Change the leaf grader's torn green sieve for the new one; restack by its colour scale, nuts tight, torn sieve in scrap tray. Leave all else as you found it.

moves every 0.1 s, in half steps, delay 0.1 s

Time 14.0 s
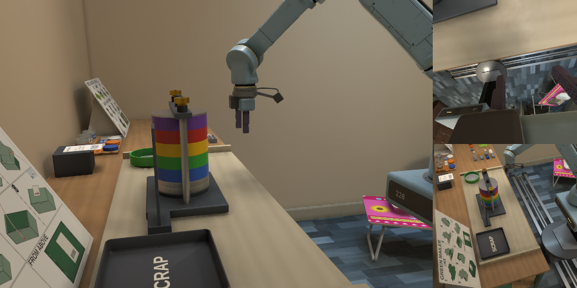C513 R516547494500600500481500598072e576447468

hold
B500496500
B500486500
B500472500
B500459500
B500449500
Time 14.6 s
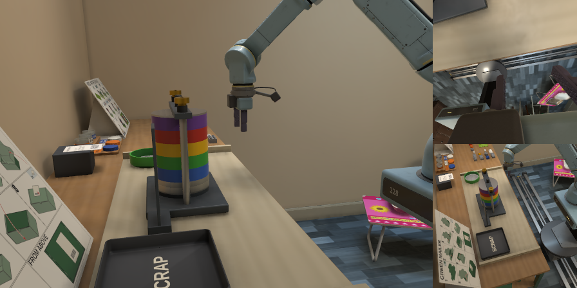C513 R514546502500600500481500598072e575447473

B500443500
B500440500
B500442500
B500447500
B499455500
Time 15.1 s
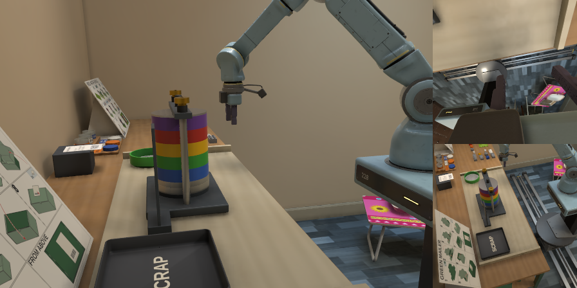C513 R509547532500600500481500598072e569447503

B499467500
B501481500
hold
hold
hold
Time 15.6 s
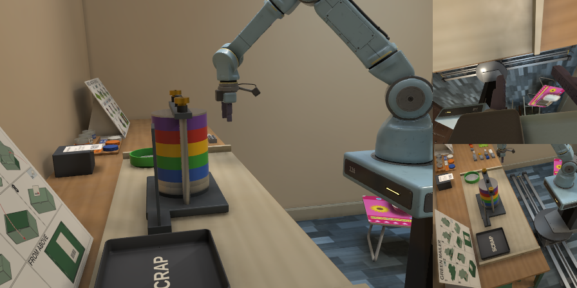C513 R506547545500600500481500598072e566447518

hold
hold
hold
hold
R499494486500510500468
R499486468500524500500
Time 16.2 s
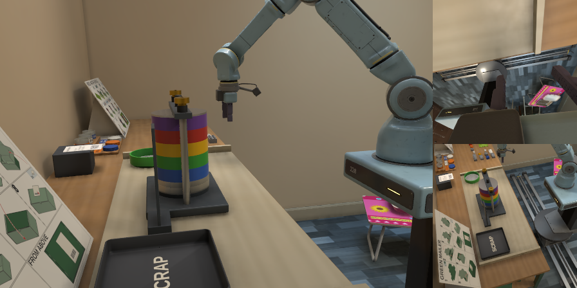C513 R506547544500600500482500598072e566447518

R496474444500542498500
R494466424500556498500
R494458400500572500500
R495452390500582500500
R494448386500586500500
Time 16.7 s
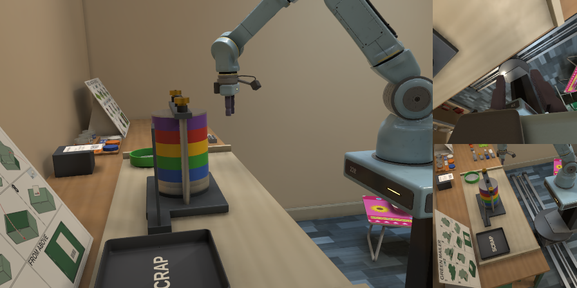C513 R505538524500600500532500595040e568442504

R492450386500586500500
R493452388500584500500
R493452388500584498500
R493452390500584498500
R493452390500584500500
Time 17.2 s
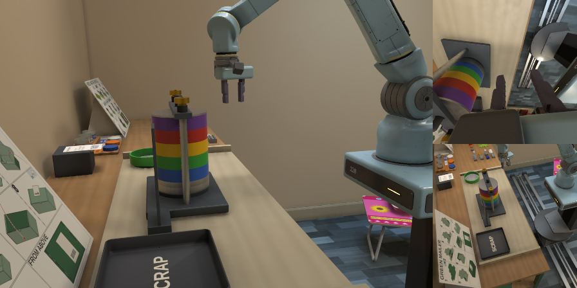C513 R503524494500600500590500543040e575437484

R493452388500584500500
R492452386500586500500
R483456389500588500500
R470458386500594500500
R449470393500596500500
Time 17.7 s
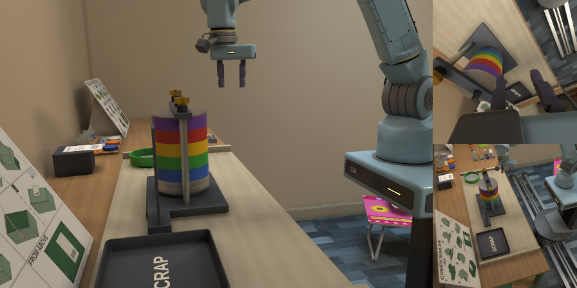C513 R500511463500600500593500463040e579438467

R428484403500596500500
R417496420500588502500
R419502436500574502500
R433504457498556502500
R451506473498538500500
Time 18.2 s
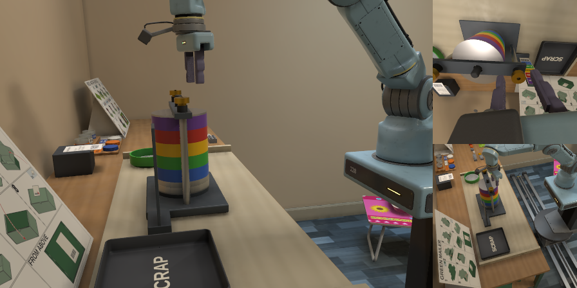C513 R482508440500600501539500408040e564456450

R473504489500520500500
hold
hold
R500500502
hold
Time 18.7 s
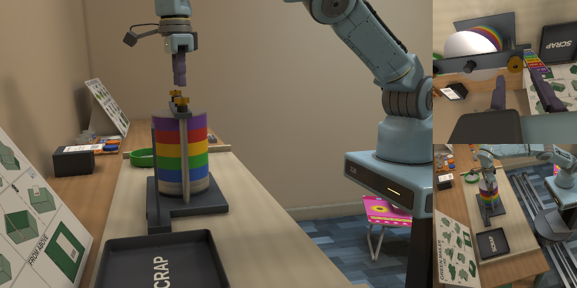C513 R477508437500600500527500404040e557464449

hold
R500502500
R502518500
R504534500500502500500
R504536500
R502532498
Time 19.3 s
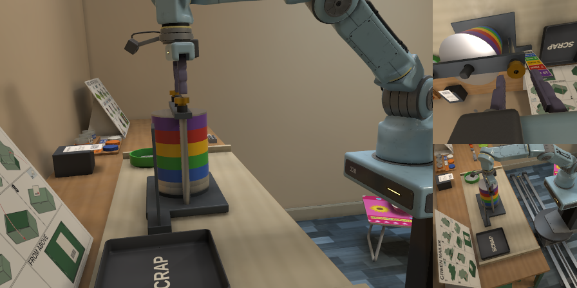C513 R477513437500600500526500404040e558464448

R502526496
R501518494
R502508496
hold
hold
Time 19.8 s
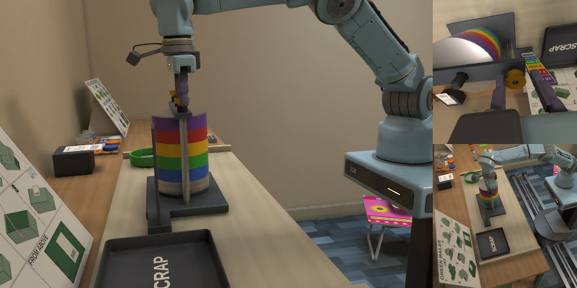C513 R478518436500600500526500403040e558465446

R500500500500500500460
hold
hold
hold
hold
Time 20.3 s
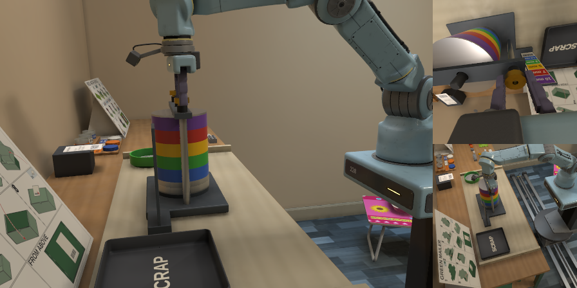C513 R478518436500600500526500403031e558465446

hold
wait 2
R494500497500452500500
R489500495500404500500
R489500491498390500500
R491500489498390500500
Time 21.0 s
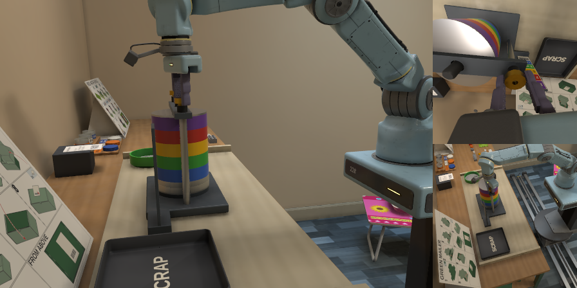C513 R476518436500600500557500418031e557465449

R493500489500392498500
R497500486500392498500
R499500486498390500500
R503500486498388498500
R505500487500388498500
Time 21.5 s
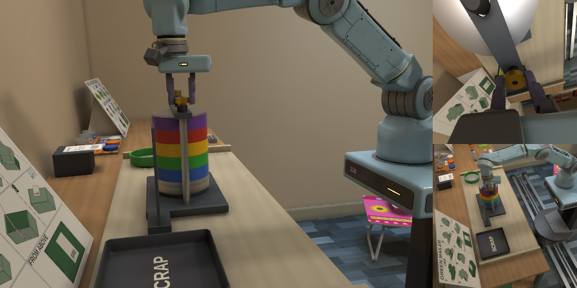C513 R475518432500600500600500507031e554465454

R507500487500386500500
R511500489500386500500
R511500493500386500500
R514500495500388500500
R514500499500388500500
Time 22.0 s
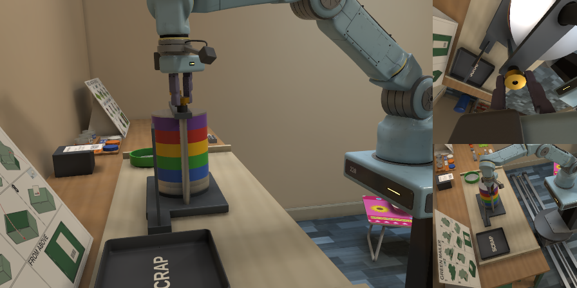C513 R477518429500600500542500591031e554463457

R514500501500386500500
R513500505500388500500
R513500507500392500500
R511500509500392500500
R509500511500392500500
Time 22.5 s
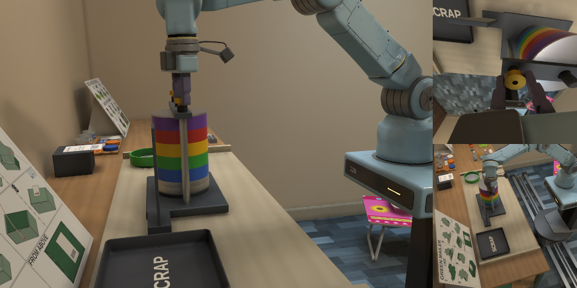C513 R481518430500600500443500582031e555459463

R505500512500392500500
R503500514500394500500
R501500514500396500500
R497500512500396500500
R495500513500396498500
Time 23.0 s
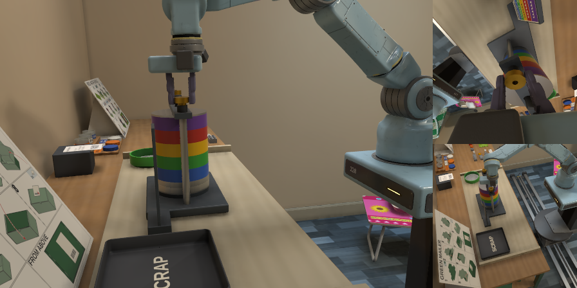C513 R483518433500600500400500496031e554457470

R493500511500398498500
R493500509500400498500
R495500507500430500500
hold
R500500500500494498500
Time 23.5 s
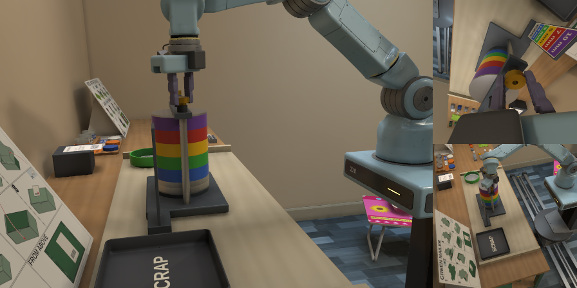C513 R481518436500600500438500421031e552458476

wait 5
R502500498
hold
hold
R502500498500500500510
R502500498500500500509
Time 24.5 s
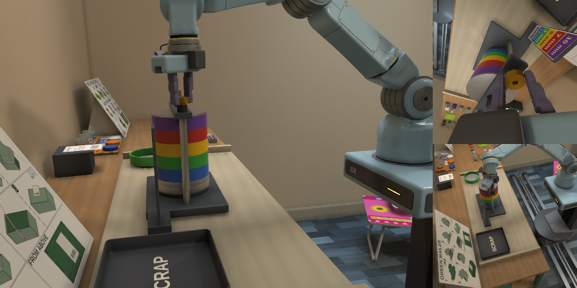C513 R481518436500600500440500420031e552459476

hold
hold
R502500498500512500500
R508500495500550500500
R511500493500584500500
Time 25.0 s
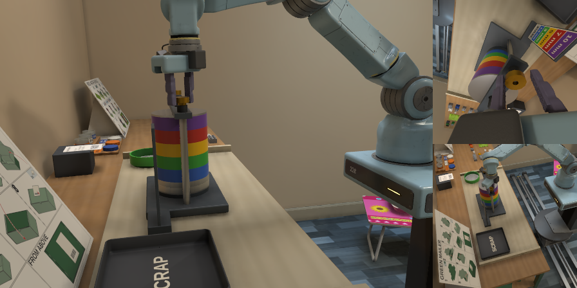C513 R482518436500600500434500425040e552458475

R511500489500598500500
R507500487500602500500
R502500484500604500500
R500500484500604500500
R496500484502602500500
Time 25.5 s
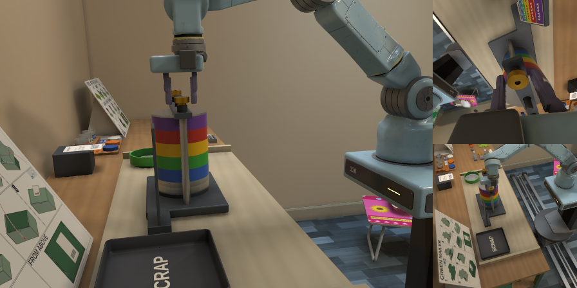C513 R483518432500600500400500508040e555456470

R492500485502606500500
R490500485500608500500
R487500487500612500500
R485502489500614500500
R481502494500614500500
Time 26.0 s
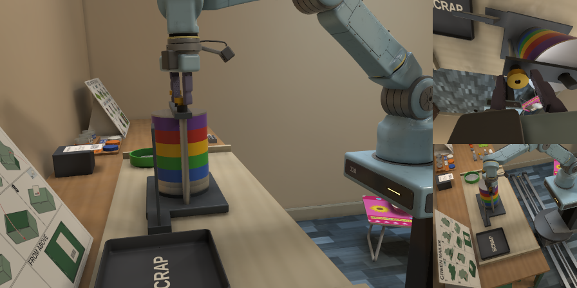C513 R481518428500600500454500589040e555459462

R482500500500614500500
R482500502502614500500
R482500504502612500500
R485500510500614500500
R485500514500612500500
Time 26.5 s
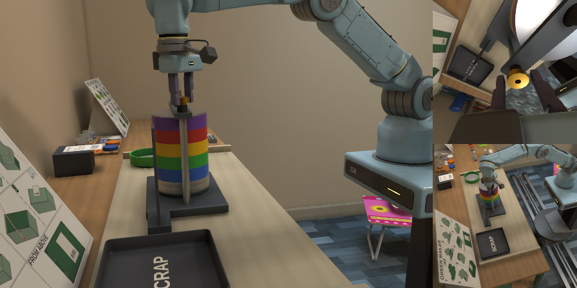C513 R476518428500600500556500583040e553465456

R489500515500614500500
R492502517500614500500
R498500518500612500500e504498498
R500500518500608500500
R504500518500608500500
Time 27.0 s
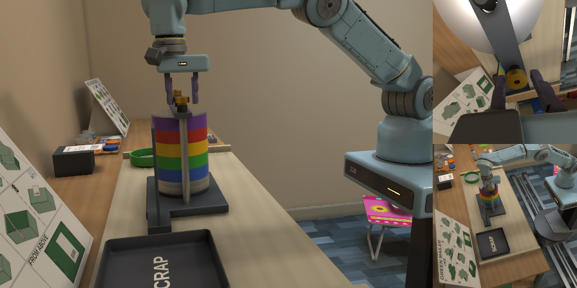C513 R474518433500600500600500491040e553467453

R508500515500608500500
R511498513500610502500
R513500513500610502500
R515500509500602500500
R510500503500564500500
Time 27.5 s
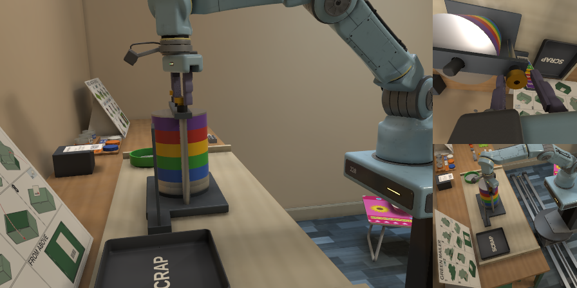C513 R477518437500600500544500410040e557464449

R504500498500524500460
R502500496
hold
R500500498
hold
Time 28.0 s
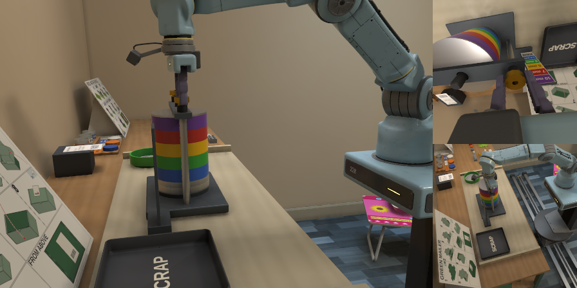C513 R478518436500600500526500403031e559464447

hold
R500500498500492500500
R494500497500452500500
R489500493500410500500
R489500491500392500500
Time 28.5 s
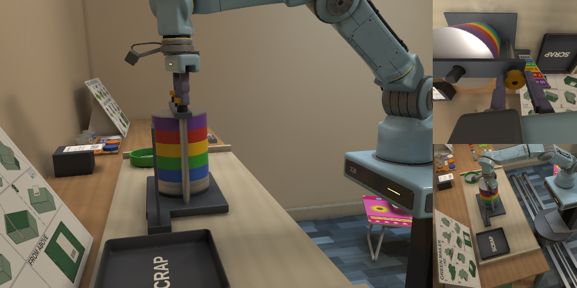C513 R477518436500600500548500412030e558464448

R491500489500388500500
R493500487500388500500
R496500484500392500500
R498500484500392498500
R501500486500392498500
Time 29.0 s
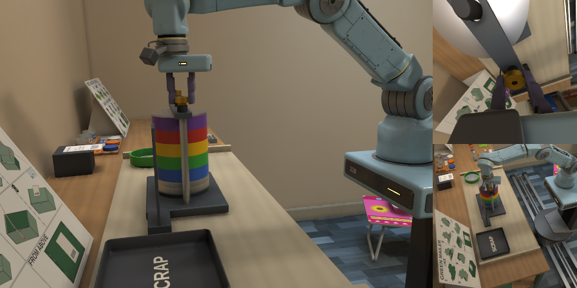C513 R475518433500600500600500497029e554465453

R503500486500392500500
R507500485500388500500
R509500487500388498500
R511500489500386498500
R513500493500388500500
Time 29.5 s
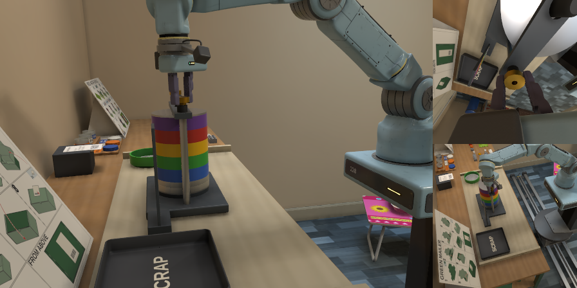C513 R477518430500600500554500584029e553464457

R514500495500384500500
R516500496500386500500
R514500501500388500500
R514500503500388500500
R513500507500390500500
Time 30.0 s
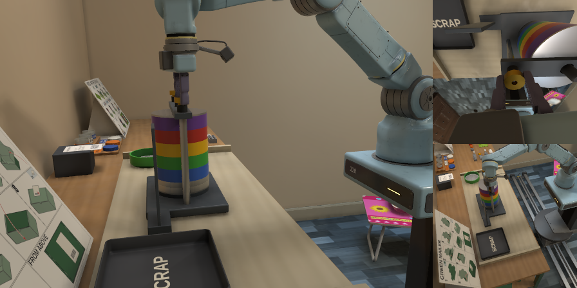C513 R480517429500600500453500588029e554460462

R511500507500392500500
R509500509500392498500
R507500511500394498500
R503500512500396500500
R501500512500396498500
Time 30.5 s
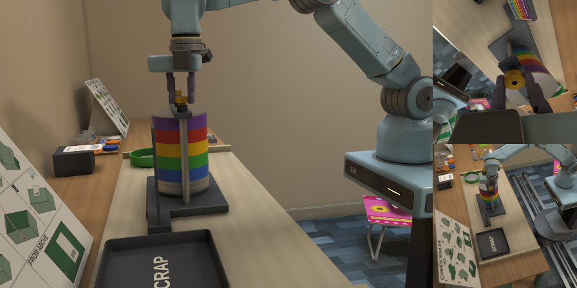C513 R482517432500600500400500508029e554457469

R499500510500398498500
R497500510500400498500
R495500509500400498500
R497500506500426498500
R498500502500466498500
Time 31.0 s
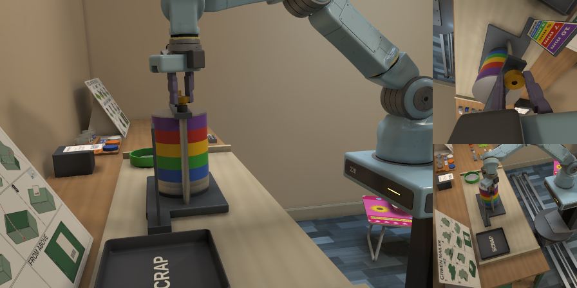C513 R481517435499600500434500425029e552458475

hold
hold
R502500500500500498511
hold
hold
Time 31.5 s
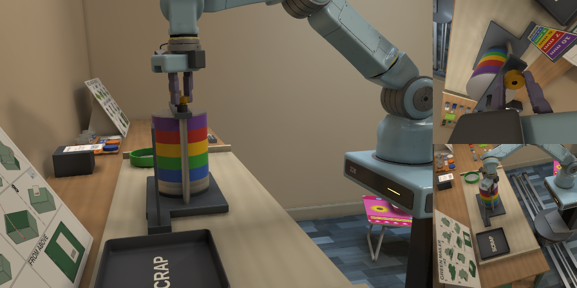C513 R481517436500600500440500420032e551459476

hold
R502500500500510500500
R508500497500546500500
R512500495500580500500
R511500491500598500500
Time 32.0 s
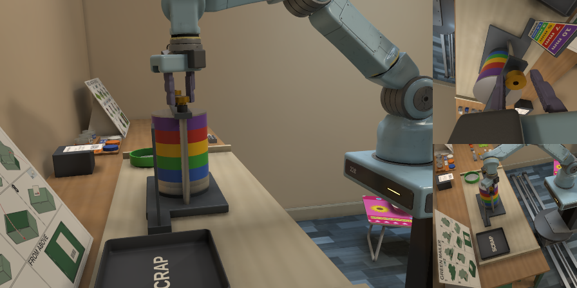C513 R482517435500600500423500436040e552458475

R507500487500602500500
R504500483502602500500
R500500482502604500500
R496500482500606500500
R492500485500606500500
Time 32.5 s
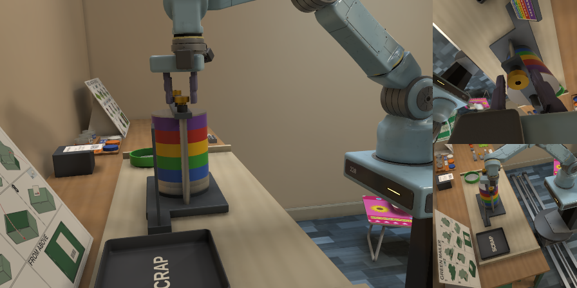C513 R483517431500600500403500526040e555457469

R491500487502606500500
R487500487502608500500
R485502489500612500500
R483502494500612500500
R482500498500614500500
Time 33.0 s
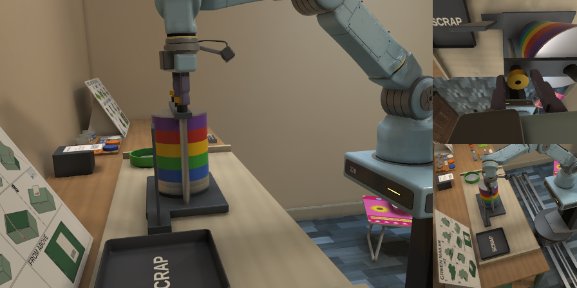C513 R480517428500600500472500596040e555460461

R482500502500614500500
R481500506500614500500
R485500508502614500500
R485500512502616500500
R489500515500612500500
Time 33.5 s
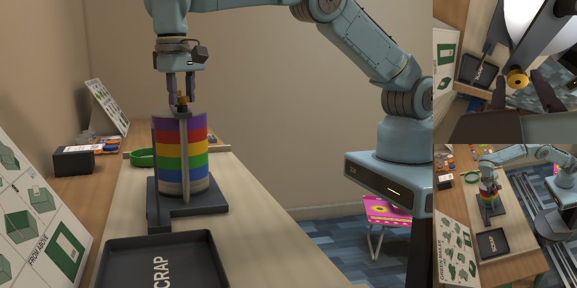C513 R475517429500600500571500570040e553465455

R492500517500608500500
R496500519500608500500e502498498
R500500516500608500500e508494499
R504500518500608500500e511492493
R508500515500606500500
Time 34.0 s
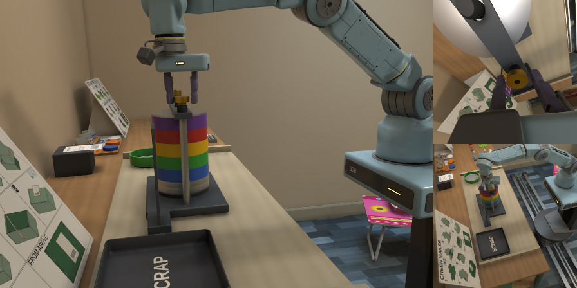C513 R474517434500600500597500475040e553467453

R510500515500608502500
R511500513500608502500
R515500509500606500500
R513500505500574500500
R506500499500532500460
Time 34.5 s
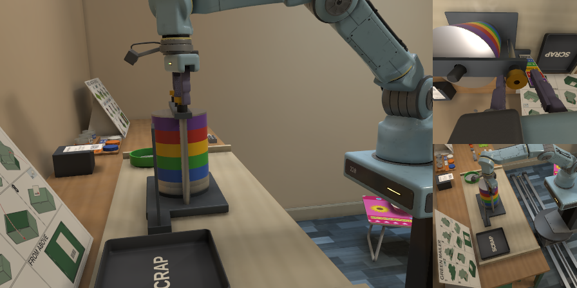C513 R477517437500600500533500406040e557464449

R502500496
R500500496500500500500
hold
hold
R496500498500466500500
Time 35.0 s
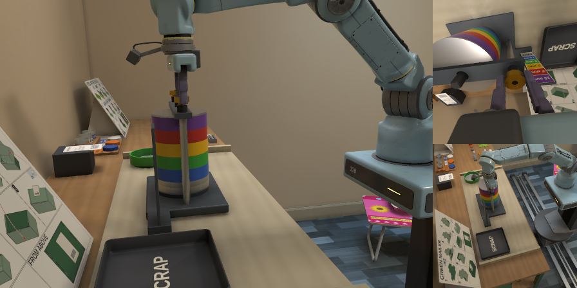C513 R478517436500600500526500404030e558464447

R489500495500420500500
R489500491500394500500
R489500489500390500500
R493500487500392500500
R495500486500394500500
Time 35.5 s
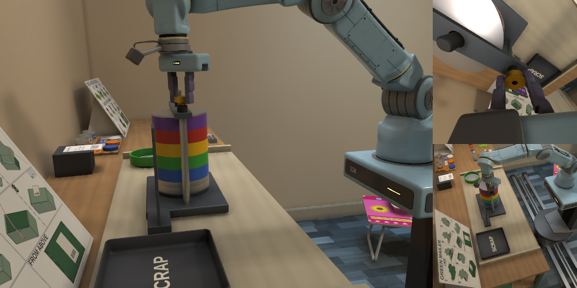C513 R476517434500600500587500452030e555465452

R496500484500392500500
R500500484500390500500
R502500484498392498500
R507500485500390498500
R509500487500388500500
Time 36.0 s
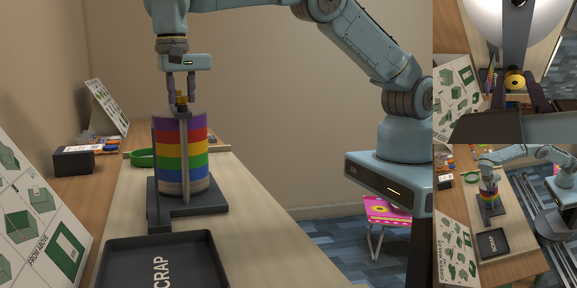C513 R475517431500600500587500550030e553465455

R511500489500388500500
R513500491500386500500
R516500494500386500500
R516500496500386498500
R516500500500386498500
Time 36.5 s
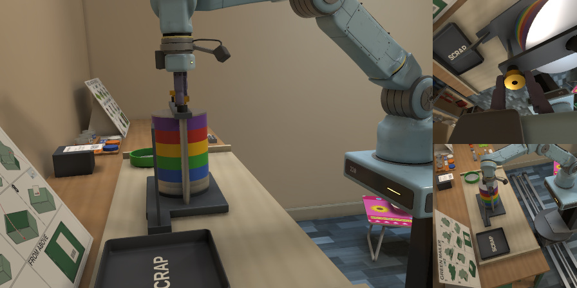C513 R479517429500600500500500600030e554462459

R514500503498390500500
R513500505498392500500
R511500509500392498500
R509500511500390498500
R507500511500394500500
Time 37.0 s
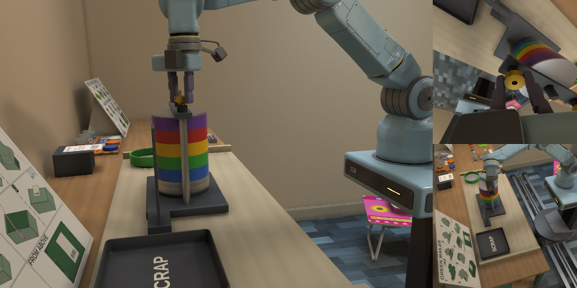C513 R482517431500600500414500551029e554458466

R505500512500396500500
R501500512500396498500
R499500512500394498500
R497500512500398500500
R495500511500400500500
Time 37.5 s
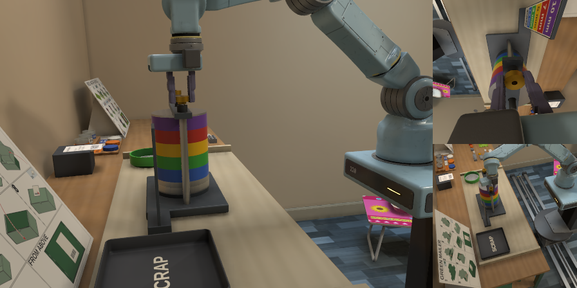C513 R482517434500600500410500456029e553457473

R495500509500416498500
R496500504500454498500
R500500502500486500500
hold
hold
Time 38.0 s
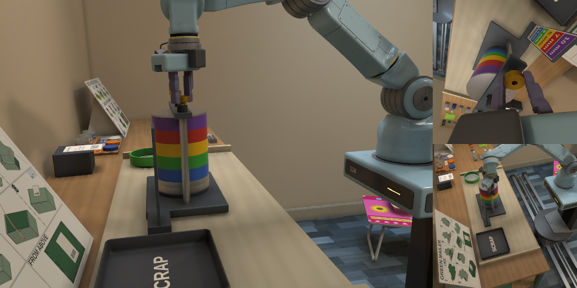C513 R481517435500600500441500419029e552458476

R502500500500500498511
hold
R500500502500502500500
hold
R502500500500516500500
R508500495500554500500
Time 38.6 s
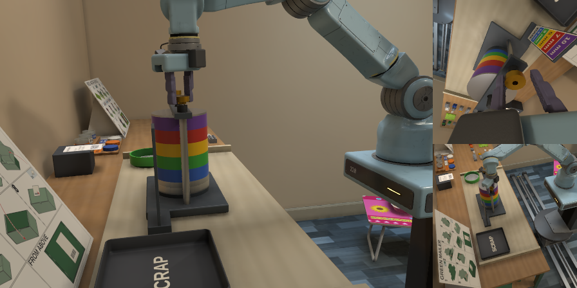C513 R481517436500600500440500420040e551458476

R513500493500586500500
R511500489500598500500
R507500485502602500500
R502500482502602500500
R500500482500604500500
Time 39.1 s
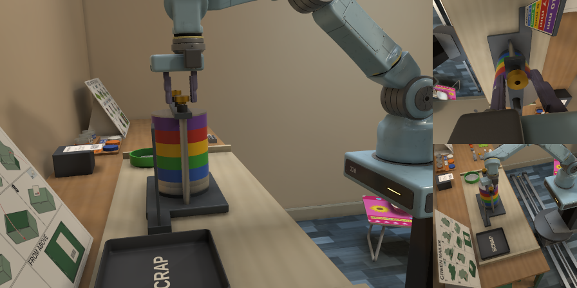C513 R483517433500600500402500481040e554456472

R494500484500604500500
R493500487502606500500
R490500485502608500500
R487500487500610500500
R483502492500614500500
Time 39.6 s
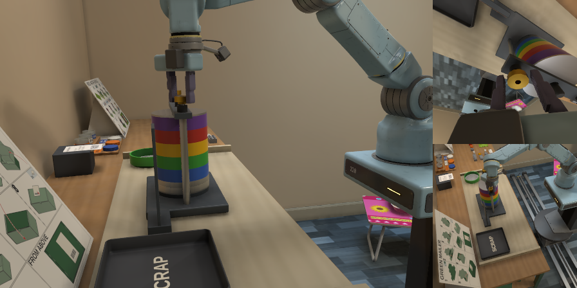C513 R482517429500600500430500572040e555458464

R481500496500614500500
R482500498500614500500
R482502502500614500500
R482500506502612500500
R485500510502612500500
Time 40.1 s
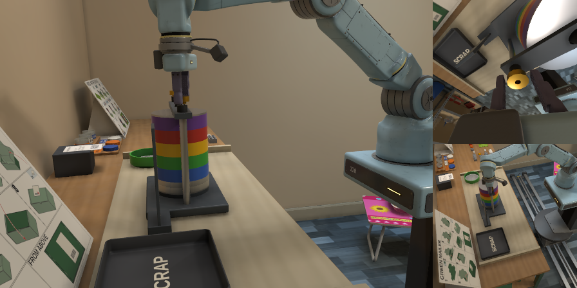C513 R477517428500600500530500595040e553463457

R487500511500612500500
R491500515500610500500
R494500517500608500500
R496500519500610500500e502498500
R500500518500610500500e506494497
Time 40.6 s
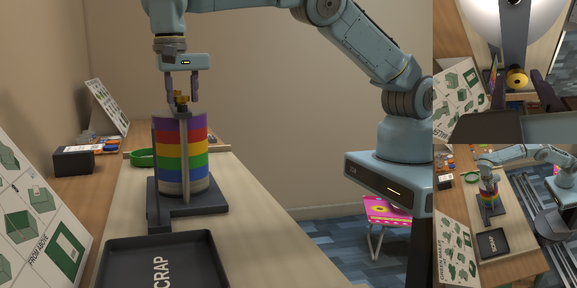C513 R474517431500600500597500522040e552467454

R504500518500608500500e511492491
R508500515500606500500
R510500515500608502500
R513500513500608502500
R515500509500604500500
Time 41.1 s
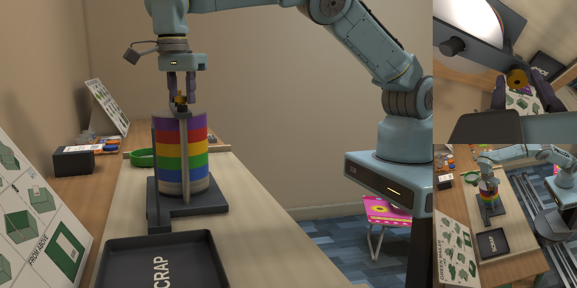C513 R475517436500600500570500429040e555465451

R510500503500566500500
R506500497500524500460
R501500494500504500500
R500500496
hold
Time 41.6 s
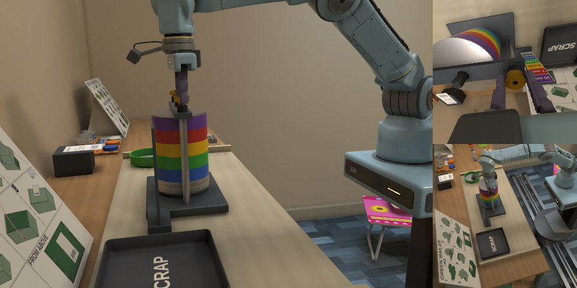C513 R478517436500600500526500403031e559464447

R498500498500494500500
R494500497500456500500
R489500493500412500500
R487500491500392500500
R489500487500390500500
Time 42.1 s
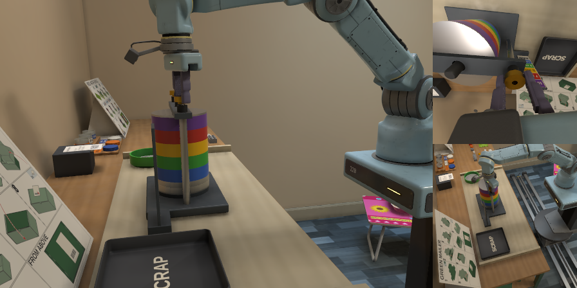C513 R477517436500600500555500417030e557464450

R492500485500388500500
R494500484500390500500
R498500484500388500500
R500500484498388500500
R504502483498390498500
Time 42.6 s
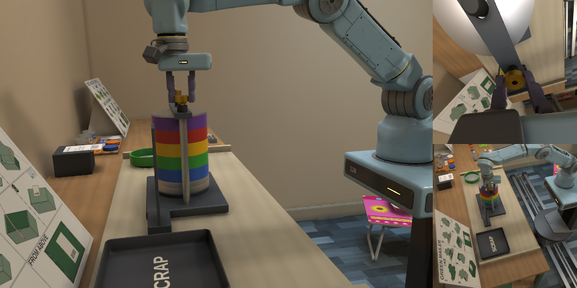C513 R475517433500600500600500504030e554465454

R507500485500388498500
R511500485500384500500
R513500489500386500500
R513500491500386500500
R516500494500386500500
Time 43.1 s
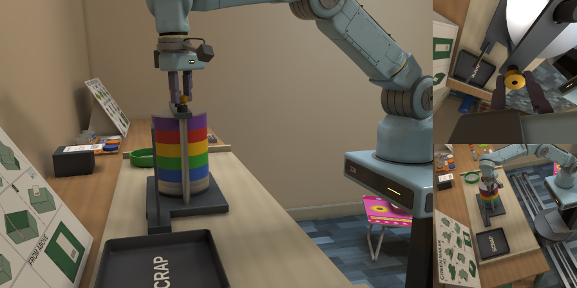C513 R477517429500600500547500589030e553463458

R516500496500384500500
R516500500500386498500
R514500503500388498500
R513500507500390500500
R511500509498390498500
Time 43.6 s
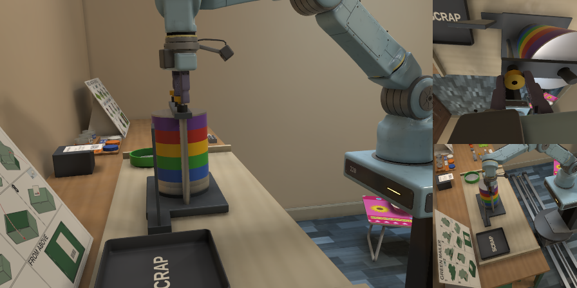C513 R481517430500600500446499584029e554459463

R509500509500392498500
R507500511500394500500
R505500512500394498500
R501500512500396498500
R499500512500398498500
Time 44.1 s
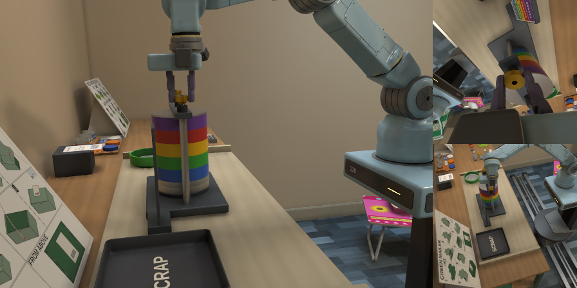C513 R482517433500600500400500499029e554457470

R497500510500398498500
R495500511500400498500
R495500507500422498500
R498500504500462498500
hold
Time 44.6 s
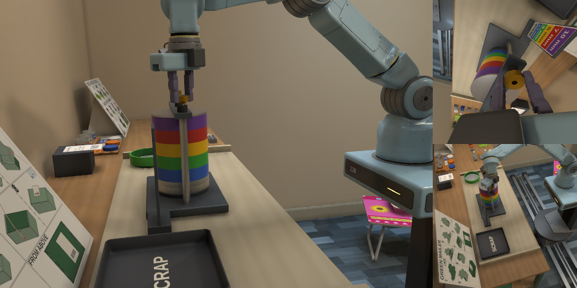C513 R481517435499600500437500423029e552458476

hold
R502500500500500498511
hold
hold
hold
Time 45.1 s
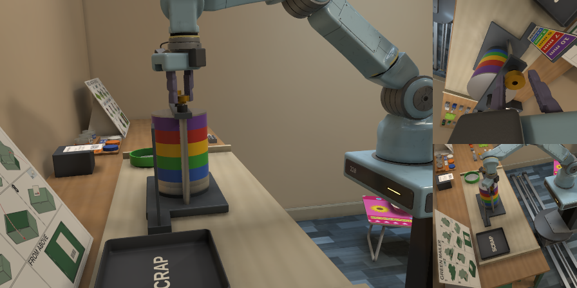C513 R481517435500600500441500419040e551458476

R500500502500508500500
R506500497500542500500
R512500495500578500500
R513500489502598500500
R507500487502602500500
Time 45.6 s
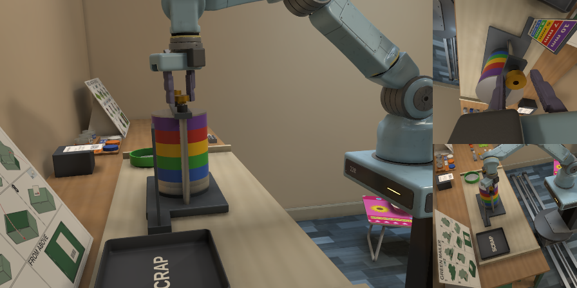C513 R482517435500600500419500441040e553457475

R502500484500604500500
R500500484500604502500
R498500482502604500500
R494500482500606500500
R490502485500608500500
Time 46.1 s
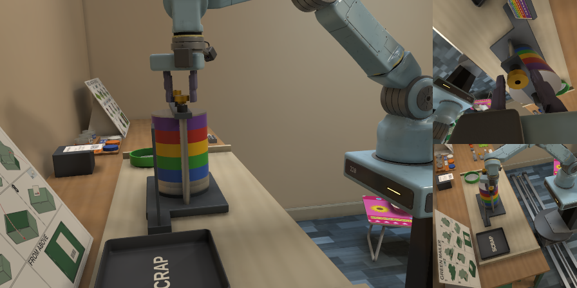C513 R483517431500600500405500533040e555457468

R487500489502610500500
R485502489502612500500e492522477
R483500494500614500500
R482500498500612500500
R482500500500612500500
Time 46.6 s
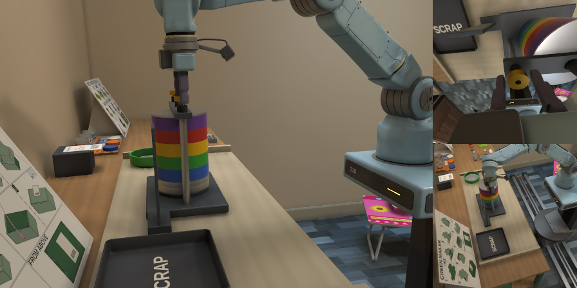C513 R480517428500600500481500598040e554461461

R482502504500612500500
R485500510500614500500
R485500512500612500500
R489500515500612500500
R492500517500614500500
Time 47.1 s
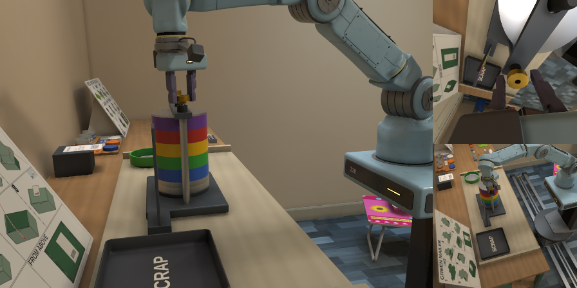C513 R475517429500600500576500565040e552466456

R496500517500610500500
R500500518500610500500
R502500518500600500500
R505500508500558500500
R506500501500520500460
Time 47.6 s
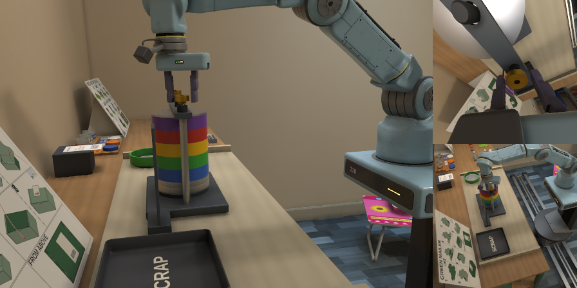C513 R474517434500600500595500470040e553466453

hold
R502500500
hold
hold
hold
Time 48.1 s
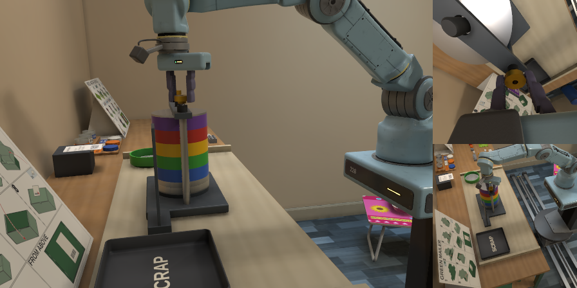C513 R475517434500600500592500461031e555465453

R500500498500488500500
R499500492500450500500
R499500488500412500500
R501500486500394500500
R503500486500392500500
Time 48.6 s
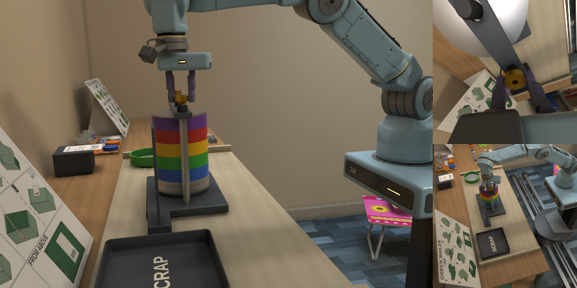C513 R475517433500600500600500495031e554465454

R507500485500390500500
R509500487500390500500
R511500489500388500500
R513500491500386500500
R514500495500388500500
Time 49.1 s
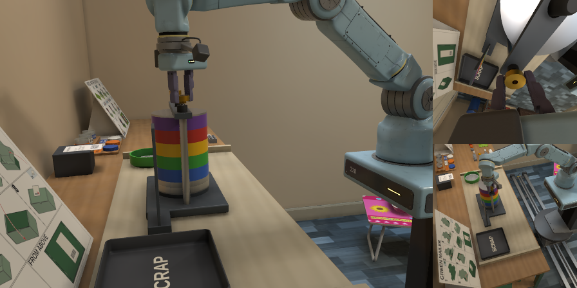C513 R477517429500600500555500584031e553464457

R514500497500388500500
R514500501500386500500
R512500503500390500500
R513500505500390500500
R511500507500392500500
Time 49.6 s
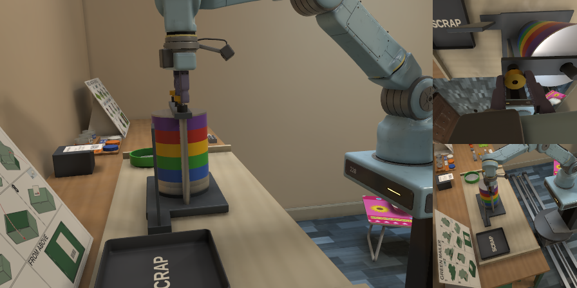C513 R481517429500600500454500589031e554460463

R509500509500390500500
R505500510500394500500
R503500512500396498500
R501500512500396498500
R499500510500398500500
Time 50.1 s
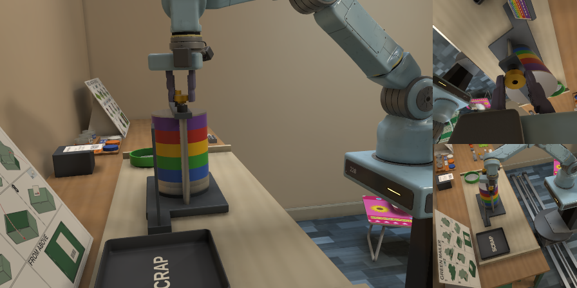C513 R483517432500600500400500509031e554457470

R495500511498398500500
R493500509498398498500
R493500507500408498500
R496494504500440500500
R500488500
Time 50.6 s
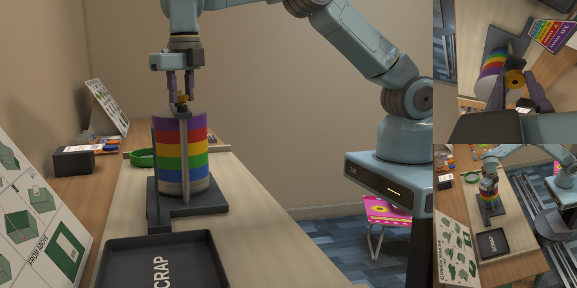C513 R481516435500600500433500426031e552459475

hold
hold
hold
R500500500
R500496500
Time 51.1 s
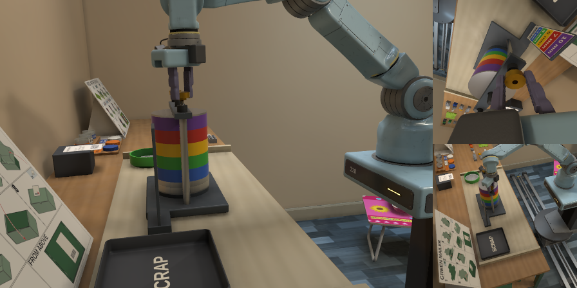C513 R481515435500600500440500420031e552458475

R500478502
R504458502500504500500
R521456504500520500500
R543468506500538500500
R567482509500560500500e567434503
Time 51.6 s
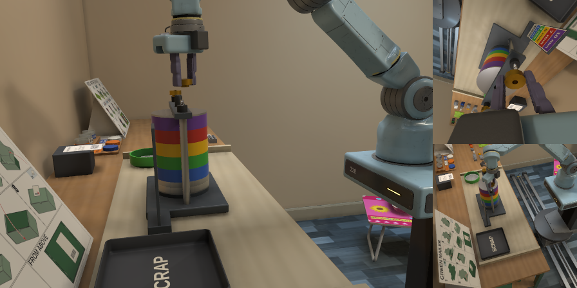C513 R484508436500600500432500426031e554456475

R584494514500576500500e586426495
R586510513500586500500
R574524513500588500500
R558540512500590500500
R541556510502590500500
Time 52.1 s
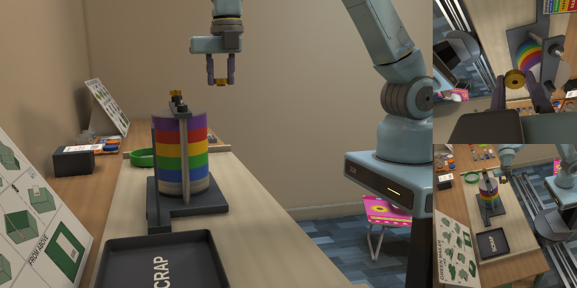C513 R505510439500600500400500491031e573440476

R525572510502592498500
R513586509500594500500
R507594511500596500500
R505598512500596500500
R501604514500600500500
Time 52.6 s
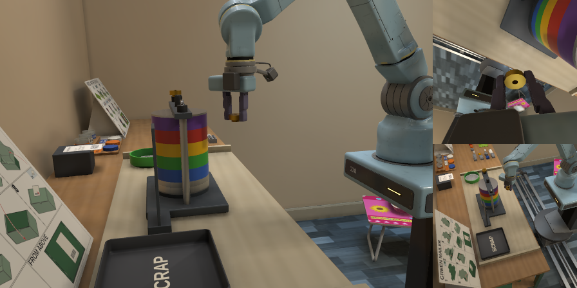C513 R510532442500600500429501571031e575440471

R502608518502604500500
R500608522502608500500
R498610524502608500500
R498596522500596502500
R500584520500578502500
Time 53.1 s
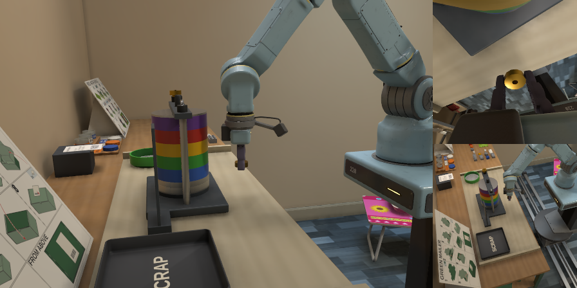C513 R510561447501600500519500598031e565450461

R499572514500548500500
R501562506500520500500
R500544502
R502526500
R500512500
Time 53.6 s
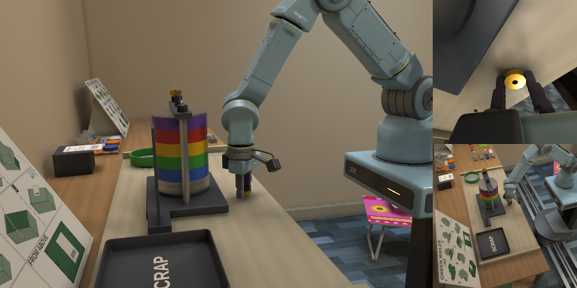C513 R510578450500600500549500587031e557460456

hold
hold
R500504500500500500510
R500504500500500500509
hold
hold
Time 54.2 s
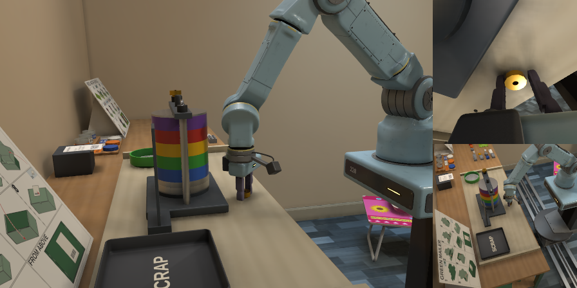C513 R510579450500600500549500587040e556461456

R500500498
R498498496
R495496494
hold
hold
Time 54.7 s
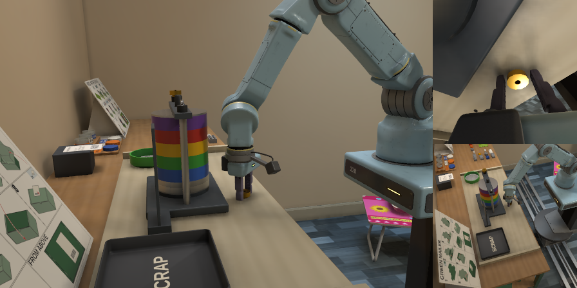C513 R509578449500600500549500587040e556461455

R500496500
R500480500
R500460500500502500500
R497440508500518500500
R492424521500536500500
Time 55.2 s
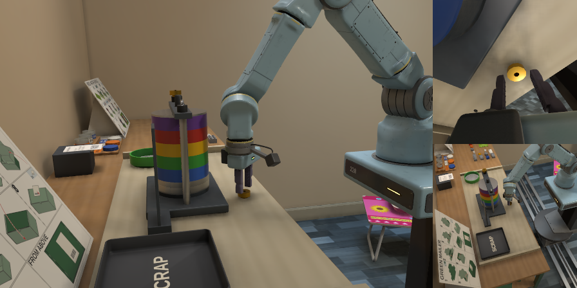C513 R509572449500600500550500586040e559458456

R486414538500560500500
R481408548500582500500
R478400557500598500500
R476396561500602500500
R474394561500604500500
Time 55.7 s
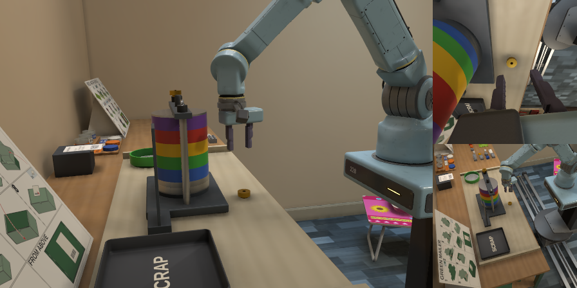C513 R505547461499600500595501532040e569448457

R474394561500604498500
R474392563500606500500e512492497
R474398561500604500500
R463406554500606500500
R451422549502606500500
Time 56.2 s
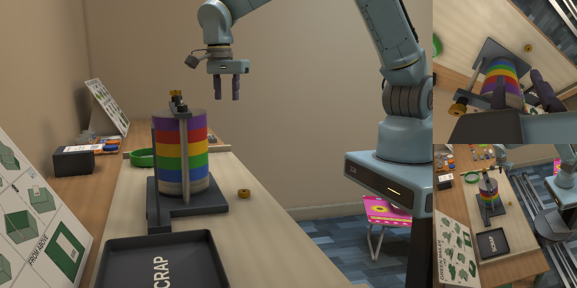C513 R498518478500600499579500439040e574445458

R429448537502604500500
R414468525500602500500
R409490513500588500500
R416502507500572500500
R436508503500552500500
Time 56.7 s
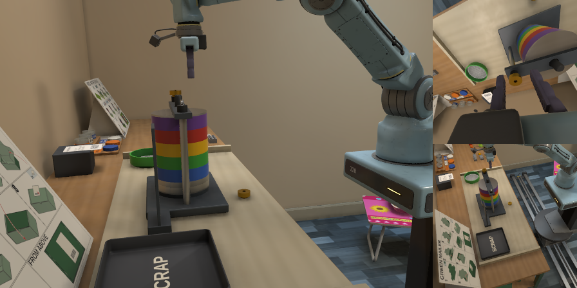C513 R478507485500600500500500400040e557458459

R458508502500534500500
R480506500500516500500
R492504501
hold
hold
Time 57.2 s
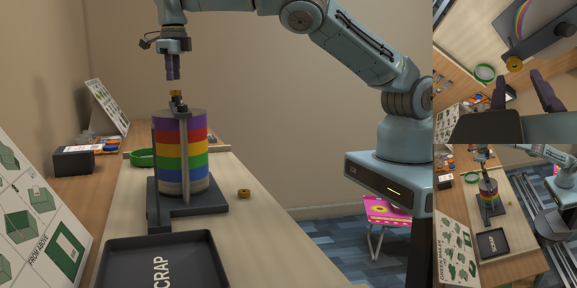C513 R470508485500600500478500402040e548468463

hold
R502518500
R504536498
R504540498
R502534500
R500526498
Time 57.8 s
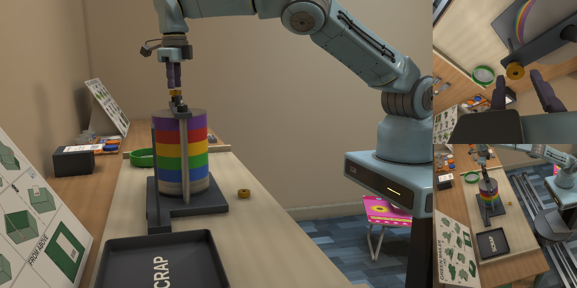C513 R471514485500600500479500402040e548469461

R499518494
R500510496
R500502498
hold
R500500500500500500460
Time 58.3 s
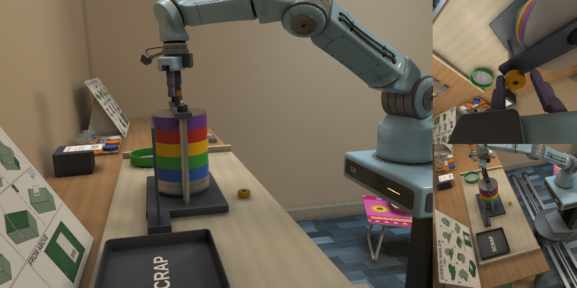C513 R471518484500600500479500402040e548470459

hold
hold
hold
hold
hold
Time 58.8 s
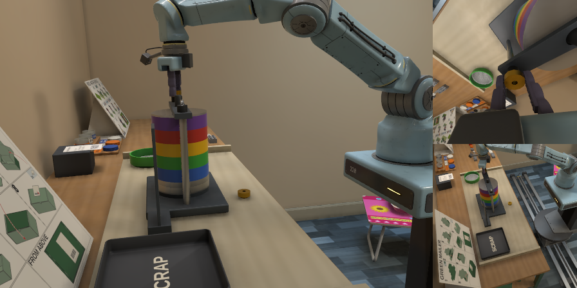C513 R471518484500600499479500402029e548470459

hold
hold
R494500503500452500500
R488500501500402500500
R486500499500380500500
R485500495500380500500
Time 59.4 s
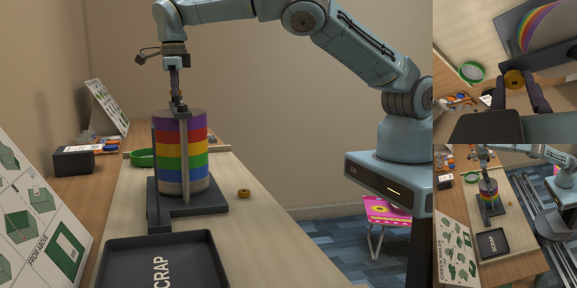C513 R469518484500600500514500401029e548469462

R487500493500382500500
R489500491500384500500
R493500489500384500500
R495500486498386500500
R499500486498388500500
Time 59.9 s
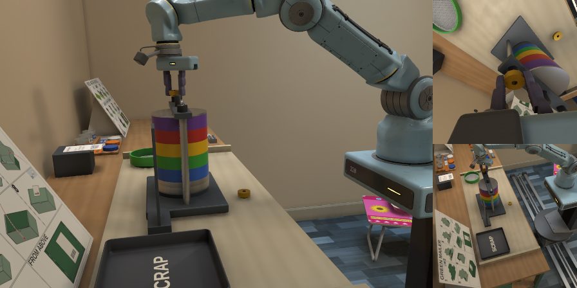C513 R466518481500600500595500468029e547466470

R501500486498384500500
R505500485498386500500
R507500487500386500500
R509500489500386500500
R511500491500388498500e509486511
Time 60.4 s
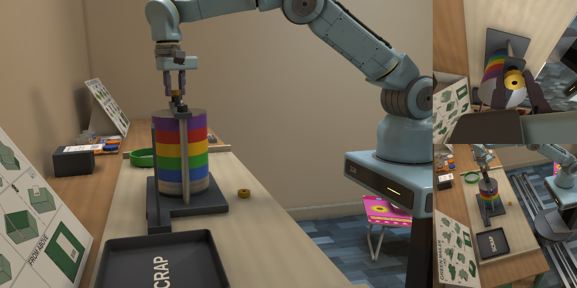C513 R467518478500600500574500567029e548463475

R514500495500386498500e511484513
R514500497500386498500e512484519
R514500501500386498500
R514500503500386498500
R515500505500388498500
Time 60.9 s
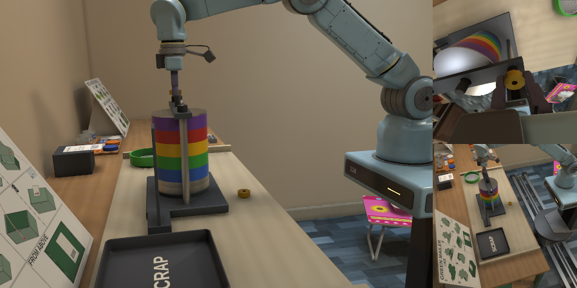C513 R470518477500600500477500597029e551458480

R513500509500390498500
R511500509500390498500
R507500511500390498500
R505500514498394498500
R503500514498394498500
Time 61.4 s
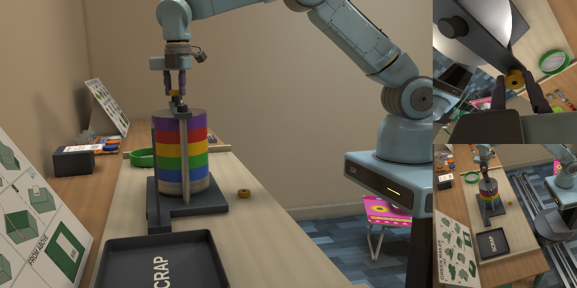C513 R473518479500600500404499529029e553455487

R499500512500396498500
R499500510500424498500
R500500504500466498500
hold
hold
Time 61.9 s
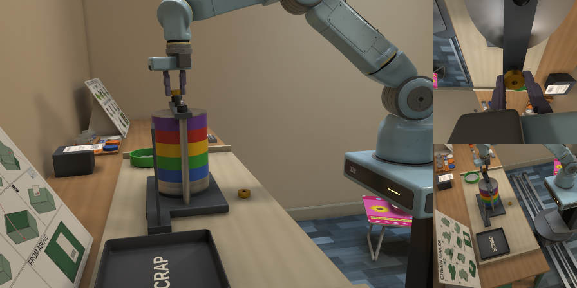C513 R473518482499600500410500457029e553455493

R502500500500500498511
hold
R502500502
hold
R502500500500512500500
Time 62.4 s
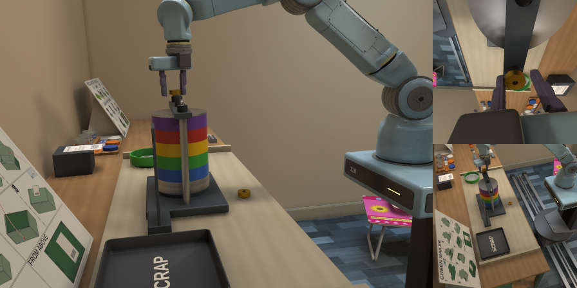C513 R473518482500600500410500456040e553455493

R505500493500548500500
R507500487500584500500
R504500483500600500500
R500500484500602500500
R496500484500606500500
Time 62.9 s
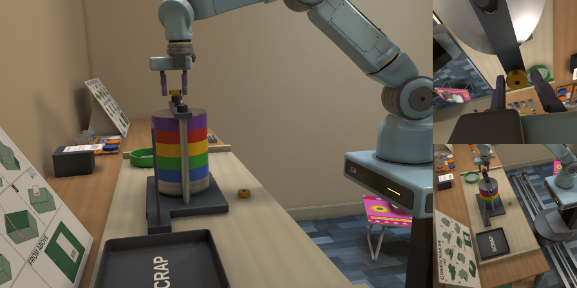C513 R474518480500600500400500508040e554454489

R490500485500608500500
R489500487502608500500
R485500489502612500500
R483500492500614500500
R481502496500614500500
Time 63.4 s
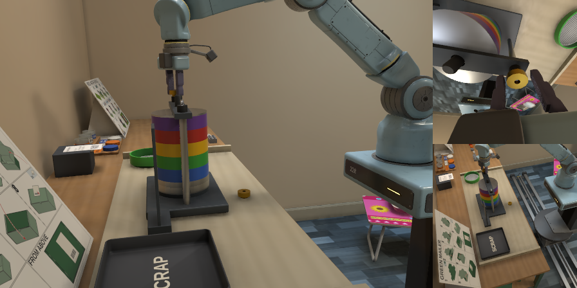C513 R472517476500600500454500589040e553456481

R482500500500614500500
R482500504500612500500
R483500508500612500500
R485502510500614500500
R487500513500614500500
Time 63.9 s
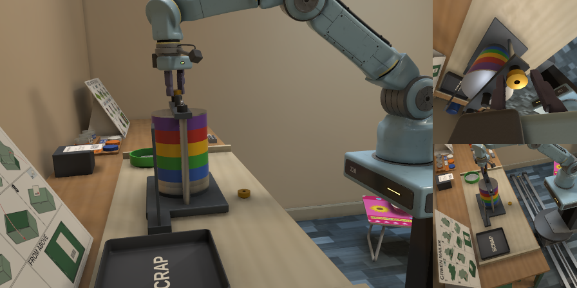C513 R467518476500600500556500583040e549462475

R492500517500614500500
R494500519500612500500
R498500518500614500500e494516481
R502500518500614500500
R508500515500612500500
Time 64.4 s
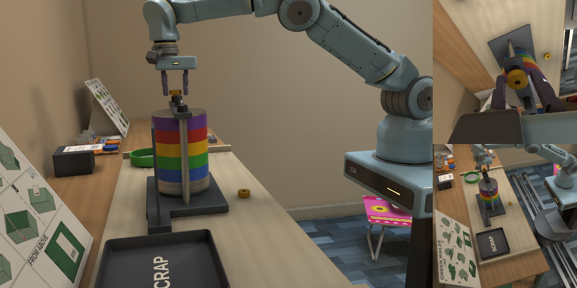C513 R465518481500600500600500491040e546467471

R510500517500612500500
R513500513500616500500
R515500511500616500500
R519500506500618500500
R519500504500616500500
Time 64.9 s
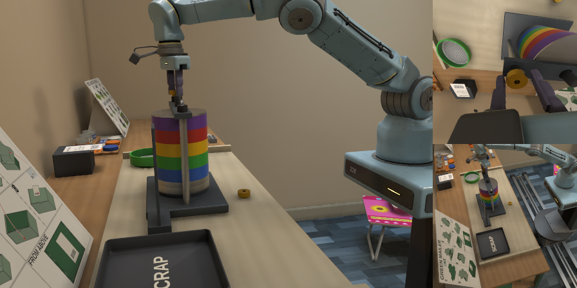C513 R468517484500600500539500408040e547468465

R514500499500588500500
R506500495502540500460
hold
R500500496500500500500
hold
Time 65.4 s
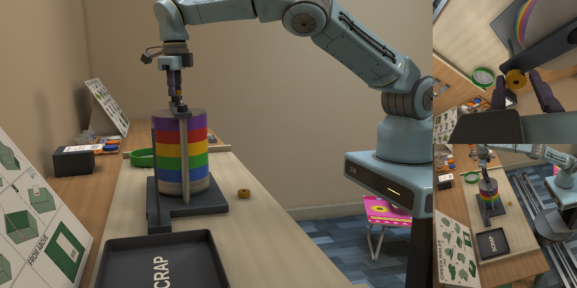C513 R471518484500600500478500402034e548470459

hold
hold
hold
R496500502500468500500
R490500501500420500500
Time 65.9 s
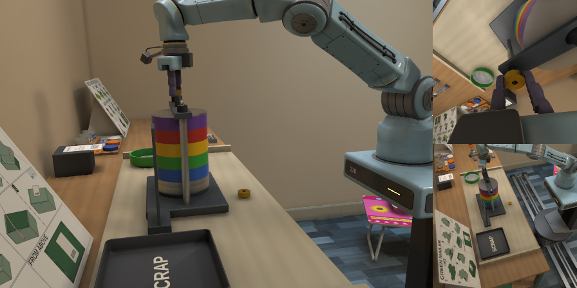C513 R471518484500600500478500402030e548470459

R486500499500390500500
R485500495500382500500
R485500493498382500500
R487500491498386500500
R491500489498384500500
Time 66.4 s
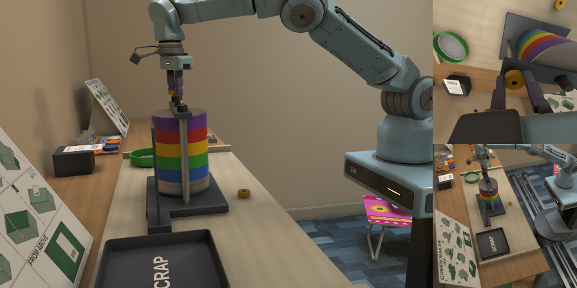C513 R467518483500600500566500425029e547467467

R493500487500386498500
R496500484500386498500
R500500484500388498500
R503500486500386498500e503492510
R507500485500388498500e505490510
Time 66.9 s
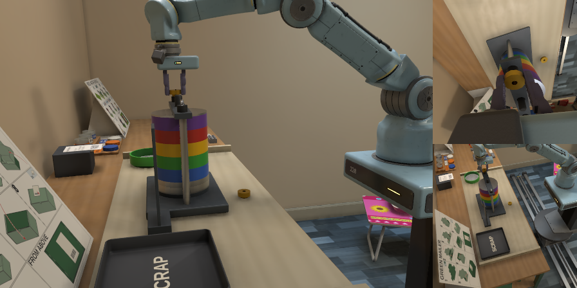C513 R466517480500600500598500522029e547464473

R509500487500386498500e507486513
R511500489500386498500e510484517
R513500493500386498500e510484519
R516500494500388498500
R516500498500386498500
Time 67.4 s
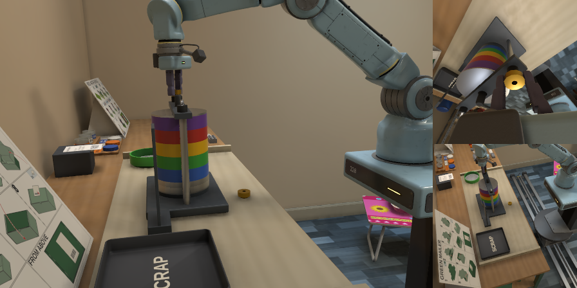C513 R469517477499600500528500596029e550460477

R516500500500390498500
R515500505500392498500
R513500507500392498500
R513500509500392498500
R509500511500390500500
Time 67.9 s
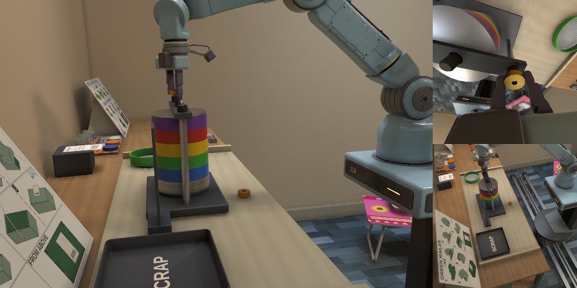C513 R472517478500600500431500573029e553456484

R507500513500392500500
R503500514500392498500
R501500514500394498500
R499500512500406498500
R501500508500444498500
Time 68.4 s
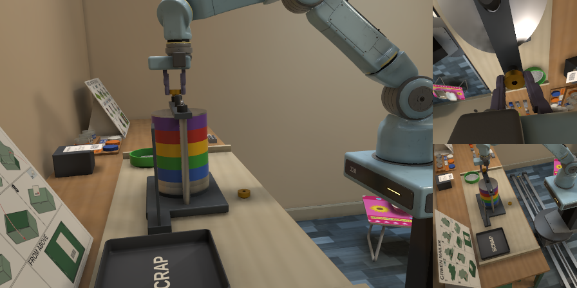C513 R473517481500600500402500480029e553455491

hold
R502500502500498498500
hold
R502500502500500498511
hold
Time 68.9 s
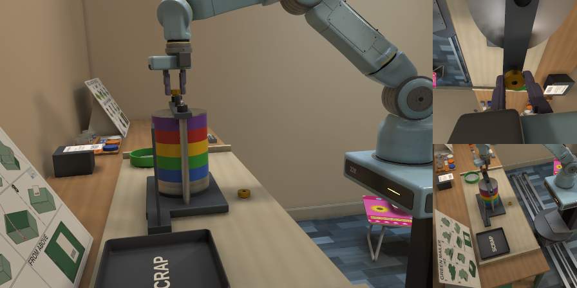C513 R473517482500600500410500456029e553455493

hold
R500502500500502500500
R502502498500512500500
R505500493500548500500
R507498487500584500500
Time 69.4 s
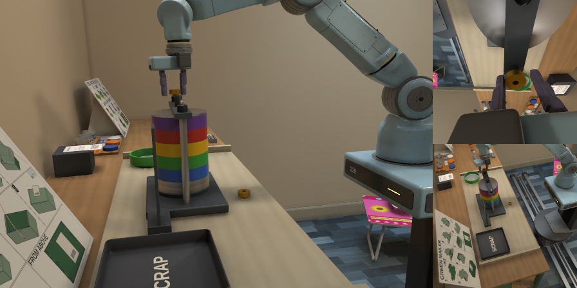C513 R473517482500600500409500459040e553455493

R505498485500602500500
R500500484500604500500
R494502484502604500500
R490500485502606500500
R489500487500608500500
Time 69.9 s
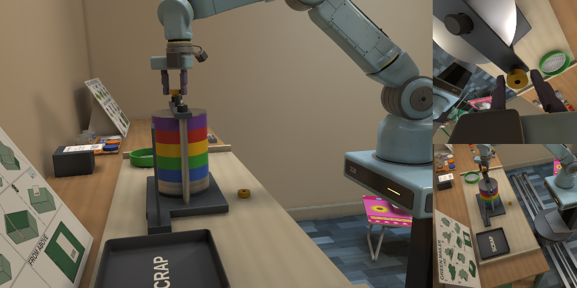C513 R474517478500600500411500546040e554454486

R487500489500610500500
R485500491500612500500
R481502494500614500500
R482500500500614500500
R482500504500612500500
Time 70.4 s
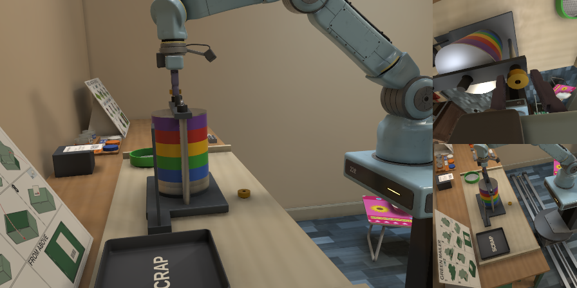C513 R470517475500600500495500600040e551458479

R483500508500616500500
R485502512500614498500
R487500515500614498500
R491500515500612500500
R494500517502612500500
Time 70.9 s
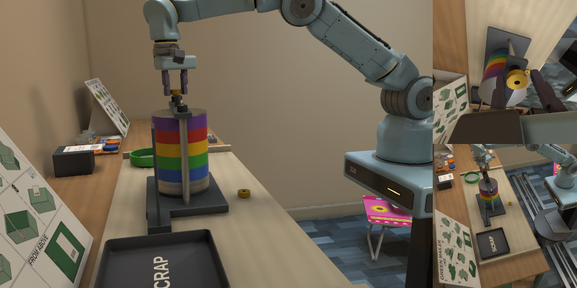C513 R466517478500600500585500552040e547465474

R498502518502612500500
R502500518500612500500e498510478
R508498517500614500500
R510500515500614500500
R512500515500614502500
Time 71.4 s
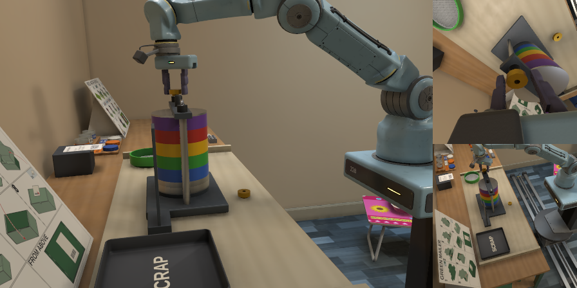C513 R466517482500600500587500451040e546468469

R515500513500616502500
R519500506500618500500
R520500502500618500500
R514500499500588500500
R506500495500538500460
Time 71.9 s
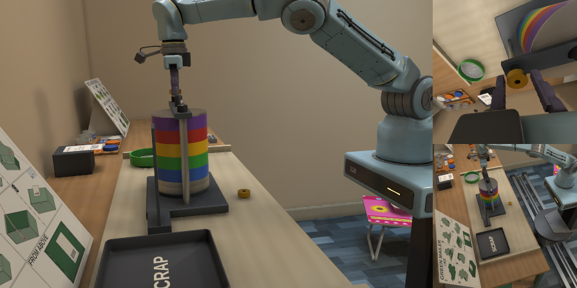C513 R470517485500600500495500400040e548469461

R500500496
hold
hold
hold
R496500500500470500500
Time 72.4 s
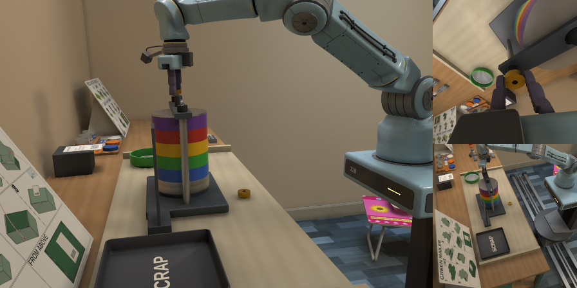C513 R471517484500600500479500402030e548469459

R488502501500422500500
R486502499500390500500
R483502496500382500500
R485502493500382500500
R487502489500384500500
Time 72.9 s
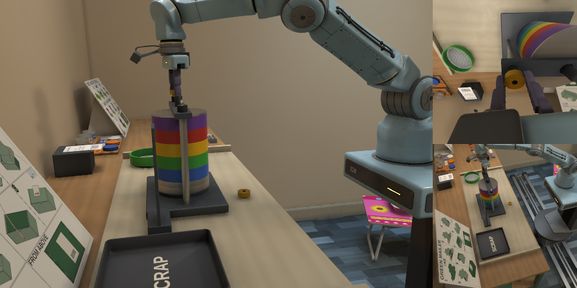C513 R468517484500600500548500412030e548467466

R491502487500388500500
R495502486500384500500
R496502484500384500500
R500502484500386500500
R503502486500386500500
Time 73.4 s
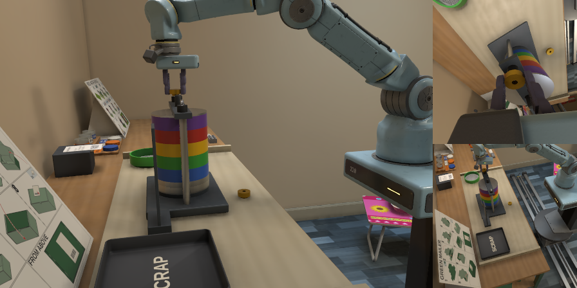C513 R466517480500600500600500501030e547465472

R507502485500388498500
R509502487500386498500
R511502491500388500500
R513502493498388500500
R516502496500386500500e514482515
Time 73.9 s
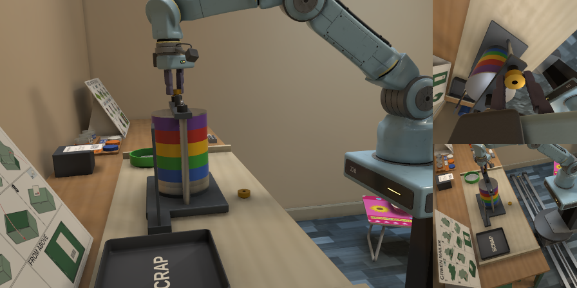C513 R468517477500600500548500588030e549461477

R516502498500386500500e514482515
R516502502500388498500
R515502505500390498500
R513502507500392498500
R511500509500392498500
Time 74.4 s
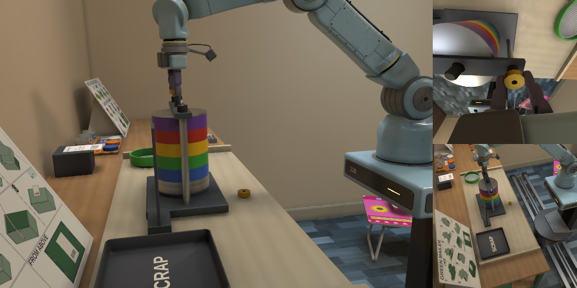C513 R472517477499600500447499585029e552456482

R509500511500392498500
R507502511500396498500
R503502514500396498500
R501502514500398498500
R499502512500404498500
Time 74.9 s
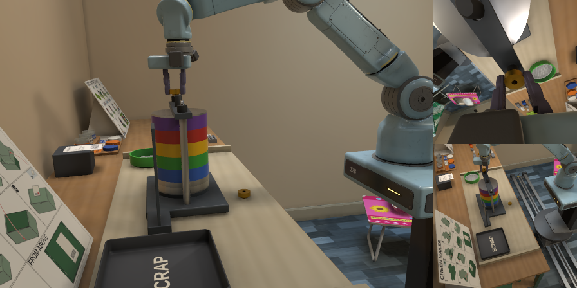C513 R473517480499600500400499502029e554455490

R501502508500440498500
R500502502500478498500
hold
R502502500
R502502500500502498511
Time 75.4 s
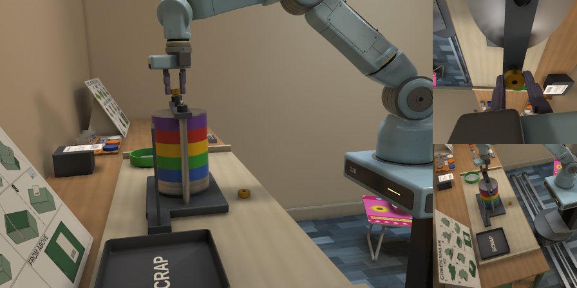C513 R473517482499600500410499456029e553455494

hold
R502500502
R500500502500500500500
R502500500500508500500
R505500493500544500500
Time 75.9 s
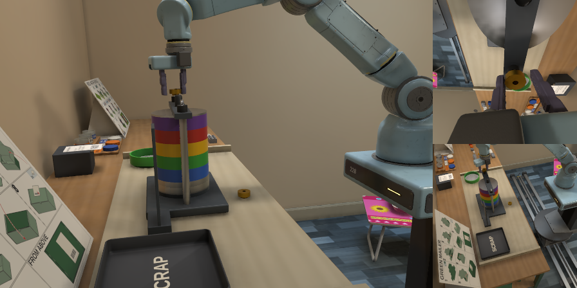C513 R473517482500600500410500457040e553455494

R507498487500582500500
R505498485500600500500
R500500484502604500500
R494502484502604500500
R490500485500606500500
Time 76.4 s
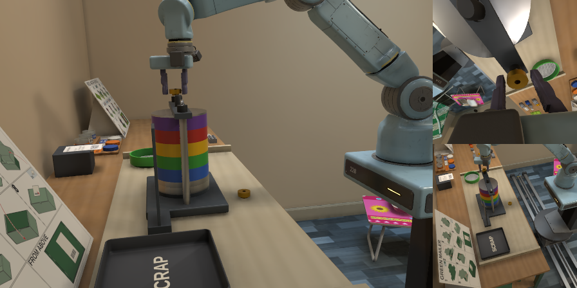C513 R474517479500600500403500526040e554454488

R489500487500610500500
R487500489500612500500
R485500491500612500500
R481500496500612500500
R482500498500612500500
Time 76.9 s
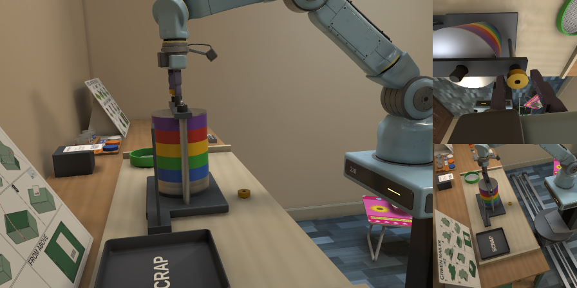C513 R471517476500600500472500596040e552457480

R482502504502614498500
R483502508500614498500
R485502510500614500500
R487500513500614500500
R489500515500612500500
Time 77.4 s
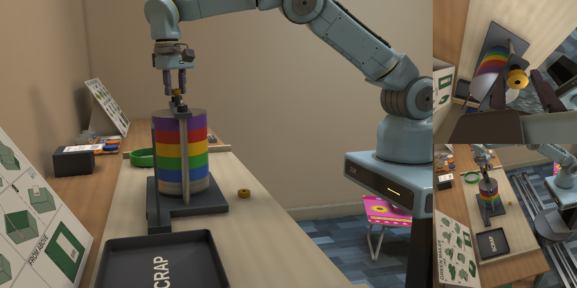C513 R466517477500600500570500571040e548463475

R494500519500614500500
R500500518500612500500
R502500518500614500500
R506500518502614500500
R510500517502614500500e501506474
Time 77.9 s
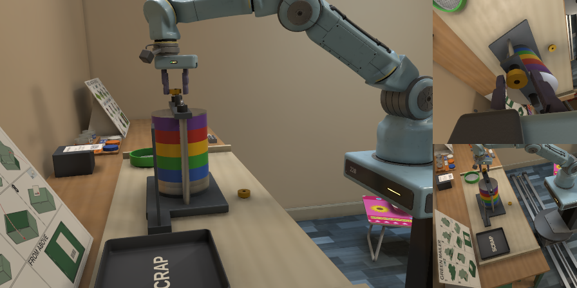C513 R465517481500600500596500473040e546467472

R513500513500614500500e505506469
R513500511500612500500
R517500508500612500500
R519500504500616500500
R516500498500598500500
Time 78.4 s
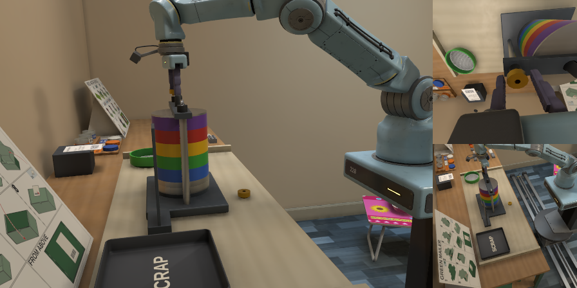C513 R469517485500600500523500403040e547468464

R508500495500550502500
R502500496500512500460
hold
R498500500502500500500
R500500500
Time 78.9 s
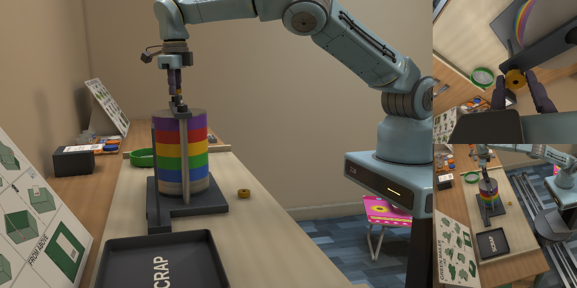C513 R471517484500600499479499402030e548469460

hold
hold
R496500500500476500500
R490500501500430500500
R486500499500394500500
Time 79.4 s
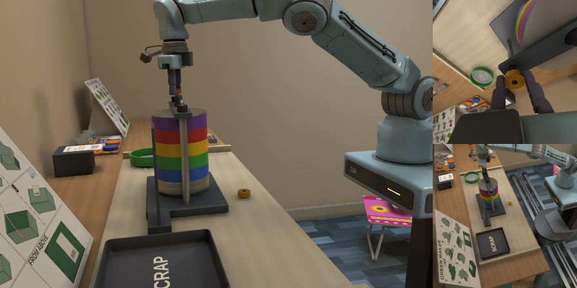C513 R470517484500600500485500401030e548469460

R486500497500382500500
R485500493500382500500
R489500491500384500500
R491502489498384500500
R493502487498386500500
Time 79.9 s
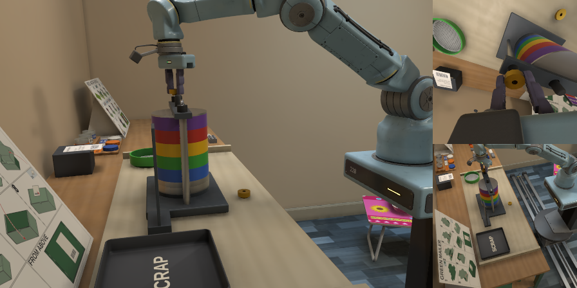C513 R467517483500600500578500437030e547466469

R497502486500388500500
R500502484500386500500
R503502486500384500500
R507502485500386500500
R509502487500386500500
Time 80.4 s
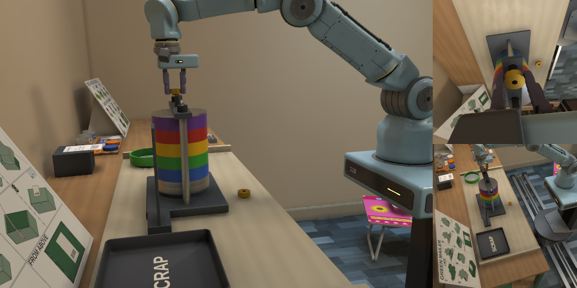C513 R466517479500600500593500538030e548464474

R511502489500386498500
R513502493500386498500
R514502495500386500500
R516500498498386500500
R514500501498390500500e512482517
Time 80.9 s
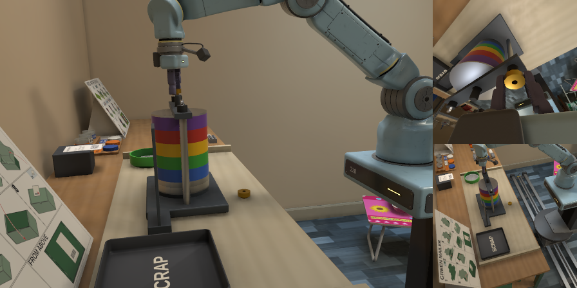C513 R469517477500600500511500599030e550459479

R515502505500392500500
R513500507500390500500
R511500509500392500500
R509500511500392500500
R507500511500394500500
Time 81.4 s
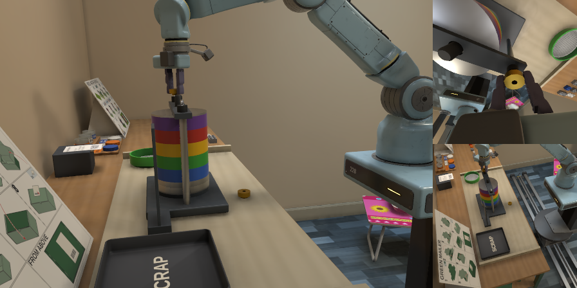C513 R473517478500600500421500561029e553455485

R505500512500396500500
R501500512500398500500
R499500512500400498500
R499500508500432498500
R500500504500472500500
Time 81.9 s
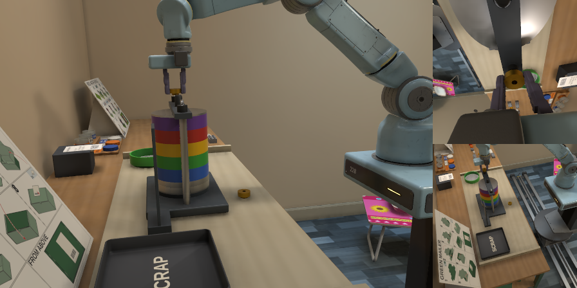C513 R473517481500600500405500468029e553455492

hold
hold
R502500500500500500511
hold
hold
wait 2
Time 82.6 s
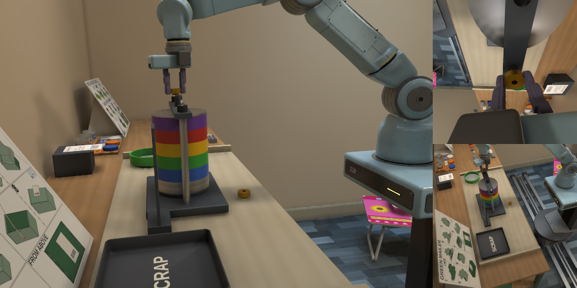C513 R473517482500600500410500456029e553455493

R500500502
R500500502500504500500
R504500496500536500500
R507500489500576500500
R507500485500598500500
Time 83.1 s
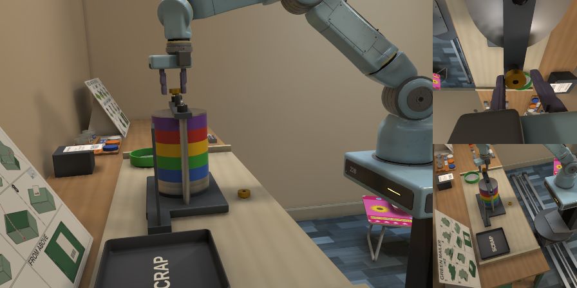C513 R474517482500600500406500467040e554455493

R500500484500602500500
R496500484500604500500
R492500485500606500500
R490500485500608500500
R487502487500610500500
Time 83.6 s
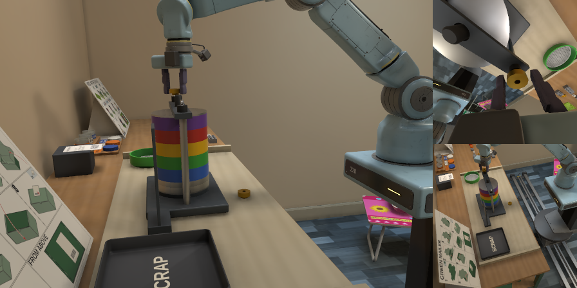C513 R474517478500600500418500557040e554454485

R483500492500612500500
R481500496500614500500
R482500498500612498500
R482500502500612498500
R482502506502614500500
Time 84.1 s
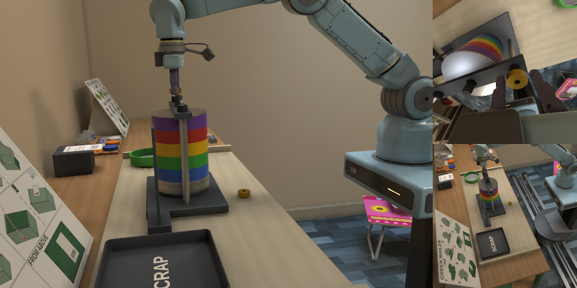C513 R469517476500600500509500600040e550459478

R485502510502612500500
R487500511500614500500
R490500517500612500500
R494500517500614500500
R498500518500612500500
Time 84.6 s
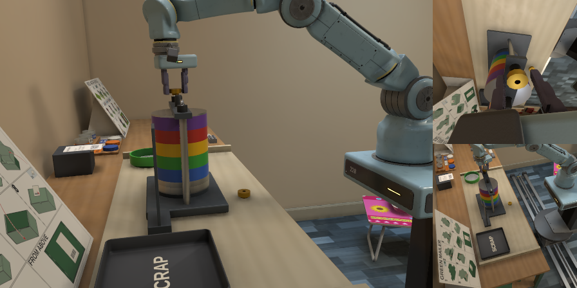C513 R465517478500600500592500540040e547465474

R500500520500612500500
R504500518500614500500
R510502515500614500500
R511500511500596500500
R509498505500550500500
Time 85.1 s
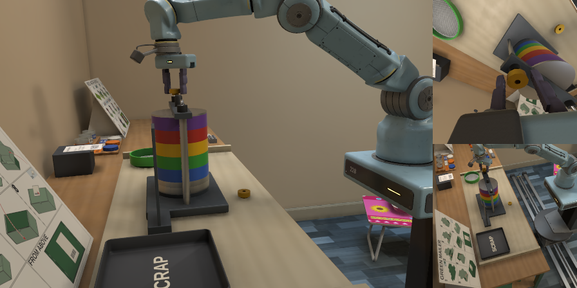C513 R466517483500600500579500439040e546467470

R504500500500514500460
R502500498
hold
hold
hold
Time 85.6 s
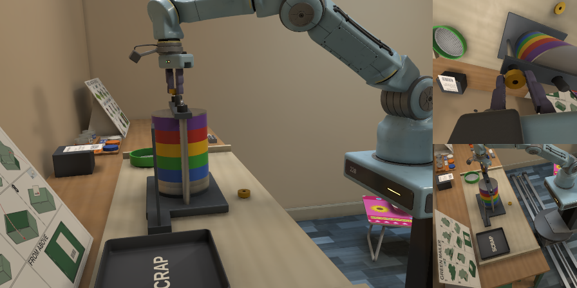C513 R467517483500600500564500423031e547466468

R500500500
R498500498500482500500
R495500494500440500500
R493500489500402500500
R495500486500390500500e497498512
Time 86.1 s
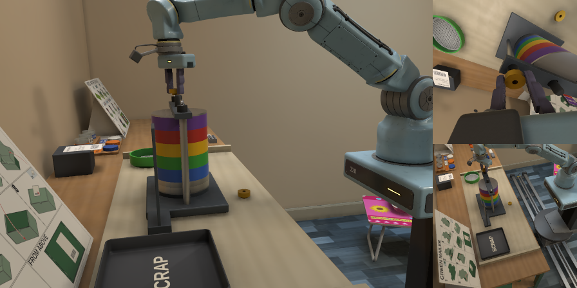C513 R467517483500600500578500438031e547466470

R497500486500388500500
R501500486500386500500
R503500486498384500500
R507500485500386500500
R509500487500386500500
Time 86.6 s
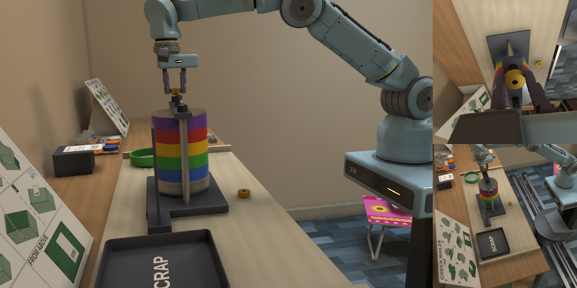C513 R466516479500600500593500537031e547464474

R511500491498388500500
R513500493500386500500
R514500497500386500500
R516500498500388498500
R514500503500388498500
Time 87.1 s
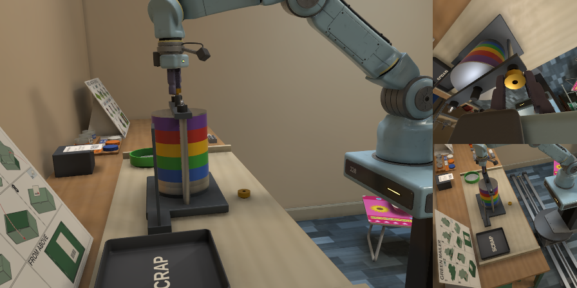C513 R469516476500600500513500599031e550459478

R515500505498390500500
R513500507498394500500
R511500509500392500500
R509500511500390500500
R505500514500394498500
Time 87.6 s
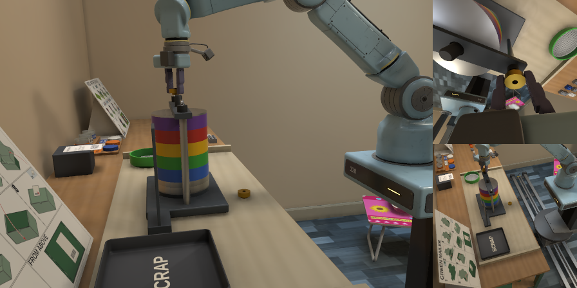C513 R473516478499600500421500561030e553455486

R503500514500394498500
R499500514498394500500
R499500512498398500500
R499496508500432500500
R498490504500474500500
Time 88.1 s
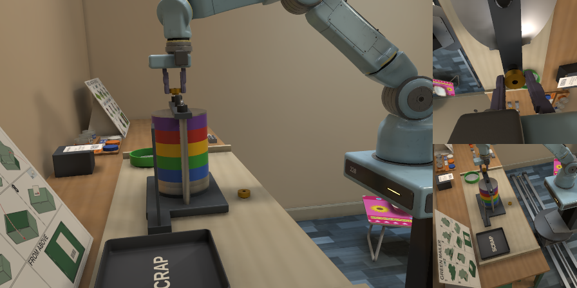C513 R473516481500600500405500468030e553455493

R500490500
R500496500500500500500
hold
hold
R500478500
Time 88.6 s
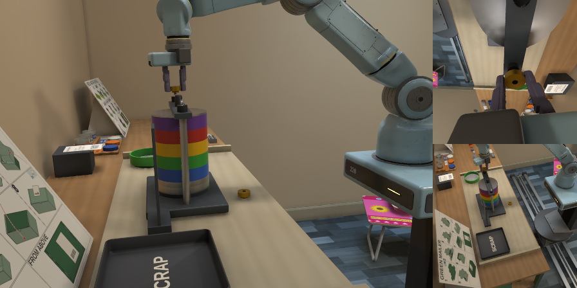C513 R473515482500600500410500457030e553455494

R504460500500502500500
R518454500500514500500
R536464500500528500500
R562478502500548500500
R585494501500566500500
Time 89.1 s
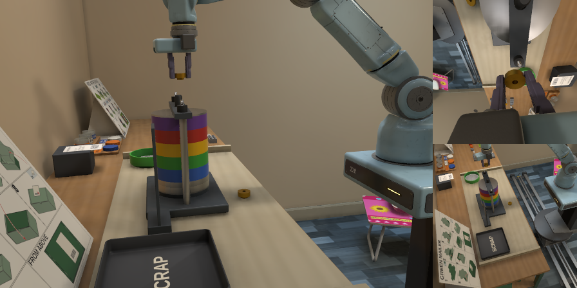C513 R479506482500600500404500471030e557451493

R588512497500578500500
R582528492500584500500
R565550485502586498500e545472463
R546572479502588498500e519490454
R526588475502586500500
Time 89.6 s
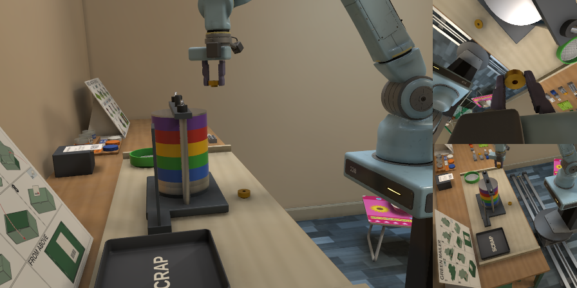C513 R500514480500600500411500545030e575437489

R518600476500586500500
R513602474500586500500
R510610475502590500500
R510612475502592500500
R512616477500596500500
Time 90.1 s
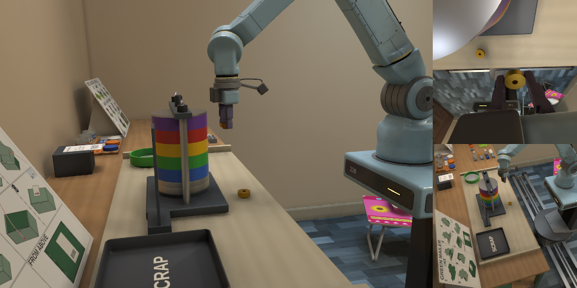C513 R504542473501600500472500596030e570442478

R510614479500594502500
R509604485502584502500
R507586489502568500500
R505570493500542500500
R502560498500518500500
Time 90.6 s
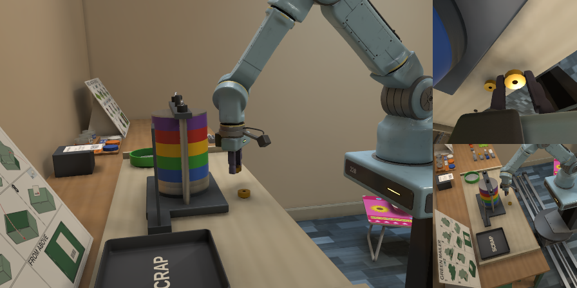C513 R506570469500600500545500589030e558455465

R502544500500506500500
R502528500
R500512500
R500504500
hold
hold
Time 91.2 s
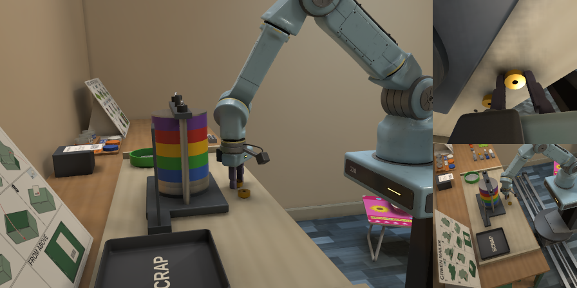C513 R506578468500600500549500587030e553461464

R500504500500498500510
R500504500500498500509
hold
hold
R500498498
R498496496
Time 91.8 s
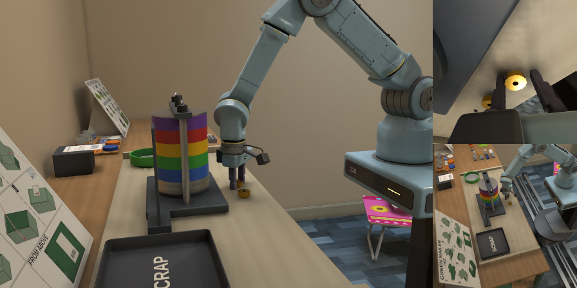C513 R506579468500600500549500587040e553461464

R495496494
hold
hold
hold
R500478500
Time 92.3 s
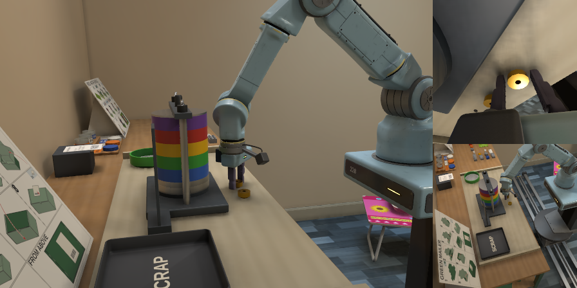C513 R506578468500600500549500587040e553461463

R500452498
R502418496500494500500
R501392490500484500489
R501376486500476500500
R500370484500474500500
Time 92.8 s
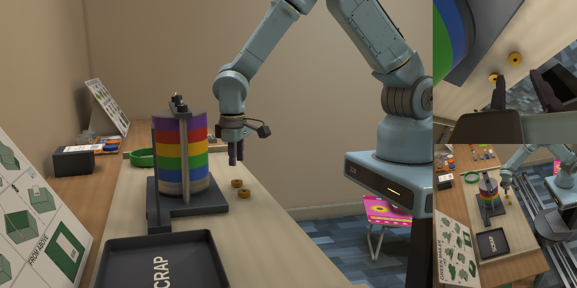C513 R506558466500600500542500591036e562452464

R500372484500472498500
R500370484500470498500
R490374481500470500500
R475376476500468500500
R445402473500466498500
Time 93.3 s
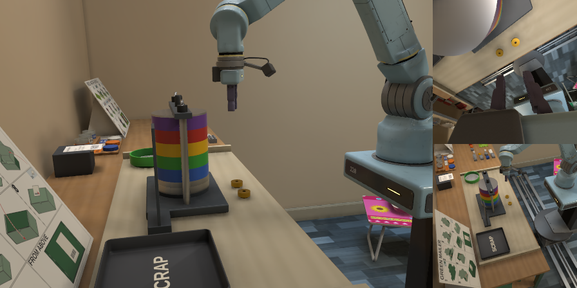C513 R505523461500600500516500599029e578438470

R415430471498464500500e449536489
R399464472498468500500e424556484
R399488474500472500500
R412502481500478500500
R432508485500486500500
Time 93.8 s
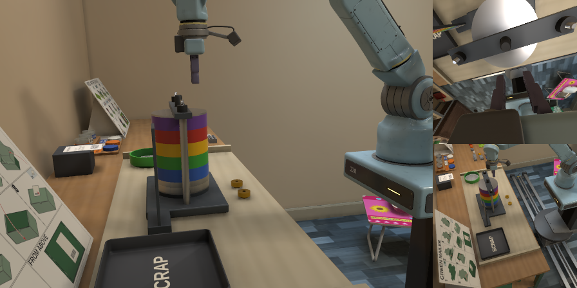C513 R482509454500600500487500599029e564448468

R459506492498492500500
R483504496
hold
hold
R498502500
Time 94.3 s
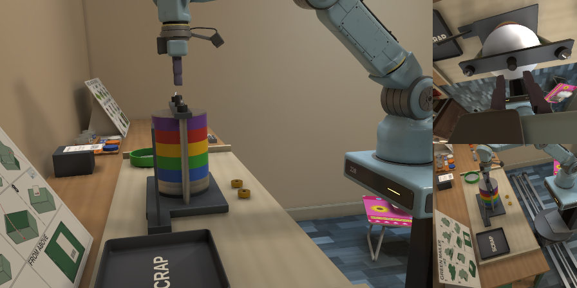C513 R475510453500600500481500598029e555457467

hold
hold
R500504500
R500520500
R498536500
R498544500
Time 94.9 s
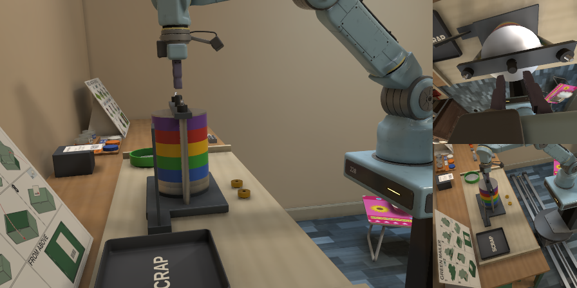C513 R475513453500600500481500598029e555457467

R500540502
R499530506
R499520510
R499510508
hold
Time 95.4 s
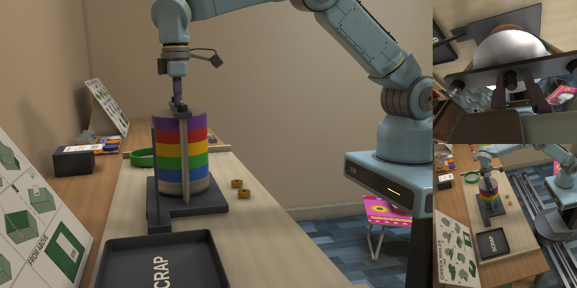C513 R475521454500600499481501598029e554458467

hold
R500500500502500500471
hold
R500500500500500500500
hold
hold
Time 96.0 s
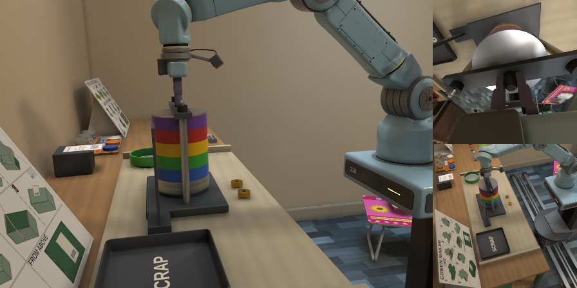C513 R475521454500600500481500598018e554458467

hold
hold
hold
R500486500
R500472500
R500460500
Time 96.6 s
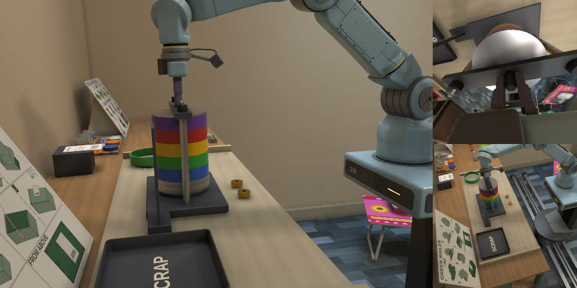C513 R475520454500600500481500598017e554458467

R500454500
R500450500
R502450502
R517458506
R533472513
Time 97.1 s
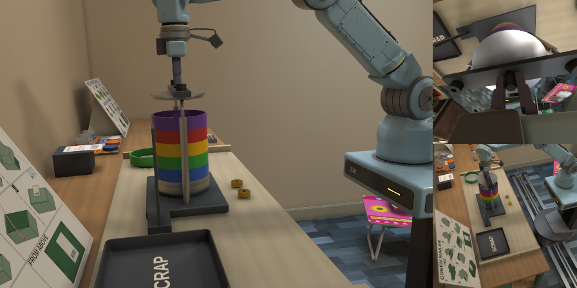C513 R475509455500600500482500598017e555457468

R561484522
R582494532
R597502542
R596514551
R577536561
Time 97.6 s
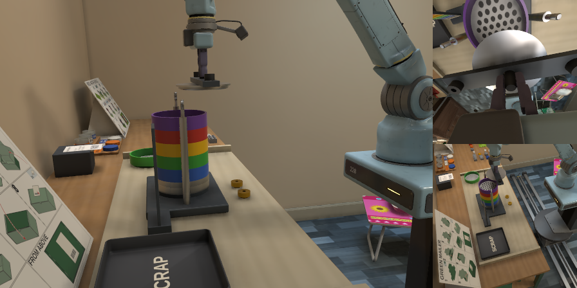C513 R492506462500600500481500598017e572441473

R551556567
R521576570
R503586570
R493594571
R491590569
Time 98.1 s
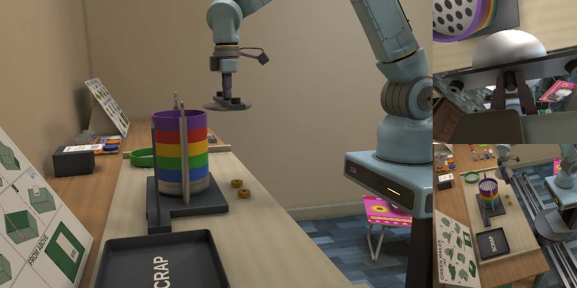C513 R503523479500600500481500598017e577437480

R491590569
R491590569
R491590569
R491590569
R493588565e447548530
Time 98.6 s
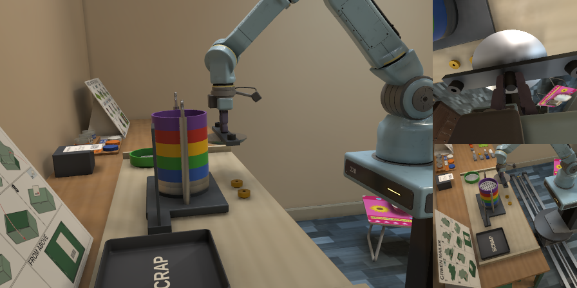C513 R501548498500600500481500598017e563446487

R493578553
R497566532
R499552514
R500538502
R500524500
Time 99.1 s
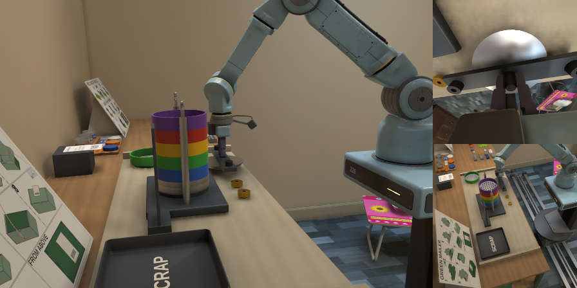C513 R499569510500600500481500598017e551457494

R500510500
hold
hold
R500506500500500500512
hold
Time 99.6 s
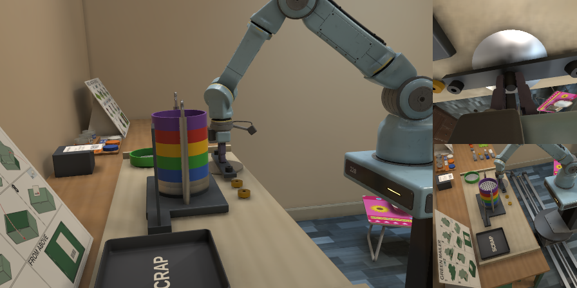C513 R499572510500600500481500598017e550459494

hold
hold
R502498498
R501496494
R501496492
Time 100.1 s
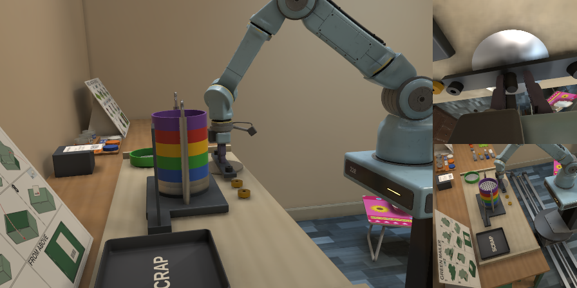C513 R499573510500600500481500598029e549460494

hold
hold
hold
R500478500
R500456498500502500500
R501434488500510500500
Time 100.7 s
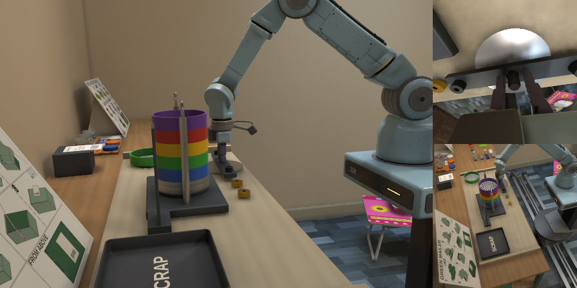C513 R499571509500600500481500598029e550458493

R499420474500520500500
R499412450500536500500
R499410430500552500490
R498412418500560500500
R497408412500566500500
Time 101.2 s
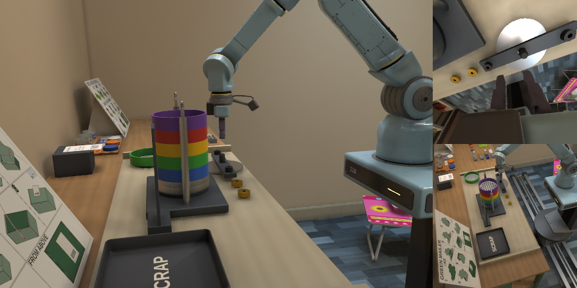C513 R500549499500600500508500600028e561448483

R499408412500566498500
R497410414500564498500
R491412412500566500500
R485420413500566500500
R468442419500564500500
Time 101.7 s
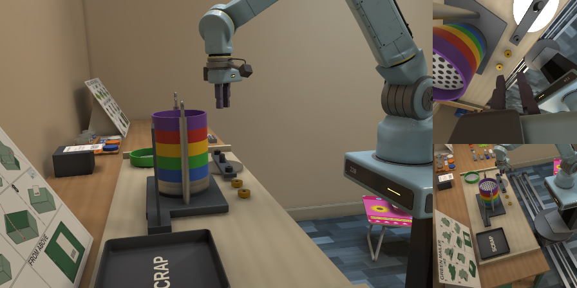C513 R499524475500600500564500577019e573442468

R453466430500558500500
R453490449500542500500
R465500469500526500500
R480502486498512500500
R492502497498504500500
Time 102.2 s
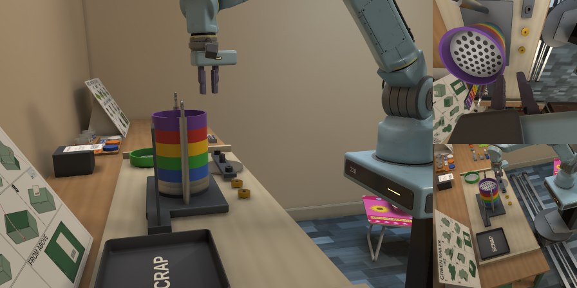C513 R489515459500600501592500540019e569448458

hold
hold
hold
R499518508
R495534515
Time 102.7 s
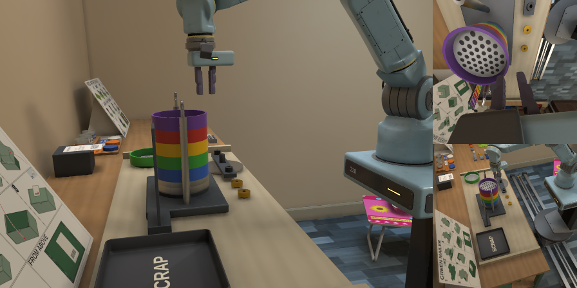C513 R488516458500600500592500539019e568449458

R492546517
R493548515
R497548510
R500540504
R506526501
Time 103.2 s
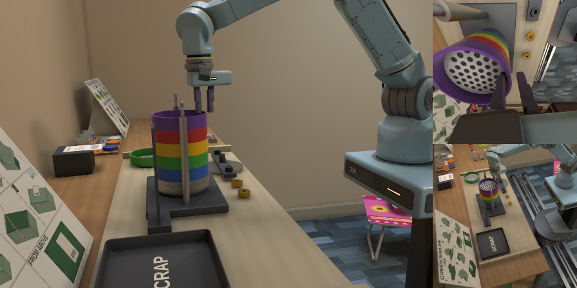C513 R487528462500600500592500539019e565452458

R510516503
R508506503
hold
hold
R500500500500500500481
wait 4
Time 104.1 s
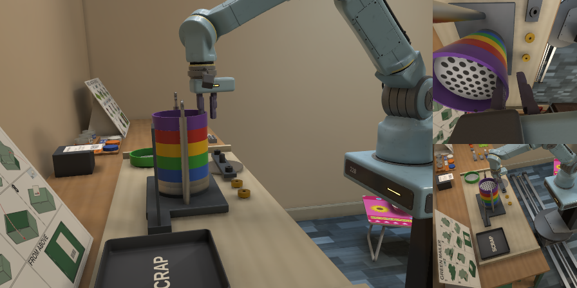C513 R488531462500600500592500539019e565452457

hold
hold
hold
hold
hold
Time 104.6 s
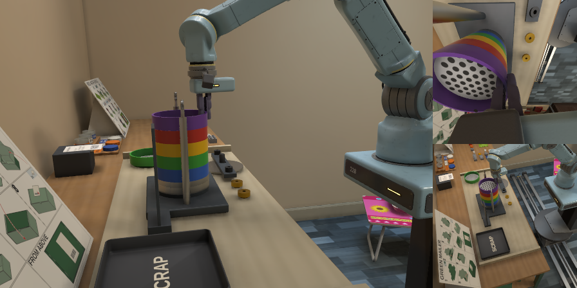C513 R488531462500600500592500539004e565452457

R500478500
R506458499
R528454501
R557464502
R591478505e579444502
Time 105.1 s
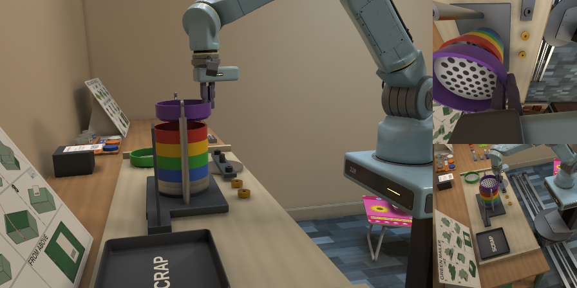C513 R492524463500600500592500539004e568449458

R617492504
R628510495
R621528482
R598552456
R570574433
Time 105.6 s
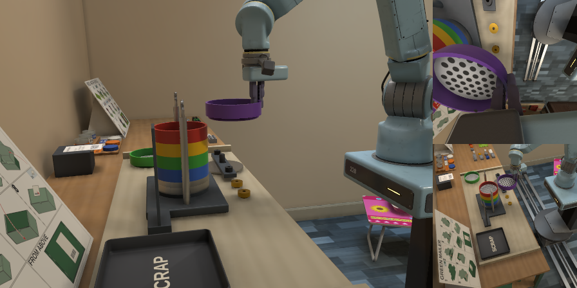C513 R523527460500600499592501539004e591434461

R538590418
R517596414
R509598411
R507596411
R507592415
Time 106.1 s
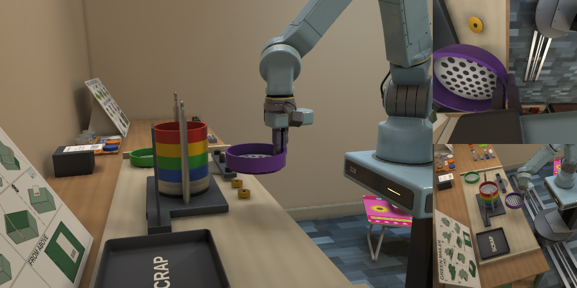C513 R531551438500600500592500539004e589442446

R506590421
R503578447
R500566476
R497544494
R500528498
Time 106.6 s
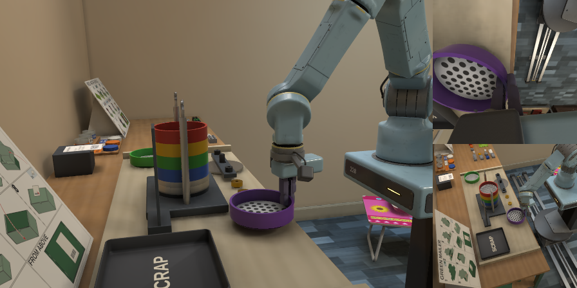C513 R532573424500600500592500539004e581456432

R500510500
R500504502
hold
hold
R500504500500500500513
hold
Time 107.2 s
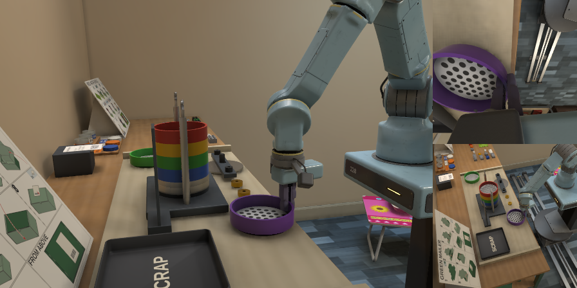C513 R532575424500600500592500539004e580458431

hold
hold
R496498500
R492496497
R492496497
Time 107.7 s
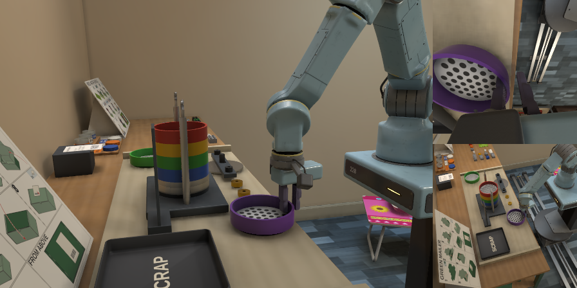C513 R532575424500600500592500539019e579458431

R496498496
hold
hold
hold
R500478500
R496454502
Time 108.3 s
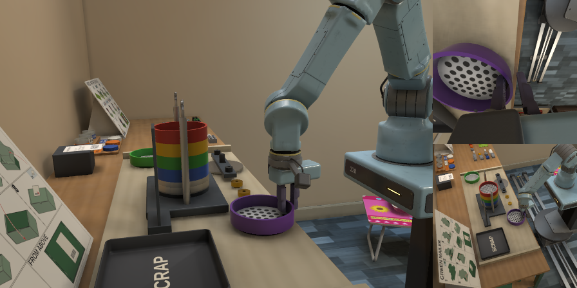C513 R531575423500600500592500539019e579459431

R483432514
R465422528
R443418548
R426420562
R417422569
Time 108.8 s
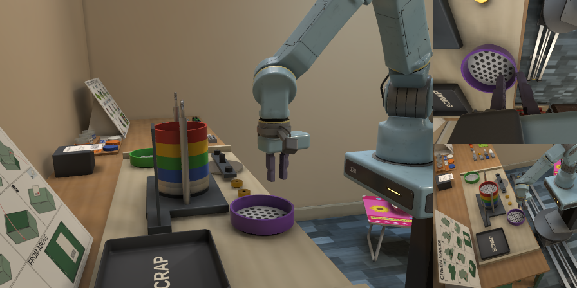C513 R524557429500600499592500539019e582450438

R418424567
R418424567
R417424569
R422428566
R428434560
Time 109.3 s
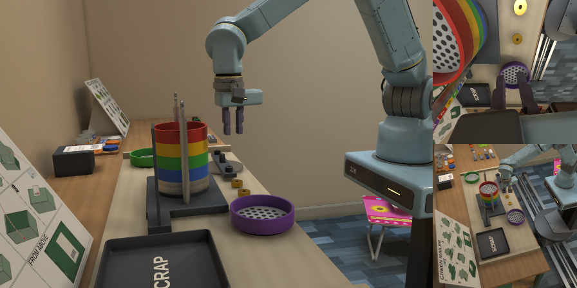C513 R501535448500600500592500539019e574448451

R442448546
R461466530
R481482514
hold
hold
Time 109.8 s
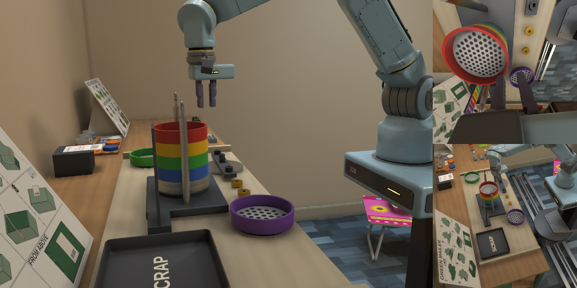C513 R488523458500600500592500539019e567450458

hold
hold
R499518506
R495534513
R493546515
R495548515
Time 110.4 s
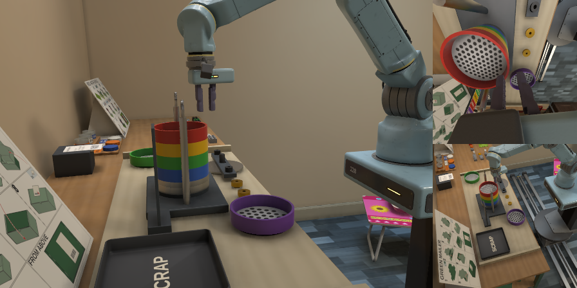C513 R488527460500600500592500539019e565451458

R497548508
R500542502
R506526501
R511514505
hold
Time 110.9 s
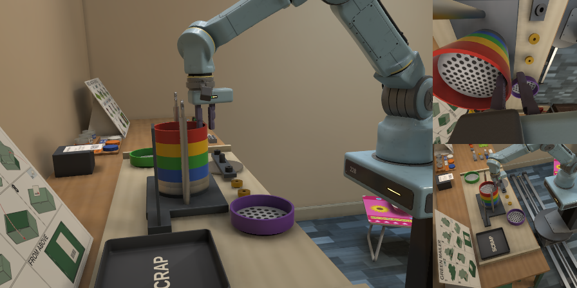C513 R487538462500600500592500539019e562455457

hold
R500500500
R500500500500500500481
hold
hold
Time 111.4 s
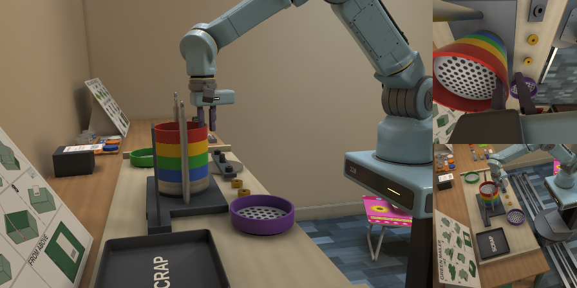C513 R488539462500600500592500539012e562454457

hold
hold
hold
hold
hold
R502478500
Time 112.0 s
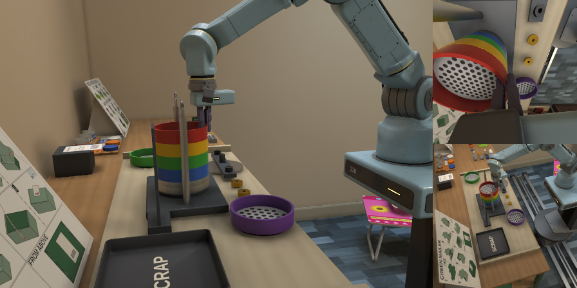C513 R488539462500600500592500538004e562454457

R508458501
R530452501
R559464502e554458498
R593480503e574444500
R619494504
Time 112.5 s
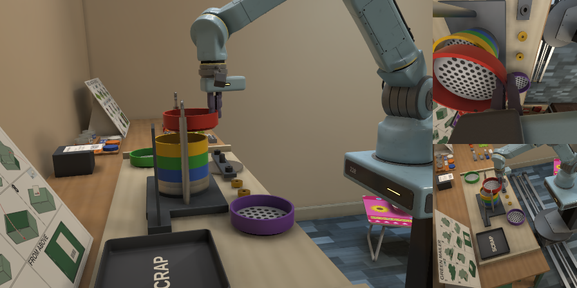C513 R497530463500600500592500539004e570448458

R628508493
R624524473
R595548444
R566566421
R536578404
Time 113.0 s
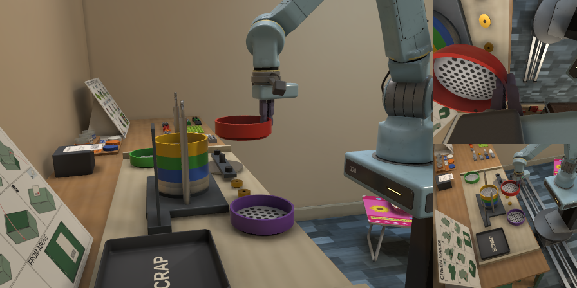C513 R527537455500600500592500539004e590435458

R518582398
R508582397500500500500
R504576405
R505556427
R503536451
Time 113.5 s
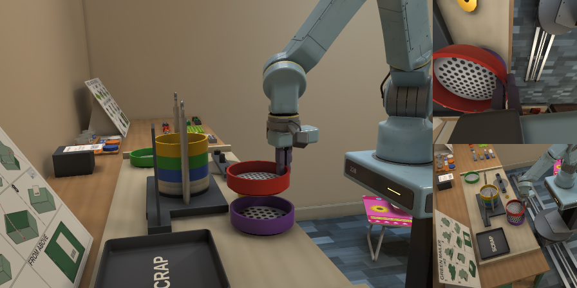C513 R532559429501600501592499538004e586447439

R500518476
R499506492
hold
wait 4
R498498500
hold
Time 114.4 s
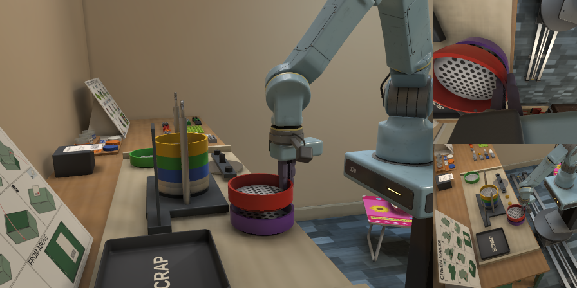C513 R532562424500600500592500539004e585451435

hold
hold
R504508500
R506516499
R504518500
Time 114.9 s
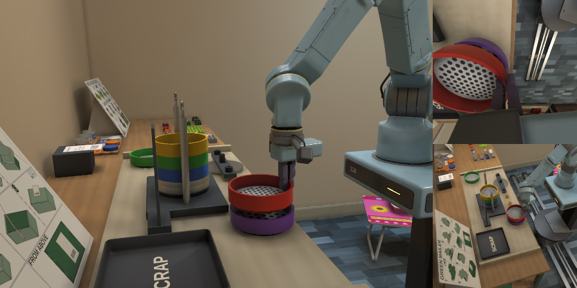C513 R532564424500600500592500539004e585451435

R500514500
R500514502
R500512500
R500508500
hold
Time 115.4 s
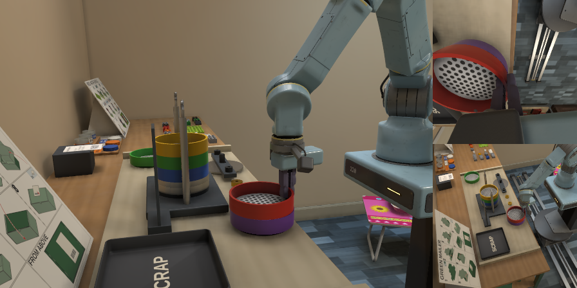C513 R532567424500600500592500539004e583453433

hold
hold
R500500500
R500500502500500500513
hold
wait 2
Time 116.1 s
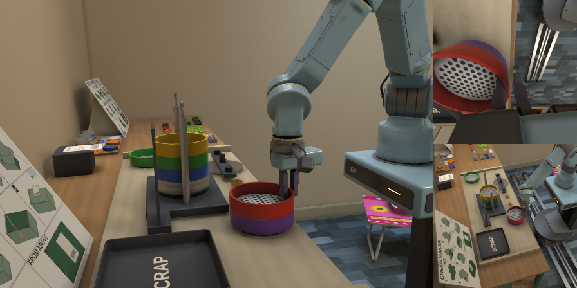C513 R532567424500600500592500539018e583453434

R498500500
R494498499
R490496497
hold
R498498498
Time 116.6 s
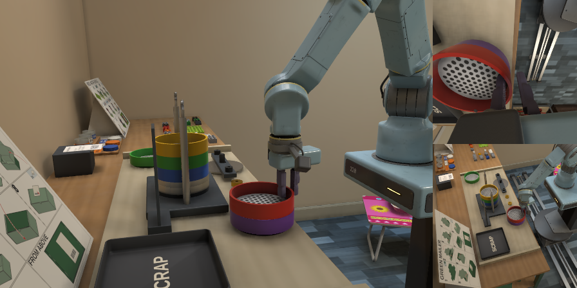C513 R531567424500600500592500539019e582454434

hold
hold
R500482500
R498460500
R489442509
R474436521
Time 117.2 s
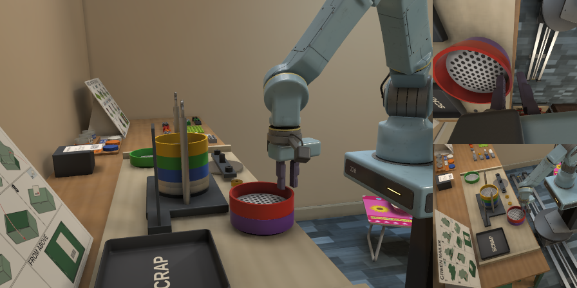C513 R530561424500600500592500539019e584451435

R448440541
R428448560
R417452569
R413448571
R413448571
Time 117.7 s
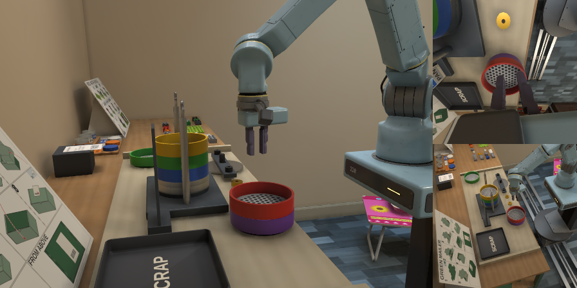C513 R513545438500600500592500539019e580447444

R415450569
R418454567
R424458562
R442468546
R465478530
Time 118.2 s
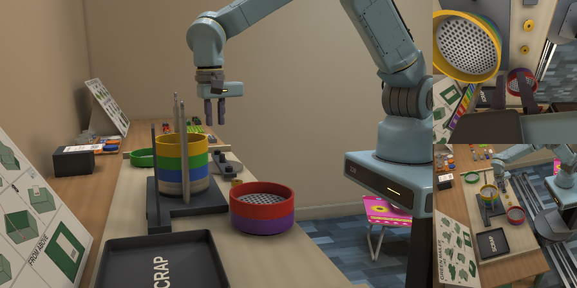C513 R492533456500600500592500538019e568450455

R481488514
hold
hold
hold
hold
R499518506
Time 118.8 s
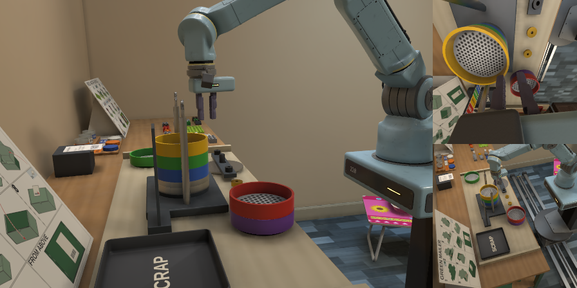C513 R488531458500600500592500539019e565452457

R495534513
R494546517
R495548515
R497546508
R498540504
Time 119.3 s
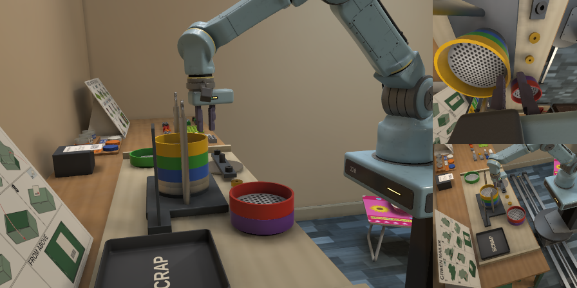C513 R487539461500600500592500538019e561455457

R506528503
R511516505
R508506501
hold
R500500500
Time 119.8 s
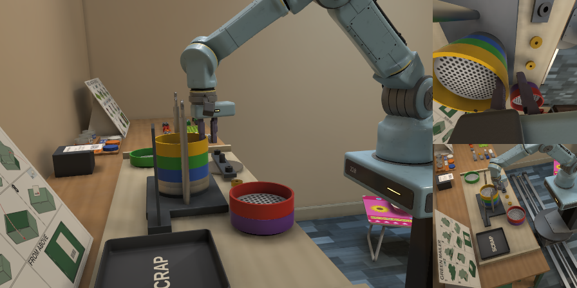C513 R488546462500600500592500538019e560457457

R500500502500500500481
hold
R500500500
hold
hold
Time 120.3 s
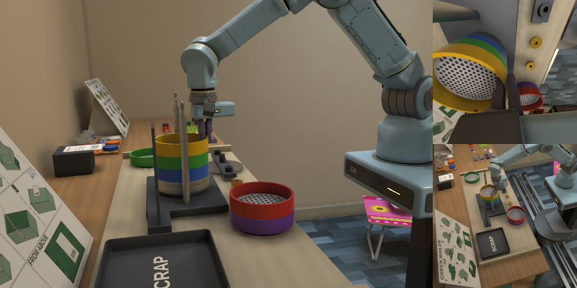C513 R488546462500600500592500538004e560457457

hold
hold
hold
R502476500
R508456499
R530454501e536468498
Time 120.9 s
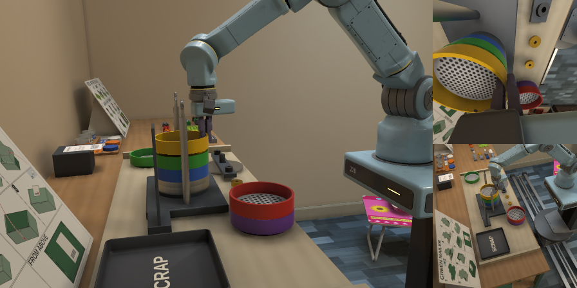C513 R489543462500600500592500539004e561456457

R561466502
R596480498
R620496494
R620514470
R609528441
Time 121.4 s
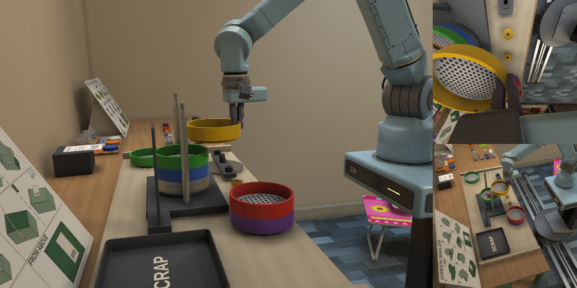C513 R511538461500600500592501538004e577443458

R581540409
R551548390
R534552384
R529548390
R523538413
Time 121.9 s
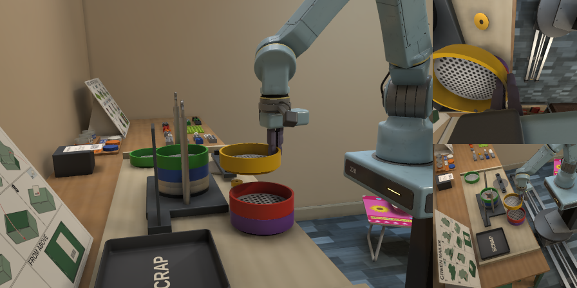C513 R529550435500600500592500538004e587443446

R514526442
R507510471
hold
hold
hold
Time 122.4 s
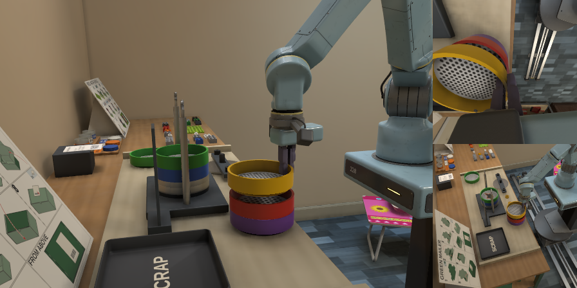C513 R532555424500600500592500539004e589447438

hold
R502508502
R504518502
R504520500
R502514500
R500514500
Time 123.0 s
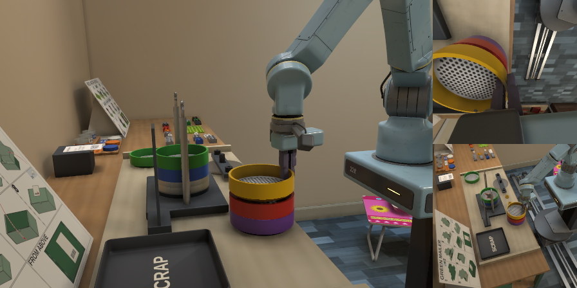C513 R532558424500600500592500539004e587448437

R500512500
R500508500
hold
hold
R500502500500500500513
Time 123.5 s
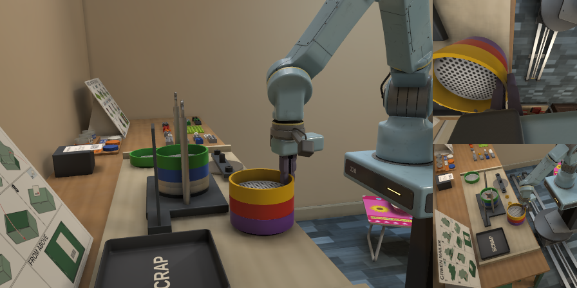C513 R532560424500600500592500539004e586449436

hold
hold
hold
R498500498
R492498497
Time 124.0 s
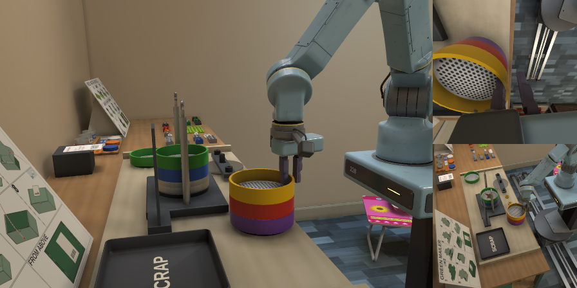C513 R532560424500600500592500539019e586449436

R490496497
hold
hold
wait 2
R500478500
R498454502
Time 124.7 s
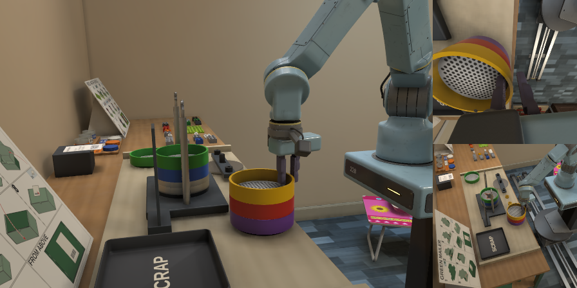C513 R531560424500600500592500539019e586450436

R483442514
R461444530
R431458553
R407468576
R396476583
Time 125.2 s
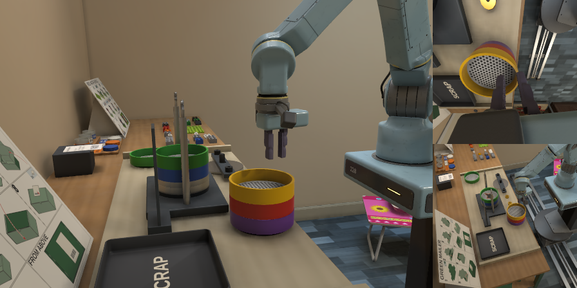C513 R522546430500600500592500539019e585445443

R396476583
R400476583
R406478580
R426484560
R450490539
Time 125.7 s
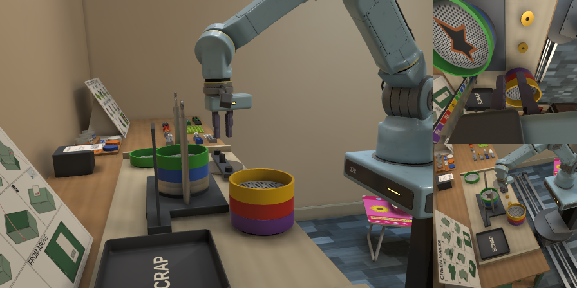C513 R495540453500600500592500538019e568452453

R476494519
hold
R500500500
hold
hold
hold
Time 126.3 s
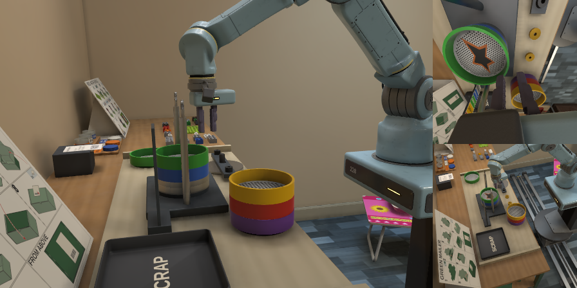C513 R488538458500600500592500539019e563454456

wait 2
R497516506
R495534513
R494546517
R493548515
R495546511
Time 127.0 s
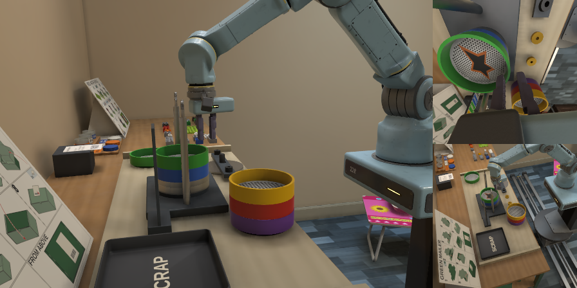C513 R487544460500600500592500539019e560457456

R500540504
R506526503
R510514503
R508506503
hold
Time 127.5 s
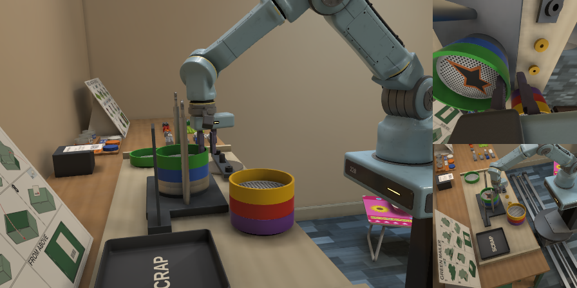C513 R488553462500600500592500539019e557460456

hold
R500500500500500500481
hold
hold
hold
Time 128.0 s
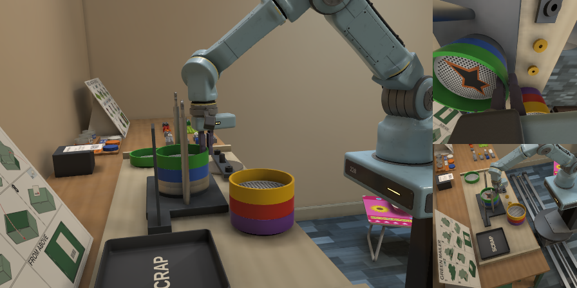C513 R488554462500600500592500539005e557460456

hold
hold
hold
hold
R500478500
R502454500
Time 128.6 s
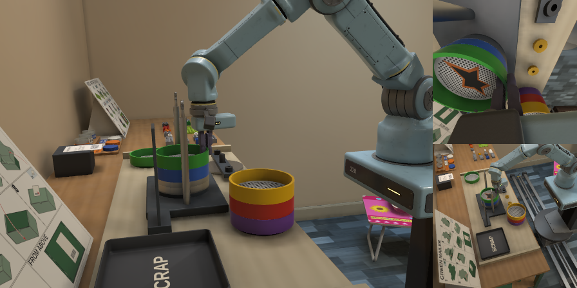C513 R488553462500600500592500538004e557460456

R518436496500498500500
R541434492
R577456486500496500500e570444493
R606482477500494500500
R609500449500492500500
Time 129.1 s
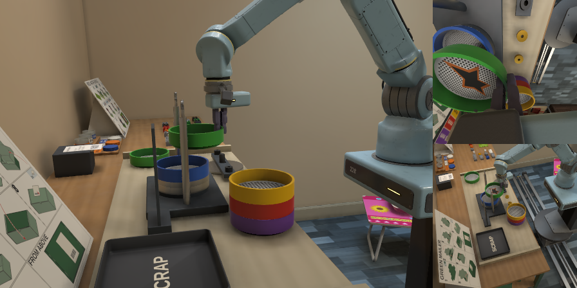C513 R501540460500600500591500541004e569449457

R595506422500492500500
R565512393500494500500
R532514378500494500500
R501518369500494500500
R477518372500494500500
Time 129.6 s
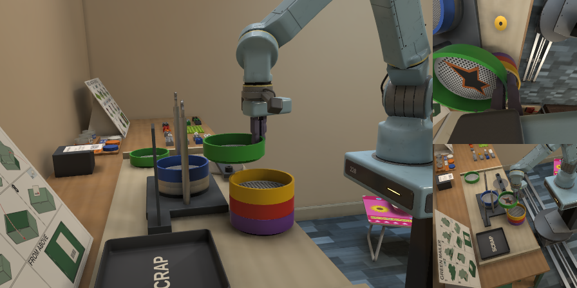C513 R519542434500600500589500546004e584443448

R453518378500492500500
R436516386498492500500
R429516397498494502500
R430514405498496502500
R437514416498496500500
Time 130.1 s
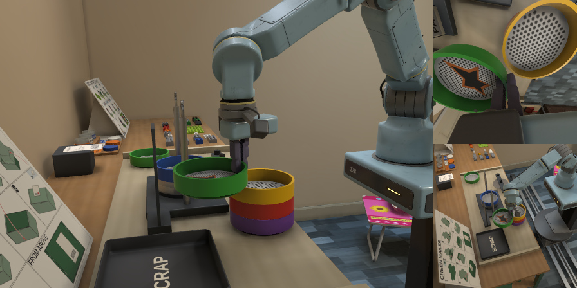C513 R505547403500600501586499552004e575461431

R445512429498496500500
R450508439498496502500
R454514442498496502500
R461530452498496502500
R466544459498496500500
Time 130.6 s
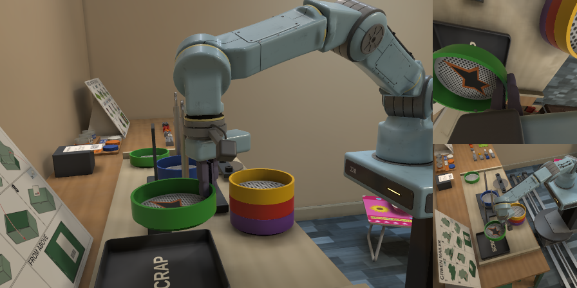C513 R491551384500600500584500555004e562484425

R473550471500496500500
R484552486
R496540496498498502500
R500520500
R500504500
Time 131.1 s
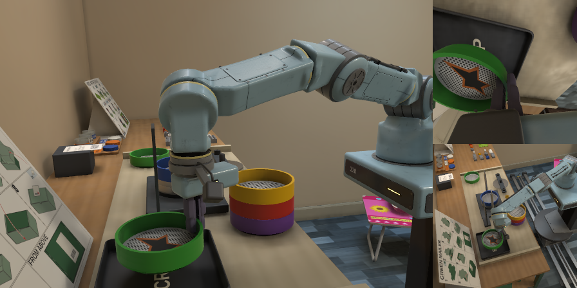C513 R487563379500600500582500557004e554503424

R500498500500500500500
hold
hold
R498518500
R498536500
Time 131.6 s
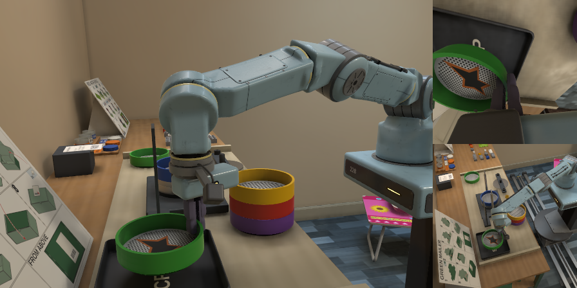C513 R487563379500600500582500557004e554503424

R498544500
R500536500
R500530500
R500520498
R500508500
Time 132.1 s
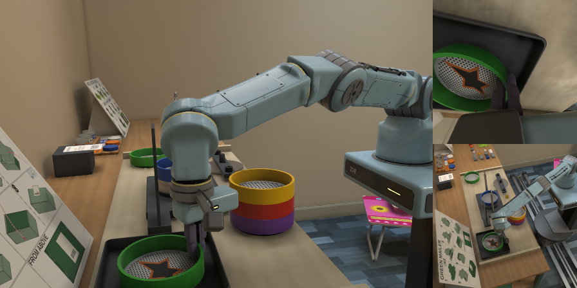C513 R487573379500600500582500557004e554508423

R500506500
hold
hold
R500506500500500500513
hold
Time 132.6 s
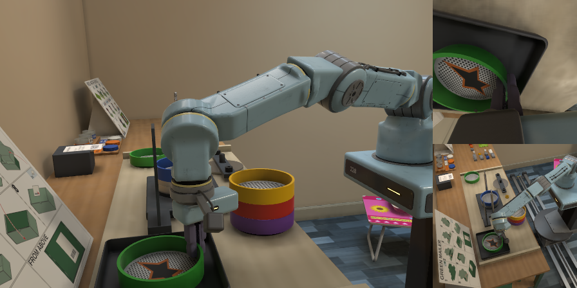C513 R487573379500600500582500557004e554508423

hold
hold
hold
R496498496
R491496495498500502500
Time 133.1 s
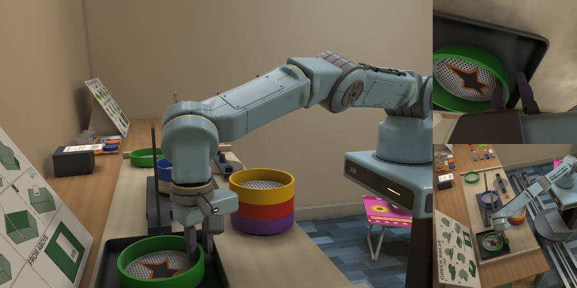C513 R487574379500600500582500557019e554508423

R494500497
R498498498
hold
hold
R500478500
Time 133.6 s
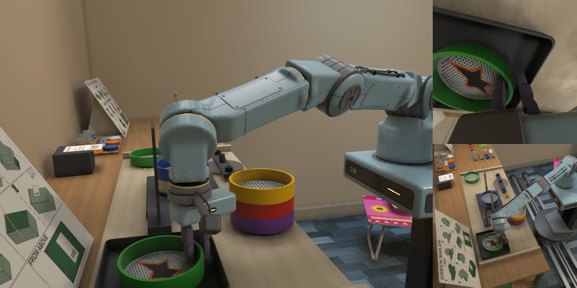C513 R485574378499600499582501557019e553510424

R500452500
R503420506
R510406515502502498500
R519424526502504498500
R524460534502506500500
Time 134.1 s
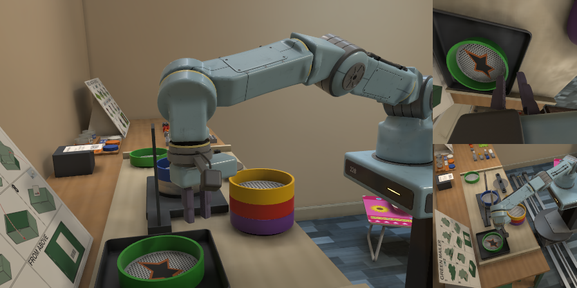C513 R487556381499600499583501556019e554501425

R526480538500506500500
R528480541500506500500
R538486552500508500500
R545496566500510500500
R550500575500510498500e546426515
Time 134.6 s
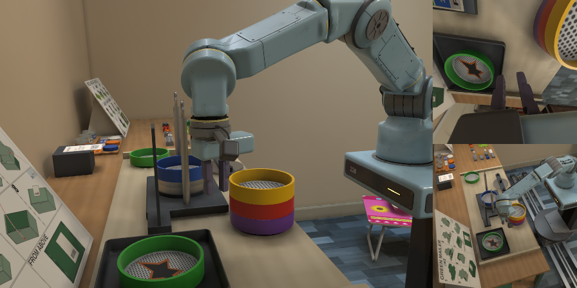C513 R495551393499600499586501551019e564478426

R553500587502512498500e544430520
R557500601502516500500
R550498620500518500500
R539500627500516498500
R519502631502516498500
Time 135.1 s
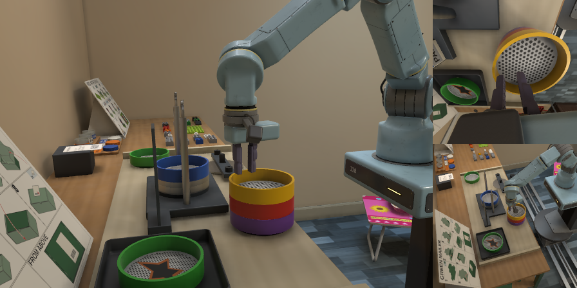C513 R509551420499600499592501539019e575458434

R504500634502516500500
R490500636502514500500
R479502633500514498500
R475500631500514498500
R475500633500514500500
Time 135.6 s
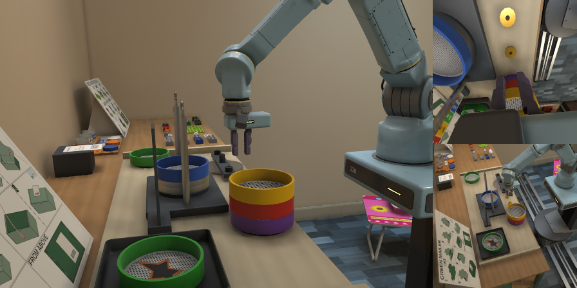C513 R507552456500600499597500526019e572450450

R475500631502514500500
R473500631502514500500
R465500630500514500500
R456502625500514500500
R437502615500514500500
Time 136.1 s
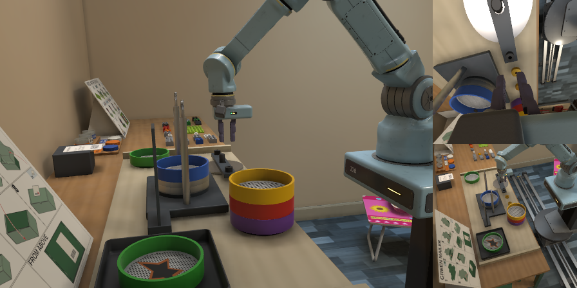C513 R499551492500600499599500513019e561451467

R420500605500514500500
R407500590500514500500
R401502572500514500500
R403502558500512502500
R414502547500510502500
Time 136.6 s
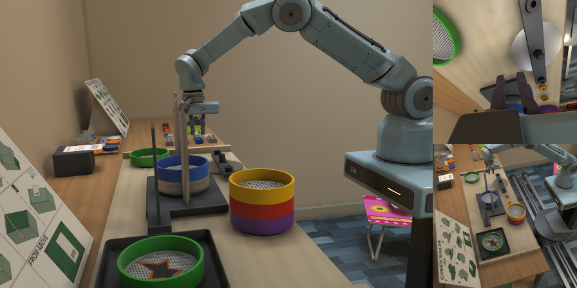C513 R476552516500600499600500500019e545466483

R424500540500508502500
R429502535500508500500
R443510530500508500500
R452514525500506502500e477568551
R456514521500506502500
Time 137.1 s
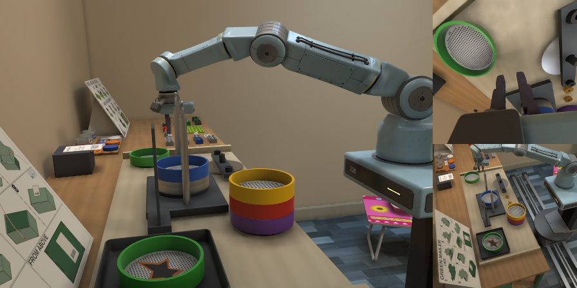C513 R458553526500600500600499492019e533487496

R468524517500506502500
R483540508500506500500
R492532503
hold
R500500500500500502500
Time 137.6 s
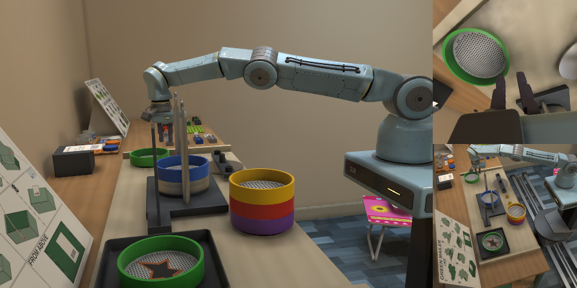C513 R452560530500600500599500487019e529503505

hold
hold
hold
R501516506
R501534512
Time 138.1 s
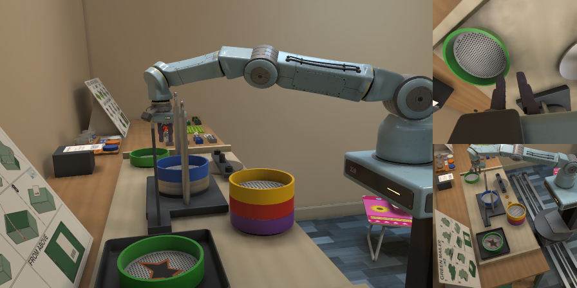C513 R452560530499600500599501487019e529502505

R502546516
R503546514
R503544508
R500540502
R504526498
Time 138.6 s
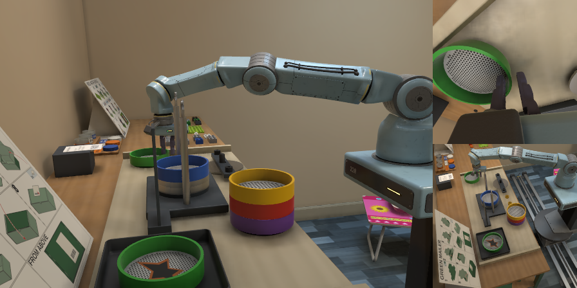C513 R452572533500600500599500487019e528507506

R510514499
R510504499
hold
R500500500
R500500500500500500481
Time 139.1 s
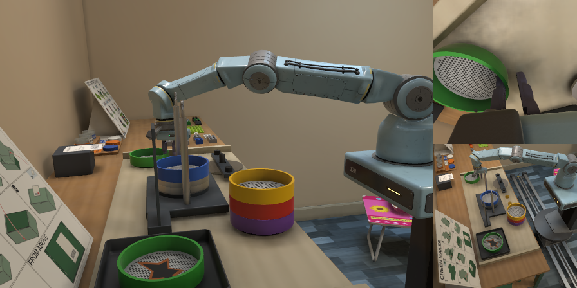C513 R454574532499600500599500487019e528506505

R500500500
hold
hold
hold
hold
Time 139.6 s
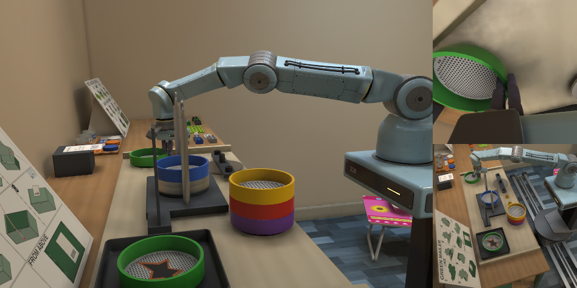C513 R454574532499600500599500487004e528506505

hold
hold
R500480500
R506458497
R523450490500498500500
R540456482500494500500
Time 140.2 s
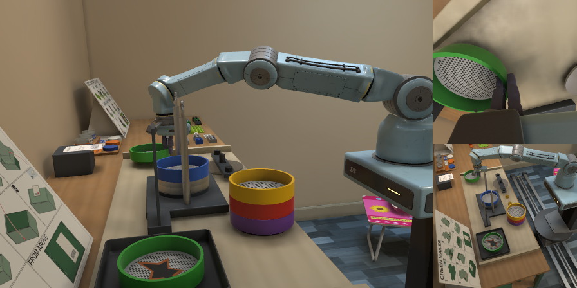C513 R455569532500600500599500488004e529503504

R556466474500492500500
R569476471500492500500
R577482468500492500500
R585482463500490500500
R594478458500488500500
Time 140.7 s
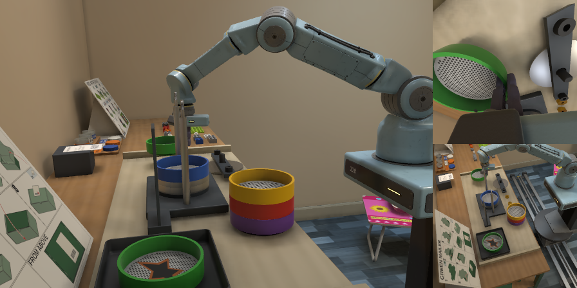C513 R472562525499600499600500495004e537478493

R606476453502486500500
R614474450500486500500
R615474444500486498500
R610474436500484498500
R597474422500484500500
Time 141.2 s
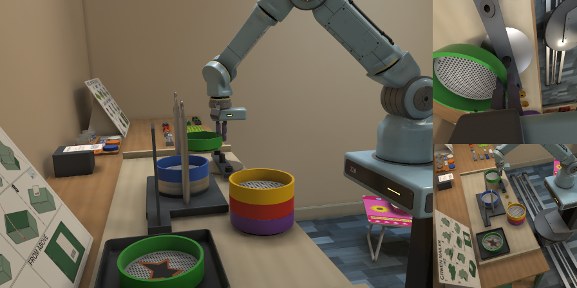C513 R501556511500600500600500508004e555454484

R575472406500484500500
R549474392500484498500
R520476381500484498500
R484480383500484500500
R441488397500482502500
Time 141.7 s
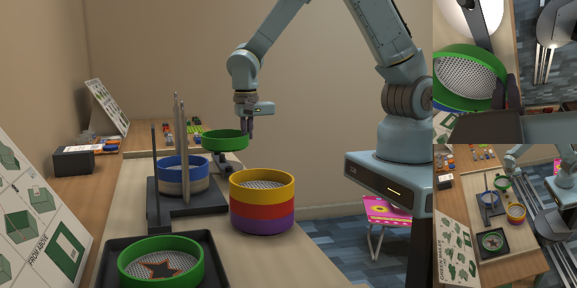C513 R515549483500600500597500523004e572442472

R411496415500482500500
R395500432498484500500
R398502450498488502500
R420502468500492502500
R450502481500494502500
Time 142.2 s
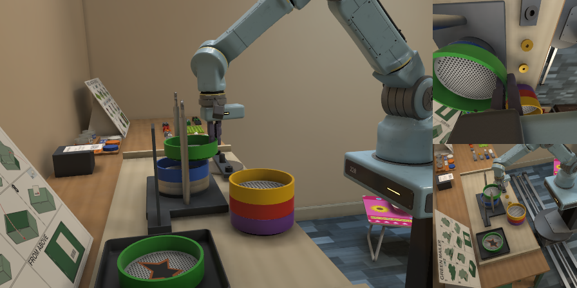C513 R492548464500600500593500537004e562453462

R479500492
hold
hold
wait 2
R502508500
R504516500
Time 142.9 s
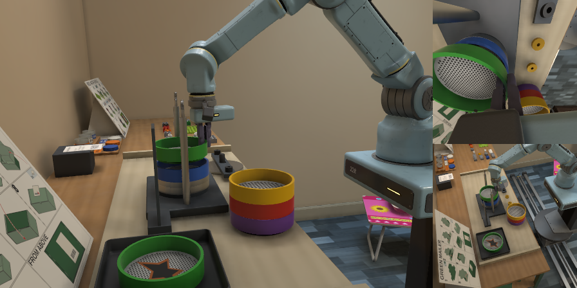C513 R488549462500600500592500539004e558457461

R502518500
R502514500
R500514500
R500512500
R500506500
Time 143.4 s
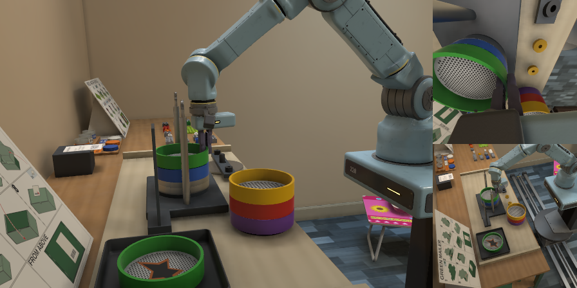C513 R488553462500600500592500539004e557458460

hold
R500502500
hold
R500504500500500500513
hold
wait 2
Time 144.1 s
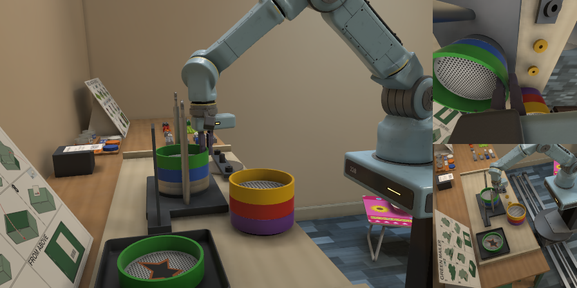C513 R488554462500600500592500539012e556459460

R500498500
R494496499
R490496497
R492498497
hold
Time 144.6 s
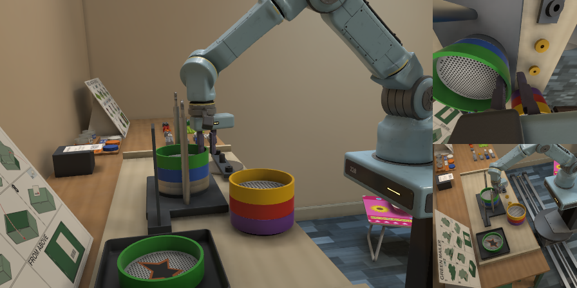C513 R487553462500600500592500539019e556459460

hold
hold
R500480500
R502460498
R513448489
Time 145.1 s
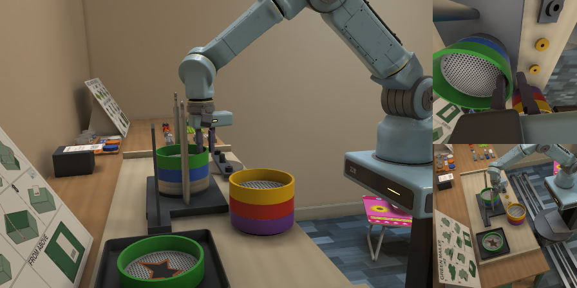C513 R487551462500600500592500538019e556459460

R526452475
R549472453
R572492434
R588502421
R592502416
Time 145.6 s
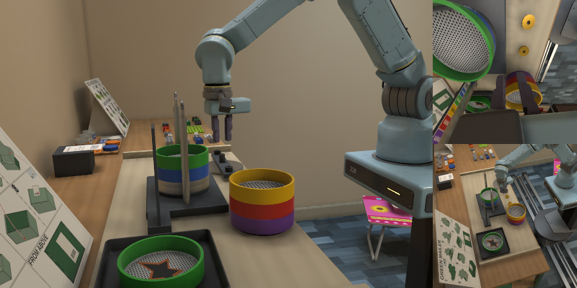C513 R499543450499600500592501539019e567450456

R594502414
R594504414
R590504418
R583504423
R562502441
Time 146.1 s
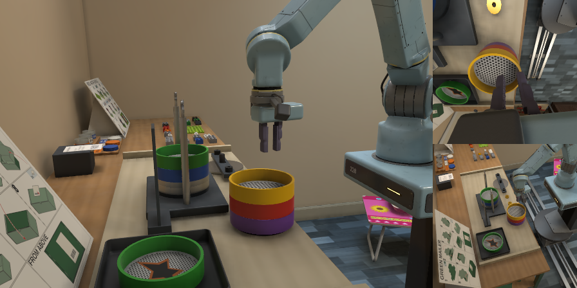C513 R525544427499600500592501539019e585443447

R540500462
R520502482
hold
hold
hold
hold
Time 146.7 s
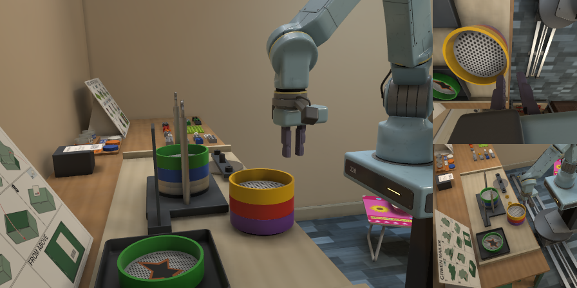C513 R532544420500600500592500538019e591442444

R497516506
R493534515
R492546517
R493548515
R495546511
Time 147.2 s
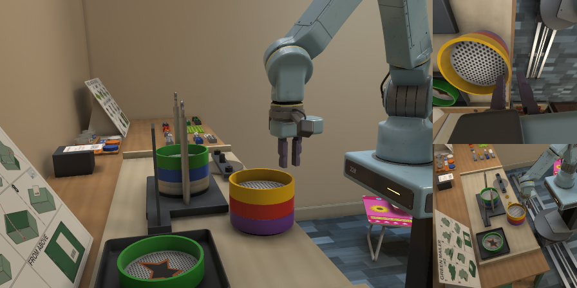C513 R531552423500600500592500539019e588444443

R498538504
R506528503
R511516505
R508506503
hold
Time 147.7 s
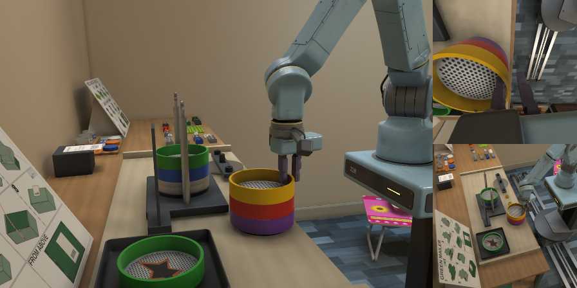C513 R532560424500600500592500539019e584448441

hold
R500500500500500500481
hold
hold
hold
hold
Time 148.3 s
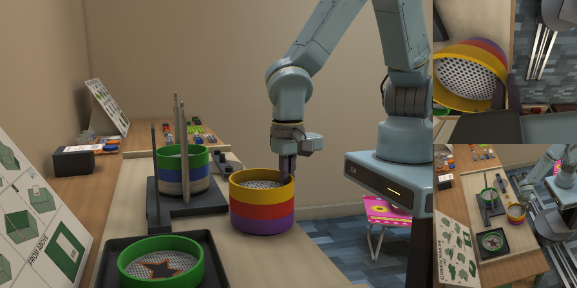C513 R532560424500600500592500539005e584448441

hold
hold
hold
R500478500
R498456502
R492436517
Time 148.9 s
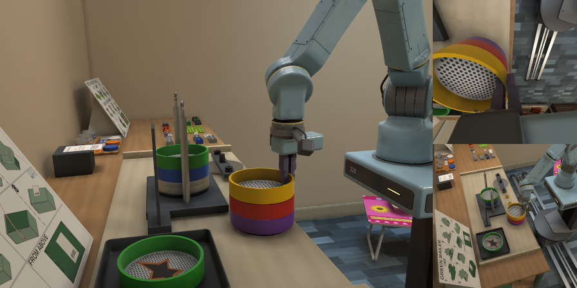C513 R532558424500600500592500539004e584447441

R482432538
R467444572
R454462599
R443474610
R435478607
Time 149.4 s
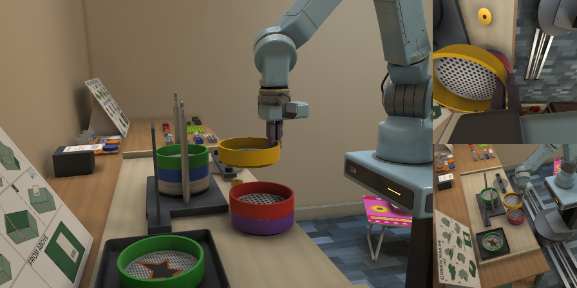C513 R525543439500600500592500539004e586440452

R415484593
R399490575
R388498550
R390504525
R412508509
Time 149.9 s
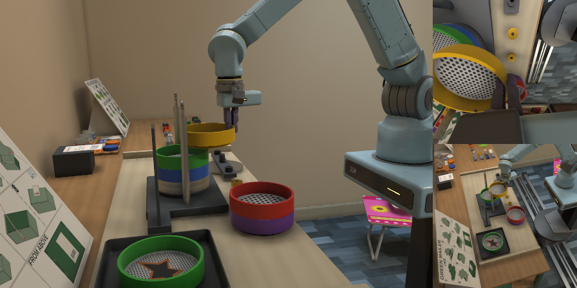C513 R501540461500600500592500538004e570446461

R440506502
R472502499
hold
R500498498
hold
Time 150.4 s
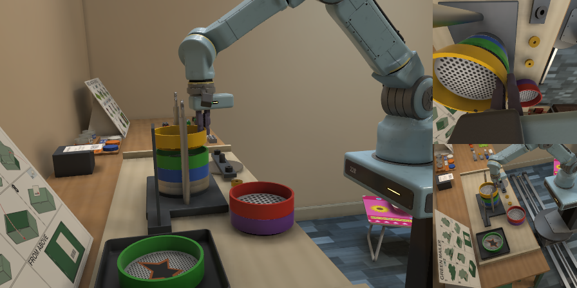C513 R487541463500600500592500538004e560454462

hold
hold
R504508498
R506516495
R504518496
R502516500
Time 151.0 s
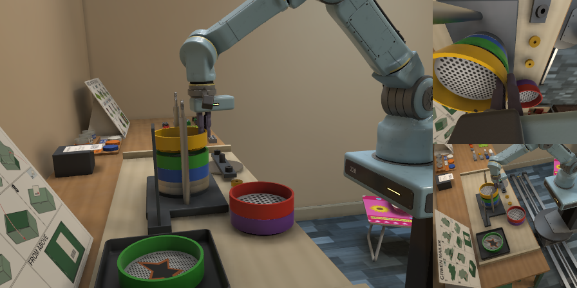C513 R488543462500600500592500539004e560454461

R500514502
R500512500
R500508498
hold
R500502500
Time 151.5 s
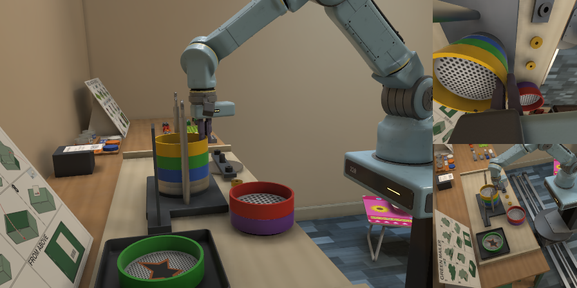C513 R488546462500600500592500538004e559455461

hold
R500504500500500500513
hold
hold
hold
R500498500
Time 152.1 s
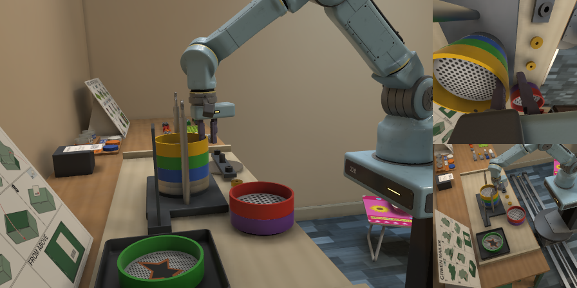C513 R488547462500600500592500538019e559456461

R494496499
R489496495
hold
hold
hold
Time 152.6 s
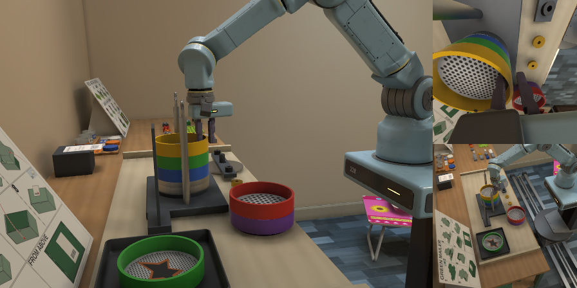C513 R487546461500600500592500538019e558456460

R500478500
R502456498
R511450491
R526464477
R550490455
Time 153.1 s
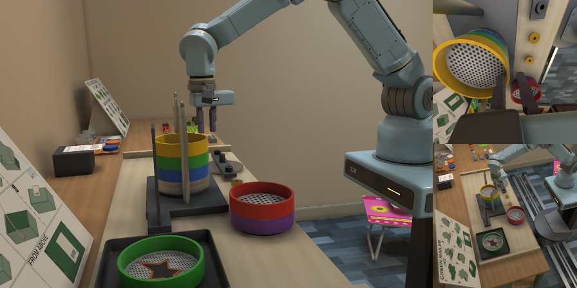C513 R488538460500600500592501538019e562453461

R572516432
R582530421
R588532417
R592534414
R594534412
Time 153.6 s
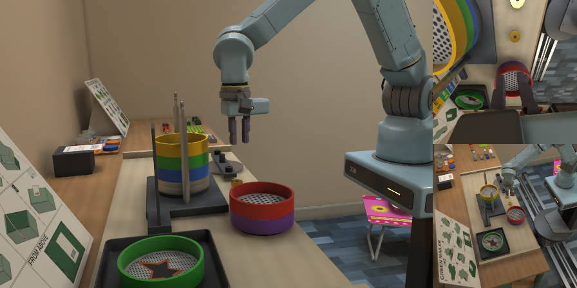C513 R509543441499600500592501538019e574447453

R590532418
R585530423
R562524441
R542516460
R522508480
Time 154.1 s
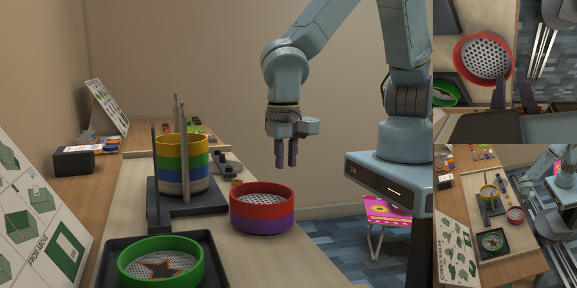C513 R530551421500600500592500538019e586445442

hold
hold
hold
hold
R497516508
R495534515
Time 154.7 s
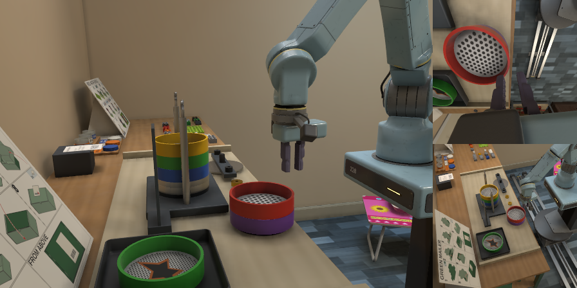C513 R532552420500600500592500538019e588445441

R494546519
R496548517
R497546510
R498542504
R504528502
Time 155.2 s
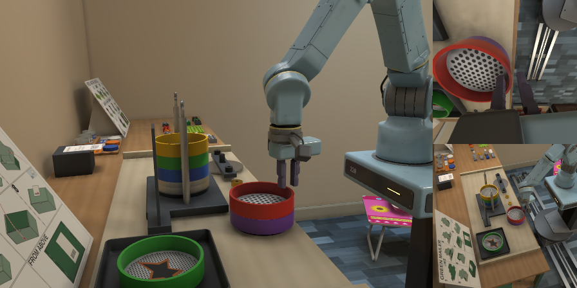C513 R531563423500600500592500538019e581450439

R509516505
R508504503
hold
hold
R500500500500500500481
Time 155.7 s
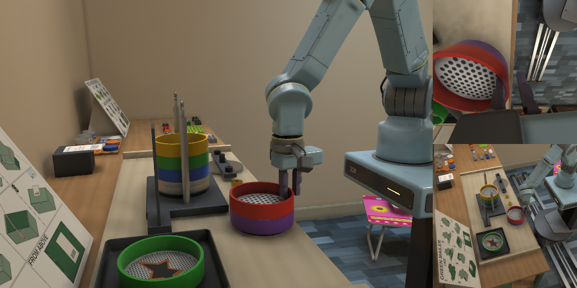C513 R532567424500600500592500538019e580452438

hold
hold
hold
hold
hold
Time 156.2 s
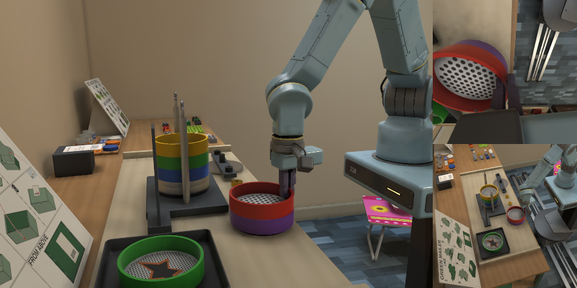C513 R532567424500600500592500539004e580452438

hold
hold
R500480500
R500456504
R498430518
R496416541
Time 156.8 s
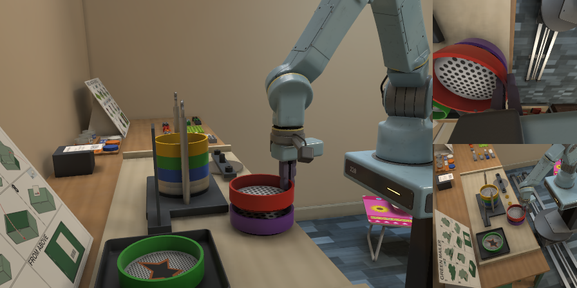C513 R532561425500600500592500539004e582449440

R493416573
R490426600
R485434610
R479438609
R454446597
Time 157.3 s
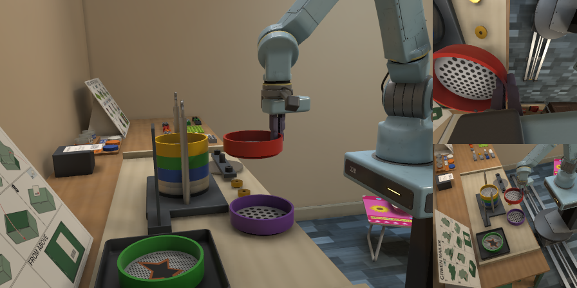C513 R529540448500600499592500539004e589437457

R424456580
R397474553
R380490526
R374502507
R383506498
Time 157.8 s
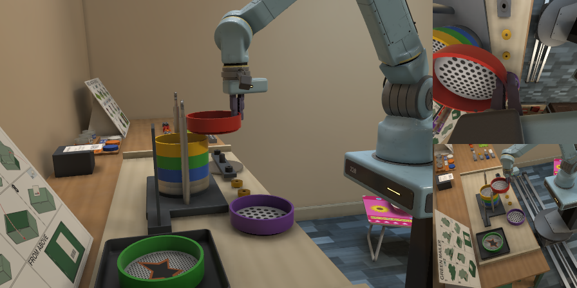C513 R505532463500600500592500538004e578440463

R413506495
R441504494
R472502497
hold
hold
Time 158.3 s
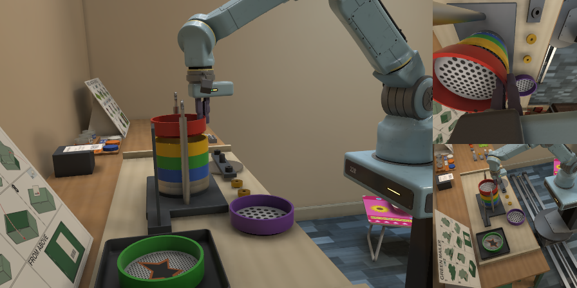C513 R487534463500600500592500538004e563452462

hold
hold
R504506498
R506514497
R504518498
R502516500
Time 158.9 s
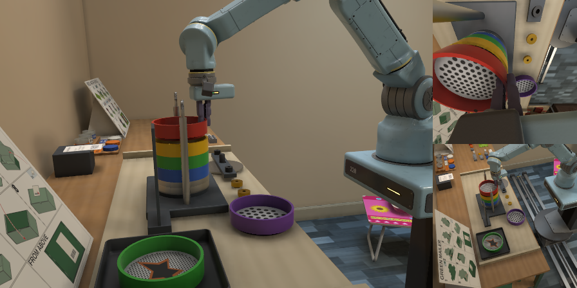C513 R488536462500600500592500538004e563452462

R500514500
R500512500
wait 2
R500502500
hold
R500502500500500500513
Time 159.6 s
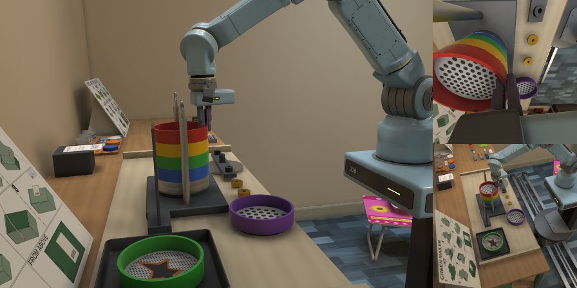C513 R488539462500600500592500538004e562453461

hold
hold
hold
hold
R494498499
R489498495
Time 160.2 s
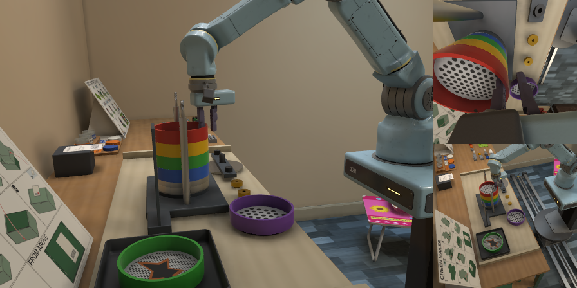C513 R488539462500600500592500538019e562453461

R492498497
hold
hold
R500500500
R500498500
R500480500
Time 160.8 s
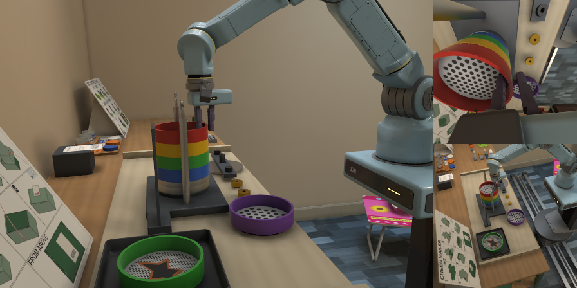C513 R487538462500600500592500538019e561454461

R502462500
R516450496
R531452491
R558474478
R581502466
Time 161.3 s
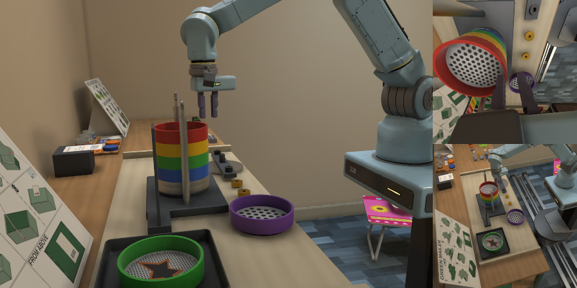C513 R490529461499600500592501538019e566449462

R587532445
R579552430
R570564420
R566564421
R566566419e523514445
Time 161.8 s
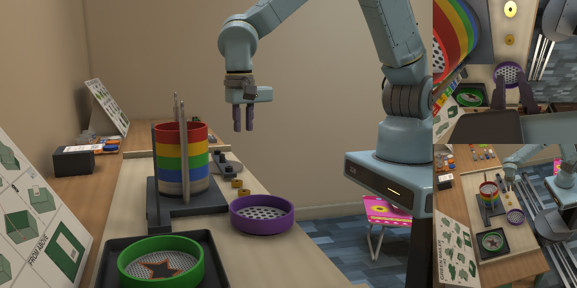C513 R511538445499600500592501538019e579443455

R566566419
R563562423
R559558430
R545544445
R529528465
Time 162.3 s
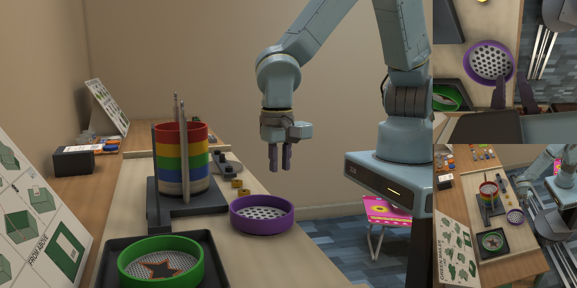C513 R528555424500600500592500538019e584447441

R514514484
hold
hold
hold
hold
R497516506
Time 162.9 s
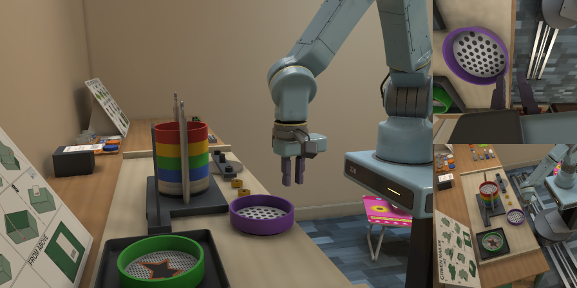C513 R533559420500600500592500538019e586449437

R493534513
R491546515
R493548515
R495546511
R498540504
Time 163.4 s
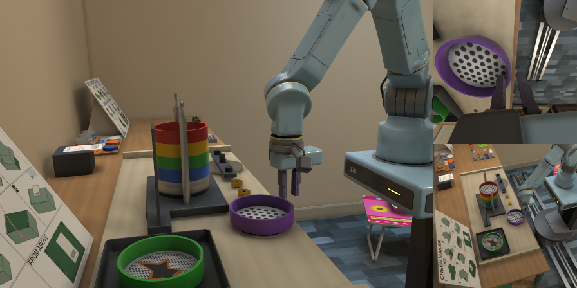C513 R531568422500600500592500538019e580453436

R506526501
R510516503
R508506503
hold
hold
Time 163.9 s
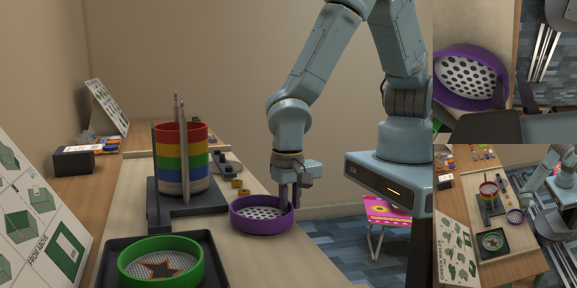C513 R532575423500600500592500538019e577456435

R500500500500500500481
hold
hold
hold
hold
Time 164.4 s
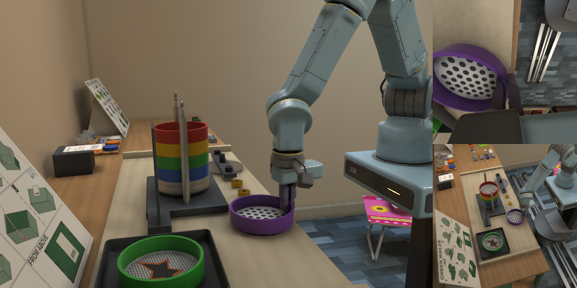C513 R532575424500600500592500538004e577456435

hold
hold
hold
R500478500
R500454502
R499422510
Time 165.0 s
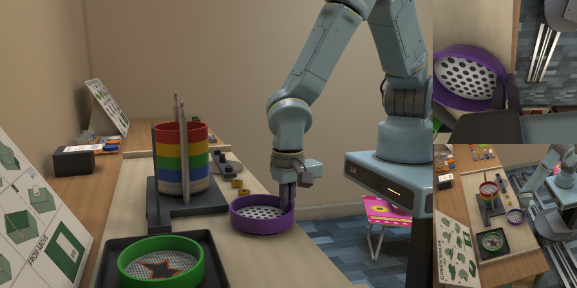C513 R532573424500600500592500538004e578455435

R496400524
R495396553
R494402579
R491408593
R490412596
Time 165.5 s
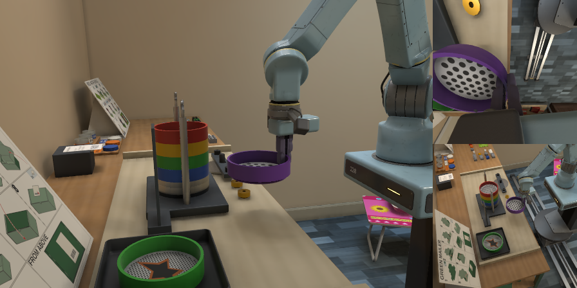C513 R531549434500600500592500539004e588441448

R483416594
R471418591
R442432578
R412450559
R387476534
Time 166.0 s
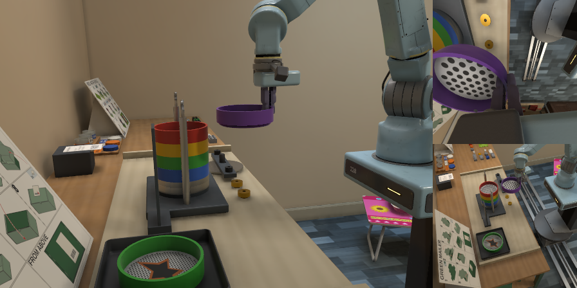C513 R524526459500600500592500539004e593432465

R377496513
R381508498
R393510495
R423512496
R453512497
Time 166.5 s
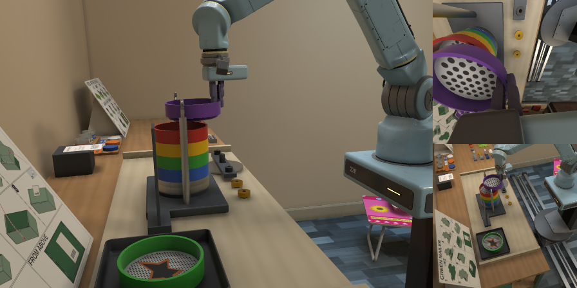C513 R494524463501600500592499538004e570446462

R479506496
hold
R500500500
hold
hold
hold
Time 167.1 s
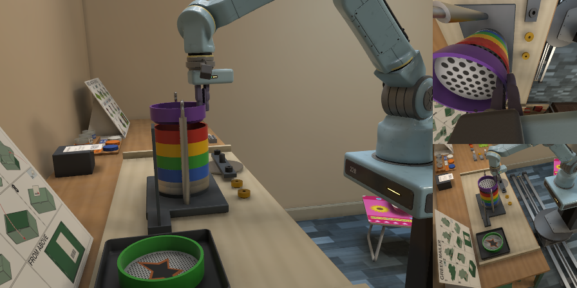C513 R488526462500600500592500538004e565450461

R504508500
R506516499
R504518498
R500514498
R500514500
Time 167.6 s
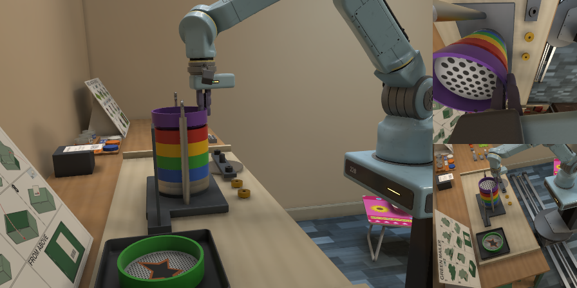C513 R488529462500600500592500538004e565450461

R500512502
R500506500
R500502500
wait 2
R500504500500500500513
hold
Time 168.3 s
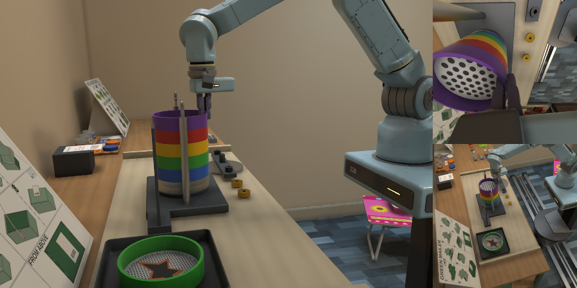C513 R488531462500600500592500538004e564451461

hold
hold
R496498498
R492496497
R492496497
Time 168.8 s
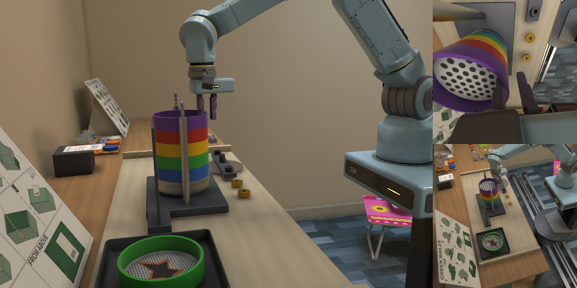C513 R488531462500600500592500538019e564451461

R496498498
hold
hold
R500480500
R502458502500498500510
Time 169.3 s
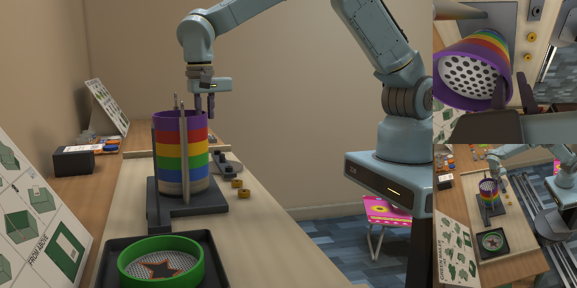C513 R487531462500600500592500538019e563452461

R513448507500492500500
R524454518500484500500
R544474534500468500500
R557502550500452500500
R547538566500440500500
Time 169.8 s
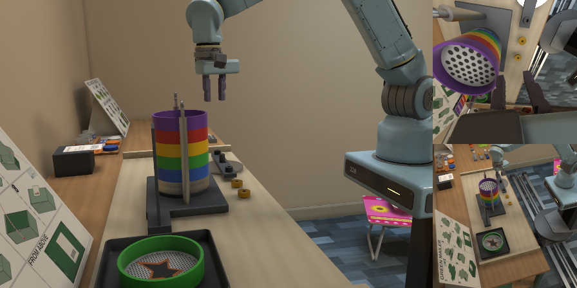C513 R494521467499600500584501555029e570445465

R524566574500436498500
R509584584500432498500
R505590588500430500500
R505592588500430500500
R505594588500430500500
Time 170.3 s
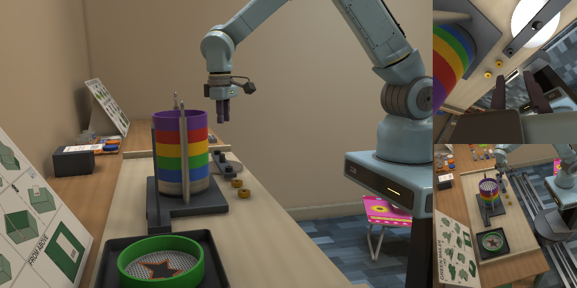C513 R499540489500600500536500593029e567443478

R504584580500436502500
R503572570500444502500
R501552550500458500500
R501536534500474500500
R502516516500488500500
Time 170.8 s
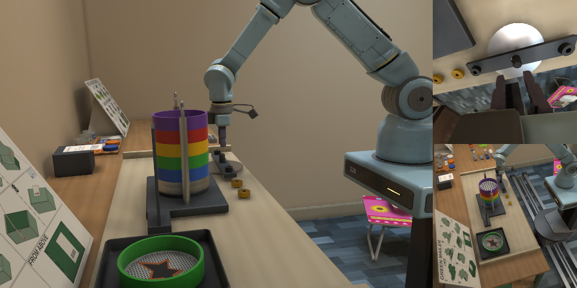C513 R500560507500600499486501599029e557451494

hold
hold
hold
hold
R498518502
R496536504
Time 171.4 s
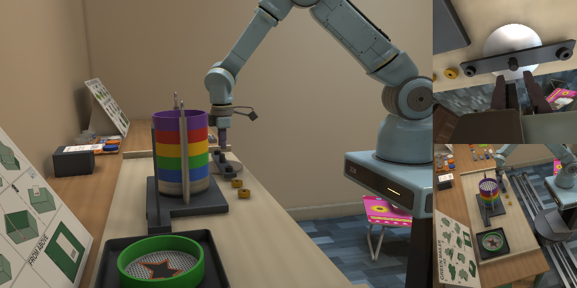C513 R500561508500600499483501599029e556452496

R496546504
R498540502
R501530506
R499520510
R499510508
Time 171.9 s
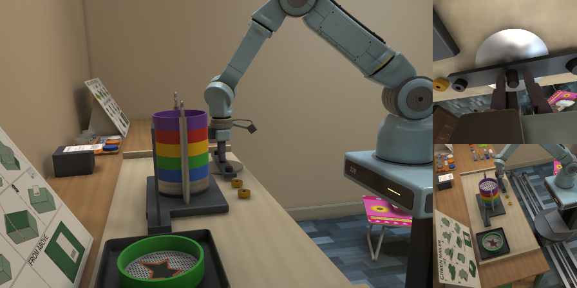C513 R499571510500600499483501599029e551458498

R498504502
hold
R500500500500500502471
hold
hold
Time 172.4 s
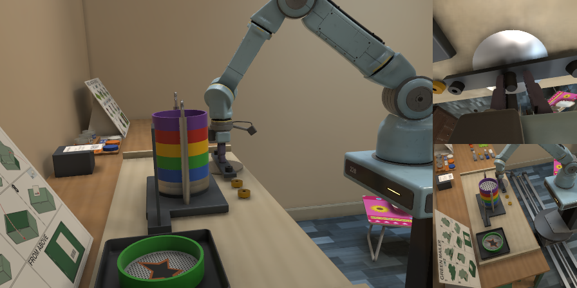C513 R499572510499600499483501599026e550459499

hold
hold
hold
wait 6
R502486498
R502466496
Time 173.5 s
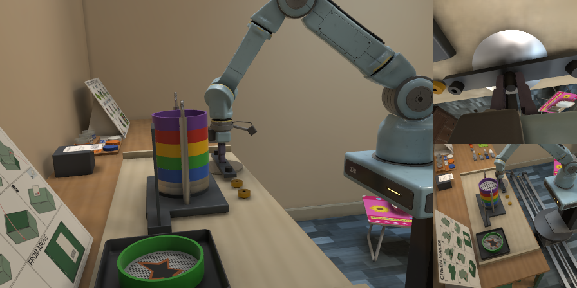C513 R499572510499600499483500599017e550459499

R501442490
R502422480
R504412461
R506408445
R508408437
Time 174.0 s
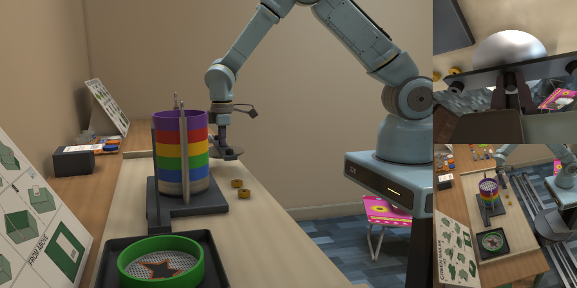C513 R500556505499600499483501599017e559450494

R509408435
R510410437500498500500
R508410437
R507408435
R507408435
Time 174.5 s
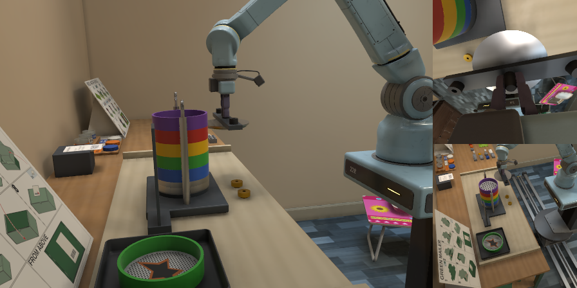C513 R502532488499600499482500598017e572439486

R505408435
R499414436
R483424435
R461434436
R434456442
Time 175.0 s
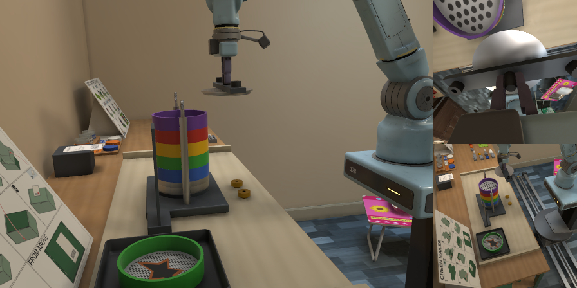C513 R503508470499600499483500598017e580435480

R415476450
R407490455500498500500
R412498463
R429502473
R450508483
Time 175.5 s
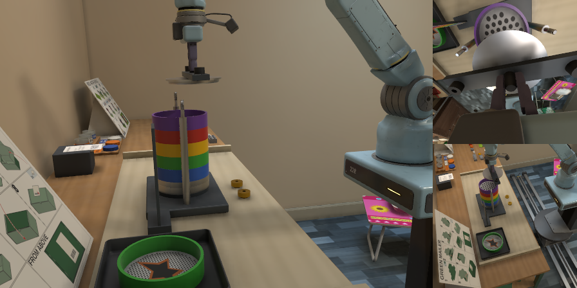C513 R481502457500600500482500598017e561449473

R475520490
R490530497500500500500
R498530500
R500520502
R502508500
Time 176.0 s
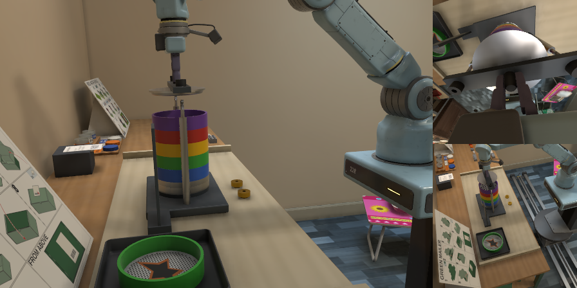C513 R474508454500600500482500598017e554457471

hold
hold
hold
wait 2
R500496502
hold
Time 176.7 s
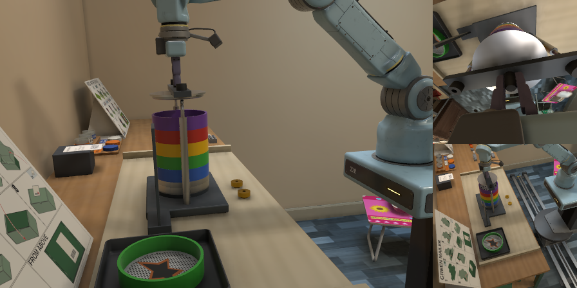C513 R474510454500600500482500598017e554457471

hold
hold
R502502500
R502508500
R502510500
R500512500
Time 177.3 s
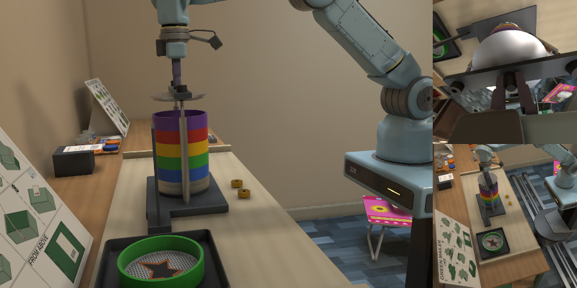C513 R474511454500600500482500598017e554457471

R500512500
R500510500
hold
hold
hold
R500506500
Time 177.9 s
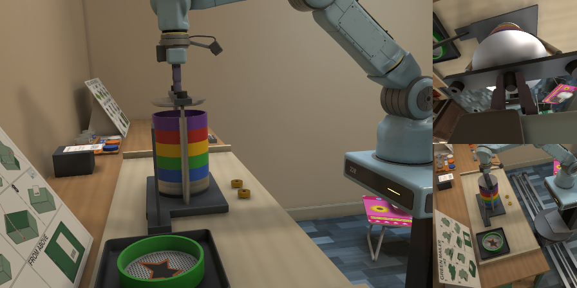C513 R474514454500600500482500598017e554457471

R502512500
R502516500
R502514500
R502514500
R502516498
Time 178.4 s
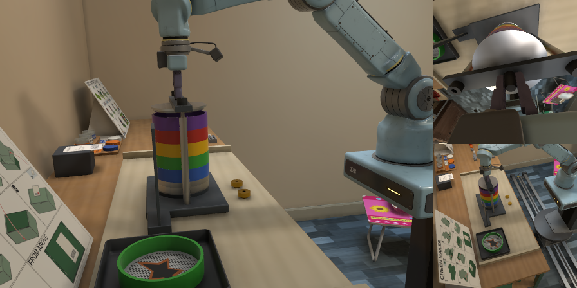C513 R474518454500600500482500598017e554457471

R502514498
R502514498
hold
hold
R500500500
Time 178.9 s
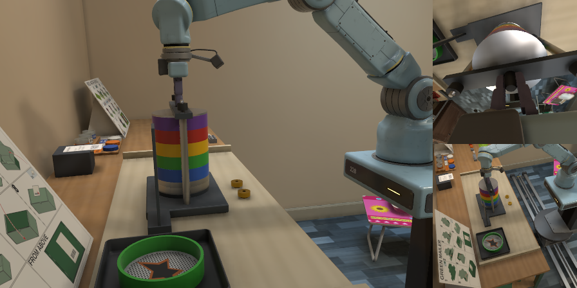C513 R475521454500600500482500598017e554458471

hold
R500502500500500500512
hold
hold
hold
hold
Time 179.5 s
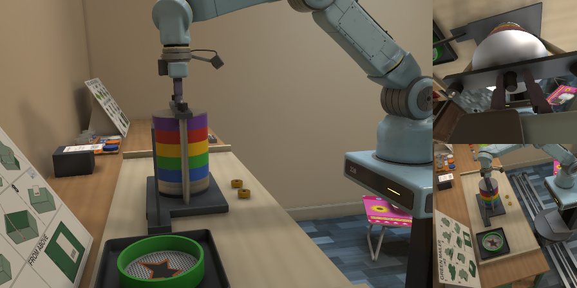C513 R475521454500600500482500598029e554458471

R500498496
R501496492
hold
hold
hold
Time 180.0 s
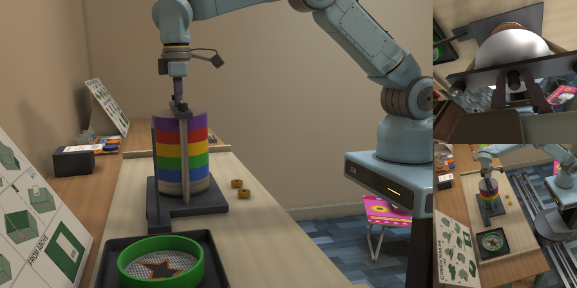C513 R475521453500600500482500598029e554458470

R500480500
R502460500500500500511
R512448503500502500500
R526448503
R557464508500504500500
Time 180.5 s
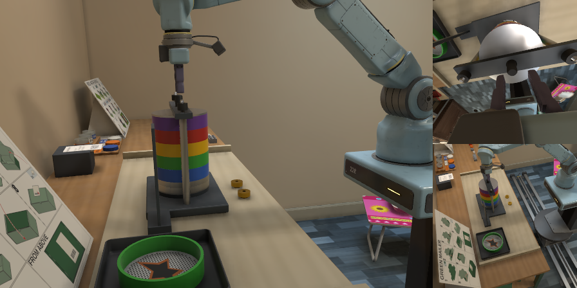C513 R477512453500600500483500598040e555456471

R584486512500508500500e577430504
R598512510500510500500
R597536504500510500500
R578570498500512500500
R554596493502512500500
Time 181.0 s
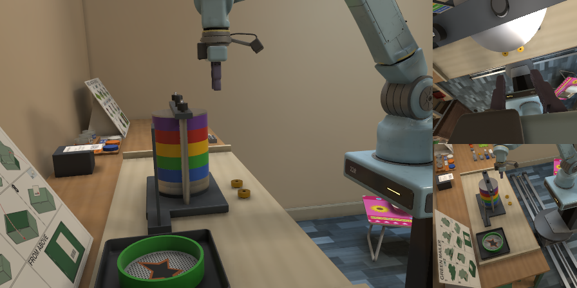C513 R499515455499600499490501600040e574440472

R533616485502510498500
R524620483500510498500
R522620484500510500500
R520618484500510500500
R522614484500510500500
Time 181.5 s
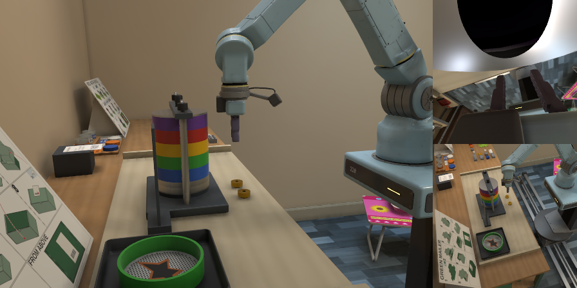C513 R508546451500600500500500600040e571443467

R521606486500510500500
R517582488500508500500
R509554493
R504528498500502500500
hold
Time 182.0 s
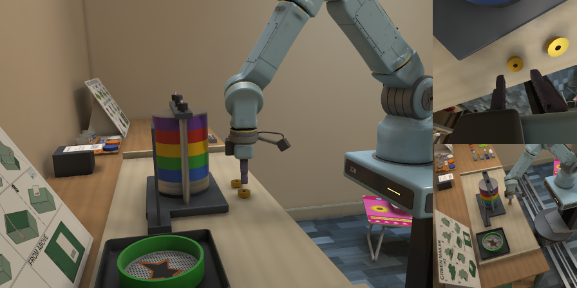C513 R512568448500600500507500600040e561453461

hold
R500498500
hold
hold
R498518502
R496536502
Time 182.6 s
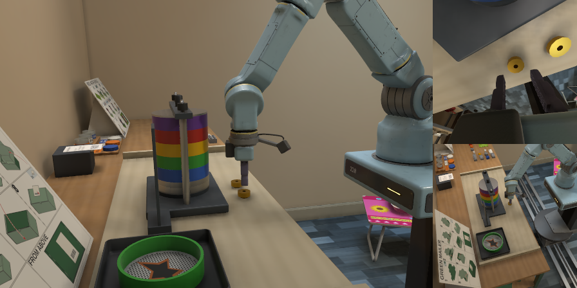C513 R512569448500600500507500600040e561454460

R496540502
R498532502
R500524504
R501518506
R500510504
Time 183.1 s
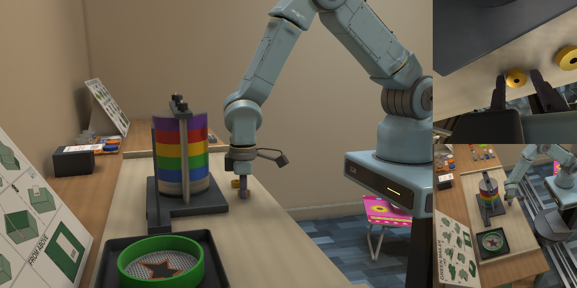C513 R511578449500600500507500600040e556459460

hold
R500500500
R500500500500500500460
hold
R500500500
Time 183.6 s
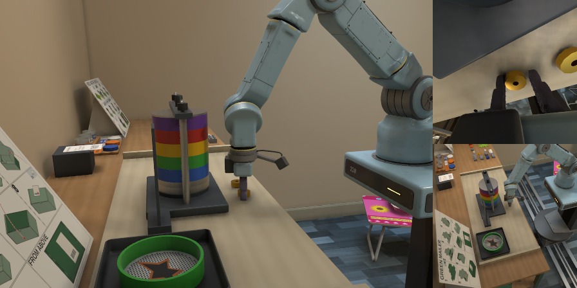C513 R511579449500600500507500600033e555460460

hold
hold
hold
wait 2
R500478500
R500452500500496500500
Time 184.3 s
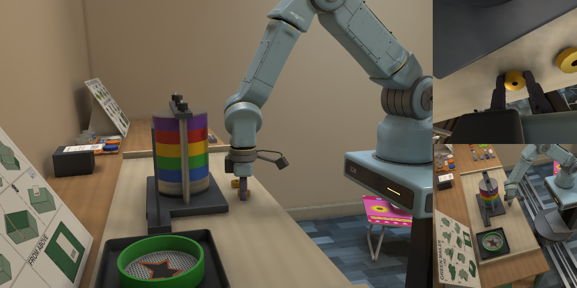C513 R511579449500600500507500600030e555460460

R503424494500476500500
R507408487500454500500
R508390483500430500500
R508380481500412500500
R508376479500402500500
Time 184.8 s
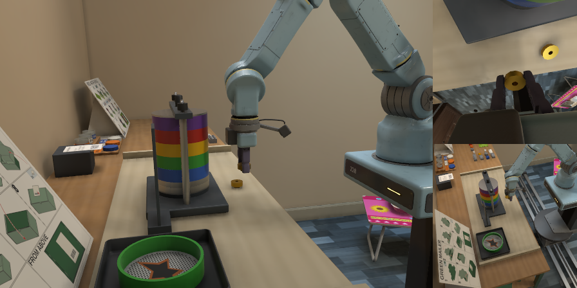C513 R512557447500600500475500597030e566448465

R508376481500402500500
R504380483500406500500
R503384486500406500500
R491400487500410500500
R474414487500410500500
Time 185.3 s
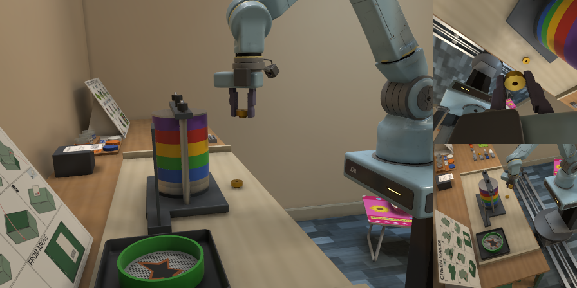C513 R514524442499600500409499541030e579436476

R456434486500410498500
R428456483500406498500e436538519
R404476482500404500500e402564528
R392492485498410500500e397578515
R400500486498422500500e410580489
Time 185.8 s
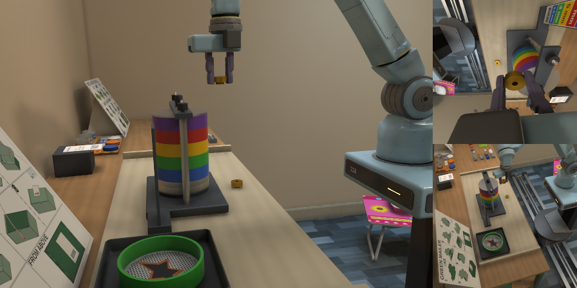C513 R499508438500600501410500456030e567443481

R424504488500442500500
R449506491500462500500
R476502496500480502500
hold
hold
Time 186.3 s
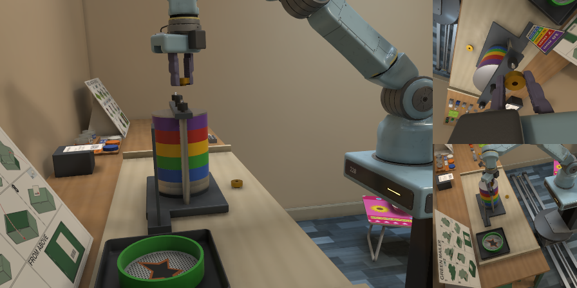C513 R481508436500600500440500420030e551458477

hold
hold
R498512498
R498524498
R500528498
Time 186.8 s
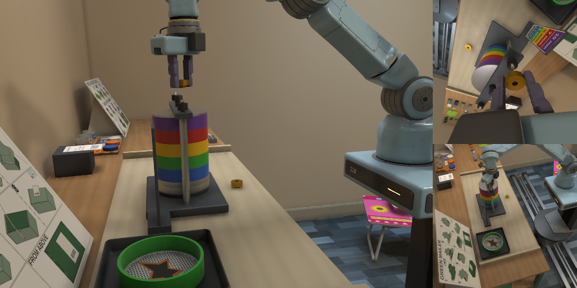C513 R481510436499600500440500420030e551458477

R500524500
R500520500
R500518500
R500514500
R500512500
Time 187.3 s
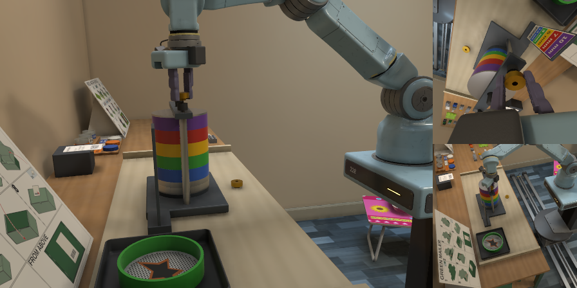C513 R481516435499600500440500420030e550459478

R500508500
hold
hold
R504502496500540498500
R507504491500582498500
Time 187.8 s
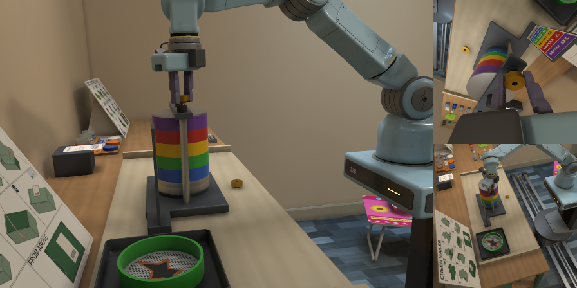C513 R481517435499600500437500422029e550460478

R507504489500598500500
R505504487500602500500
R503504488500604500500
R501504488500604500500
R499504488500606500500
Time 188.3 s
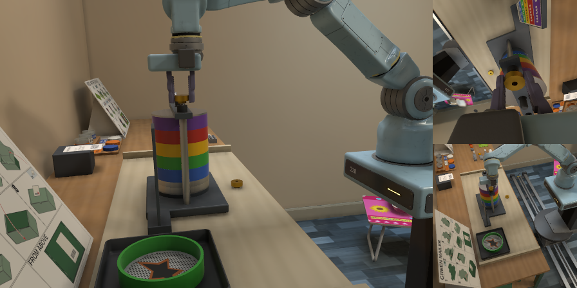C513 R482517432499600500400499504029e553458473

R497504488500606500500
R495504488500608498500
R493504491500610500500
R491504491500610500500e496510482
R489504495500612498500
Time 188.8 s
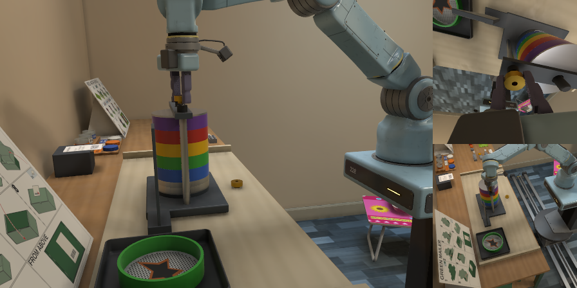C513 R480517429499600500449500586029e554459466

R488504497500614500500
R488504499500616500500
R488504501498616500500
R490504505498612500500
R491504507500610500500
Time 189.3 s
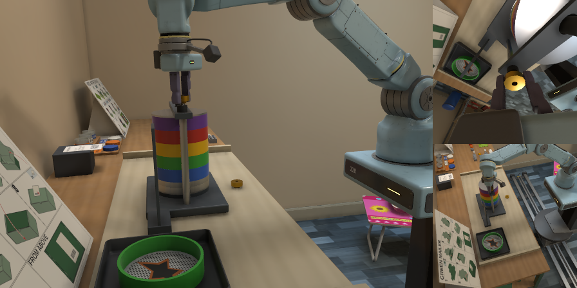C513 R477517430499600500550500587029e552463461

R493504509500610500500
R495504509498610500500
R497504510498610500500
R499504510500608500500
R501504510500608500500
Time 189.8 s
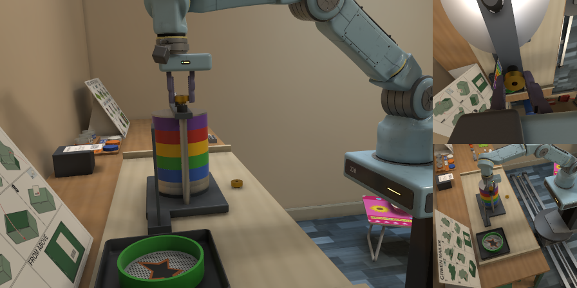C513 R475517433500600500600500502029e553464457

R505504510500608500500
R507504509500610500500
R509504507500610500500
R509504505500608500500
R508502503500588500500
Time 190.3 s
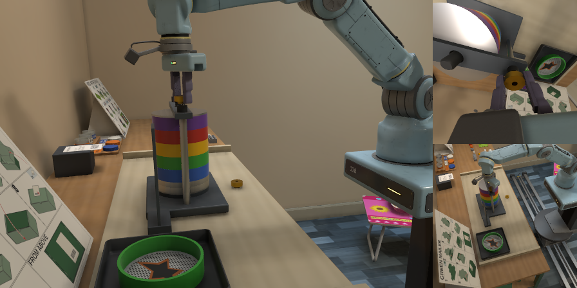C513 R477517436500600500554500416029e556463453

R504502502500546500500
hold
hold
R498500500500500500511
R496500500500492500500
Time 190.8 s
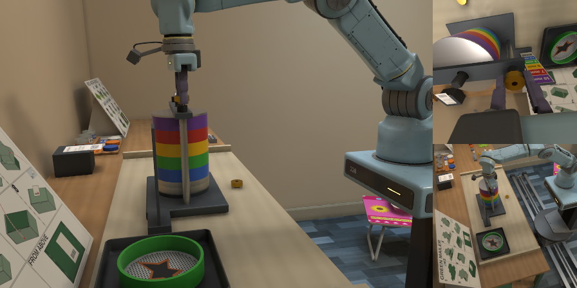C513 R478517436500600500527500404029e558462451

R490500501500454500500
R486500499500416500500
R485500493500396500500
R489500489500392500500
R492498485500390500500
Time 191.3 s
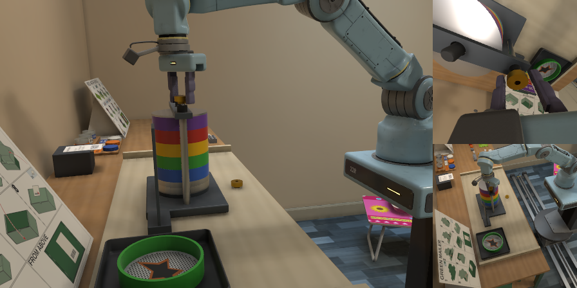C513 R475517435500600500579500438040e555464454

R494498484500392500500
R498500482500392500500
R500502482500394500500
R504502481500392500500
R509500485500390500500
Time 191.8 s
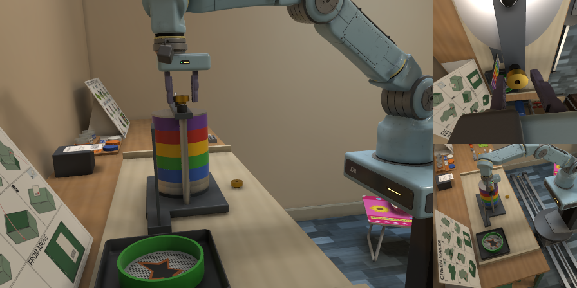C513 R474517431500600500594500534040e552466457

R513498487500388500500
R515500488500388500500
R515502492500388500500
R518498496500386500500e503484526
R518498500500386500500
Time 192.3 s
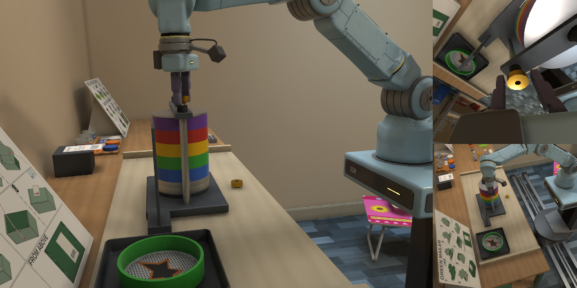C513 R478517428500600500516500599040e552463460

R519500504500388500500
R519500506500388500500
R515500511500388500500
R511500513500392500500
R509500513500394500500
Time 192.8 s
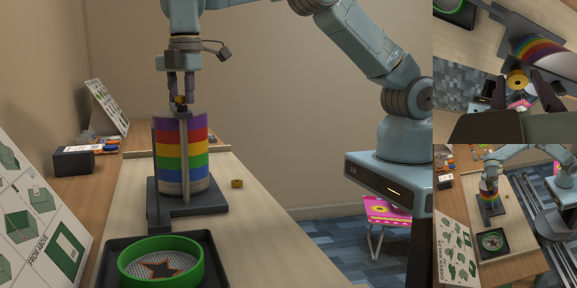C513 R482517430500600500422500562040e554459468

R506500516500394500500
R502500518500396500500
R498500518500398500500
R496500517498398500500
R493502515498398500500
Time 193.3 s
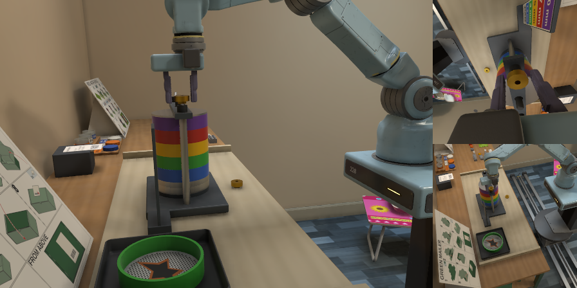C513 R483517434500600500405500470040e553457475

R491500513500400500500
R491500507500426500500
R492500501500464500460
R496500496
hold
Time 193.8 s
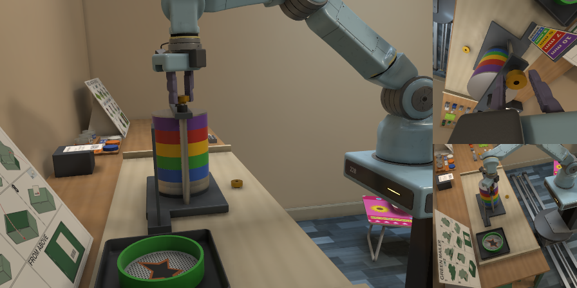C513 R481517436500600500441500419033e550459479

hold
hold
R502500498500526500500
R505502493500566500500
R507502489500592500500
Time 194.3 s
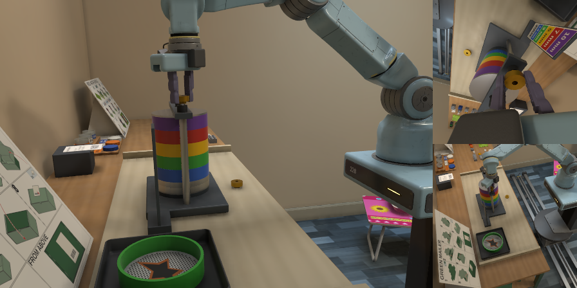C513 R481517435500600500430500429030e551459478

R507502487500602500500e507494485
R505502487500602500500
R503502486500604500500
R501502486500604500500
R497502486500606498500
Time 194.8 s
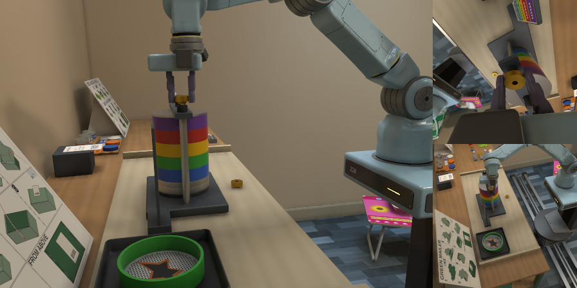C513 R482517432499600500401499515030e553458473

R495502486500608498500
R493502489500610498500
R491502491500608498500
R487502493500610500500
R487502495500612500500
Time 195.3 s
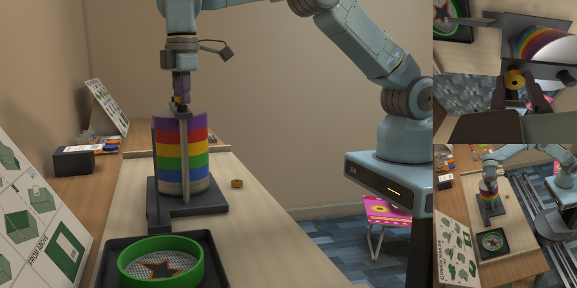C513 R480517429500600500461500592029e553460466

R486502497500614498500
R486502499500612500500
R486502503500612500500
R488502505500610500500
R489502509500610500500
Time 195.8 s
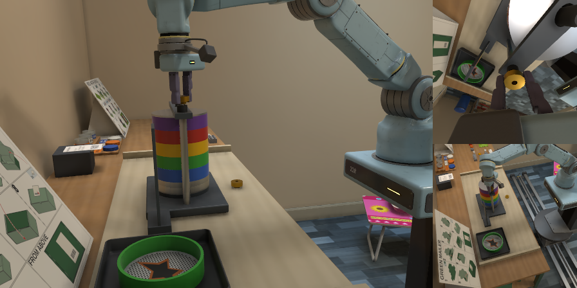C513 R477517430499600500560500580029e553463460

R491502511500610500500
R493502513500608500500e500504496
R497502512500610500500
R499502514500608500500
R503502514500608500500
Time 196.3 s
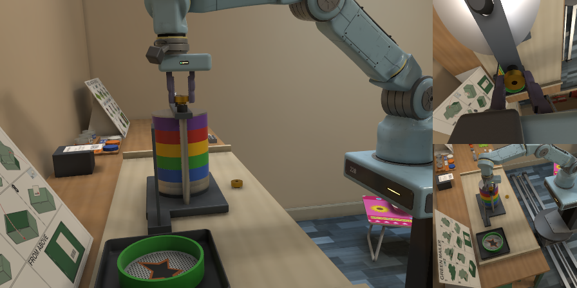C513 R475517433500600500599500490029e553464457

R505502512500610500500
R507502511500610500500
R511502509500608500500
R511502507500600500500
R507500505500564500500
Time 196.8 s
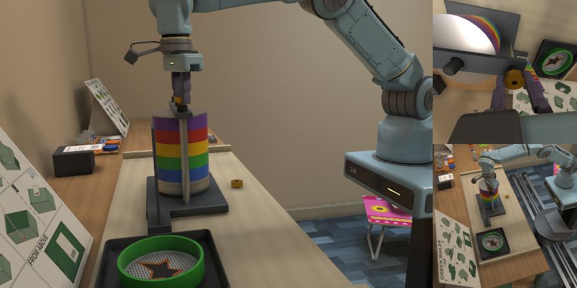C513 R477517436500600500544500410029e556463453

R502500502
hold
hold
R500500502500500500511
hold
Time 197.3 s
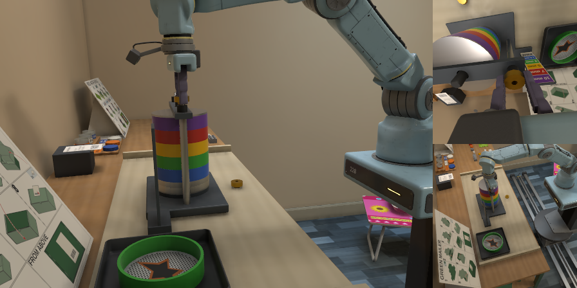C513 R478517436500600500527500404029e558462451

hold
hold
R496500498500476500500
R488502499500432500500
R484502498500402500500
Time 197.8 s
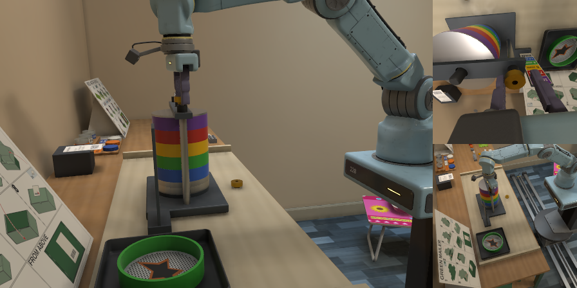C513 R477517436500600500540500408040e557462452

R487500491500392500500
R490498485500392500500
R492500485500392500500
R494502482500392500500
R500500482500392500500
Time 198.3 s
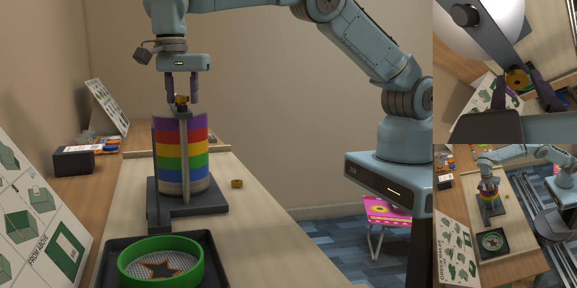C513 R474517433499600500599501484040e553465456

R504500481500390498500
R507500485500390500500
R509500485500388500500
R515498486500386500500
R515500490500388500500
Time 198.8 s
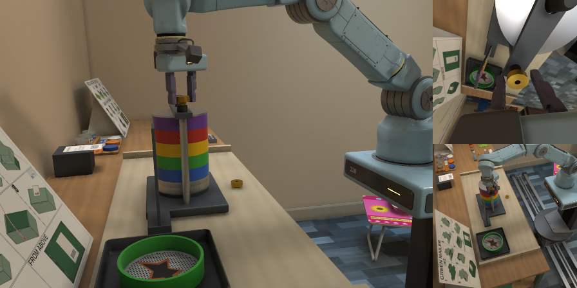C513 R476517429500600500564500577040e551465459

R518500494500388500500
R518500498500386500500
R518500502500386500500
R519500504500386500500
R517500508500388500500e503482534
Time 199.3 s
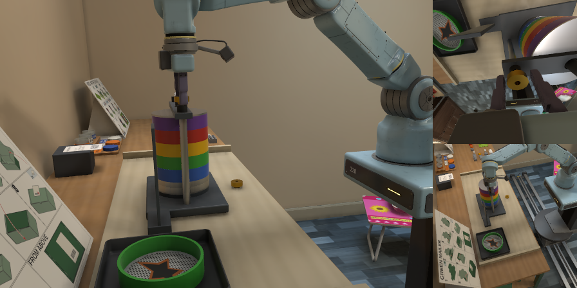C513 R480517428500600500463500593040e553461463

R513500513500392500500
R510500515500392500500
R507500513500392500500
R504500516498396500500
R500500518498398500500
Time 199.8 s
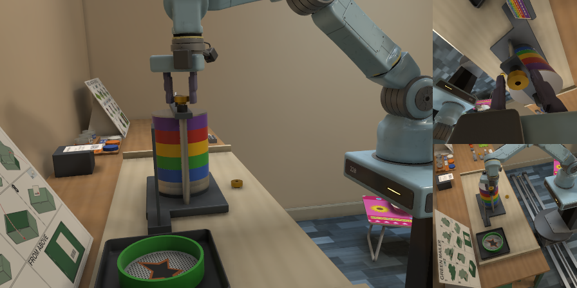C513 R483517432500600500401500517040e553457472

R498500518500396500500
R495500515500398500500
R491500513500400500500
R489500513500410500500
R492500505500446500500
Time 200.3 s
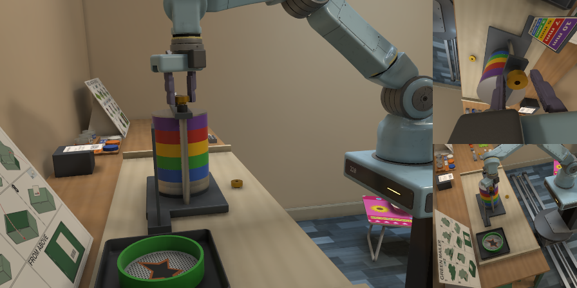C513 R482517436500600500429500430040e551458478

R496500498500482500460
R497500494
hold
hold
hold
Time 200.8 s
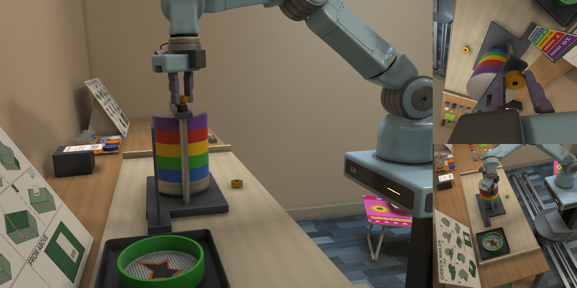C513 R481517436500600500441500419030e550459478

hold
R500500500500510500500
R504500496500546500500
R507500491500582500500
R507500489500600500500
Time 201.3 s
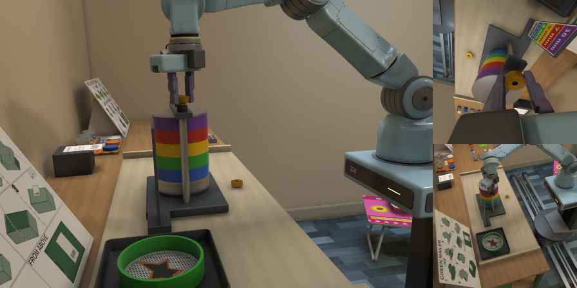C513 R482517435500600500424500435030e551459478

R505500487500602500500e507496485
R503500488500602500500
R501500488500604500500
R499500488500604500500
R495500488500604500500
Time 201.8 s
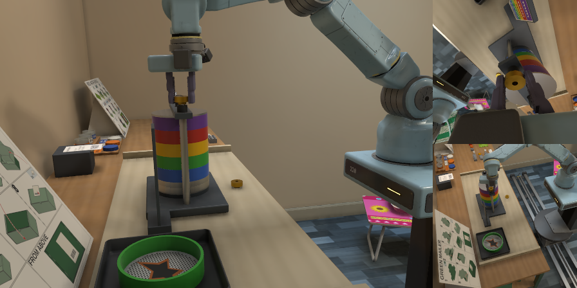C513 R482517431500600500403500525030e553458473

R493500489500608500500
R491500491500610500500
R489500493500610498500
R489500495500610498500
R488502497500612500500
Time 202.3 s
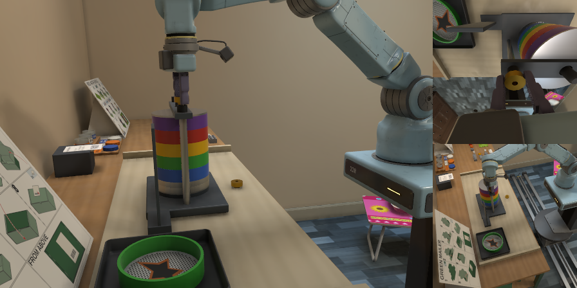C513 R480517429500600499471500596030e553460465

R488502499500614500500
R488500503500612498500
R488500505500612498500
R489500507500612500500
R491500509500608500500
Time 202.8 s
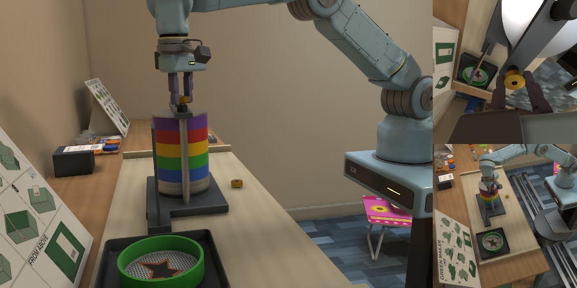C513 R476517430500600500569500572029e552463460

R493500511500606500500
R495500513500606500500e502502496
R497500512500610500500
R501500514500608500500
R503500512500608500500
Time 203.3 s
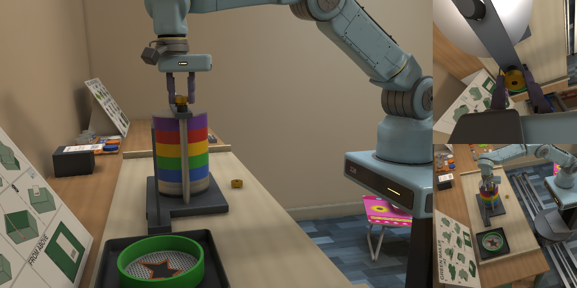C513 R475518433500600500598500480029e553464457

R507500511500610500500
R509500509500608500500
R511500509500608500500
R509500505500584500500
R504500504500540500500
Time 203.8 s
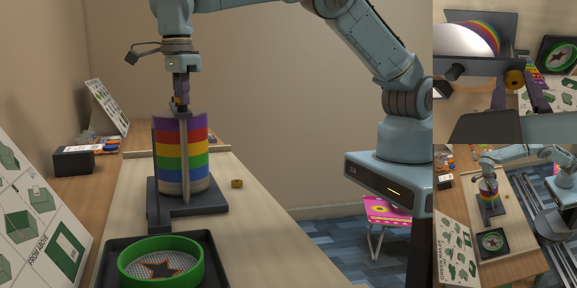C513 R477518436500600500536500407029e557462452

R500500502500510500500
hold
hold
R500500502500500500511
hold
hold
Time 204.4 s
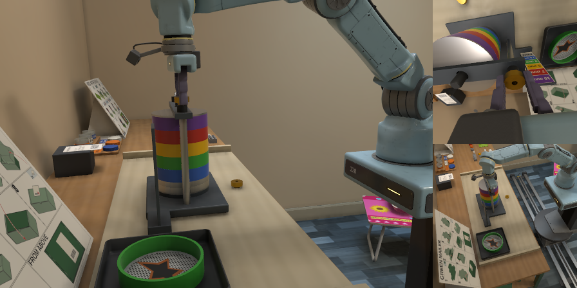C513 R478518436500600500526500404032e558462451

hold
R496500498500476500500
R488500497500432500500
R484502498500402500500
R487502491500394500500
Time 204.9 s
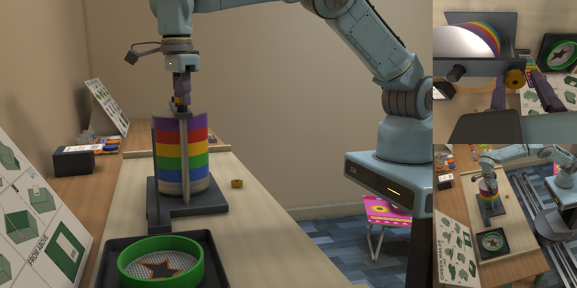C513 R477517436500600500548500412040e556463453

R491500487500392500500
R492498485500392500500
R494500482500390500500
R500500482500394500500
R504500481500392500500
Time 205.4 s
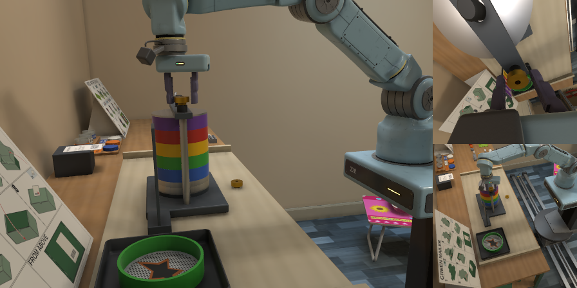C513 R474518433499600500600501494040e552465457

R509500485500392500500
R511500485500388500500
R513500487500386500500
R515500490500386500500
R518500494500386500500
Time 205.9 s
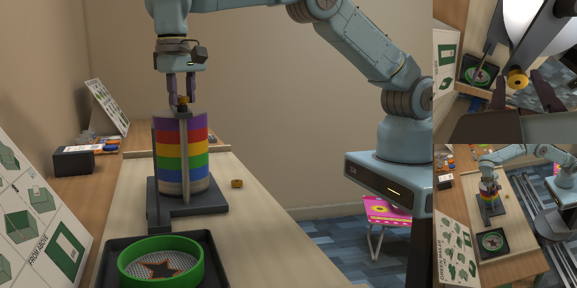C513 R476518429500600499555501583040e552465460

R518500498500388500500
R518500502500388500500
R519500506500388500500
R517498508500386502500e503482534
R513500511500388502500
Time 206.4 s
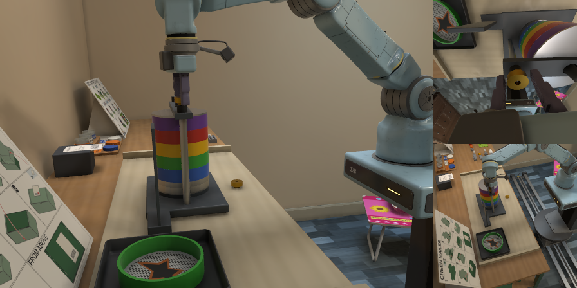C513 R481518428500600500454500589040e553460465

R510500515500394500500
R508500515500394500500
R504500516500396500500
R502500516500398500500
R498500516500396500500
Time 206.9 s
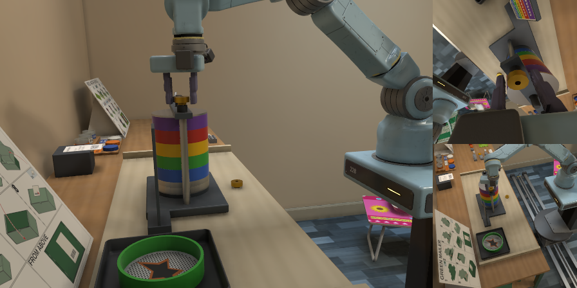C513 R483518432500600500400500508040e553457473

R494500517500398500500
R491502515500400500500
R489502511500410500500
R492500505500446500500
R496498498500482500460
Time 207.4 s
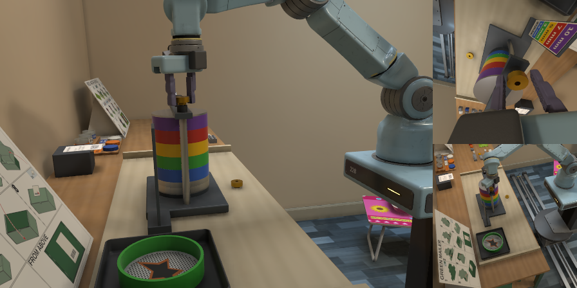C513 R482518436499600500434500424040e551459479

R498498496
hold
R500502500
hold
R500502500
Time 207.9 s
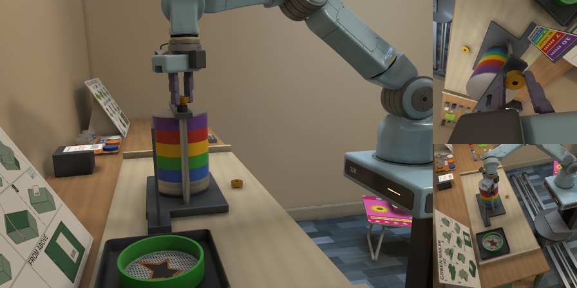C513 R481517436499600500441500419030e550460478

R500502500500510500500
R504502496500546500500
R507502491500582500500
R507502489500598500500
R505502487500602500500
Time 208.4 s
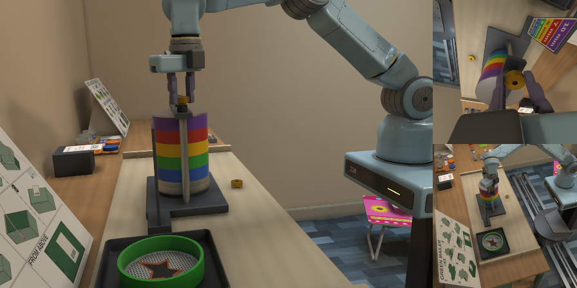C513 R482517435500600500418500443030e551459477

R503502488500602500500e504500483
R501502488500604500500e502502482
R499502486500604500500e502502478
R495502486500608498500
R493502489500608498500
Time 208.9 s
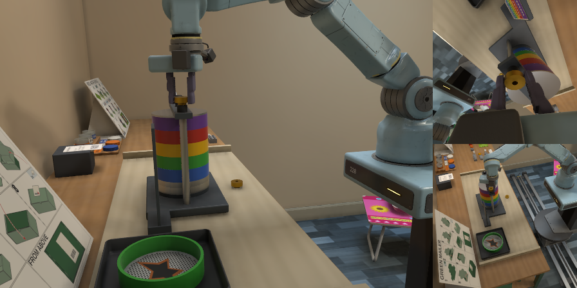C513 R482518431499600500406499534030e553458472

R491502491500608500500
R489502491500608500500
R487502493500612500500
R488502497500614498500
R486502499500612498500
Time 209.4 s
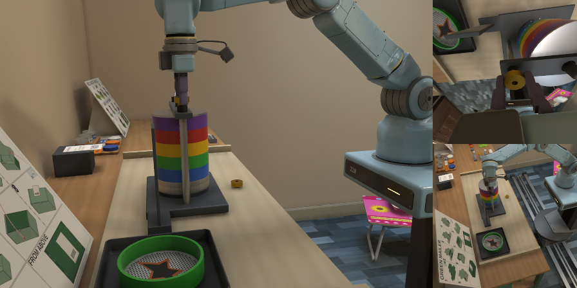C513 R479518429499600500481500598030e553461464

R486502501500612500500
R486502505500614500500
R489502507500610500500
R491502509500610500500
R493502511500608500500
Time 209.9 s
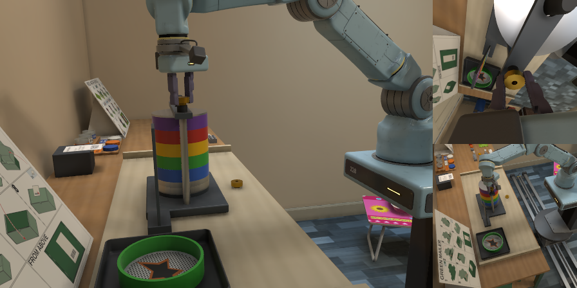C513 R476518430500600500576500565029e552464459

R495502513500608500500
R499502512500608500500
R501502512500608500500
R503502512500608500500
R505502512500606500500
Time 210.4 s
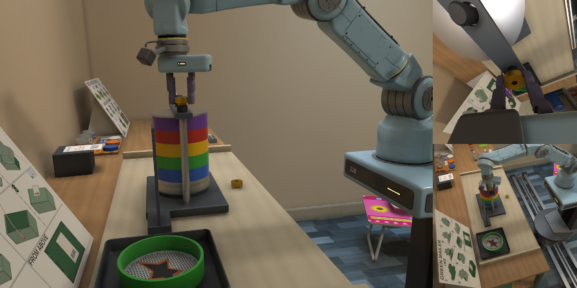C513 R475518434500600500595500469029e554464456

R509502509500608500500
R511502509500608500500e517490486
R509502505500586500500e513492491
R504502504500542500500
hold
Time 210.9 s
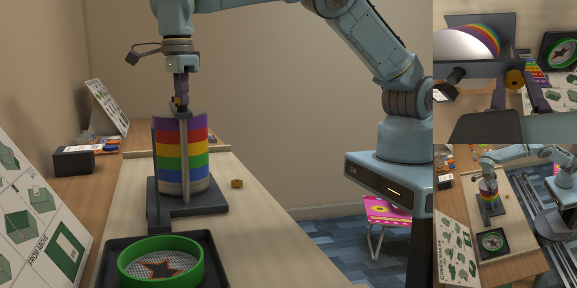C513 R478518436500600500531500405029e557462452

hold
R500502500500500500511
R500502502
hold
hold
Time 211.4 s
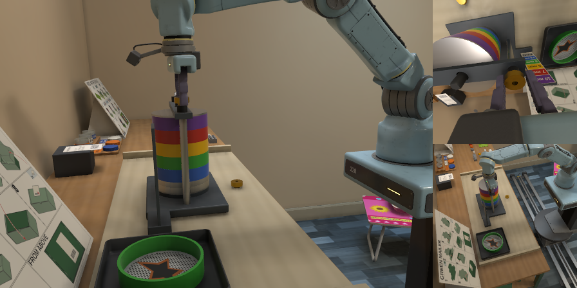C513 R478518436500600500526500403038e558462452

R498498500500492500500
R492500499500454500500
R486500497500414500500
R485500493500396500500
R487500489500394500500
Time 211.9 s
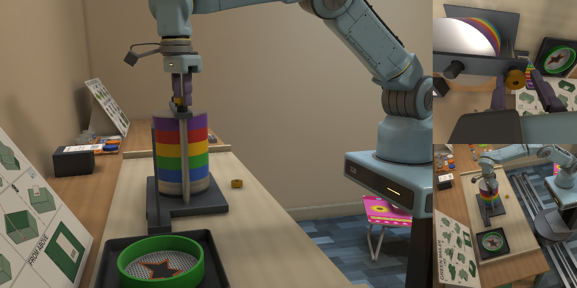C513 R476518436500600500557500418040e556463454

R490500485500394500500
R494500484500394500500
R498500482500390500500
R502500482500390500500
R504502483500388500500
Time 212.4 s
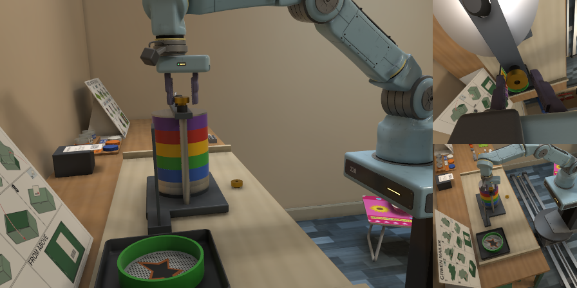C513 R474518432500600500600501503040e552465457

R509500485500388500500
R513500487500388500500
R515500488500388500500
R515500490500388500500
R518500496500388500500
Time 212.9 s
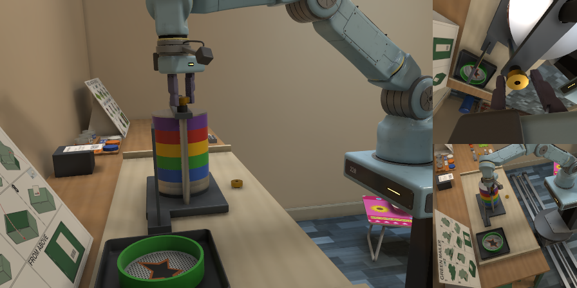C513 R477518428500600499547501588040e552464460

R518500500500388500500
R519498504500388500500
R517500506500388500500
R515500511500390500500
R513500513500390500500
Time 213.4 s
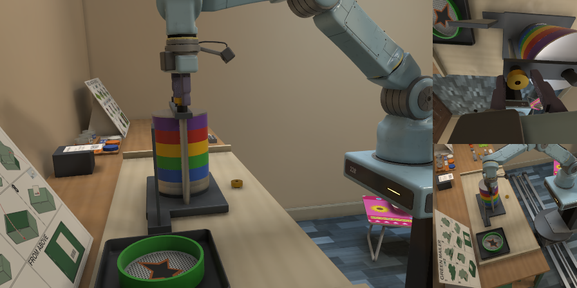C513 R481518429500600500447500585040e553460466

R510500515500392500500
R506500516500394500500
R502500516498394500500e494498535
R500500518498394500500e492500535
R496500519500398500500e491504529
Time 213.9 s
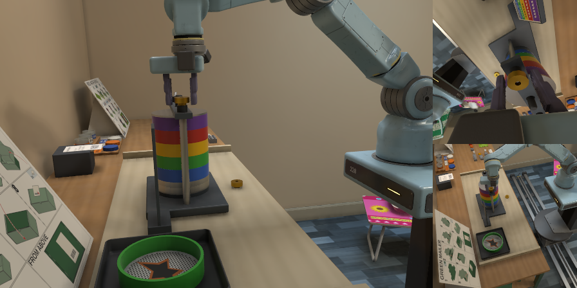C513 R483518432500600500400500499040e553457474

R493500513500400500500
R489500513500402500500
R489500511500402500500
R487500509500402500500
R488500503498422500500e482520520
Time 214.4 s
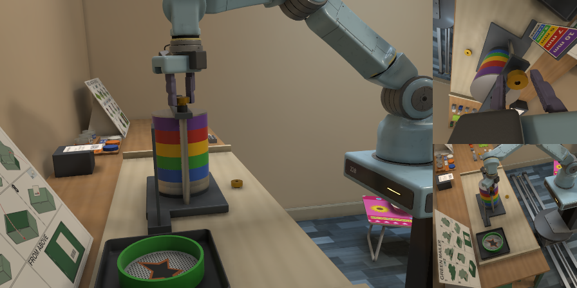C513 R482518436500600500442500418040e550459480

R492500499498458500500e486518516
R496500496500490500488e492510503
hold
hold
hold
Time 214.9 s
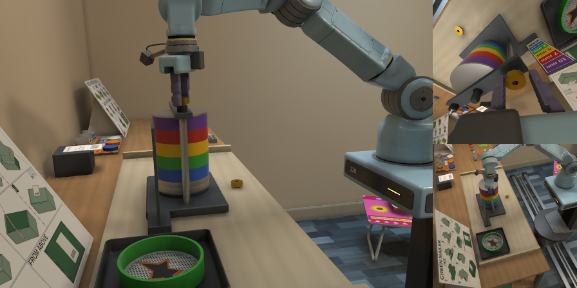C513 R480518437500600500475500403034e547463482

R504500498500518500494
R508500495500556500500
R511500493500586500500
R511500491500598500500
R509500489500600500500
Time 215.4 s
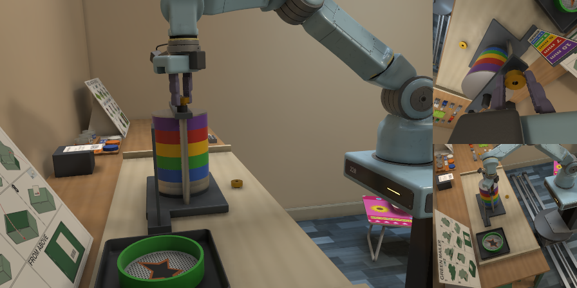C513 R481518436500600500442500419031e549461481

R507500487500600500500
R505500485500598500500
R503500486500600500500
R498500484500606500500
R496500484500608500500e500506478
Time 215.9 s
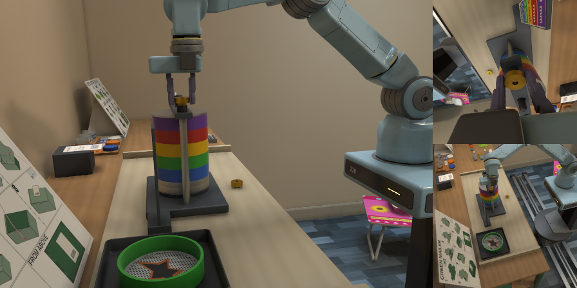C513 R483518433500600500400500499031e552459476

R495500486500606500500
R491500487500606500500
R489500489500610500500
R487502491500610500500
R485502495500612500500
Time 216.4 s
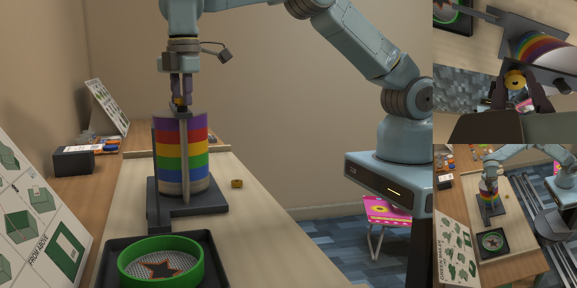C513 R481518429499600500446500584031e552460469

R486502497500612498500
R486502501500612498500
R486502503500612500500
R487502507500614500500
R489502509500612500500
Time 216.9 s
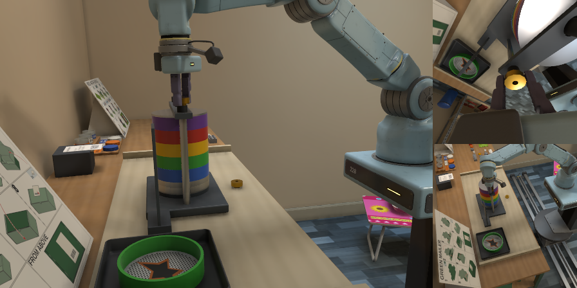C513 R477518429500600500546500589030e551464463

R491502511500610500507
R493500515500612500500e500500496
R496500517500594500490
R497500512500552500490
R499500506500514500490
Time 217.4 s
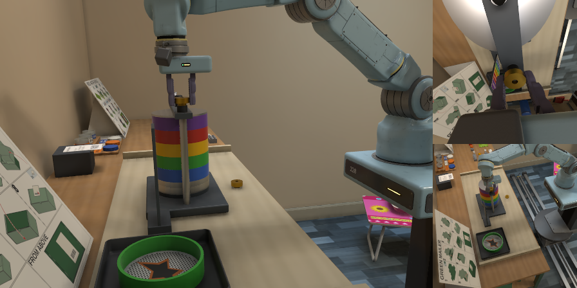C513 R475518432500600500599500511030e551464460

R498500504500502500490
R498500504500500500490
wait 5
R499500508500538500500
R499500512500568500500
R499500510502552500500
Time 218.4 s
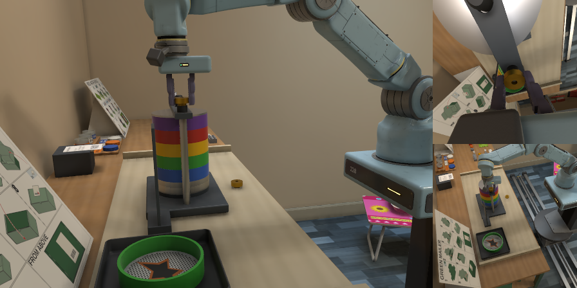C513 R475518432500600499600500494029e552464460

hold
R501500506500508500500
hold
hold
hold
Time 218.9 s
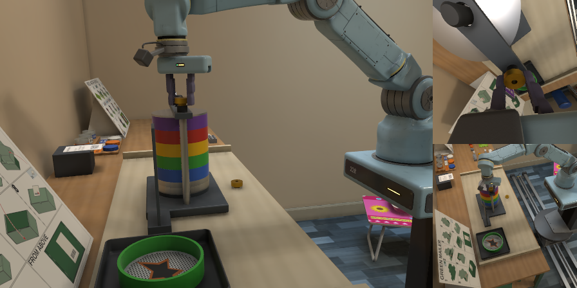C513 R475518433499600499596500473029e552464459

hold
R503500510500540500500
R503500514500570500500
R505500514502556498490
R507500513502524498490
R509500511502506498490
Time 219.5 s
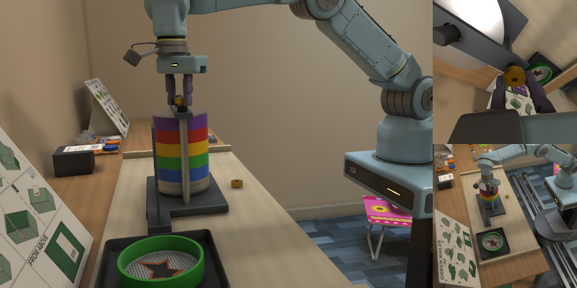C513 R474518433499600499582500443031e553464458

hold
R507500511502500498500
hold
hold
R509500513
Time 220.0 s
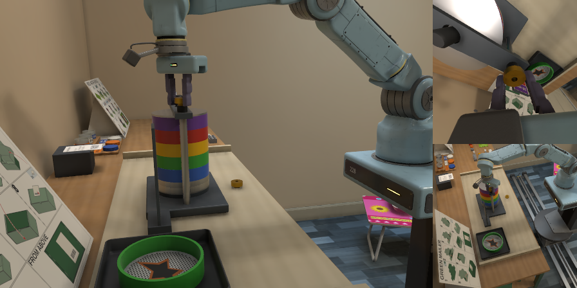C513 R474518433499600499581500442030e553464458

hold
hold
R507500511502500498510
R507500513502500498509
hold
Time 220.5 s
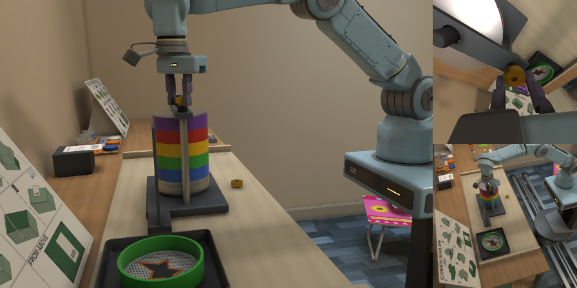C513 R475518433499600499581500441034e553463458

hold
R507500511502492498500
R503500508502458498500
R498500504502420498500
R496500498502400500500
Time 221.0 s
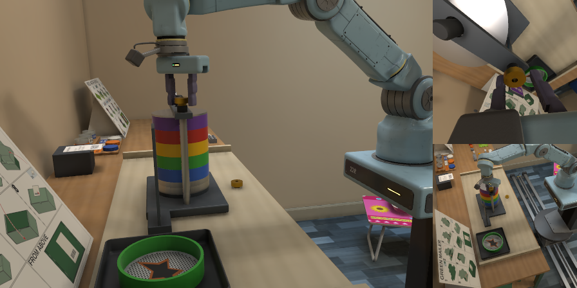C513 R475518433500600499591500459039e553464458

R497500486500396500500
R502500482500400500500
R504500483500398500500
R507502485500398500500
R511502487500400500500
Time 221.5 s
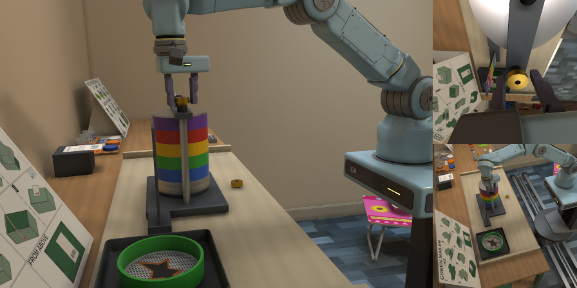C513 R475518430500600499586501552039e550465460

R513500489500400500500
R513498493500406500500
R510498499500442500500
R506500503500478500461
hold
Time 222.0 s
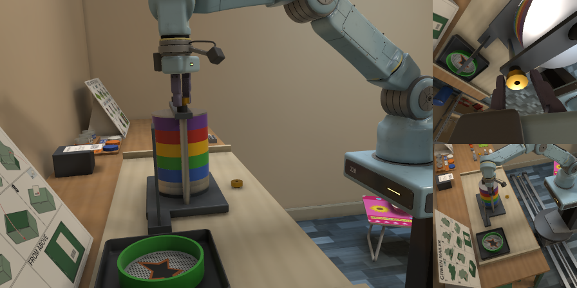C513 R478518428500600499529501596039e551463463

R500500502
hold
hold
R498500498
hold
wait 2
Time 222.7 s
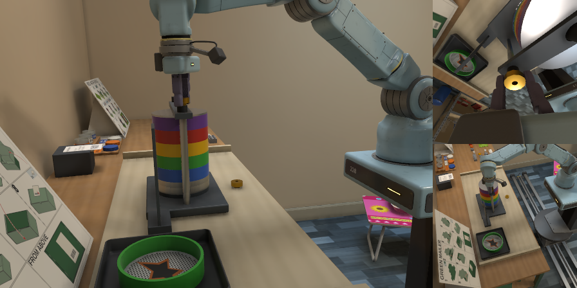C513 R478518429500600500528500596030e551463464

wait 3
R494500501500538500500
R490500503500568500500e496508496
R494500503500554500500
hold
R500500500500506500500
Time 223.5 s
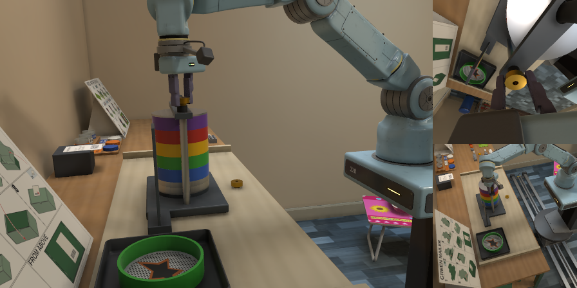C513 R477518429500600500557500582031e551464463

hold
hold
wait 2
R500500500500502500510
R500500500500502500509
hold
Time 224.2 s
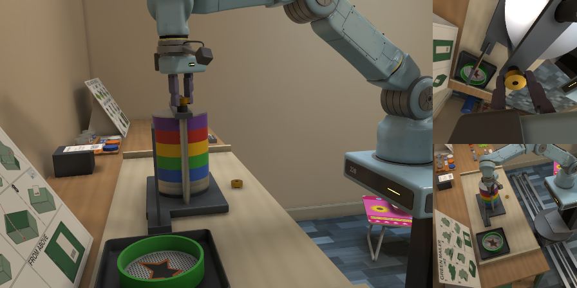C513 R477518429500600500558500581034e551464463

hold
R498498498
R498496496
R497498494
hold
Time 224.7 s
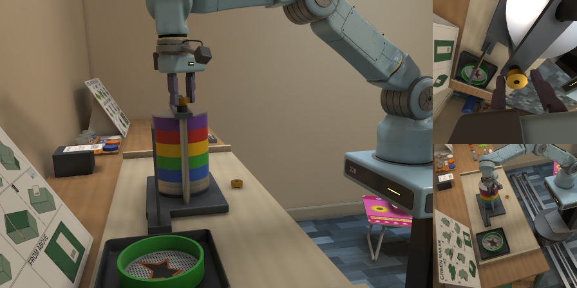C513 R476518429500600500559500581040e551464462

hold
hold
R500478500
R504458502500498500500
R523454508500492500500
R542464516500486500500
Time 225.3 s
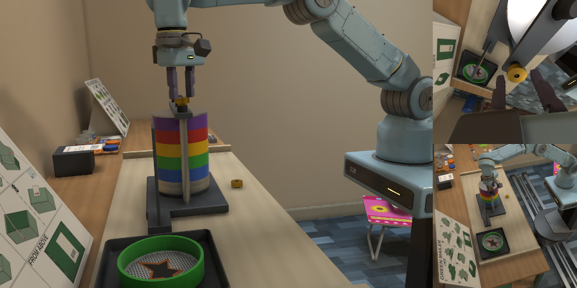C513 R476513429500600500558500581040e551464462

R563478522500482500500
R577494524500478500500
R581506530500474500500
R580526538500468500500
R577548546500462500500
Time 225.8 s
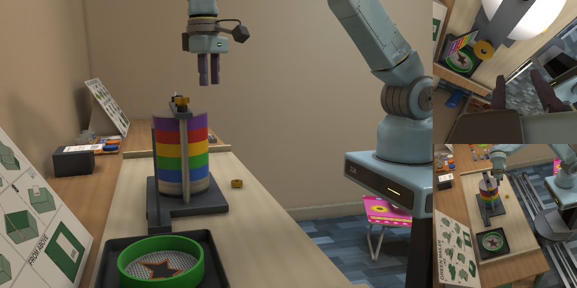C513 R493509434499600499542501591040e566446470

R558576552502460500500
R536600557502460498500
R520616558500460498500
R514616559500462500500
R514616557500462500500e457526533
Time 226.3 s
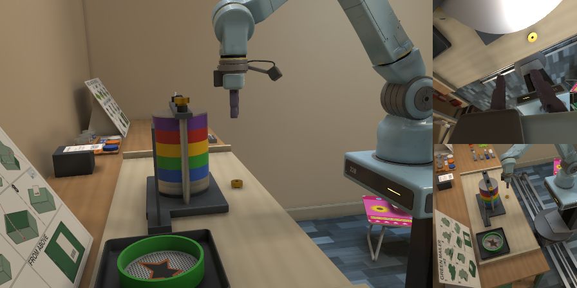C513 R507531449500600500506500600040e571441479

R512614555500464500500
R512610555500464500500
R511602549500466500500
R508578537500476500500
R505554528500484500500
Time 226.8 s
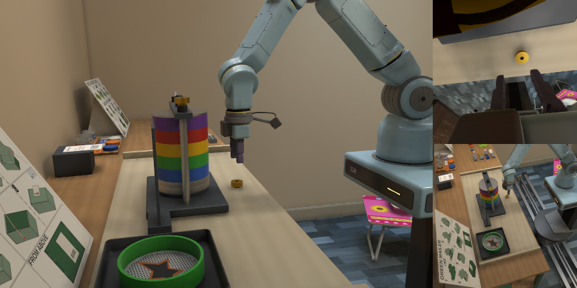C513 R510561463500600499472501596040e558450487

R503526514
R500508504502498502500
hold
R500500500500500500500
hold
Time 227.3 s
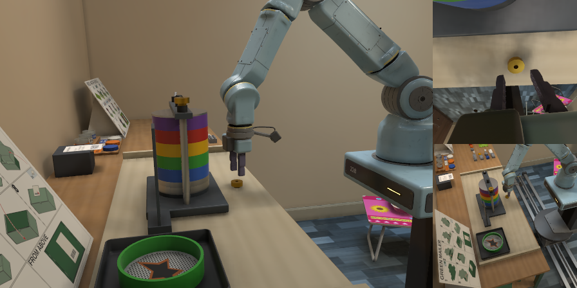C513 R510569467500600500465500594040e555453488

hold
hold
R498518500
R496534500
R496538500
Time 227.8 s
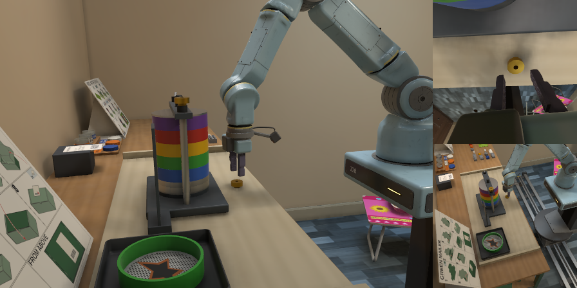C513 R510570467500600500465500594040e554454488

R498532502
R496524504
R497518506
R498510504
hold
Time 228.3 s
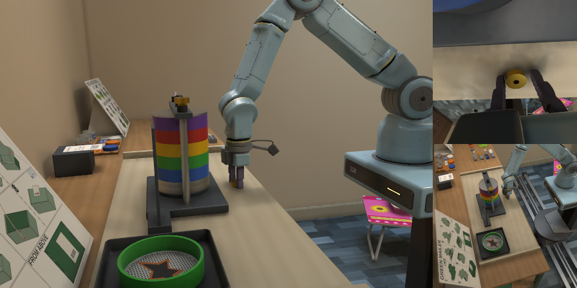C513 R509578468500600500465500594040e549459487

hold
R500498500500500500460
hold
R500500500
hold
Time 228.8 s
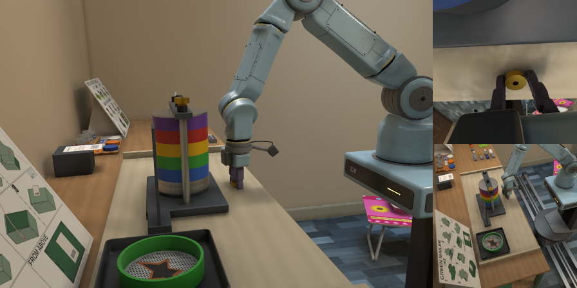C513 R509579468500600500465500594032e549459488

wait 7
R500502498
hold
hold
R500480500
R500452502500496500500
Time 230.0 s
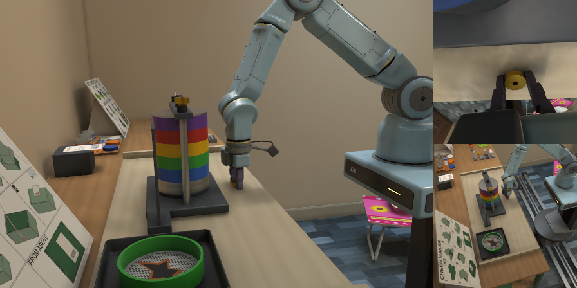C513 R509579468500600500465500594031e549459487

R495418509500480500500
R489396515500462500500
R484378524500444500500
R485374528500434500500
R481368530500430500500
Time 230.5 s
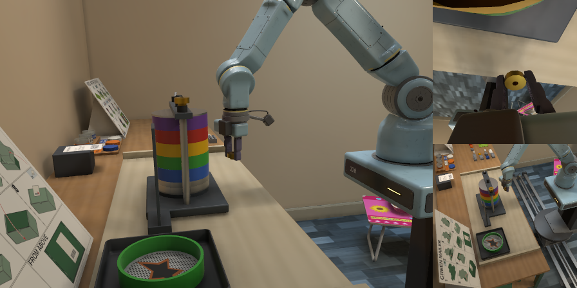C513 R508556471500600500442500581031e560448495

R479370530500430500500e549470545
R475376531500430500500e537480545
R473386531500430498500
R454400525500428498500
R433422517498428500500
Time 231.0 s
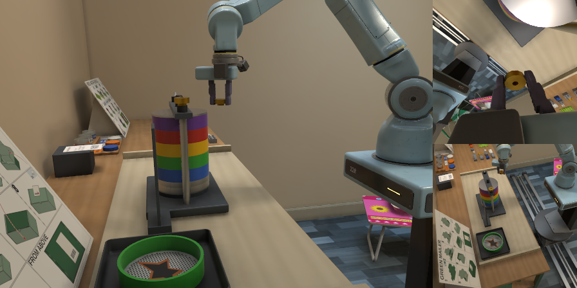C513 R502521479500600500404500529031e572440506

R417446513498430500500
R406470506500434500500
R405492498500444500500
R421502496500458500500
R451504497502472502500
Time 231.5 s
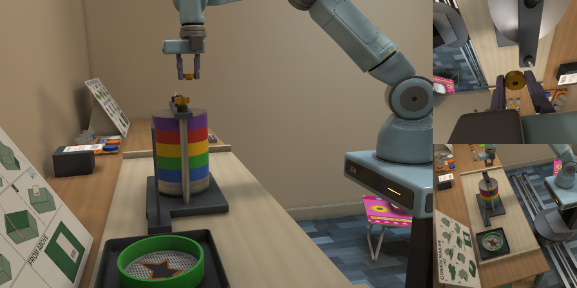C513 R480508482500600499405500469031e558452506

R478502498
R494502499500496500500
hold
hold
hold
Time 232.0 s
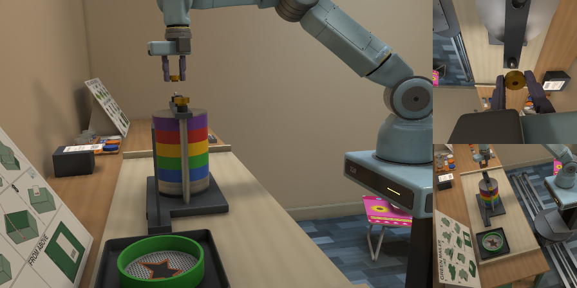C513 R473508482500600500410500457031e552458504

R500516500
R500532502
R498534502
R500524500
R502520500
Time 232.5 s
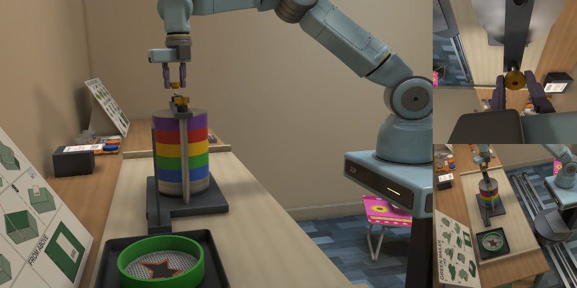C513 R473514482500600500410500457031e551458505

R500518500
hold
hold
R500502500
hold
R500502500500508500500
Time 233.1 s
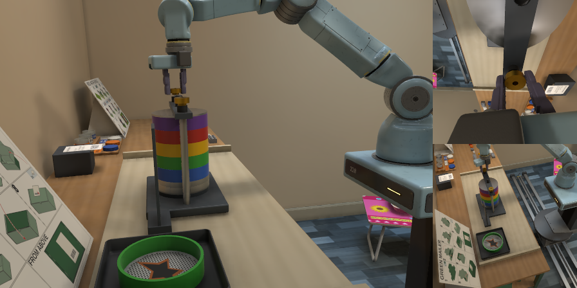C513 R473517482500600500410500457031e551459506

R502502496500542500500
R503502490500578500500
R501502488500598500500
R499502488500602500500
R497502488500604500500
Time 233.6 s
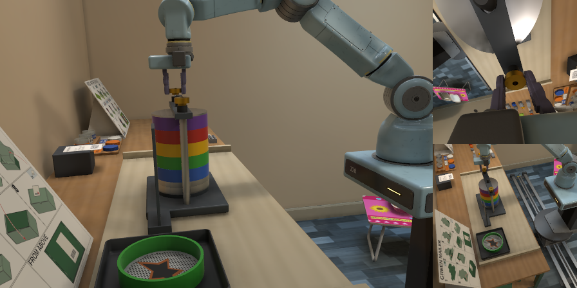C513 R474517480500600500400500504031e552457503

R495502488500604498500
R493502491500606498500
R491502491500608498500
R489502493500608498500
R488502497500608498500
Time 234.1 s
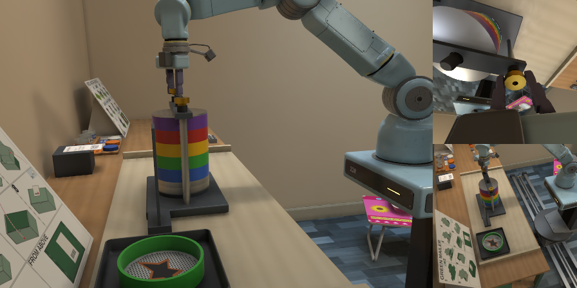C513 R472517477499600500448500585031e551457495

R488502499500610498500e488514483
R488504501500610498500
R488504503500614498500
R489504507500614500500
R491504509500614500500
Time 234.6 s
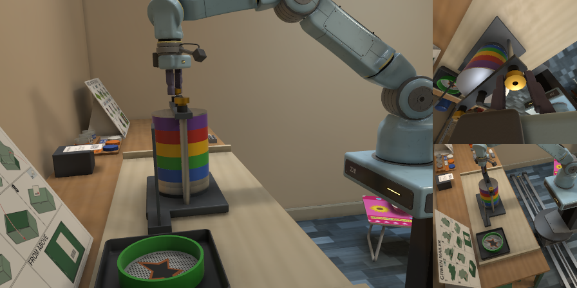C513 R468517477499600500546500589031e548461490

R493504511498612498500
R495504513498612500500
R497504512500610500500
R501504512500610500500
R503504512500608500500e503496494
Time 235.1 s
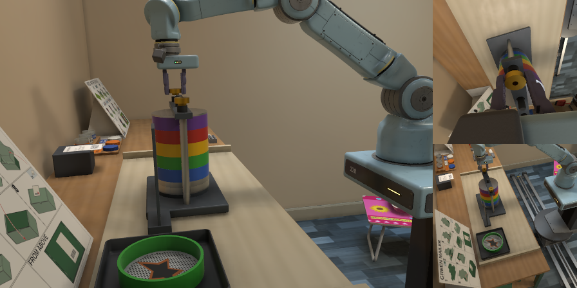C513 R466517480500600500600500504031e547462485

R505504512500608500500
R507504509500608500500
R511504507500610500500
R511504507500610500500
R512504503500610500500
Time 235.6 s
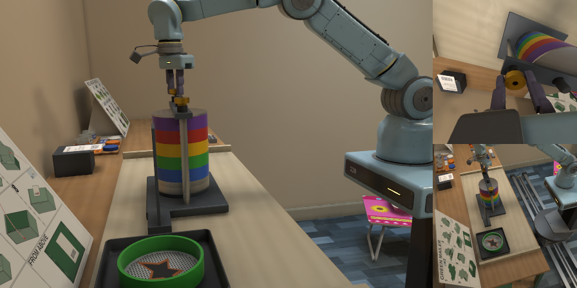C513 R468517484499600500556500417031e549460482

R512502501500608500500
R510502499500588500500
R504502500500548500500
R500502500
hold
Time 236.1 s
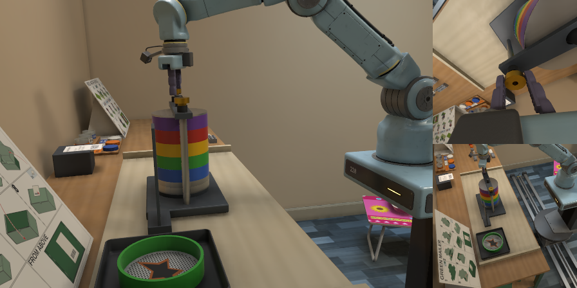C513 R471517484500600500479500402031e551459476

hold
R498502500500500500510
R498500502500492500509
R492498503500454500500
R488498503500414500500
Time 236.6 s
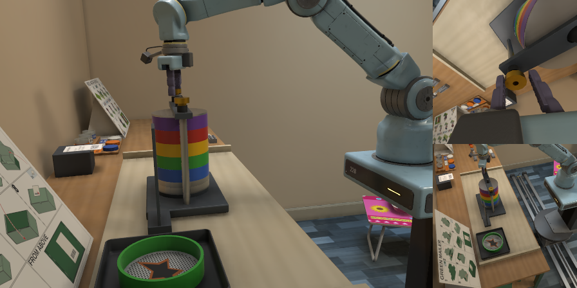C513 R470517484500600500480500402040e551459476

R484500502500394500500
R483500496500392500500
R485500491500390500500
R487502489500390500500
R491500487500394500500
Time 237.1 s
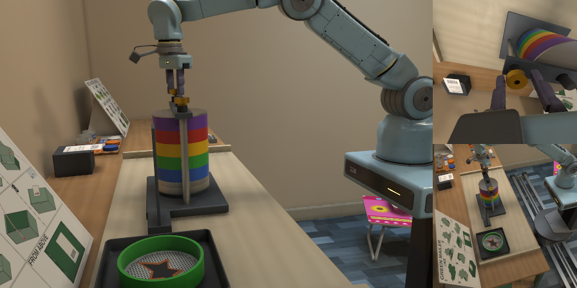C513 R467517484499600500567500425040e548461482

R492500483500392500500e492508519
R496500482500392500500
R500500484500392500500
R504500481500392500500
R506500483500388500500
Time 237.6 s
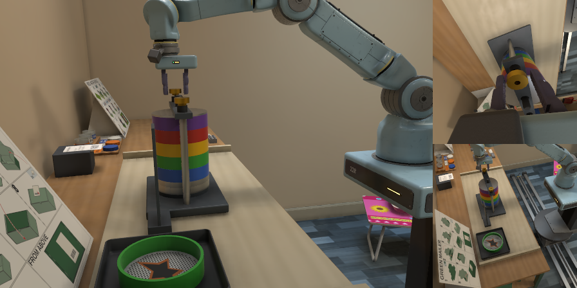C513 R465517480499600500599501517040e547463486

R511500485500388500500
R515500488500386500500
R515500490500386500500
R518500494500386500500
R518500498500386500500
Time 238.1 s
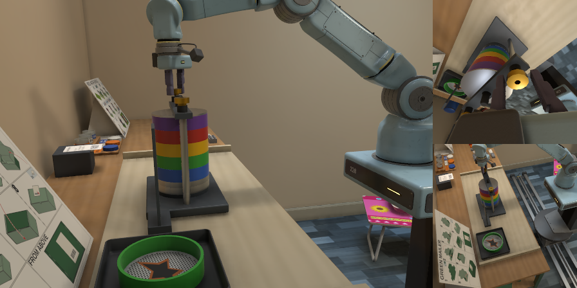C513 R468517476500600499534501594040e548460490

R518500502500388500500e511488529
R517500504500392500500e511490531
R515500509500394502500
R513500511500394502500
R512500515500396500500
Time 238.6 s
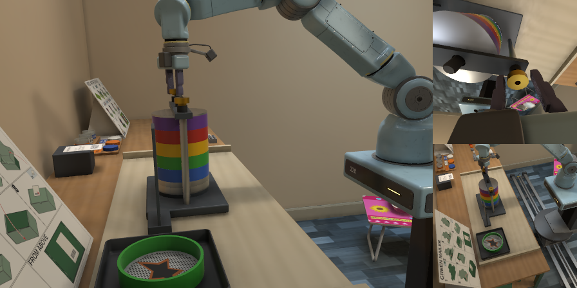C513 R473517476500600500436500577040e551457497

R508500515500396500500
R504500516500396500500
R502500516500400500500
R498500516500400500500
R495500513500422500500
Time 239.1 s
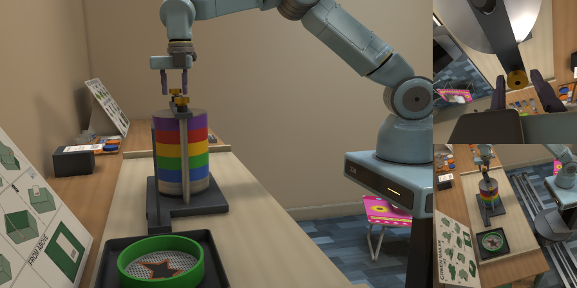C513 R474517480500600500400500491040e552457503

R494500505500462500500
R496500498500490500460
R498500498
R498500500
hold
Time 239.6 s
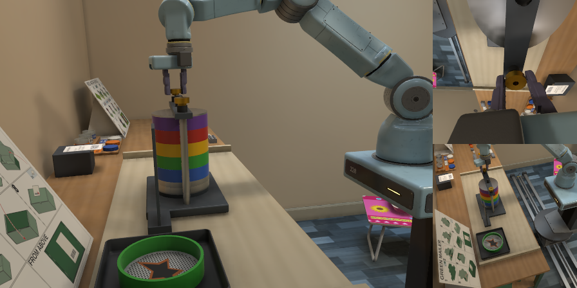C513 R473517482500600500410500456031e551458505

hold
hold
R500500498500524500500
R501500494500562500500e499498494
R501500490500590500500
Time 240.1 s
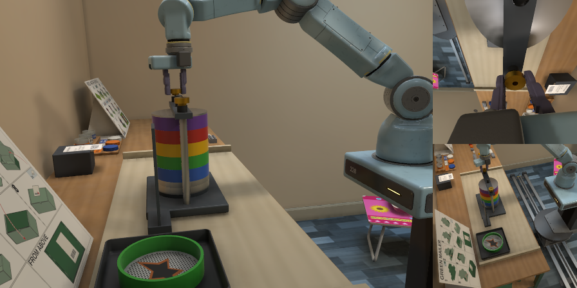C513 R473517481500600500407500463030e551458504

R501500488500602500500
R499500488500602500500
R495500488500604500500
R495500490500604498500
R493500491500604498500
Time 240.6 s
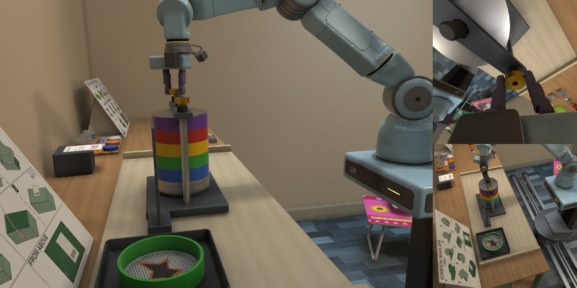C513 R473517478499600500414500551030e551457499

R491500493500606500500
R487500493500610500500e492510481
R487500495500608500500
R486500499500608500500
R486500501500612498500
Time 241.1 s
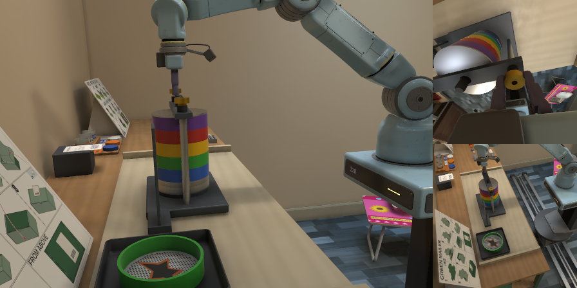C513 R470517477499600500496500600029e550459493

R486500503500614500500
R489500507500612500500
R489500509500610498500
R491500511500608498500
R495500513500608500500
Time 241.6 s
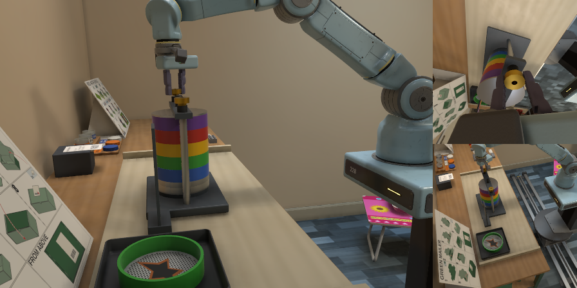C513 R467517478500600500584500554029e548462487

R497500514500610500500e499500494
R499500514500606500500e500500496
R503500514500608500500
R505500514500610500500
R509500511500608500500
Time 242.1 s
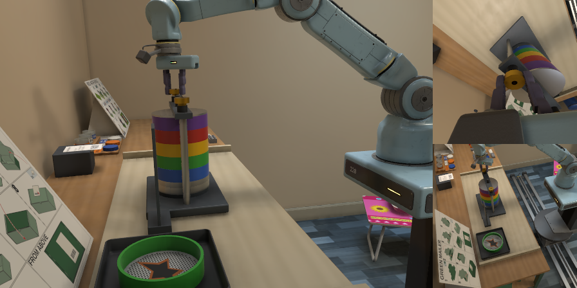C513 R466517482499600500590500457029e548462484

R511500509500610500500
R513500507500608498500
R515500505500608500500
R514500503500606500500
R510500501500572500500
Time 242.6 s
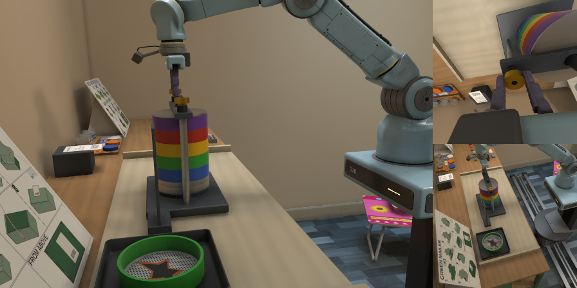C513 R469517484499600500511500401029e550459479

R504500502500530500500
R502500502
hold
R502500502500500500511
hold
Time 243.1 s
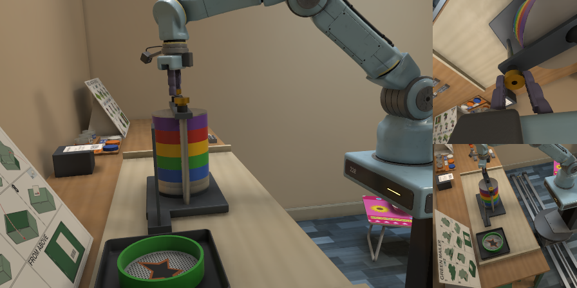C513 R470517484500600500478500402029e551459476

hold
hold
R498500500500496500500
R494500503500462500500
R488502505500420500500
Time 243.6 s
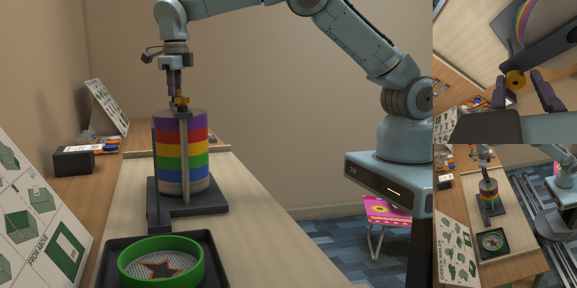C513 R471517484499600500479500402040e552459476

R484500504500398500500
R483500496500392500500
R485500491500392498500e485514528
R487502489500394498500
R489500487500392500500
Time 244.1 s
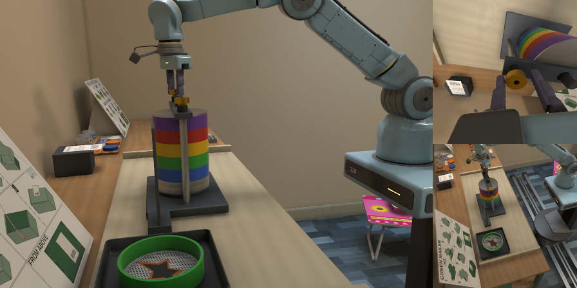C513 R467517484500600500563500422040e548461483

R492500483500390500500
R496500482500390500500
R498502482500392500500
R502500484500392500500
R507500485500390500500
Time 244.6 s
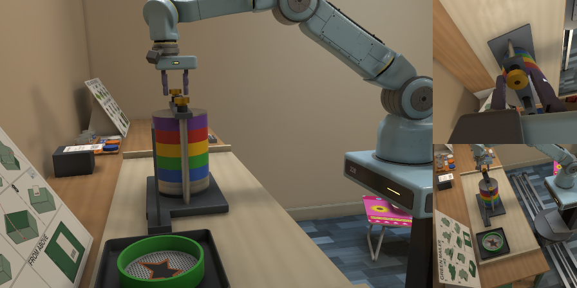C513 R465517480500600500599500513040e546463486

R511500485500390500500
R513500487500388500500
R515500490500388500500
R518500494500386500500e511486525
R518498496500388500500e511488529
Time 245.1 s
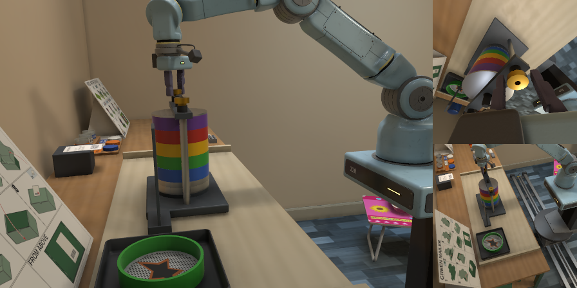C513 R468518476500600500538500593040e548461489

R518500500500388500500
R519500504500390500500
R515498509500394500500
R513500513500394500500
R511500513500396500500
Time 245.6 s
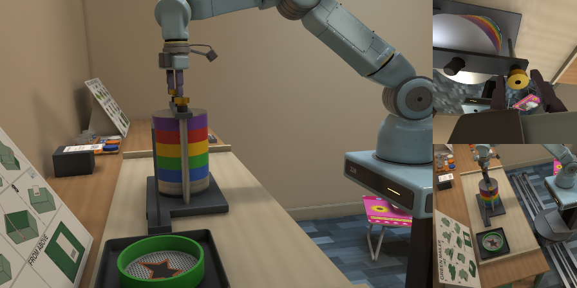C513 R473517476500600500439500580040e551457496

R508500515500396500500
R504500516498396500500
R502502516498398500500
R500500516500398500500
R497500512500418500500e494510523
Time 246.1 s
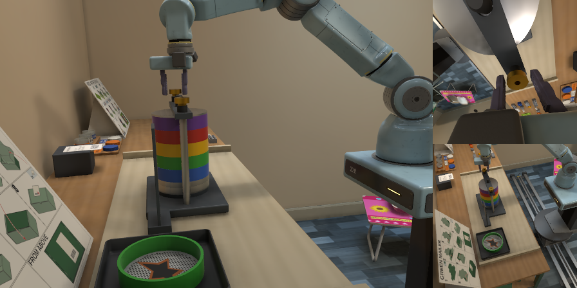C513 R474517481500600500400500494040e552457503

R495500507500454500500
R494500501500486500460
R496500496
hold
hold
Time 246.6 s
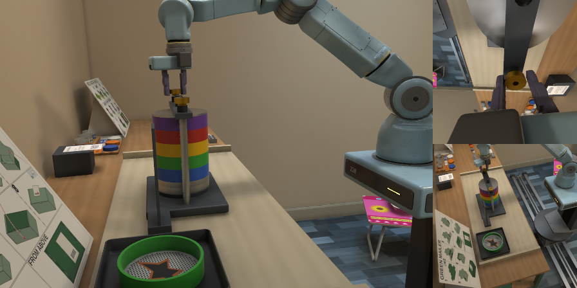C513 R473517482500600500410500456030e551459506

hold
hold
R500500500500516500500
R501500494500554500500
R503500490500588500500
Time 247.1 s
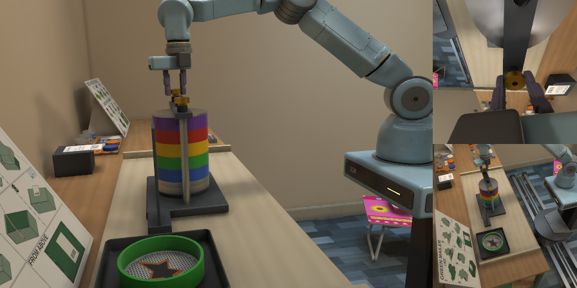C513 R473517482500600500408500460030e551459505

R501500488500602500500
R499500488500602500500
R497500488500604500500
R495500488502606500500
R493500491500604498500e494506479
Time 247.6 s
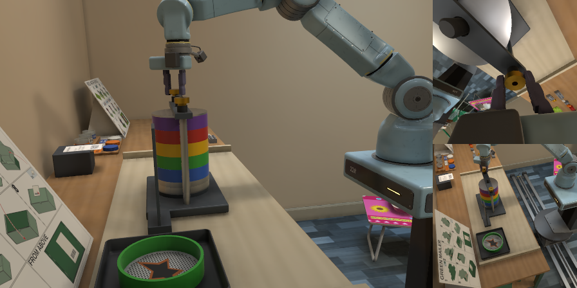C513 R473517478499600499412500548029e552457499

R491500491500606498500e492508481
R489500493500606498500e492508477
R487500495500608498500e492510477
R488500497500610498500e490512477
R488500501500612498500e490512479
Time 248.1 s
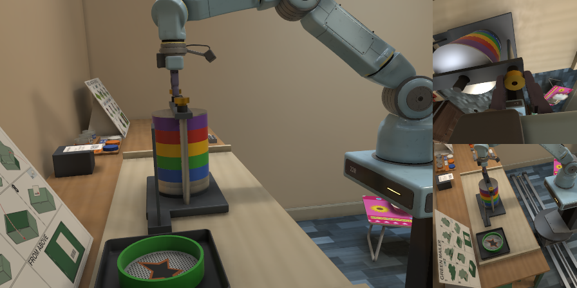C513 R470517477499600500492500600029e550459493

R488500503500612498500e490514481
R488500505500610498500
R491500507500610500500
R493500511500610500500
R495500511500610500500
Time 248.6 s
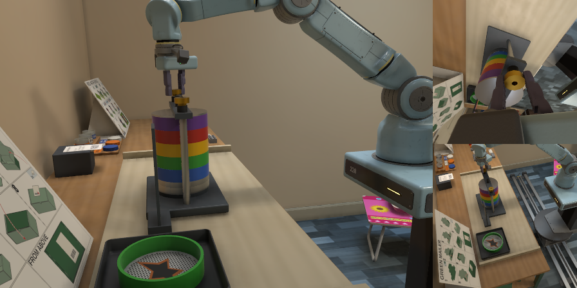C513 R467517478499600500582500558029e548461488

R497500512500608500500
R499500512500610500500
R503500512500608500500
R505500512500608500500
R507500511500610500500
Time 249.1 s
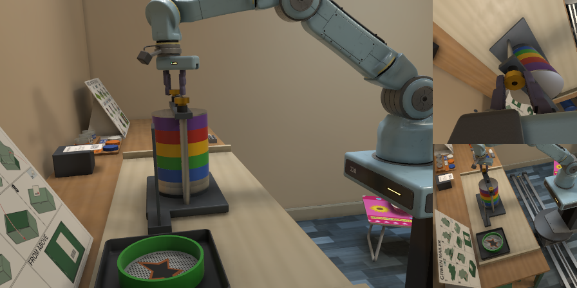C513 R466518482500600500592500461029e548462484

R509500509500610500500e509490489
R511500507500608500500
R513500505500610500500
R512500503500608500500
R510500501500580500500
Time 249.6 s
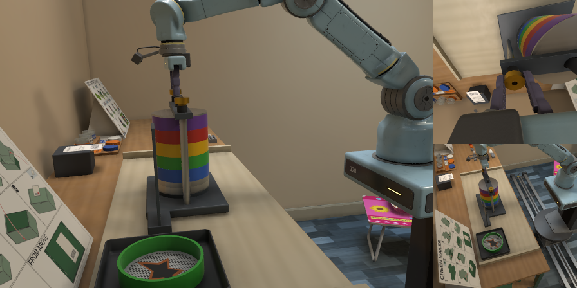C513 R469518484500600500515500401029e550459479

R504500500500536500500
hold
hold
R500500502500500500511
hold
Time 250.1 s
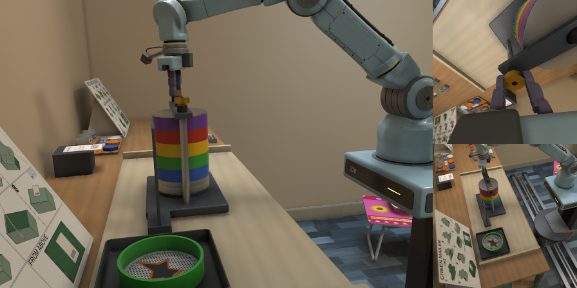C513 R471518484500600500478500402029e551458477

hold
hold
R498500500500490500500
R492500503500450500500
R486500505500412500500
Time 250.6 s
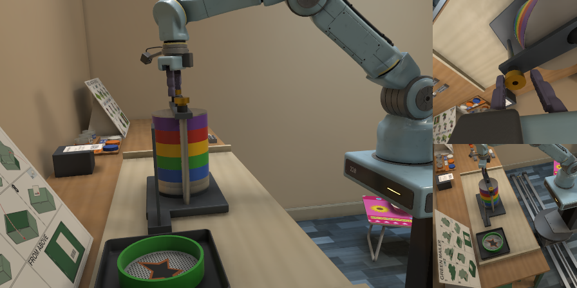C513 R471518484500600500481500402040e551458477

R484500502500394500500
R483500496500392500500
R485502489500392500500
R487502487500392500500
R490500485500390500500
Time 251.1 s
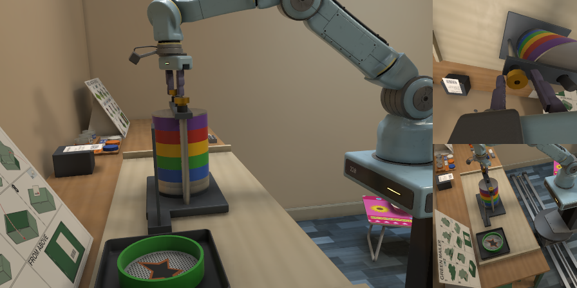C513 R467518484500600500567500426040e548461483

R494500484500392500500
R496500484500392500500
R500500482500392498500e496506517
R504500481500392498500
R509500485500390500500
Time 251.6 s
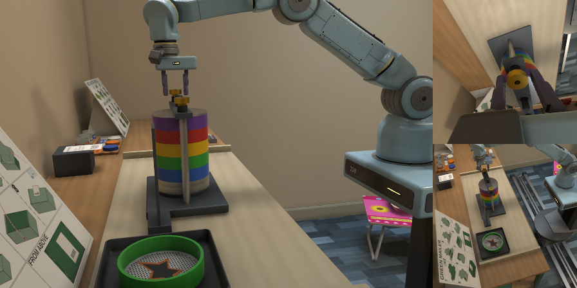C513 R465518479500600500598500519040e546463486

R511500485500388500500
R515500488500386500500
R515500490500386500500
R518498494500386500500
R518500498498384500500
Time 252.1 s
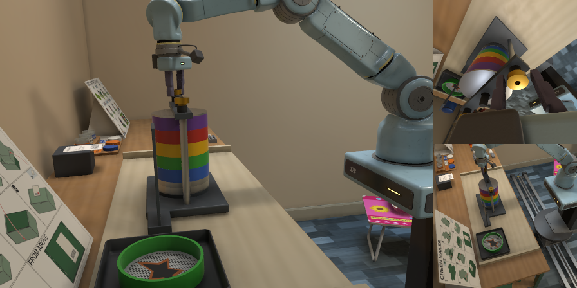C513 R468518476500600500533500594040e548461490

R519500504498388500500
R519500506500390500500e511488531
R515500507500392502500e509492531
R511500513500396500500e507494529
R512500515500396500500e507496527
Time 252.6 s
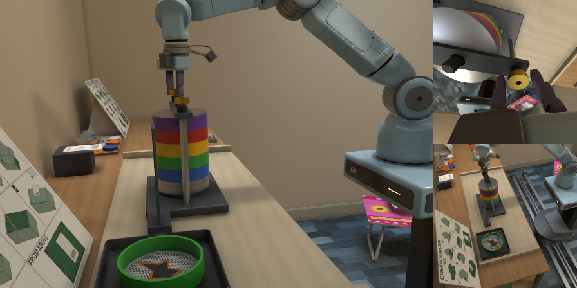C513 R473518477500600500435500576040e551457497

R507500513500396500500e505500528
R504500516500396500500
R500500516500398500500
R498502516498402500500
R495500511498428500500
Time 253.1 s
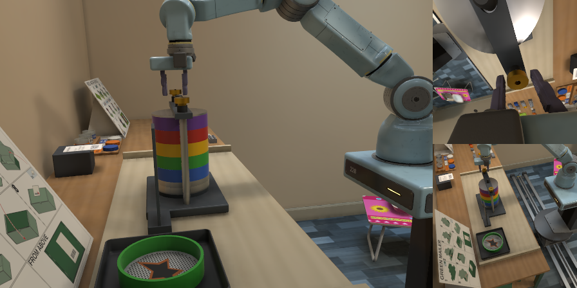C513 R474518481500600500401500488040e552458504

R494500505500468500460
R496500498500492500500
R498500498
hold
hold
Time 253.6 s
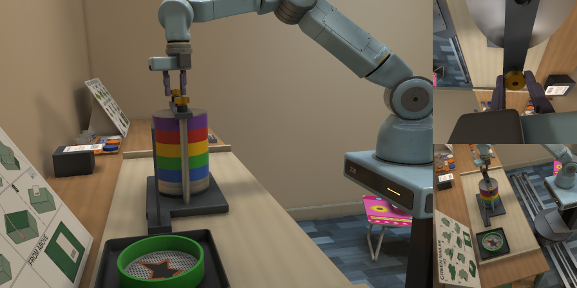C513 R473518482500600500410500456030e551459506

R502500498500526500500
R503500492500568500500
R503500488500594500500
R501500488502600500500
R499500488502606500500
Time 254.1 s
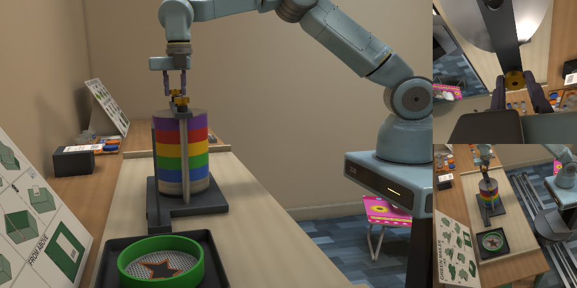C513 R473518480500600499400500496030e551458503

R497500488500606500500e496500480
R495500488500604500500
R491500491500604498500
R489500491500606498500
R487500493500610500500
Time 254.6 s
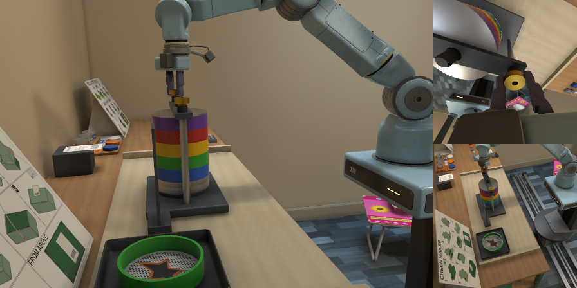C513 R472518477500600500441500580029e551458497

R487500495500610500500
R486500499500608500500
R486500501500610500500
R486500503500612500500e491512487
R489500507500612500500
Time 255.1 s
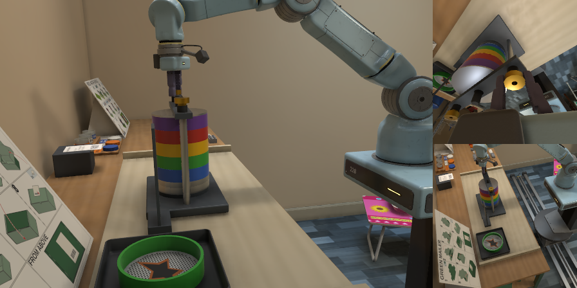C513 R468518477499600500539500592029e549460490

R491500509500610500500
R493500511500610500500
R495500513500608498500
R497500512500608500500
R501500514500608500500
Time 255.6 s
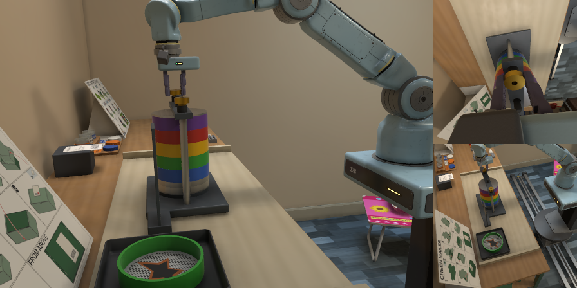C513 R466518480500600500599500514029e547462486

R503500514500608500500
R505500512500608500500
R509500511500610500500
R511500509500608500500e509490489
R513500507500608500500
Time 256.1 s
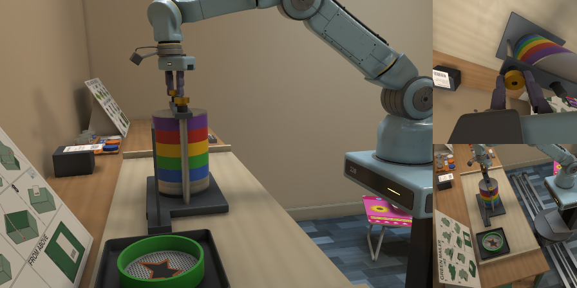C513 R467518483500600500564500423029e549461482

R515500505500608500500
R514500503500604500500
R510500501500568500500
R504500502500526500500
hold
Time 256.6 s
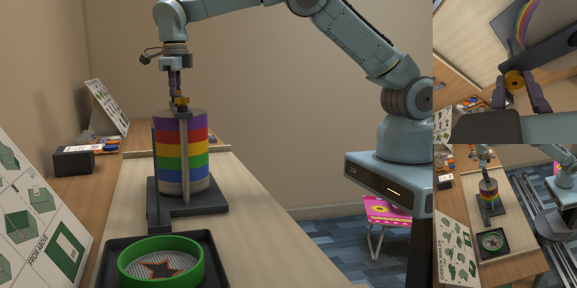C513 R470518484500600500480500402029e551459477

hold
R500500502500500500511
hold
hold
hold
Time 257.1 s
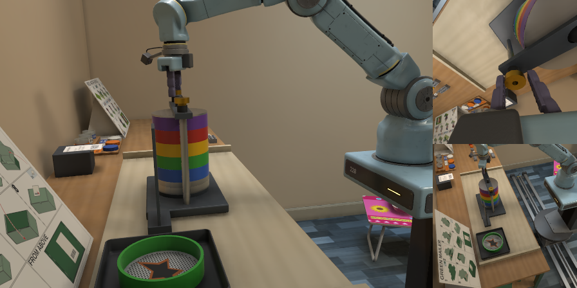C513 R471518484500600500477500403040e551459477

R498500502500478500500
R490500505500436500500
R484500504500404500500
R484500498500394500500
R485500493500394500500
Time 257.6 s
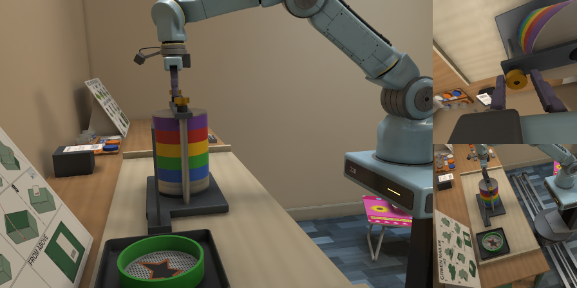C513 R469518485500600500519500402040e550460480

R487500491500392500500
R487502487500392498500
R490500485500392500500
R494500482500392500500
R498500484500392500500
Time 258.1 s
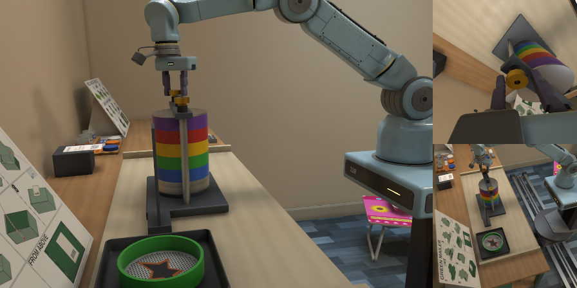C513 R465518482500600500593500463040e547463484

R500502482500390500500
R504500483500390500500e502496518
R510498483500388500500
R513500487500386500500
R515500488500388500500
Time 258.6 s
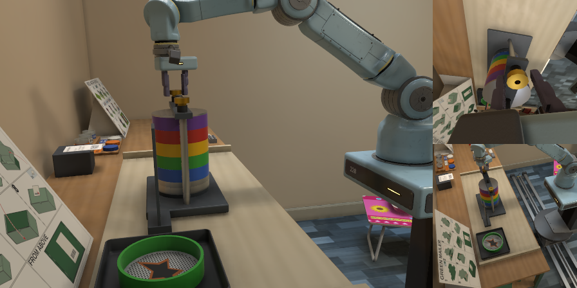C513 R466518477500600500579501561040e547462488

R515500492500390500500
R518500496500390500500
R518500500500390500500
R518498502500390500500
R517500506500392500500
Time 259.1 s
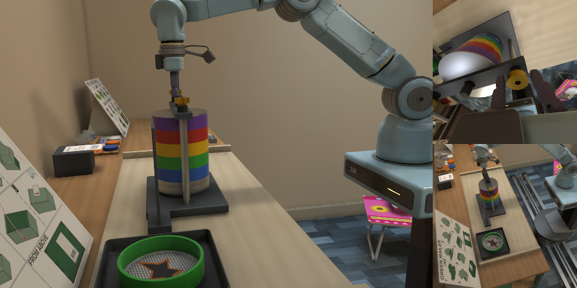C513 R471518476500600500486500599040e550459493

R515500509500392500500e507492533
R511500513500392500500
R508500515498396500500
R508500515498396500500
R504500516500400500500
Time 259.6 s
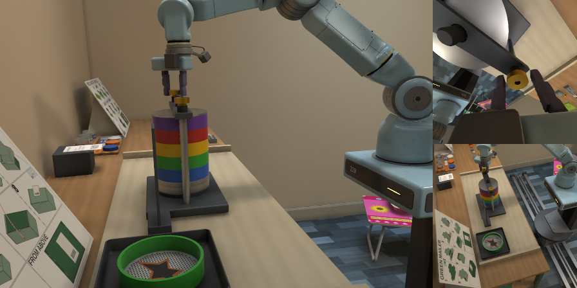C513 R474518478500600500409500541040e552457501

R500500516500400502500
R496502517500400500500
R496500517500402500500
R491500513500404500500e489520529
R493500507500430500500e489524529
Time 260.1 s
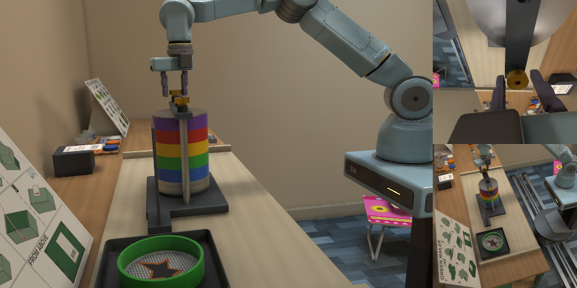C513 R474518483500600500413500451040e551458506

R492502501498472500488
hold
R498498496500500500500
R500500498500500500493
hold
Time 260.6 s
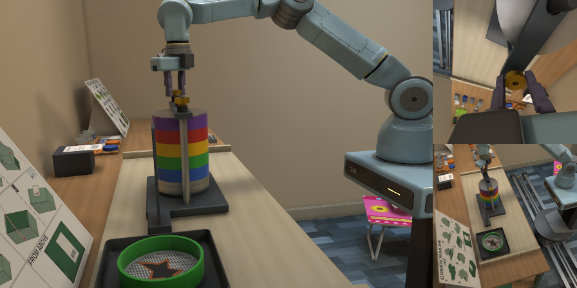C513 R472518483500600500432500426031e549462510

hold
R500500500500502500500
R502500496500530500500e504488483
R505500491500568500500
R505500489500592500500
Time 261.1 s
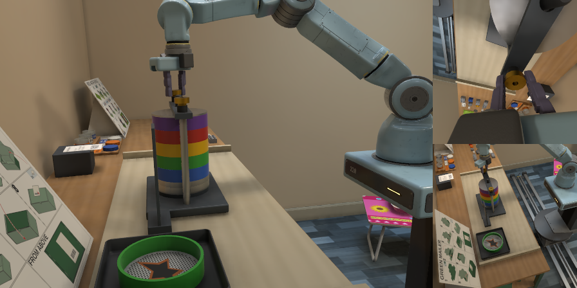C513 R473518483500600499422499438031e550461508

R505500487500600500500
R503500486502602500500
R499500486502604498500
R497500486500604498500
R495500488500604500500
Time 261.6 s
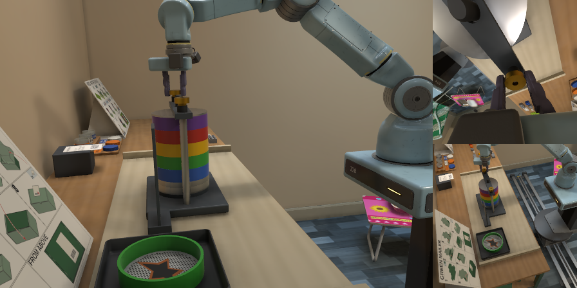C513 R473518479500600500403500526031e551458502

R493500489500606500500
R491500491500608500500
R489500493500608498500
R487500495500608498500e490512481
R488500497500610500500e490512483
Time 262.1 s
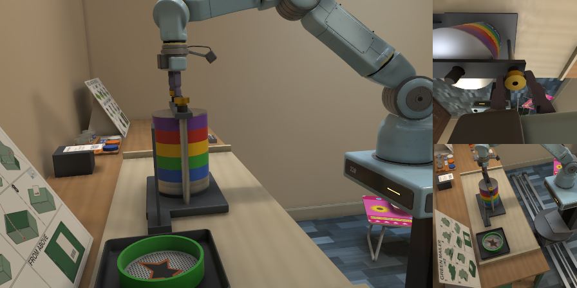C513 R471518477500600500469500595031e550458495

R486500501500612500500e490512481
R486500503500612498500
R489500507500614498500
R491500509500612500500
R491500511500612500500
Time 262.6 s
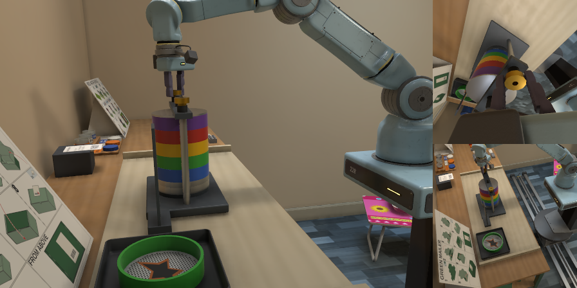C513 R467518478500600500567500574031e548461490

R495500513500614500500
R497500514500612500500
R499500514500610500500
R502500516500608500490
R501500512500578500490e502498498
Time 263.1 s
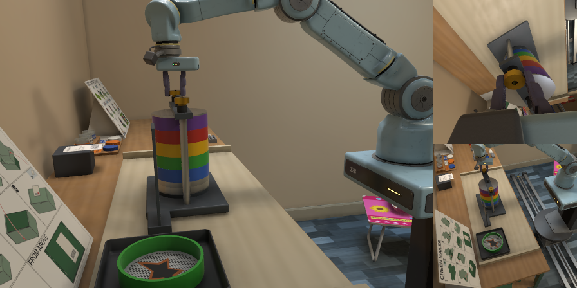C513 R466518481499600499598501480030e547462485

R502500504500534500490
R502500502500508500490
R502500500500502500490
hold
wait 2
R505500506500538498500
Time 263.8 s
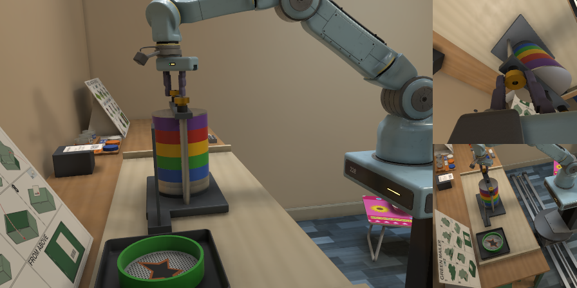C513 R466518482499600500590500457031e548462485

R507500509500568498500
R505500506500552500500
R502500500500520500500
R500500500
hold
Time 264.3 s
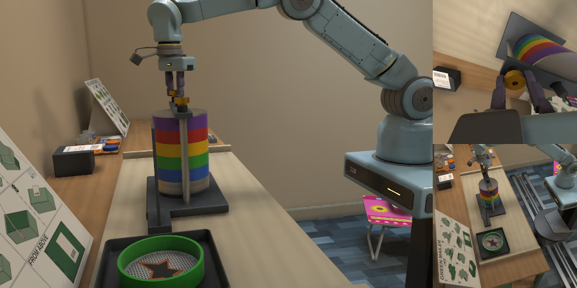C513 R467518483500600500571500430030e548461483

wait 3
R504500504500536500500
R507500505500566500500
R504500504500548500500
R502500502500522500500
hold
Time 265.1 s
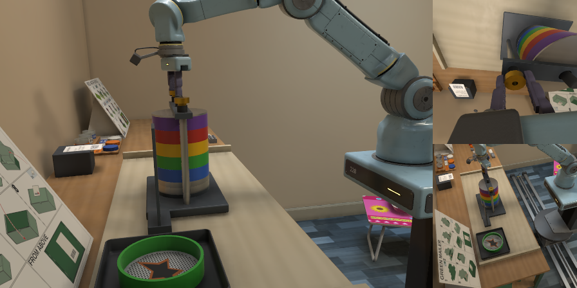C513 R468518484500600500548500412030e549460482

R500500500
hold
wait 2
R500500500500502500510
hold
hold
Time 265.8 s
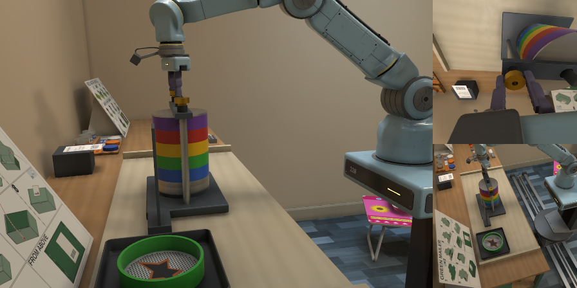C513 R468518484499600500545500411032e549460481

hold
R498498502
R496498504
R497498506
hold
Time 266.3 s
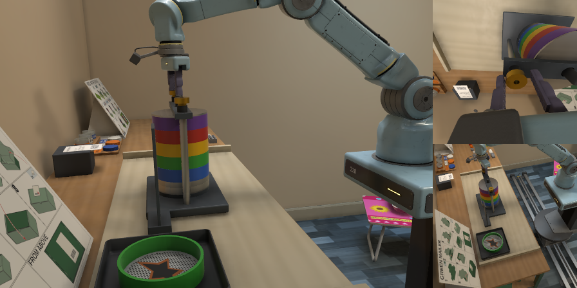C513 R468518484499600500544500410040e549460482

hold
hold
R500480500
R504460500500498500532
R518450502500490500500
R535448506500480500500
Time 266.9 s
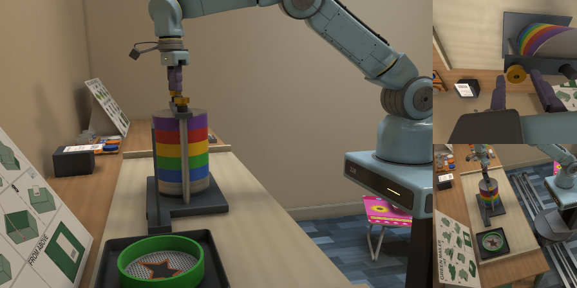C513 R468513485499600500545500411042e549460482

R562454512500464500500
R584462516500450500500
R596466518500444500500
R598466518500442498500
R592468519500446498500
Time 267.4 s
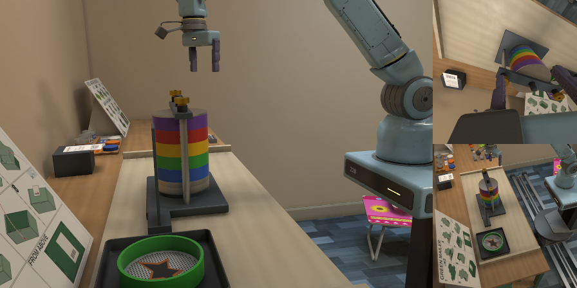C513 R485502488499600500574500433072e567443485

R584472516500450500500
R565478511500462500500
R543486508502476498500
R519494504502488498500
hold
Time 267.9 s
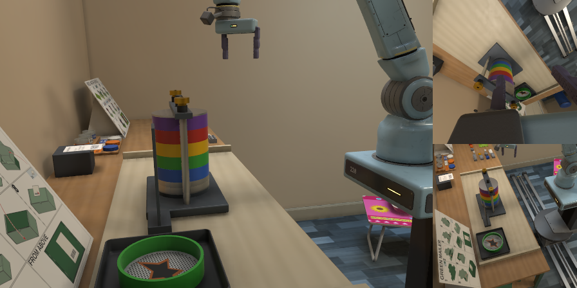C513 R505496492499600500594501467072e586432489

hold
hold
hold
hold
hold
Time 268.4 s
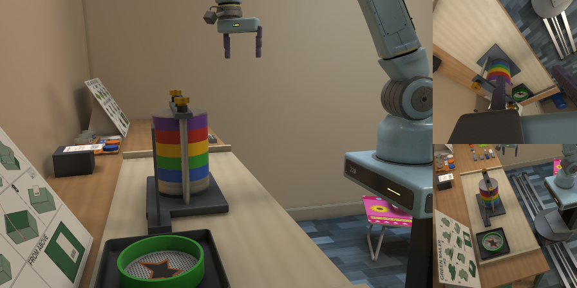C513 R506495492500600500595500468072e586431489

hold
hold
hold
hold
hold
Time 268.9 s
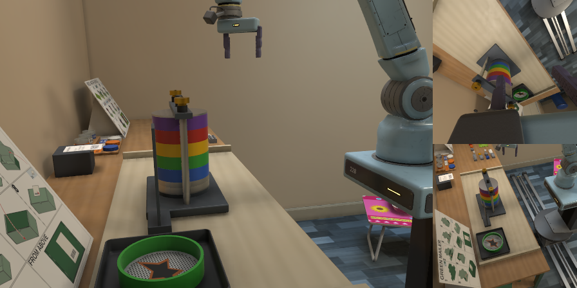C513 R506495492500600500595500468072e586431489

done
